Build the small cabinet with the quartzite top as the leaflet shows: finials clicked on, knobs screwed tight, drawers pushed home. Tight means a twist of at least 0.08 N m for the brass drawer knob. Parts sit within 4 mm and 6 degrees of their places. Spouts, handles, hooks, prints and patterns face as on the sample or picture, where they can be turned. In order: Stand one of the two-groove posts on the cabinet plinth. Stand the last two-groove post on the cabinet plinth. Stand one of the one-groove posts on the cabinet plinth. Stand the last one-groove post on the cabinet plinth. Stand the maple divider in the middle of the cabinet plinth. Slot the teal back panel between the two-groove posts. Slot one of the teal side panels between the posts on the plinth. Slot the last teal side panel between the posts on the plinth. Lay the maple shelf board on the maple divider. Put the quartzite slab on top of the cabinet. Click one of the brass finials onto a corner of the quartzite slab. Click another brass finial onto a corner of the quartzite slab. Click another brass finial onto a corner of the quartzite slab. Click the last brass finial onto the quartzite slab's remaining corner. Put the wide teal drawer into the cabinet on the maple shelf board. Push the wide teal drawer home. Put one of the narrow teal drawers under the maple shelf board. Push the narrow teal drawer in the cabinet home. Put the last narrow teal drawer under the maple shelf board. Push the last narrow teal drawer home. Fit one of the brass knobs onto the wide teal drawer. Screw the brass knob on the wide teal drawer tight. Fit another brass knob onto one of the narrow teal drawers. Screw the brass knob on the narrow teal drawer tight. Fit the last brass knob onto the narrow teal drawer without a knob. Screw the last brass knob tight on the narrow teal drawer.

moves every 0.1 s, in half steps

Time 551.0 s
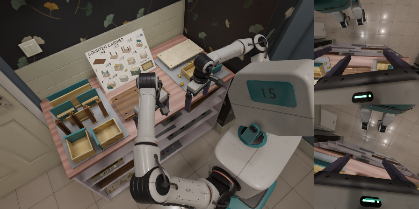C555 R540701393500600500429500429128e604645430 L488679351500600500429500429128e490627278

hold
R500494500 L500494500
R500482500e500482500 L500482500e500482500
R500466500e500464500 L500466500e500464500
R500454500e500456500 L500454500e500456500
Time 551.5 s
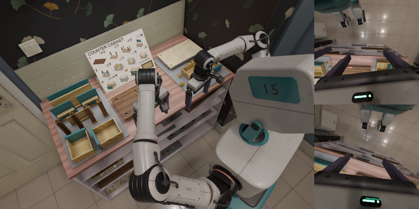C555 R540695393500600500429500429128e604641430 L487673351500600500429500429128e490623278

R500448500e499456498 L500448500e501456502
R500452500e499456498 L500452500e501458502
R500460500e500460500 L500460500e500460500
R500466500e500462500 L500466500e499462498
R500476500e500466503 L500476500e497464497
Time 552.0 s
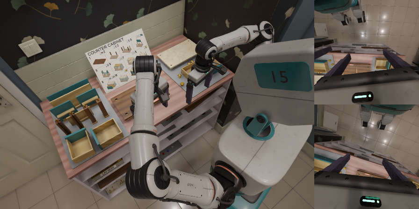C555 R539683393500600500429500429128e604629430 L488661351500600500429500429128e490611278

R500490500e500482503
hold
hold
hold
hold
L500498500 B500500501
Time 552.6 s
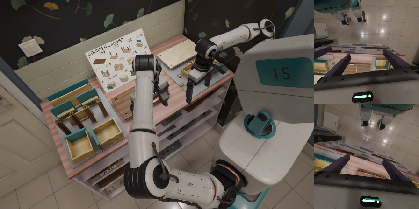C555 R540683393500600500429500429128e604627430 L488661351500600500429500429128e490609278

B504500506
B509500516
B516500527
L497502500 B522501537
R497500500 B527501546
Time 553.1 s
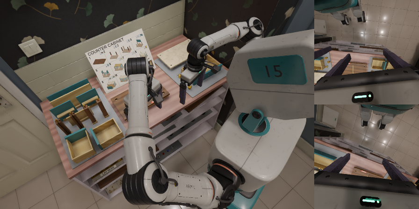C555 R529682393499600500435500424128e590627435 L481661347500600500435500424128e488609274

B531502554
R499500498 L499500498 B535502561
B539502567
B542503572
L499500498 B543503575
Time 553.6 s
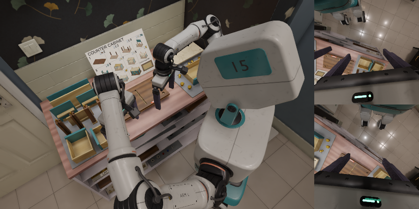C555 R496682388500600500455500411128e545627444 L460661332500600500455500410128e486609263

B544503577
B544503577
R499500498 B543503575
B542503572
B539503568
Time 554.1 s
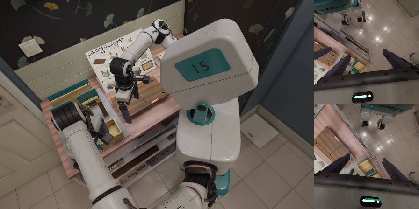C555 R459683372500600500483500401128e490627439 L442661307500600500483500401128e486609248

B536502563
B532502556
B527501547
R501500502 L501500502 B522501538
B517501529
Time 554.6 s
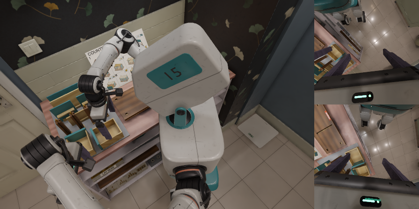C555 R438683354500600500504500400128e454627426 L433661287500600500504500400128e489609239

L501498502 B511500519
R501498502 B505500509
R503498503 L501498504
hold
L500500500
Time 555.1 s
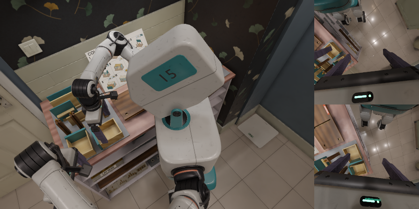C555 R435682351500600500507500400128e449627424 L432661284500600500507500400128e489609238

hold
hold
hold
R488504507500506500500
R473510517500512500460
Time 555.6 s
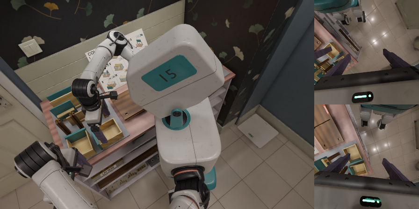C555 R433683351500600500505500400128e448627424 L432661284500600500507500400128e489609238

R451518532500522500460
R433522544500532500460
R416528555500540500500
R404534562500546500460e498522522
R398536564500548500460e497520515
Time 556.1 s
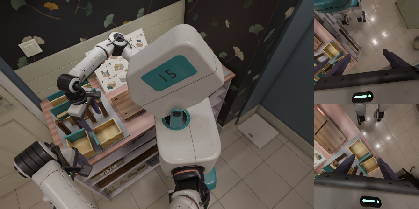C555 R414690364501600500473500404088e448633430 L432661284500600500507500400128e489609238

R398536564501548502460
R398534564501548502500
R398534564501548502500
R399536563500548503500
R401538559500544503500
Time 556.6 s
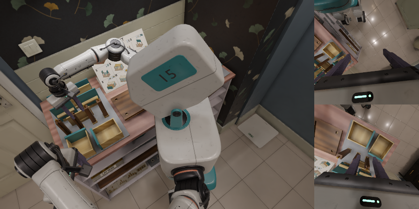C555 R385700383501600499432500426048e444641429 L432661284500600500508500400128e490609238

R417536549501538502500
R438534537503530503500
R459526523503518503500
R477518513501510502500
R490510503
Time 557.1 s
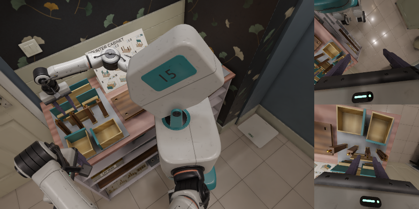C555 R370708392501600500416501445048e439647422 L432661284500600500507500400128e489609238

hold
hold
R500498500
hold
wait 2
R500506497
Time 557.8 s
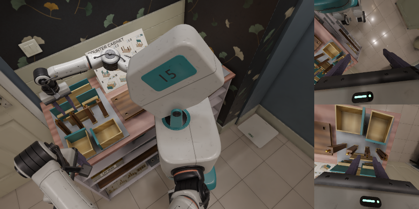C555 R370708392500600500416500445048e439647422 L432661284500600500508500400128e489609238

R500516497498500501500
R500532497
R500544497
R500558497
R500568500e498520507
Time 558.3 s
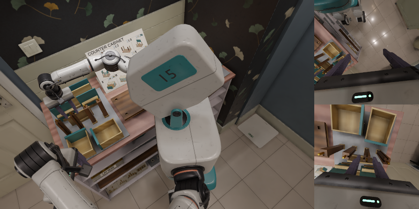C555 R370716391500600500416500445048e438651424 L432661284500600500507500400128e489609238

R500572500e497526505
R500570500e495530504
R500566500
R500556500
R500540500
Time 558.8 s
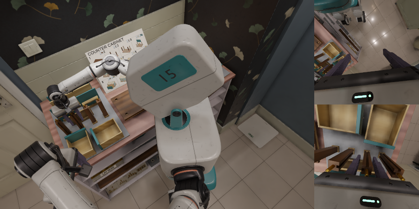C555 R370737391500600500416500445048e437659424 L432661284500600500508500400128e489609238

R500526500
R500512500
hold
hold
R500498500500500500460
R500500500500500500460
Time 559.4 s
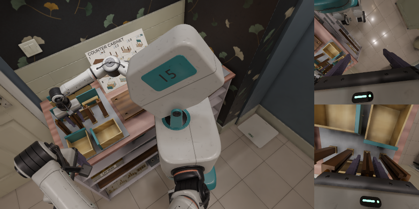C555 R370740392500600500416500445048e437661424 L432661284500600500508500400128e489609238

R500500500500500500460
hold
R500500500500500500473
hold
R499498498
R499492498
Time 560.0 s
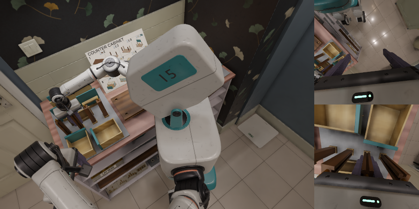C555 R370740391500600500416500445026e437661424 L432661284500600500508500400128e489609238

R500482500
R500470500
R500464500
R500468500
R500478500
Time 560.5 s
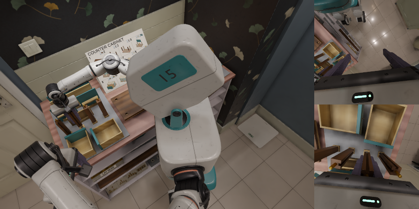C555 R370732391500600500416499445026e437657424 L432661284500600500508500400128e489609238

R500490500
R500496500
hold
hold
hold
R500488500
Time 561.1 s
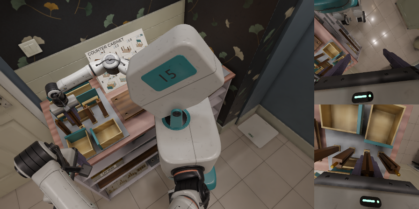C555 R370731392500600500416500445026e437657424 L432661284500600500508500400128e489609238

R500474500
R500454500
R500438500
R500420500
R500410500
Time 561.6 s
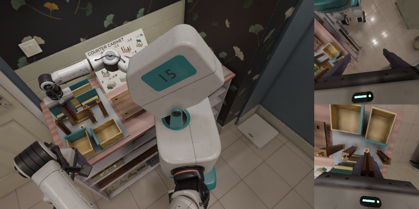C555 R370715392500600500416499445026e438651424 L432661284500600500508500400128e489609238

R502404499
R502406499
R500416500
R500430500
R500452500
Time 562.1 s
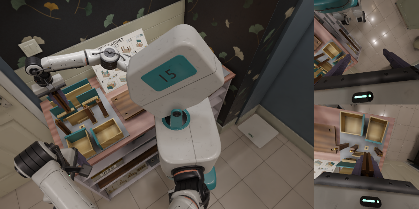C555 R370692391500600499416499445026e439641417 L432661284500600500508500400128e489609238

R500470500
R500486500
hold
R500500500
hold
B499500499
B491500489
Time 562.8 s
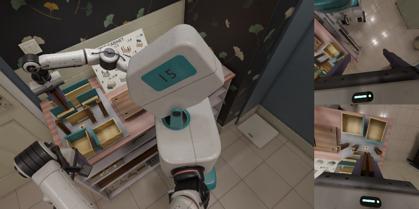C555 R370689392500600500416500445026e439640415 L432661284500600500507500400128e489609238

B479501471
R505496506 L505498503 B467501456
L507496505 B462501450
B465501455
B476501469
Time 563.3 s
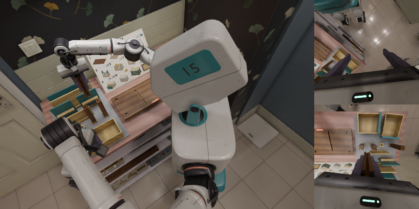C555 R397689416499600499409499459026e469640428 L442660300500600500492500400128e491609245

B491501487
R493504495 L493504495 B501501493
B504500486
B504500474
R504498505 L504498505 B504500463
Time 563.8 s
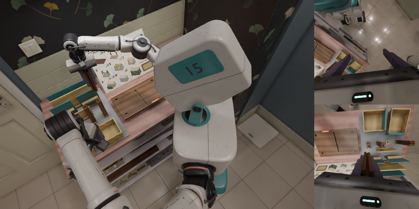C555 R403689424500600500406500465026e476640432 L440661306500600500486500401128e486609248

R503498503 L501498504 B504499454
B504499446
R501500502 B505500439
B506500433
B507500428
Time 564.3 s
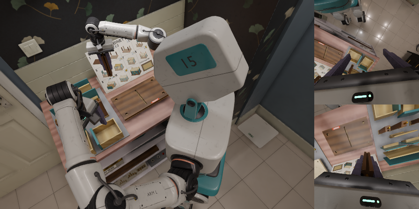C555 R423689454500600500401500486026e495640446 L433661330500600500464500407128e465609264

R501500502 B507499425
L501500502 B507499423
B507499423
B507500424
B507500427
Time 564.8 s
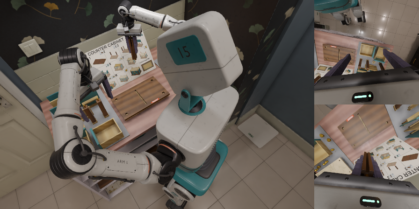C555 R458689487499600500401499516026e525640458 L431661365500600500438500421128e442609293

B506500431
B506499436
B505499443
B504500451
R497500500 L499500498 B504500460
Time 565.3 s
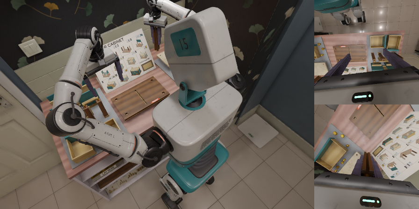C555 R492689504499600500408499539026e551640460 L438661392500600500422500438128e431609319

R496498498 B503500469
B502500479
L499500498 B501500490
R497498497 L499500496
hold
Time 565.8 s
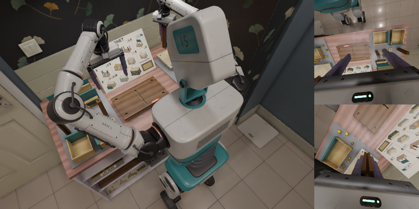C555 R502689507500600500411500545026e557640459 L440661400500600500417500444128e429609327

hold
hold
R500502500
R494510492500504500500
R485522481500508500500
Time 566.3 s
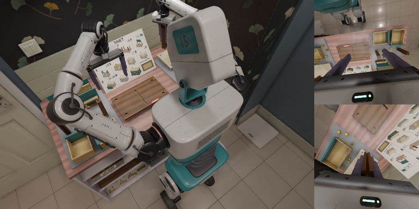C555 R501690506500600500411500546026e557640459 L440661399500600500418500443128e429609327

R473540470500516500500
R462558459500522500500
R452574446500528500500
R447584437498532501500
R444588434498532501500
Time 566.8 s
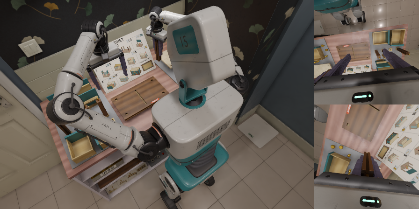C555 R490707494500600500424500565026e558645461 L440661399500600500418500443128e429609327

R444586437498532501500
R450578445498528501500
R460564453500524500500
R471546467500518500500
R482528481498510501500
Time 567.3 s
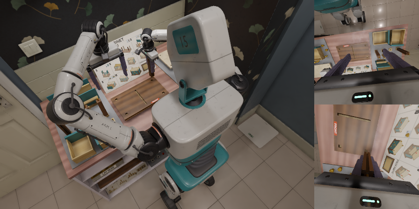C555 R478727480500600500442500581026e550653460 L440661399500600500418500443128e429609327

R492512491498504501500
R497502497
hold
hold
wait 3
R501502502502502499500
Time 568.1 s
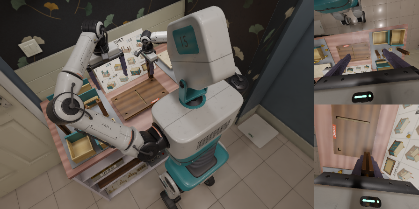C555 R477729479500600499443500582026e549654460 L440661399500600500418500443128e429609327

R503506500
R503508497
R504510499501502502500
R503510500
R502510499
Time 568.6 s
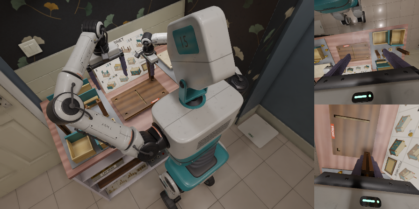C555 R477731478500600500445499583026e550654461 L440661399500600500418500443128e429609327

R500510500
R500510500
R500510500
R500510500e496496498
R500512500e497500500
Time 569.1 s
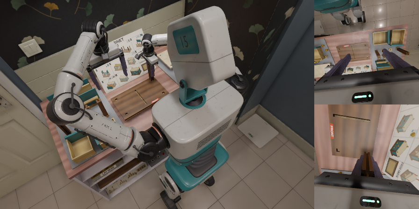C555 R477733478500600500445500583026e550655461 L440661399500600500417500443128e429609327

R500514503e498506501
R500518503
R501520502
R501524502
R500526503
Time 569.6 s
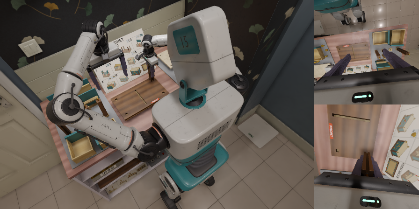C555 R477735478499600500445499583026e550655461 L440661399500600500418500443128e429609327

R500528503
R500530503
R501530502
R501534502
R501538502
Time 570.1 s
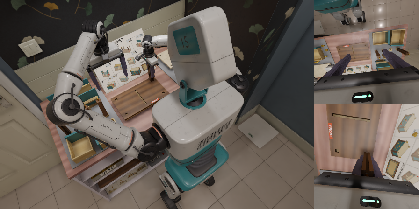C555 R477736478499600500445500583026e549656461 L441660399500600500418500443128e429609327

R501542502
R501542502
R503542503
R503548503
R503552503
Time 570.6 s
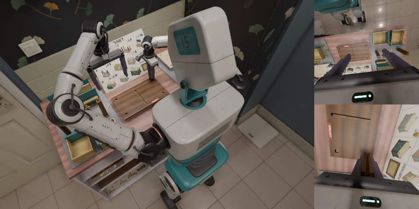C555 R477737478499600500445500583026e549657461 L441660398500600500418500443128e429609327

R498504504500500500500
hold
hold
hold
hold
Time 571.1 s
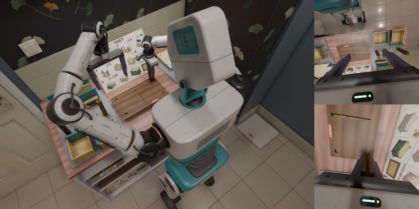C555 R477737478500600499445501583026e549657461 L440660399500600500418500443128e429609327

hold
R498500501500500500500
hold
hold
hold
R500500500500500500500
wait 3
R500500500500500500516
hold
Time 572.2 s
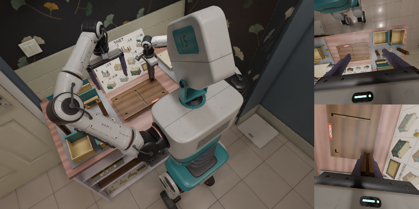C555 R477737478500600499445501583026e549657461 L440661399500600500418500443128e429609327

hold
hold
hold
hold
R501494502503500500500 L487508497500494500500e486512498
R501484502 L469518494500484500460e475524494
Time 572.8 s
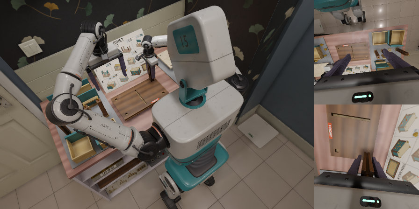C555 R478736478500600500445500583042e549656461 L438662399500600500420500440128e427610327

R500462500 L446530487500472500460
R500438500 L425538483500462500460
R500416500 L407548480500454500500e461540475
R500400500 L394556477500446500460e459548474
R503392497 L387560475500442500460
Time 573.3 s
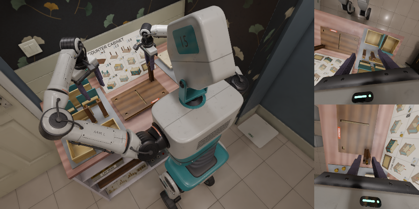C555 R477714478499600500445499583042e551647459 L414675394501600500452500412088e418620321

R512390496502498499540 L389560474501444502460e467550478
R528396490502498499540 L390560475500444503500e469548484
R547408485500500500540 L389560477500442503500e474546493
R557428482500502500540 L390558478500442503500e476546499
R562448481499500498540 L389558477501444502500e477546503
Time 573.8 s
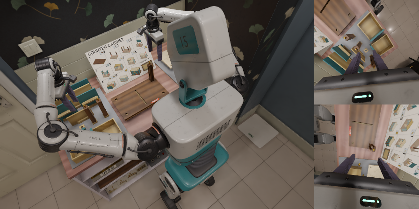C555 R489689475499600502445498583100e560635458 L383691387500600500506500400048e410634317

R550466483499500498538 L389558477501444502500e480542511
R534480488 L392558477498444501500e485536523
R518492493 L402552481500450503500e486536527
L419546486500460503500
L441534491501472502500
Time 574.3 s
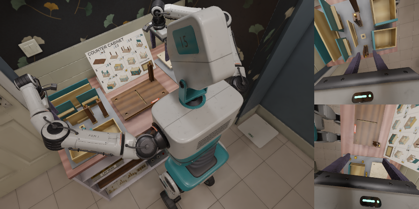C555 R495685472500600501445499583128e568632458 L357706381501600499550499414048e405644324

L463520496501482502500
L483508501501492502500
hold
hold
hold
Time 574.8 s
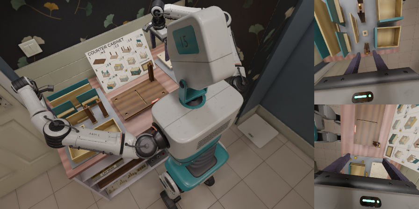C555 R495685472500600501445499583128e568632458 L353708381500600500555500417048e405646327

hold
L500508500
L500520497
L500536497498500501500
L500550497
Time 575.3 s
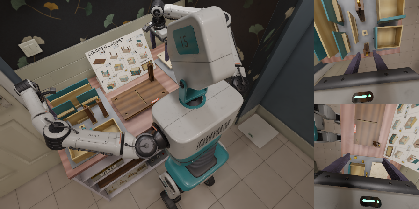C555 R495685472500600501445499583128e568632458 L353714380500600499555500416048e405647326

L500562500
L500568500
L500570500
L500570500
L500564500
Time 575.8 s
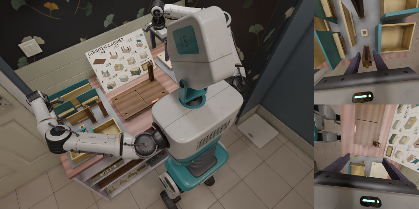C555 R495685472500600501445499583128e568632458 L353733380500600499555499416048e403654325

L500554500
L500538500
L500524500
L500510500
hold
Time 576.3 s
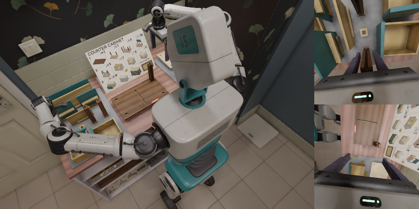C555 R495685472500600501445499583128e568632458 L353741380500600499555500417048e402658325

hold
L500500500501500502460
L500500500500500500460
L500500500500500500460
L501500502500500500462
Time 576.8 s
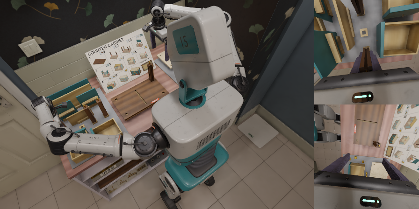C555 R495685472500600501445499583128e568632458 L353741380499600500555500416026e402658325

L500500500
hold
hold
L500492500
L500482500
L500470500
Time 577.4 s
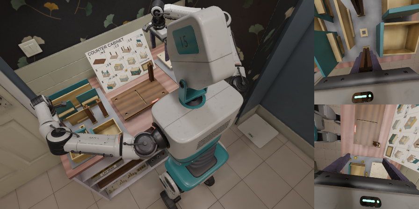C555 R495685472500600501445499583128e568632458 L353738380499600500555500417026e402658325

L498462501
L500468500
L500478500
L500490500
hold
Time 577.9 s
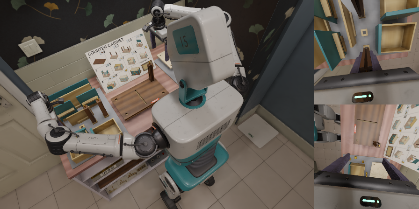C555 R495685472500600501445499583128e568632458 L353732380499600500555500417026e403655324

hold
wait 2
L503488507
L508474517
L514456530
L520444541
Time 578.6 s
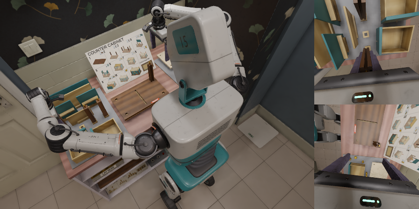C555 R495685472500600501445499583128e568632458 L355726384499600500555500417026e403653326

L529440559
L539444574
L548460585
L557476590
L566490591
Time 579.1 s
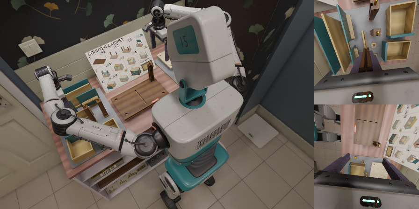C555 R495685472500600501445499583128e568632458 L367714405499600499555500417026e407648341

L576498591
L582506583
L589514575502498499500
L594524566
L596530556e516496533
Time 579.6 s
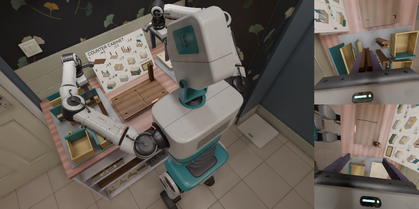C555 R495685472500600501445499583128e568632458 L390717427499600499556500417026e412647355

L599536549e518494532
L596540543e517502530
L586538533
L571530525
R500500500 L551522518
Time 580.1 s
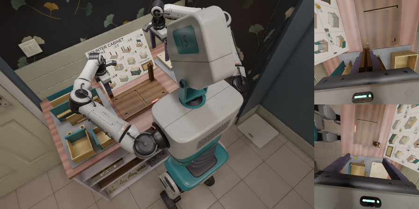C555 R495685472500600501445499583128e568632458 L415727437499600500556500417026e417648363

L533514512
L514506504
hold
hold
hold
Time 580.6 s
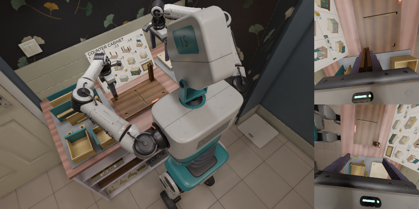C555 R495685472500600501445499583128e568632458 L419729439500600500556500417026e418648365

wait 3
L500500500
L500504500
L500508500498498501500
L500508497
L500506497
L499506498
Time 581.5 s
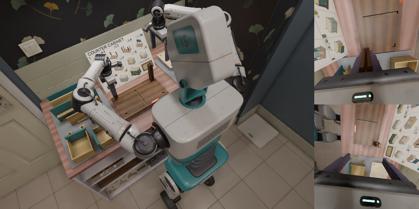C555 R495685472500600501445499583128e568632458 L419730438499600499557500418026e418649365

L499508498
L499510498
L500510500
L500510500
L500510500
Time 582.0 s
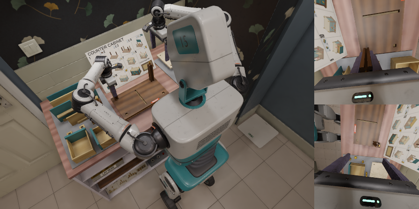C555 R495685472500600501445499583128e568632458 L419733438499600499557500418026e417650365

L500512500
L500514500
L500518500500500500500
L500522500
L500524500
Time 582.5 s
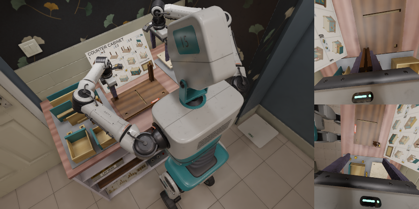C555 R495685472500600501445499583128e568632458 L419734438499600500557500418026e417651365

L500528500
L500530500
L500534500
L500536500
L500538500
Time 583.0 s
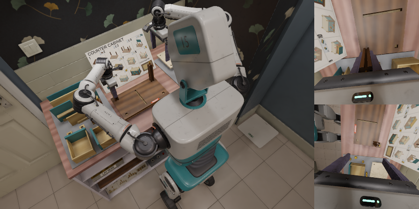C555 R495685472500600501445499583128e568632458 L419736438499600500557500418026e417652366

L500540500
L499542498
L499544498
L499546498
L499550498
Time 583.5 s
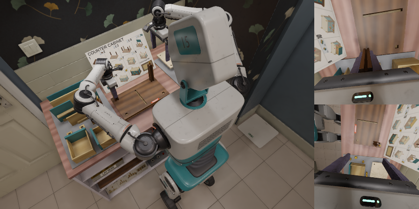C555 R496685472500600501445499583128e568632458 L419737439499600500557500418026e417653366

L495504504500500500500
hold
hold
hold
hold
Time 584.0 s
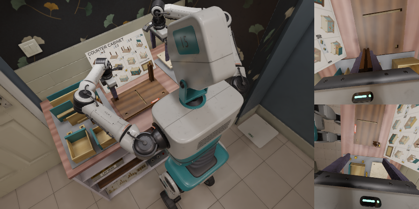C555 R495685472500600501445499583128e568632458 L419737439500600499556499417026e417653366

hold
L498500501500500500500
hold
hold
hold
L500500500
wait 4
L500500500500500500516
hold
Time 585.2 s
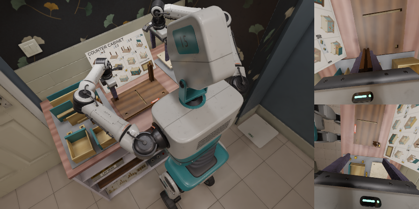C555 R495685472500600501445499583128e568632458 L419737439500600499556499417026e417653366

hold
hold
hold
hold
R514500499 L498494501
R531500500 L497486503501500502500
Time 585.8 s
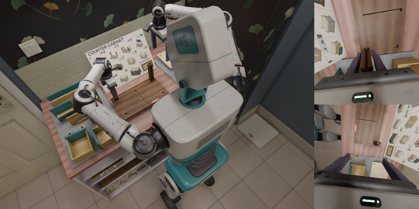C555 R497685472500600501445499583128e569632458 L419736439500600499557499417042e417653366

R557500500 L500464503
R578500498 L500442500
R600498499 L500418500
R611496500497500500500 L500402500
R602498500 L500394500
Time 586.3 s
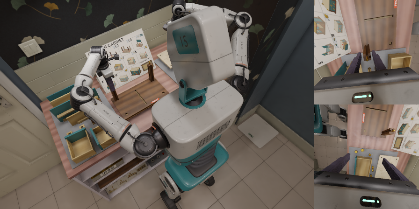C555 R522685472499600501445499583128e592635459 L419715439500600500557500418042e418645364

R587500499e574512487 L499396496500500500506
R561500499 L491412482
R540498499 L478430466
R517498499 L463458445e481476448
L455488426500502500500
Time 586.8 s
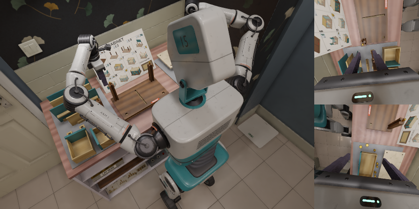C555 R534685472499600500445499583128e605638457 L413696430499600500556501417048e418635357

R500500500 L453516420
R500500500 L455538426
L466546445
L478546466498502501500
L489538483
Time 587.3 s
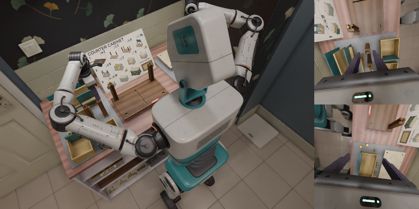C555 R534685472500600500445500583128e605638457 L404706414499600501555501417048e409640339

L498530494
L500516500
hold
hold
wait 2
L500506497
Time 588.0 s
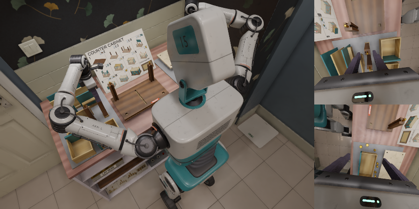C555 R534685472500600500445500583128e605638457 L403709414499600500555501417048e408641339

L500516497
L499532496500498497500
L499546496e495512497
L500558497
L502566499
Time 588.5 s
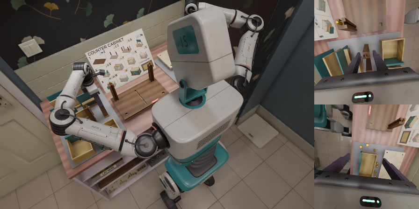C555 R534685472500600500445500583128e605638457 L403721413500600500556500417048e407645338

L500570500
L500570500
L500564500
L500556500
L500540500
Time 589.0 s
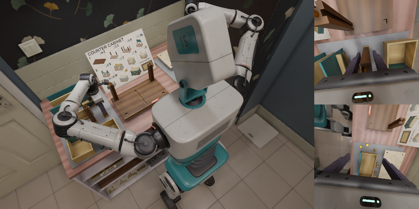C555 R534685472500600500445500583128e605638457 L404739413500600500556500417048e405652340

L500524500
L498512501
hold
hold
L500498500500500500460
L502498499500500500460
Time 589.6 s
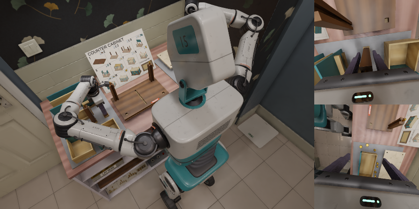C555 R534685472500600500445500583128e605638457 L403741413500600500556500417048e405654340

L500500500500500500460
L500500500500500500465
hold
hold
L500498500
L500492500
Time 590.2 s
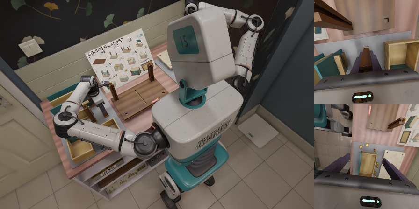C555 R534685472500600500445500583128e605638457 L403740413500600500556500417026e405654340

L500482500
L500472500e503482497
L500464500
L500468500
L500478500
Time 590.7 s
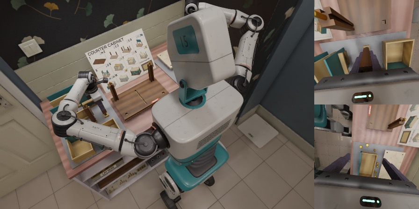C555 R534685472500600500445500583128e605638457 L404733413500600500556500417026e406650339

hold
hold
L500500500
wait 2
L515496506
L533492512
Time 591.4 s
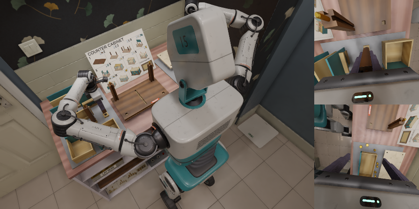C555 R534685472500600500445500583128e605638457 L405732413500600500556500417026e406649340

L556488522
L579488531
L598488539
L613490545e529478561
L620494547e537480571
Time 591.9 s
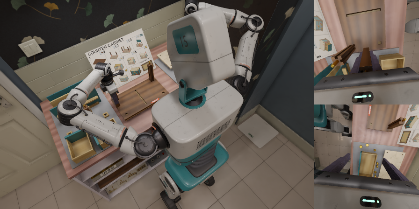C555 R534685472500600500445500583128e605638457 L428729422500600500556500417026e411645351

L620496547e542488574
L620500547e547492575
L617500547e555494574
L617500547e562496573
L620498547
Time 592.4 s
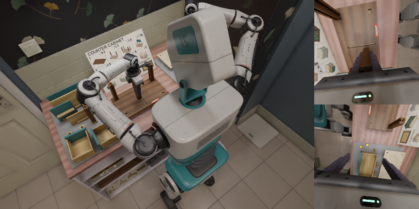C555 R534685472500600500445500583128e605638457 L461729435500600500556500417026e426643372

L620498547
L616502545
L602502541502498499500
L584500535
L560500523
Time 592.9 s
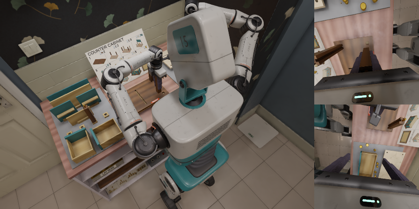C555 R534685472500600500445500583128e605638457 L491729447500600500557500418026e447645389

L538502515
L516502507
L504500502
hold
hold
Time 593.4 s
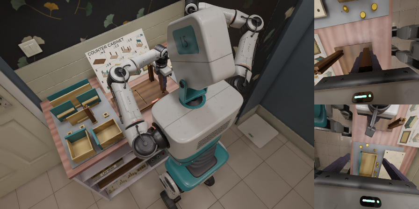C555 R534685472500600500445500583128e605638457 L497729449500600500557500418026e451646391

hold
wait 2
L500502500
L500504500
L500508500498500501500
L500508500
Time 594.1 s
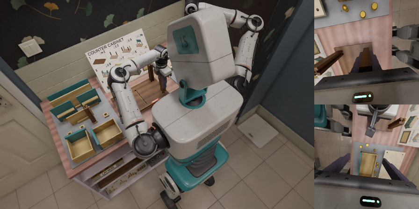C555 R534685472500600500445500583128e605638457 L496730449500600500557500418026e451647391

L500508500
L499508498
L499510498
L500510500
L500510500
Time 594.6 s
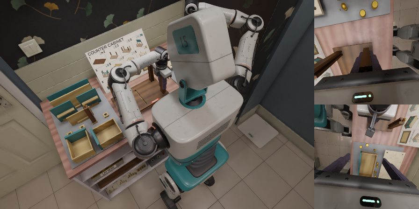C555 R534685472500600500445500583128e605638457 L496733449500600500557500418026e451648392

L500510500
L500510500
L498512501
L498516501
L498518501
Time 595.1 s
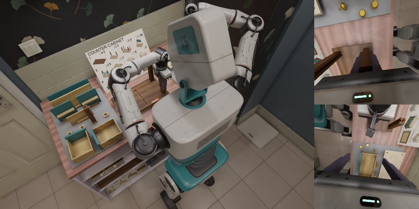C555 R534685472500600500445500583128e605638457 L496734449500600499557499418026e451649392

L498522501
R498502501499500498500 L498524501
L498526501
L498530501
L498532501
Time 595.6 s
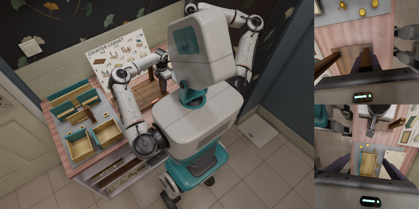C555 R534685472500600500445500583128e605638457 L497736449500600500557500418026e451650392

L498532501
L498536501
L498536501
L497538503e508512507
L496542501
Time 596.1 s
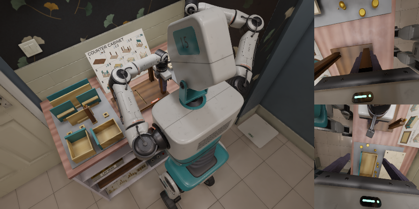C555 R534684471500600500445500583128e605638457 L497737449500600500557500418026e452650392

L498502504
L497502503
hold
hold
hold
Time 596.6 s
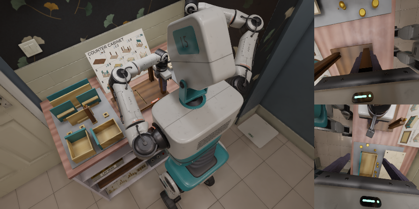C555 R534685472500600500445500583128e605638457 L497737449500600499557499418026e452650392

hold
L498500501500500500500
R500502500
hold
hold
L500500500500500500500
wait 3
L500500500500500500516
hold
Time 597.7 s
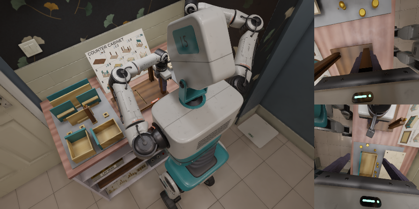C555 R534685472500600500445500583128e605638457 L497737449501600499556499417026e452650392

hold
hold
hold
hold
R507500489 L499494498
R515500477 L499484498501500502500
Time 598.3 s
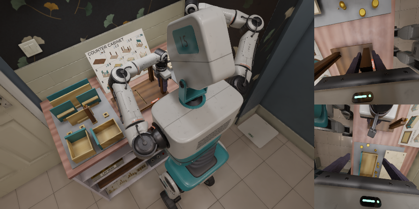C555 R535685470500600500445501583128e605638457 L496736449501600499557499418042e451650392

R528498462 L500462500
R537498447 L500442500
R540500442 L498420501
R540500445 L497404500
R530498458 L495394497500498500500
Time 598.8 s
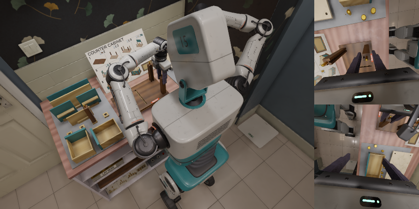C555 R545685456500600500445500583128e616641453 L496715449500600500557500418042e451641389

R519500472 L491396492498496501506
R509500485 L477410478498488501500
L460428463500480500500
L437450448500472500500e445460444
Re502494496 L422472435499464498500e432466434
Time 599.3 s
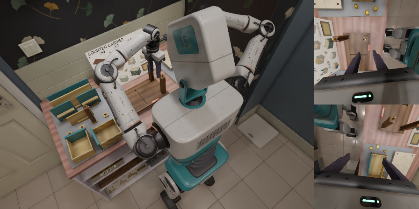C555 R547685454500600500445500583128e618642452 L485694439500600500571500430048e444629379

L411490428497458500500
R500500500 L404502426498456501500
L398508428498454501500
L394508432498454501500
L391508439497454500500e447504415
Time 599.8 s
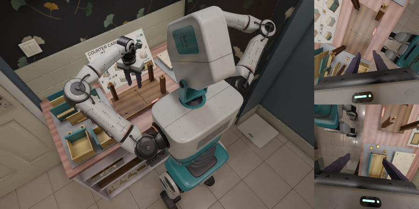C555 R547685454500600500445501583128e618641452 L457695420500600500594500466048e423626356

L391508444497454500500
L387506450498454501500
L382506456500454503500
L382508462498454501500
L381506470498454501500e482516453
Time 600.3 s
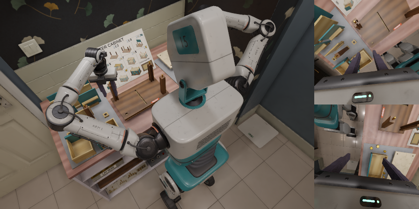C555 R547685454500600500445500583128e618641452 L428696408500600500600500506048e412631335

L379506474498454501500e488512466
L380508479500456503500
L385518485500460503500
L395528487498462501500
L417536490498470501500
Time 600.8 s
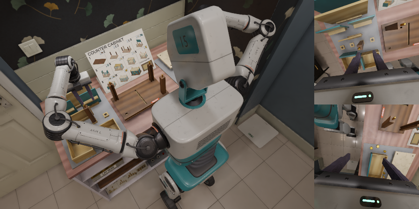C555 R547685454500600500445500583128e618641452 L393702402501600499587500548048e409636329

L439538495500480503500
L466534499500488503500
L484526500
L494514499501498502500
hold
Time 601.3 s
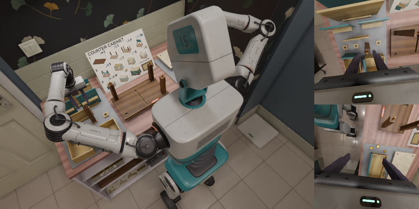C555 R547685454500600500445500583128e618641452 L387709401500600499583500556048e407640330

hold
hold
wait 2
L501506502
L503516503
L503532503
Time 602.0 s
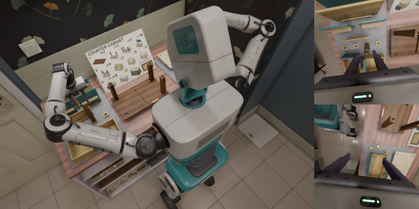C555 R547685454500600500445500583128e618641452 L387710402500600499583501555048e407641330

L503546503e497510500
L503558500e494518499
L501566502e489536499
L500572500
L500572500
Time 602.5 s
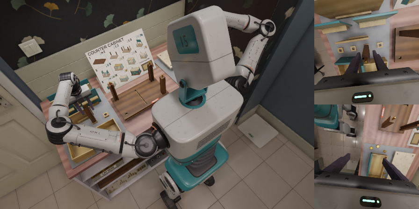C555 R547685454500600500445500583128e618641452 L387727402500600499583501555048e405648331

L500566500
L500556500
L500540500
L500526500
L500512500
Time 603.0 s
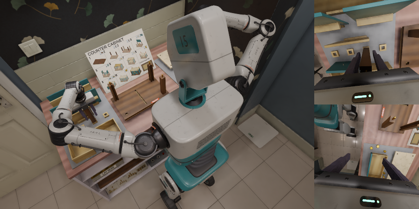C555 R547685454500600500445500583128e618641452 L387740402500600499583501555048e404653332

hold
hold
L500500500502500499460
L500500500500500500460
L500500500500500500460
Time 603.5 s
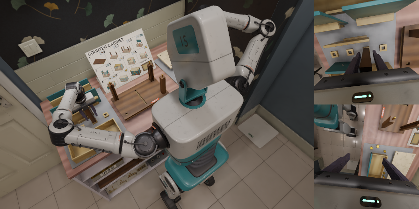C555 R547685454500600500445500583128e618641452 L387741402500600499583500555048e404654332

hold
L500498500500500500460
L500500500500502500474
hold
hold
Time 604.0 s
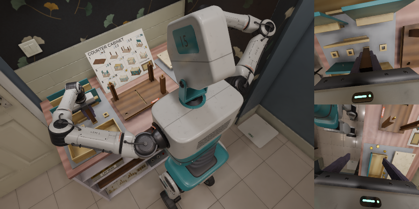C555 R547685454500600500445500583128e618641452 L387741402500600499584500555026e404654332

L500496500
L500488500
L500476500
L500466500
L500464500
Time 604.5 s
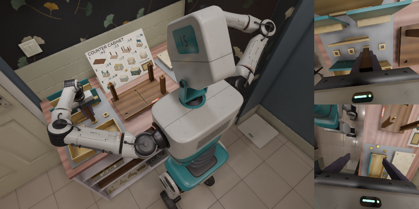C555 R547685454500600500445500583128e618641452 L387735402500600500584500555026e404652331

L500472500
L500484500
hold
hold
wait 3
L508498501500506500500
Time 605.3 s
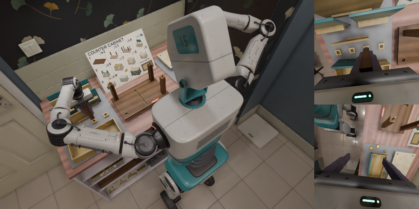C555 R547685454500600500445500583128e618641452 L387732402500600499584500555026e404651330

L518494503500514500500
L529492505500526500500
L543490506500536500500e503488497
L555488507500546500500e504486499
L563484508499554498500e504488505
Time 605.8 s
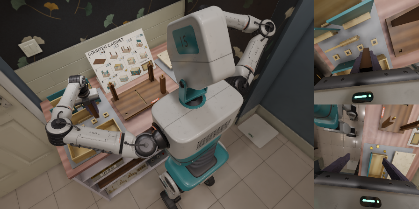C555 R547685454500600500445501583128e618641452 L395730403499600500594501534026e405648330

L567484510499558498500
L567484510500558500500
L566486508502558499500
L566490508500558497500
L567496510499558498500
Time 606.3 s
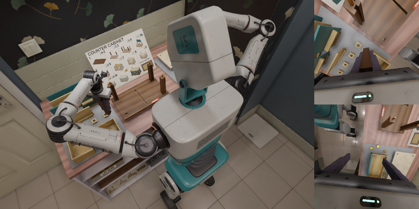C555 R547685454500600500445500583128e618641452 L416726406500600500596500472026e405647333

L567502510499556498500e506492523
L567508510499556498500e507492525
L564512510500556500500
L556512509500548500500
L546512506500540497500
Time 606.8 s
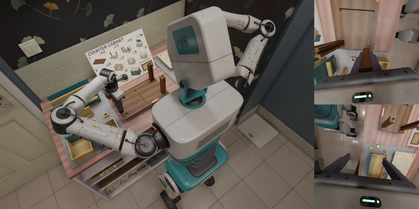C555 R547685454500600500445501583128e618641452 L432728408499600500572500430026e407646340

L532510505500528497500
L520506502500516500500
L510504500500508500500
hold
hold
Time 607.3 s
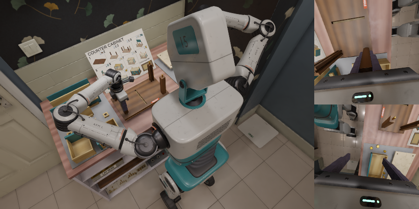C555 R547685454500600500445500583128e618641452 L439730409500600500557500418026e408646343

hold
hold
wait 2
L498502501
L500506503
L501508502501502502500
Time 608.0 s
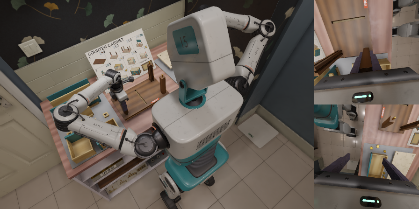C555 R547685454500600500445500583128e618641452 L438731410500600500557500418026e408647343

L501510502
L500510500
L498510501
L498508501
L500508500
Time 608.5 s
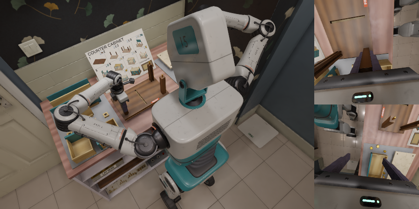C555 R547685454500600500445500583128e618641452 L439733410499600500556500417026e408648344

L500510500
L498514501
L498516501
L498518501
L498522501
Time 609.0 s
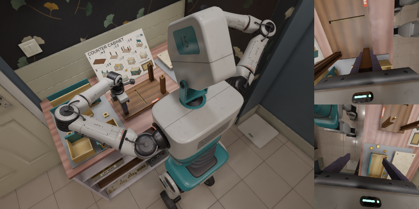C555 R547685453500600500445500583128e618641452 L439735410499600500556500417026e408649344

L498524501
L498526501
L497528500500500500500
L497530500
L497532500
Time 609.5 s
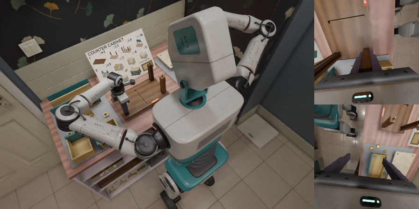C555 R548685453500600500445500583128e618641452 L439736410499600500556500417026e408649345

L497536500
L497538500
L497538500
L497544500
L497502503500500500500
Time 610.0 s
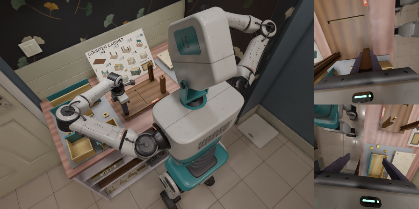C555 R548685453500600500445500583128e618641452 L439737410500600500556500417026e407650345

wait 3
L498504501
hold
L500500500500500500500
hold
hold
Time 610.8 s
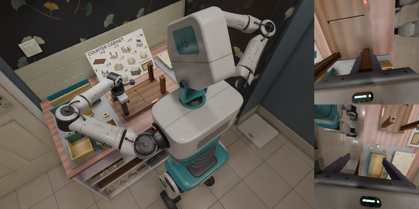C555 R547685454500600500445500583128e618641452 L439737410500600499556499417026e407650345

hold
L498500501500500500516
hold
hold
hold
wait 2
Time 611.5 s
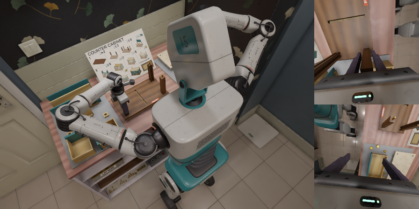C555 R547685454500600500445500583128e618641452 L439737410500600499556499417042e407650345

R491502495499500506500 L500494497
R480500488497500513500 L500484497501500502500
R468500480496500521500 L500462497
R455500472494500531500 L500440500
R440498464493500539500 L500418500
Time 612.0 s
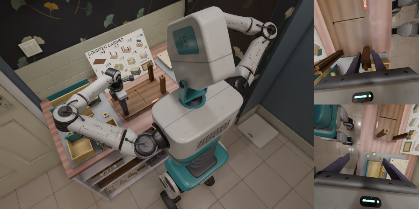C555 R538685448481598496445493583128e621644451 L439726410499600500556500417042e408647343

R428496458491500546500 L500402500
R424496453489500547500 L496396501e514456489
R427494454489500547500 L487402500498500501488
R436492462491500543500 L470424498
R448494470493500536500 L448454499
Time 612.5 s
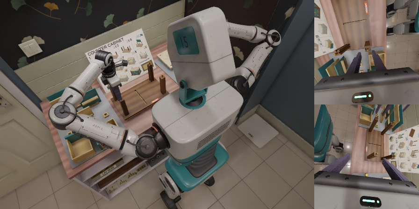C555 R519683437443581489452477585128e628653448 L434701410499600500556500417042e410637339

R464496478494500525500 L421490497
R476496486495500517500e511506491 L402520497500500500500
R487498493 L391540498
L388550498
L385554498
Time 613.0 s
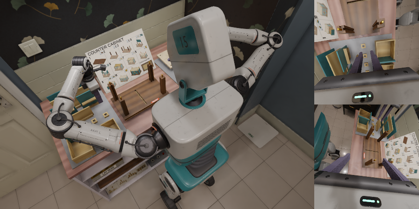C555 R515682434435574487454475585128e630655447 L405709409500600499556500417030e407644334

L385556498e493526501
L388556498
L392554497503502503500
L406550499
L426542498
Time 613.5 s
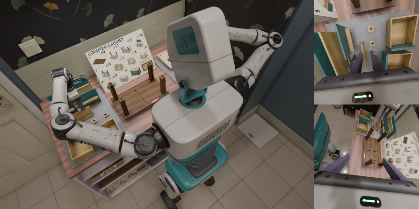C555 R515682434435575487454475585128e630655447 L377724408500600500555500417030e405652337

L453532502
L474522503
L488510502
hold
hold
hold
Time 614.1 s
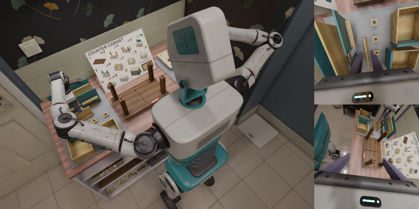C555 R515682434435575487454475585128e630655447 L371727408499600501555501417030e405655340

hold
L496500498
L492500496499500498500
L488500494
L489498496499500498500
L489498496499500498500
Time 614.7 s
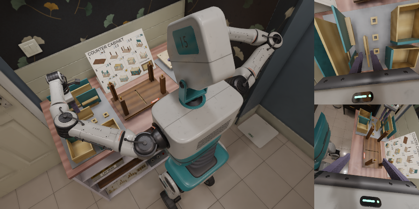C555 R515682434435575487454475585128e630655447 L369727407500600500555500417030e405656341

L491498495499500498500
hold
hold
hold
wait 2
L499506498
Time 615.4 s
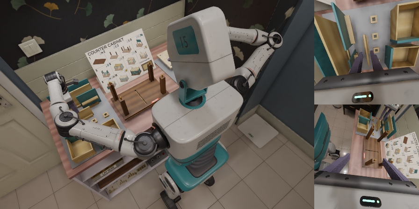C555 R515682434435575487454475585128e630655447 L368727406501600499555499417030e405656342

L499516498
L500526500
L500534500
L500538500
L500536497
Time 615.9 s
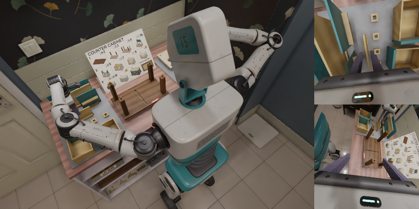C555 R515682434435575487454475585128e630655447 L368735406501600499555499417030e405659342

L500528500
L500518500
L500508500
hold
hold
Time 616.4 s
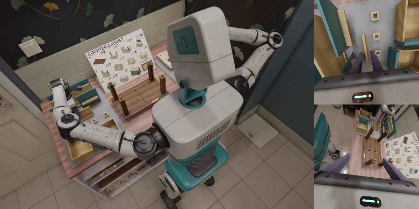C555 R515682434435575487454475585128e630655447 L368739406501600499555499417030e405661342

L500500500498500501470
hold
L500500500500500500500
hold
hold
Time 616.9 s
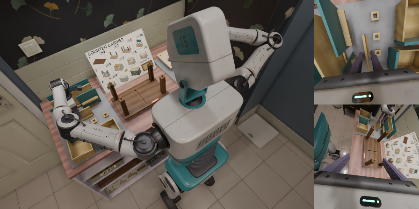C555 R515682434435575487454475585128e630655447 L368739406500600499556499417030e405661342

hold
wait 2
L500500500
hold
L500498500
L500492500
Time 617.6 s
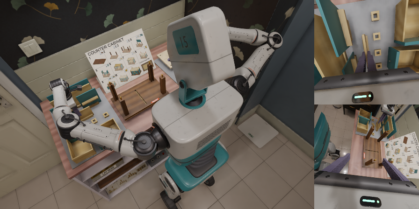C555 R515682434435575487454475585128e630655447 L368739406500600499555499417007e405661342

L500482500
L500470500
L500464500
L500468500
L500476500
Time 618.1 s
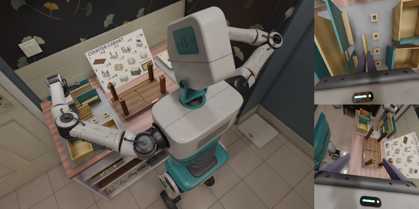C555 R515682434435575487454475585128e630655447 L368732406500600499556499417007e405658342

hold
hold
hold
hold
hold
L500486500
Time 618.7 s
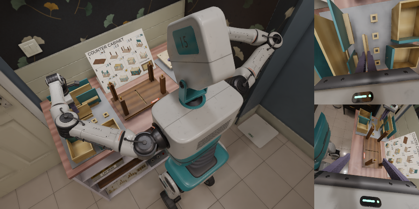C555 R515682434435575487454475585128e630655447 L368730406500600499556499417007e405658342

L500468500
L500446500
L501428502e508464507
L503410500
L502398499
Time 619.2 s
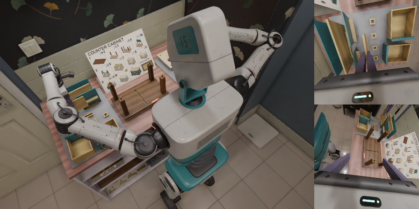C555 R515682434435575487454475585128e630655447 L368711406500600499556499417007e407650343

L499394498
L500396500
L501408502
L500420500
L500442500
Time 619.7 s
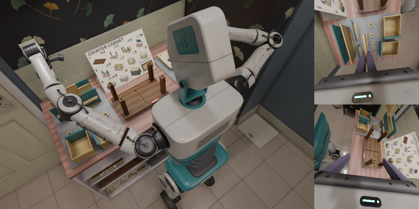C555 R515683434435575487454475585128e630655447 L368685406500600499556499417007e413640350

L500464500
L498484501
hold
L500500500
hold
hold
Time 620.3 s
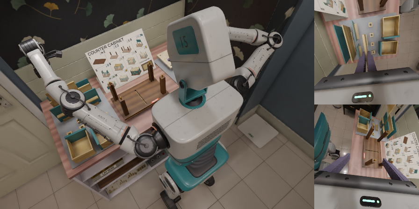C555 R515682434435575487454475585128e630655447 L368682406500600499555499417007e415638354

B500500496
B500500490
B500500483
B500500476
R503500500 L501500502 B500500470
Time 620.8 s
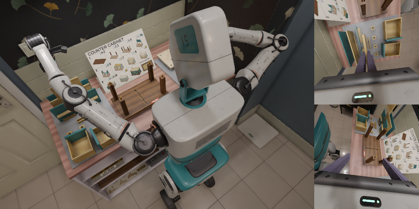C555 R520682435434575491460475588128e635655442 L372682416500600499550499414007e415638359

B500500463
L501500502 B500500457
B500500451
L501498502 B500500446
B500500441
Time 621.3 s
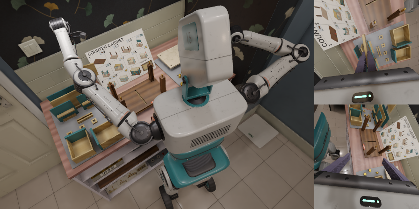C555 R537682437433575503477475594128e651655423 L388682446500600499533499406007e420638381

B500500436
B500500432
L501500502 B500500428
R502500499 B500500425
B500500423
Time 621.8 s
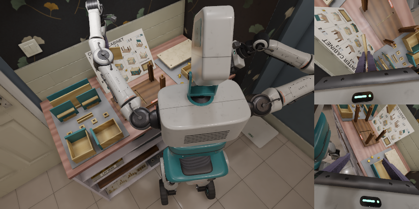C555 R562682433437574522503475597128e667655389 L421682483500600498506498400007e434638411

B500500421
B500500420
B500500419
B500500418
B500500419
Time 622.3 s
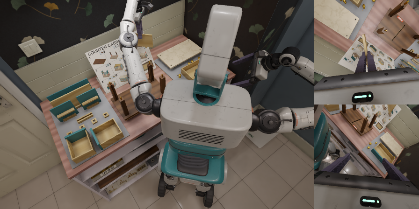C555 R588682420447574540533475591128e674655346 L470682512499600499475498403007e459638439

B500500420
R500500500 B500500421
B500500424
B500500427
B500500430
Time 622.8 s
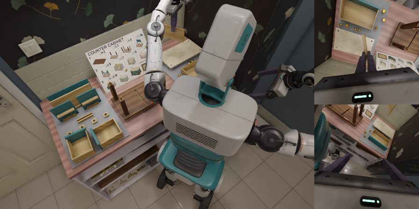C555 R608682402461574554559475577128e668655305 L522682524499600499447498415007e491638458

B500500433
B500500438
B500500443
B500500448
B500500453
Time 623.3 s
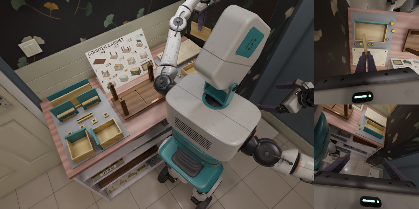C555 R619682384474574562574475562128e655655275 L563682523498600499429499429007e519638466

L497498500 B500500459
B500500466
R498500501 L498500501 B500500472
L498500501 B500500479
B500500486
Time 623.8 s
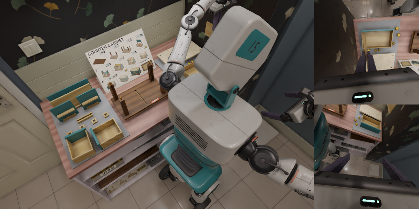C555 R622682374481574564581475553128e645655261 L582682519499600500422499438007e533638467

R500500503 L498500501 B500500493
L498500501 B497500496
B487500493
B472500487
B459501480
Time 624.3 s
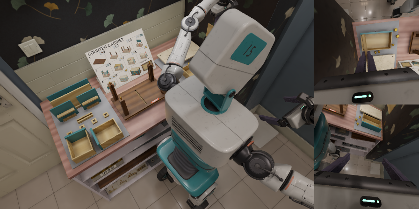C555 R617683367483575564583475550128e638655254 L582683512498600499420498440007e533638463

B449501475
R497498497 B444501473
L500500500 B442501472
B444502472
B449502475
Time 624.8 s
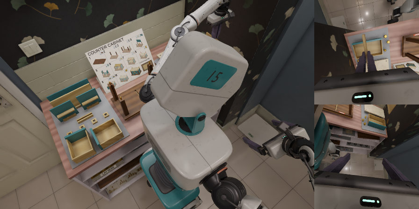C555 R593682339491574566588475541128e603655226 L574682488499600500414499449007e520638445

B459501480
B471500485
L503502503 B485500492
B496500500
B501500510
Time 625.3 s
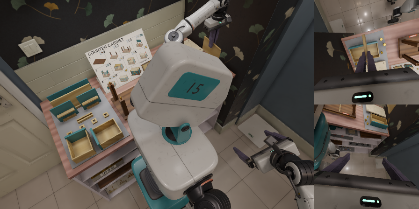C555 R584682331493574566589474538128e586655214 L569682480499600500412499452007e513638438

B502500519
B501500529
R498500501 L497498500 B499500538
L496500501 B499500546
B499500554
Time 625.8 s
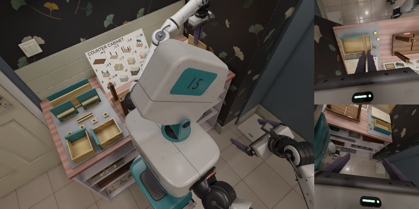C555 R582682344484575565583475550128e599655227 L545682489499600500420499440007e498638439

B500500561
R498500501 B500500566
B500500571
L497500500 B500500575
B500500577
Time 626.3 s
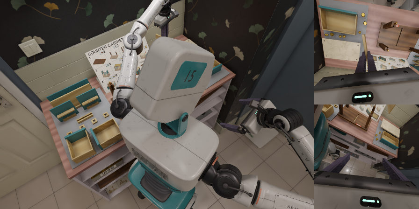C555 R571683367467575558566475571128e619655257 L497682497499600499439499421007e466638436

B500500578
B500500577
B500500575
B500500573
B500500569
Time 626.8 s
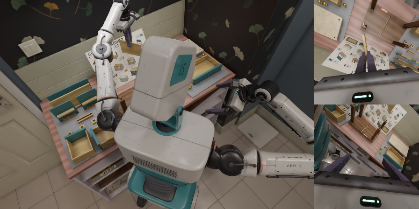C555 R554683387451575545542475587128e631655297 L445682489499600499465499406007e432638422

B500500564
B500500558
L503498500 B500500550
B500500542
B500500533
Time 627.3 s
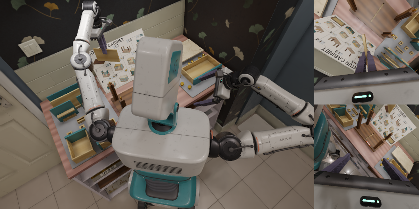C555 R539682397443575535524475594128e633655326 L412682476500600499484499401007e412638407

B500500524
R502500499 L503500500 B500500515
R504500499 L504500502
hold
hold
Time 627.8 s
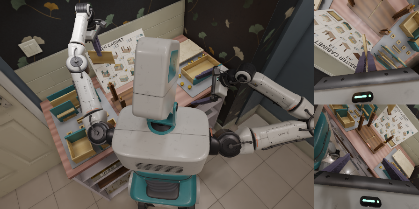C555 R536682399442575533521475594128e632655333 L407682473499600499488499401007e408638403

hold
L502502499
L509508495500504500500
L520516489500510500500
L535528480500516500500
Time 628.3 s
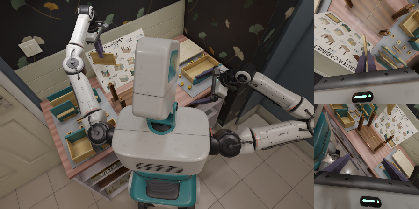C555 R536682399442575533521475594128e632655332 L410685472499600499482499402007e404639401

L550540470502524499500
L564554458500530497500
L575564453499534498500
L582568452499538498500
L583568451499540498500
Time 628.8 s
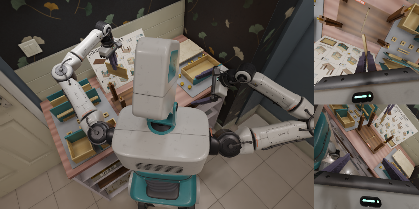C555 R536682399442575533521475594128e632655332 L429701460499600500453500412007e392644396

L582570449499538498500
L582568452499538498500e502514506
L582568452499538498500
L580566453499536498500
L567558459499532498500
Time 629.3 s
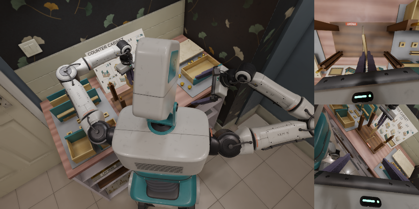C555 R536682399442575533521475594128e632655333 L452720446499600500425499434007e393649398

L553546467499526498500
L536534478500516497500
L523522487502510499500
L509510495
hold
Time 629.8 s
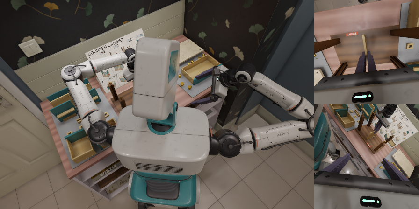C555 R536682399442575533521475594128e632655333 L459727442500600501417500444007e396652401

hold
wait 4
L500502500
L500504500
L500506500
L503506500
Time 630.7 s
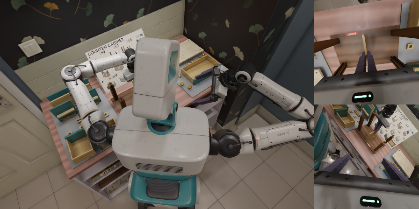C555 R536682399442575533521475594128e632655333 L459728442500600501418500443007e396652401

L503508500
L500508500
L500510500
L500510500
L500510500
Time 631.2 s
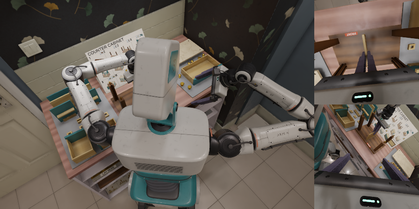C555 R536682399442575533521475594128e632655333 L459731442500600501418500443007e396653402

L500510500
L500508500
hold
hold
hold
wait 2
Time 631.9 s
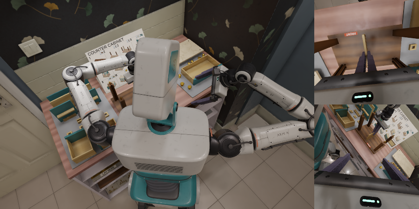C555 R536682399442575533521475594128e632655333 L459732442500600501418500443007e396654402

L500502500497502500500
L500504500
L500506500
L500506500
hold
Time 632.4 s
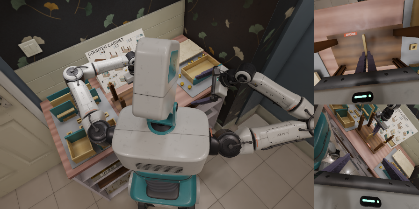C555 R536682399442575533521475594128e632655333 L459734442500600500417500444007e397655402

L500500500500500500519
hold
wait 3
L500500500
hold
hold
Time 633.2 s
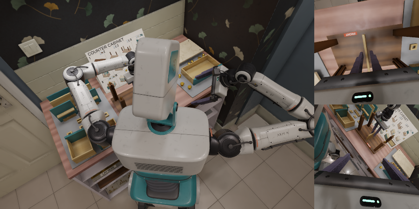C555 R536682399442575533521475594128e632655333 L459734442500600500417500444026e397655402

R500500500503496497500 L500492500
R500500500509490495500 L500480500
R500500500517480492500 L498460501e502476496
R500500500521472488500 L493444503500498500503
R500500500526466484500 L479436509500490500500
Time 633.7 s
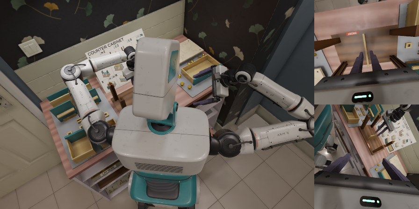C555 R536682399442575533502461592128e632655333 L458724443500600500418500443026e396650401

R500500500531462481500 L458436518500480500500
R500500500533460481500 L432448527500470500500
R500500500533458481500 L410462534500462500500
R500498500533458481500 L394474537498454501500
R498498501532460482500 L384482537498450501500e467498472
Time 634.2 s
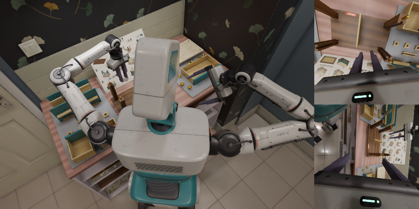C555 R536682399443575534460438567128e632656333 L435712452500600499443499418029e388648394

R500500500527464483500 L380486533501448502500
R500500500524470486500 L378486527501448502500
R500500500518480491500 L376488518501448502500
R500500500511488494500 L377488510500448503500
R500500500503494497500 L376490500500446503500
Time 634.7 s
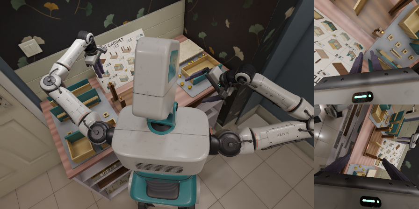C555 R536682399443574535441433545128e632656333 L400708457500600499491499400029e379650387

L376492492501446502500e474502467
R500500500500500500500 L374492484501448502500
L377494478501450502500
L383502473498452501500
L392508471498454501500
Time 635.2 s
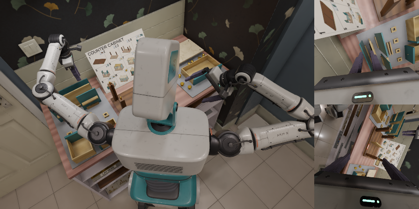C555 R536682399443574535441433545128e632656333 L366707451501600499539499408029e373652378

L414516477501464502500
L437522482501474502500
L463522489500484503500
L483518495500494503500
L496510498
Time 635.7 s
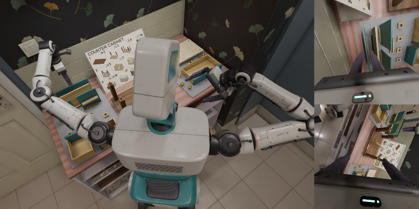C555 R536682399443574535441433545128e632656333 L354712447500600500555500417029e370655375

L500504500
L501500502500500500500
hold
hold
hold
L498504501
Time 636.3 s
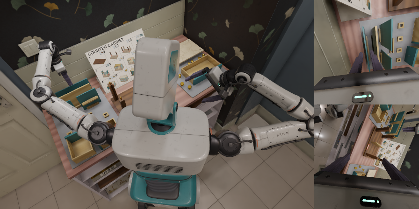C555 R536682399443574535441433545128e632656333 L354713448500600500555500417029e370655375

L497512503
L495522504
L495530504
L495536504501500502500
L496536501
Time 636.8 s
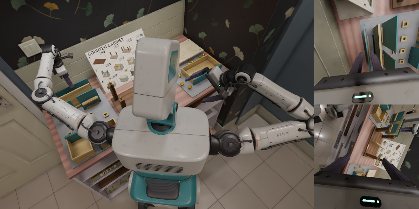C555 R536682399443574535441433545128e632656333 L352720448499600500555500417029e370657375

L498528501
L501520502
L501510502
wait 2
L500500500500500500471
hold
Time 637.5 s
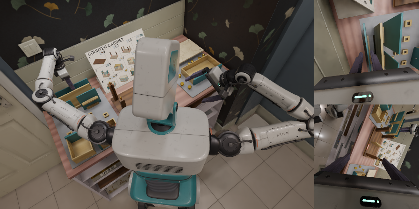C555 R536682399443574535441433545128e632656333 L352724449499600500555501417029e369659375

hold
hold
hold
hold
L497498505
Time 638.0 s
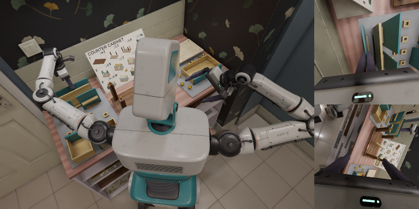C555 R536682399443574535441433545128e632656333 L353724448500600499555499417006e370659376

L497492505
L497482505
L497468505
L497460505e501482494
L497464505
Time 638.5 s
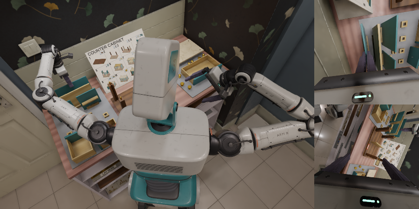C555 R536682399443574535441433545128e632656333 L353719448500600499555499417006e370656376

L498474504
L499488498
L500494500
hold
hold
hold
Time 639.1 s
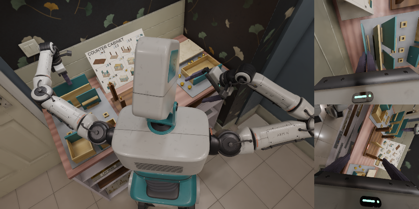C555 R536682399443574535441433545128e632656333 L352715449499600500555501417006e370655376

L508486501
L520472502
L534450504
L543432506
L556412509
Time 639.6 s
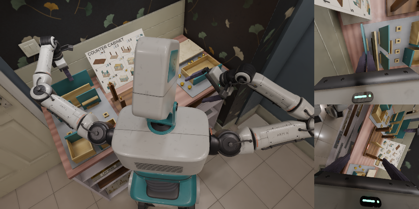C555 R536682399443574535441433545128e632656333 L359705450499600500555501417006e372652377

L566404508
L577408510
L587422512e532458520
L598438513e533462522
L607452514500498500500e534470524
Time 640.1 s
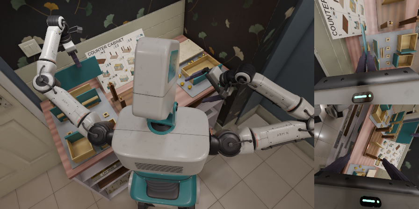C555 R536682399443574535441433545128e632656333 L382682453499600500555501417006e379641382

L613466516e538474528
L619472517e544474532
R500500500 L622474517e550476534
L622476517e557476536
L620476519e564476535
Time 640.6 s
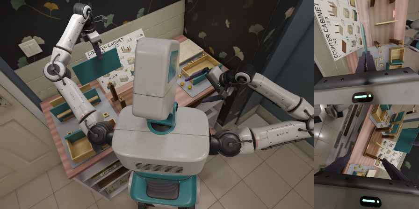C555 R536682399443574535441433545128e632656333 L415674457499600500556501417006e393634391

L620476519e572476535
L619478517499500498500e578482532
L613484516e581486530
L597494515
L576500511
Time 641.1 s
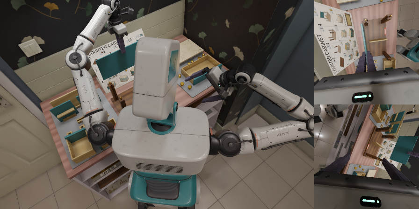C555 R536682399443574535441433545128e632656333 L447669462499600499556499417006e414629400

L549506507
L528508503
L511506501
hold
hold
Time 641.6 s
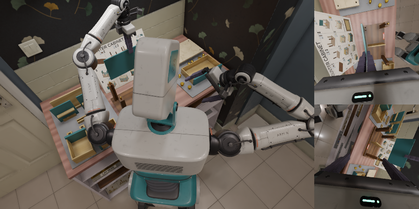C555 R536682399443574535441433545128e632656333 L454671463500600499556500417006e419630402

hold
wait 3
L499500498
L499504498500498500500
L499508498
L497510497
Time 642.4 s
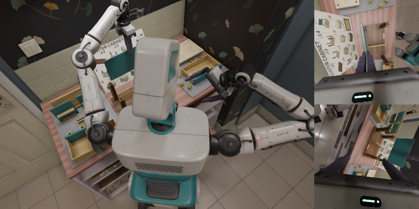C555 R536682399443574535441433545128e632656333 L454672462500600500557500418006e418630402

L496510498501500502500
L499510498
L500510500500500500500
L500510500
L500508500
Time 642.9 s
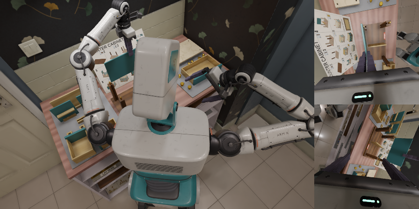C555 R536682399443574535441433545128e632656333 L454675462500600500557500418006e416631402

L500508500
L500510500
L500510500
L500510500
L500510500
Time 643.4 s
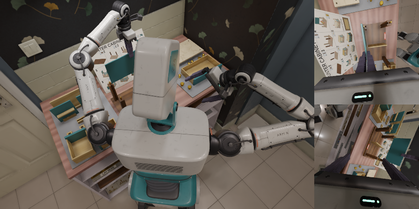C555 R536682399443574535441433545128e632656333 L454678462500600500557500418006e414632402

L500510500
L500510500
L500506500
L499502498
hold
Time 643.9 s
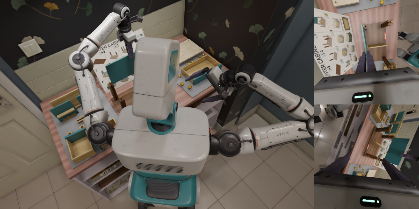C555 R536682399443574535441433545128e632656333 L453680462500600500557500418006e413633402

hold
hold
hold
hold
L502508499
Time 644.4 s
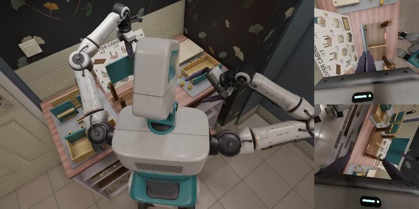C555 R536682399443574535441433545128e632656333 L453680462500600500557500418006e413633402

L502520499
L500536500
L500548500
L500556500
L502560499
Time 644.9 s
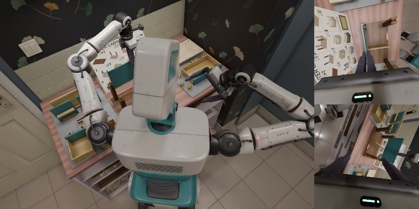C555 R536682399443574535441433545128e632656333 L454693462499600500557501418006e410638403

L502564499
L502566499e491518505
L502566499
L502562499
L502552499
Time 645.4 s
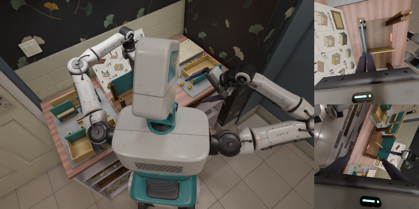C555 R536682399443574535441433545128e632656333 L454711462499600500557500418006e406644404

L500540500
L502524499
L503512500
L501504502
L500502500500502500519
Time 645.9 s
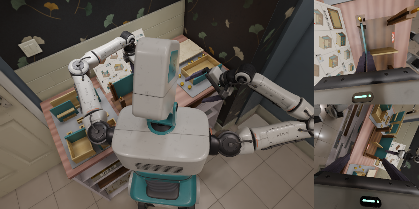C555 R536682398443574535441433545128e632656333 L454716462499600500556501417006e406647405

hold
hold
hold
hold
hold
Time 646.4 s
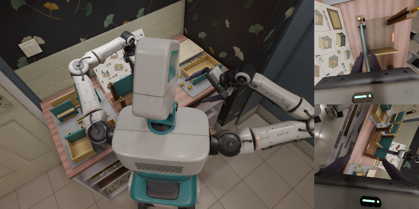C555 R536682399443574535441433545128e632656333 L454716462499600500556501417025e406647405

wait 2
L500492500
L500482500
L502466499499498498500
L506454498499496496540
L512446493497494490540
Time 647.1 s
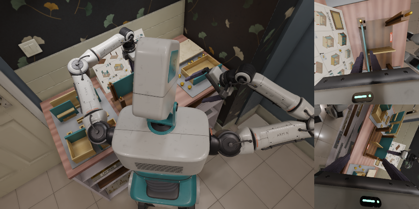C555 R536682399443574535441433545128e632656333 L455709462501600500557499418025e406645404

L518440488495488484540
L529444482491482473540
L540448476490476465540
L544454472489472460540
L549458471486472457540
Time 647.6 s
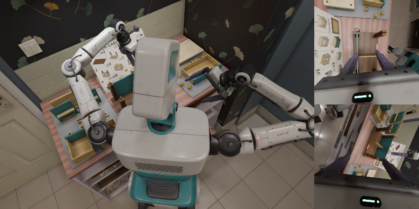C555 R536682399443574535441433545128e632656333 L464694456528596495568476431081e400644401

L547460472486470457540
L545460474487470459525e453514474
L541464477488476463500
L532470482490480469500
L524480488494486477500
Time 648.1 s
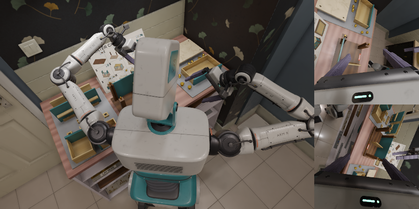C555 R536682399443574535441433545128e632656333 L475684449562579496568444453128e388648395

L515486493496492485500
L507492497498496494500
hold
hold
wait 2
B499500501
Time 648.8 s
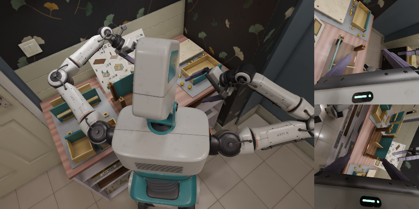C555 R536682399443574535441433545128e632656333 L477682449567574497566439457128e386649393

B493500508
B482500522
R497498497 L496498495 B470499538
B459498551
L496498495502498499500 B451497560
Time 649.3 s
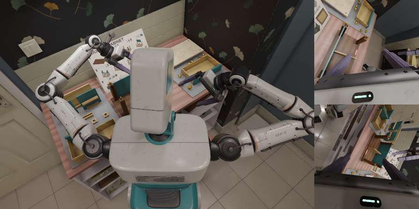C555 R526682391439574528436434538128e629656336 L462682434567574504571439465128e378649369

B447497565
R499500498 B446497567
B448497566
R500500500500498500500 B453497560
B461498549
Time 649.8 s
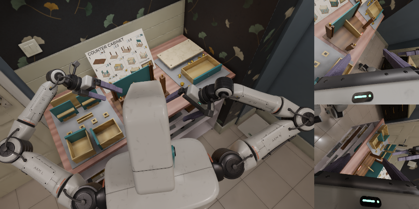C555 R507682366434575512428434521128e620656340 L434682392564574522577439484128e369650308

R503502503 B471499536
L501502504 B483499522
R501502504 L502502506 B495499510
R504500505500502500500 B505500509
R501500504 B512501520
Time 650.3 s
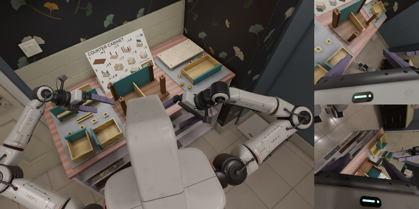C555 R503682360434574507427433515128e617656342 L428682379561574527578439490128e369649290

B518501534
B523501546
L497500500 B528501556
R498502501 B532502564
L497502500 B535502570
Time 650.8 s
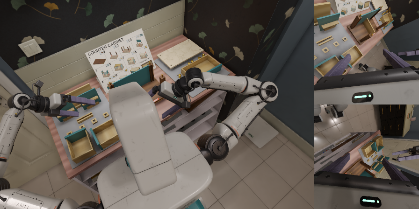C555 R480682371433574494425433501128e595656376 L402682376555574538579439505128e362649277

R497500500500498500500 L497502500 B536503573
B537503573
R499500498500500500500 B536502571
B533502566
R502500499 B529502559
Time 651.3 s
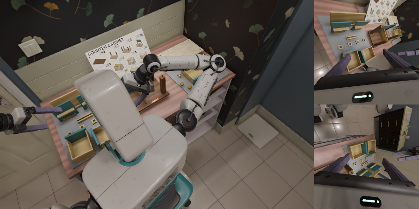C555 R443683380438575476428434480128e553656416 L367682363543574552574439527128e356650257

B525501550
B520501540
B514501528
R503498500 L503500500 B507500514
L504498502500502500500
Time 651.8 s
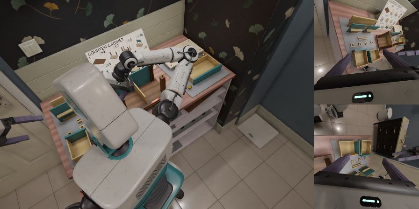C555 R424683380442575467431434470128e529656431 L351682353535574557570438536128e355650247

hold
R501500502
hold
hold
hold
L500500500
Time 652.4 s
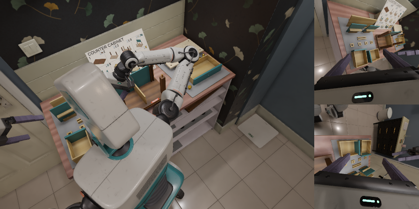C555 R425682380442574468431433471128e530656430 L352682354536574557570439536128e355650247

hold
hold
R493504508500506497500
R484510518499514493460
R470518532497522487460
R460526545496532483460
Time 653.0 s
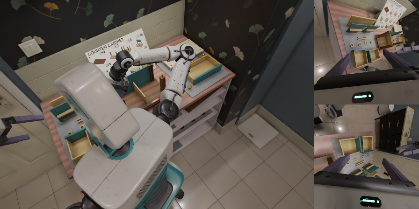C555 R420685386444578474423439481128e525654432 L352682354536574557570439536128e355650247

R450534556495542478500
R442538565496548475460
R440540569497550474460e423464506
R440540569497552474460e420462500
R443538569497552474460
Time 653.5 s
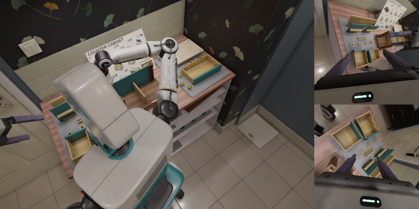C555 R404696404457590493411460523071e505646434 L352682354536574557570439536128e355649247

R442538568496552475460
R442540568494552474470
R443538566496550473500
R443538564497550474500
R445536562496550475500
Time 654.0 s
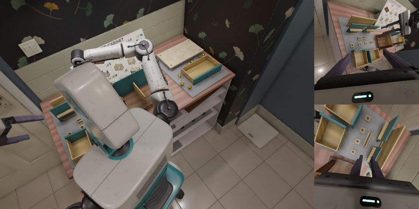C555 R388707422482598503426484565030e478643430 L352682354536574557570439536128e355650247

R450532556498544478500
R458526547499536483500
R471518531498526488500
R482512519499516493500
R490504510500508497500
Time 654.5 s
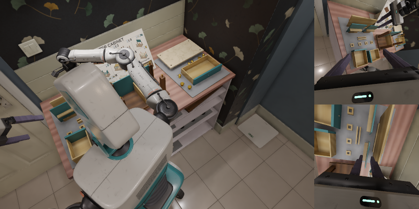C555 R380712432497600504445495583030e457647421 L352682354536574557570439536128e355650247

hold
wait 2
R500500500
hold
hold
R501504502
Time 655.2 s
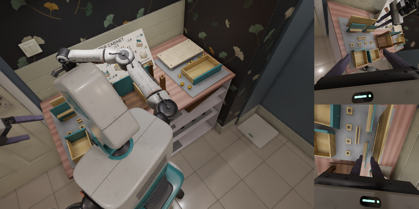C555 R380712432497600504445495583030e456647420 L352682354536574557570438536128e355650247

R500512503499500498500
R500524503
R500534503499502498500
R501540504
R500540503e497512503
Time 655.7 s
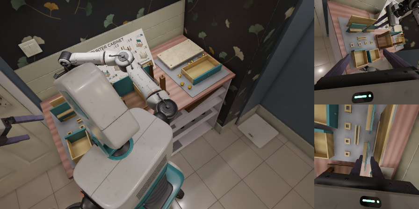C555 R380718432498600503446496584030e455651421 L352682354536574557570438536128e355650247

R500532503
R500520500
R500510500
hold
hold
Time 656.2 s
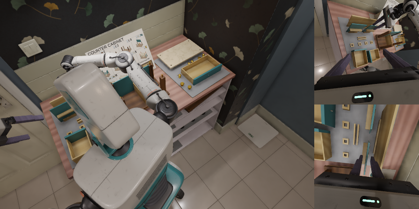C555 R379725433498600503446496584030e455652421 L352682354536574557570438536128e355650247

R500500500500500500470
hold
hold
hold
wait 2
R502498499
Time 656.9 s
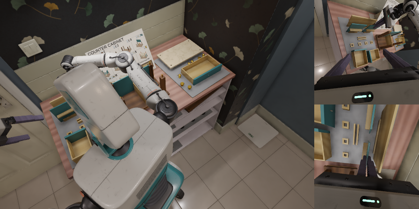C555 R379725433498600504445496584005e455652421 L352682354536574557570438536128e355650247

R502492499
R502482499499500498500
R500468500
R500462497
R500468497
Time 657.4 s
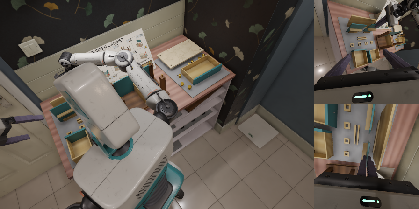C555 R380720433498600503445496584005e455650420 L352682354536574557570438536128e355650247

R500478500
R498488501
hold
hold
hold
hold
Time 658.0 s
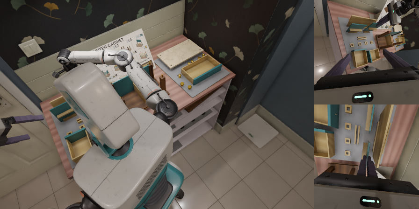C555 R379716433498600503445496584005e455649420 L352682354536574557570438536128e355650247

R500488500
R500474500
R500454500
R500436500
R500418500
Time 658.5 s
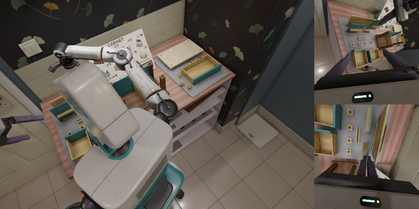C555 R380704433498600503445497584005e454645418 L352682354536574557570438536128e355650247

R500408500
R500404497
R502406499
R500416500
R498432501
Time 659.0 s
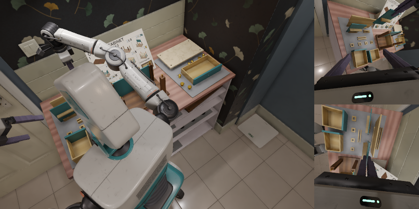C555 R380679433498600503445497584005e449636409 L352682354536574557570439536128e355650247

R498452501
R500468500
R501484502
hold
hold
hold
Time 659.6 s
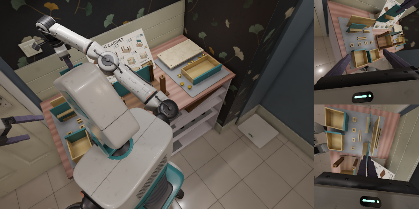C555 R380673433498600503445496584005e443635400 L352682354536574557570439536128e355650247

B500500499
B500500492
B500500480
L503500503 B500500466
R504500502 B500500453
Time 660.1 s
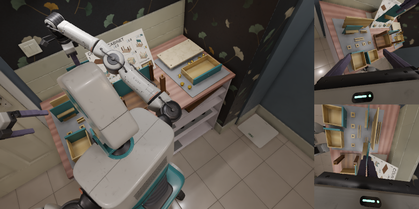C555 R390673440499600504452496588005e449635402 L356682363540574554573438530128e351650255

B500500442
L501500502 B500500435
L501500502 B500500431
R501500502 B500500430
B500500431
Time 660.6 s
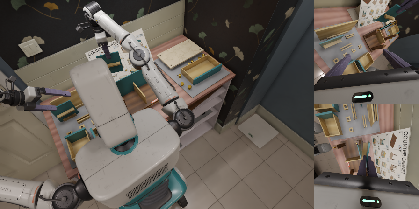C555 R428673457499600504477496597005e475634406 L376682392553574542578438510128e343649287

R502500499 B500500436
B500500445
B500500455
R497498497 B500500467
B500500481
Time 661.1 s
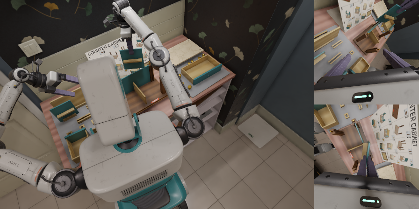C555 R455673463500600504493496600005e496634404 L393682407559574532579439497128e342649313

R496498498 L496500498
L495500497
hold
R500500500
hold
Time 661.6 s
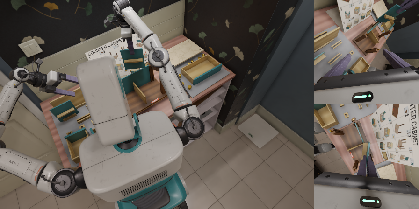C555 R456673463500600504494496600005e496634403 L393682408559574532579439496128e342650314

hold
L500500500
R500500500
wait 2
R507498499500506500500
R516496500500514500500
R527494501498526501500
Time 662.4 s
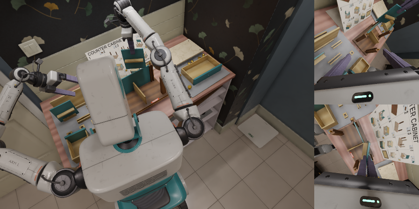C555 R458673463501600504500496600005e499634404 L393682408559574531579438496128e342650314

R537492501498536501500
R547490501498546501500
R556488499498554501500
R560490501496556501500
R558490502496556501500
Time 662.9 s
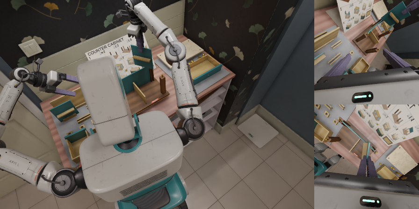C555 R472670463500600501544499590005e513631407 L393682408559574531579438496128e342650314

R555492502497556500500
R554494500499554498500
R547500501500546500500
R537504501498534501500
R523508500498522501500
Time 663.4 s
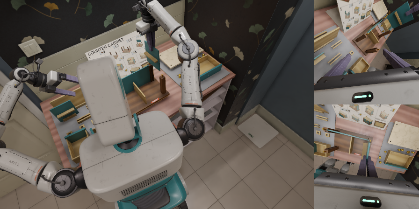C555 R485670464500600500579500561005e526630407 L393682408559574531579438496128e342650314

R512508498500512500500
R506506501500506500500
hold
hold
hold
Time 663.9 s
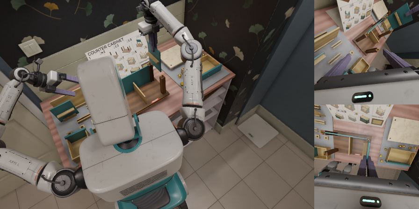C555 R487671464500600500583500556005e529631407 L393682408559574531579438496128e342650314

hold
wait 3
R500504500
R502508499
R502510499
R502508499
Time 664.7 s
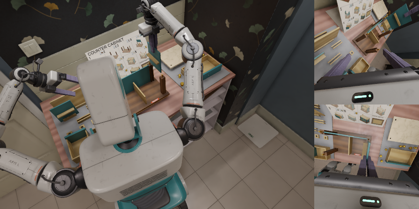C555 R487673463500600500583500556005e530631408 L393682408559574531579438496128e342650314

R502508499500498500500
R500508500
R500510500
R500510500
R500510500
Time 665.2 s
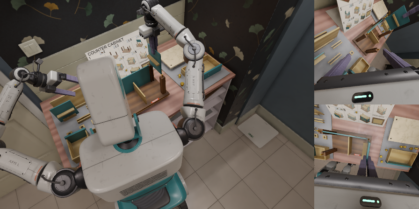C555 R487676463500600500582500557005e531632408 L393682408559574531579438496128e342650314

R500510500
R500510500
R500510500
R500510500
R500510500
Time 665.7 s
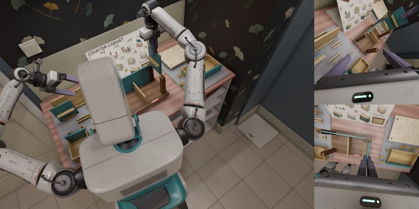C555 R487679463500600500582500557005e533634408 L393682408559574531579438496128e342650314

R500510500
R502510499
R502510499
R500508500
hold
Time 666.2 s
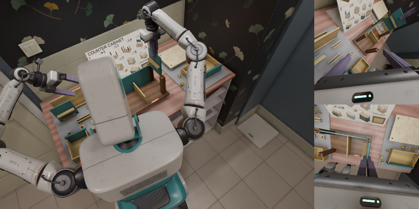C555 R487681463500600500582500557005e534635409 L393682408559574531579438496128e342650314

hold
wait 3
R500508500
R500520500
R500536500
R500548500500502500500e515512503
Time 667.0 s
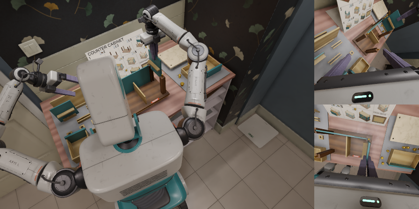C555 R487687463500600500582500557005e536636409 L393682408559574531579438496128e342650314

R500558500
R500562500
R500564500
R500566500
R500566500
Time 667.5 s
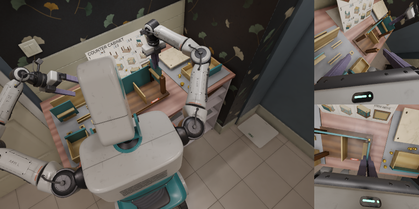C555 R487705463500600500583500556005e540643411 L393682408559574531579438496128e342650314

R500562500
R500552500
R500540500500502500500
R500526500
R500512500
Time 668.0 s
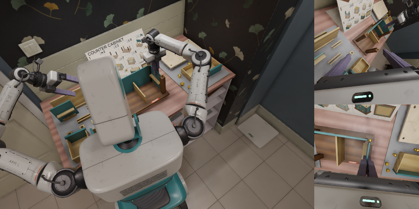C555 R487717463500600500583500556005e542648412 L393682408559574531579438496128e342650314

hold
R500502500502500499519
hold
hold
hold
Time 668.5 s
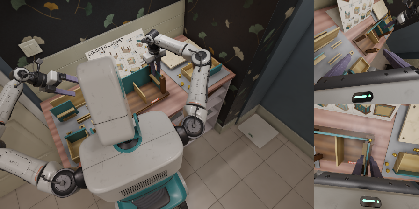C555 R487717463500600500583499556024e542648412 L393682408559574531579438496128e342650314

R500500500
hold
hold
R500492500 L493506501501506504500
R500480500 L482512499500512510460
R499462498 L469522500500518516460
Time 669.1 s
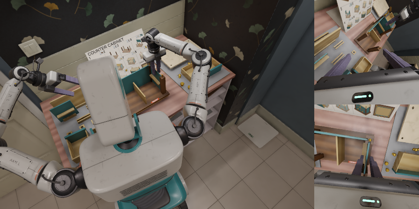C555 R487714463500600500583499556024e542647412 L390684408557577528581443491128e343650316

R495444497498500501540 L457532501502526522460
R484432487497500505540 L444542501503536529500
R470428473496500511540e497468490 L434546502502540534500
R449432456495500517540 L429548501502542537460
R432442442495500522540 L429548501502544537460
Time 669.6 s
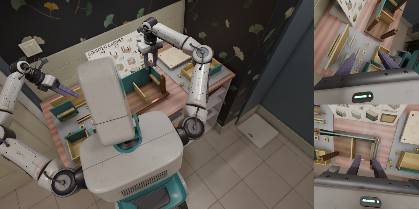C555 R478695456490599498582510556054e541640410 L373696408539591512585468458088e347649326

R418450430493500526540 L427548502502544537460
R413458424490500529540 L427546505502542537460
R419464429491500528540 L427546505502542537466
R432470442493500523524 L427544505503542536500
R450478458495498517500 L435538506504538533500e503498503
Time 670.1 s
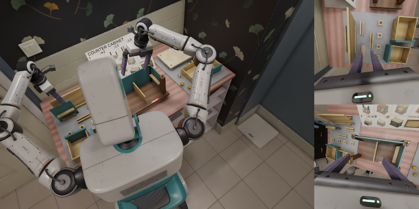C555 R457685438467594492577532555128e544639409 L353709409509599504567496426031e351650332

R469486474496498511500 L448532506503530526500e500496497
R486494486 L464522503502522519500
L476514502500514513500
L488506502
R500500503
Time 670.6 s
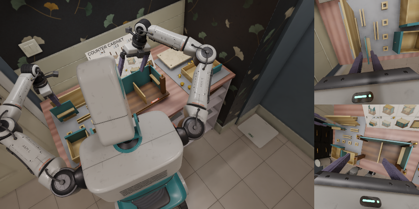C555 R454684435464593490576535555128e544639409 L346713410497600504555505417031e351650333

hold
R500500500
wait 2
L500504500
L499512498
L499522498
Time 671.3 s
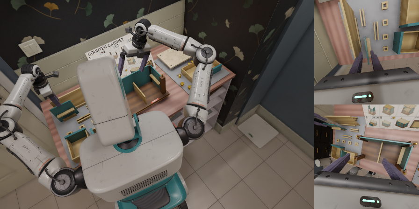C555 R454684435464593490576535555128e544639409 L346714410497600504555505417031e351650333

L497530500
L498534501
L498534501
L498528501
L500518500
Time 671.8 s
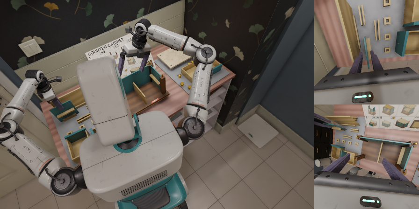C555 R454684435464593490576535555128e544639409 L345723410497600504555505417031e350654333

L500510500
hold
hold
L501498502502500499470
hold
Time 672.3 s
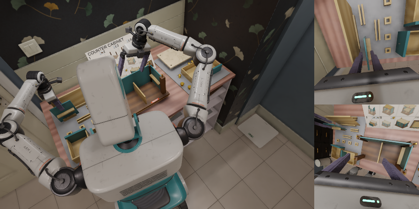C555 R454684435464593490576535555128e544639409 L345724410497600504555505417031e350655332

hold
hold
hold
hold
hold
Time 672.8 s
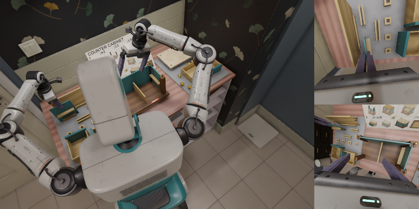C555 R454684435464593490576535555128e544639409 L345724410498600505555505417005e350655332

L500492500
L500482500
L502470499
L502464499
L500468500
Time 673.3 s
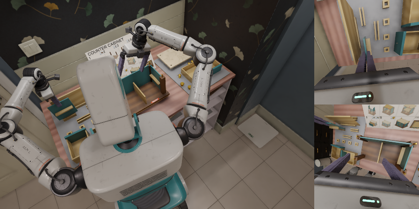C555 R454684435464593490576535555128e544639409 L346717410498600505555505417005e350652332

L498478501
L500488500
L500496500
hold
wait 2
L500486500
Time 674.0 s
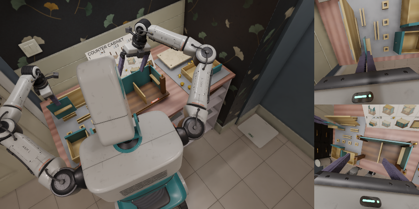C555 R454684435464593490576535555128e544639409 L345715410498600504555505417005e351651332

L500470500
L500446500
L500426500
L502410499
L502400499
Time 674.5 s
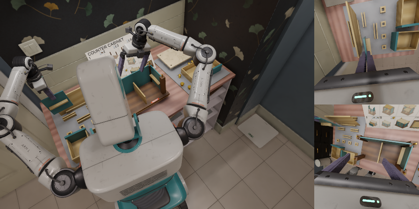C555 R454684435464593490576535555128e544639409 L345699410498600505555505417005e353645333

L500394500
L500396500
L500408500500500503500
L500420500
L500442500
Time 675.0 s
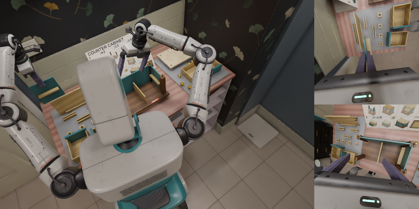C555 R454684435464593490576535555128e544639409 L345672410497600504555505417005e365634340

L501464502
L498484501
hold
hold
L500500500
hold
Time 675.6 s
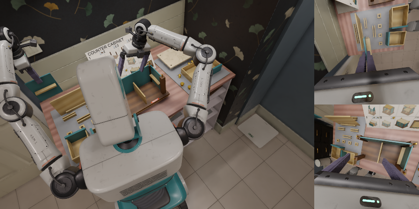C555 R454684435464593490576535555128e544639409 L345667410497600504555505417005e369632343

B499500499
B492500490
B478501473
R505498496 L506496498 B464501456
R508496494501502502500 B455502445
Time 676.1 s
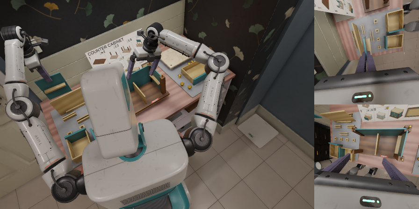C555 R471684426463593493581535547128e555639395 L361668412498600504547505412005e376632343

L506494498 B452502441
B456502445
B464502455
B477501471
B492501487
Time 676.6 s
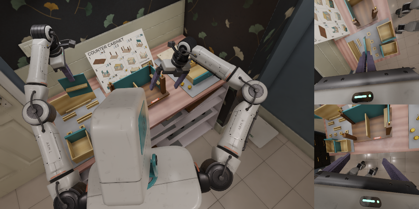C555 R499684405462593501588536532128e578639358 L388667410498600505532506405005e392632340

R497502505 L494504502 B506500488
L495506504 B516500473
L502502506499500498500 B522499455
L508498504 B525499444
B526498442
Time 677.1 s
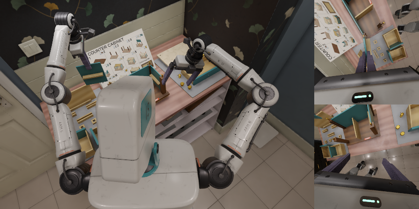C555 R517684413463593506592536519128e587639353 L408667434500600505517505402005e400632359

R502500499 L500500500 B524499447
R499500498 B519499458
B511499474
L497496497
R496498498 L493496495
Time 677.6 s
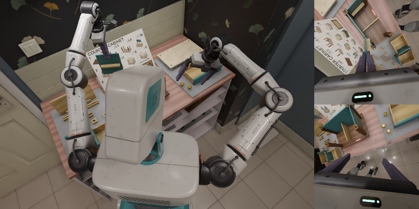C555 R531684415463593510593536508128e596639347 L425667449500600505506505400005e412632378

R496498498
hold
hold
hold
hold
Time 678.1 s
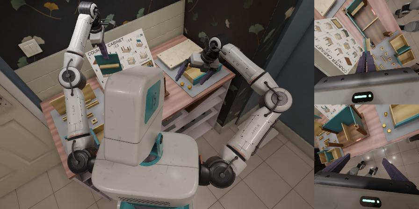C555 R531684415464593510593535509128e595639348 L424667448500600505507505400005e411632378

hold
hold
R500500500
L500500500500498500500
L500500497500492500500
L502500493500482500500
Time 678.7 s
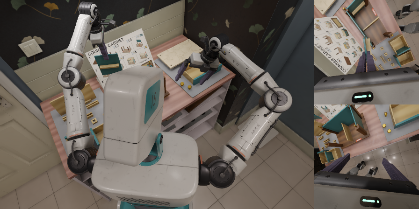C555 R531684415464593510593536509128e595639348 L424667448500600505511505401005e411632378

L503498487499472498500
L503498485499462498500
L503500482500454497500
L504500479500448497500
L504500476499444498500
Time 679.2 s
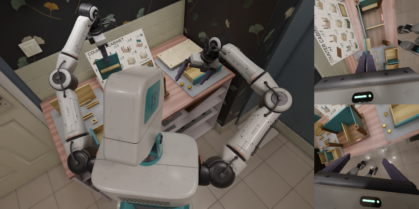C555 R531684415464593510593535509128e595639348 L425667443499600505551504414005e403631375

L506500475499444498500
L505500478499444498500
L504500479499442498500e484490487
L505500478499442498500e485482481
L505500478499444498500e485486484
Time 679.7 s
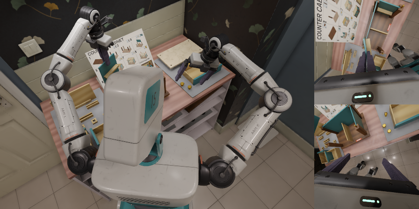C555 R531684415464593510593536509128e595639348 L426668436498600503589503454005e398629372

L504500476499444498500e484492487
L505500478499444498500
L505500478499444498500
L505500478500444497500
L505500478500444497500
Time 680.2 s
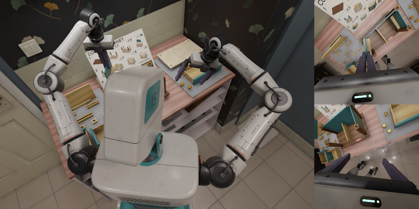C555 R531684415464593510593536509128e595639348 L428668430499600502600501506005e393627369

L504502479499444498500
L505504478499444498500
L505504481499450498500
L502506483499458498500
L503510487499470498500
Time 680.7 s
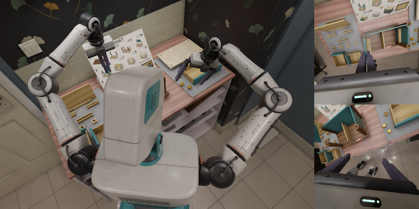C555 R531684415464593510593536509128e595639348 L429669425500600501587500550005e389626366

L502510493499482498500
L500508497500490500500
hold
hold
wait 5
L502500499
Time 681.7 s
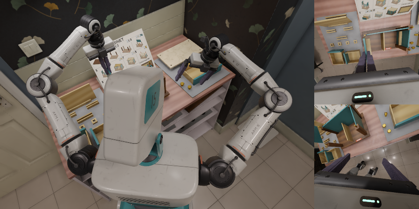C555 R531684415464593510593535509128e595639348 L429671424500600501583500556005e388627365

L502504499500498500500
L502508499
L500510500
L500508500
L500508500
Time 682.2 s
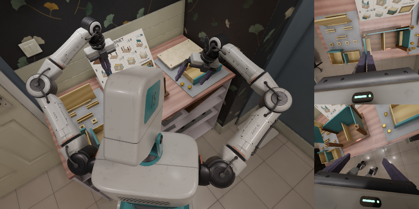C555 R531684415464593510593535509128e595639348 L429673424500600501583500556005e387627365

L500510500
L500512500
L500510500
L499510498e497498497
L500510500
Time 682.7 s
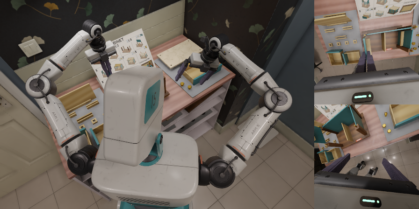C555 R531684415464593510593535509128e595639348 L429676424500600501583500556005e386628365

L500508500
L500510500
L500510500
L500510500
L500510500
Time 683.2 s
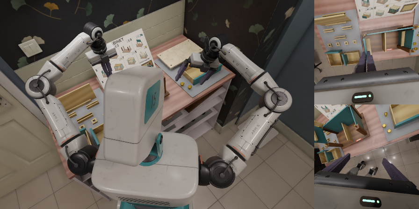C555 R531684415464593510593535509128e595639348 L429679424500600501583500556005e385629365

L500508500
L500504500
hold
hold
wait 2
L500508500
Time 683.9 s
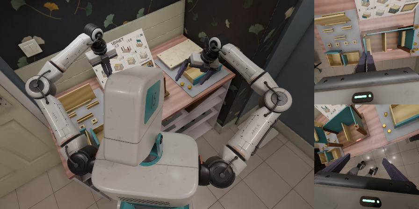C555 R531684415464593510593535509128e595639348 L429680424500600501583500556005e385629365

L500520500
L500536500499498498500
L500548500
L500558500
L500562500
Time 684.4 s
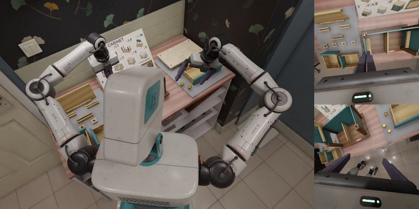C555 R531684415464593510593535509128e595639348 L429693424500600500582500557005e382634366

L500564500
L498564501
L498566501e491518502
L500564500
L500552500
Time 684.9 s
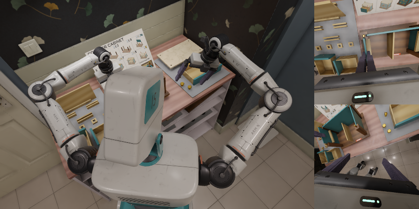C555 R531684415464593510593536509128e595639348 L429711424500600500582500557005e380640367

L500540500
L500524500
L500512500
L500504500
L500502500500500500519
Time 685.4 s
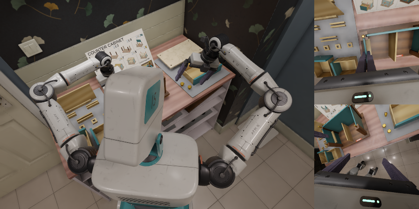C555 R531684415464593510593535509128e595639348 L429716424500600500582500557005e379642368

L500500500
hold
hold
hold
hold
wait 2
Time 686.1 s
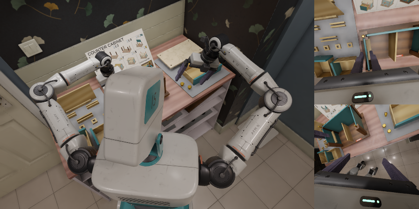C555 R531684415464593510593535509128e595639348 L429716424500600500582500557024e379642368

R500500500498506501500 L500490500
R500500500497514503500 L500478500
R501500502497526503500 L497460500500502500500
R501500502494536502500 L494446499500504500504
R501500502491546505500 L481440502500512500500
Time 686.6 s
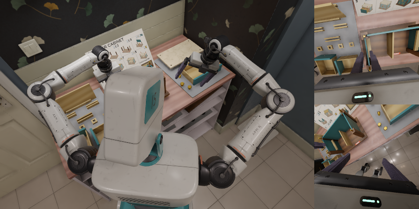C555 R531684416464592514591538485128e596638346 L428706424500600500584499555024e379640367

R500500503489552506500 L465444508500524500500
R501498504489554506500 L445460511500536500500
R503500503489556506500 L429478514500548500500
R503500503489556506500e502480486 L417494515500556500500e476510483
R501500502489554506500 L411504518500560500500
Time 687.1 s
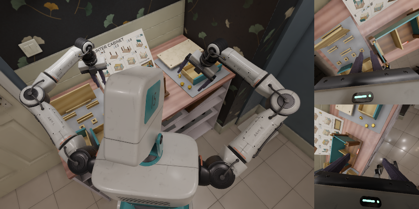C555 R531684416469592523568539438128e598635342 L410698428501600500599499515028e374640363

R501500502491548505500 L409510517500560503500
R501500502493540503500 L410516516500560503500
R501500502494530502500 L410516516501560502500
R501500502497518503500 L409516517500562500500
R500500500498508501500 L409516517500562500500
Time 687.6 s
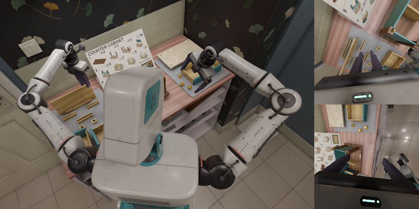C555 R531684417473593527545537419128e597632341 L384702433501600499591499458028e369646360

L411518518501560502500
L416520517501558502500
L420524516501554502500
L436528513501546502500
L453530509501534502500
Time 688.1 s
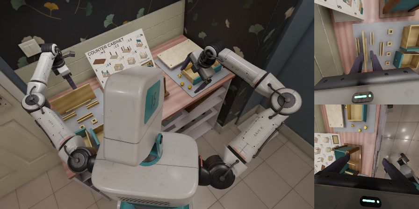C555 R532684417474593527545536418128e597632341 L364708436501600500563499422028e369651362

L474526506501520502500
L488522504501508502500
L496512501
hold
hold
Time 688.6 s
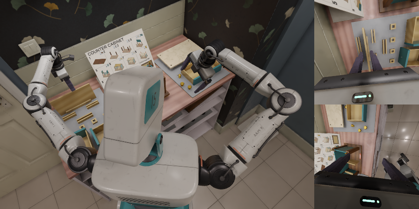C555 R532684417474593527545536418128e597632341 L360713437500600500555500417028e369653363

hold
hold
L501508502
L501516502e501498504
L501528502497500500500
L503536500
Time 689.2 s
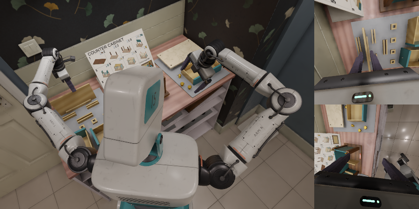C555 R531684417474593527545536419128e597631341 L361716437500600499556499417028e369653363

L502540499
L500538500
L498530501
L500520500
hold
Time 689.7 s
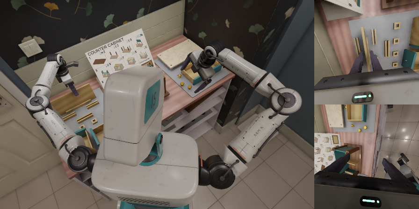C555 R532684417474593527545536418128e597632341 L361726437500600499555499417028e368657363

L500502500
hold
L500500500500500500472
hold
hold
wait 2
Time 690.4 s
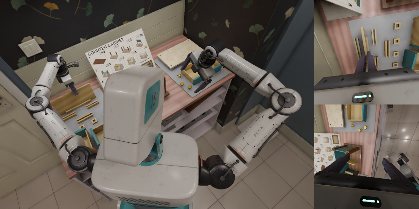C555 R532684417474593527545536418128e597632341 L361726437500600499555499417008e368657363

hold
L499496498
L499488498
L500476500
L503464500
L503462500
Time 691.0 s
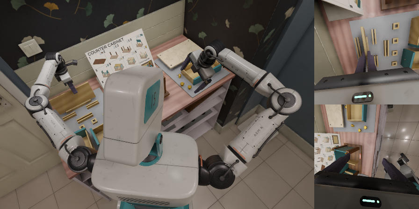C555 R531684417474593527545536418128e597632341 L361721437500600499555499417008e369655363

L500470500
L500482500
hold
hold
L500498500
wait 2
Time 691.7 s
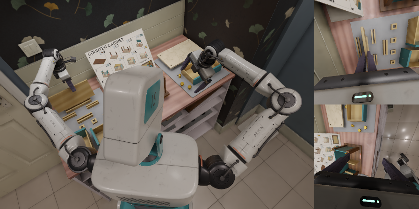C555 R531684417474593527545536418128e597632341 L361717437500600499556499417008e369654363

B496500500
B485500500
B471500500
B458500501
B448500501
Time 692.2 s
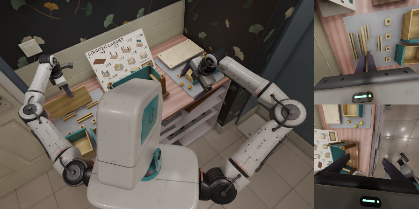C555 R530684402473593526545536418128e595632330 L359717423500600499556499417008e368654352

B444500500
B445500500
B451500500
B462500500
B475500500
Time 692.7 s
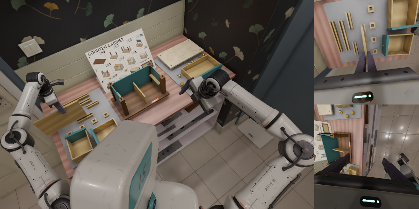C555 R527683375474593527545537419128e592632302 L356717396500600499556499417008e365654324

B490500501
hold
hold
hold
hold
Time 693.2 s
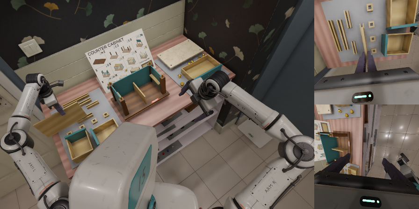C555 R527684375473593527545536419128e592632300 L356717395500600499556499417008e365654321

hold
hold
hold
hold
L510494512504500499500
L521490526509500498500
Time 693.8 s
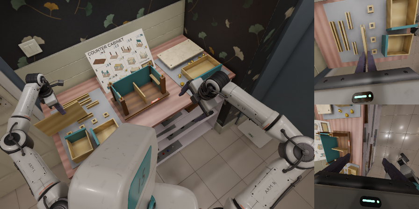C555 R527684375473593527545536419128e592632299 L357717397501600501556501417008e365654321

L539484545515500496500
L553476563519498492500
L568468578525498490500
L580462590530498486500
L587454589531498485500
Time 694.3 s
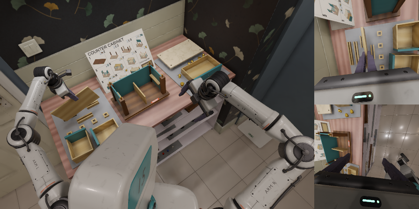C555 R527684375473593527545536419128e592632299 L375709417511597524558513420008e370653326

L589450585530496483500
L594446581528496480500
L594444575526494479500
L596440571526494479500
L597436566527494476500
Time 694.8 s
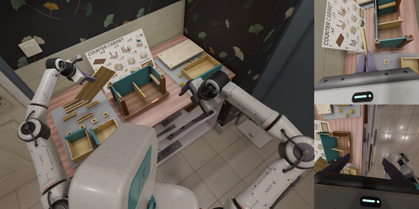C555 R527684375474593527545536419128e592632299 L402693439527583548565521427008e378651332

L594430563526492474500
L596428559524492473500
L598424555525492470500e527490514
L597424550523492468500
L596426546522490464500
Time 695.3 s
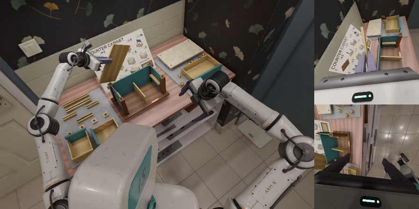C555 R527684375473593527545536419128e592631299 L429673454543560568576516437008e387650336

L599434543521488460500
L600442540522486457500
L599452536521484452500
L591460530520482448500
L579468524517482451500
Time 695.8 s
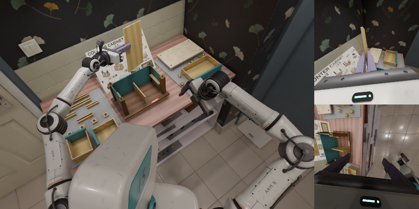C555 R527684375473593527545536419128e592631299 L456659464550524583587489451008e392653339

L553480511511488463500
L532488502507494477500e517468499
L518492501505494483500
L521494501502494483500
L517492502502494483500e551440493
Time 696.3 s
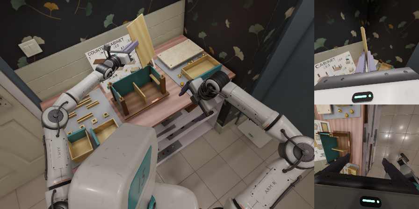C555 R527684375473593527545536419128e592632299 L465657465548508587585472456008e400643339

L509490505503494485500e550456495
L511488504505492478500e547474498
L517492502506486469500e544490503
L521496501507482464500e535506508
L520502496505480455500e523524512
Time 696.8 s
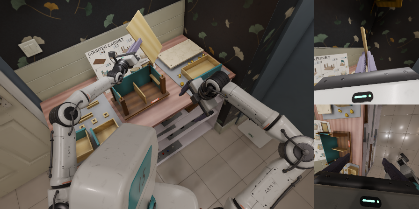C555 R527684375473593527545536419128e592632299 L469655466537492593579451464008e412637339

L514510492504478448500e511542517
L506518485503476446500e502558522
L496528480501474448500e499568521
L487538472503472449500e507570518
L484548464503472449500e520564515
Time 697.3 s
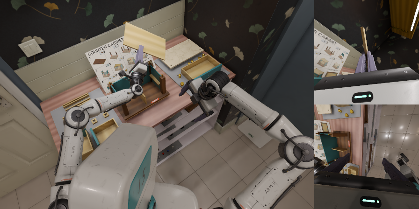C555 R527684375473593527545536419128e592632299 L469663460504480598553417481008e414652344

L482558455499470452500e529552510
L479568445499466454500e539548507
L478576435498464456500
L477584426497464458500
L478586422498464463500
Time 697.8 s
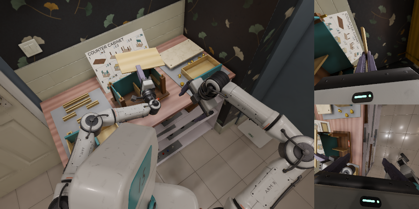C555 R527684375473593527545536419128e592631299 L463685443464490593517402496008e424667345

L481586423498466468500
L484578433498472476500e533540494
L490566449500480484500
L495548468501488492500
L499532486
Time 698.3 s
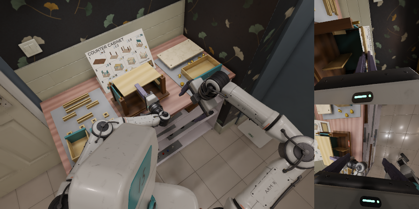C555 R527684375473593527545536419128e592631299 L460704428444500583500400500008e432678344

L499514496502498499500
hold
hold
hold
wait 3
L503500500
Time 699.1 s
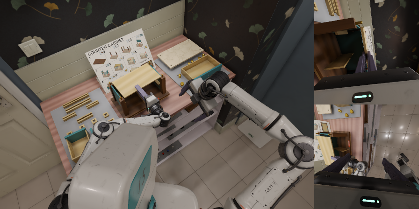C555 R527684375473593527545536419128e592631299 L460705428444500583500400500008e432680344

L503500500501502502500
L503500497
L502500499501502502500
hold
hold
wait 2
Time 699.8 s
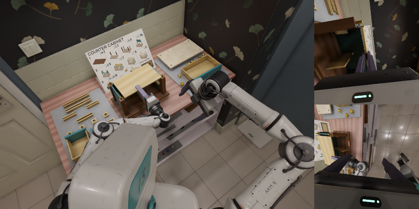C555 R527684375473593527545536419128e592631299 L460705428445500584501400500008e432680344

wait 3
L502500499
L500504497500500500500
L500506497
L499506496
L500508497500502500500
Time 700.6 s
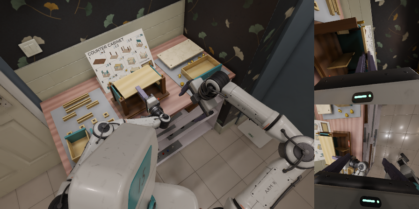C555 R527684375473593527545536419128e592631299 L460707427446500584501400501008e432681343

L499508498
L500508500
L500510500
L500508500
L500508500
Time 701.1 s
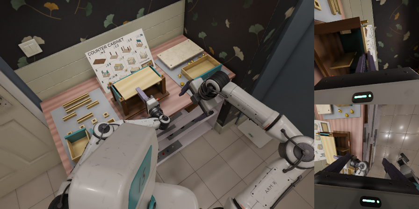C555 R527684375473593527545536419128e592631299 L460710427446501584501400501008e432682343

L500506500
hold
hold
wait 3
L502506499
L502514499
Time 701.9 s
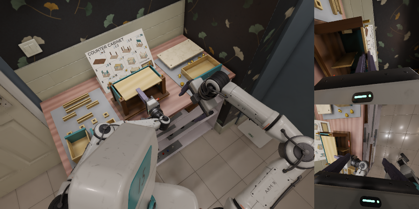C555 R527684375473593527545536419128e592631299 L460712427446501584501400501008e432683343

L502526499
L500536500502500499500
L500542500
L502544499
L500538500
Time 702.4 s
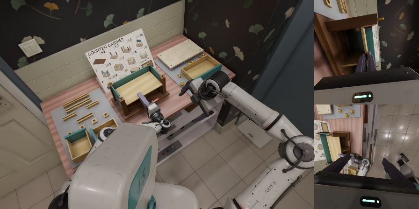C555 R527684375473593527545536419128e592631299 L461722427446501584500400501008e435690341

L498530501
L497518503
L498508504
L498502504
L498502501
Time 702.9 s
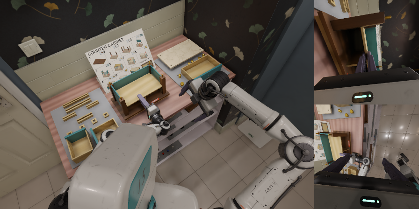C555 R527684375473593527545536419128e592631299 L460726428446500584500400500008e437693339

hold
L498502501500500500519
hold
hold
L500500500
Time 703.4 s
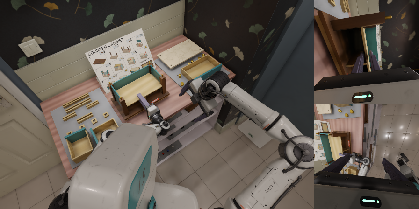C555 R527684375473593527545536419128e592631299 L460726428446500584500400500027e437693339

hold
hold
hold
hold
L504500492
L511500481
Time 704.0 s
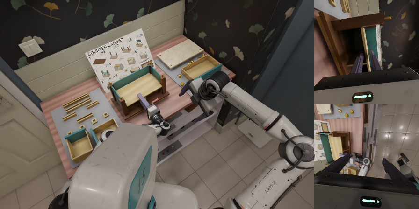C555 R527684375473593527545536419128e592631299 L460726427446500584500400500027e437693339

L518500468e510492502
L523502456497498497504e508492501
L515502442492496491500
L499506429486494486500
L478508428482492481500
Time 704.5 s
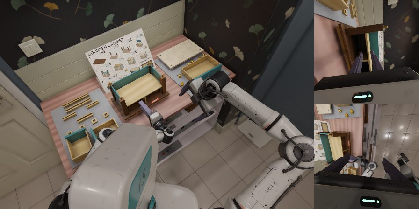C555 R527684375473593527545536419128e592632299 L463727411445512582491401508031e434691341

L466508432478490476500e450464517
L455510431473488470500e453418525
L439512418468486464500e435406522
L429514408463482460500e414414511
Re499496498 L428514404459482459500e402416499
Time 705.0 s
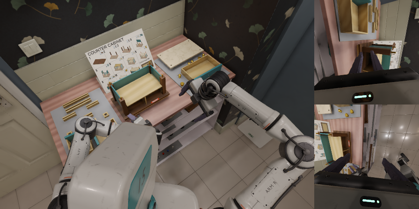C555 R527684375473593527545536419128e592631299 L448730389447552567459415533031e416673345

L429514403460482457500e396414486
L431514402460482457500e388416470
L432512400458482457500e371442452
L436510398458482457500e358480435
L437510399460482457500
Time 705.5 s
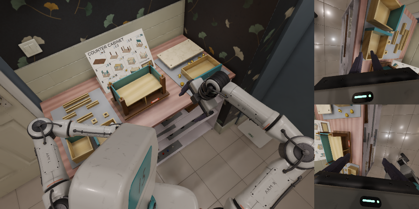C555 R527684375473593527545536419128e592631299 L429733362468589533426455549031e382656335

L438508401460482457500
L443506407462484459500
L452504418467486465500
L464502436474490474500
L476500458482494481500
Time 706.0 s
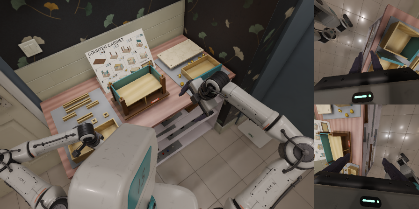C555 R527684375473593527545536419128e592631299 L416734340497600503412496547031e352663306

L486500476488496489500
L492500491
hold
L500500500
hold
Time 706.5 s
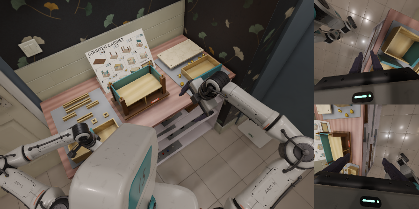C555 R527684375473593527545536419128e592631299 L415734338500600500411500546031e349664301

B502500498
B507500492
B514500482
B522499472
R503502503 B529499463
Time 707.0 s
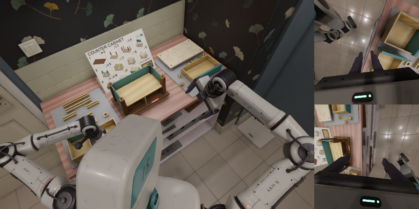C555 R536684379475593529540537416128e595631299 L422734349500600500414500552031e353664314

R504502502 L503500503 B536499455
B542498447
B547497440
R503502500 B552497434
L503500500 B556497429
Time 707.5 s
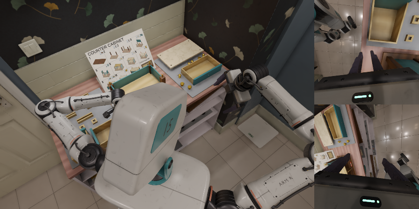C555 R569684387482593533520537409128e608631296 L452734385500600500428500570031e375664363

B558496426
B560495423
B561495422
B561496422
B559496424
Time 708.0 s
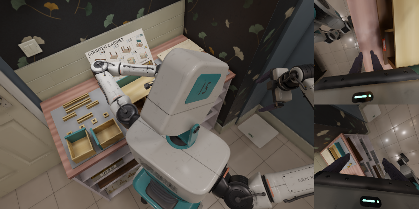C555 R615684387493593537492536407128e625631288 L502734419500600499452500588031e422664421

B557496426
B555496430
B551497435
B546497442
B540498449
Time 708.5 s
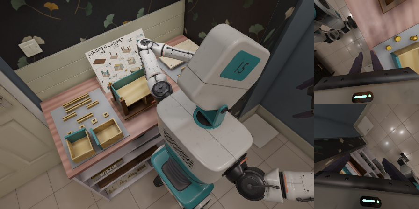C555 R652684376502593538469536412128e637631277 L551735436499600499476500597031e476664459

B534499456
L497500500 B527499464
B520499474
R497498500 B513500484
R497498503 L497500500 B506500494
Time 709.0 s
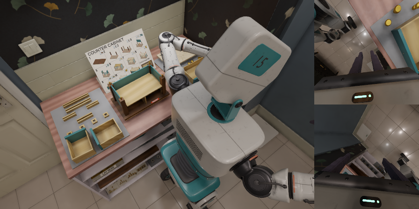C555 R666684368506593537459536416128e641631271 L572735438499600500487500599031e504664471

B507500506
B517501520
L501500502 B531501534
R505504506 B544502547
B553502557
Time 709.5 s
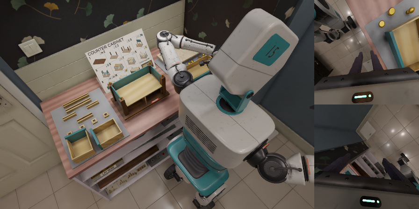C555 R674684392502593538470537412128e658631289 L572734450500600500475500597031e501664474

L498502501 B558503563
R500500503 L498500501500498500500 B560504565
L498500501 B558504564
B554503560
B547502552
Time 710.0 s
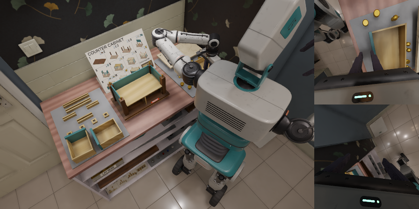C555 R682684444493593537492536407128e692631340 L569735475500600500451500587031e495664481

B537502541
B525501528
R499498496 B512500513
R499498493 L502498496500502500500
hold
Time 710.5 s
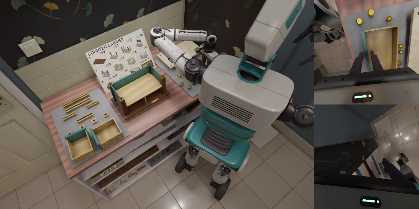C555 R682684458490593536499536407128e701631360 L567734482500600499446500584031e492664483

hold
L500502503
hold
hold
L500506500
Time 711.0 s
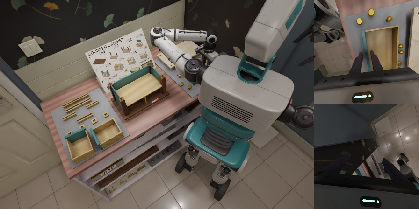C555 R682684458490593536498536407128e701631360 L567735482500600500446500584031e492664483

L501514502
L501524502
L501530502
L501534502502498499500
L501534502
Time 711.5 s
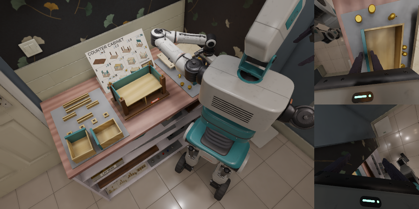C555 R682684458490593536499536407128e701631360 L568742482500600500445500584031e493666483

L500526500
L501516502
L500508500
hold
hold
L500500500500500500470
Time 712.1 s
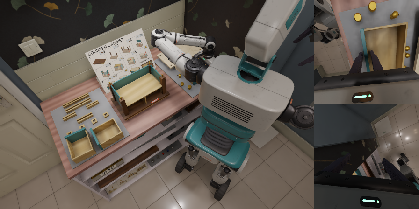C555 R682684458490593536499536407128e701631360 L568746482500600500445500584031e493667484

hold
hold
hold
hold
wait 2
L498492501
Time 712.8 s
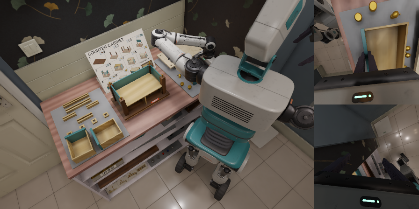C555 R682684458490593536498536407128e701631360 L568746482500600500445500584012e493667484

L498484501
L500474503
L500468503
L500472500
L500478500
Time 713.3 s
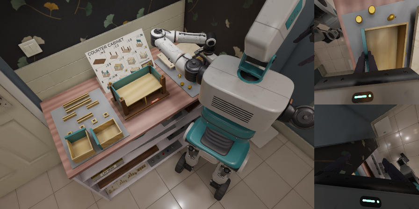C555 R682684458490593536499536407128e701631360 L567740482500600500445500584012e492666483

L503486500
hold
hold
hold
hold
L503486497503498500500
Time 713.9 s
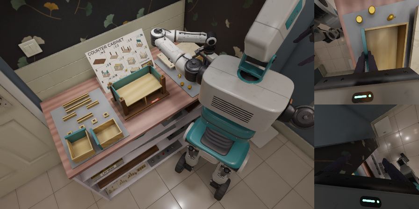C555 R682684458490593536499536407128e701631360 L568738482500600500445501583012e493665483

L508470494503496500500
L520448486502490499500
L529428479500484500500e531466516
L541408472501480502500
L548396467503476500500
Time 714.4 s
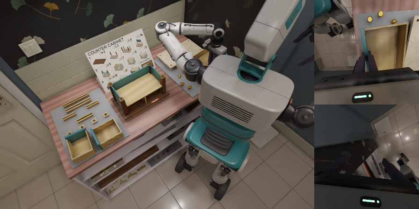C555 R682684458490593536499536407128e701631360 L576719476500600500433499574012e500658487

L552392463502474499500
L552392463499472498500
L552394463500472500500e565430504
L551396464502474499500e565426494
L546406468502476499500e558436489
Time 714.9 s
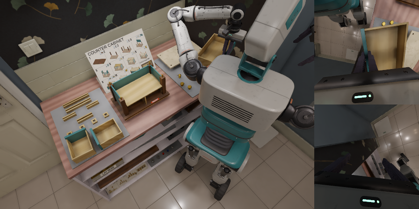C555 R682684458490593536499536407128e701631360 L590689466500600501416500554012e519640489

L537422473502480499500e548448487
L528444480502486499500e534462488
L518464488500492500500e521476491
L509482495500496500500
hold
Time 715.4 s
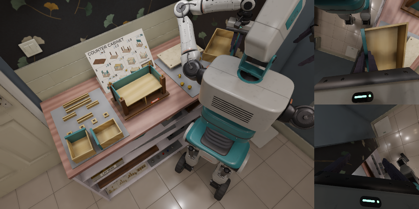C555 R682684458490593536499536407128e701631360 L595678462500600500411500545012e527631487

hold
L498500501
hold
L500500500501500502500
B497500503
L500498500 B488500513
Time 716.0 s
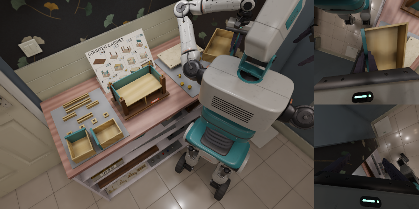C555 R682684458490593536499536407128e701631360 L595678462500600500411500545012e527631486

B477500528
R495496497 L493496498 B465499542
R494496499 L493496498 B456498553
B449497561
B444496567
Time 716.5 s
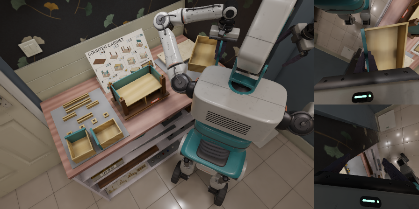C555 R655684458484593534515536408128e691631364 L569678447500600500404500529012e498631459

R499500498 L499498498 B442496570
B442496570
B445497566
B451497559
R503500500 B459498550
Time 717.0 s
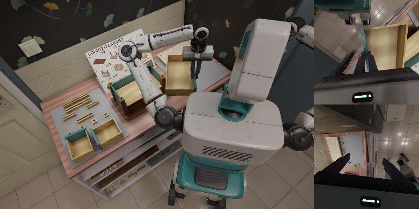C555 R616684447476593529538536415128e674631366 L535678414500600500400500503012e463631408

B468498539
R504502502 B479499526
L503498503 B491500512
R505502503 L504500505 B501500507
L504500505 B507500513
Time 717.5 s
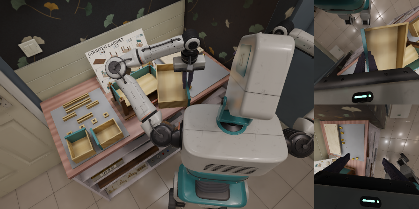C555 R604684442474593527545537419128e669631367 L526678402500600501400500494012e455631389

B511501526
R494500499 L497498500 B514501539
B517501549
L497500500 B521501557
B524501564
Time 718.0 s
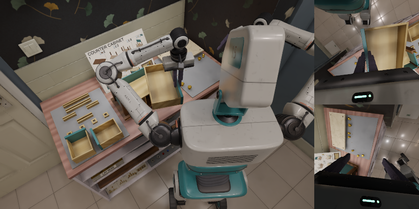C555 R583684457469593522558536427128e660631393 L513678405500600500402500479012e445631381

R498500501 L498498501 B526502570
B527502574
B528502575
L499498498 B527502574
B526502571
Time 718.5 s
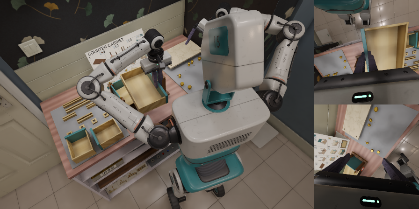C555 R542684474465593512576536446128e633631434 L489678405500600500412500452012e431631363

B525502566
B523501560
B519501552
L503498500 B515501543
B512500532
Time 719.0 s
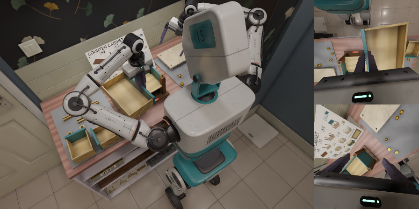C555 R507684479463593504586536464128e605631460 L471678400500600500425500434012e423631346

R503498500 B508500520
R504500502 L501498502 B503500508
hold
hold
hold
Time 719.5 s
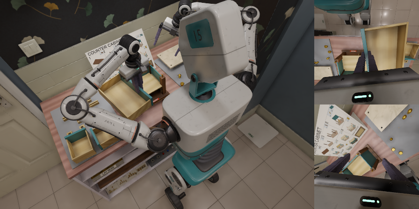C555 R502684479463593503587536467128e601631464 L469678399500600500427500431012e423631343

hold
R501500502
hold
hold
hold
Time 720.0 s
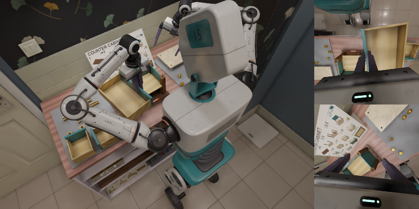C555 R502684480463593503587536467128e601631464 L469678399500600500427500431012e423631343

R508510507499504498500
R518524516499506496460
R531542529497512493460
R544558542495518491460
R556572553494522487500
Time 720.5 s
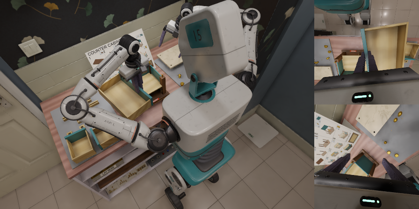C555 R510695487469595504585530456115e604635465 L469678399500600500427500431012e423631343

R564582557495524484460
R567586561495526484460
R569588563495526484460
R567588561495526484470e499522508
R566586562495528484500
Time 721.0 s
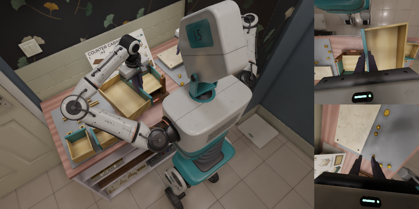C555 R529719504485599504574514435035e606643468 L469678399500600500427500431012e423631343

R566586560495526484500
R565586558495524484500
R557574552496522485500e486544514
R545560540497518490500e489540512
R533544528499514493500e491526508
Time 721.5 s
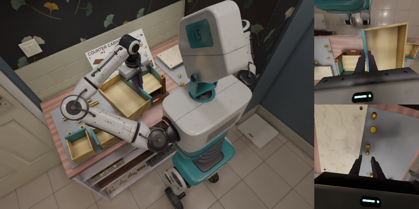C555 R545740518498600500560501420035e603653472 L469678399500600500427500431012e423631343

R519528518501508494500
R508512509500504497500
hold
hold
hold
hold
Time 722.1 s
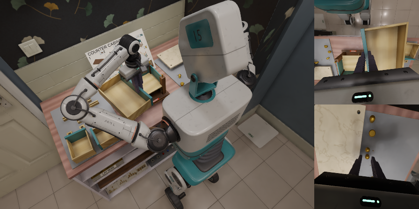C555 R546742520500600500558500418035e601655472 L469678399500600500427500431012e423631343

R500504497
R499510496
R498522494
R497532493
R497536493
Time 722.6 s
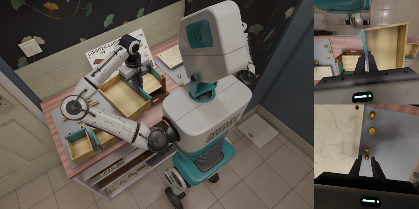C555 R546748518500600500558500418035e601657473 L469678399500600500427500431012e423631343

R498536494
R499530498
R500522500
hold
R500502500
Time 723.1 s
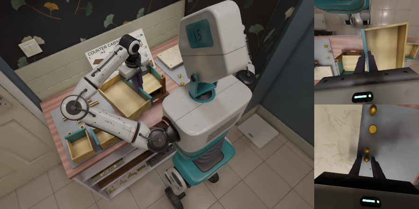C555 R546754518500600500558500418035e600660473 L469678399500600500427500431012e423631343

R500500500500500500465
hold
hold
hold
R500498500
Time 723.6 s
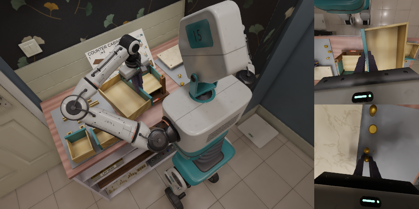C555 R546754518500600500558500418019e600660473 L469678399500600500427500431012e423631343

R500494500
R500486500
R500478500
R500476500
R500478500
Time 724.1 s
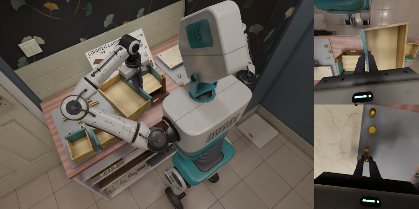C555 R545749518500600500558500419019e601658473 L469678399500600500427500431012e423631343

R500484500
R500492500
hold
hold
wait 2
R503488500
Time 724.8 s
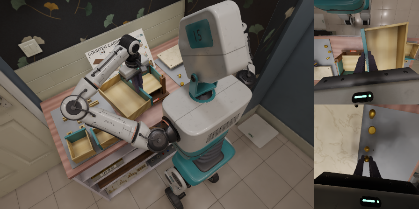C555 R546747518500600500558500418019e601657473 L469678399500600500427500431012e423631343

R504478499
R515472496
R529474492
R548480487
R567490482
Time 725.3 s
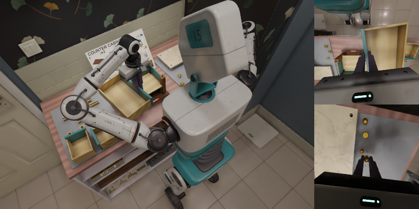C555 R554741516500600500558500418019e609655471 L469678399500600500427500431012e423631343

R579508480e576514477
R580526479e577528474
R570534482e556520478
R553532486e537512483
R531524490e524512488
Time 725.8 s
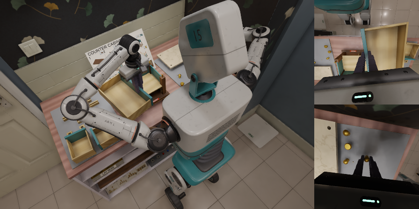C555 R572748511500600500558500418020e627659464 L469678399500600500427500431012e423631343

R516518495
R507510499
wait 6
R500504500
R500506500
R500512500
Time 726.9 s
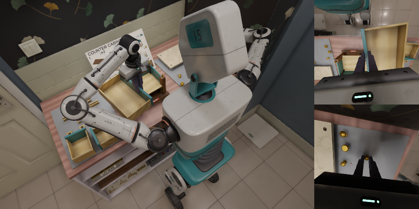C555 R574749511500600500558500418018e628660464 L469678399500600500427500431012e423631343

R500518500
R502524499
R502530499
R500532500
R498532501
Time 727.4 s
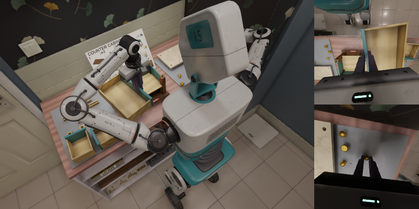C555 R574750510500600501558500418018e628660464 L469678398500600500427500431012e423631343

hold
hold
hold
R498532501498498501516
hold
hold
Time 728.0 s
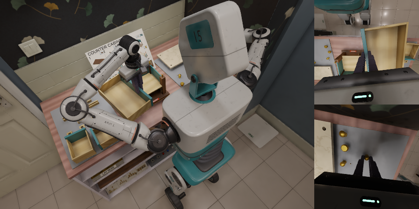C555 R574750510501600500558500419019e627660464 L469678398500600500427500431012e423631343

hold
R500520503
hold
hold
hold
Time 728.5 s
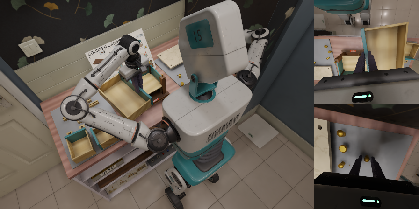C555 R574754511500600500558500419034e627661464 L469678399500600500427500431012e423631343

hold
R500494500 L493496511502496499500
R500484500 L488490523505492496500
R499474498 L476484540508486494500
R496466495500500500540 L467476558510478490500
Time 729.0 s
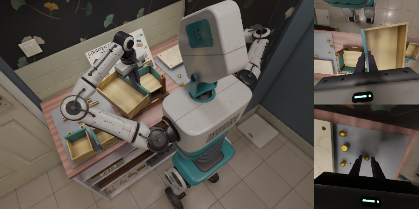C555 R574750510500600500558500419034e628661464 L465676406504600504434506425012e422632344

R487464484500500500540 L457470574514472486500
R476468470500502500540 L449466587517468483500
R461478452500500500540 L444464594519466482500e503502513
R447486435500500500540 L446464592519466485500e505498516
R436494421500500500540 L452466580516470487500e507498518
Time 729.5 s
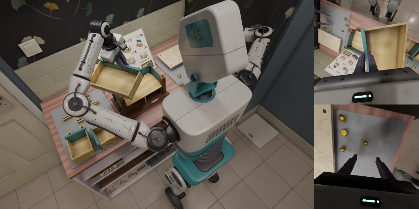C555 R563743498500600501558501418074e628658463 L451667430517596523462528412012e422634348

R428498411498500501540 L460472565514476489500e505500519
R426500408497500500540 L472480548511482491500e504500515
R428500411499500498528 L483486529506488495500
R437500422e448482519 L493492513
R450500435498500501500e457484514
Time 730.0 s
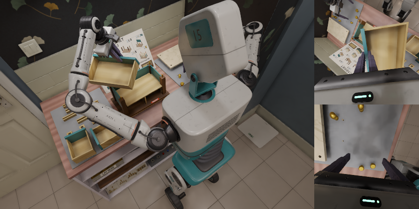C555 R544743474501600501558500419127e617654468 L445663439520593531475536410012e424634351

R464500455e469490510
R477502472
R490500488 L500498500
R497500497
R500500500
hold
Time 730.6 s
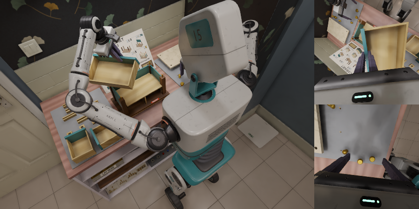C555 R540743469500600500558500419127e611653470 L445663439520593531475536410012e424634352

B499500499
B493500493
B482500481
L506496498 B468501467
R505498496 B457502455
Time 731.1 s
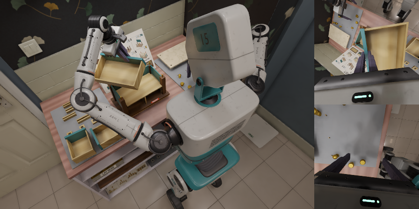C555 R554743461501600500552499414127e622653459 L457663439523593529468536412012e428634352

R505498496 B448503446
B443503440
R502498499 B440503437
L502498499 B440503437
B443503441
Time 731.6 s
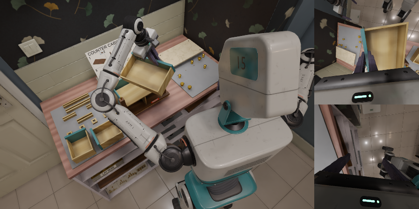C555 R595743427500600500530500405127e660653411 L496663428529593524448536422012e446634351

B450503447
L496500501 B459502456
B470501468
L497500503 B483501481
R497502503 B494501494
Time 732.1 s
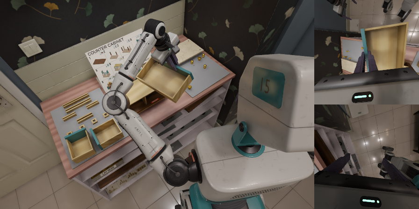C555 R613742405500600500518500402127e677653375 L515662418531593520439536430012e457634349

R495502504 L493502503 B501500507
B503500520
B503500531
R499500498 B503500540
B504500549
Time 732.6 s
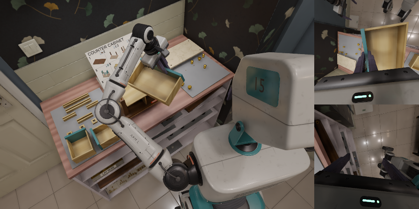C555 R600743411500600500528500404127e669653386 L501663414529593523447536423012e452634340

R498500501 L499498498500498500500 B504500558
B505500565
L497498497 B506500570
L499498498 B506501573
B506501575
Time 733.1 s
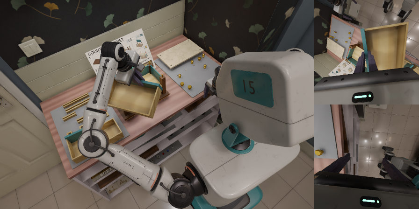C555 R567743418500600500553500415127e642653412 L471663395522593530470536412012e444634311

B507500576
B507500575
R500500500 B506500571
B505501565
B505501559
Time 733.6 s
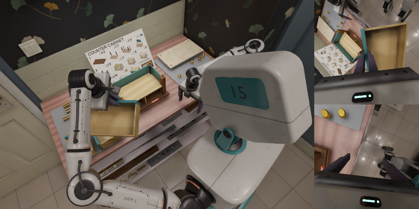C555 R533743416501600500574500432127e606653431 L447663367513593535495536407012e444634279

B504500552
B504500542
R503500500 B503500532
L501498502 B502500521
R501500502 L501498502 B501500510
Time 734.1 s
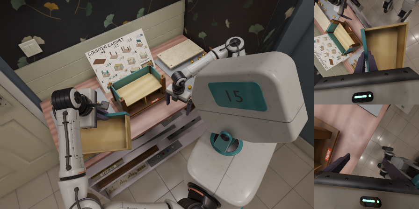C555 R518743413501600500582500442127e585653437 L439663353509593537507536407012e448634263

R503500503 L503498503498502501500
hold
hold
hold
R493496488494502502500
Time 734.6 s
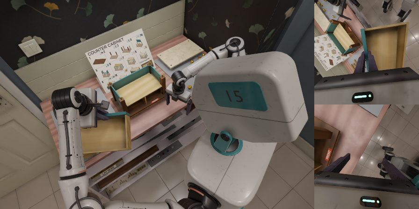C555 R518743413500600499582500443127e585653437 L439663353509593536506536407012e448634263

R483494475485504504500
R471488464478508508500
R461480452469512512500
R449472446464512519500
R440466448462510526500
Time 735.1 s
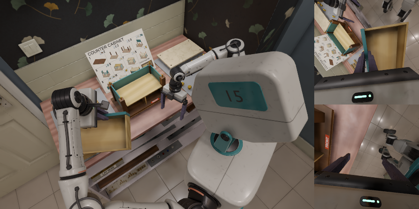C555 R507737400487595473577493437127e586656438 L439663353508593536506536407012e448634263

R429456457464504535500
R424448469470498545500
R421442484477496552500
R419436498484498554500
R422430514490504557500
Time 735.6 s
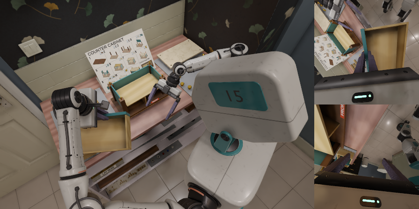C555 R485721395449572453577514437127e593663439 L439663353509593536507536407012e448634263

R425426532495508558500
R436424554501514556500
R445424572507520553500
R456428589512524550500
R468432603516528546500
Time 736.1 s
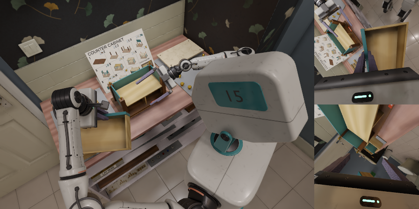C555 R469701415413539469549551429127e602669438 L439663353509593536507536407012e448634263

R482438615521532539500
R496446613522534531500
R504462584516526520500
R507480551510516512500
R507490538508512507500
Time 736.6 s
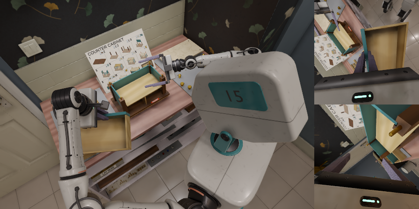C555 R469690438402521495519570431127e609668436 L439663353509593536507536407012e448634263

R506490536507512505500
R505488535507510505500e502462499 Le501500502
R508490535507510505500e500450497 Le501500502
R511488540508512507500e501446494
R522486562513520507500e507452492
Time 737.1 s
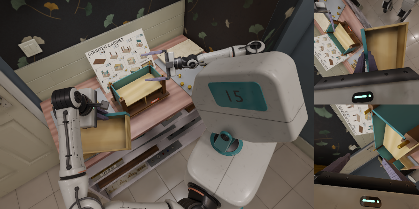C555 R471686448401515507507576435127e610658435 L439663353509593536507536407012e448634263

R533480592521528506500e515468490
R547486609524534504500e524492491
R558496613524538504500e529508492
R567512608524540501500e531526493
R571528604525540496500e529540495
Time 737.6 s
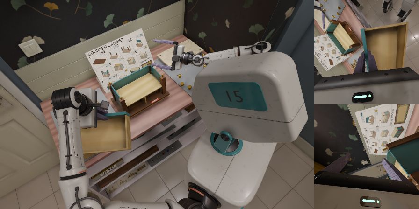C555 R487685478410506543485588456127e617658433 L439663353509593536507536407012e448634263

R576542598523538494500e525542496
R580552590522536492500e520538496
R583558584521536488500e515532496
R588560578520534486500e512530496 Le501502502
R593560574517534486500e507522497
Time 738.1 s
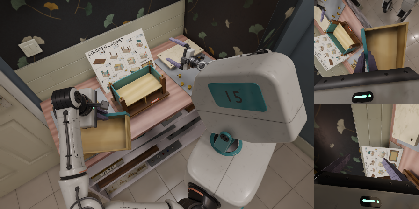C555 R510701502430503572484597481127e622668431 L439663353509593536506536407012e448634263

R596560569516536485500e502514499 Le500498500
R594560563516534485500
R596562556515534483500
R587556548512530483500
R571552537509524485500
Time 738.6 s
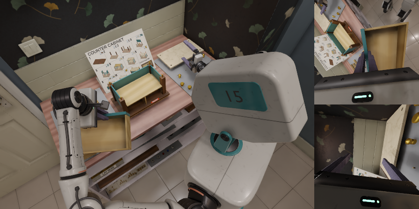C555 R536717517455501589496600497127e621671432 L439663353508593536507536407012e448634263

R550542524507518489500
R528530513503510495500
R515518506500504497500
hold
hold
hold
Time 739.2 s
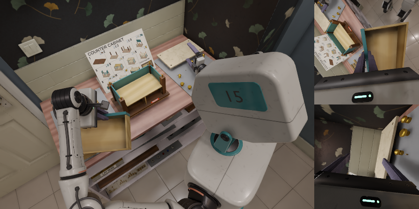C555 R542723520461500592500600500127e618673433 L439663353508593536507536407012e448634263

hold
hold
R500508500
R500518500500502500500
R500528500e487518503
R502536499
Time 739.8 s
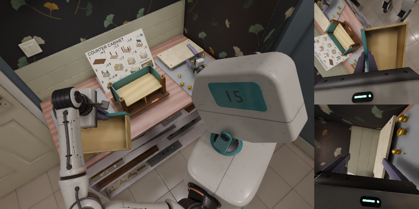C555 R541725520462500592500600500127e616675433 L439663353508593536506536407012e448634263

R502538499
R500532500
R500524500
R500516500
R498508507
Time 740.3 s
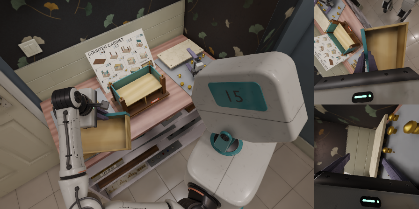C555 R542734520462500592500600500127e612678435 L439663353508593536507536407012e448634263

R494502515
R489500527498500501500
R485500538
R482500545
R481498549
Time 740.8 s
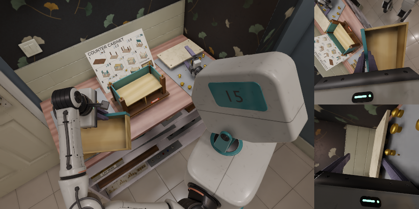C555 R538735529462500592499600500127e606680436 L439663353508593536507536407012e448634263

R479498548
R479500548
R481500549e450510505
R481500549e450516502
R481498546e453520499
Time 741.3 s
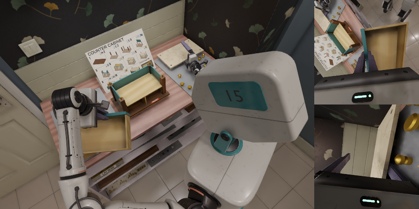C555 R532734543461500592499600500127e594684437 L439663353508593536507536407012e448634263

R486502540
R487500528
R493500516
R498498510
hold
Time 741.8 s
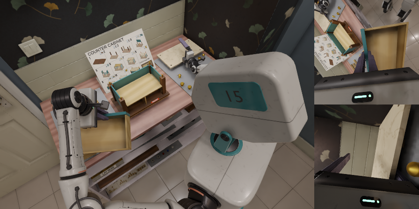C555 R529734550462500592500600500127e586689436 L439663353508593536507536407012e448634263

hold
R500500500500502500460
R500500500500502500460
R499500498500500500460
R502500499500498500460
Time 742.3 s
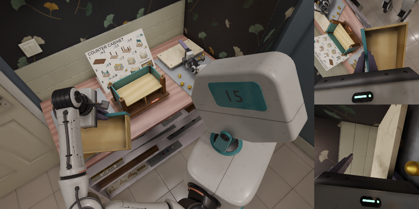C555 R529737549462502592501600499095e586689436 L439663354509593536507536407012e448634263

R501482502503500503460
R504476502503502503460
R503478500504502502460
R503476500504502502460
R503480500503500500460
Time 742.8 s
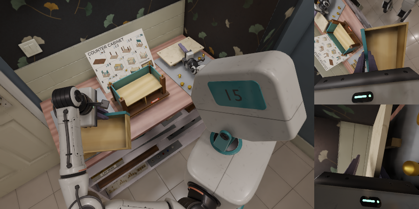C555 R529736550462501593500600499051e586689436 L439663354509593536507536407012e448634263

R502488499503500500460
R502486499504500502460
R500484497504500502460
hold
hold
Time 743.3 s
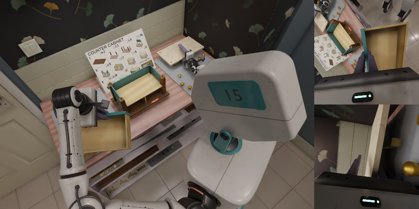C555 R529737550462501592500600498031e586689436 L439663354509593536507536407012e448634263

R502484499503502500469
hold
R500486497
R500480497
R503476497504500502500
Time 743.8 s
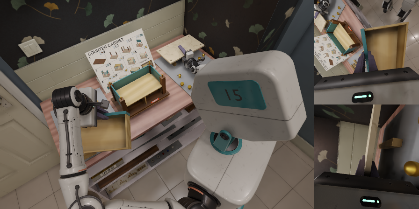C555 R529736550462502593501600498012e586689436 L439663354509593536507536407012e448634263

R500472497
R500466497
R502462499
R502458499
R500464497
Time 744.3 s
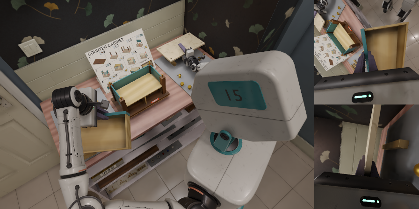C555 R529731550462502593501600498012e589685437 L439663354509593536507536407012e448634263

R500470497
hold
hold
R502484499504500502500
hold
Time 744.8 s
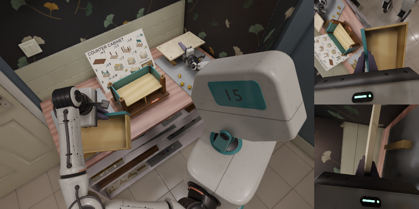C555 R529729550462502592500600498012e590684437 L439663354509593536507536407012e448634263

R500484497504500502500
hold
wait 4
R502482496
R503478495
R503476495
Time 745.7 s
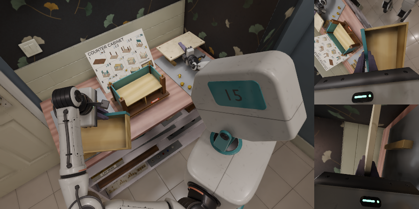C555 R529729550462502592500600498012e591684437 L439663354509593536507536407012e448634263

hold
R499484496504500502500
hold
hold
R499482496
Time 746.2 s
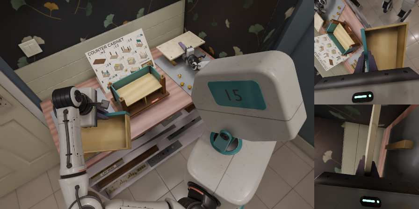C555 R529728550462501592500600499012e591683437 L439663354509593536507536407012e448634263

R498476491
R492468483
R486462476
R478454466
R472448459e520470502
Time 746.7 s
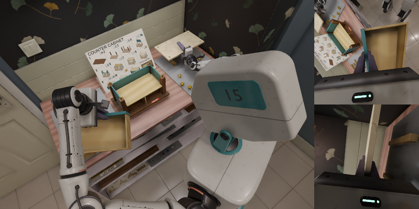C555 R525723544463502593500600498012e595679438 L439663354509593536507535407012e448634263

R467440452e517466502
R462436446
R459432443
R455432441
R455432441
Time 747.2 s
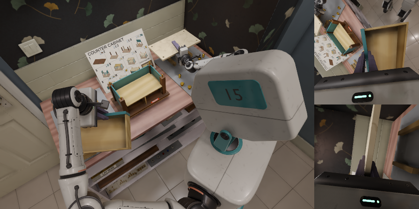C555 R515710529463502593500600498012e600672438 L439663354509593536507536407012e448634263

R455432438
R455432438507498502500
R454432440e488480502 Le503498500
R453434438e486478501
R454432437e486482501
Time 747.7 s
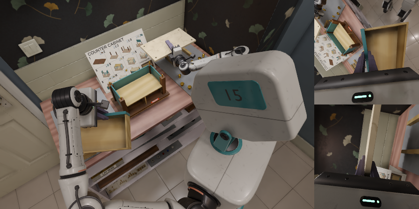C555 R504696513464501593501600499012e598667438 L439663354509593536507536407012e448634263

R454432437e483480501
R453436435505496503500
R450444435
R449452433
R449458431
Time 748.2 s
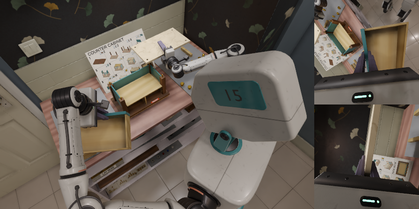C555 R492685497463500593500600500012e590664439 L439663354509593536507536407012e448634263

R449466428e449484497
R449474428
R449482428
R452492428
R453500430
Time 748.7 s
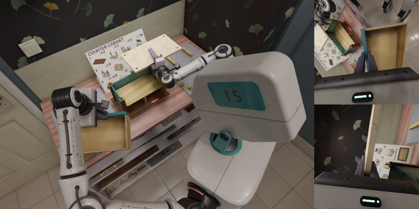C555 R479684478463500593500600500012e574663437 L439663354509593536507536407012e448634263

R452504431e436504485
R453508432e432506480
R456512433e436514477
R456518433e439516475
R458518436e442518472
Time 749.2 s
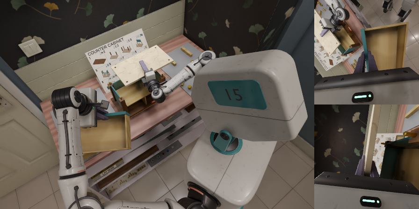C555 R465691459463500593500600500012e555666431 L439663354509593536507536407012e448634263

R464514442e445516470
R469510453e455516472
R476504460e467514478
R483502470e476510483
R488498479e482506487
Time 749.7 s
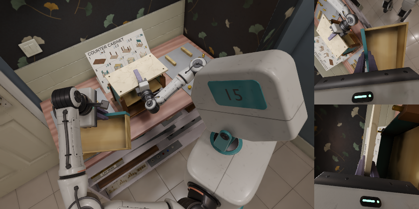C555 R458696449462500593500600500012e544671424 L439663354509593536507536407012e448633263

R496494488e488502492
R499490493e495498497
Re500496500
hold
R502488499504500502500
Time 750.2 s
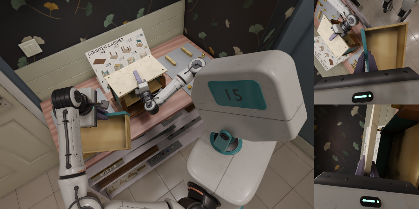C555 R457696448462500593500600500012e543671424 L439663354509593536506536407012e448634263

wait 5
R502488499
R502490499
hold
hold
hold
R500490497
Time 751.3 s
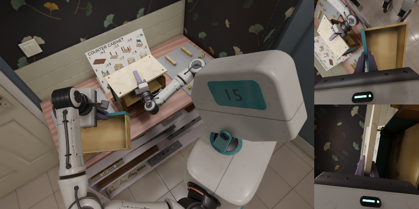C555 R457697448462499593500600500012e543672423 L439663354509593536507536407012e448634263

R497494497
R496496495
R496496495
hold
hold
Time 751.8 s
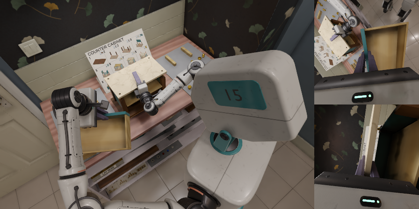C555 R456699448462500593500600500012e542673423 L439663354509593536507536407012e448634263

hold
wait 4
R502490499
R502492499503500503500
R502496499
R500496497501500502500
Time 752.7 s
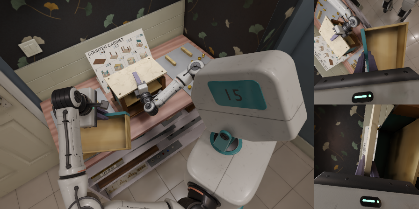C555 R456700448462500593499600500012e542673423 L439663354509593536507536407012e448634263

R502496496
R502496496
R502498499
R502498499
R502498496
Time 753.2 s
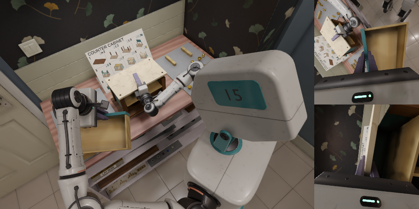C555 R456702448462500593500600500012e542675422 L439663354509593536507536407012e448634263

R502498496
R500500497
R502500499
R502498499
R502500499
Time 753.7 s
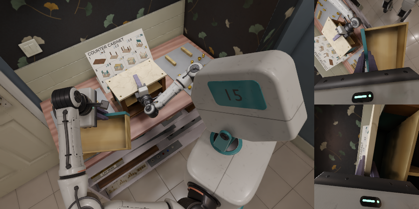C555 R456705448462500593499600500012e541676422 L439663354509593536507536407012e448634263

R502500499
R502500499
R502500499
R500500497
R500498497
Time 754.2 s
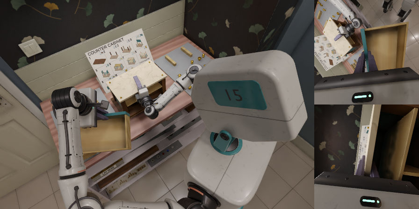C555 R456708448462500593500600500012e541678421 L439663354509593536507536407012e448634263

R502502499e495502497
R503506497e495502497
R502494499
hold
hold
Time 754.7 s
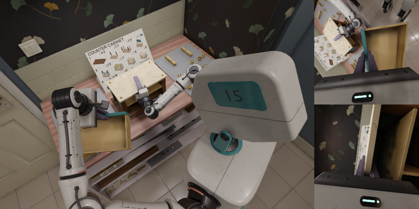C555 R456708448462500593500600500012e540678421 L439663353509593536507536407012e448634263

hold
hold
hold
hold
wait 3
R502494499
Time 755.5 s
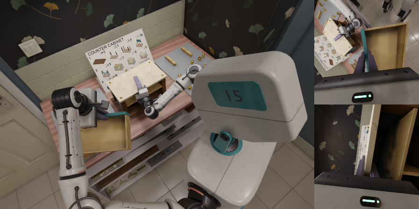C555 R456708448462500593500600500012e540678421 L439663353509593536507536407012e448634263

R502498499500500500522
hold
hold
hold
hold
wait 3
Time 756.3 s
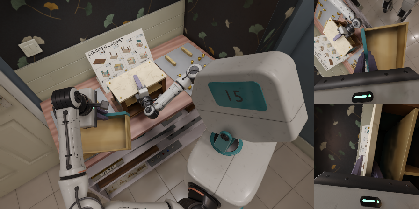C555 R456707448463499593499600500034e540678421 L439663353509593536506536407012e448634263

hold
hold
hold
hold
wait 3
R498504501
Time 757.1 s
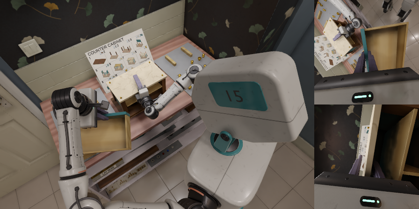C555 R456708448462500593500600500034e540678421 L439663353509593536507536407012e448634263

R498506501
R500504500500500503500
hold
R500500500500500500500
hold
R500500497
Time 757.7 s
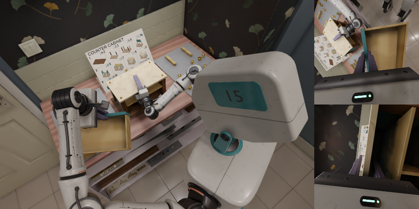C555 R456709448463500593499600500034e540679421 L439663353508593536507536407012e448634263

R505498491
R512500477
R517500461
R520500448
R521498450
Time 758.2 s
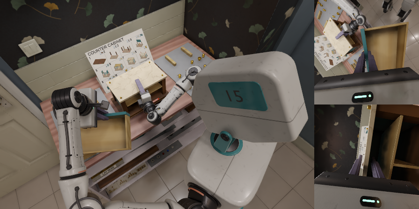C555 R460709438462500593499600500034e539680420 L439663353509593536507536407012e448634263

R519500454
R515502452500500500500e505552491
R514502450500498500500e533624484
R520500458500500500500e541634475
R525498464e530600468
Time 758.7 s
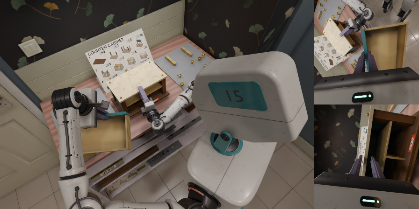C555 R465709425462501592499600498034e544700416 L439663353509593536507536407012e448634263

R524496463502498496500e526570471
R528494467498492488500e528546487
R533490484493486482500e543530509
R539488507489480473500e559508535
R543486527485472463500
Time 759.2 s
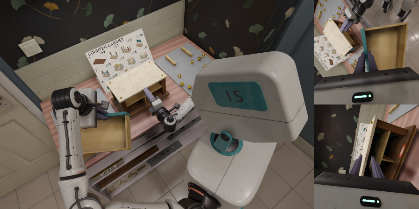C555 R474707422451516586518598492034e555711416 L439663353509593536507536407012e448634263

R547484539483468457500
R551484544480466457500
R555484546480466457500
R559484548482466455500
R560484549481466454500
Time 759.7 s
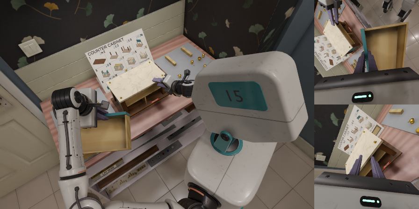C555 R488702433441549565556582490034e582696433 L439663353509593536507536407012e448634263

R563488552479466452500
R562494558478466454500
R561504563479466455500
R559518570480466457500
R557538574482466458500
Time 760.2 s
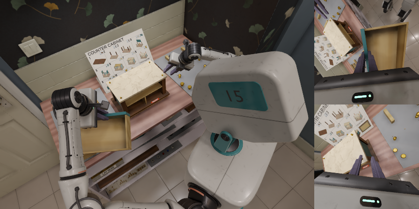C555 R506703453457584531589545503034e602680437 L439663353508593536507536407012e448634263

R553558575481468461500
R547576575484472464500
R542590574489474468500
R540596575490476469500
R543596579490478469500
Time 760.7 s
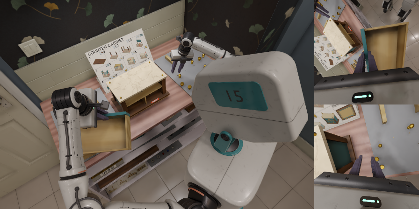C555 R519726474481598509596517522034e598682437 L439663353508593536507536407012e448634263

R539588577490480472500
R534576568491482473500
R527558555495484478500
R520538541499488486500
R512522524501494492500
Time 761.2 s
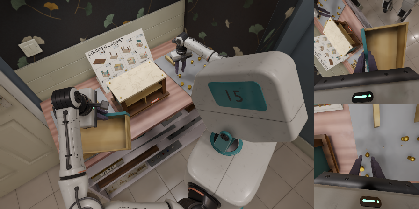C555 R527742489499600499593501536034e581683437 L439663353508593536507536407012e448634263

R505510509
hold
hold
hold
hold
R500506500
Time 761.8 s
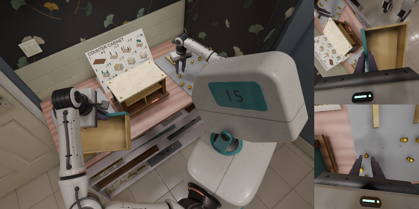C555 R527742490500600500593500536034e580683437 L439663353509593536507536407012e448634263

R500514500
R500524500
R500532497
R499534498
R499534498
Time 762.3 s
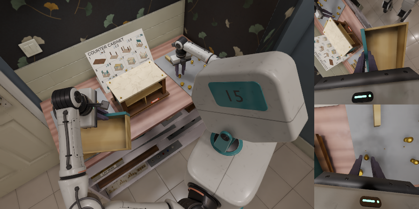C555 R527749489500600500593500536034e580686436 L439663353508593536507536407012e448634263

R500526500
R500516500
R502508499
hold
hold
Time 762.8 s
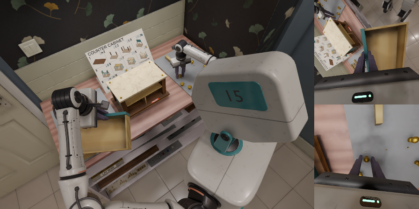C555 R527754489500600500593500536034e580687436 L439663353508593536507536407012e448634263

R498500501500500500466
hold
R500498500
hold
hold
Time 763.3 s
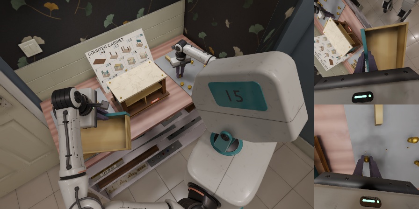C555 R527754489500600500593500536019e580687436 L439663353508593536507536407012e448634263

hold
hold
R500494500
R500486500
R500480500
R502476499
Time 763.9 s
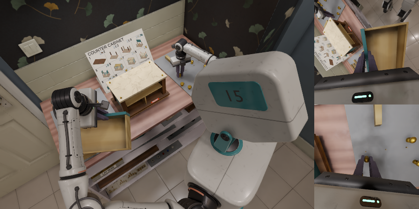C555 R527751489500600500593500536019e580686436 L439663353509593536507536407012e448634263

R502478499
R500484500
R500492500
R500496500
hold
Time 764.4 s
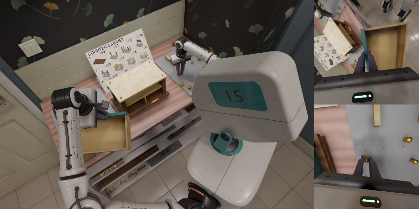C555 R527747489500600500593500536019e580685436 L439663353509593536507536407012e448634263

hold
hold
R500488500
R500472500
R500448500
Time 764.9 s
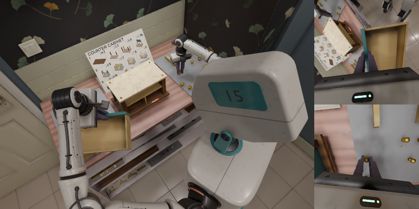C555 R527743489500600500593500536019e580684437 L439663353508593536507536407012e448634263

R500426500
R502410499
R502400499e489450506
R500396500
R500396500
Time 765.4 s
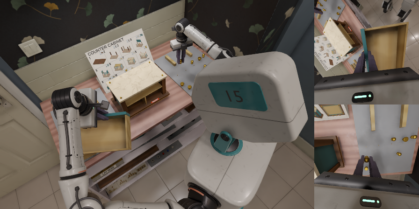C555 R527716489500600500593500536019e578673438 L439663353509593536507536407012e448634263

R499408498
R500422500
R500444500
R500464500
R500482500
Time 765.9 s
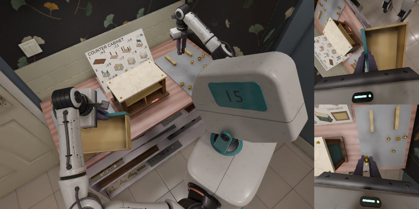C555 R527700489500600500593500536019e572662437 L439663353508593536506536407012e448634263

hold
hold
hold
B504500503
B515500511
B530501521
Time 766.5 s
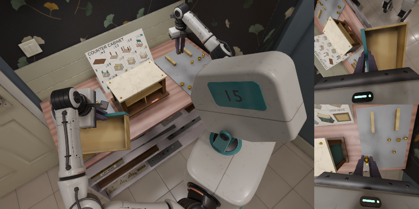C555 R523699490499600500593500537019e568662438 L437662353508593537508536407012e447634263

B544501530
R493504501 L493504501 B552501536
B553502537
R500498500 L500498497 B548502534
B538501527
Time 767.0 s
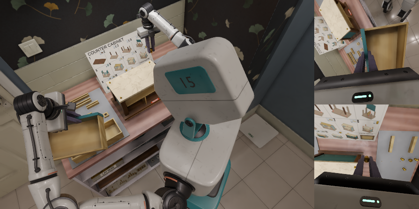C555 R475700498501600500587500549019e528661452 L408663350503593537520536409012e430634263

B524500517
R508498501 L507494502 B508500507
L508494501
R506496498
hold
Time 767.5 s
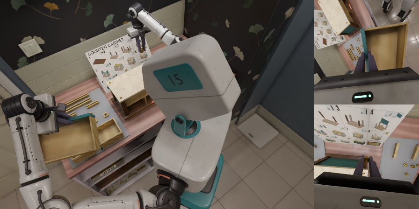C555 R465699498500600500586500551019e519662455 L402663349502593537523536409012e427634262

hold
hold
hold
hold
hold
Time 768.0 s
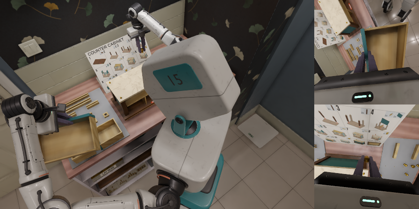C555 R465700498500600500586500551019e519662454 L402663349502593537523536409012e427634262

hold
R492498491500504500500
R483498475500508500500e503496500
R469498458500516500500e500494500
R459498446500522500500e492496496
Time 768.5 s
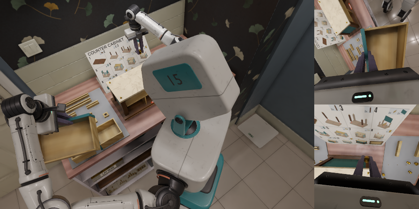C555 R461699493500600501589499545019e519661454 L402663349502593537523536409012e427634262

R443496430498528501500e480494491
R434496415498532501500e476490486
R429496408500534500500e464484480
R430496407500536500500e460484476
R429496408498536501500e455490470
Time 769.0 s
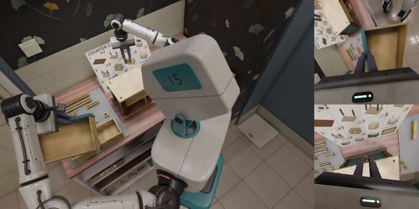C555 R443699470500600501599499516019e510658450 L402663349502593537523536409012e427634262

R430498410498536501500e445494464
R430498410498536501500e443490458
R434498412498536501500e442492454
R441496424500530500500
R453496438500524500500
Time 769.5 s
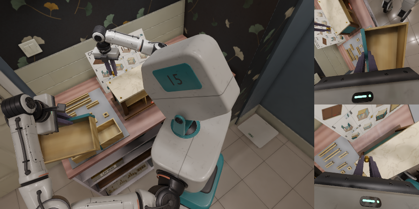C555 R424698446501600500599499484019e494656438 L402663349502593537523536409012e427634262

R466498458498518501500
R479498474500512503500
R490498488
R497500497500500500500
hold
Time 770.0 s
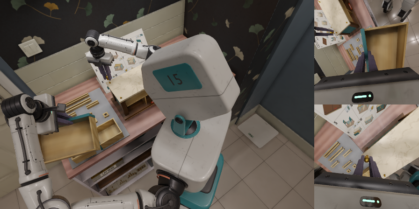C555 R419698440500600500597500474019e490655432 L402663349502593537523536409012e427634262

hold
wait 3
R502500499
R502504499
R504506499
R504506499
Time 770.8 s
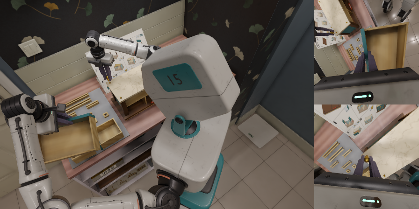C555 R419699439500600500597500474019e490656433 L402663349502593537523536409012e427634262

R503506500
R502508499
R502508499
R503508500
R503510500
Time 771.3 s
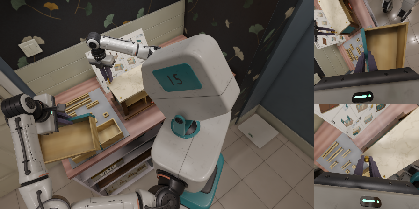C555 R420701439500600500597500474019e491657434 L402663349502593537523536409012e427634262

R500510500
R499510498
R499510498
R500510500
R500514500
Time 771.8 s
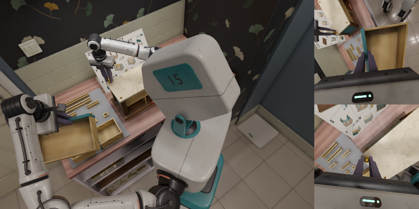C555 R420703439499600500597501474019e491659435 L402663349502593537523536409012e427634262

R500520500
R500524500
R499500498
hold
hold
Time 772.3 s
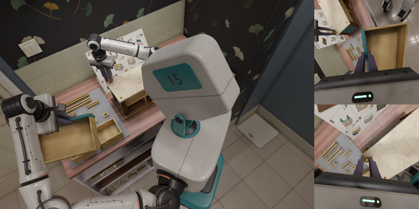C555 R420703439500600500597500474019e491659435 L402663349502593537523536409012e427634262

hold
hold
hold
R500494500
R501488502
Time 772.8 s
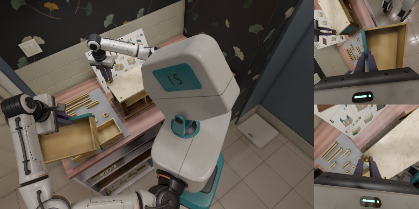C555 R420703439500600500597500474019e491658435 L402663349502593537523536409012e427634262

R500482500
R500478500
R500480500502500499500
R500486500
hold
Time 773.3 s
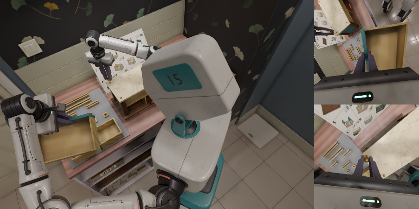C555 R420698439500600501597500474019e490656433 L402663349502593537523536409012e427634262

hold
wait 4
R500504500
R500508500
R500508500498500501500
R500506497
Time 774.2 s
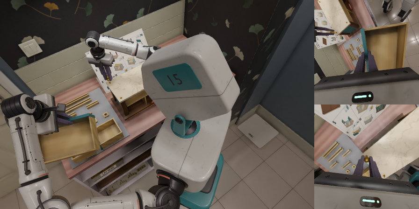C555 R419699439500600500597500474019e490656433 L402663349502593537523536409012e427634262

R500508497
R500508500
R501510502
R501510502
R500510500
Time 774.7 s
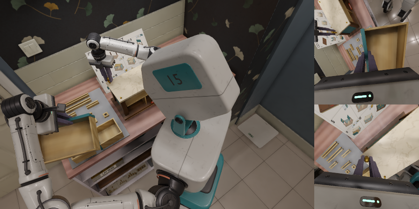C555 R419702439500600500597500474019e491658434 L402663349502593537523536409012e427634262

R500508500
R502510499
R502510499
R500510500
R500510500
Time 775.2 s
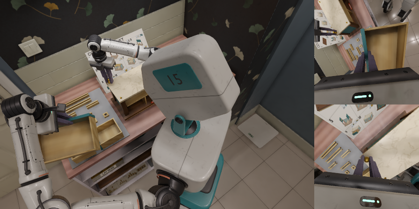C555 R420704439500600500597500474019e491660435 L402663349502593537523536409012e427634262

R500510500
R500514500
R500518500
R498502501500500500500
R500502500499500498500
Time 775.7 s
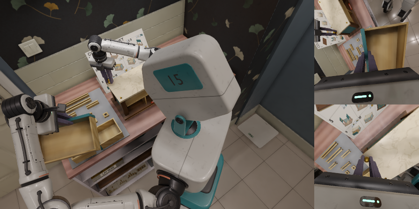C555 R419705439499600500597501474019e491660435 L402663349502593537523536409012e427634262

hold
hold
R500500500
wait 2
R500504500
R500508500
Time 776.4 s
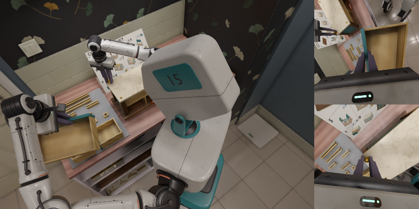C555 R419705439500600500597500474019e491660435 L402663349502593537523536409012e427634262

R500512500
R500514500
R500516500
R501520502
R501524502
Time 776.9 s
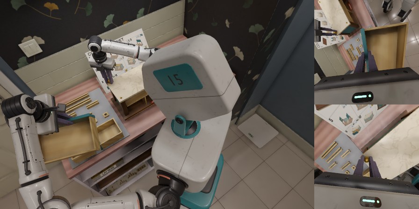C555 R419705439499600500597501474019e491661436 L402663349502593537523536409012e427634262

R501528502
R500532503
R501534504
R503536503499500496500
R503536503
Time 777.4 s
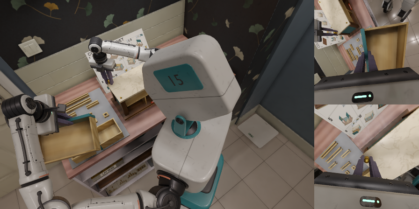C555 R419706438499600500597501474019e491662436 L402663349502593537523536409012e427634262

R497502503500500500500
hold
hold
hold
hold
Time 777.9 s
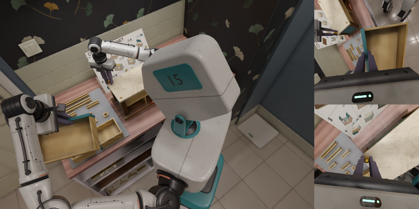C555 R419706439499600500597501474019e491661435 L402663349502593537523536409012e427634262

hold
R500500500500500500500
hold
L500500500
hold
R498500501500500500515
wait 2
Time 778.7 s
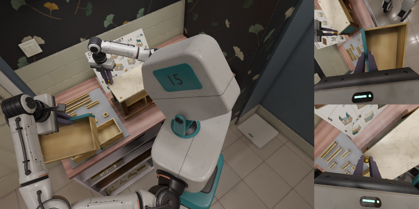C555 R419706439499600500597501474023e491661435 L402663349502593537523536409012e427634262

hold
hold
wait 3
R500496500
R501490502
R500476500
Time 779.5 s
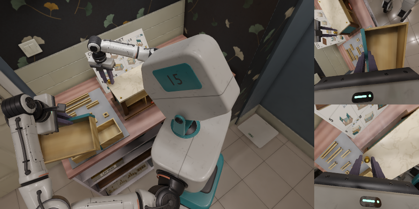C555 R419705439499600500597501474034e491661435 L402663349502593537523536409012e427634262

R500464500500500503500
R500458500
R501460502500500500500
R500466500
R500476497
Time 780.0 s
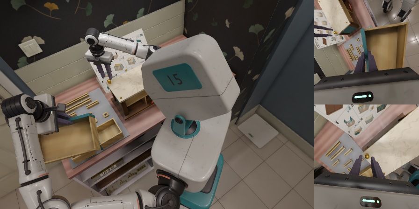C555 R419695439498600500597502474034e490655432 L402663349502593537523536409012e427634262

R502488499
hold
hold
hold
B500500495
B500500481
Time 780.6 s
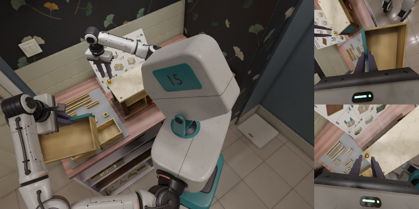C555 R419694439498600500596501474034e490654432 L402663350502593537522536409012e426634263

R503500503 L501498502 B500500463
B500500452
B500500451
R500500500 L500498500 B500500461
B500500478
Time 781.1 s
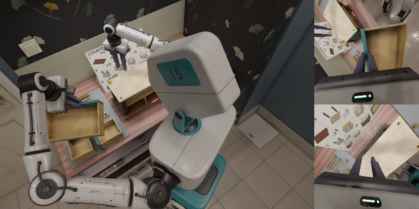C555 R440694456498600500591502459034e508654438 L408663371508593536507535407012e418634281

hold
R497500497 L499498496
L499498496
hold
hold
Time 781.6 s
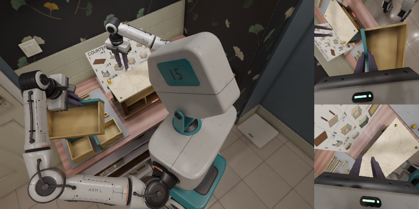C555 R441694457498600500591502458034e509654438 L408663371508593536507536407012e418634281

R513502507
R529504517
R551506531e553504540
R571508543e579492550
R590510554e595490551
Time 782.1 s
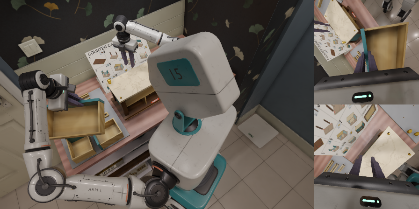C555 R451695464498600501591502458034e521655446 L408663372509593536507536407012e418634281

R603514561e602500546
R608516564
R608518564
R604526562500496500500
R603532561500490500500
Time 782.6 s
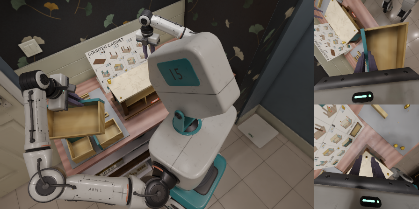C555 R481701481498600500591502459034e549658456 L409663372509593536507536407012e418634282

R600542560499486498500
R597550560500484497500
R598556557500482497500e574516497
R598558557502480499500
R596558559500478500500
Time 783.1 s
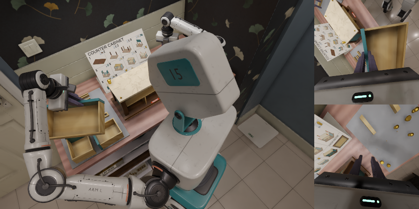C555 R508715497499600500597501474034e570664456 L409663371509593536507536407012e418634282

R596558559500478500500
R596558559502478499500
R596558559502478499500
R596558556502478499500
R594558556502478499500
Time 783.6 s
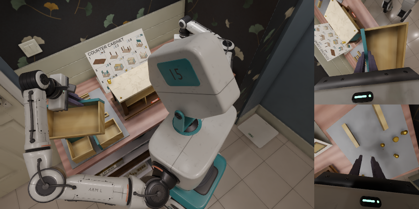C555 R535731513499600499600501496034e581669454 L409663371508593536507536407012e418634282

R584552550502480499500
R571542543502484499500
R549530529502488499500
R531518519502492499500
R513508510
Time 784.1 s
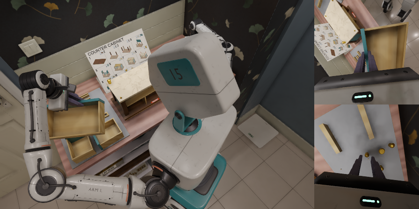C555 R552742523500600499600500509034e580672454 L409663372508593536507536407012e418634282

R503502503
hold
hold
hold
R499504498
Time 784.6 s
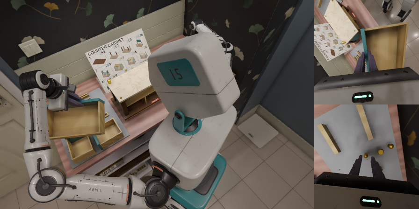C555 R553742524500600500600500510034e580672454 L409663372508593536507536407012e418634282

R497512500
R497522500
R496532498
R499536498501500502500
R499536498
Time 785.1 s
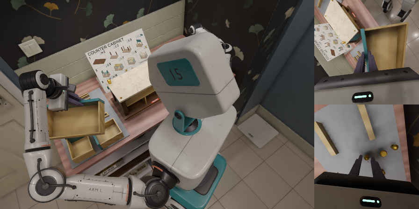C555 R552750524500600500600500510034e580674454 L408663372509593536507536407012e418634282

R500528500
R500520500
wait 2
R500500500500500500466
R500500500
hold
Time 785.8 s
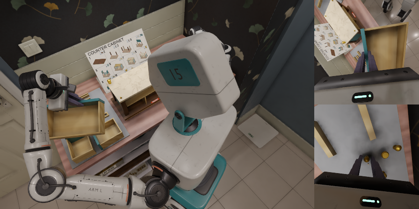C555 R552754523500600500600500510034e579675454 L409663372508593536507536407012e418634282

hold
hold
hold
R500498500
R500494500
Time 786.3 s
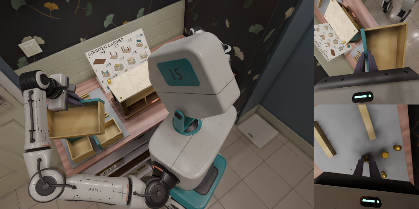C555 R552754523500600500600500510019e579675454 L409663372508593536507536407012e418634282

R500486500
R500480500
R502476499
R503478500
R500484500
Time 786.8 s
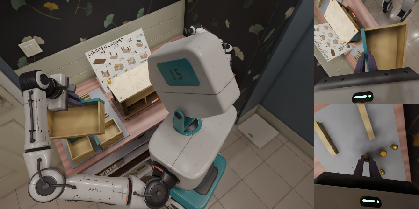C555 R552748523500600500600500510019e580674454 L409663372508593536507536407012e418634282

R499492498
hold
hold
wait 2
R491492492
R479482481
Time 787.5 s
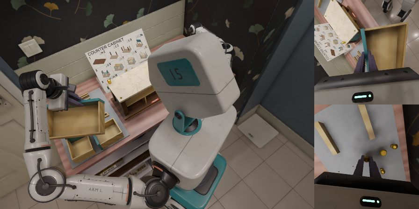C555 R551747523500600500600500510019e581673454 L409663372508593536507536407012e418634282

R464466462
R449454446
R434442435
R427436425e510482497
R423432421e498482501
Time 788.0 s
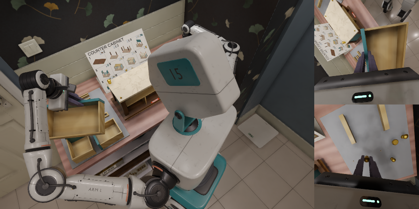C555 R536733508500600501600500510019e587670452 L409663372509593536507536407012e418634281

R420432420e487486506 Le501496502
R420434420
R420432420
R419432419497502500500
R422434419497506500500
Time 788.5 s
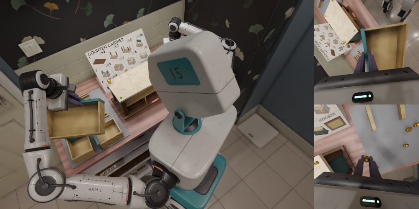C555 R514714485500600501600500509019e580666454 L409663372508593536507536407012e418633281

R422438419498510501500e439480513
R419444419498516501500e432476511
R418454417497522500500e427474508
R415468414497526500500e427460502
R413482411500530500500e428454497
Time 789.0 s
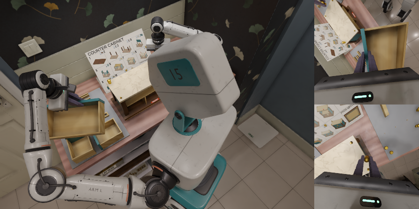C555 R491701462501600500600499492019e561659457 L409663372509593536507536407012e418634281

R412490409501532502500e423468493
R409494409498532501500e413478488
R409496409498532501500
R409498409498532501500
R410498408498532501500
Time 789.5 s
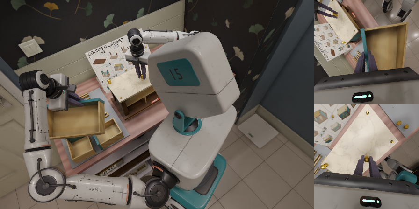C555 R466699437501600500592500462019e536652452 L409663372508593536507536407012e418634282

R410496408498532501500
R412496409501532502500e406480447
R419496419501528502500e419480444
R433496433500522503500e433486449
R454498452498516501500
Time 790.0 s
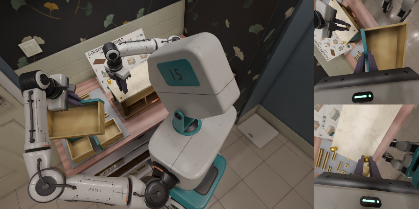C555 R443698414501600500579500438019e512648438 L408663371508593536507536407012e418634281

R471498470498510501500
R486498486500506503500
hold
R501500502500500500500
R501500502
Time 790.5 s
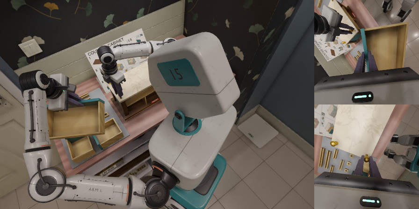C555 R439698410500600500575500434019e508648435 L409663372508593536507536407012e418634281

hold
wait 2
R500500500
R500504500
R499508498
R500508500
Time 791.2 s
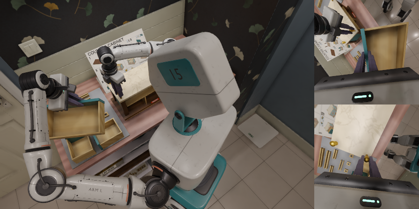C555 R439699410500600500575500434019e508648435 L409663372508593536507536407012e418634281

R500506500
R500506500
R500508500
R500510500
R502510499
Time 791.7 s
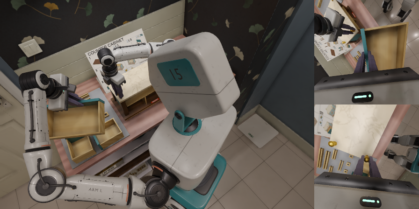C555 R439701410500600500575500434019e507649435 L409663372508593536507536407012e418634281

R502510499
R500510500
R500510500
R500510500
R500510500
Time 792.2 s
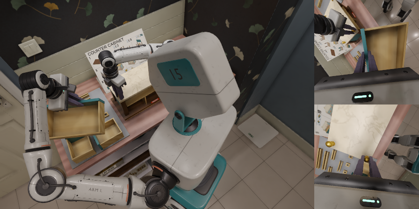C555 R439704410500600500575500434019e508651436 L408663372508593536507536407012e418634281

R500510500
R500510500
R500514500
R500518500
R500522500
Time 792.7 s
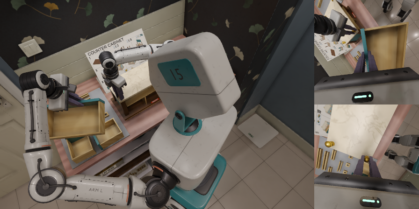C555 R439705410500600500575501434019e508651436 L409663371508593536506536407012e418634281

R501528502
R501532502
R501534502
R501534502
R501534502
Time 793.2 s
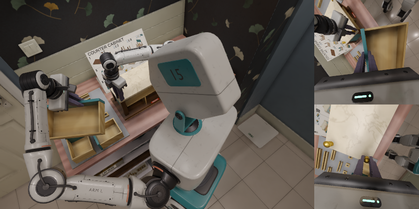C555 R439707409499600500575501434019e508652436 L409663371508593536507536407012e418634281

R498502501500500500500
hold
R498502501
hold
hold
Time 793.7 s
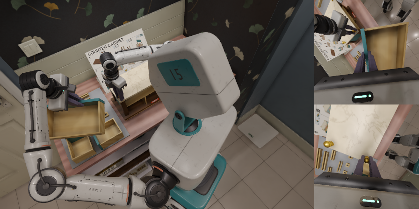C555 R438707410499600500575501434019e508653436 L409663371508593536507536407012e418634282

hold
R500502500500500500515
L500500500
hold
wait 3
R500500500
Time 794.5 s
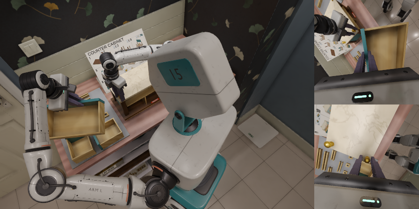C555 R438707410499600500575501434034e508653436 L409663372508593536507536407012e418634281

R500492500
R502480499
R502464499
R500460500
R500468500
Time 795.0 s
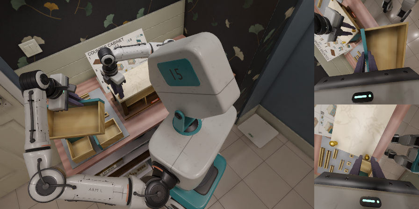C555 R438699410499600500575501434034e508650435 L409663372508593536507536407012e418634281

R500478500
hold
hold
R500500500500500500466
hold
hold
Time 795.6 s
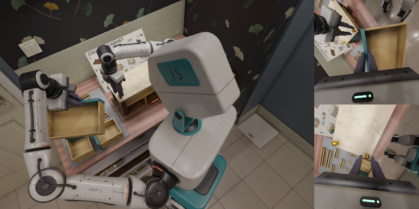C555 R438697410499600500575501434028e507648435 L409663372508593536507536407012e418634281

hold
hold
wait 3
R502502499
R502506499
R501510502
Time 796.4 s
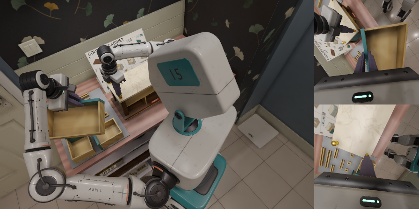C555 R438698410499600500575501434000e507649435 L409663372508593536507536407012e418634281

R501512502
R500510500
R500512500
R500518500
R500522500
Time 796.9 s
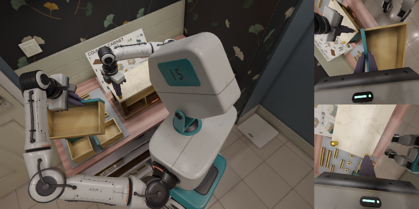C555 R439699410498600500575501434000e508649435 L409663371508593536506536407012e418634281

R500526500
R498530501
R500536503
R500538500
R500544500
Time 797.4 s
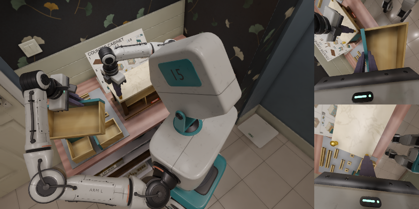C555 R439699410498600501575502434000e508650436 L409663371508593536506536407012e418634281

R500548500e502514506
R497502503499500498500e499500498
hold
R498504501
R503504500500500500500
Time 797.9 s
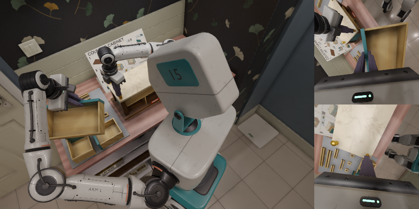C555 R438699410498600500575502434000e508650435 L408663372509593536507536407012e418634282

hold
hold
R503498500500500497500
R503492500 L500500500
R500484500
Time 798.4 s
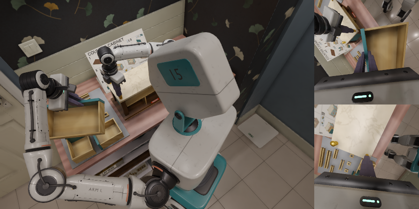C555 R438698410499600500575501434000e507649435 L409663372508593536507536407012e418634282

R502480499
R502482499
R500486500
hold
hold
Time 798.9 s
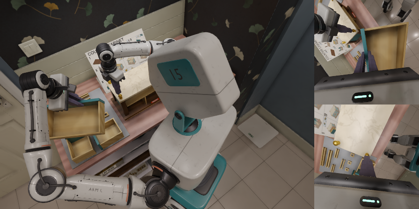C555 R438694410499600500575501434000e507648434 L409663372508593536507536407012e418634282

hold
B497500497
B488500487
B476501472
R507496499 L507494499 B464501458
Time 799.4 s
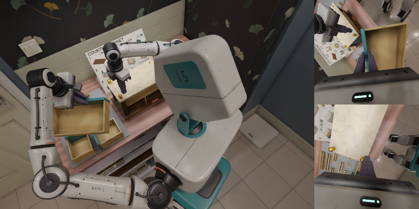C555 R449695411500600500571500430000e516648432 L417663375511593536501536407012e420634283

B454502447
L506496501 B447503439
R502500499 L502498499 B442504433
R502500499 B439504430
B439504430
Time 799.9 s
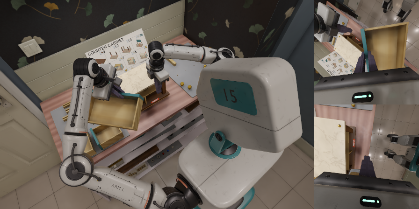C555 R497695408499600500551501414000e565648413 L457663381519593532478536409012e436634291

L502498499 B443503433
B449503440
B456503449
L494500499 B465502460
R497500500 B477501473
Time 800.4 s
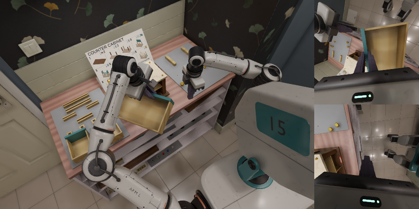C555 R533694396499600501533501406000e603648385 L489663377525593528460536416012e451634295

L496500501 B490500487
R494502502 L494502502 B502500496
B513500497
B524500494
R501502504 B534499490
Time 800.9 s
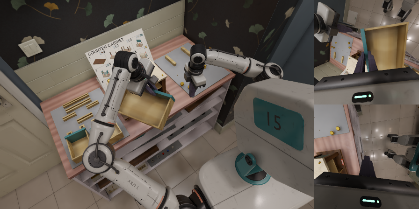C555 R534694400499600501531501405000e605647387 L489663383526593527458536417012e451634301

B543499487
B551499485
B557499483
B561499481
B563499481
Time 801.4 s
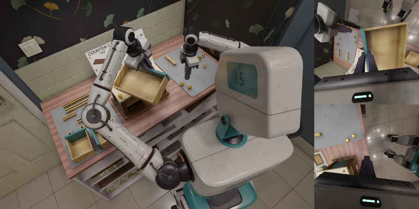C555 R531694434499600501525501403000e601648411 L484663419528593525452536420012e442634336

B564499481
B563499481
B560499482
B555499483
B548499485
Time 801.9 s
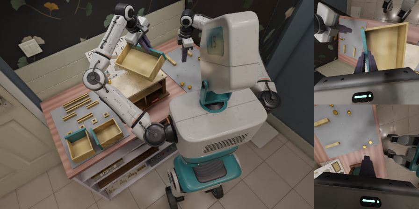C555 R529695468500600501518501402000e598648441 L482663457529593523447536423012e434634377

B539499488
B530500491
B520500494
B510500497
hold
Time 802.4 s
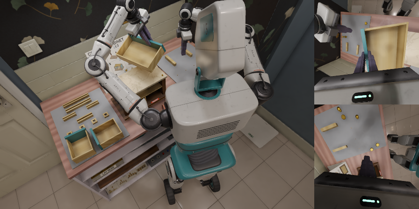C555 R530695480500600500515500401000e598648454 L482663470530593522445536425012e431634395

hold
hold
hold
hold
hold
hold
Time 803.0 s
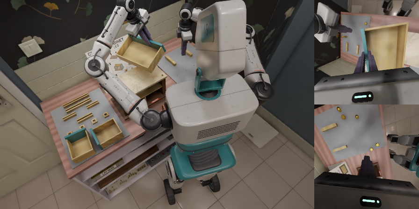C555 R530694479500600501515501401000e598648454 L482663470530593522445536425012e431634395

R509510505500494500500
R521524514500486500535
R539542525500476500500
R555556536500466500500
R568570546500458500500
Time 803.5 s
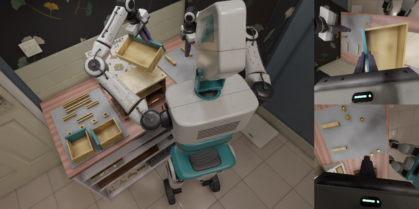C555 R538703485500600501533501405006e605653455 L482663470530593522445536425012e431634395

R577580551500452500500
R581586553500450500500e560540498
R581586553502448499500
R580584554502448499500
R578582552500450500500
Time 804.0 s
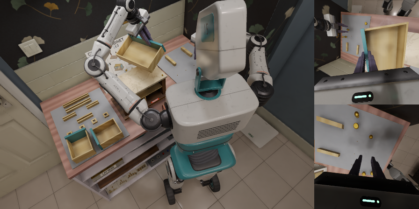C555 R560727499500600500573500431035e620665455 L482663470530593522445536425012e431634395

R572574547500456500500
R560562539502462499500
R541544529502472499500
R525526518503482500500
R512512508
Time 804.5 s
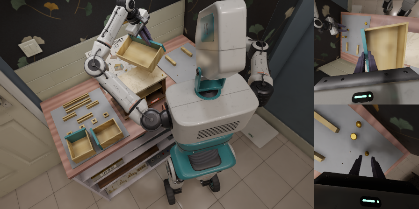C555 R574742509500600500591500458035e625673453 L482663470530593522445536425012e431634395

R504502502500498500500
hold
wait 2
R500500500
hold
R498506501
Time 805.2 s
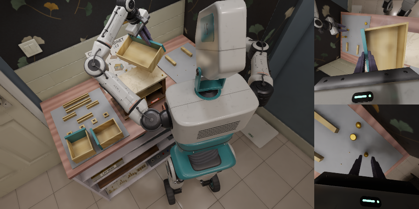C555 R575742509500600500591500458035e625673453 L482663470530593522445536425012e431634395

R498512501502500499500
R500522503
R497530503
R498536501
R500536503e497508500
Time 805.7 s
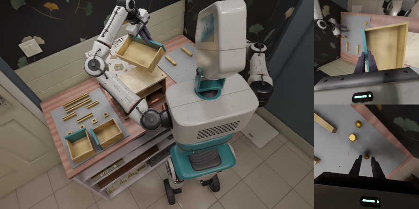C555 R574749510500600500591500458035e623676453 L482663470530593522445536425012e431634395

R501530502
R500518500
R500508500
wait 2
R500500500500500500465
hold
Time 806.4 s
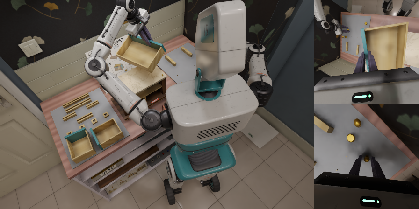C555 R574754510500600500591500458035e623677454 L482663470530593522445536425012e432634395

hold
hold
hold
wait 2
R500494500
R500486500
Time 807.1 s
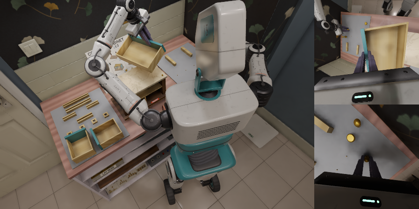C555 R574753510500600500591500458019e623677454 L482663470530593522445536425012e432634395

R500478500
R500476500
R500478500
R502484499
R502490499
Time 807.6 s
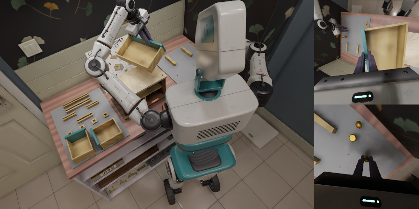C555 R574748510500600500591500458019e623675454 L482663470530593522445536425012e432634395

hold
hold
hold
hold
R500486500
R500470500
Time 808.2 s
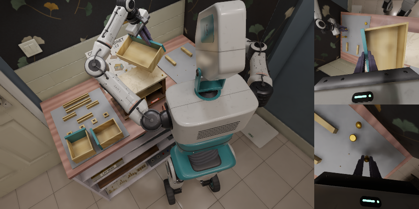C555 R574745510500600500591500458019e623674454 L482663470530593522445536425012e432634395

R500454500
R500446500
R500452500
R499464498
R499482498
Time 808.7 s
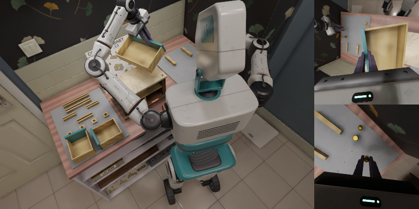C555 R574734510500600500591500458019e624669454 L482663470530593522445536425012e432634395

R500494500
hold
hold
B500500501
B500500508
B500500520
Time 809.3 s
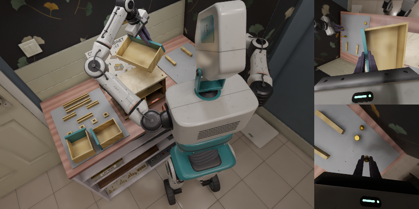C555 R571733511500600500592500460019e623669454 L480663469529593523446536424012e431634394

R497500500 B500500534
L496498498 B500500547
B500500558
R499498498 L497498497 B500500565
B500500569
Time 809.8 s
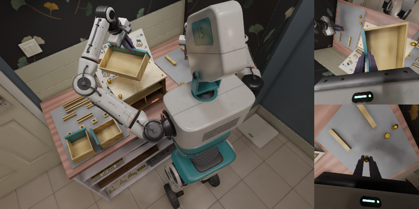C555 R537733512500600500598500480019e601669467 L457663452524593528464536414012e425634371

B500500570
R500500500501498502500 B500500569
B500500564
B500500556
B500500546
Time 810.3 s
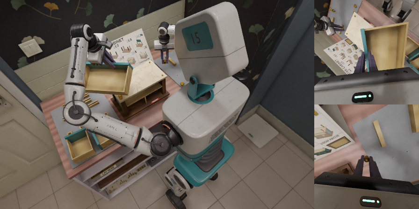C555 R499733505500600501600500505019e571669477 L435663427517593534486536408012e424634339

B500500534
L501498502 B500500520
R504500502
R504500502498502501500 L503498503
hold
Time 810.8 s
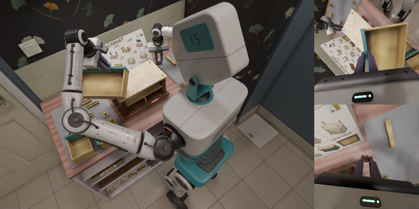C555 R491733503499600500600501510019e563669479 L432663422515593534490536407012e426634331

hold
R500498500
hold
hold
R504490492500504500500
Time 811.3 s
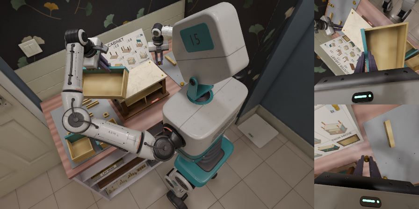C555 R492733503500600500600500509019e563669479 L432663422515593534490536407012e426634332

R508476481500510500500
R512458467500518500500
R516444456499526498500
R512426444499534498500
R507412438499540498500
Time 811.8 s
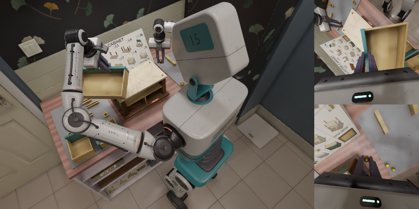C555 R494718491499600501599501485019e568664480 L432663422515593534490536407012e426634332

R492406442499544498500e484454493
R476410448499546498500e466450486
R456426458499546498500e450452479
R442444467500544500500e442450472
R443466477500538500500e442464472
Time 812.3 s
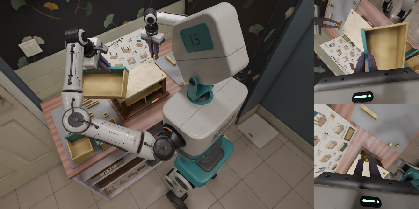C555 R484697479501600501583500445019e558651475 L432663422515593534490536407012e426634332

R450486486500530500500e450482476
R464502493498520501500
R480508498500512503500
R492506499
hold
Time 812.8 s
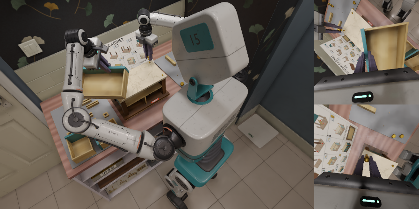C555 R477698478500600500575500434019e550649472 L432663422515593534490536407012e426634332

hold
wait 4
R501502502
R501504502
R500506500502500499500
R500508500
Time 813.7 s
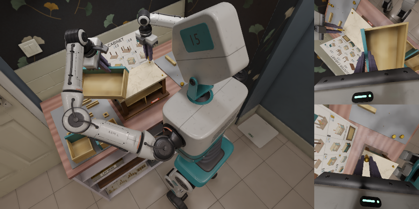C555 R477699478500600501575500434019e550649472 L432663422515593534490536407012e426634332

R500508500
R501508502
R500508500
R500510500
R500510500
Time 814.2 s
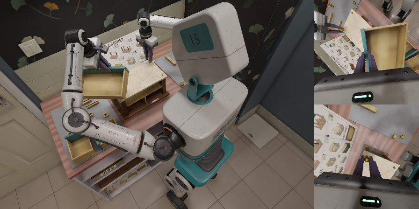C555 R477702478500600501575500434019e550651472 L432663422515593534490536407012e426634332

R500510500
R500508500
R500508500
R500510500
R501512502
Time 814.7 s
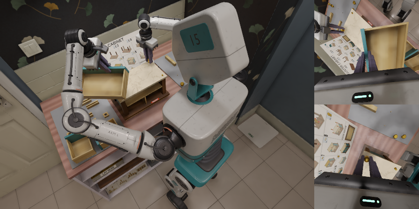C555 R477704478500600501575500434019e550652472 L432663422515593534490536407012e426634332

R501512502
R500510500
R500514500
R501518502
R501524502
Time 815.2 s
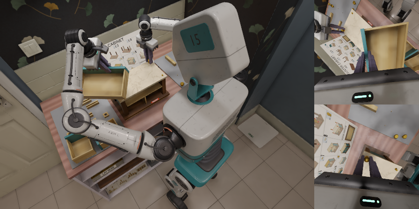C555 R477705478500600501575501434019e551653473 L432663421515593534490536407012e426634332

R500500500
R501500502
hold
hold
hold
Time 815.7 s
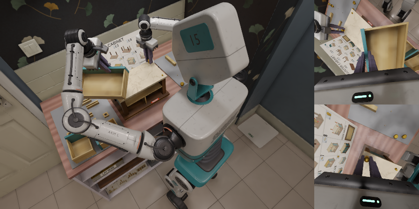C555 R477705478500600501575500434019e550653473 L432663422515593534490536407012e426634332

hold
R501502502500500500515
hold
hold
hold
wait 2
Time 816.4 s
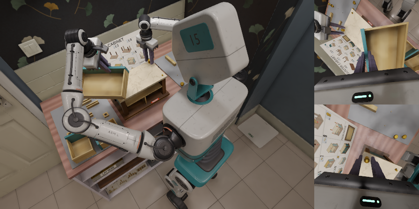C555 R477705478500600501575500434034e550653473 L432663422515593534490536407012e426634332

R500496497
R499490498
R500480500
R502470499
R503468500
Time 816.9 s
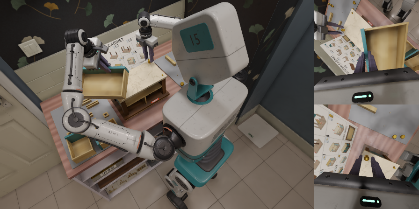C555 R477700478500600501575500434034e550651472 L432663422515593534490536407012e426634332

R501474502
R500484500
hold
hold
R500500500500500500466
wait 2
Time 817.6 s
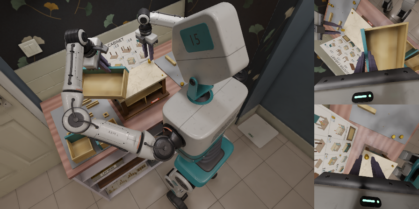C555 R477697478500600501575500434034e549650471 L432663422515593534490536407012e426634332

hold
hold
hold
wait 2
R500502500
R500506500
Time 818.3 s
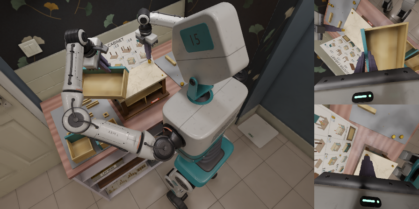C555 R477698478500600501575500434000e549650471 L432663422515593534490536407012e426634332

R500510500
R500510500
R500510500
R501512502
R501518502
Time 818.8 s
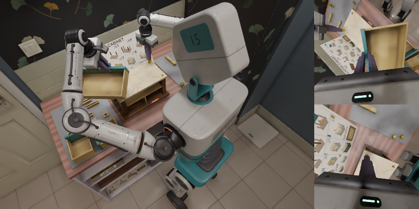C555 R477699478500600501575501434000e550650472 L432663421515593534490536407012e426634332

R501522502
R501526502
R501532502
R501536502
R500538503
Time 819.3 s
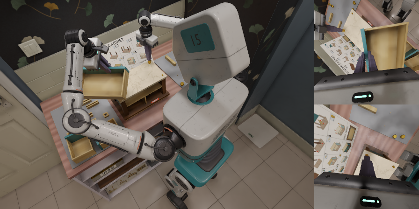C555 R477699478499600501575502434000e550651472 L432663421515593534490536407012e426634332

R500544503
R501548502
R501554502
R498504504497500497500
hold
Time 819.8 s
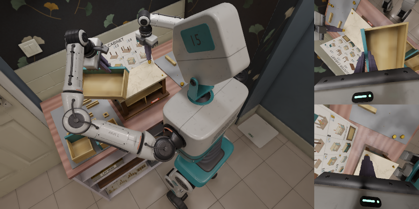C555 R477699478500600501575501434000e549651472 L432663422515593534490536407012e426634331

hold
hold
hold
L498500501
R504500499
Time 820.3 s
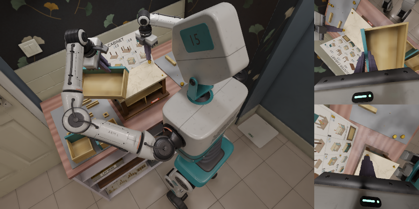C555 R477699478500600501575501434000e549651472 L432663422515593534490536407012e426634332

R506494501499502498500
R511488504499508498535
R518480509500518500500
R529484517500530500500
R541494526500542500500
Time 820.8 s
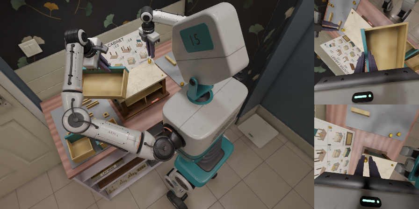C555 R482696481500600500562500422027e553650473 L432663422515593534490536407012e426634332

R549506532500552500500
R555516536500558500500e556504519
R557524536500560500500
R559528535500562500500
R557530536499562498500
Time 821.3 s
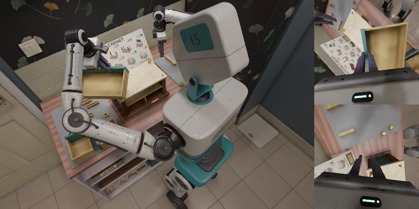C555 R498702491500600501509501400035e568653478 L432663422515593534490536407012e426634332

R559530538499560498500
R557530536500560500500
R557530536500560500500
R557530536500560500500e551508503
R557530536500562500500
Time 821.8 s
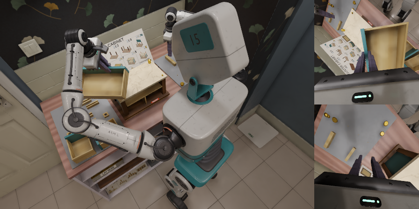C555 R514710501500600500453500412035e583657480 L432663422515593534490536407012e426634332

R557530536500562500500
R557530536500560500500
R557530536498560501500
R557530536498560501500
R557530536500560500500
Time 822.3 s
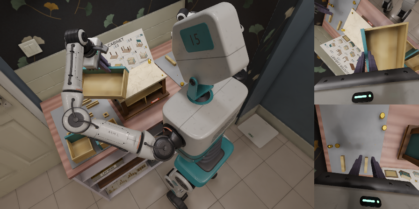C555 R530719511499600500411499454035e596662479 L432663422515593534490536407012e426634332

R557530536500560500500
R556530537500560500500
R556530537500562500500e529502492
R559530538500562500500
R559528538500560500500
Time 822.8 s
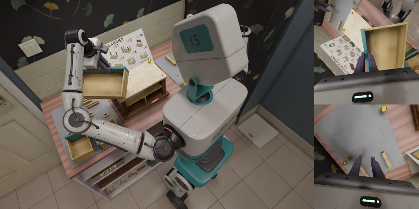C555 R546727522499600500401499512035e606664477 L432663422515593534490536407012e426635332

R557530536500560500500
R557530536500560500500
R557530536500560500500
R557530536502560499500
R557530536502560499500
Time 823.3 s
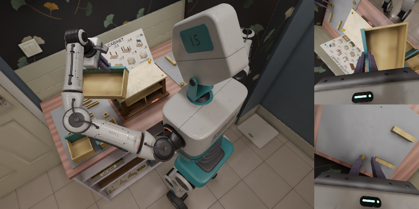C555 R562736532499600501424499565035e612668475 L432663422515593534490536407012e426635332

R557530536500560500500
R553528534500556500500
R548524531500550500500e503500497
R537518524500538500500
R524512517503526500500
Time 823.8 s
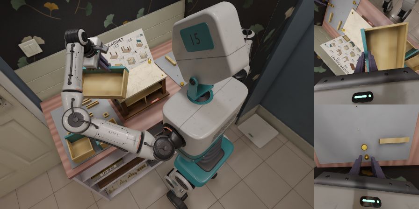C555 R575742540499600500461500592035e612669474 L432663422515593534490536407012e426634332

R513508507502514499500
R505502503
hold
hold
hold
hold
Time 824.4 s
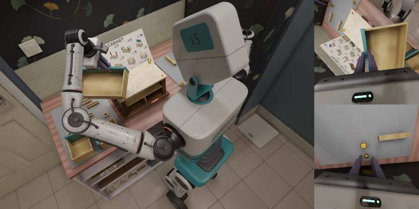C555 R576743540500600501465499594035e612669474 L432663422515593534490536407012e426634332

R501504502
R501512502
R500522500
R502530499
R503534500
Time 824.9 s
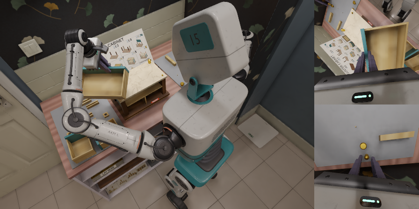C555 R576748541500600501465499594035e612671475 L432663422515593534490536407012e426634332

R501534502
R498526501
R500518500
R500508500
R500502500
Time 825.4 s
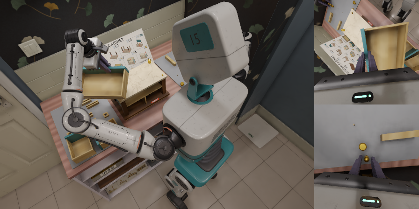C555 R576754541500600501465499594035e611673475 L432663422515593534490536407012e426634332

R500500500500500500465
hold
hold
hold
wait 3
R500494500
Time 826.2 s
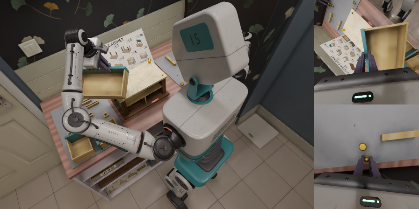C555 R576754541500600501465499594019e611673475 L432663422515593534490536407012e426634332

R500486500
R500478500
R500476500
R502478499
R500484500
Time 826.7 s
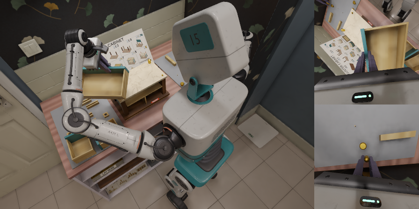C555 R576748541500600501465499594019e612671475 L432663422515593534490536407012e426634332

R500492500
hold
hold
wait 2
R495492494
R489482486
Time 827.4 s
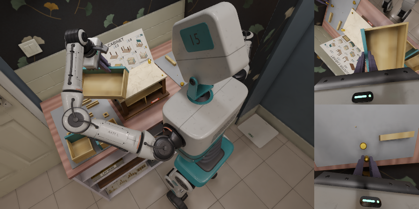C555 R576747540500600501465499594019e612671475 L432663422515593534490536407012e426634332

R476470470
R461464455497500500500
R444458437
R436456423e513484494 Le501498502
R431454417
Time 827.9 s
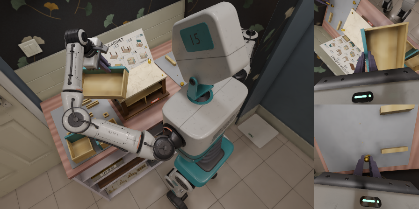C555 R563737526500600501465499594019e616668473 L432663422515593534490536407012e426634332

R427454415
R425456414498498501500
R425456414498494501500
R424454412497486500500
R424454412497480500500e457480517
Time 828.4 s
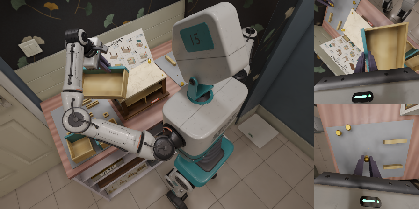C555 R543724503500600501460499591019e612665475 L432663422515593534490536407012e426634332

R425456414498474501500e456474515
R428456414498470501500
R428456414497468500500
R425454414497466500500
R425454414498466501500
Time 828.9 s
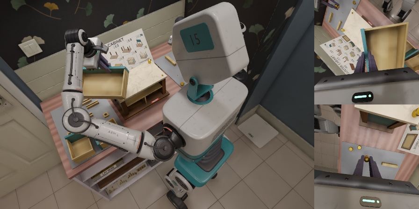C555 R522711479500600500435500576019e596659479 L432663422515593534490536407012e426634332

R428456414498466501500
R427458415500466500500e413462498
R429460418499468498500
R438466427497472500500
R448474439498476501500
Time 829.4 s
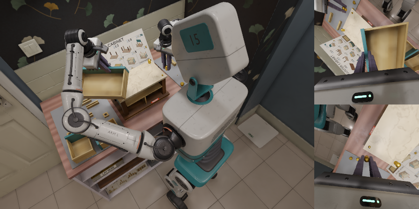C555 R502700456501600500415501553019e572650478 L432663422515593534490536407012e426634332

R462484456500482503500
R476492470498488501500
R489498486
hold
hold
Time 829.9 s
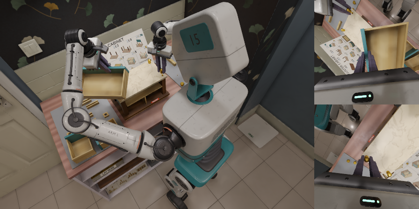C555 R496698449501600499410501544019e564648476 L432663422515593534490536407012e426634332

hold
hold
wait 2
R501500502
R501504502501500502500
R501506502
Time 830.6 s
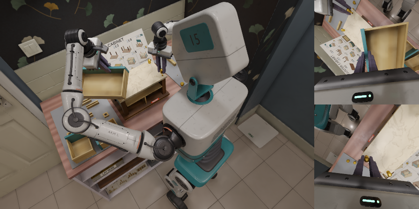C555 R497699449500600500410500544019e564649476 L432663422515593534490536407012e426634332

R504508502
R504508502
R501508502
R501508502
R503508500
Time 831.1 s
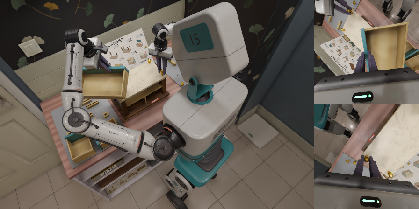C555 R497701450500600500410500544019e565650477 L432663422515593534490536407012e426634332

R502510499501500502500
R500510500
R500510500
R500510500
R500510500
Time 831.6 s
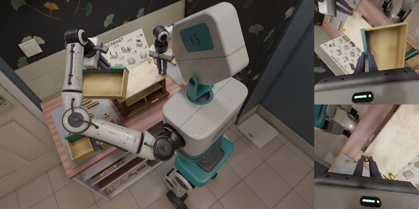C555 R497704450499600500410500544019e566651477 L432663422515593534490536407012e426634332

R500510500
R500510500
R500510500
R502514499
R502518499
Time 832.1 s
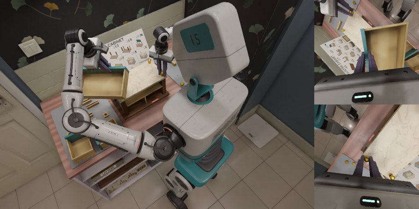C555 R497705450499600501410499544019e566652478 L432663422515593534490536407012e426634332

R500500500
hold
hold
hold
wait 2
R500498500500500500515
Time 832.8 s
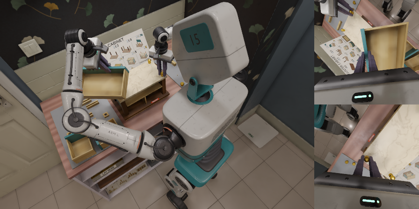C555 R497705450499600500410499544019e566652478 L432663422515593534490536407012e426634332

hold
hold
hold
R502500499
hold
hold
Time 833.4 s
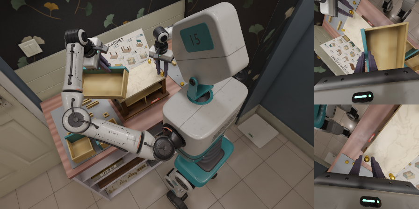C555 R497705450499600500410499544034e566652478 L432663422515593534490536407012e426634332

R500492500 L500500490500506503500
R502482499 L500502477500516503500
R503468497500498500500 L497506461499526506500
R507454497500494497540e502470493 L496510447499536508500
R520446489500486497540e512456490 L496514431500546510500
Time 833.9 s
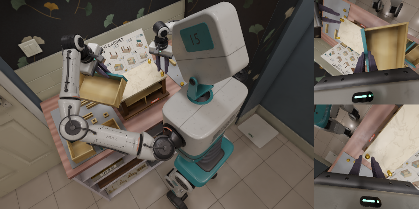C555 R498696449500600500409500541034e566648477 L431665412518593531466535413012e424637326

R532446479500474500540e525452490 L496516421499554511500
R546454471500464500540e533466494 L496516418499556511500
R556464468500456500540e537474495 L498518422499556511500
R556474468499456498540e539476494 L498518424497556513500
R550480470499462498529e530484496 L498516427498556514500
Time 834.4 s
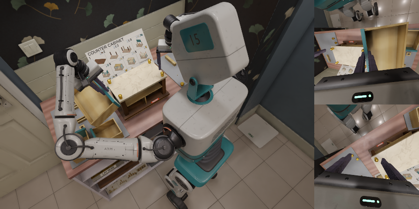C555 R512686441500600500400500506127e575638475 L430671390521596520422529444012e421644313

R536488478499472498500 L499518432500558513500
R523494487499482498500 L501518435499558511500
R512498496500492497500 L503518441499556511500
L504516445500556513500e508500462
R502500499500500500500 L507516448500556513500e510498461
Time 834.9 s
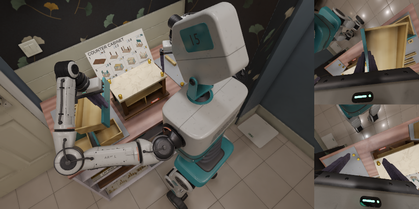C555 R516685438501600500400501494128e578638475 L431676373518598509402519495012e421648303

L511516453500556513500e505510471
L514516460500558513500e502512478
R498500501 L516516466500558513500e504508479
L517516471500556513500e503508482
L522516477502556512500e503506485
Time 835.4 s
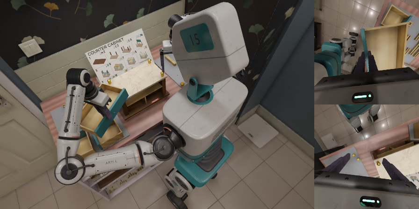C555 R516685438501600500400501494128e578638475 L436681363510600501413508548012e423650297

L526518484502554512500
L532522492500552510500
L544530500499544508500
L557540510501536507500
L572548522502524506500
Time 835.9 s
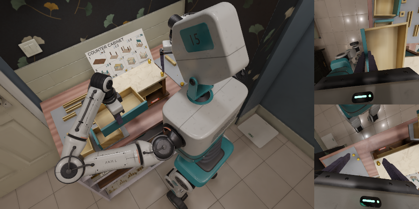C555 R516685438501600500400501494128e578638475 L448691363500600499441501580012e422651298

L583556533501512502500
L589558546502506499500e488484568
L594556556e491478587
L593552561
L591550562
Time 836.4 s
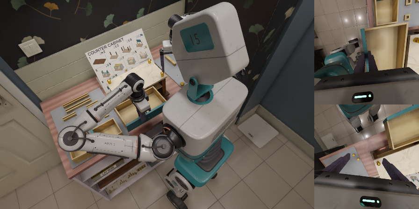C555 R516685438501600501400501494128e578638475 L473707376499600499444501583012e420647321

L581544558
L567534551
L549524538
L530514525
L513504513
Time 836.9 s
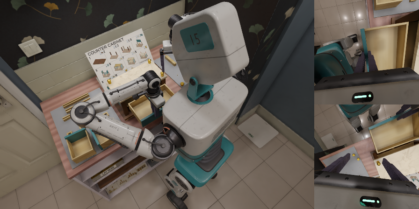C555 R516685438501600500400501494128e578638475 L487714386500600499444501583012e424646345

hold
hold
hold
L500500500503500500500
hold
L500498500
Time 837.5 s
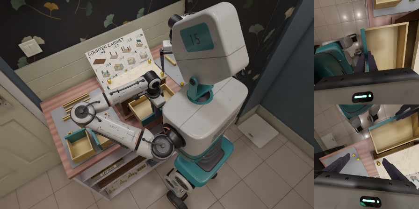C555 R516685438501600500400501494128e578638475 L487715387500600500444500583012e424646345

hold
hold
L500498503
L497498505
L495500507
L493500508
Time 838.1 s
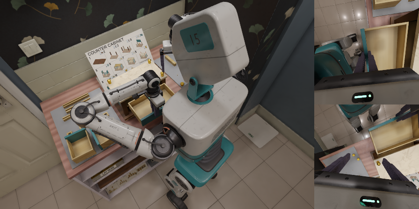C555 R516685438501600500400501494128e578638475 L486715388500600500444500583012e424646345

L493498508503500500500
L495498507
L495498507
L493500508
L493500508
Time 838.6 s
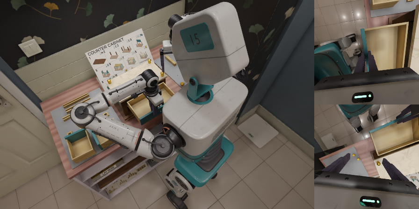C555 R516685438501600500400501494128e578638475 L485715390500600500444500583012e424647345

L495498507
L495498507
L495498507
L493498508
L495498509
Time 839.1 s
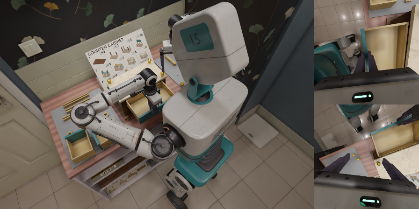C555 R516685438501600500400501494128e578638475 L483715392500600500444500583012e424648345

L496498508
L495498507
L495498507
L495498507
L496500508
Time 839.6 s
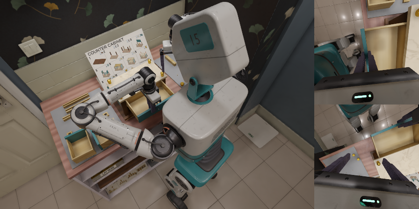C555 R516685438501600500400501494128e578638475 L482715394500600500444500583012e424648345

L496500508
L497498505
hold
hold
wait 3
L495498509
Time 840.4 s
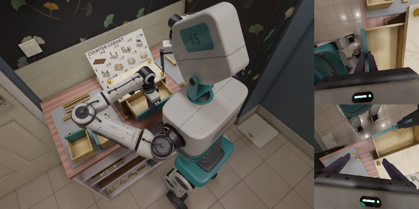C555 R516685438501600500400501494128e578638475 L481715395500600500444500583012e424649345

L487498518
L478500533502500499500
L470502545
L465502549
L465502549
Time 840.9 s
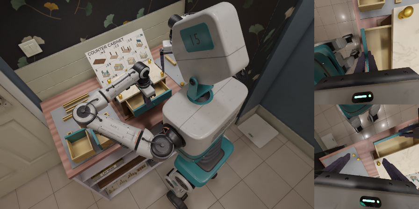C555 R516685438501600500400501494128e578638475 L474715404501600500444500583012e424651348

L471502544
L479504535503500500500
L485504523
L490504513
L495504507
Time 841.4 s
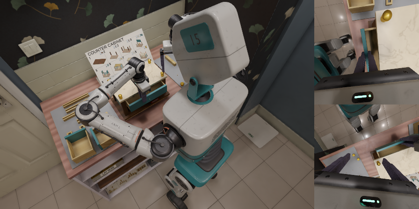C555 R516685438501600501400501494128e578638475 L469716412500600501444499583012e425652351

L500504503499500498513
hold
hold
hold
hold
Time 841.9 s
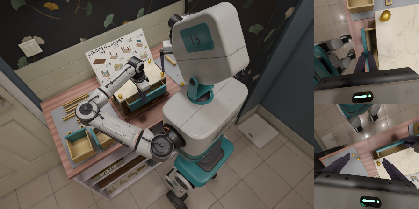C555 R516685438501600500400501494128e578638475 L469716413500600501444500583012e425652351

hold
L500502500
hold
hold
hold
L500486500
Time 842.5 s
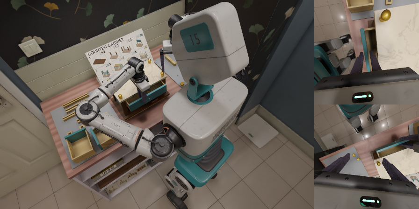C555 R516685438501600500400501494128e578638475 L469716413501600501444500583025e425653351

L502470499500498500500
L503456497503494500500
L508452494504486499500
L518466488509466498500e501472482
L527484483512448498500e498474476
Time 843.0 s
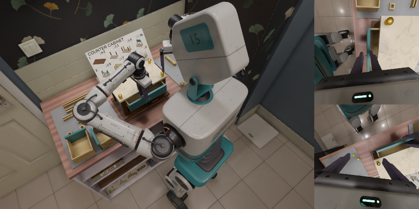C555 R516685438501600500400501494128e578638475 L472706411501600506429496570025e425647348

L532494479513438497500e496478473
L534500478515434496500
L531506481517432496500
L526514484517430496500
L519526495515430496500
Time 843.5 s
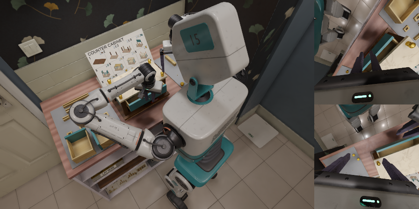C555 R516685438501600500400501494128e578638475 L479707406496598520402492519025e426642343

L511538504515432496540
L506544511516432495540
L504546515516432495540e515496534
L499542518515440496540
L493536526513450497540
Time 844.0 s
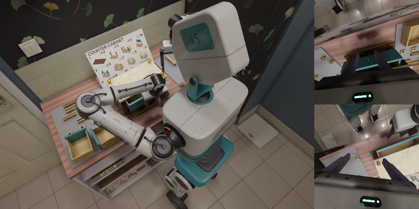C555 R516685438501600500400501494128e578638475 L481720410483594528412498452065e429641352

L484524531507468497540
L476510534502486499540
L475502536500496500540
L476500534501500502524
L481500528
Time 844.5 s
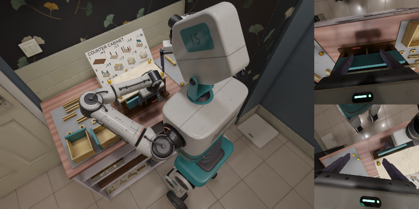C555 R516685438501600500400501494128e578638475 L475722419480594528418499443105e430644355

L488498520
L493498511
hold
hold
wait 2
L498500501
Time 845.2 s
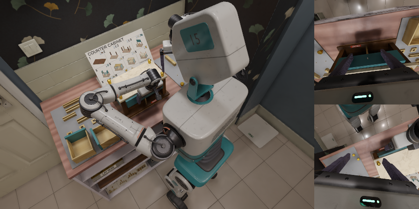C555 R516685438501600500400501494128e578638475 L474722421480594528418499443110e430644356

L497500505
L495500509500500497500
L495500509
L493500508
L493500511
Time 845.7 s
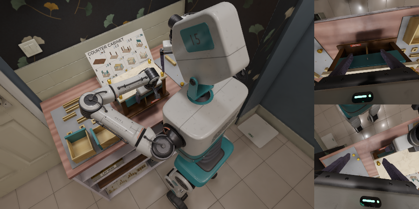C555 R516684438501600500400501494128e578638475 L472722423481594528418501443110e429645355

L492500512
L493500511500502500500e502496499
L493500511
L500500500500500500500
hold
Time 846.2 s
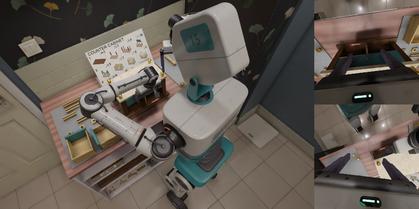C555 R516685438501600500400501494128e578638475 L472722424481594527418501442110e430645355

L500502500
hold
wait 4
L498500504501502502500
L495500507
L493498508501504502500
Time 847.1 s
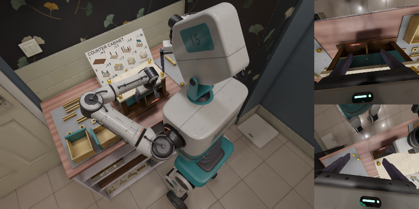C555 R516684438501600500400501494128e578638475 L472722424481594527418500443110e430645355

L493498508
hold
hold
hold
hold
R498492501 L501500502
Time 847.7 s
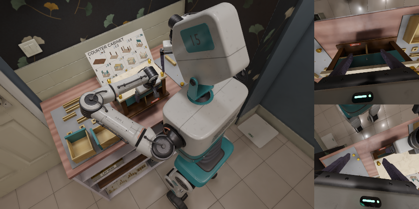C555 R516684438501600500400501494128e578638475 L472722424481594527418500443110e430645355

R498480501 L505500493
R500468500e504476489 L511500478501506502500
R502460499e510464484 L512500464500510503460
R500456497e506468485 L508502455498520504460
R500456500e505470483 L498504450498532504460
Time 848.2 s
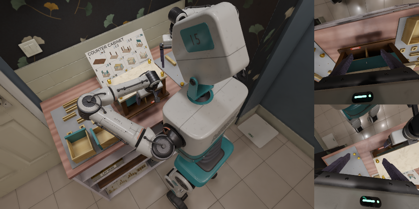C555 R516677438500600500400501494128e579632472 L474722418481594529414499448110e428644352

R500466500e506474485 L483506450497544505500
R500476497498500501500e507480489 L470506447493552508500
R499488498e505490493 L466506448493556508460
R500496500 L464506452493558508460
L462506453492558509500
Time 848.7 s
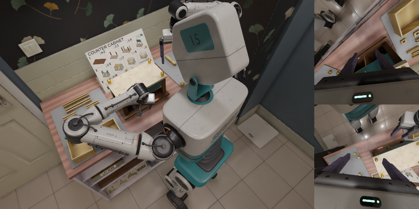C555 R516670438500600499400500494128e580627469 L466724403491594532400491499070e420648328

L461506452492558509500
L461506452493558508500
L459506456495560509500
L459506459495560509500e508518427
L457506460493560511500e510514436
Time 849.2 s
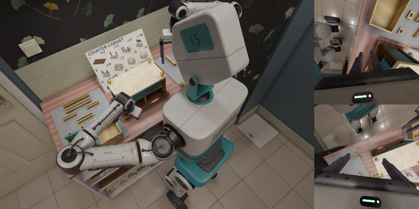C555 R516670438500600500400500494128e580627469 L455725390501596529416485553030e420655304

L454506462493560511500e511516450
L453506464493558508500e512514457
L451506465493558508500
L448506467495560509500
L448506470495560509500
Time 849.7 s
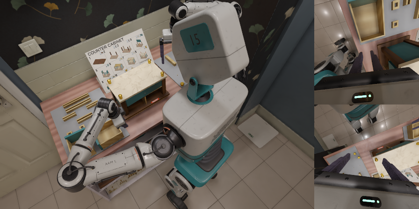C555 R516670438500600500400500494128e580627469 L441727380508597521459484590030e423659292

L446506471493560511500
L444506476493560511500
L441506478495560509500
L441506478495560509500
L441506481495558509500
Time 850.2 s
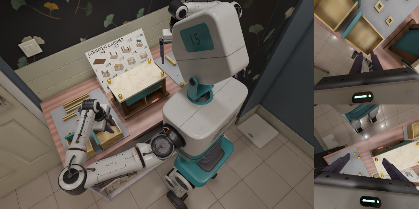C555 R516670438500600500400500494128e580627469 L425729373509599511516488598030e423661291

L438506483495558509500e496494511
L436506485495560509500e496492514
L436504487495560509500e494496518
L436504487495558509500e494498518
L443504490496552508500
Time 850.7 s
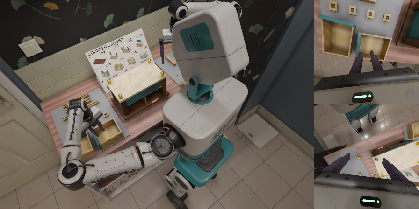C555 R516670438500600500400500494128e580627469 L408730369505600502567495574030e421660295

L453504489496544508500
L464504493497530505500
L478502498498518504500
L490500500500510503500
hold
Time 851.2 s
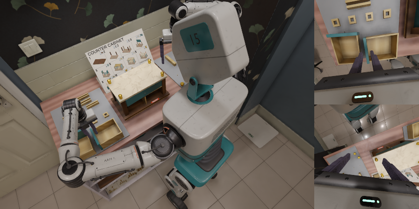C555 R516670438500600500400500494128e580627469 L399731367501600499584500554030e421660297

L500500500
hold
hold
L500506500
L500514500
L502524499
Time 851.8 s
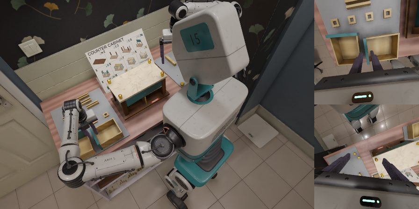C555 R516670438500600500400500494128e580627469 L399732367501600499584500554030e421661296

L502530499501500502500
L500532500
L500532500
L500524500
L500516500
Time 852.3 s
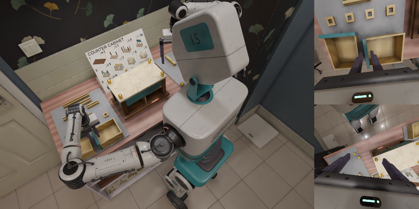C555 R516670438500600500400500494128e580627469 L399741367500600499584500554030e421663296

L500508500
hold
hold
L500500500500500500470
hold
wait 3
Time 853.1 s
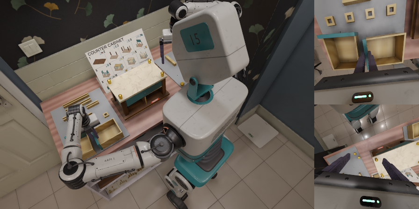C555 R516670438500600500400500494128e580627469 L399742367500600499584500554012e420664296

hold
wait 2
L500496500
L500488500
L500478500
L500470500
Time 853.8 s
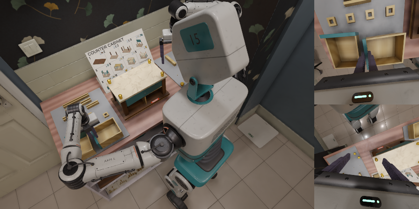C555 R516670438500600500400500494128e580627469 L399738367500600499584501554012e421663296

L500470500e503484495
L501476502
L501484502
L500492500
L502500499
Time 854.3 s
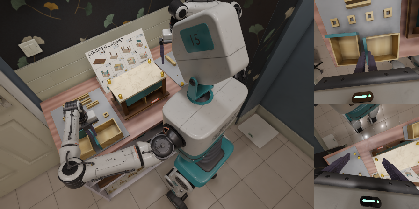C555 R516670438500600500400500494128e580627469 L399734367500600499584501554000e421661296

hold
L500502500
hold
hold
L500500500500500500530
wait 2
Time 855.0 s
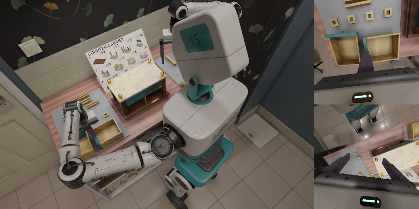C555 R516670438500600500400500494128e580627469 L399734367500600499584500554006e421661296

hold
hold
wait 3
L500506500
L500514500
L500522500
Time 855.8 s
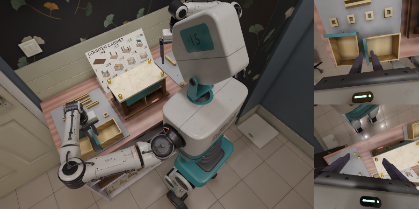C555 R516670438500600500400500494128e580627469 L400735367500600499584500554030e421661296

L498528501
L497528500
L499520498
L500510500
hold
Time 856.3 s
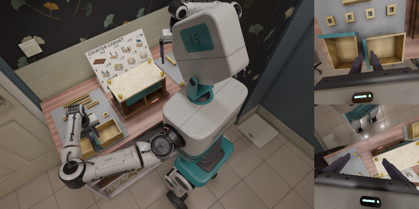C555 R516670438500600500400500494128e580627469 L399741367500600499584500554030e421663296

hold
L500500500500500500470
hold
hold
hold
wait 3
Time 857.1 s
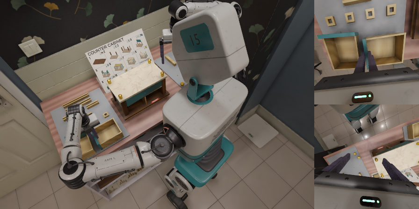C555 R516670438500600500400500494128e580627469 L399741367500600499584500554012e421663296

L500494500
L500484500
L501474502
L501468502
L500472500502500499500
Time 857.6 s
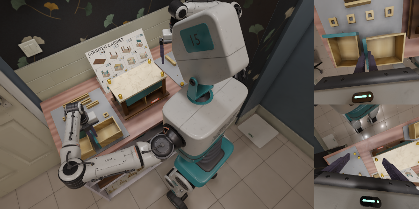C555 R516670438500600500400500494128e580627469 L399736367500600499584500554012e421662296

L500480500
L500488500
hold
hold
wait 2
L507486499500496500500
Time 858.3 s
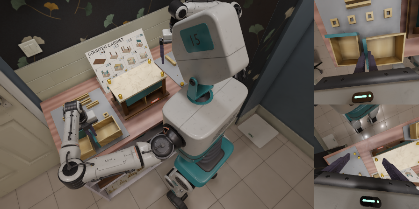C555 R516670438500600500400500494128e580627469 L399734367500600500584500554012e421662296

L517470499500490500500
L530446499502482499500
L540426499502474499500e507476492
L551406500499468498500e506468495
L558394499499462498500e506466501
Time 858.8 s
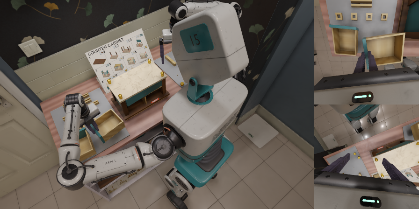C555 R516670438500600500400500494128e580627469 L408717367500600500571500570015e422657293

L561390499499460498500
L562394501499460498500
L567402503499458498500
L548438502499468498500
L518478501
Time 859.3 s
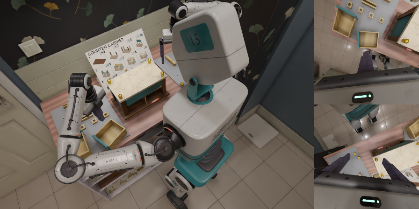C555 R517670438500600500400500494128e580627469 L425691367499600500541500591000e424648296

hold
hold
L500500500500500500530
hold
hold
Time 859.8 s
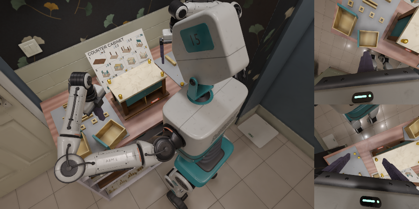C555 R516670438500600500400500494128e580627469 L425690367500600500541500591000e424647296

hold
hold
hold
hold
hold
L496510498500502500500
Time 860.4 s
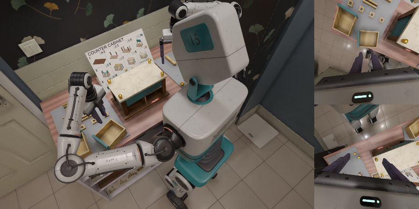C555 R516670438500600500400500494128e580627469 L425691367500600500541500591030e424647296

L491524495500504500500
L484544493500506500500
L477560490500508500500
L469578487500512500500
L465590485500514500500
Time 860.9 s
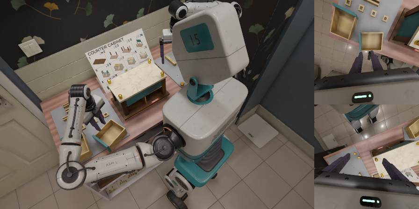C555 R516670438500600500400500494128e580627469 L418707364500600500548500588030e423654292

L463596483500514500500
L463594483501514502500e507524477
L467582485501512502500e506518479
L474564490501510502500
L484546493500508500500
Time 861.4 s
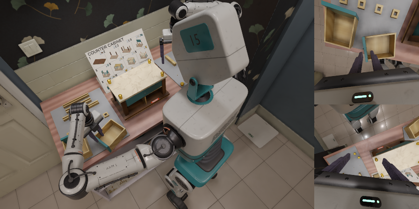C555 R516670438500600500400500494128e580627469 L410730360500600500558500581030e424661287

L489530496
L494514499
hold
hold
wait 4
L500506500
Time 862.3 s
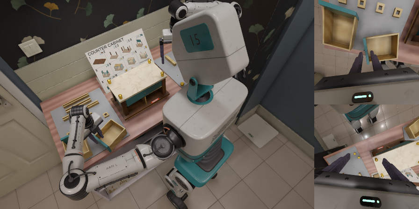C555 R516670438500600500400500494128e580627469 L409732360500600500559500581030e424662287

L499514498
L500524497
L502530499
L500534500
L500532500
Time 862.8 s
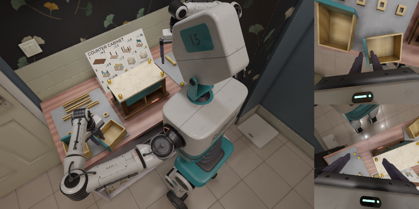C555 R516670438500600500400500494128e580627469 L409739360500600500559500581030e424664287

L500526500501502502500
L500516500
L500508500500500500500
hold
hold
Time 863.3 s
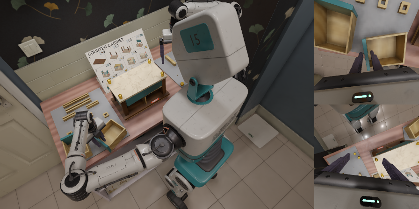C555 R516670438500600500400500494128e580627469 L409743360500600500559500580030e424665287

L500500500500500500470
hold
hold
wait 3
L500498500
L500492500
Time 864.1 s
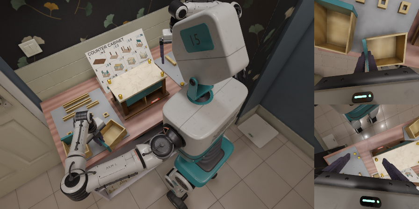C555 R516670438500600500400500494128e580627469 L409743360500600500559500580012e424665287

L500484500
L500474500
L500468500
L500470500
L501480502
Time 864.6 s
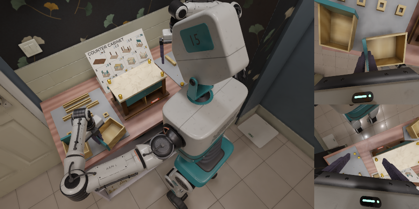C555 R516670438500600500400500494128e580627469 L409737360500600500560500580012e424664287

L500490500
hold
hold
hold
hold
L510498502502494499500
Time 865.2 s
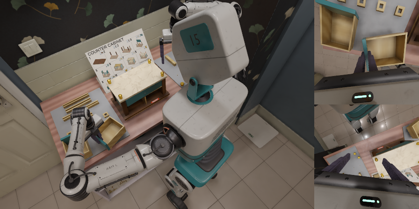C555 R516670438500600500400500494128e580627469 L409736360500600500559500581012e424664287

L522494502502484499500
L539492504500472500500
L555490504500464500500
L567488507502456499500
L575486507500450497500e500488503
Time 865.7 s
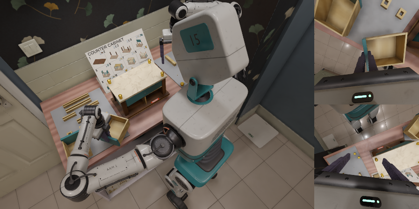C555 R516670438500600500400500494128e580627469 L423733361499600500529500596012e425664286

L578488511500448497500
L581492514500448497500
L583496517499446498500
L583496520500446500500
L584498525502450499500
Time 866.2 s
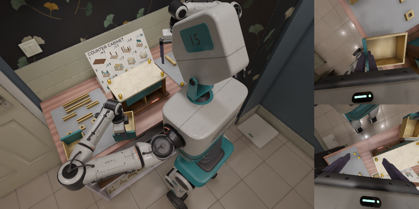C555 R516670438500600500400500494128e580627469 L446732366499600500479500598012e422660294

L585500529500454497500e483476568
L583500533500460497500e487470585
L580498538502466499500
L578498542502472499500
L580500546502480499500
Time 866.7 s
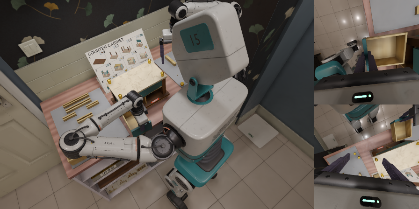C555 R516670438500600500400500494128e580627469 L469732376500600499448500586012e418653319

L579502550502486499500
L576502549502492499500e525482611
L576502549
L576502549
L577502551
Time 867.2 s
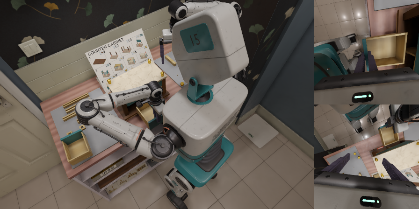C555 R516670438500600500400500494128e580627469 L490733390500600499444501583012e426649350

L576504549
L569504544
L560502539e547496562
L542500530
L525500518
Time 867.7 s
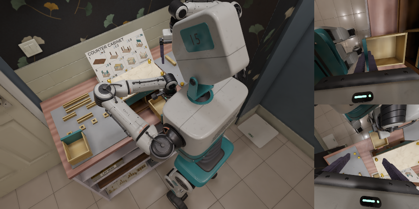C555 R516670438500600500400500494128e580627469 L507734400500600499444501583012e439649370

L512500508502498499500
hold
L500498500501500502500
hold
hold
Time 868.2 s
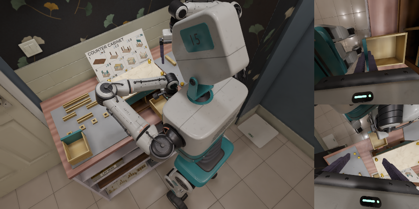C555 R516670438500600500400500494128e580627469 L507734401500600500444500583012e440649372

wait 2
L498500501
L495500507
L495500509
L495498509
L493498508
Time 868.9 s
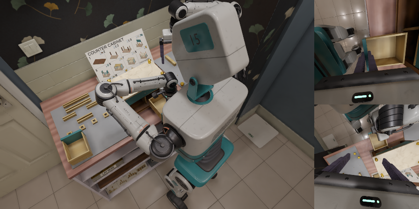C555 R516670438500600500400500494128e580627469 L506734403500600500444500583012e440649372

L493500508
L495500509
L493500511
L495500509
L495498507
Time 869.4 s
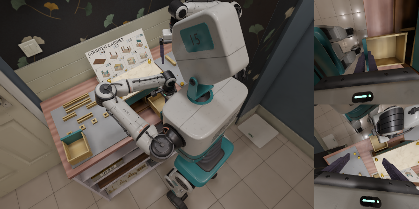C555 R516670438500600500400500494128e580627469 L505734405500600500444500583012e440650372

L495498507
L493498508
L493500508
L496500508
L496498508
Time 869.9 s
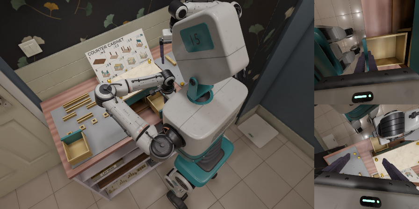C555 R516670438500600500400500494128e580627469 L503734407500600500444500583012e439651371

L495498507
L495498507
L495498509
hold
L498500501
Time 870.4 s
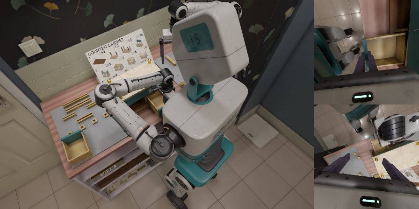C555 R516670438500600500400500494128e580627469 L502734409500600500444500583012e439651371

L500500500
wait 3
L493498508
L487498518
L478500533
L470502545
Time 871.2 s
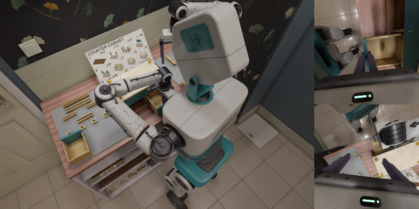C555 R516670438500600500400500494128e580627469 L499734413500600500444500583012e439652371

L466502550e504504505
L466502548e504504505
L470502542501500502500e505506506
L476504534e506504508
L486502524
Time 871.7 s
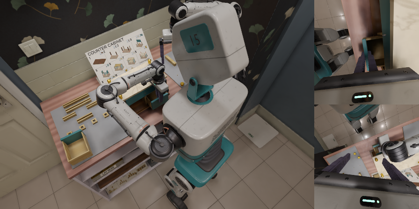C555 R516670438500600500400500494128e580627469 L491735425500600499444501583012e440654373

L491502515
hold
L498502501499500498513
hold
hold
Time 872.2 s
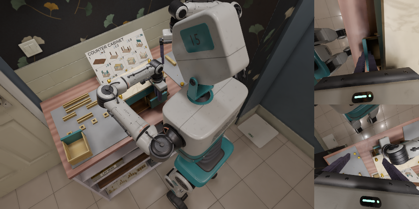C555 R516670438500600500400500494128e580627469 L490735427500600500444500583012e440654373

hold
hold
hold
L500486500
L500470500
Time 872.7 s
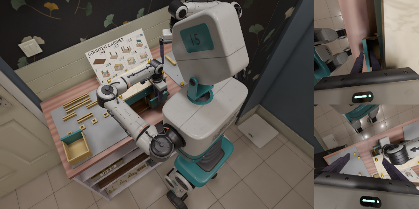C555 R516670438500600500400500494128e580627469 L490734427500600499444501583025e440654373

L502468499501496502500
L502482499
hold
hold
R508500507
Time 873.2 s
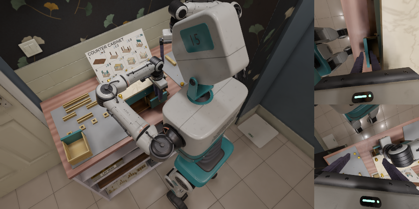C555 R516670438500600500400500494128e580627469 L490730427500600500442500582025e440652372

R521500514 L500498500
R537500524 L502490499
R549500532e557512503 L500480497502496499500
R561500541e573512498 L507476492503484497500
R569500547e572524501 L511478486506468498500
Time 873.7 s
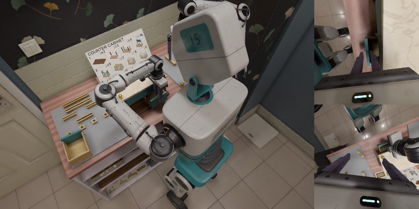C555 R527670445500600499400500494128e593631470 L491726426501600501438500578025e439650371

R566500544e566526498 L516488479512452498500
R554500538e558516492 L520496474516440497500
R539500525e539510491 L522500470515436496500
R525500516 L520502471515436496500
R512500508 L515510480516436497500e505474493
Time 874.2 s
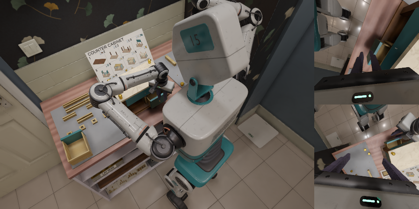C555 R541670454500600499400500494128e607636469 L496725419499599515406494534025e437644366

L508516488516434497500e513476503
L503522495515434496500
L497526500515436496540
L494528505515436496540
L492530509515438496540
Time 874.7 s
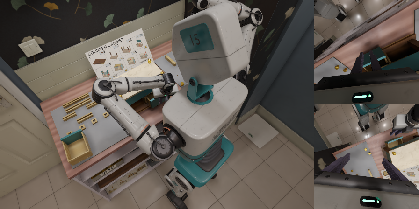C555 R541670455500600500400500494128e607636469 L496731418488596526404496472025e441641369

L487526516513448497540
L482518522510460500527
L478510530507478499500
L476504534502492499500e496502498
L477500532
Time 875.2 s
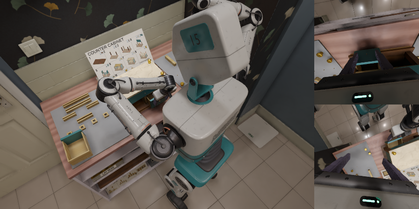C555 R541670455500600500400500494128e607636469 L491736425481594528417500444073e443643372

L477500532
L482500525
L488500517
hold
L500500503
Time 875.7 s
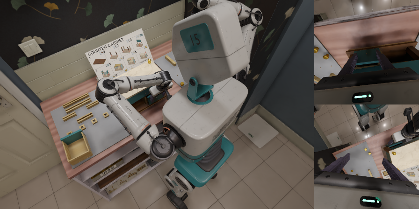C555 R541670455500600500400500494128e607636469 L487736430481594528417500444073e442645372

hold
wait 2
L498500501
L494500505
L493500508
L492500509
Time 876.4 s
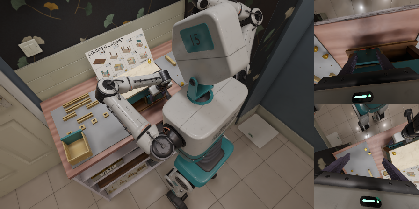C555 R541670455500600500400500494128e607636469 L487736431481594528417500444073e442645372

L492498509
L489498512
L489498514
L500500500500500500500
L502500499503498500500
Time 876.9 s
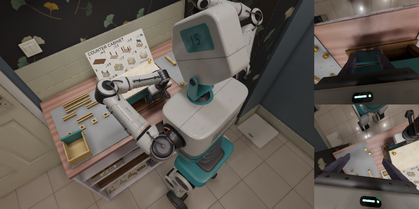C555 R541670455500600500400500494128e607636469 L486736432482594528416500445073e441645371

hold
L500500500501498502500
hold
hold
L498500501
L497498503501498502500
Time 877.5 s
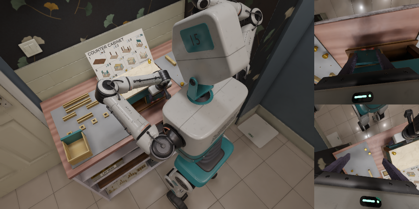C555 R541670455500600500400500494128e607636469 L486736432481594528417500444073e442645372

L495498507
L492500509
L489500512
L487498513
L501500502
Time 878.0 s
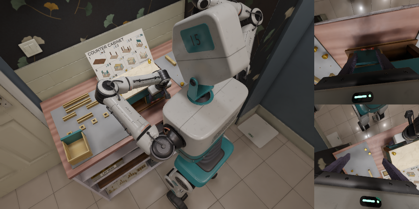C555 R541670454500600500400500494128e607636469 L486736432482594528417500445073e442645372

L501500502
hold
hold
hold
L500500503500500500500
L500500503501500502460
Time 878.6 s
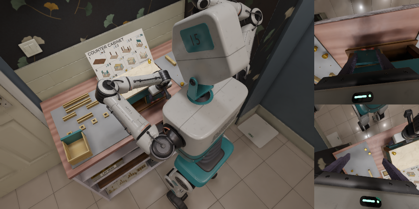C555 R541670455500600500400500494128e607636469 L486736432481594528417500444073e442645372

L498504501501500502460
L496508501500502500460
L496510501500504500500
L497512500502504499460
L497512500502504499475
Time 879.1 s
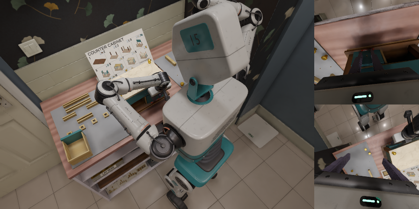C555 R541670455500600499400500494128e607636469 L485738432482594530416500447031e441647372

L498508501
L498506501500502500500
L498504501
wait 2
L500500500500500500485
hold
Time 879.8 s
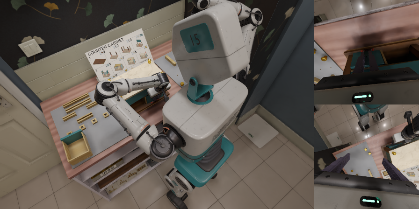C555 R541670455500600499400500494128e607636469 L485739432482594530415500448016e440648371

hold
hold
hold
hold
L502500499
L503500497500498500500
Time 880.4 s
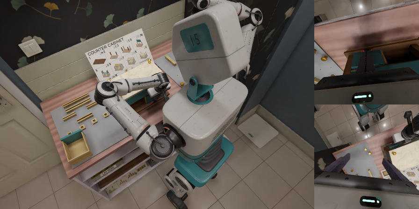C555 R541670455500600499400500494128e607636469 L485739432482594530415500448003e440648371

L503500495500496500500
L507500492498496501500
L510500490498494501500
L510500490500494500500
L510500490500496500500
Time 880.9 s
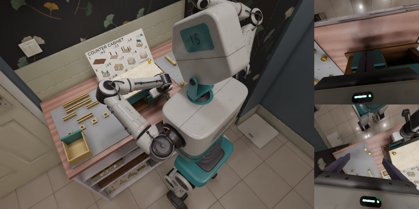C555 R541670455500600499400500494128e607636469 L487739430480594529417500444003e442647373

L510500490500496500500
L508500491500496500500
L505500493500496500500
hold
L502500499
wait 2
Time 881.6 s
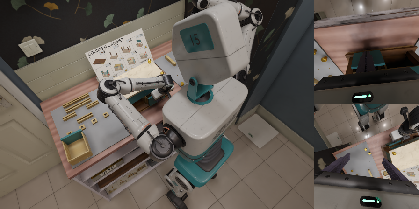C555 R541670455500600500400500494128e607636469 L489739428479594528419500441003e443647374

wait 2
L498500501
L495500504
L493500508
L493502508
L493502508500502500500
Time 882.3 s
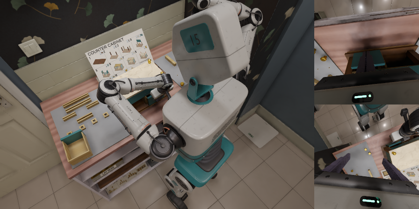C555 R541670455500600500400500494128e607636469 L488739429480594528419500441003e443647374

L493502508
L493502508
L493502508
L495502509499500498500
L495502509
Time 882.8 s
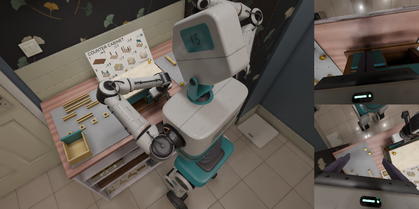C555 R541670455500600500400500494128e607636469 L486739431480594528418500442003e442648373

L495502507
L495502507e503494500
L493502508500502500500
L493502511
L493502508
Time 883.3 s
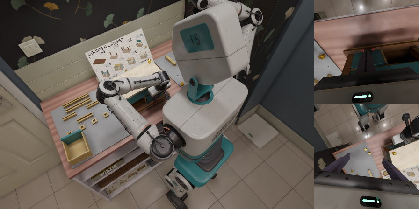C555 R541670455500600500400500494128e607636469 L485740434481594528418500443003e442648373

hold
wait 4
L500502500500500500515
hold
hold
hold
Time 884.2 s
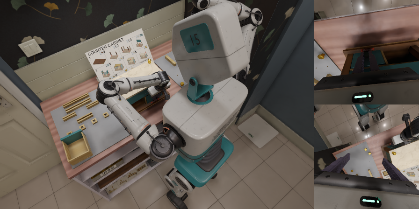C555 R541670455500600499400500494128e607636469 L484740434481594528418500443018e442648373

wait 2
L502498499
L505496493
L506488485
L502478478501500502500
L494466474
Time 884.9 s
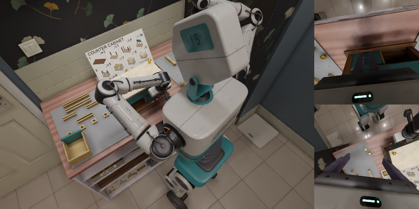C555 R541670455500600499400500494128e607636469 L485736430480594528418500443018e441646372

L486456473500498500500
L476452473
L473454476
L468458480
L465462482500498500500
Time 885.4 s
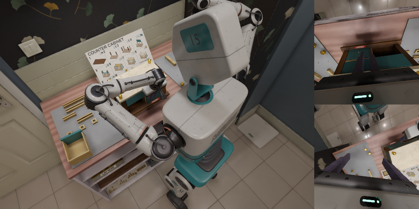C555 R541670455500600499400500494128e607636469 L478723423480594528418500442018e435639361

L467468485e484482461
L476478489
L487488493
hold
hold
hold
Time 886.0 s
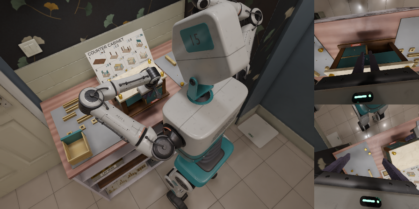C555 R541670455500600499400500494128e607636469 L473719421480594528419500442018e432637354

hold
hold
L498500504
L495500507
L493502511500498500500
L493504513500496500500
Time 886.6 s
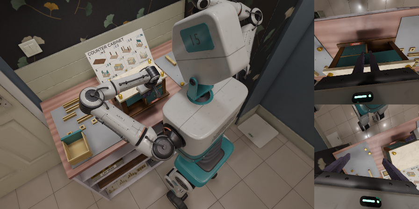C555 R541670455500600500400500494128e607636469 L472719423480594528419500441018e432637354

L493504511
L495502507
L497502505
hold
L498500501500500500500
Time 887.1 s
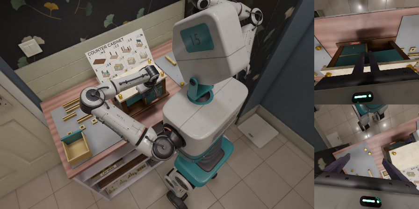C555 R541670455500600500400500494128e607636469 L472720424480594527420500440018e433638355

L498498501500500500482
hold
hold
hold
hold
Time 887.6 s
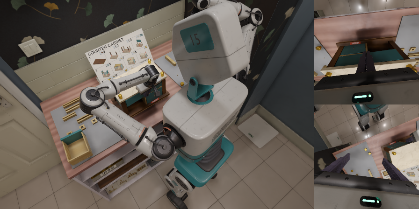C555 R541670455500600500400500494128e607636469 L472720424480594527420500440003e433638355

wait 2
L500500500
L502500496500502500500
L505500491500504500500
L510500487500504500500
L510500487500504500500
L507500487
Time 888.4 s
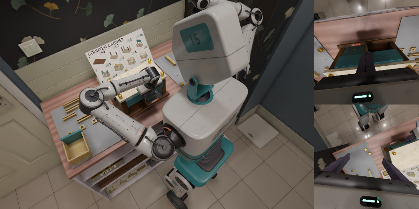C555 R541670455500600499400500494128e607636469 L473720422480594528418500443003e432638354

L507500489500502500500
L507500492
hold
hold
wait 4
L498502504500502500500
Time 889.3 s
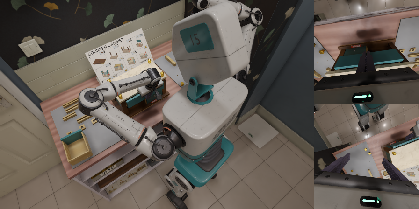C555 R541670455500600500400500494128e607636469 L474720420481594528417500444003e432637354

L495502507
L493502508
L493502508
L495502507
L495502507
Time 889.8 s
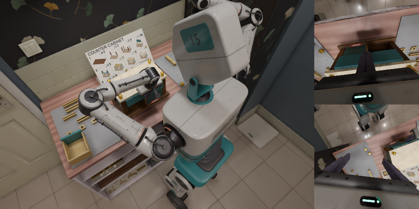C555 R541670455500600500400500494128e607636469 L473720422481594529417500444003e432638354

L495502509
L495502509
L493502508
L493502508
L495502507
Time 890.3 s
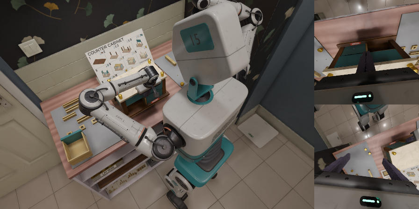C555 R541670455500600500400500494128e607636469 L472720424481594529417500444003e432639354

L497502505
hold
hold
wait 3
L498502501499502498517
hold
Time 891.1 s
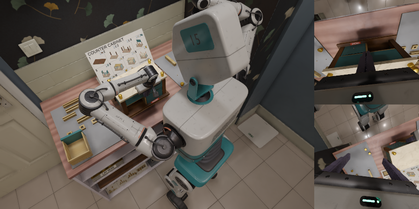C555 R541670455500600500400500494128e607636469 L471720424482594528417500445003e431639354

L498502501500500500500
hold
hold
hold
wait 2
L503500495e506492501
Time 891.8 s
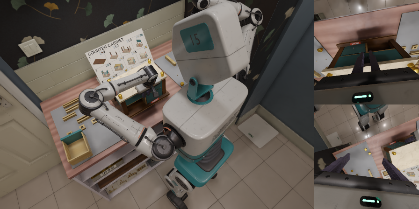C555 R541670455500600500400500494128e607636469 L471720424481594528417500445020e431639354

L509500485
L509502472500496500500
L503502459499492498510
L483504444497486497500
L460506432498476494500
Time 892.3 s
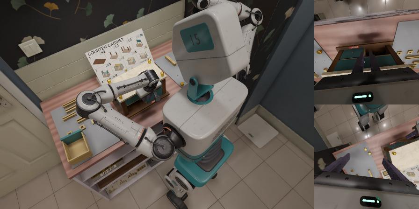C555 R541670455500600499400500494128e607636469 L471721415481594527420501440020e430638349

L433510423498466491500e464510411
L410512421497460490500e463518391
L400512424497458490500e470528383
L394512426497456490500e480534383
L392510430496456488500e491536394
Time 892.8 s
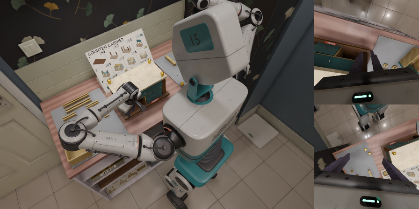C555 R541670455500600499400500494128e607636469 L447724394482597518449506414030e421644319

L389510436496456488500e500536408
L387512442495454491500e503532421
L385512449495454491500e505528442
L380512456495454491500e504522463
L377512463495456491500e502514483
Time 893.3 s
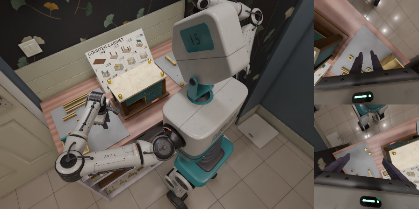C555 R541670455500600500400500494128e607636469 L415727378488599508491507401030e421653299

L378512470497456493500e498508501
L376510477498456491500
L375510482498456491500
L378512488497458493500
L391512493497462493500
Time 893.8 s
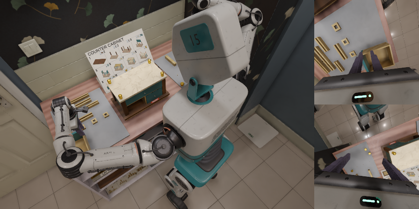C555 R541670455500600500400500494128e607636469 L381730371497600501533502406030e419655305

L412510496498470494500
L439508501499480498500
L461506503498488501500
L483502504
L495500504501498502500
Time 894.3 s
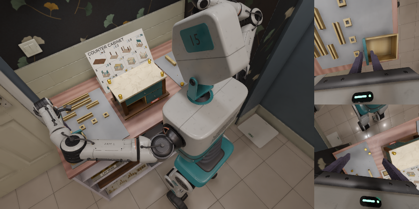C555 R541670455500600500400500494128e607636469 L366732370501600499549499413030e418658317

hold
hold
hold
L498504501
L497512500
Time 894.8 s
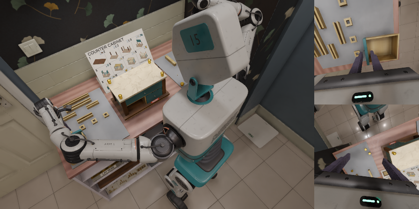C555 R541670455500600499400500494128e607636469 L365733371500600500550500413030e418658317

L496522501498500501500e499502508
L497530503
L497534503
L497534500
L497526500
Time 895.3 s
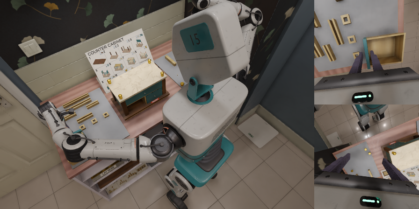C555 R541670455500600500400500494128e607636469 L365741371500600499550499413030e417661319

L500518500
L500508500
hold
hold
L500502500500500500470
hold
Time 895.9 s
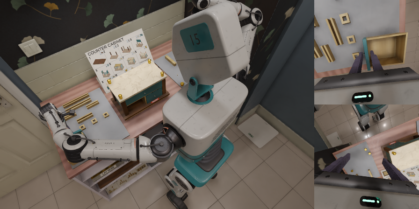C555 R541670455500600499400500494128e607636469 L364743371499600499550500413030e417662319

L500500500
hold
hold
hold
L500496500
L500488500
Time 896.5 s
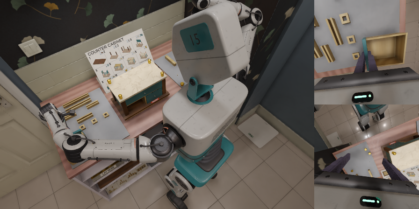C555 R541670455500600499400500494128e607636469 L364743371499600500550500413012e417662319

L500478500
L500470500
L501468502
L503474500
L500484500
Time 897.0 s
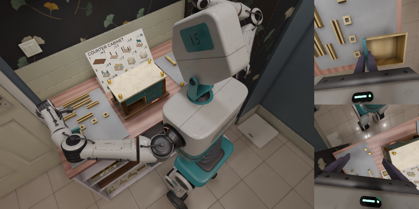C555 R541670455500600499400500494128e607636469 L365736371499600500550500413012e417659318

L500494500499500498500
hold
hold
L500498500
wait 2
L508496504500506500500
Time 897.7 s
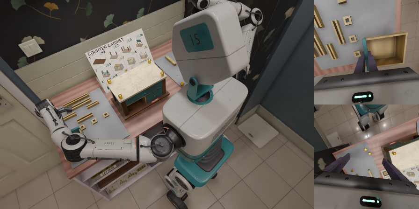C555 R541670455500600500400500494128e607636469 L364736371500600499550499413012e417659319

L519496508500514500500
L533494512500526500500e503488485
L547492516499538498500e505484483
L556490519499546498500
L562490522499552498500
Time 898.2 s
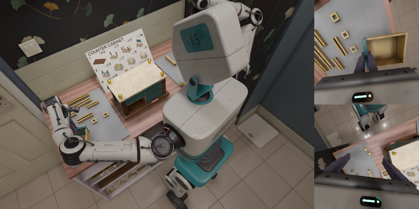C555 R541670455500600499400500494128e607636469 L375734375499600500523500403012e418657314

L563490524500552497500
L564490523500552497500
L563490518500552500500
L564492515500552500500e502492490
L563494508499552498500e504488486
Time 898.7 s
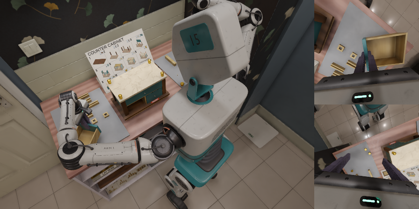C555 R541670455500600499400500494128e607636469 L392732381499600500472500404012e419655310

L561498502499552498500
L561498499499552498500
L562500497499552498500
L562498497499552498500
L560498495499552498500
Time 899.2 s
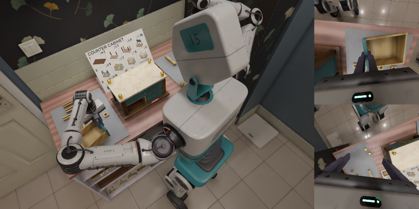C555 R541670455500600499400500494128e607636469 L410732381500600500428500431012e419655306

L561500492500552500500e503498485
L558500489500552500500e503498485
L554498484499552498500e503498485
L553498480499552498500e503502482
L554500477500552500500e505500483
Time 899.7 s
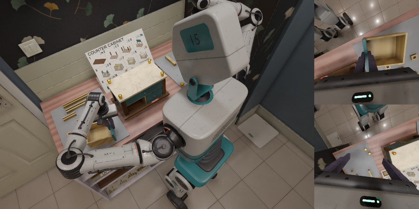C555 R541670455500600499400500494128e607636469 L426732377500600501403501475012e420655302

L552500479500552500500
L552498479499552498500
L551498477499552498500
L549498481500552500500
L546500484500552500500
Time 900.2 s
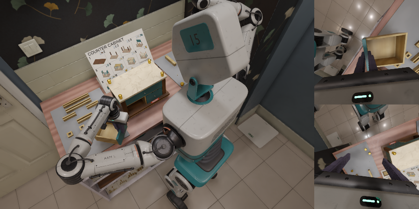C555 R541670455500600499400500494128e607636469 L440731371501600501404501526012e421656298

L546500486500552500500
L545498489500552500500e499494506
L548498492500550500500e498488514
L552500497500546500500
L558500512500540500500
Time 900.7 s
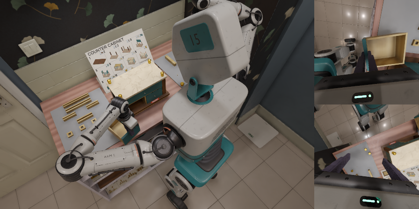C555 R541670455500600500400500494128e607636469 L453732368501600500428501569012e420655301

L566500524500534500500
L573502536500524500500
L575504545502514499500e501476607
L569504544502506499500e509478603
L561504541502502499500e514484591
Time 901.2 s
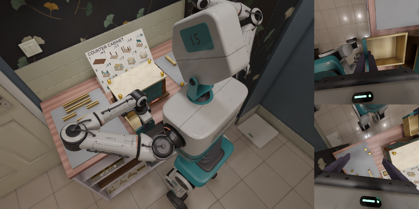C555 R541670455500600500400500494128e607636469 L473733378500600499443501582012e420649327

L545506530
L526504520
L510500510
L503498503
hold
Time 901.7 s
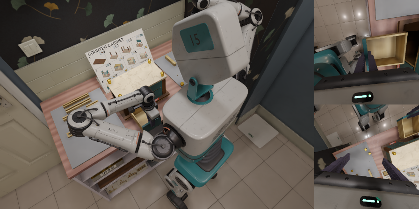C555 R541670455500600500400500494128e607636469 L480734383501600500443501582012e422648338

L500500500501500502500
hold
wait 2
L498498501
L497498505
L493498508
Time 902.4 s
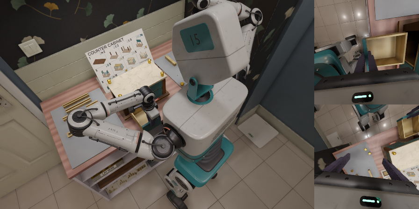C555 R541670455500600499400500494128e607636469 L480734383501600500443500582012e422648338

L493500508
L495500509501500502500
L495500509
L496500508
L495500507
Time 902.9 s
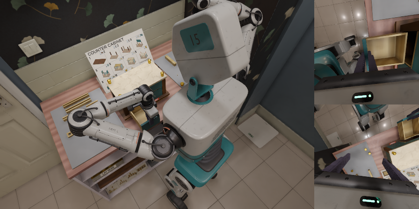C555 R541670455500600499400500494128e607636469 L478734385500600500444500583012e422648339

L493498508
L493498508
L496500508
L496500508
L495498507
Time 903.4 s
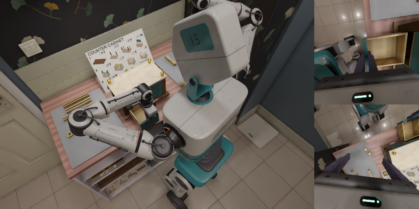C555 R541670455500600499400500494128e607636469 L477734388500600500444500583012e422649339

L495498507
L493498508
L493500508
L495500507
L496498508
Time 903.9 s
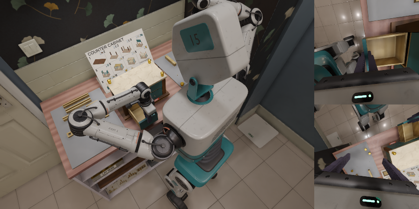C555 R541670455500600499400500494128e607636469 L475734390501600500444500583012e422649339

L497498505
hold
hold
hold
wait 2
L495498509
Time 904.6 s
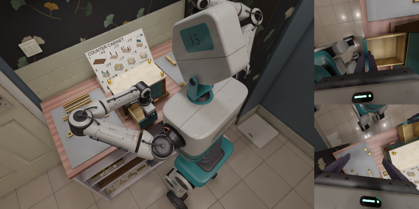C555 R541670455500600499400500494128e607636469 L475734390500600500444500583012e422649339

L488500520
L478502533
L470500545
L466500550
L468502549e506502521
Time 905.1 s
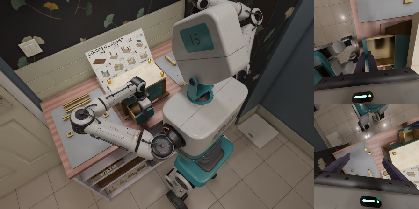C555 R541670455500600500400500494128e607636469 L468734400501600500444501583012e422651342

L471504544e508498519
L476504534501500502500
L482502522
L490502513
L495502507
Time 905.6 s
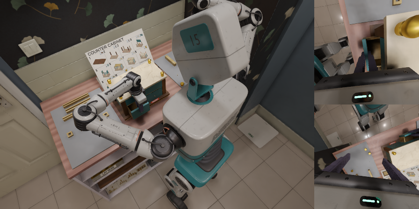C555 R541670455500600500400500494128e607636469 L462735408500600500444500583012e423652346

L498502501499500498513
hold
hold
hold
hold
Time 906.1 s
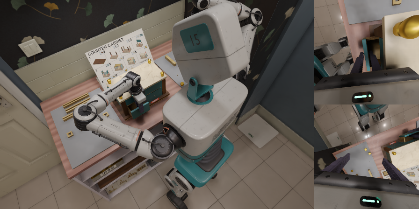C555 R541670455500600500400500494128e607636469 L462736409501600500444501583025e423652346

hold
hold
hold
L500486500
L500472500
L503458497501494502500
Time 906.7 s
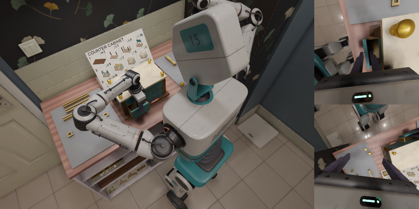C555 R541670455500600499400500494128e607636469 L462731409501600500443501582025e423651346

L506450495503484500500
L511464486507466499500
L520484476513450497500e493480459
L523496471516440497500
L525500470515434496500
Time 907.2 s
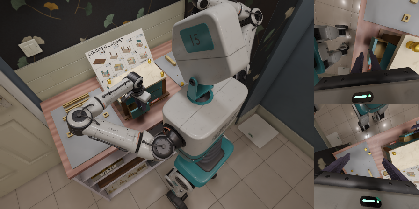C555 R541670455500600499400500494128e607636469 L467725403500599511414494551025e423645337

L520504474515432496500
L515508477516432497500
L508516488517430496500e501494492
L503526497516430495540e501498504
L497532503515432496540
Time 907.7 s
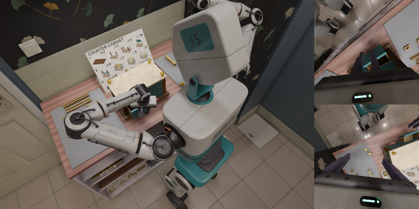C555 R541670455500600500400500494128e607636469 L470729399491597524401494486025e422644333

L492532506516434497540
L487528513515440496540
L484524521512450496540
L477514529507470499527
L475506533503488500500
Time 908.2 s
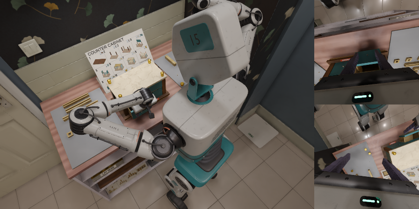C555 R541670455500600500400500494128e607636469 L465736405481594528416500445065e422648340

L476502534e502498506
L476500534
L481498528
L488498520
L493500511
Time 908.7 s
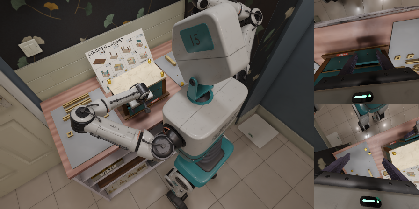C555 R541670455500600500400500494128e607636469 L460736412481594528417500445073e423649342

hold
hold
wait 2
L498500501
L495500504
L493500508
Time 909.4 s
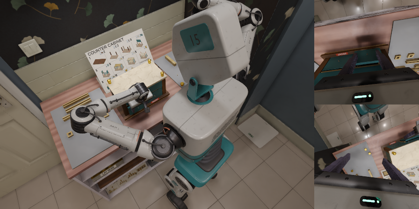C555 R541670455500600500400500494128e607636469 L459736413481594528416500445073e423649342

L493500508
L493500508
L493500508
L493498508
L493498508501500502500
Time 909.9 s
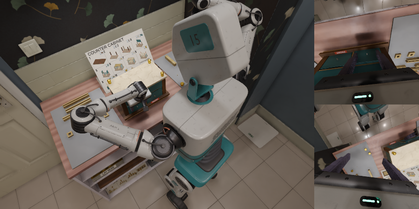C555 R541670455500600500400500494128e607636469 L458735415481594528416500445073e423649342

L495500507
hold
hold
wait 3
R497512503500494500500 L503500495
R495528507500488500460 L507500487
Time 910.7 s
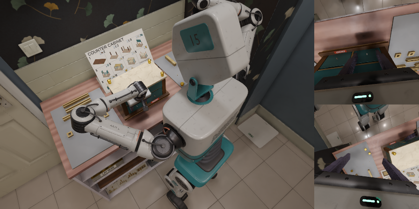C555 R541671455500600500400500492128e607636469 L458736415481594529416500445073e423649342

R492548509500480500460 L512496480
R489566512500472500460 L516488472499502498540
R485586517500462500460 L517472463496502495540
R482602519501456502460 L516454456492500493540e502468468
R482608522501454502460 L510434456488498492540
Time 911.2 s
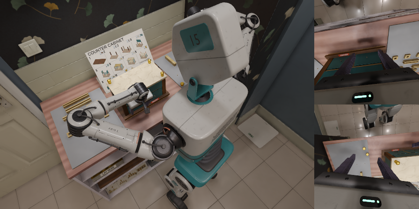C555 R537692459500600500407500462088e608646473 L461729406484595526416501446100e422645336

R482610522500452500460e503536510 L506416457485500491528
R481610521500452500468 L502406455481500489500
R481608521501452502500 L499398454480500488500
R482608522501452502500 L500394456483500488500
R484606521501454502500 L502398458483500488500e513468472
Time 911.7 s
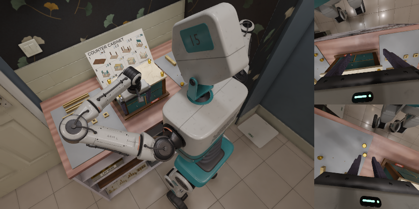C555 R532722465501600499435500424041e606656476 L462703394493599512416501445128e424636324

R484592518501460502500 L500412462484500490500e513470482
R486574514501468502500 L500428469485500491500e511478488
R490552510501476502500 L500448477489500493500
R493532508501484502500 L500466487495500497500
R497514505 L501484494
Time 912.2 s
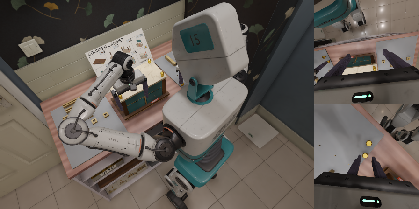C555 R529741468501600500459500409041e603662478 L462685386500600501416501445128e427631320

hold
hold
hold
hold
R501504502
R501510504
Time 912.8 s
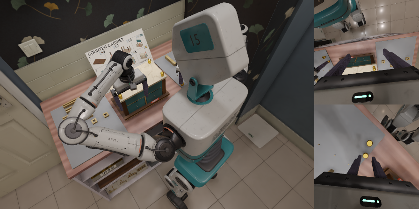C555 R529742469500600500459500409041e603663478 L462685386500600501416501445128e427631320

R501522504
R501532504e496504501
R501536504e491504502
R499534506
R500530503
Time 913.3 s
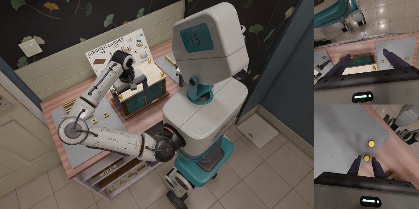C555 R529751470500600500459500409041e602664478 L462685386500600501416501445128e427630320

R500522500
hold
hold
R500500500500500500460
hold
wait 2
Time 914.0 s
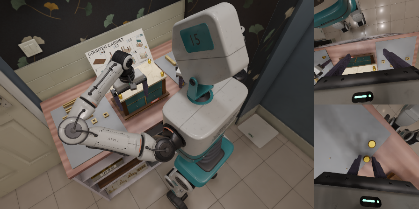C555 R529753470500600500459500409041e601665478 L462685386500600501416501445128e427631320

hold
hold
R500498500
R500494500
R500486500
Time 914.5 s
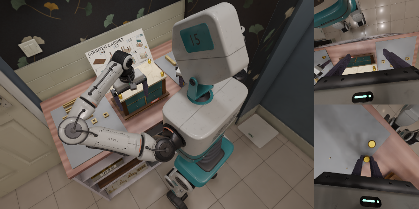C555 R529752470500600500459500409025e601665478 L462685386500600501416501445128e427631320

R500480500
R500476500
R500478500
R500484500
R500492500
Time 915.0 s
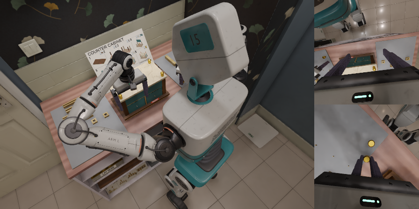C555 R529747470500600500459500409025e602664478 L462685386500600501416501445128e427631320

hold
hold
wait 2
R500488500
R500472500
R500452500
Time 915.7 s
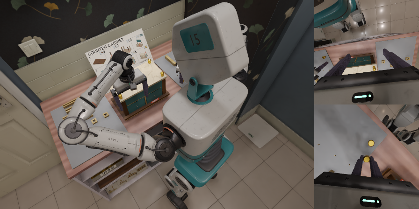C555 R529742470500600500459500409025e603663478 L462685386500600501416501445128e427630320

R499434498
R500416500e506470495
R500406500e503466495
R500402500e501466494
R500402500e496468495
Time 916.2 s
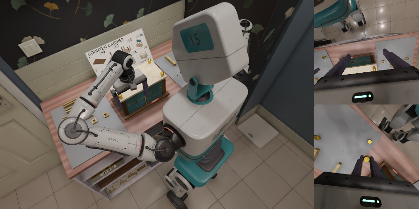C555 R529718470500600500459500409025e604655476 L462685386500600501416501445128e427630320

R500400500e493468495
R500404500e491466495
R499414498e491468495
R500428500
R500448500
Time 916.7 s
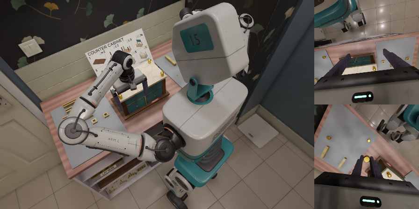C555 R529694470500600500459500409025e602647475 L462685386500600501416501445128e427631320

R500468500
R500484500
hold
hold
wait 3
B500500506
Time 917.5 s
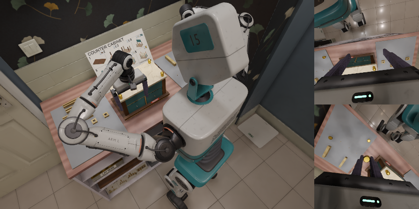C555 R529691470500600500459500409025e601645475 L462685386500600501416501445128e427631320

B500500517
B500500529
R497500500 L497500497 B500500540
R497500500 B500500550
B500500558
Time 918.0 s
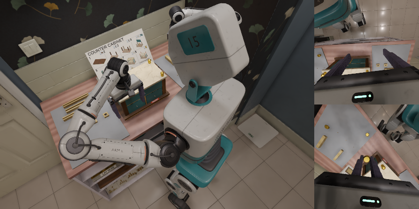C555 R515691467500600500471500404025e585645480 L459685375500600501424501435128e432631305

R499500498 B500500565
B500500570
B500500573
R500498500498498501500 L500500500499500498500 B500500575
B500500575
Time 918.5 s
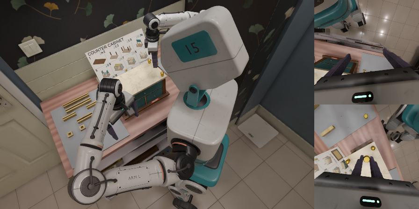C555 R485691454500600500498500400025e549645486 L456685350500600501444501417128e449631276

R500500500 B500500572
B500500567
B500500561
B500500554
B500500545
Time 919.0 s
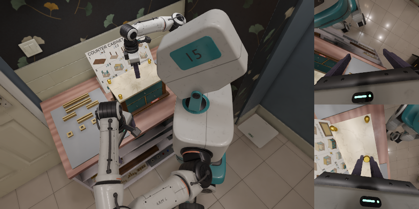C555 R461691435500600500523500403025e515645482 L459685328500600501467501406128e471631254

B500500535
R501500502 B500500523
B500500511
R503500503500502500500 L500500503 B496500501
B488500495
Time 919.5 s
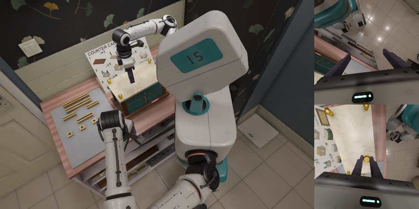C555 R456691428500600500530500405025e506645480 L462685321500600501474501403128e479631249

B476500490
B464501485
B454501481
B446501478
B441501476
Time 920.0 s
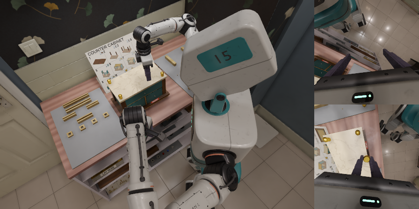C555 R482691432500600500524500403025e535645480 L481685324501600501468501405128e494631251

B438501475
B438501475
L500500500 B440502475
B444502477
B451501480
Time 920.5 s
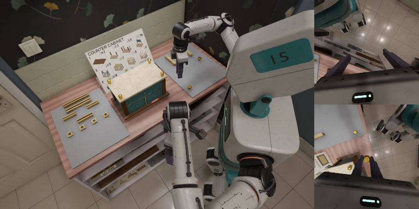C555 R524691433500600500515500401025e582645476 L513685327500600500459501409128e518631252

B460500483
B470500487
B481501492
B492501497
hold
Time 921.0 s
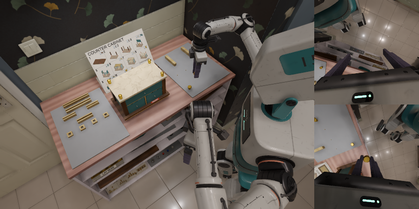C555 R542691433500600500510500401025e602645473 L527685326500600501455501411128e529631252

hold
hold
hold
hold
hold
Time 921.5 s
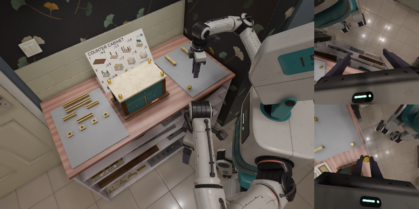C555 R541691433500600500511500401025e601645473 L526685327500600501455501411128e528631252

hold
R489500506504494502500
R473502514511488504500
R451504522518480506500
R433504528526470510500
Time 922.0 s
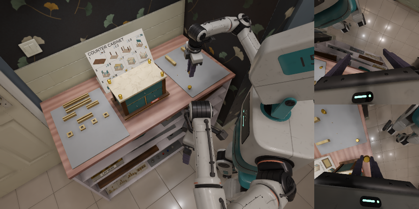C555 R534692437496599510522510403025e597644472 L526685327500600501455501411128e528631252

R417502534533462512500
R406500537536456512500e454484475
R403498532537454511500e456482471
R402494525539452510500
R404492518542452507500
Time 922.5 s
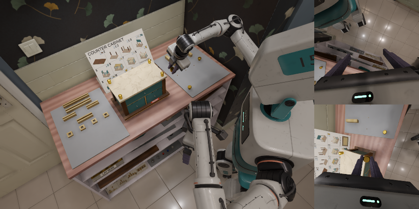C555 R508691445478590538557543430025e584641464 L526685327500600501455501411128e528631252

R406492511541454506500
R409496504541456503500
R412500499542456502500e460492466
R417504490544456500500e460492463
R422504483546458499500
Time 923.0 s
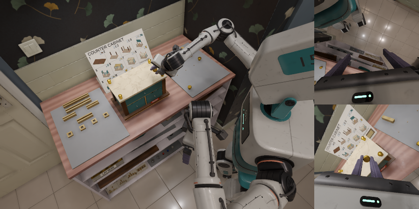C555 R484691445458570557576562481025e572639455 L526685327500600500455501411128e528631252

R430508477549460497500
R436510472549462494500
R445510467549466491500
R454510462551470490500
R467508460552474489500e460500437
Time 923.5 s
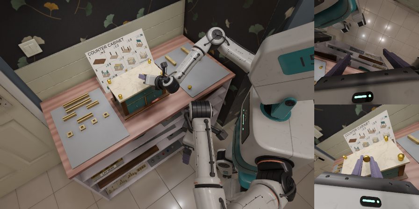C555 R468694436442543569579550535025e559641441 L526685327500600500455501411128e528631252

R480510457553480486500e463498432
R493508457555484482500
R505510458555488479500
R517514458554494477500
R526520459552500479500
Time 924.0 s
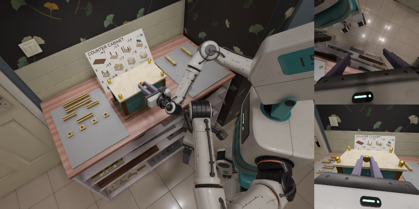C555 R469697424439516578579508561025e550643422 L526685327500600500455501411128e528631252

R530538463546502478500
R532558469539504479500
R527570476530504483500
R522572482523504487500
R516558487514504492500e489564480
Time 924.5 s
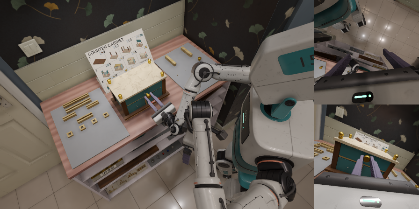C555 R476714417443501582580476555025e543658406 L526685326500600501455501411128e528631252

R509540492508502494500e495544494
R504520499e498520501
Re500502500
hold
hold
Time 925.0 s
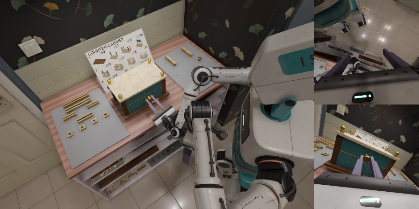C555 R477718417444500583580473554025e542664405 L526685327500600501455501411128e528631252

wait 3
R497500503
R492502509e499514511
R487502518e500518526
R483502524
R485502520
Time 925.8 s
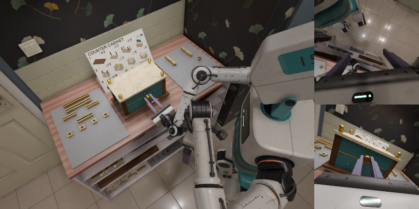C555 R474718420444500583580473554025e543666409 L526685327500600501455501411128e528630252

R489500514
R495500509
hold
hold
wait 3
R499498498
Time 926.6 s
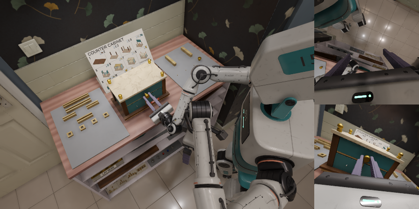C555 R473718422444500583580473554025e543666410 L526685327500600501455501411128e528630252

hold
R499500498
hold
hold
hold
R498500504
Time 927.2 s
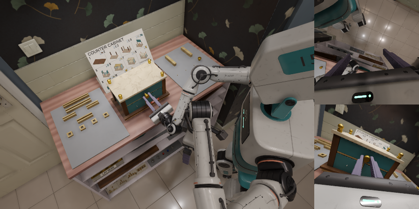C555 R472718422444500583580473554025e543666410 L526685327500600501455501411128e528630252

R498500507
R496500508
R495500507
R496500508500502500500
R495500509
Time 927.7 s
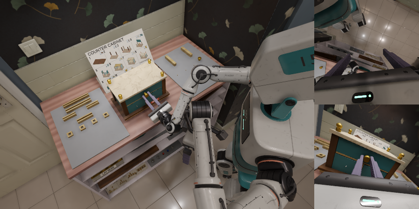C555 R471718424444500583580473554025e543666410 L526685326500600501455501411128e528630252

R495500509
R495500507
hold
R500500500
hold
hold
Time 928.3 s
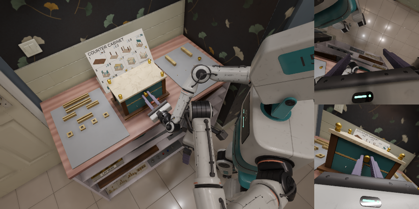C555 R471718425444500583580473554025e543666411 L526685327500600501455501411128e528630252

hold
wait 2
R500500500476500534500
R500500500453502572500
R500500500446502582500
R500500503446500582500
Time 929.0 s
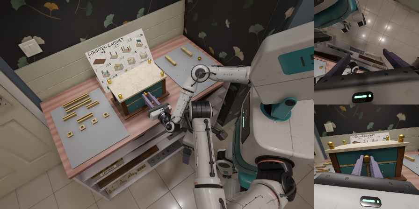C555 R471718424444500583578533553025e543670415 L526685326500600501455501411128e528630252

R500500503446500582500
R501500502444502581500e506528521
R501502502444502581500
R501502502444502584500e508528517
R501502502443502582500
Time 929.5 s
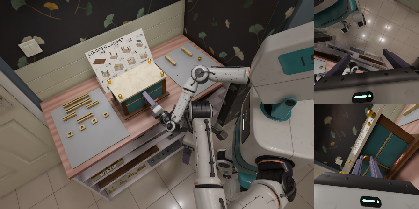C555 R471718424444500583522596515025e545678421 L526685326500600501455501411128e528630252

R501504502444502581500
R501504502444500581500
R500504503444500581500
R500506503443500582500e510532510
R500506503443500582500
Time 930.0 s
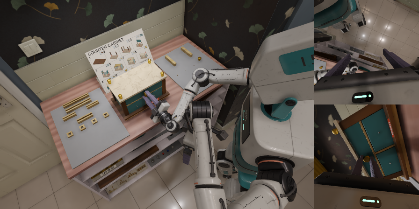C555 R471717424444499583446577465025e548688425 L526685326500600501455501411128e528630252

R500508503443500579500
R500508503443500579500
R500508503443500579500e513532503
R498508501444500581500e514532502
R498510501443500582500e514534499
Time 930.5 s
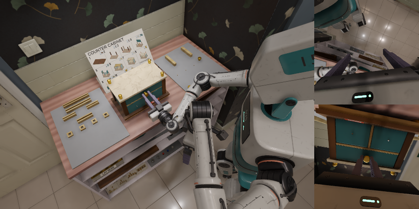C555 R471717425445499583417492445025e552697426 L526685326500600501455501411128e528630252

R497510503443500579500e514534499
R496510501443500579500e516534497
R494510499442500581500e522544492
R494510499442498581500e535566482
R494508499448498576500e543576473
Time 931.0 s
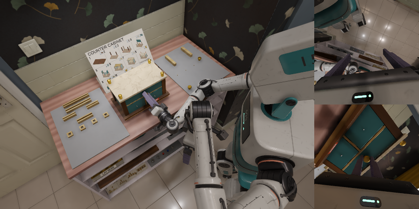C555 R471717425445499583452419467025e558710424 L526685326500600501455501411128e528630252

R497508500468500544500e528550477
R497508500490500513500
hold
hold
R498502501500500500500
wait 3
R500500500500500500500
hold
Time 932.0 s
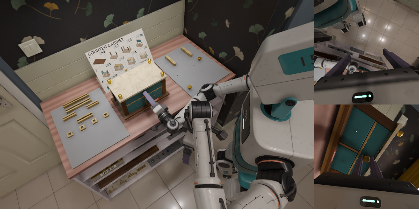C555 R471717425445499583471406480025e562716422 L526685326500600501455501411128e528630252

hold
hold
R500500500500500500511
hold
hold
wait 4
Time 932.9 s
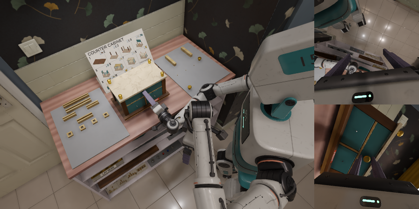C555 R471717425445499583471407480036e562716422 L526685327500600501455501411128e528630252

R497502500516500475500e500502497
R497506500539500437500e505512491
R499506498553500416500
R499504498558502412500
R500500500559502414500
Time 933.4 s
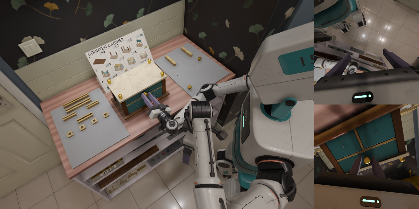C555 R471718425446500584424458451036e561716421 L526685327500600501455501411128e528631252

R500500500556502414500
R501498502556502414500
R501498502558500412500
R500500500558500412500e482468509
R500500500556502414500
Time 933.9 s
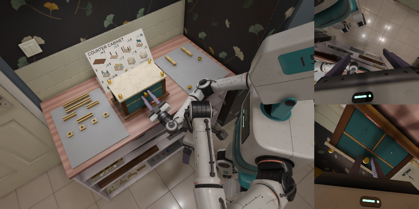C555 R471718425446498584429554455036e557708424 L526685327500600501455501411128e528630252

R500500500556502414500
R500500500558502412500
R500500500558502412500e484468503
R500500500556502414500
R500498500556502414500
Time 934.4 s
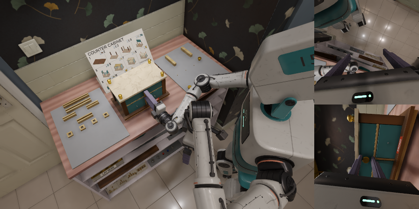C555 R471718425446498584500600503036e553700425 L526685326500600501455501411128e528630252

R499498498556502414500e484462500
R499500498558500412500
R500500500558500412485
R500500500556502414500
R500500500557502415500
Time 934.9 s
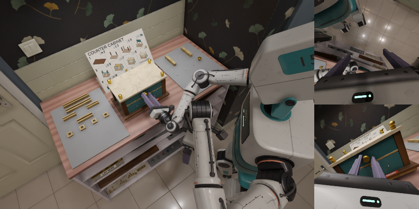C555 R471718425445497583570552549027e549690425 L526685327500600501455501411128e528631252

R500500500527500460500
R500502500478500530500e503508500
R500502500449500574500
R500502500442498588495
R501502502442498588500
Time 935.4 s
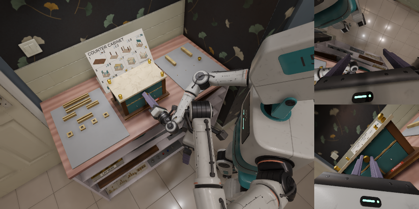C555 R471718425445497584539587529026e550693425 L526685326500600501455501411128e528630252

R501502502442498588500
R501502502442500588500e514534499
R501504502441500586500
R501504502441498586500
R501504502442498588500e514530499
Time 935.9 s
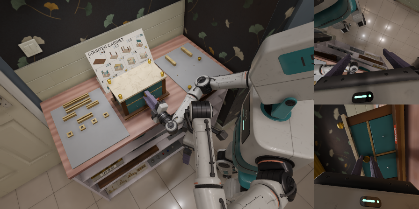C555 R471717425446498584459588476026e554703425 L526685326500600501455501411128e528630252

R501504502442500588500
R500506503441500586500
R500506503441498586500
R500506503441498586500
R498506501441500586500e515526490
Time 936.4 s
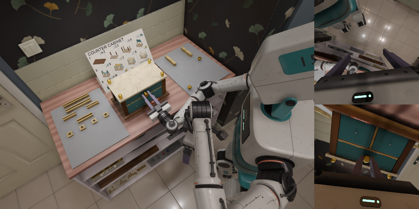C555 R471717425446499584416506446026e559711423 L526685326500600501455501411128e528631252

R498506501441500586500
R500508500441500586500
R500508500441498586510e517526489
R497508500441498586500e515522490
R497506500441498586500e526538474
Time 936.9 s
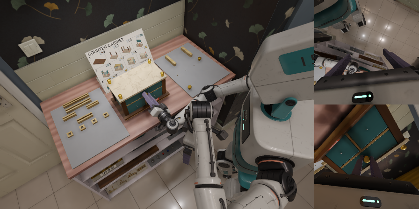C555 R471717425445500584451419468026e563718420 L526685326500600501455501411128e528630252

R497506500456498564500e527540470
R500506500481500528500
hold
hold
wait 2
R500500500525500461500
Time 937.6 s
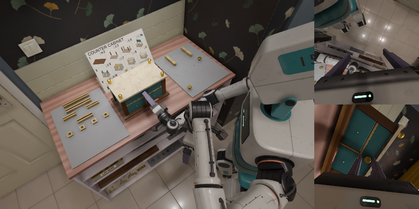C555 R471718425445500583469407480036e566723416 L526685327500600501455501411128e528630252

R500500500549500424500
R498498501558500412500
R500500500559500411500e484476518
R500500500559500411500
R500500500556500411500
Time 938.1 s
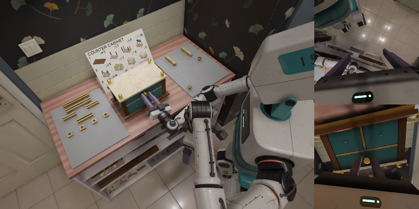C555 R471718425445500583419477446036e563718420 L526685327500600501455501411128e528630252

R500500500556500411500
R500500500559500411500e483470514
R500500500559500411500
R501500502558502412500
R500500500558502412500
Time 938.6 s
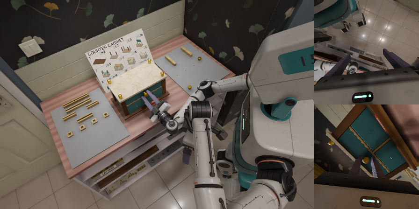C555 R471718425445500584441571462036e558710423 L526685327500600501455501411128e528630252

R500500500559500411500e482468509
R500500500559500411500
R500498500558500412500
R500498500556500411500
R500500500558500409500e481462502
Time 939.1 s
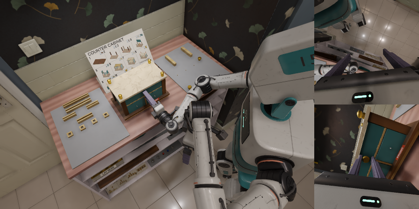C555 R471718425445499584520597514036e554702426 L526685327500600501455501411128e528630252

R500500500559500411500
R499500498558500412500
R500500497558500412500
R500500500558500412500
R500500500558502412500
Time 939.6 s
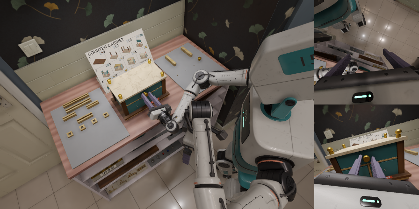C555 R471718425445499583580529553036e550692425 L526685327500600501455501411128e528630252

R500500500559500411485e484458490
R500500500559500411500
R500500500549500424500
R500500500506500488500
R499500498462500554500
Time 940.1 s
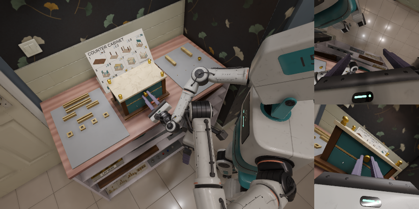C555 R471718425444499583576458550026e547684423 L526685326500600501455501411128e528631252

R500500500444500584500
R501500502441500589500
R501500502441500589500
R500500500444502589500
R501500502442502588500e512532498
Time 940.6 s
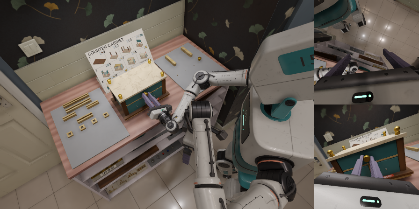C555 R471718425445499584570554547026e551695425 L526685327500600501455501411128e528631252

R501500502441500589500
R501502502441500589500
R501502502442500588500
R503502503442502588500
R503504503441502589500e515530496
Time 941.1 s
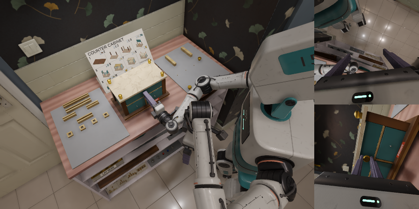C555 R471718424445499584497600499026e555704425 L526685326500600501455501411128e528630252

R503504503441500589500
R503506503441500586500
R501508504441502586500
R500508503439502587500
R500508503439500587500e515526490
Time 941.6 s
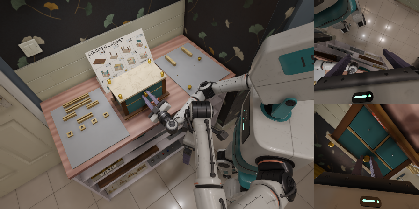C555 R471717425445500584427549453026e559713422 L526685326500600501455501411128e528631252

R500510503441500586500e515522490
R498510501441500586500e517524486
R498510501439500587500e516526485
R497510500439500587500e515526483
R497510500438498586510e516524482
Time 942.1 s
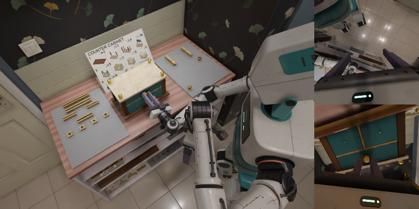C555 R471717425445499584427451452026e564719419 L526685326500600501455501411128e528631252

R496510498438498586500e516522482
R496510498444498581500e512518483
R496508498465498549500
hold
R497500497
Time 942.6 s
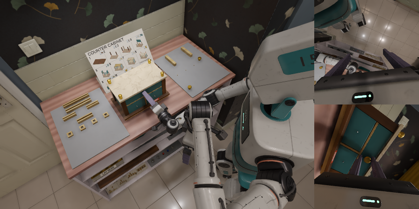C555 R471718425445500583469407480036e566723416 L526685327500600501455501411128e528630252

R500500497500500500500
R499500498
hold
hold
hold
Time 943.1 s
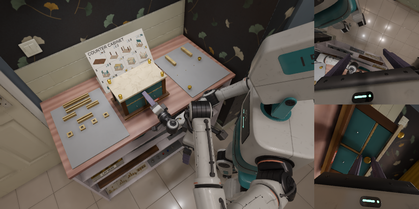C555 R471718425445500583469407480036e566723416 L526685327500600501455501411128e528630252

R500500500525500461500
R500500500551500423500
R501500502558500412500
R500500500559500411500e485478520
R500500500559498411500
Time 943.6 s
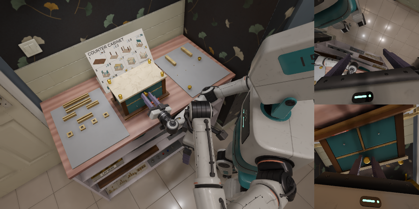C555 R471718425445500583421467448036e564719419 L526685326500600501455501411128e528631252

R500500500559500411500
R500500500558500412500e483472514
R500500500558500412500
R501500502559500411500
R500500500559500411500
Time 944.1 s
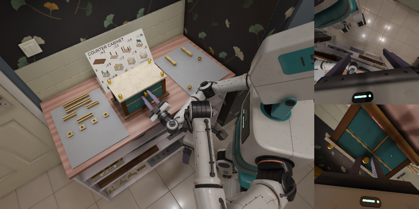C555 R471718425445500583436564458036e559712423 L526685327500600501455501411128e528630252

R500500500558500412500e480466511
R500500500558500412500
R500498500559500411500
R500500500559500411500
R500500500558500412500
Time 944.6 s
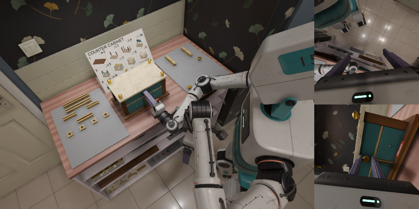C555 R471718425445500583504600503036e555704426 L526685327500600501455501411128e528631252

R500500500558500412500e480460501
R500500500559500411500
R500500500559500411500
R500500497558500412500
R500498497558500412500
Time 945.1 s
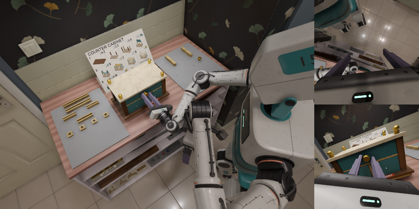C555 R471718425445499583577539551036e550693426 L526685327500600501455501411128e528630252

R500500500558500412500
R500500500558500412485
R500500500559500411500
R500500500551500423500
R500500500507500487500
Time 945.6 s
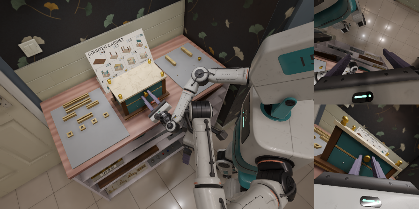C555 R471718425444499583574453549030e547684423 L526685326500600501455501411128e528630252

R500500500462500554500e505516506
R500502500444500584500
R500502500441502589500
R500502500441502589500
R501502502441500589500
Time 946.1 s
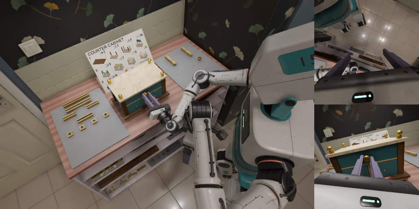C555 R471718425445500583574545549026e550692425 L526685326500600501455501411128e528631252

R501502502441500589500
R501502502441502589500
R501502502441502589500e514532499
R501504502442500588500
R501504502441500586500
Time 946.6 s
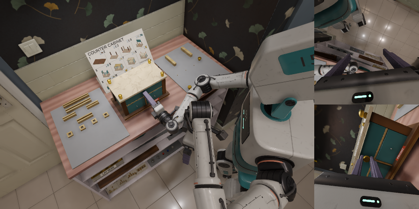C555 R471718424445499583506600505026e554702426 L526685326500600501455501411128e528631252

R500504503439500587500
R500506503439502587500
R500506503439502587500e515530490
R500506503439500587500
R500508503439500587500
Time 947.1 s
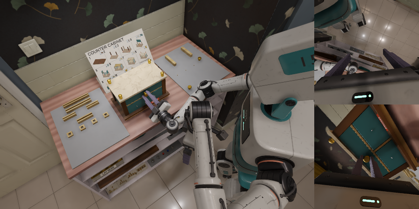C555 R471717425445500583432558455026e559711424 L526685326500600501455501411128e528630252

R500508503439502587500
R500508503439502587500e514524486
R500508503441500586500e514522489
R498508501441500586500e516524485
R498508501439500587500e516526482
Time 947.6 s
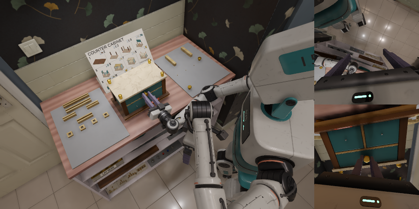C555 R471717425445499583424460449026e563718420 L526685326500600501455501411128e528630252

R498508501439500587510e516524482
R497508500439500587500e515522483
R497508500444500581500e512518483
R499502498466500550500
R500498500488500517500
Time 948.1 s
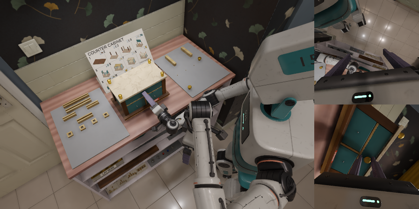C555 R471718425445500583469407480036e566723416 L526685326500600501455501411128e528631252

R500500500
hold
hold
hold
R500500500525500461500
R500500500551500423500
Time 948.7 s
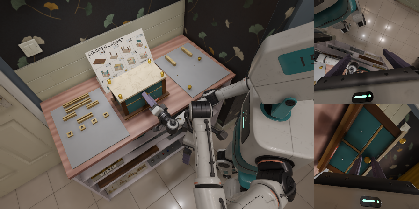C555 R471718425445500583458413473036e566723416 L526685327500600501455501411128e528631252

R501500502558500412500
R501500502558500412500e485476520
R500498500559498411500
R500500500559500411500
R500502500558500412500
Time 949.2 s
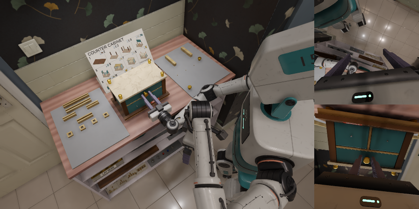C555 R471718425445500583417507445036e562717421 L526685327500600501455501411128e528630252

R499498498558500412500e481470515
R500498500559500411500
R501500502559500411500
R500502500559500411500
R500500500559500411500e479466506
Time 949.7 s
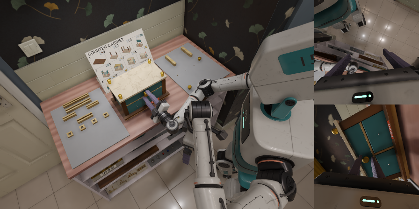C555 R471718425445500583463589475036e558710424 L526685327500600501455501411128e528630252

R500498500558502412500
R500500500558502412500
R500500500558500412500
R500500500556500411500
R500500500558500409500e481458502
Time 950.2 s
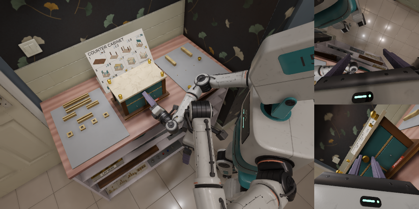C555 R471718425445500584544585529036e553700426 L526685327500600501455501411128e528630252

R499500498559500411500
R499500498558500412500
R500500500558500412500
R500498500558500412500
R500500500558500412485
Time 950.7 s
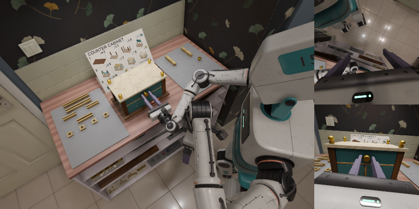C555 R471718425445499584584499555036e549690425 L526685327500600501455501411128e528630252

R500500500558500409500
R502500499550500421500
R500500500507500487500
R500500500463500556500
R500502500444500584500e510530510
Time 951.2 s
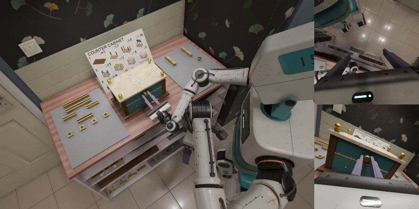C555 R471718425445500583582485554026e548687424 L526685327500600501455501411128e528630252

R500500500441500589500
R500500500441500589500
R501500502441500589500
R501502502441502589500
R501502502441502589500
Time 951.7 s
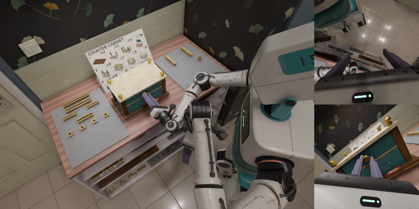C555 R471718425445500583553577535026e552697426 L526685326500600501455501411128e528631252

R501502502442502588500e513530497
R501502502442502588500
R501504502441500589500
R501504502441500589500
R501506502441502586500
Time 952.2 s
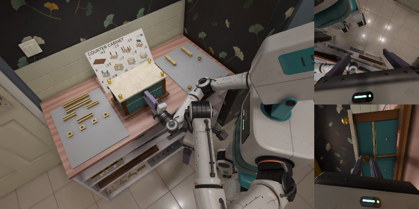C555 R471717425445500583472594482026e556706425 L526685326500600501455501411128e528630252

R500506503441502586500e515528490
R500506503439500587500
R500508503439500587500
R500508500441500586500
R498508501441500586500e516526487
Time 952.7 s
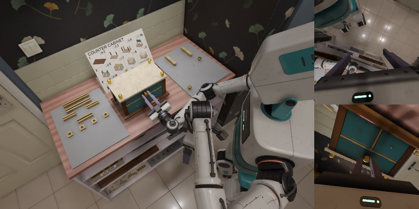C555 R471717425445499583418521446026e561715422 L526685326500600501455501411128e528630252

R498508501439500587500e513522487
R498510501439500587500e514524486
R497510500439500587500e515524483
R497510500440498585510e516522482
R496510498440498585500e516520482
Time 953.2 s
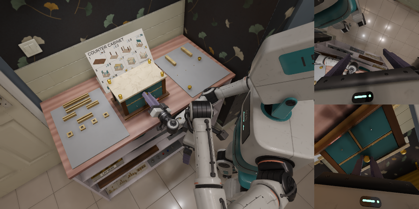C555 R471717425445499583443427462026e565721418 L526684326500600501455501411128e528630252

R496508498444498581500e513518482
R496508498465498549500e508512488
R499500498488500517500e502504496
hold
hold
hold
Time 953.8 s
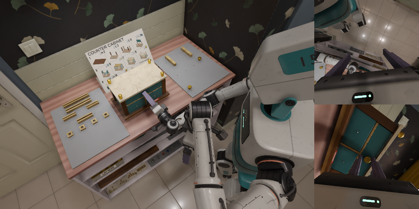C555 R471718425445500583469407480036e567724415 L526685327500600501455501411128e528631252

hold
R500500500525500461500
R500500500549500424500
R500500500558500412500e484478518
R500500500559500411500
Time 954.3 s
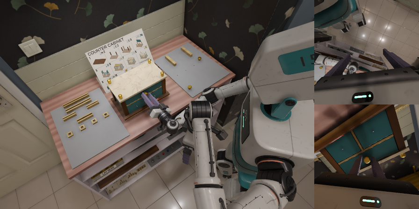C555 R471718425445500583429448452036e565721418 L526685327500600501455501411128e528630252

R500500500558500409500
R500500500556502411500
R500500500558502412500e480472514
R500500500559500411500
R500500503559500411500
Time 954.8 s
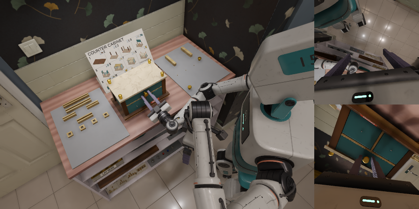C555 R471718425445500584422538449036e560714422 L526685326500600501455501411128e528631252

R500500500558500412500
R500500500558502412500e483468508
R500500500559502411500
R500500500559500411500
R500500500556500411500
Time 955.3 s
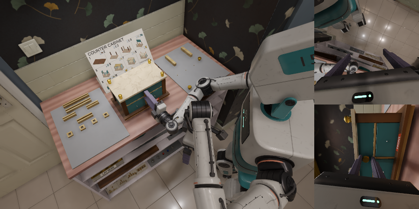C555 R471718425445499584495600498036e556706425 L526685327500600501455501411128e528630252

R500498500558502412500
R499500498559500411500e481462502
R499500498559500411500
R500498500558500412500
R502500499556502411500
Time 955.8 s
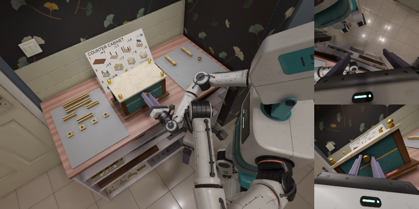C555 R471718425445498583563565543036e551697426 L526685327500600501455501411128e528630252

R500500500558502412500
R500500500558500412500
R500500500558500409484e485458494
R500500500558500409500
R500500500549500424500
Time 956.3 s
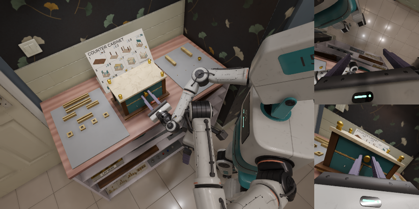C555 R471718425444499583576460551036e548686424 L526685326500600501455501411128e528630252

R500502500508500488500
R500502500463500556500
R500502500443500585500
R500502500439500590500
R500502500439500590493
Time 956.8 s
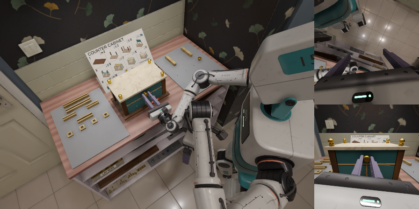C555 R471718425445499583581525554026e549691425 L526685327500600501455501411128e528630252

R500502500439500590504e513534503
R501502502440500592500
R501502502440500592500
R501502502441500589500
R501504502441500589500
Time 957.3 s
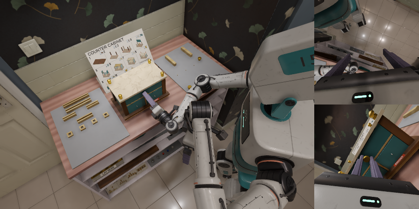C555 R471718425445499584524596517026e553701425 L526685326500600501455501411128e528631252

R501504502440500592500e515532493
R501504502439500590500
R501504502438500589500
R501504502439502590500
R501506502439502590500
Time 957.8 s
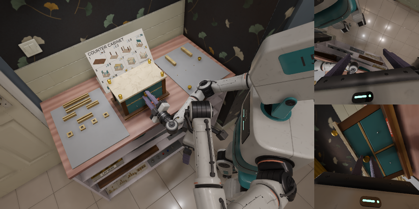C555 R471717425446499584443574464026e558710423 L526685326500600501455501411128e528630252

R500506503439500590500e515528490
R500506503439500590500
R500506503439500590500
R498504501439500590500
R500500500439500590500e514522486
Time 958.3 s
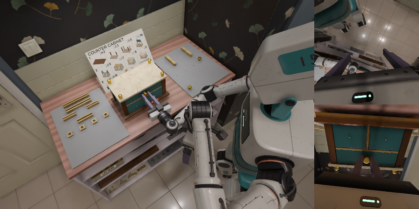C555 R471718425445501584418481446027e563718420 L526685326500600501455501411128e528631252

R501500502440500592500
R501500502440500592500
R501500502441500589500e514520486
R501500502444500584500
R501502502465500552500
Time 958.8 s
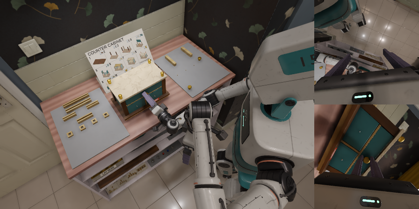C555 R470718425444500583466409477026e566723416 L526685326500600501455501411128e528631252

R503504503487502518500
R503504503
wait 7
R500500500500500500500
hold
hold
hold
R500500500500500500510
hold
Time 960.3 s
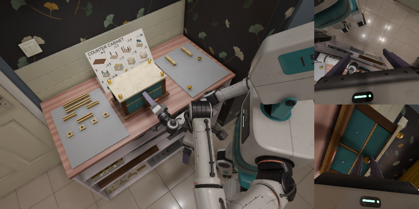C555 R470718425444500583469407479026e567724415 L526685327500600501455501411128e528630252

hold
hold
hold
hold
R508502494
R513504484
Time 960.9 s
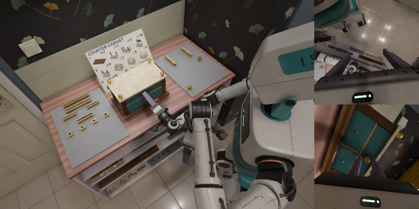C555 R472718424444500583469407479036e567724415 L526685327500600501455501411128e528630252

R522502470e511514478
R528496462500500500540e518522468
R535482470500500500540e523526468
R536464484500502500540e520520484
R533440509500502500540e517514499
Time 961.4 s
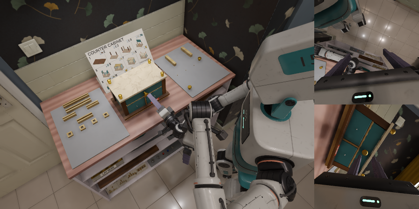C555 R480712417444500583469407480052e572729409 L526685326501600501455501411128e528631252

R529422533500500500540e514508511
R527408553500500500540
R526400564501502502540
R525400570501502502525
R525402572e485476548
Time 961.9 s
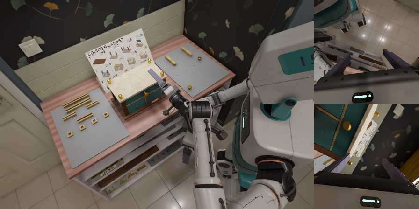C555 R488686433444501583469407480128e572728417 L526685326500600501455501411128e528630252

R527406578e486472553
R528414580e490474552
R528428573e495476545
R524442565e499480540
R518458547
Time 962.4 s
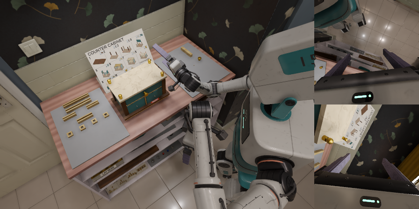C555 R495666453445500583469407480128e570721430 L526685327500600501455501411128e528631252

R511474530
R506488513
hold
hold
hold
B500500497
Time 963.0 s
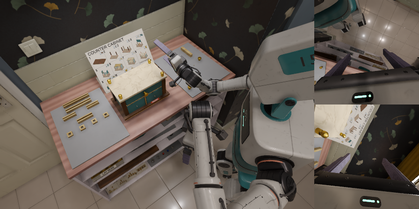C555 R496663456445500583469407480128e570720432 L526685327500600501455501411128e528631252

B500500489
B500500477
R500500503 B500500465
R501500504 L500500503 B500500454
B500500445
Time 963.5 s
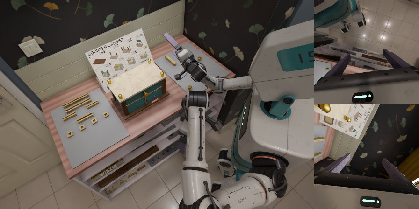C555 R512663470456500590467407484128e580720436 L525685338501600501444501417128e519630262

B500500437
R503500500 B500500431
B500500428
L501500502 B500500426
B500500426
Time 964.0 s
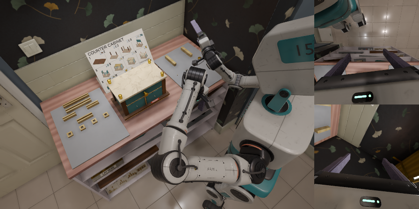C555 R551663494482500598464407494128e607720443 L528685363501600500424501435128e502630291

B500500428
B500500433
B500500439
B500500447
L499500498 B500500456
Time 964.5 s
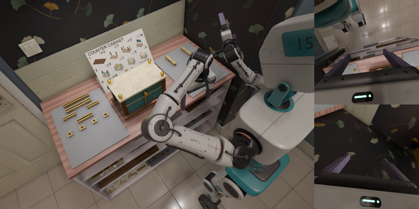C555 R590663504506500600464407502128e633720441 L536685383501600500411501455128e493630320

R497500500 B500500467
B500500478
L499500498 B500500490
R497498500
L499500498
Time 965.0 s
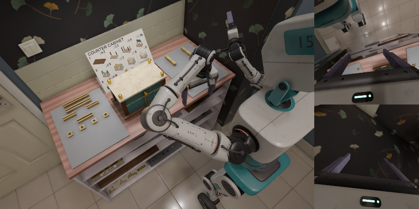C555 R598663506511500599464407504128e640720440 L538685387501600500408501460128e492631329

R499500498
hold
hold
hold
L500508510500504500500
L502520524500510500460
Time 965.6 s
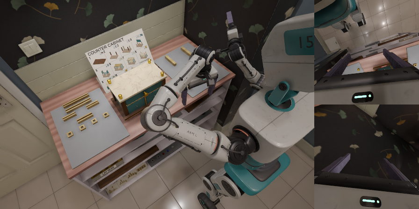C555 R598663505511500599464407504128e640720440 L538686389501600500407501462128e492631330

L502534544500520500460
L502546563500526500460
L503560580500532500500
L504568591501538502460
L504572597503542500460e520532576
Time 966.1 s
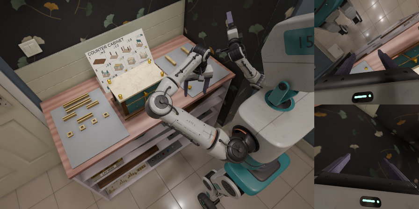C555 R598663505511500599464407504128e640720440 L539701409501600499400500492088e494637347

L504574597503542500460
L504574597503540500460
L504574600503540500466
L504574600503542500500
L504574597503542500500
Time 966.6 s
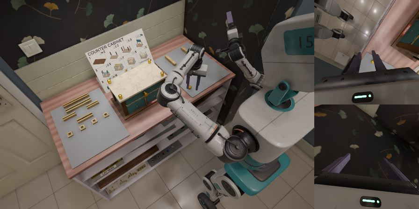C555 R598663505511500599464407504128e640720440 L541722436501600499405501531042e504650369

L504572597503542500500e558546566
L503570596503540500500
L502562586504536502500
L501552571504530502500
L501536553504520502500
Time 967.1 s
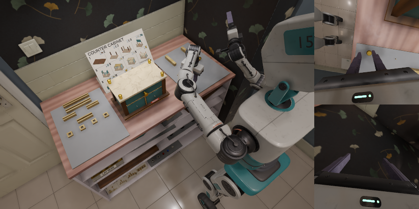C555 R598663505511500599464407504128e640720440 L541739459501600499421501561042e523664385

L501522533503512500500
L498510517503506500500
hold
L500500503501500502500
hold
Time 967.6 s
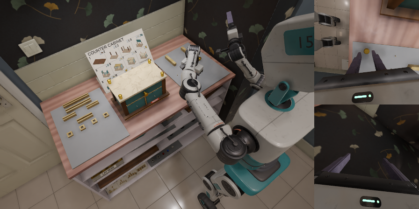C555 R598663505511500599464407504128e640720440 L542741462500600500423500564042e528667388

hold
hold
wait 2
L500506500
L500514500
L500526500
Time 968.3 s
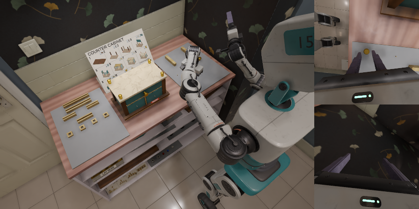C555 R598663505511500599464407504128e640720440 L541744462500600500423500564042e529668388

L501532502
L501536502
L503534500
L500526500
L500518500
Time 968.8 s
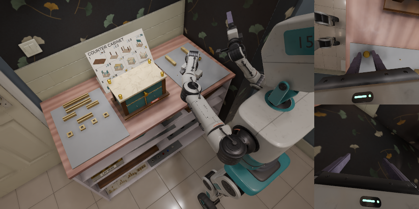C555 R598663505511500599464407504128e640720440 L542752462500600500423500564042e530673389

hold
hold
L500500500500500500460
hold
hold
hold
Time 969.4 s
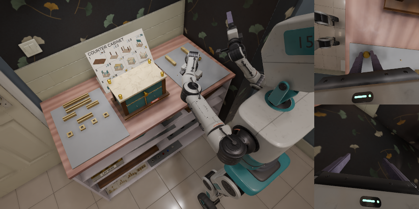C555 R598663505511500599464407504128e640720440 L542753462500600500423500564026e530674389

hold
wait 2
L500494500
L500486500
L500478500
L500476500
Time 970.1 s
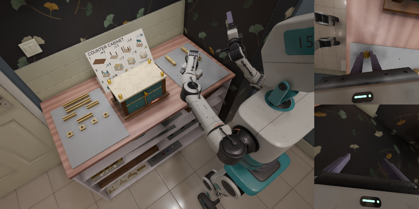C555 R598663505511500599464407504128e640720440 L542750462500600500423500564026e529672389

L500478500
L500484500
L500492500e500488500
hold
hold
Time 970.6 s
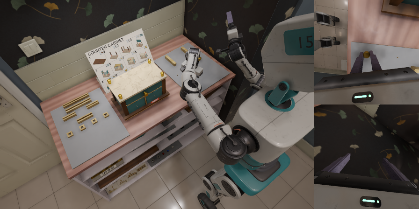C555 R598663505511500599464407504128e640720440 L542747462500600500423500564026e529669389

hold
hold
L490502490505500503500
L478504479512500508500
L464504468517500512500
L456504458523500515500
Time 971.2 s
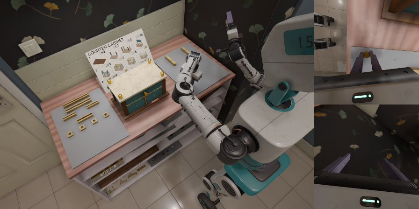C555 R598663505511500599464407504128e640720440 L537747458494599509423490563026e517666382

L451506452527502517500
L442506444529502520500e425464429
L434506438533500525500e431470424
L426504431537502527500e434482415
L417500429541502529500e436500405
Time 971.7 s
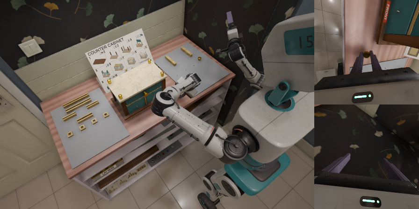C555 R598663505511500599464407504128e640720440 L519749442473588539430454555026e496659361

L408496430544502532500e440522400
L403490434545500533500e446540392
L401484438546500532500e457550386
Re502500499 L399478442546502532500e468564371
L396472445548502534500e481568359
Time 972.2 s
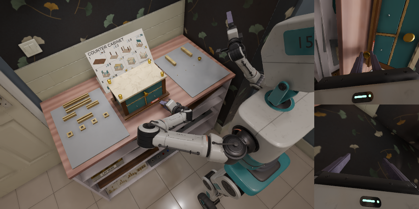C555 R598663506511500599464407504128e640720440 L492746424452552571450418527026e482670329

L392470443548500534500e499572359
L395468443545500533500e511552386
L410472446539502530500
L433476459532502523500
L456482474521502516500e508518475
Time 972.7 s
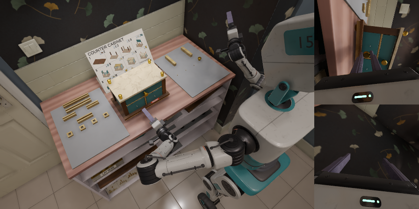C555 R598663505511500599464407504128e640720440 L466739409445508583474404492026e483682302

L473488486512500511500
hold
hold
hold
hold
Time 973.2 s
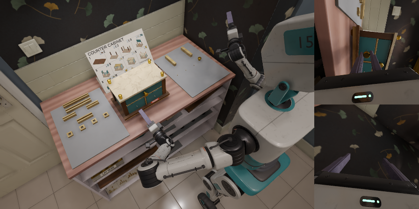C555 R598663505511500599464407504128e640720440 L463737407444501583479403487026e484684300

hold
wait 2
L497500505502500499500
L493500511
L488500520
L484500525501498502500
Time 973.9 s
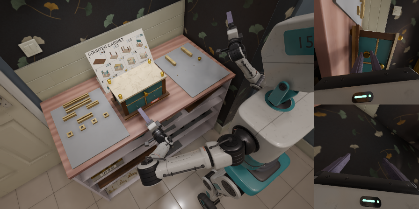C555 R598663505511500599464407504128e640720440 L461737410444500583479403486026e484684302

L486500521
L491500515
L495500507
hold
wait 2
L498500504
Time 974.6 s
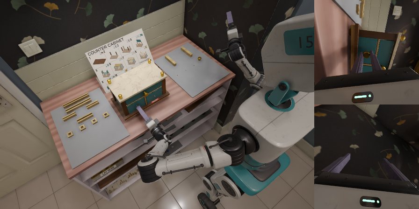C555 R598663505511500599464407504128e640720440 L459738413444500583479403486026e483685305

L495500507
L495498507498502501500
L496498508
L495500507
L495500509
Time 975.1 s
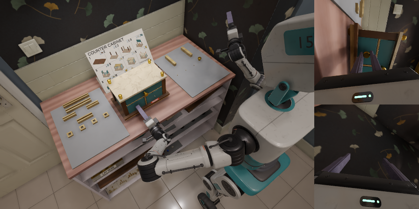C555 R598663505511500599464407504128e640720440 L458737415444500583480403486026e483685306

L496500508
L497500505499500498500
L495500504
L500500500500500500500
hold
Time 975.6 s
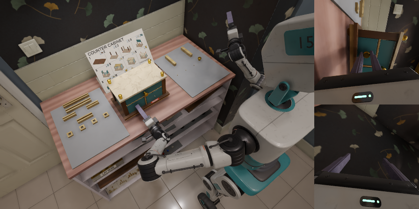C555 R598663505511500599464407504128e640720440 L457737416444500583480403486026e483685307

hold
hold
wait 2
L500500500497500505500
L498500501475500536500
L498500501454500568500
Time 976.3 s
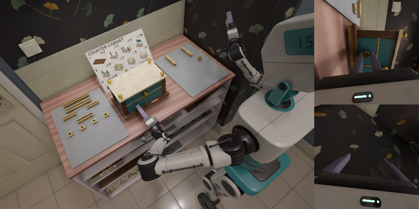C555 R598663505511500599464407504128e640720440 L457737416444500583492401494026e483685307

L498500501444500581500e497492515
L500500500444500584500
L498500501444500584500
L498500501443500585500
L498498501443500585500e502506499
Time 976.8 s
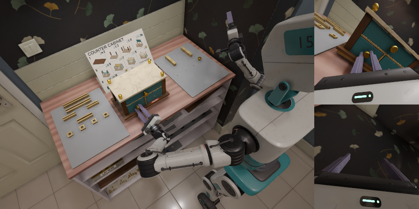C555 R598663505511500599464407504128e640720440 L457738416444500583557428539026e483683309

L500498503444500584500
L501498502444500584500
L501498502445500585500e501506502
L500498503445500585500
L498498501443500585500
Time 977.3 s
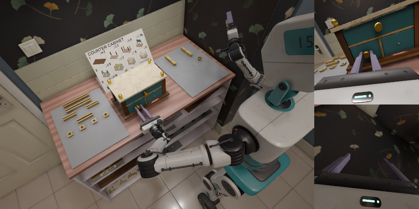C555 R598663505511500599464407504128e640720440 L457738416444500583580526554026e483684309

L498498501443500585500e500500500
L498498501444500584500
L498498501444500584500e502506499
L500498503444500584500
L500500503443500585500
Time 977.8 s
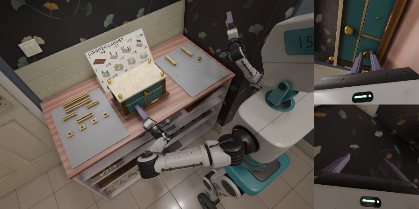C555 R598663505511500599464407504128e640720440 L457738416444500583527595518026e483684309

L500500503443500585500e500502500
L500500503444500584500
L500500503448500578500
L500500503468502549500
hold
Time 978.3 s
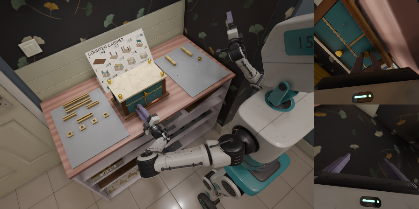C555 R598663505511500599464407504128e639720440 L457737416444500583460587473026e483683309

L500500503500500503500
hold
hold
L500500500500500500500
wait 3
L500500500500500500511
hold
hold
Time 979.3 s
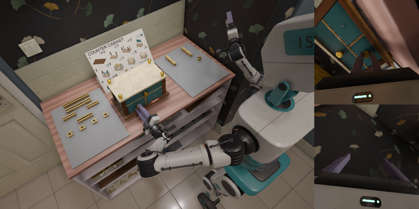C555 R598663505511500599464407504128e639720440 L457737416444500583458586472026e483683309

hold
L500500500503500497500
L500502500523500468500
L501502502546502432500
L500500500557502415500
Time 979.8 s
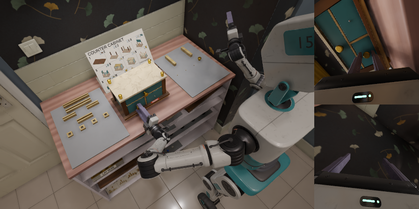C555 R598663505511500599464407504128e639720440 L457737416444500583482598489037e483685308

L499500498559500411500e502506493
L500502500559500411500
L500498500562500411500
L499500498561500410500
L500500500559500411500
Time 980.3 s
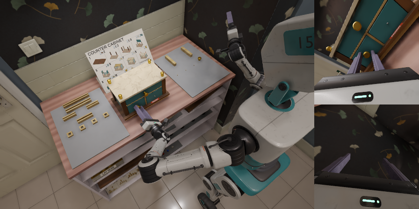C555 R598663505511500599464407504128e639720440 L457737416444500583561568541037e484687305

L501500502561500413500e502506496
L500500500561500413500
L500500500559500411500
L502502499561500410500
L500500500561500410500e503506495
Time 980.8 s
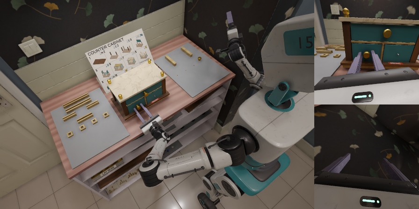C555 R598663505511500599464407504128e639720440 L457738416444500583579471554037e485690303

L499500498559500411500
L500500500561500413500
L500502500561500413500
L500500500559500411500e502504496
L500500500559500411485
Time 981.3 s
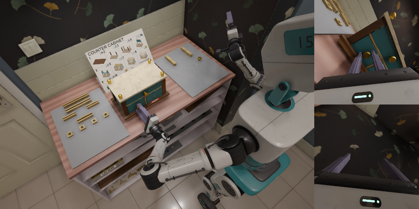C555 R598663505511500599464407504128e640720440 L457738416444500583529406519037e486692301

L500498500561500410500
L502500499557500415500
L500500500519500472500
L500500500470500545500e495492507
L500500500444500581500
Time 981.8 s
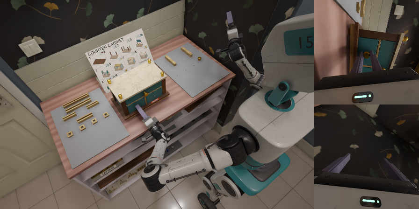C555 R598663505511500599464407504128e639720440 L457738416444500583477404485026e486692300

L500500500441500589495
L500500500441500589500
L500500500439500590500e496492511
L500500500439500590500
L498500501441500589500
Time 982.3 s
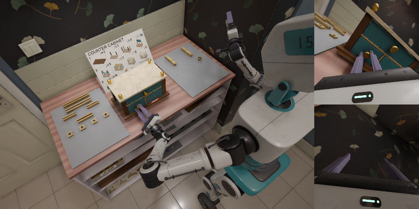C555 R598663505511500599464407504128e639720440 L457737416444500583562435543026e485690302

L498500501441500589500e496492508
L500500500439500590500
L500500500438500589500
L500500500439500587500e496492511
L500500500441500589500
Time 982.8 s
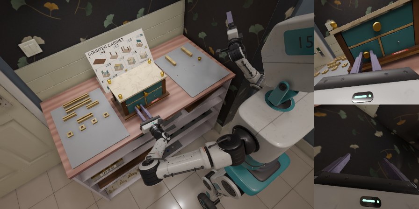C555 R598663505511500599464407504128e640720440 L457737416444500583578532553026e484688304

L498500501441500589500
L498500501441500589500e495486509
L498500501439500590500
L500500500439500590500
L500500500441500589510
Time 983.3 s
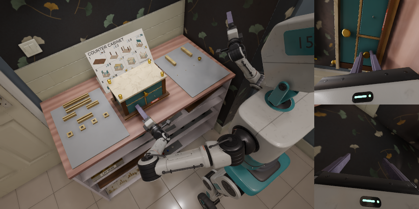C555 R598663505511500599464407504128e639720440 L457737416444499583517598512026e483686307

L500500500441500589500e496488514
L498500501441500586500
L498500501460500558500
hold
L500500500498500504500
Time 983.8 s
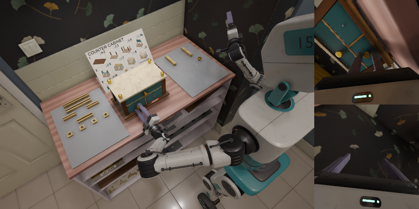C555 R598663505511500599464407504128e639720440 L457737416445500583459587473036e483683309

hold
hold
hold
L500500500525500461500
L501500502551500423500
L502502499559500411500e502506493
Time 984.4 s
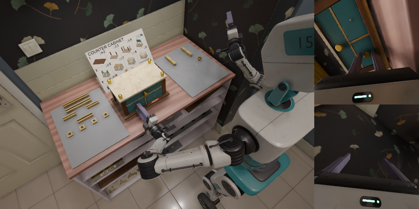C555 R598663505511500599464407504128e639720440 L457737416444500583485598491036e483685308

L502500499559500411500
L500500500559502411500
L500500500561502410500
L500500500561500410500
L500500500559500411500e502506493
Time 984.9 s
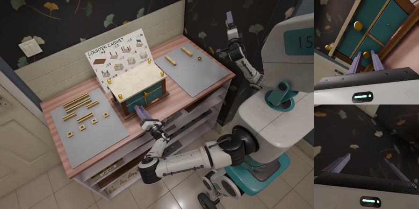C555 R598663505511500599464407504128e639720440 L457737416445500583563565542036e484687305

L500500500559502411500
L500500500559502411500
L502502499559500411500
L500500500559500411500e502504496
L500500500559500411500
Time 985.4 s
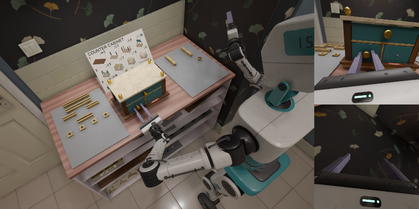C555 R598663505511500599464407504128e639720440 L457738416445500584579468552036e485689303

L500500500559500411500
L500500500561500410500
L500498500561500410500e502504496
L500500500559502411500
L500500500559502411485
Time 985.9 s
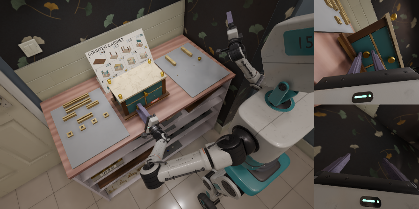C555 R598663505511500599464407504128e639720440 L457737416445499584518402510036e486691301

L499500498559500411500
L500500500551500423500
L500500500510500487500e498496501
L500500500464500555500
L500500500443500585500
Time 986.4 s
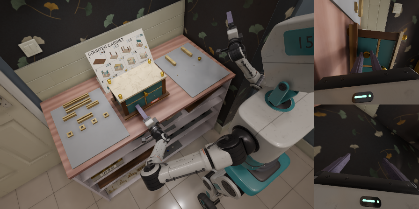C555 R598663505511500599464407504128e639720440 L457737416445499584489401491026e486692300

L500500500439500590500
L500500500441498589500e495490509
L500500500442498591500
L501500502442500591500
L500500500441500589500
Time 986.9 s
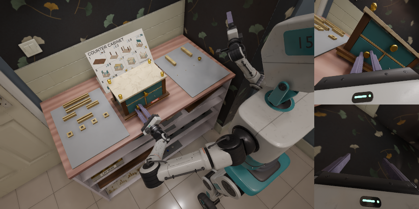C555 R598663505511500599464407504128e639720440 L457738416445499584566438543026e485690302

L500500500439500590500e495486507
L500500500439500590500
L501498502441500589500
L501498502441500589500
L500498500442500591500e496492511
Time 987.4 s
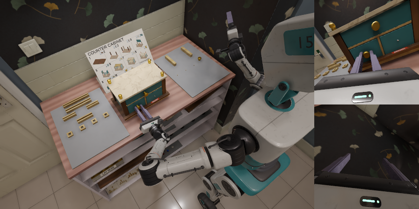C555 R598663505511500599464407504128e639720440 L457738416445501583578536551026e484688304

L498498501442500591500
L498500501441500589500
L500500500441500589500e496490511
L500500500441498589500
L500500500441498589510
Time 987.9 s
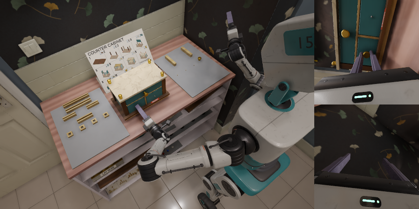C555 R598663505511500599464407504128e639720440 L457738416444500583514598510026e483685307

L500500500440500592500e496488514
L498500501444500584500
L498500501466500550500
L500500500488500517500
hold
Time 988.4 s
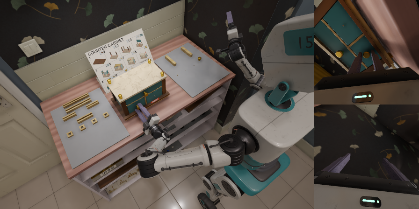C555 R598663505511500599464407504128e639720440 L457737416444500583458587472036e483683309

hold
hold
hold
L500500500525500461500
L500500500552500424500
L500500500561500413500
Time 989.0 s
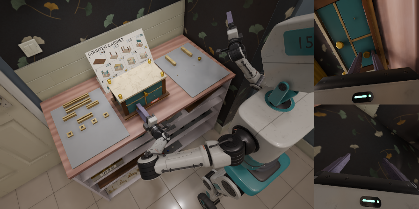C555 R598663505511500599464407504128e639720440 L457737416444500583485598491036e483685308

L500500500559500411500e502506493
L500500500559502411500
L500500500562500411500
L502502499561500410500
L503500500559502411500e503508495
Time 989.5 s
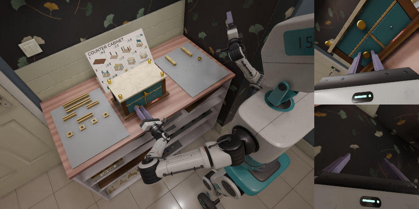C555 R598663505511500599464407504128e639720440 L457738416444500583568557546036e484688305

L500500500559500411500
L500500500559500411500
L500502500561500410500
L499500498562500411500e502506496
L499498498561500413500
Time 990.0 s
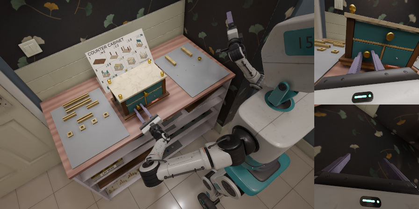C555 R598663505511500599464407504128e639720440 L457738416444500583576458550036e485690303

L500498500559500411500
L500500500559500411500
L500500500559500411500e503506497
L500500500559500411500
L500500500561500410485
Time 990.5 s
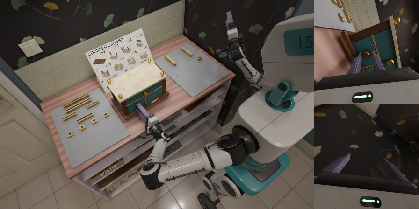C555 R598663505511500599464407504128e639720440 L457737416444500583509401506036e486691301

L502502499561500410500
L500500500552500424500
L500500500508500488500e498496504
L500500500462500554500
L500500500444500584500
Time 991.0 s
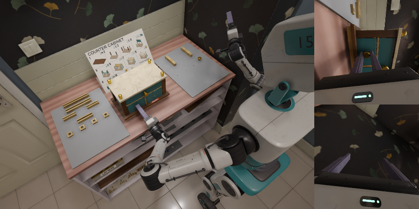C555 R598663505511500599464407504128e640720440 L457737416444500583497400498026e486692300

L500500500441500589500
L500500500439500590500
L500500500439500590500e495490509
L500500500441500589500
L500500500441500589500
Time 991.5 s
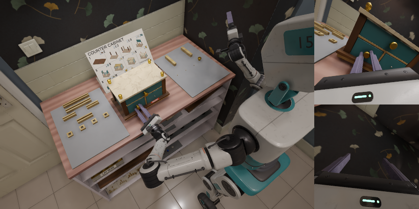C555 R598663505511500599464407504128e639720440 L457737416444500583570446547026e485690302

L500500500441500589500
L500500500441500589500e494488512
L500500500439500590500
L498500501439500590500
L498500501441500589500
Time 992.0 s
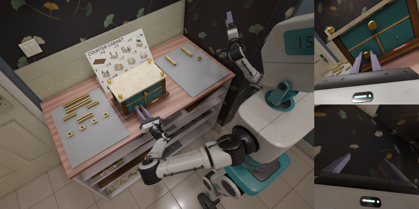C555 R598663505511500599464407504128e639720440 L457737416444500583574545550026e484688304

L500500500441500589500
L498500501441500589500e496490514
L498500501441498589500
L498500501441498589500
L500500500439500590510e496490511
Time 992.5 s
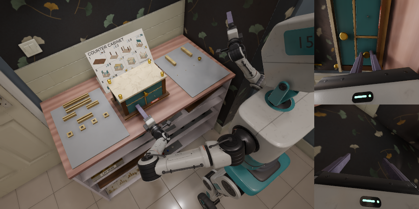C555 R598663505511500599464407504128e639720440 L457737416444500583506600504026e483686307

L500500500439500590500
L498500501446500582500
L500500500466500550500
L500500500488500517500
hold
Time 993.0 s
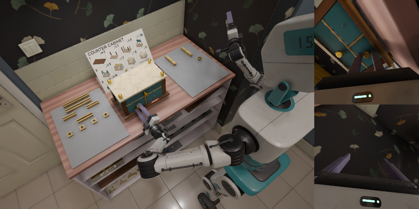C555 R598663505511500599464407504128e639720440 L457737416444500583458587472036e483684309

hold
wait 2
L500500500525500461500e500500500
L500500500552500424500
L500500500561500413500
L502502499559502411500
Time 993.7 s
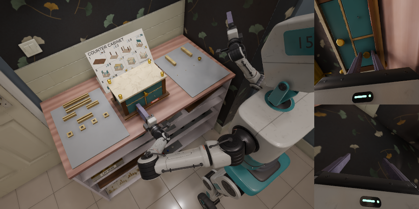C555 R598663505511500599464407504128e639720440 L457737416444499583502600503036e483686307

L502500499559502411500e502506490
L500500500559500411500
L500500500559500411500
L500500500561500410500
L500500500561500410500e503508495
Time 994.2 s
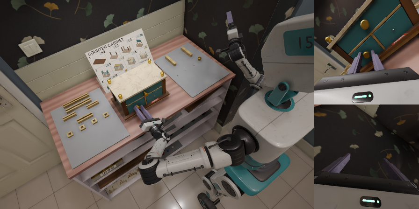C555 R598663505511500599464407504128e639720440 L457737416444500583573548549036e484688304

L500500500559500411500
L500500500561500413500
L502500499561500413500e503508495
L500500500559502411500
L500498500561500410500
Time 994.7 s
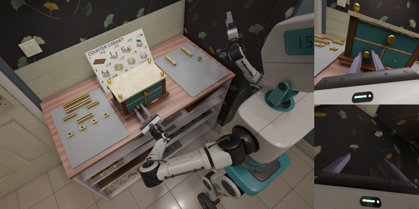C555 R598663505511500599464407504128e639720440 L457737416445500583572449547036e485690302

L499500498561500410500
L500500500559500411500e502504496
L500500500559500411500
L500500500559500411485
L502502499559500411500
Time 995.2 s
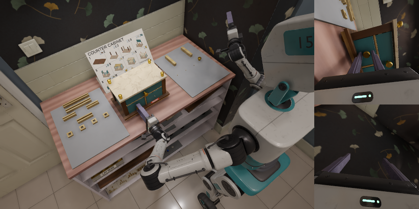C555 R598663505511500599464407504128e639720440 L457737416445500583500400500036e486692300

L500500500552500424500e502504499
L500500500510500487500
L500500500463500553500
L500500500443500585500
L498500501439500590500
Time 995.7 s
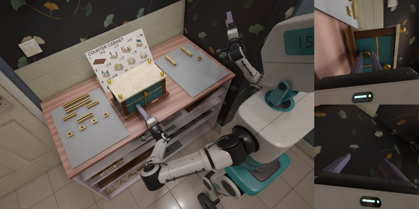C555 R598663505511500599464407504128e639720440 L457737416445500583506400504026e486692300

L498500501441500589500e495490509
L498500501441500589500
L498500501441500589500
L498500501441500589500
L498500501440500592500e494490512
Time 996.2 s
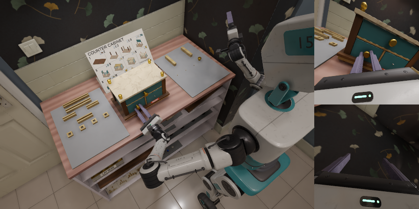C555 R598663505511500599464407504128e639720440 L457738416445500583574455550026e485690302

L500500503440500592500
L500498503441500589500
L498498501441500589500
L498500501441500589500e496490511
L500498503441500589500
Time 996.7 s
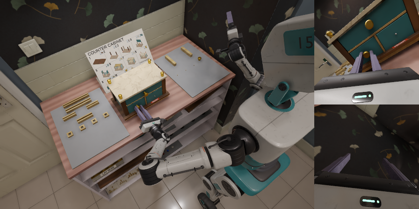C555 R598663505511500599464407504128e639720440 L457738416444500583570554547026e484688305

L500500503441500589500
L500500503441500589500e496490514
L500500503439500590500
L500500503439500590510
L500500503441500589500
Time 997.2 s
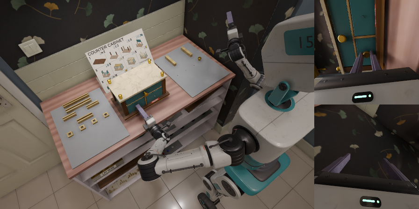C555 R598663505511500599464407504128e639720440 L457737416444500583497600498026e483685307

L500500503446500582500e495488517
L500500503467500552500
L500500503489500519500
hold
hold
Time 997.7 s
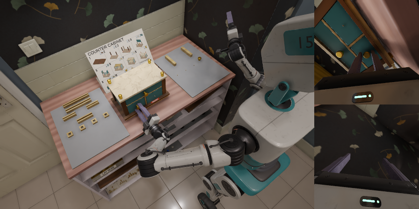C555 R598663505511500599464407504128e639720440 L457737416444499583458587473036e483684310

hold
hold
L502500499525500461500
L502500499551500423500
L500500500559502411500
L500500500559502411500
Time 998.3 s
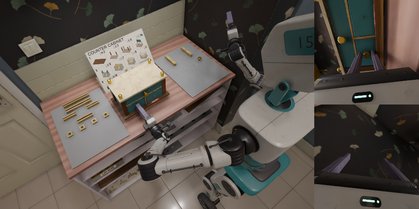C555 R598663505511500599464407504128e639720440 L457737416445500583511599508036e483686307

L499500498559502411500e502506493
L500500500561502410500
L501500502561500410500
L502500499559500411500
L500498500559500411500e503508495
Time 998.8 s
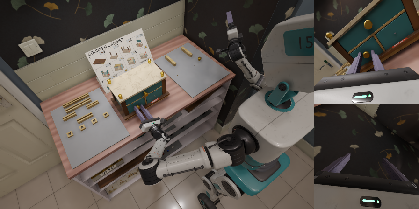C555 R598663505511500599464407504128e639720440 L457737416445500583577539551036e484688304

L500500500559502411500
L500500500561502413500
L499500498559500411500e503508495
L500500500561500410500
L500500500561500410500
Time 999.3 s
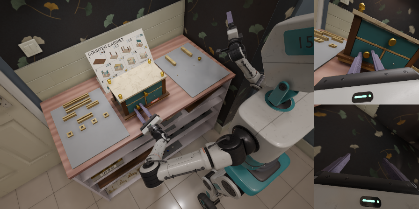C555 R598663505511500599464407504128e639720440 L457737416445499583567440544036e485690302

L500500500559502411500e502504496
L500500500559502411500
L500498500559500411500
L499500498559500411485
L499500498559500411500
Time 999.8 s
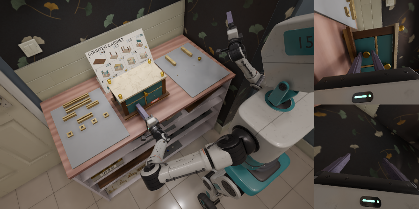C555 R598663505511500599464407504128e639720440 L457737416445499583501400499036e486692300

L500502500551500423500e502504499
L503500500510500487500
L501500502464500555500
L500500500443500585500
L500500500439500590500e495490507
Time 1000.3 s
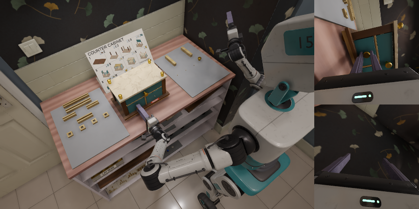C555 R598663505511500599464407504128e639720440 L457737416445499583515402509026e486692300

L500500500441500589500
L500500500442500591500
L500500500442500591500e496492511
L498500501441498589500
L498500501439498590500
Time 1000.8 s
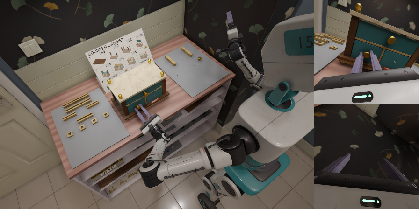C555 R598663505511500599464407504128e639720440 L457737416445499583578464552026e485690303

L498500501439500590500
L498500501441500589500e495488509
L498500501441500589500
L498500501441500589500
L498500501441500589500
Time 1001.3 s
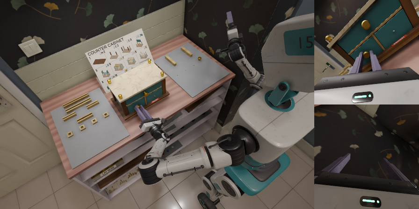C555 R598663505511500599464407504128e639720440 L457737416445500584565562543026e484687304

L498500501441498589500e496490511
L498500501442498591500
L498500501440500592500
L498500501439500590510e496490514
L498500501441498589500
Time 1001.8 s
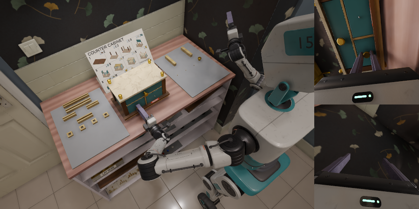C555 R598663505511500599464407504128e639720440 L457737416445500583488599492026e483685307

L498500501446498582500
L498500501466500550500
L500500500488500517500
hold
hold
hold
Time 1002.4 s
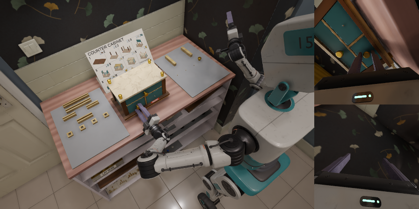C555 R598663505511500599464407504128e639720440 L457738416444500583459587472036e483684309

hold
L500500500525500461500
L500500500552500424500e502506493
L500500500561500413500
L501500502559500411500
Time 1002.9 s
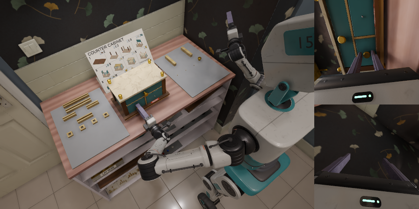C555 R598663505511500599464407504128e639720440 L457738416444500583511599508036e483685307

L500502500559500411500
L499500498561500410500e502506493
L500500500561502410500
L501498502561502413500
L500500500559500411500
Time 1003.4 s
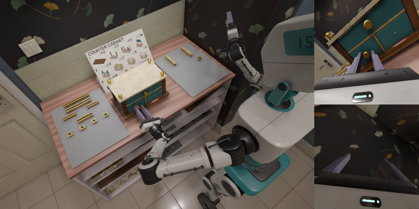C555 R598663505511500599464407504128e639720440 L457738416445500583577539551036e484688304

L499500498559500411500e504506492
L500500500559500411500
L500500500559500411500
L500500500559500411500e502504493
L502500499561500410500
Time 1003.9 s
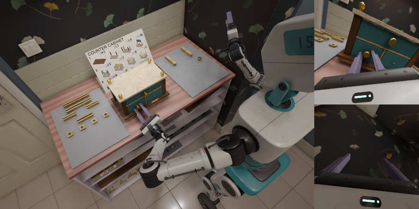C555 R598663505511500599464407504128e639720440 L457737416445500584567440544036e485690302

L500500500561500410500
L500500500559500411500
L500500500559500411500e502504496
L502500499559500411484
L500498500559500411500
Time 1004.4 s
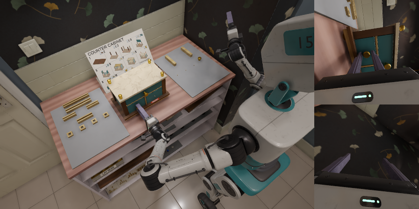C555 R598663505511500599464407504128e639720440 L457737416445500584491401494036e486692300

L500500500551500423500
L500500500510500487500
L500500500464500555500e496494508
L500500500443500585500
L500500500439500590500
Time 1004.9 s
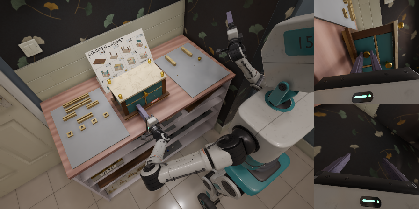C555 R598663505511500599464407504128e639720440 L457738416445500584514402510026e486692300

L500500500441500589494
L500500500441500589500e494490512
L500500500442500591500
L498500501442500591500
L498500501441500589500
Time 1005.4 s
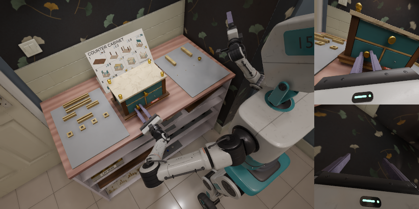C555 R598663505511500599464407504128e639720440 L457738416445500583574455550026e485690302

L498500501441500589500e496492511
L500500503439500590500
L501500502439500590500
L500500500439500590500
L498500501439500590500e494486512
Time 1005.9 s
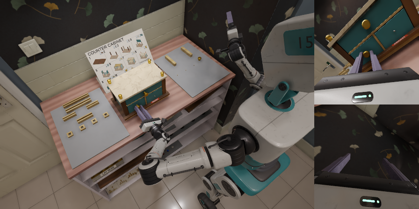C555 R598663505511500599464407504128e639720440 L457738416444500583565562544027e484688304

L501500502439500590500
L501500502438500591500
L500502500438500591500
L500502500439500590500e496488511
L500502500439500590500
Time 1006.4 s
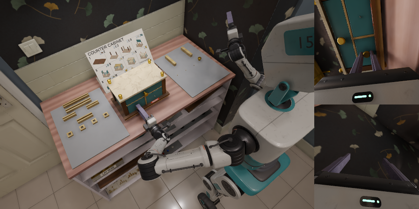C555 R598663505511500599464407504128e639720440 L457737416444499583489599494027e483685307

L500502503441500583500
L498502501463500553500
L500500500487500518500
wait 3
L499502498498500501510
hold
hold
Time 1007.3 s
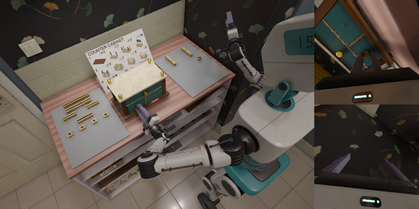C555 R598663505511500599464407504128e640720440 L457737416445499583459587473026e483684308

hold
hold
hold
hold
hold
L500500503524500466500
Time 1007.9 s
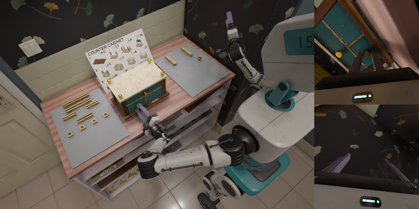C555 R598663505511500599464407504128e639720440 L457737416445500583462589475036e483684308

L501500502547500428500e502506496
L500500500554500418500
L500498500556500419500
L500502497553500419500
L499500498553500419500e502506490
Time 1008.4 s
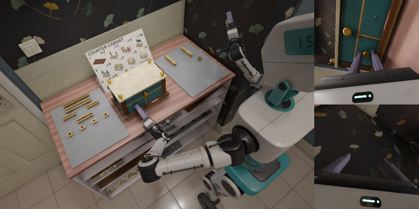C555 R598663505511500599464407504128e640720440 L457737416444500583537590524036e484686306

L500500500556500419500
L501500502556500419500
L500500500554500418500e502504493
L500500500554502418500
L500500500556500419500
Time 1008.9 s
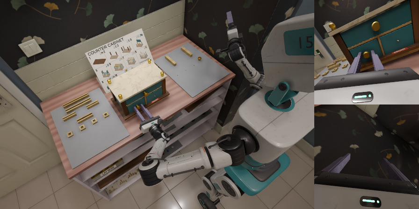C555 R598663505511500599464407504128e639720440 L457738416445501584582516554036e484688304

L500500500554500418500
L503500500554500418500e502504496
L502500499554500418464
L500498500556500419500
L499500498547500431500
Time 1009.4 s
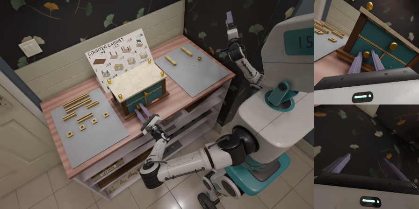C555 R598663505511500599464407504128e639720440 L457737416445500584560430539036e485690301

L500500500508500488500
L500500500466500550500e496492508
L500502500448500578500
L498502501444500584500
L497500500444500584500
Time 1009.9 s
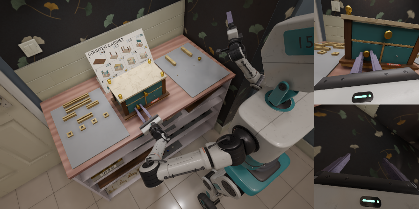C555 R598663505511500599464407504128e639720440 L458738416445500584582483554026e485689302

L497498500444500584500
L498500501444500584500e496492511
L498500501445500585500
L500498500444500586500
L500500500443500585500e496490514
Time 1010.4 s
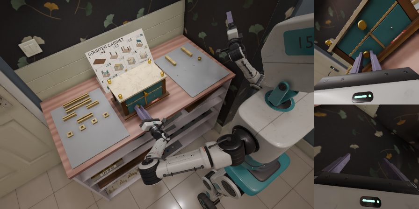C555 R598663505511500599464407504128e639720440 L457737416445500583559571539026e484688304

L500502500443500585500
L501500502444500584500
L501502502444500584500
L501502502444500584500e496490514
L501502502443500585500
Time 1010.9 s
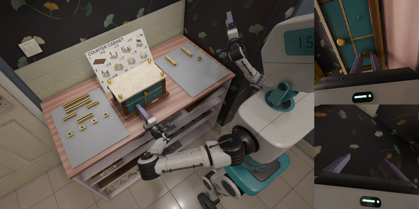C555 R598663505511500599464407504128e639720440 L457737416444499583486599492027e483685307

L498502501446500577500
L498502501465500549500
hold
hold
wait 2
L500502500500500503511
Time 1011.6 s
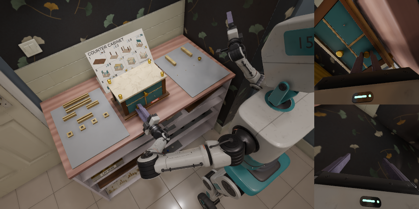C555 R598663505511500599464407504128e639720440 L457737416445500583459587473026e483684308

hold
hold
L498502501
hold
hold
hold
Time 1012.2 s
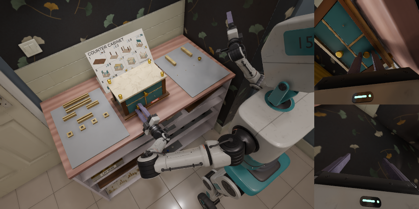C555 R598663505511500599464407504128e639720440 L457738416445499583458587473037e483684309

hold
L505500491
L513500482
L520498468
L529496459499500498500
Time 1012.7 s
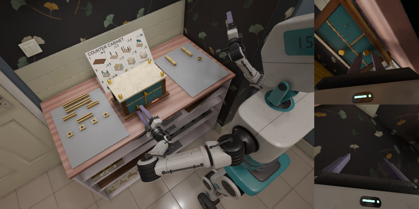C555 R598663505511500599464407504128e639720440 L461737411445499583459587473037e483684305

L538494467497504497500
L543488486497512493540
L551486518493520485540e501474476
L559488548489528480540e498472488
L570494567484538474540e497472497
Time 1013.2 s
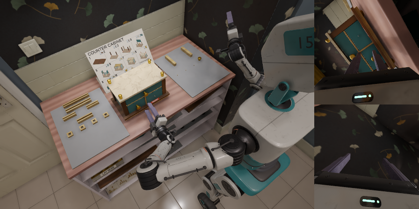C555 R598663505511500599464407504128e639720440 L475734415461512591465590473058e484679298

L579500572481544469540
L586504562473544470540
L586506546469542471540
L588506529467542472529
L585510513463542473500
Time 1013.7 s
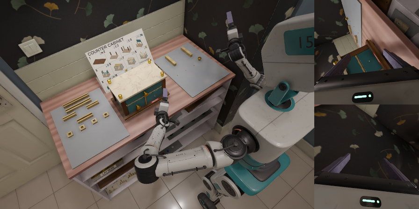C555 R598663505511500599464407504128e639720440 L496735427502540592477590462128e482670302

L579510493458538477500
L567510474455534482500e503414554
L554508456452532488500e507436538
L542510440447528491500e507458528
L530502429444524494500e504474515
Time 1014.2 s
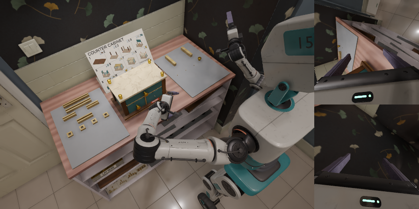C555 R598663505511500599464407504128e639720440 L514738417538574556473566430128e483652313

L519492418445522498500e503484510
L506484408443520502500e502488506
L492472401444516507500e502492506
L480462395442512511500e502492506
L471452395443510515500e502494509
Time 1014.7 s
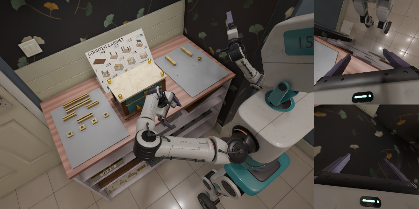C555 R598663505511500599464407504128e639720440 L512730390537593503459519411128e484648315

L465438402448508519500e502494509
L459426417455506521500
L461418449472504523500
L465410485490504523500
L469402519508504522500
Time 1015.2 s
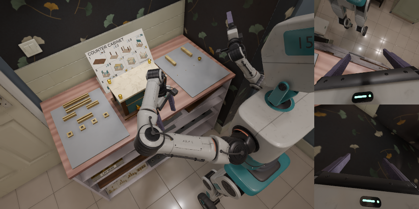C555 R598663505511500599464407504128e639720440 L502708376516596478456487411128e486641316

L476398547520504522500e518454501
L485406551525504521500e522454498
L492420545524504517500e521460494
L495440532519502511500e515472493
L497462518513500507500
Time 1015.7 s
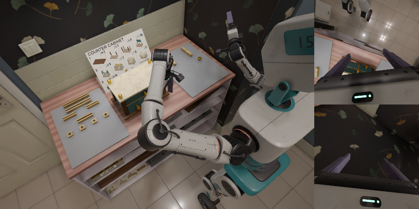C555 R598663505511500599464407504128e639720440 L499686387501600498455498411128e491630315

L499484508
L500496503
hold
hold
B500500501
B500500508
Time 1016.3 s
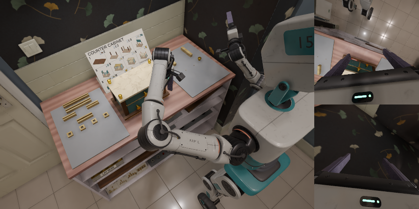C555 R598663505511500599464407504128e639720440 L499684387500600500455499411128e492630314

B500500520
B500500535
R496500498 B500500548
L497500497 B500500558
B500500565
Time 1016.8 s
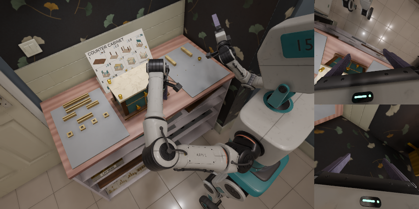C555 R573663501497500600463407499128e624720442 L493685370500600500469499405128e497630296

R499498498 B500500570
B500500571
B500500568
B500500563
B500500555
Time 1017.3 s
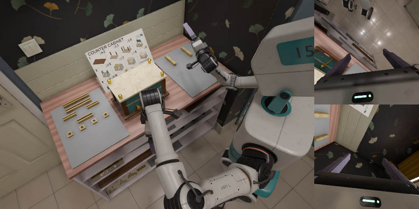C555 R532663484471500596465407489128e597720441 L489685336500600500495500400128e513630266

B500500544
L501500502 B500500531
R503502503 B500500518
L500500503
R503500503 L500500503
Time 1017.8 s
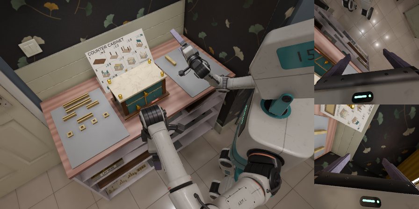C555 R518663475460500592466407486128e587720438 L491685323500600500506500400128e521630256

hold
hold
hold
R498510510497498497500
R494524521494494492460
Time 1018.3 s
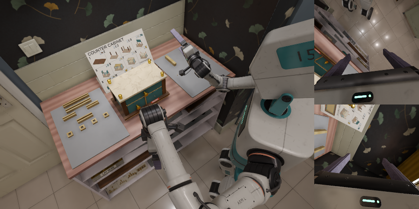C555 R518664476460501592465407486128e587720439 L491685323500600500505500400128e521630256

R490544536489490483460
R489562547486484476460
R489580560482480471460e544508529
R493594567476478468460e547504536
R500602570473476463460e547500536
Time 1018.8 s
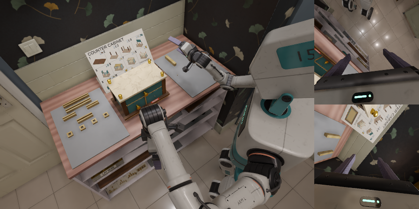C555 R516683490450526583446416493088e597723445 L491685323500600500505500400128e521630256

R509606565473474460460e546496535
R518604560473472460460e543490534
R528602557473472460477e540486534
R540598553472474459500e535478536
R550596549472474459500
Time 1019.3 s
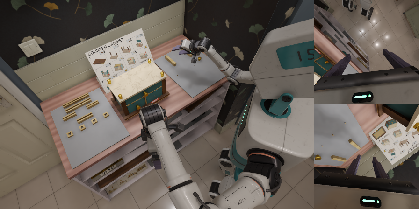C555 R522712508450565557419442495048e609719455 L491685323500600500505500400128e521630256

R560588549472472459500
R569580547472472459500
R579570547472474459500
R588562545473474460500
R595552547473474460500
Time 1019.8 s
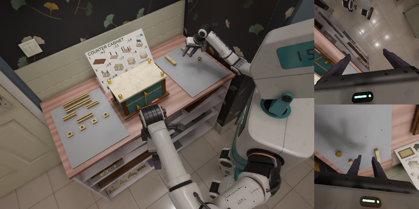C555 R542733521471592524405474483041e614708465 L491685323500600500505500400128e521630256

R599544549475474459500
R589532544478478464500
R576522537482482471500
R557514526488486479500
R538508518494492487500
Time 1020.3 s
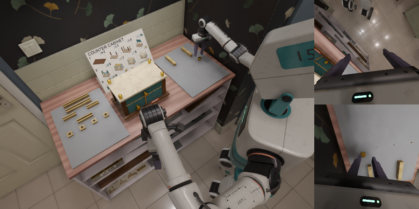C555 R565741532497600501406498466041e609691471 L491685323500600500505500400128e521630256

R518504509498496494500
hold
hold
hold
hold
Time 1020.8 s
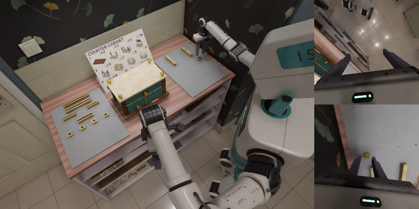C555 R567742533500600500406500465041e608689471 L491685323500600499505499400128e521630256

R500506500
R500514500
R500524500499500498500
R500534500
R500536500502500499500
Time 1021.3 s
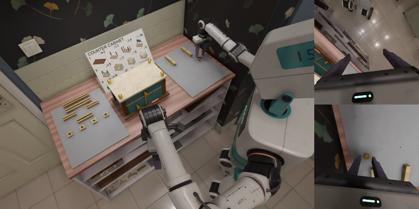C555 R567746533500600499406500465041e607690471 L491685323500600499505499400128e521630256

R500534500
R500526500
R500518500
hold
R500502500
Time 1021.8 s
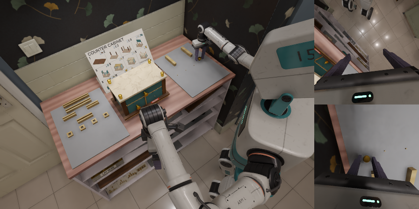C555 R567753533501600500406501465041e607692470 L491685323500600499505499400128e521630256

R500500500500500500460
hold
hold
hold
hold
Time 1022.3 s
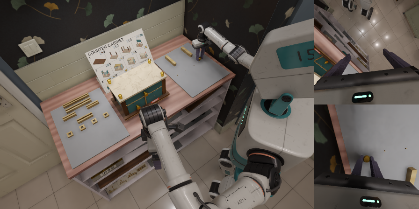C555 R567753533501600500406501465026e607692470 L491685323500600499505499400128e521630256

hold
R500498500
R500494500
R500486500
R501480502
R501476502
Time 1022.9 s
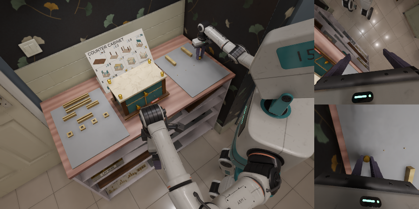C555 R567750533501600500406501465025e607691470 L491685323500600499505499400128e521630256

R502478499
R500484500
R500492500
R499496498
hold
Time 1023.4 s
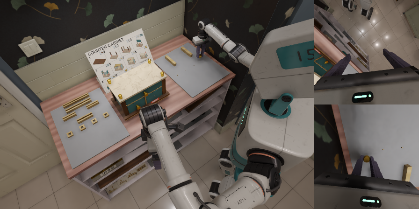C555 R567747533501600500406501465025e608690471 L491685323500600499505499400128e521630256

hold
hold
B496500504
B483500518
B468499534
R502494496 L507496492 B457498546
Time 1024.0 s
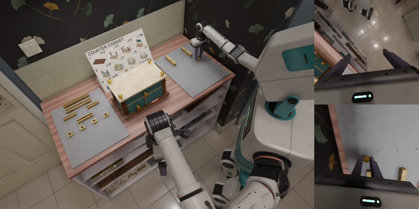C555 R563747527501600500409501460025e607690467 L498685314500600499511499401128e532630248

R500496497 B455498548
B462499540
B477499525
R500504503
R499504506 L495504507
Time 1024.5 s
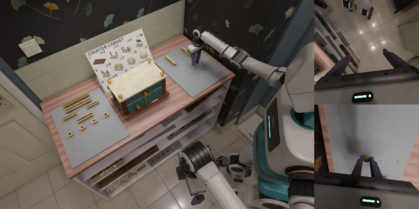C555 R556746512501600501414501449025e607691459 L518684292499600500523500403128e560630232

hold
L500500500
hold
hold
R500502500
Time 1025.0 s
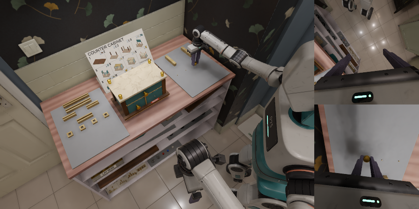C555 R556747513501600500414501449025e606690459 L517685294500600499523499403128e558630233

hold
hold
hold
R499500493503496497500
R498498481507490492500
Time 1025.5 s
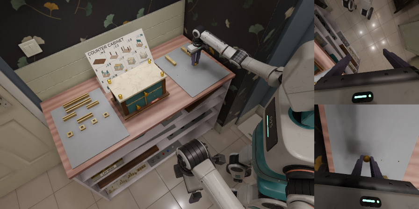C555 R556747513502600501415502448025e607691459 L517685294500600499523499403128e558630233

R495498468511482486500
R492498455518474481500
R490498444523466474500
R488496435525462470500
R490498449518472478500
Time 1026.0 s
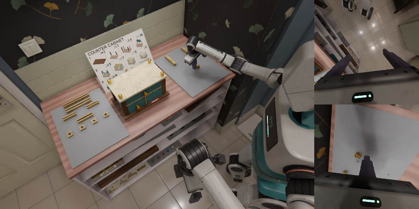C555 R553746499519596523435529430000e608701455 L517685294500600499523499403128e558630233

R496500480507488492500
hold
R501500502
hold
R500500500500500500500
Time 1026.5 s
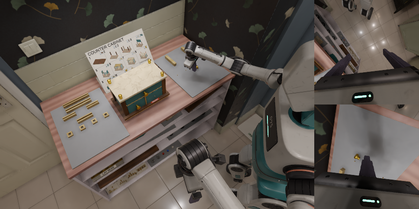C555 R553746497521594527440534428000e608702455 L517685294500600499523499403128e558630233

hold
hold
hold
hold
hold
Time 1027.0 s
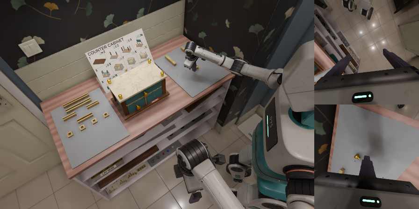C555 R553746497521594527440534428000e608702455 L517685294500600499523499403128e558630233

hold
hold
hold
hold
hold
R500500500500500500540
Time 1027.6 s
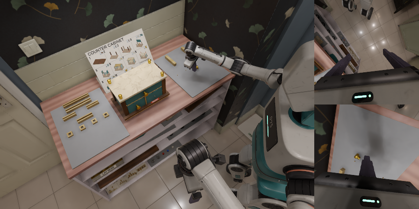C555 R553746497521594527440534428000e608702455 L517685294500600499523499403128e558630233

R500500500500500500540
R500500500500500500540
R500500500500500500531
hold
hold
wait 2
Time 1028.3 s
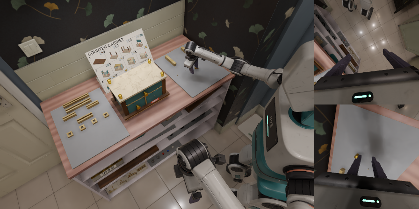C555 R553746497521594527440534428041e608702455 L517685294500600499523499403128e558630233

R500500503498494501500
R502498506496486501494
R504496512491476502500
R507494518487466503500
R509494521485456504500
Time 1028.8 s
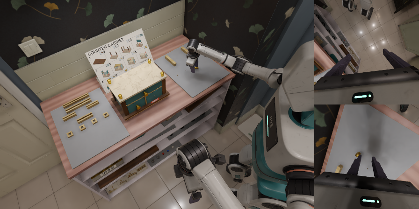C555 R554745499515596524453528416041e611701457 L517685294500600499523500403128e558630233

R512494524484450505500
R512494524483448504500
R512494524481446505500
R512494524481446505500
R513492523483448504500
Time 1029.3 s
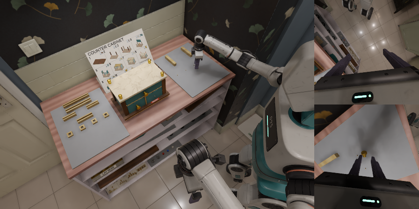C555 R557744506501599511500511401035e619697462 L517685294500600500523500403128e558630233

R512492518485454504500
R510494515488460504500
R507498512491472502500
R503498507494482502500
hold
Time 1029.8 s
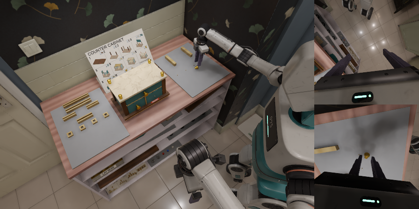C555 R560742510497600499532500405035e618692464 L517685294500600499523500403128e558630233

hold
R501500502
hold
hold
hold
hold
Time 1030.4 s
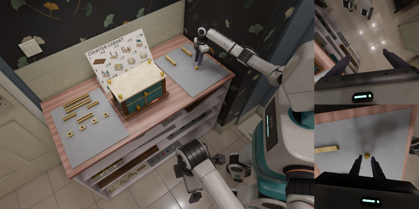C555 R560742510496600499533500406035e619692464 L517685294500600499523499403128e558630233

R499504498500504497500
R500510497500510497500
R502518499500516497500
R503524500502520496500
R500528497502516496500
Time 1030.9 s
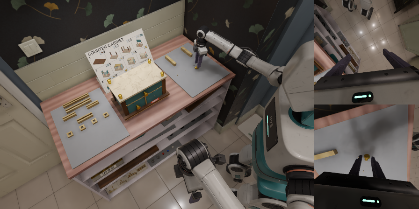C555 R560747510499600500520500402035e618693463 L517685294500600499523499403128e558630233

R499530498500510497500
R500528500
R500524500
R500518500
R500512500
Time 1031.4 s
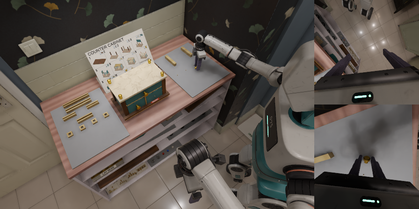C555 R560753510500600500518500402035e617696462 L517685294500600499523499403128e558630233

hold
hold
R500500500500500500465
hold
hold
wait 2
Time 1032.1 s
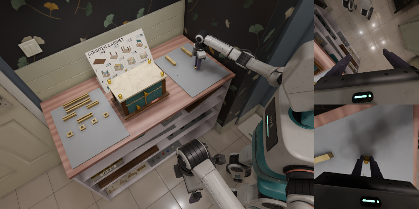C555 R560754509500600500518500402025e617696462 L517685294500600499523499403128e558630233

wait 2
R500496500
R500492500
R500484500
R500478500
R500476500
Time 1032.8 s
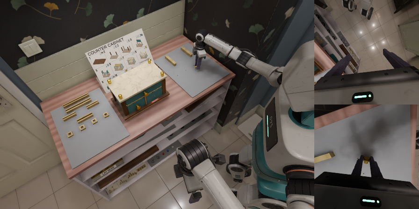C555 R560751509500600500518500402025e617695462 L517685294500600499523499403128e558630233

R500478500
R500484500
R500490500
hold
R500498500
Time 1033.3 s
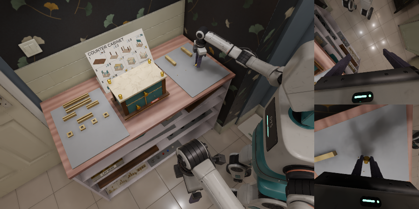C555 R560747509500600500518500402025e617694463 L517685294500600499523499403128e558630233

hold
hold
hold
R499500498505496496500
R498502494509490492500
R494502489516482487500
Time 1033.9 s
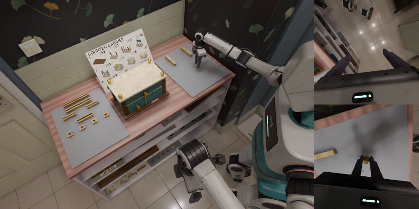C555 R560747509504600505523504403025e617694462 L517685294500600499523499403128e558630233

R493502488520474484500
R492502486526468481500
R490502485529466479500
R488502482531464478500
R488500482530464476500
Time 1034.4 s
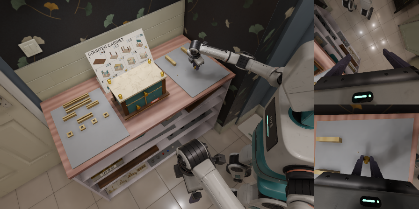C555 R557747504517592536555521419025e617698461 L517685294500600499523499403128e558630233

R488500482530464476500
R486500483529464479500
R483498483531464478500
R483498483531464478500
R482498481531464478500
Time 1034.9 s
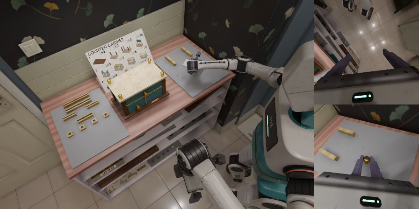C555 R552747499517572567584525451025e616701459 L517685294500600499523499403128e558630233

R482496481530464476500
R482496481530464476500
R481496479531464478500
R480498478529464479500
R478498479529466479500
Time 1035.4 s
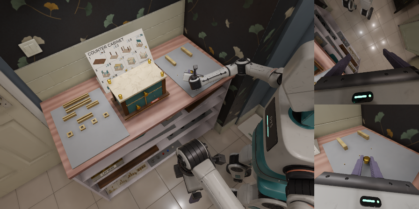C555 R547746493503547588599514490025e616704458 L517685294500600499523499403128e558630233

R479496481528468480500
R482496481525472483500
R489498486518480488500
R492500491511486491500
hold
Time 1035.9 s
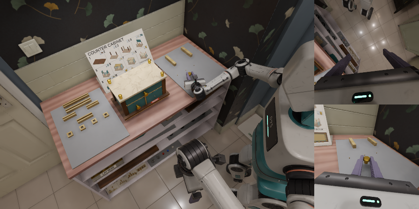C555 R543746489489531594599500512025e616705457 L517685294500600499523499403128e558630233

R498498501502498499500
hold
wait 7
R501500502
hold
hold
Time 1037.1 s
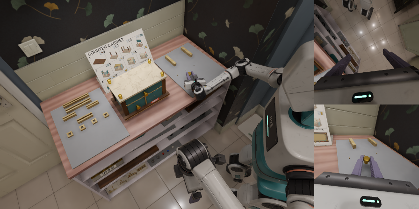C555 R543745490488531594599500512025e616705457 L517685294500600499523499403128e558630233

hold
R500504500
R500508500
R499512498
R500512500
R502512499
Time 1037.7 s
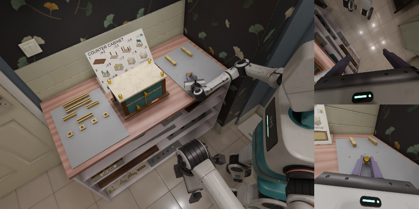C555 R543748490488530595599500512025e616706457 L517685294500600499523499403128e558630233

R502510499
R500506500
hold
hold
hold
R500504500
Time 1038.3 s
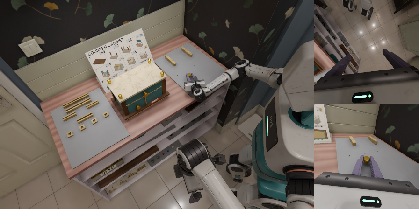C555 R543749490488531594599500512025e616706456 L517685294500600499523499403128e558630233

R500508500
R500510500
R500510500
R500510500
R500510500
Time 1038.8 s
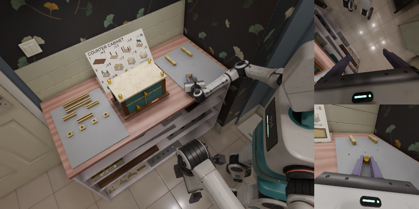C555 R543751490488530595599500512025e616707456 L517685294500600500523500403128e558630233

R500500500500500500500
hold
hold
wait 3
R500500500500500500516
hold
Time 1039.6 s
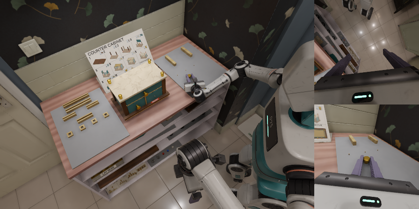C555 R543751490488530595599500512025e616707456 L517685294500600499523499403128e558630233

hold
hold
hold
hold
R501498494
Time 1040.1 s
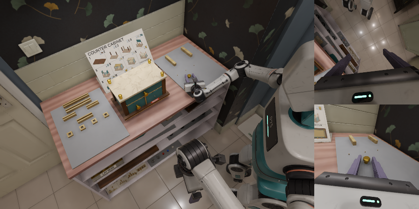C555 R543751490488530595599500512041e616707456 L517685294500600499523499403128e558630233

R500496484
R503492472497500500500
R505488462493500498500
R505488455483500498500
R505492452472500497500
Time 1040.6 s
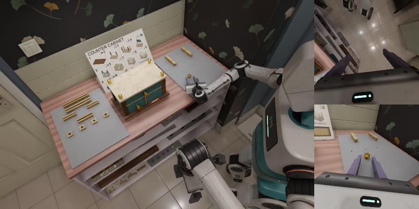C555 R544748480488539591599501512041e615707456 L517685294500600499523499403128e558630233

R508496455461500496500
R506500459451500493500
R505504468445502493500
R502504478442502492500
R499500496440500492500
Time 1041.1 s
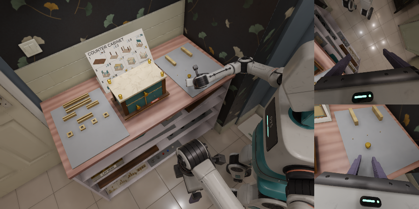C555 R545749471493579561599500512041e619703459 L517685294500600499523499403128e558630233

R498494514440500492500
R496486534441500494500
R492480548442500492500
R491476553449500495500
R492478550456500497500
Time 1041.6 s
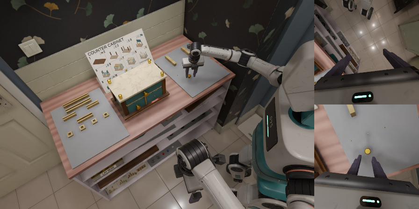C555 R544744483499599512599500511041e618694463 L517685294500600499523500403128e558630233

R496482539469500497500
R497488528483500498500
R500496516494500499500
hold
R500502500500500500500
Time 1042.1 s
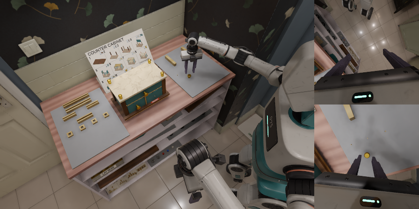C555 R543741488500600500599500512041e612690462 L517685294500600499523500403128e558630233

hold
R500500500
hold
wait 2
R500508500
R501516502
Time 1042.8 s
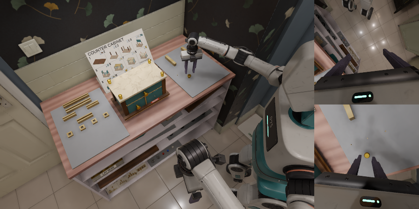C555 R543742488500600499599500512041e612690462 L517685294500600499523499403128e558630233

R501524502502500499500
R500532500
R500536500
R503534500
R500526500
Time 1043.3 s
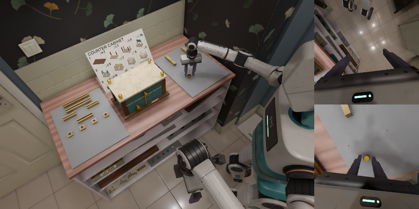C555 R544751488500600500599500512041e613693461 L517685294500600499523499403128e558630233

R500518500
R500510500
hold
hold
R500498500500500500460
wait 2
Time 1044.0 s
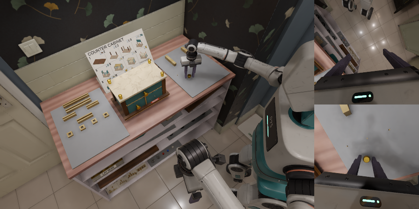C555 R544753488500600500599500512041e613694461 L517685294500600499523499403128e558630233

hold
hold
hold
R500496500
R500492500
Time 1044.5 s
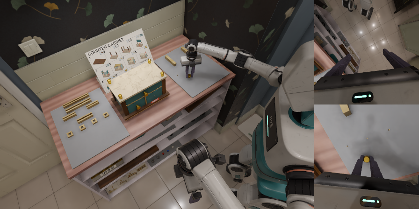C555 R544752488500600500599500512025e613694461 L517685294500600499523499403128e558630233

R500484500
R500476500
R500476500
R500480500
R500488500
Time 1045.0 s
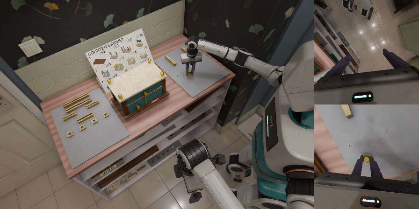C555 R544747488500600500599500512025e613692462 L517685294500600499523499403128e558630233

hold
R500500500
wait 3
R496498488505500503500
R491498473513498507500
R486498454524498514500
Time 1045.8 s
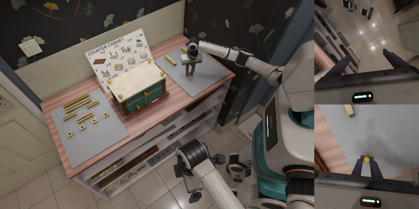C555 R543747486498600504599501512025e616694462 L517685294500600499523499403128e558630233

R480498437532498518500
R470496419539496523500
R463494406545494528500
R456494404549494529500
R449490408548496528500
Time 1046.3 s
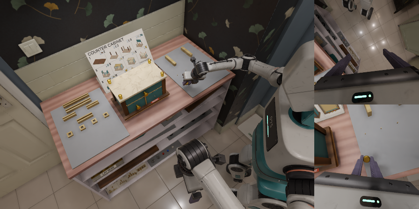C555 R534745463474586544596518520025e620701460 L517685294500600499523499403128e558630233

R439488415548496528500
R432486422549496529500
R423484426551496531500
R415482430551496531500
R410482434551494531500
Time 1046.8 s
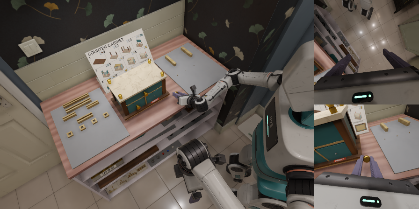C555 R514742441453547575588531535025e600712442 L517685294500600499523499403128e558630233

R409480438549494529500
R415482445544494526500
R426484457538496521500
R446490471527496514500
R466494484516498507500
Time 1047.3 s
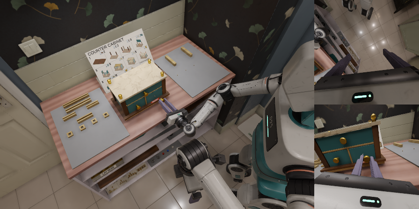C555 R493737426444503583579533552025e585715419 L517685294500600499523499403128e558630233

R483498495508498504500
hold
hold
hold
hold
hold
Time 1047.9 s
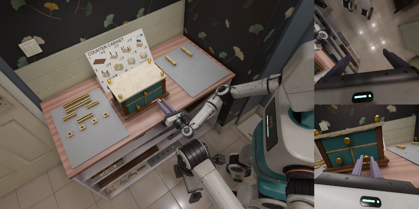C555 R491737426444499583578533553025e584715416 L517685294500600499523499403128e558630233

hold
R498500504
R493500508
R489500512
R484502515
R484502518497500500500
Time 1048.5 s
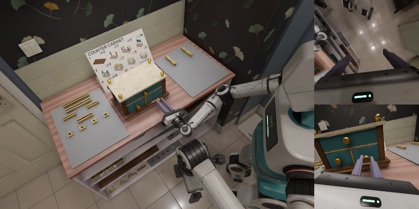C555 R489737428444499583578533553025e583714416 L517685294500600499523499403128e558630233

R485500520
R489500514500500500500
R493500511
R495500504
hold
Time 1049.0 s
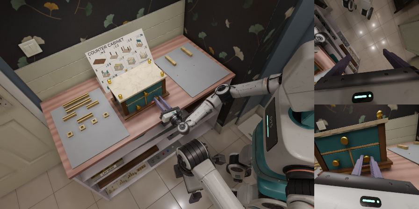C555 R486738432444500583578533553025e582713416 L517685294500600499523499403128e558630233

hold
hold
R498498501
R497498505
R495500509
R493500511
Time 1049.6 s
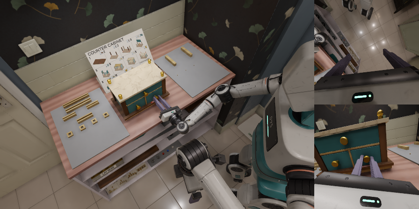C555 R485737433444500583578533553025e582713416 L517685294500600499523499403128e558630233

R493498508
R493498508
R495498507
R500500500
hold
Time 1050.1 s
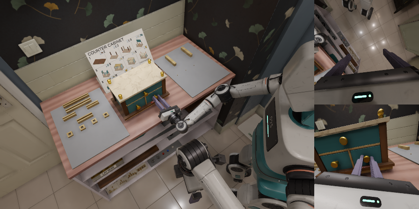C555 R484737434444500583578533553025e582713416 L517685294500600499523499403128e558630233

hold
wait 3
R500500500475500536500
R500500500453500572500
R500500500444500584500
R500500500444500584500
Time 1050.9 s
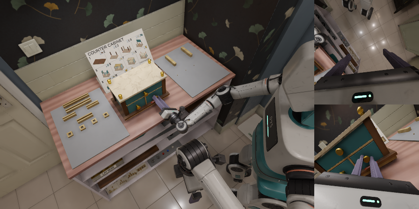C555 R484737434444500583554576537025e584716415 L517685294500600499523499403128e558630233

R500500500444500584500
R501500502444500584500
R501502502444500584500
R501502502441500583500
R501502502441500583500e504510492
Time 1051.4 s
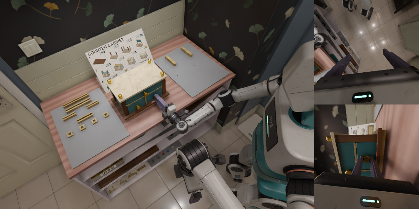C555 R484737434443499582478596485025e587720413 L517685294500600500523500403128e558630233

R501502502443502582500
R501504502443502582500
R500504500443502585500
R500504500443502585500
R498504501443500582500
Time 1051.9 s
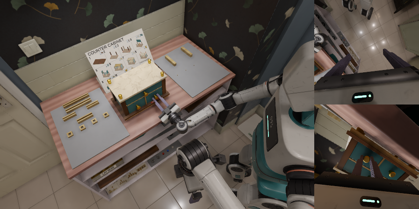C555 R484737434444499583421532447025e589723409 L517685294500600500523500403128e558630233

R498504501443500582500
R498506501441500583500e502504490
R498506501441500583500
R498506501443500582500
R497506500443500582500
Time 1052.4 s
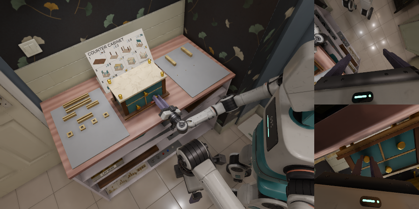C555 R484737434444499583434440455025e590725406 L517685294500600500523500403128e558630233

R497506500446500577500
R497504500465500546500
R497504500487500516500
hold
hold
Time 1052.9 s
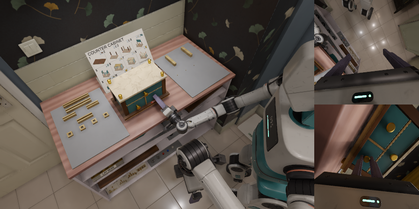C555 R484737434445499583463410475025e591726405 L517685294500600500523500403128e558630233

R500500500500500500500
hold
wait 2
R498502501500500500511
hold
hold
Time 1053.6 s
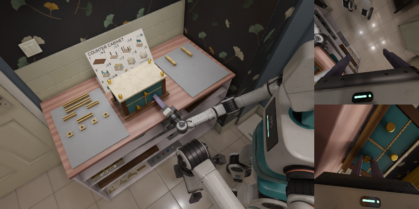C555 R484737434445499583464410475037e591727405 L517685294500600500523500403128e558630233

hold
R500498497502500496500
R500500497522500467500
R499502498544500431500
R498502501556502414500
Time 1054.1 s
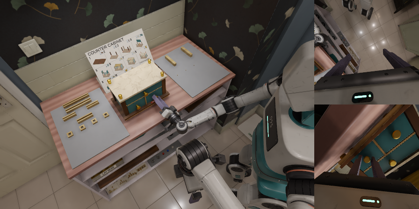C555 R484737434445500583442429461036e591726405 L517685294500600499523499403128e558630233

R500500500559500411500
R500500500559500411500
R501500502559502411500
R500500500559502411500
R500500500559500411500e490486513
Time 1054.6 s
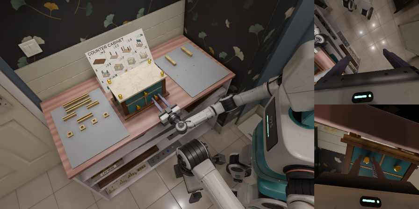C555 R484737434446500584418523447036e589724407 L517685294500600499523499403128e558630233

R500500500559500411500
R500500500559500411500
R500498500559502411500
R500498500559502411500
R500500500559500411500
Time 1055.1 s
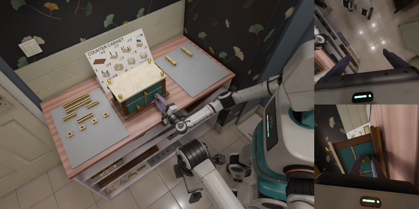C555 R484737434446499584474596485036e586720410 L517685294500600499523499403128e558630233

R500500500559500411500
R500500500561502410500e489484512
R500500500561502410500
R500500500559500411500
R499498498559500411485
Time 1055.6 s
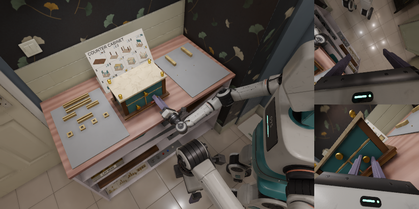C555 R484737434444498583555574539036e584717413 L517685294500600499523499403128e558630233

R500500500559502411500
R501500502556502416500
R500500500519500472500
R500500500470500545500
R500502500444498581500e505510493
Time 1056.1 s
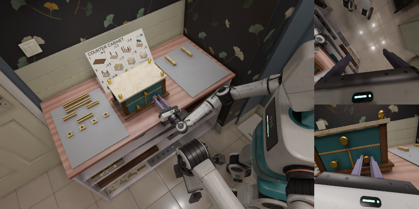C555 R484737434445498583576540551026e583715414 L517685294500600499523499403128e558630233

R500502500441498589500
R500502500441500589495
R500502500441500589500
R500502500441498589500
R500502500441498589500
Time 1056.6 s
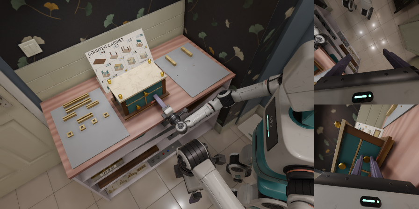C555 R484737434445498584510599509026e585719411 L517685294500600499523499403128e558630233

R500502500439498590500
R500502500439500590500
R500502500441500589500
R500502500441500589500
R498502501441498589500e505508496
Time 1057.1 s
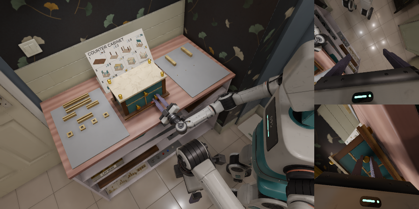C555 R484737434446499584433561458026e588722408 L517685294500600499523500403128e558630233

R498502501441498589500
R498502501441500589500
R498502501438500589500
R498502501438500589500
R498502501441500589510
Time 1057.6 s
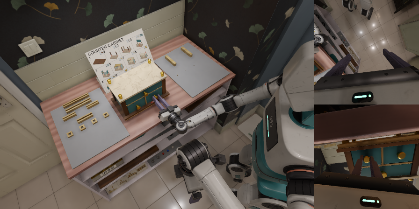C555 R484737434445500583422463449026e590725406 L517685294500600500523500403128e558630233

R498504501441500589500
R498502501441500586500
R498502501460500558500
R500500500485500523500
R502500499
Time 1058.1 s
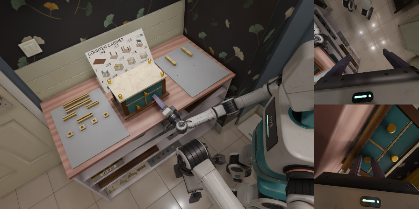C555 R484738434445500583463411476036e591727403 L517685294500600499523499403128e558630233

hold
hold
hold
R500500500527500463500e494494512
R500500500552498424500
R498498501559500411500
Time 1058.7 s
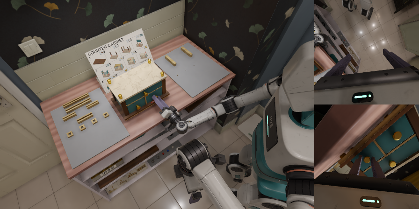C555 R484738434444500583440431459036e591726406 L517685294500600499523499403128e558630233

R500498500559500411500
R500500500559500411500
R500502500559500411500
R500500500561500410500
R500500500560500408500e490486513
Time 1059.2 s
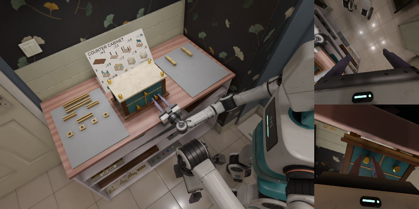C555 R484738434444500583420528447036e589724408 L517685294500600499523499403128e558630233

R500500500559500411500
R500500500559500411500
R500500500559500411500
R500500500559500411500
R501500502559500411500
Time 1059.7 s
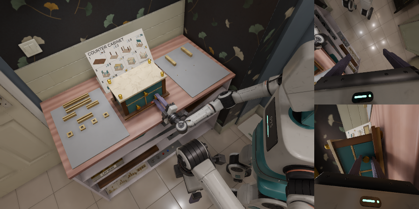C555 R484738434445500583479597486036e587721411 L517685294500600499523499403128e558630233

R501498502559500411500e487482513
R500500500559500411500
R500500500559500411500
R500500500558500409500
R500498500559500411485
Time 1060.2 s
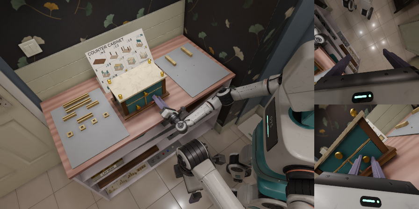C555 R484738434445501584559571538036e584716414 L517685294500600499523499403128e558630233

R500500500559498411500
R500500500551500423500
R500500500510500487500
R499500498464500555500
R500500500443500585500e507512497
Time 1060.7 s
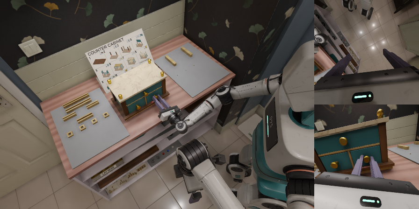C555 R484737434445500584575543550026e583715414 L517685294500600499523499403128e558630233

R500502500439500590500
R500502500441500589500
R500502500441500589500
R500502500441500589500
R500502500441500589500
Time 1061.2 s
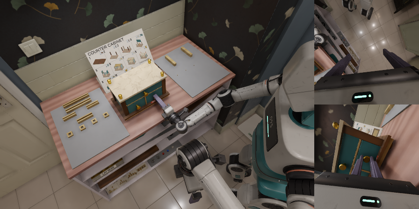C555 R484737434445500583507600505026e586719412 L517685294500600500523500403128e558630233

R500502500439500590500
R500502500438502589500
R500504500439502587500e504506489
R500504500441500589500
R500504500441500589500
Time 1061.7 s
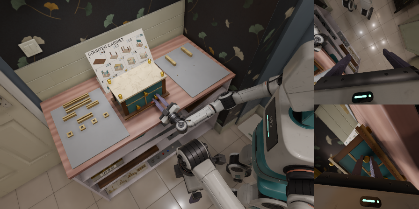C555 R484737434444500583432558455026e588722410 L517684294500600500523500403128e558630233

R500504500439500587500
R500504500438500589500
R500504500438502589500
R500504500439502587500
R500504500441502589510
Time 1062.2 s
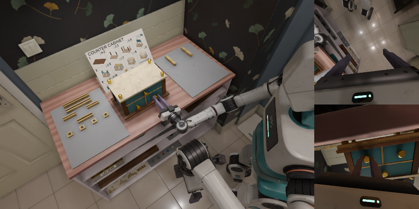C555 R484737434444500583424460449026e591726406 L517685294500600499523500403128e558630233

R499504498439500590500e502504490
R499504498443500582500
R499504498465500549500
R500500500488500517500
R500498500
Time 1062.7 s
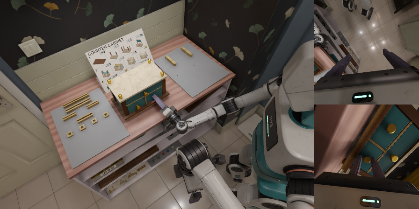C555 R484738434444500583463411475036e591727404 L517685294500600499523499403128e558630233

hold
hold
hold
R500500500525500461500
R500500500552500424500
R500500500561500413500
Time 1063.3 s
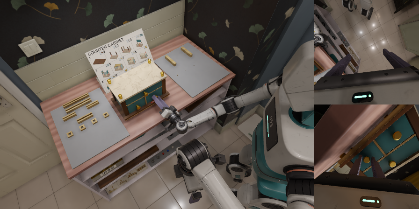C555 R484737434444500583440431460036e591726405 L517685294500600499523499403128e558630233

R500500500559500411500
R500500500561500410500
R500500500561500410500e491488518
R500500500559500411500
R500500500559500411500
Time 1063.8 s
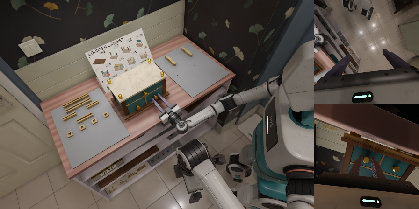C555 R484737434444500583420527447036e589724408 L517685294500600499523499403128e558630233

R500500500559500411500
R500500500559500411500
R500500500559500411500
R500500500559500411500
R500500500561500410500
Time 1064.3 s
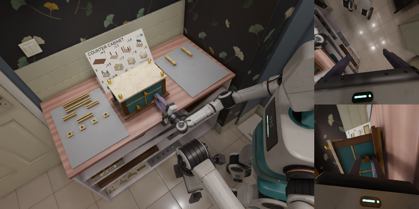C555 R484738434444500583479597486036e587721411 L517685294500600499523499403128e558630233

R500498500561500410500e487482513
R500500500559500411500
R500500500559500411500
R501500502559500411500
R501500502559500411485
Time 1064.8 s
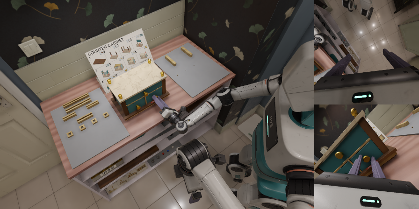C555 R484737434444500583559571539036e584717414 L517685294500600499523499403128e558630233

R500500500559500411500
R500500500552500424500
R500500500508500488500
R500500500462500554500
R500500500444500584500e507510497
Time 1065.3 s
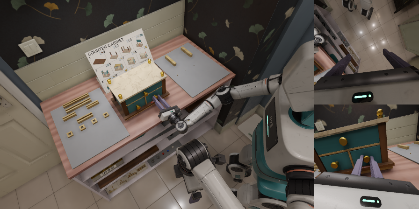C555 R484737434445500583575543550026e583715415 L517685294500600499523499403128e558630233

R500500500441500589500
R500502500439500590500
R500502500439500590500
R500502500441500589500
R500502500441500589500
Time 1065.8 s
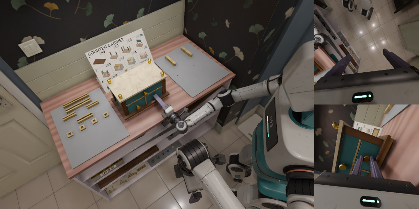C555 R484737434444500583507600505026e586719412 L517685294500600500523500403128e558630233

R500502500441500589500
R500502500439500587500
R500502500439500587500
R500504500441502589500e504506489
R500504500439502590500
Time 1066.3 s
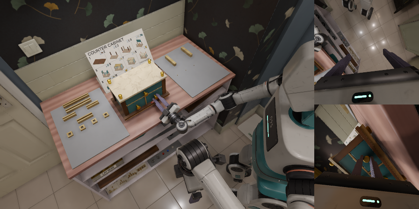C555 R484737434444499583432558455026e588723409 L517685294500600499523500403128e558630233

R498504501438500589500
R498504501439500587500
R498504501439500587500
R498504501439500587500
R497504500438500589510
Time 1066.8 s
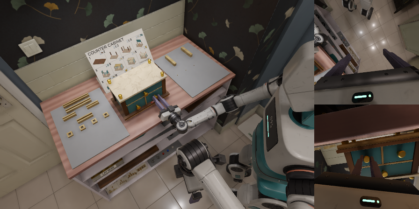C555 R484737434444500583424460449026e591726406 L517685294500600500523500403128e558630233

R497504500438500589500
R498504501443500582500e501502492
R498504501466502550500
R497500500488502517500
R499498498
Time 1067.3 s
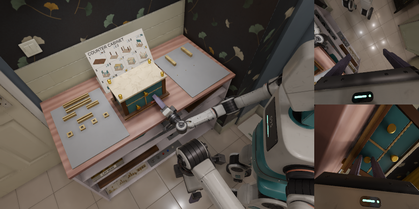C555 R484737434445500583463411475036e591726404 L517685294500600499523499403128e558630233

hold
hold
hold
R502500499525498461500
R502500499551498423500
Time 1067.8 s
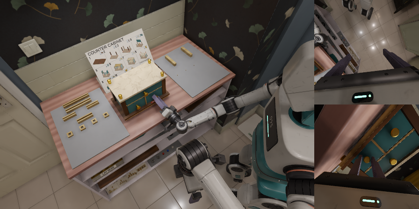C555 R484737434444500583446424464036e591726404 L517685294500600499523499403128e558630233

R500500500559500411500
R498500501559500411500
R500500500561500410500
R501500502561500410500e491488515
R500500500559500411500
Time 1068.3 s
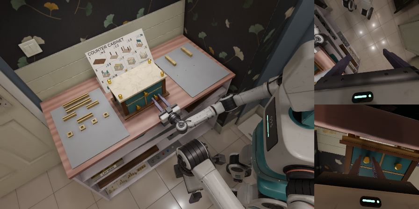C555 R484738434445500583418518446036e589724407 L517685294500600499523499403128e558630233

R500500500559500411500
R500500500559500411500
R500500500559500411500
R500500500558500409500
R500500500558500409500
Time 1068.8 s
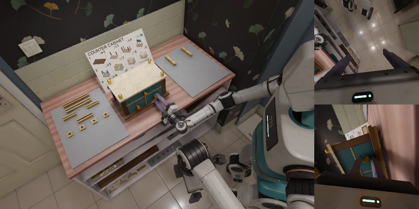C555 R484737434445501584471594480036e587721410 L517685294500600499523499403128e558630233

R500500500559500411500e487484513
R501498502559500411500
R501500502559500411500
R500500500559500411500
R499500498559500411500
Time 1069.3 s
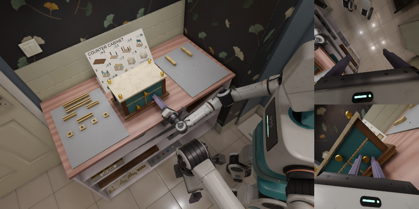C555 R484737434445500584552578534036e584717413 L517685294500600499523499403128e558630233

R499500498559500411485
R500500500558500409500
R500498500551500423500
R500500500510498487500
R501500502464500555500e504506499
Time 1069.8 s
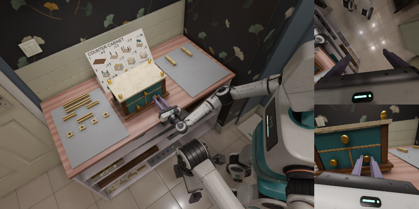C555 R484737434445499583578534552026e583715414 L517685294500600499523499403128e558630233

R501500502443500585500
R500500500439500590500
R500500500441500589500
R500502500441502589500
R500502500441502589500
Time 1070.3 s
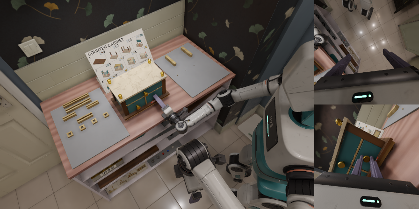C555 R484737434445500584516598510026e585719412 L517685294500600499523500403128e558630233

R500502500441500589500
R500502500441500589500
R500502500441500589500e507508492
R498504501439500590500
R498504501439500590500
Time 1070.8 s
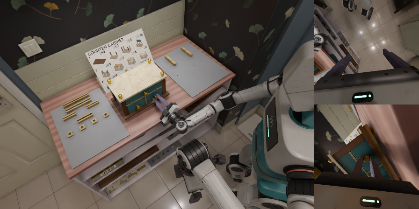C555 R484737434445500583438566458026e588722410 L517685294500600500523500403128e558630233

R498504501441500589500
R498504501439502587500
R498504501439500587500
R497504500441500589500
R497504500439500590500
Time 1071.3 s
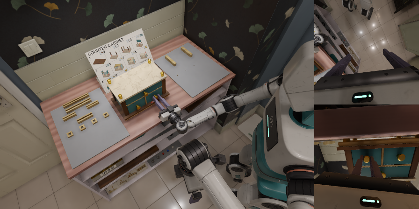C555 R484737434445500583421470447026e590725406 L517685294500600500523500403128e558630233

R497504500438500589510e502506493
R497504500439500587500
R498504501444500584500
R498502501465500552500
R499500498488500517500
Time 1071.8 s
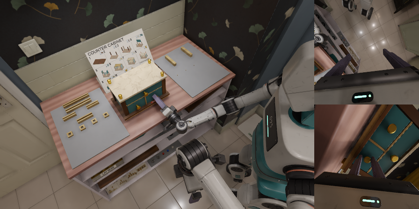C555 R484738434445500583462411475036e591727404 L517685294500600499523499403128e558630233

hold
hold
hold
hold
R500498500525500461500
R500500500551500423500
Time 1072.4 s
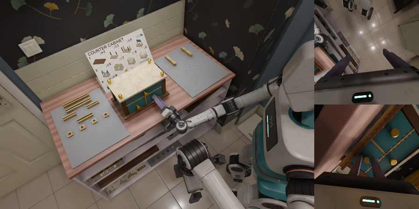C555 R484737434445500583446424464036e591727404 L517685294500600499523499403128e558630233

R501500502559500411500
R502500499559500411500e494490515
R500500500559500411500
R501500502559500411500
R500500500559500411500
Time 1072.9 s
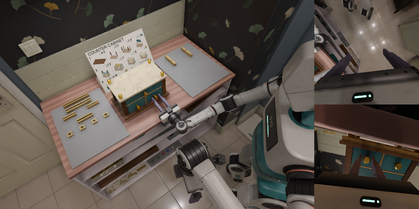C555 R484738434445500583418517446036e589724407 L517685294500600499523499403128e558630233

R500500500559500411500
R500500500561500410500
R500500500560500408500
R500500500559500411500e489484514
R500498500559500411500
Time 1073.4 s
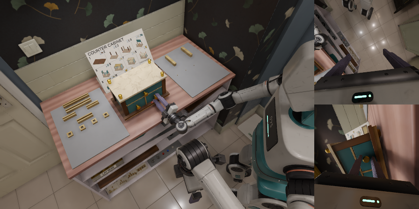C555 R484737434445500583471594481036e587721410 L517685294500600499523499403128e558630233

R501500502559500411500
R500500500559500411500
R500500500559500411500
R500498500559500411500
R500500500559500411500
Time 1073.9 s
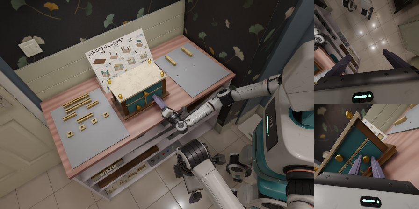C555 R484737434445500583552578535036e585718413 L517685294500600499523499403128e558630233

R500500500559500411485
R500500500561500410500
R500500500551500423500
R500500500508500488500e494492502
R500500500464500555500
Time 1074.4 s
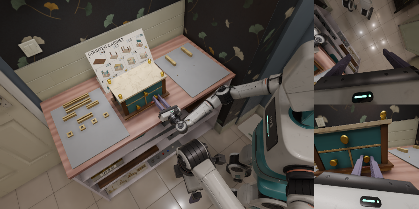C555 R484737434445499583578534552026e583714415 L517685294500600499523499403128e558630233

R500500500444500584500
R500500500439500590500
R500502500439500590500
R500502500441500589500
R500502500441500589500
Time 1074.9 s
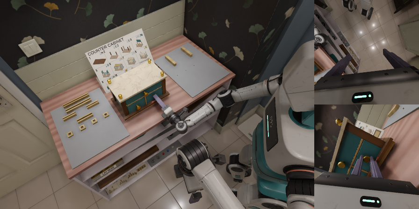C555 R484737434445500583516598511026e586719412 L517685294500600500523500403128e558630233

R500502500441500589500
R500502500441500589500
R500502500439500587500
R500502500439500587500e504508492
R500504500439502590500
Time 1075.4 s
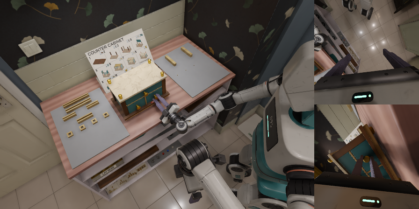C555 R484737434445500583438567459026e588722409 L517685294500600499523500403128e558630233

R500504500439502590500
R500504500439500587500
R498504501439500587500
R498504501441500589500
R498504501441500589500
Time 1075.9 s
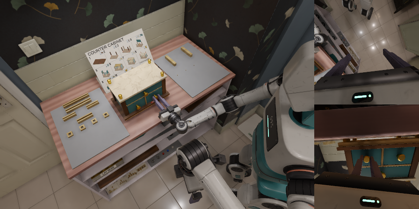C555 R484737434445499583421470447026e590725406 L517685294500600500523500403128e558630233

R498504501438500589510
R497504500438500589500e502504493
R497504500443500582500
R499500498466500550500
R502498499488500517500
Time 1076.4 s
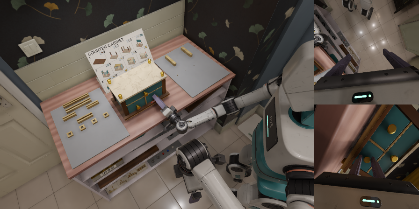C555 R484737434444500583462411475036e591727404 L517685294500600499523499403128e558630233

hold
hold
hold
hold
R500500500525500461500
R500500500552500424500
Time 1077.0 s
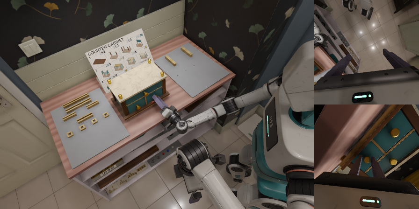C555 R484737434444500583452418468036e591727404 L517685294500600499523499403128e558630233

R500500500561500413500
R500500500559500411500
R500500500559500411500
R500500500561500410500e493488516
R500500500561500410500
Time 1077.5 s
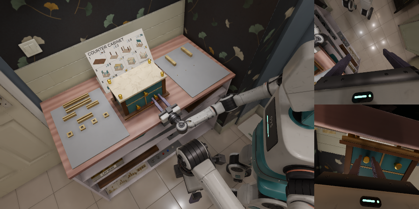C555 R484737434444500583418518445036e590725407 L517685294500600499523499403128e558630233

R500500500559500411500
R500500500559500411500
R500500500559500411500
R500500500559500411500
R500498500559500411500
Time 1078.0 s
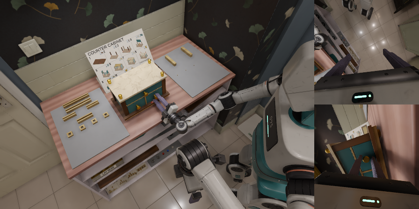C555 R484737434444500583471594480036e588722410 L517685294500600499523499403128e558630233

R500500500559500411500e489484512
R500500500561500410500
R500500500561500410500
R500500500559498411500
R500500500559498411500
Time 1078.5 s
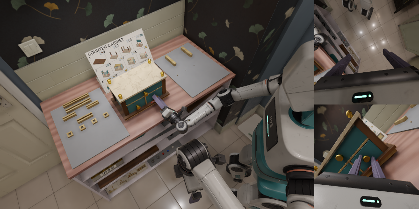C555 R484737434444500583552578535036e585718413 L517685294500600499523499403128e558630233

R500500500559500411484
R500500500559500411500e486478508
R501500502552500424500
R498498501508500488500
R500500500462500554500
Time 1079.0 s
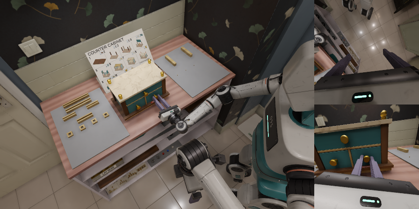C555 R484737434444500583578534552026e583714415 L517685294500600499523499403128e558630233

R500500500444500584500
R500500500441500589500
R500500500439500590494
R500500500439502590500
R500502500441502589500
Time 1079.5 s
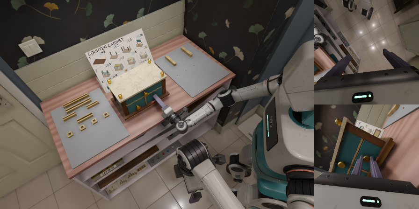C555 R484737434444500583516598510026e586719412 L517685294500600499523500403128e558630233

R500502500441500589500e507510492
R500502500441500589500
R500502500439500587500
R500504500439500587500
R500504500438500589500
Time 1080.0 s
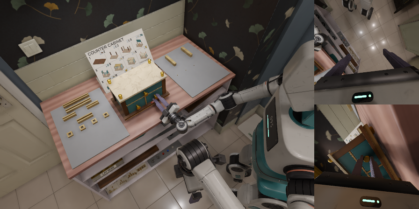C555 R484737434444500583444574463026e588722409 L517685294500600500523500403128e558630233

R500504500438500589500
R500504500438502589500
R500504500438502589500
R497502500439500590500e504506492
R497500500440500592500
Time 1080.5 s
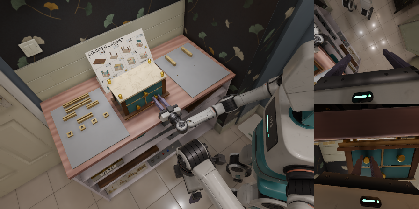C555 R484737434444500583421470447026e590725406 L517685294500600499523499403128e558630233

R500498500440500592500
R500500500439500590500
R500502500443500585500
R501502502463500553500
R501502502487500518500
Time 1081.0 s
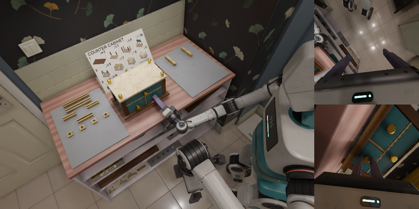C555 R484737434444500583462411475026e592727403 L517685294500600500523500403128e558630233

hold
hold
hold
R501500502498500501510
hold
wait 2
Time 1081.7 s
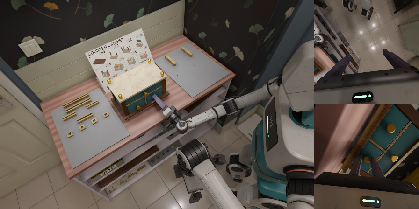C555 R484737434444500583463411475036e592727403 L517685294500600499523499403128e558630233

hold
R499500498
hold
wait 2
R505500491
R513500482
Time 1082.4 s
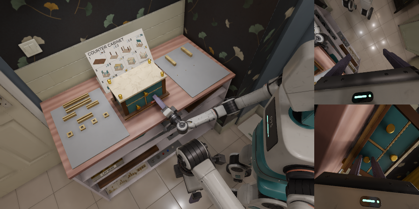C555 R485737433444500583463410475036e592727403 L517685294500600499523499403128e558630233

R522500467
R530498455502502499540
R536490445500502500540e517514489
R540482442500500500540
R542472440500500500540
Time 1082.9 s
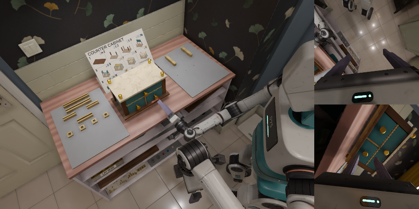C555 R494735419444501583462411475069e597732400 L517685294500600499523499403128e558630233

R539464443500500500540
R534462450501500502523
R530464458501502502500
R522472470
R512482480
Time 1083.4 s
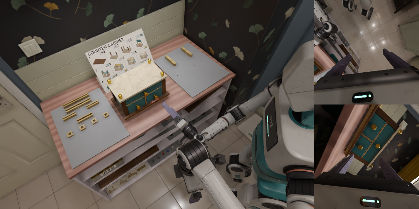C555 R502725407444500583463411475100e600734396 L517685294500600499523499403128e558630233

R505492491
hold
hold
hold
hold
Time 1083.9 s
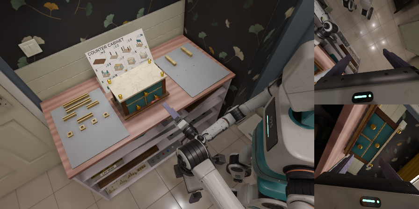C555 R503725406445500583463411475100e600734395 L517685294500600499523499403128e558630233

hold
hold
hold
hold
hold
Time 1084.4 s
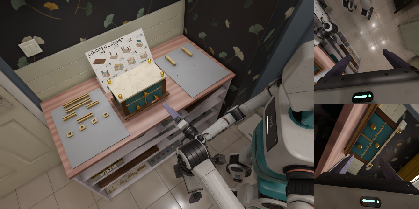C555 R503725406445500583463410475100e600734395 L517685294500600499523499403128e558630233

done
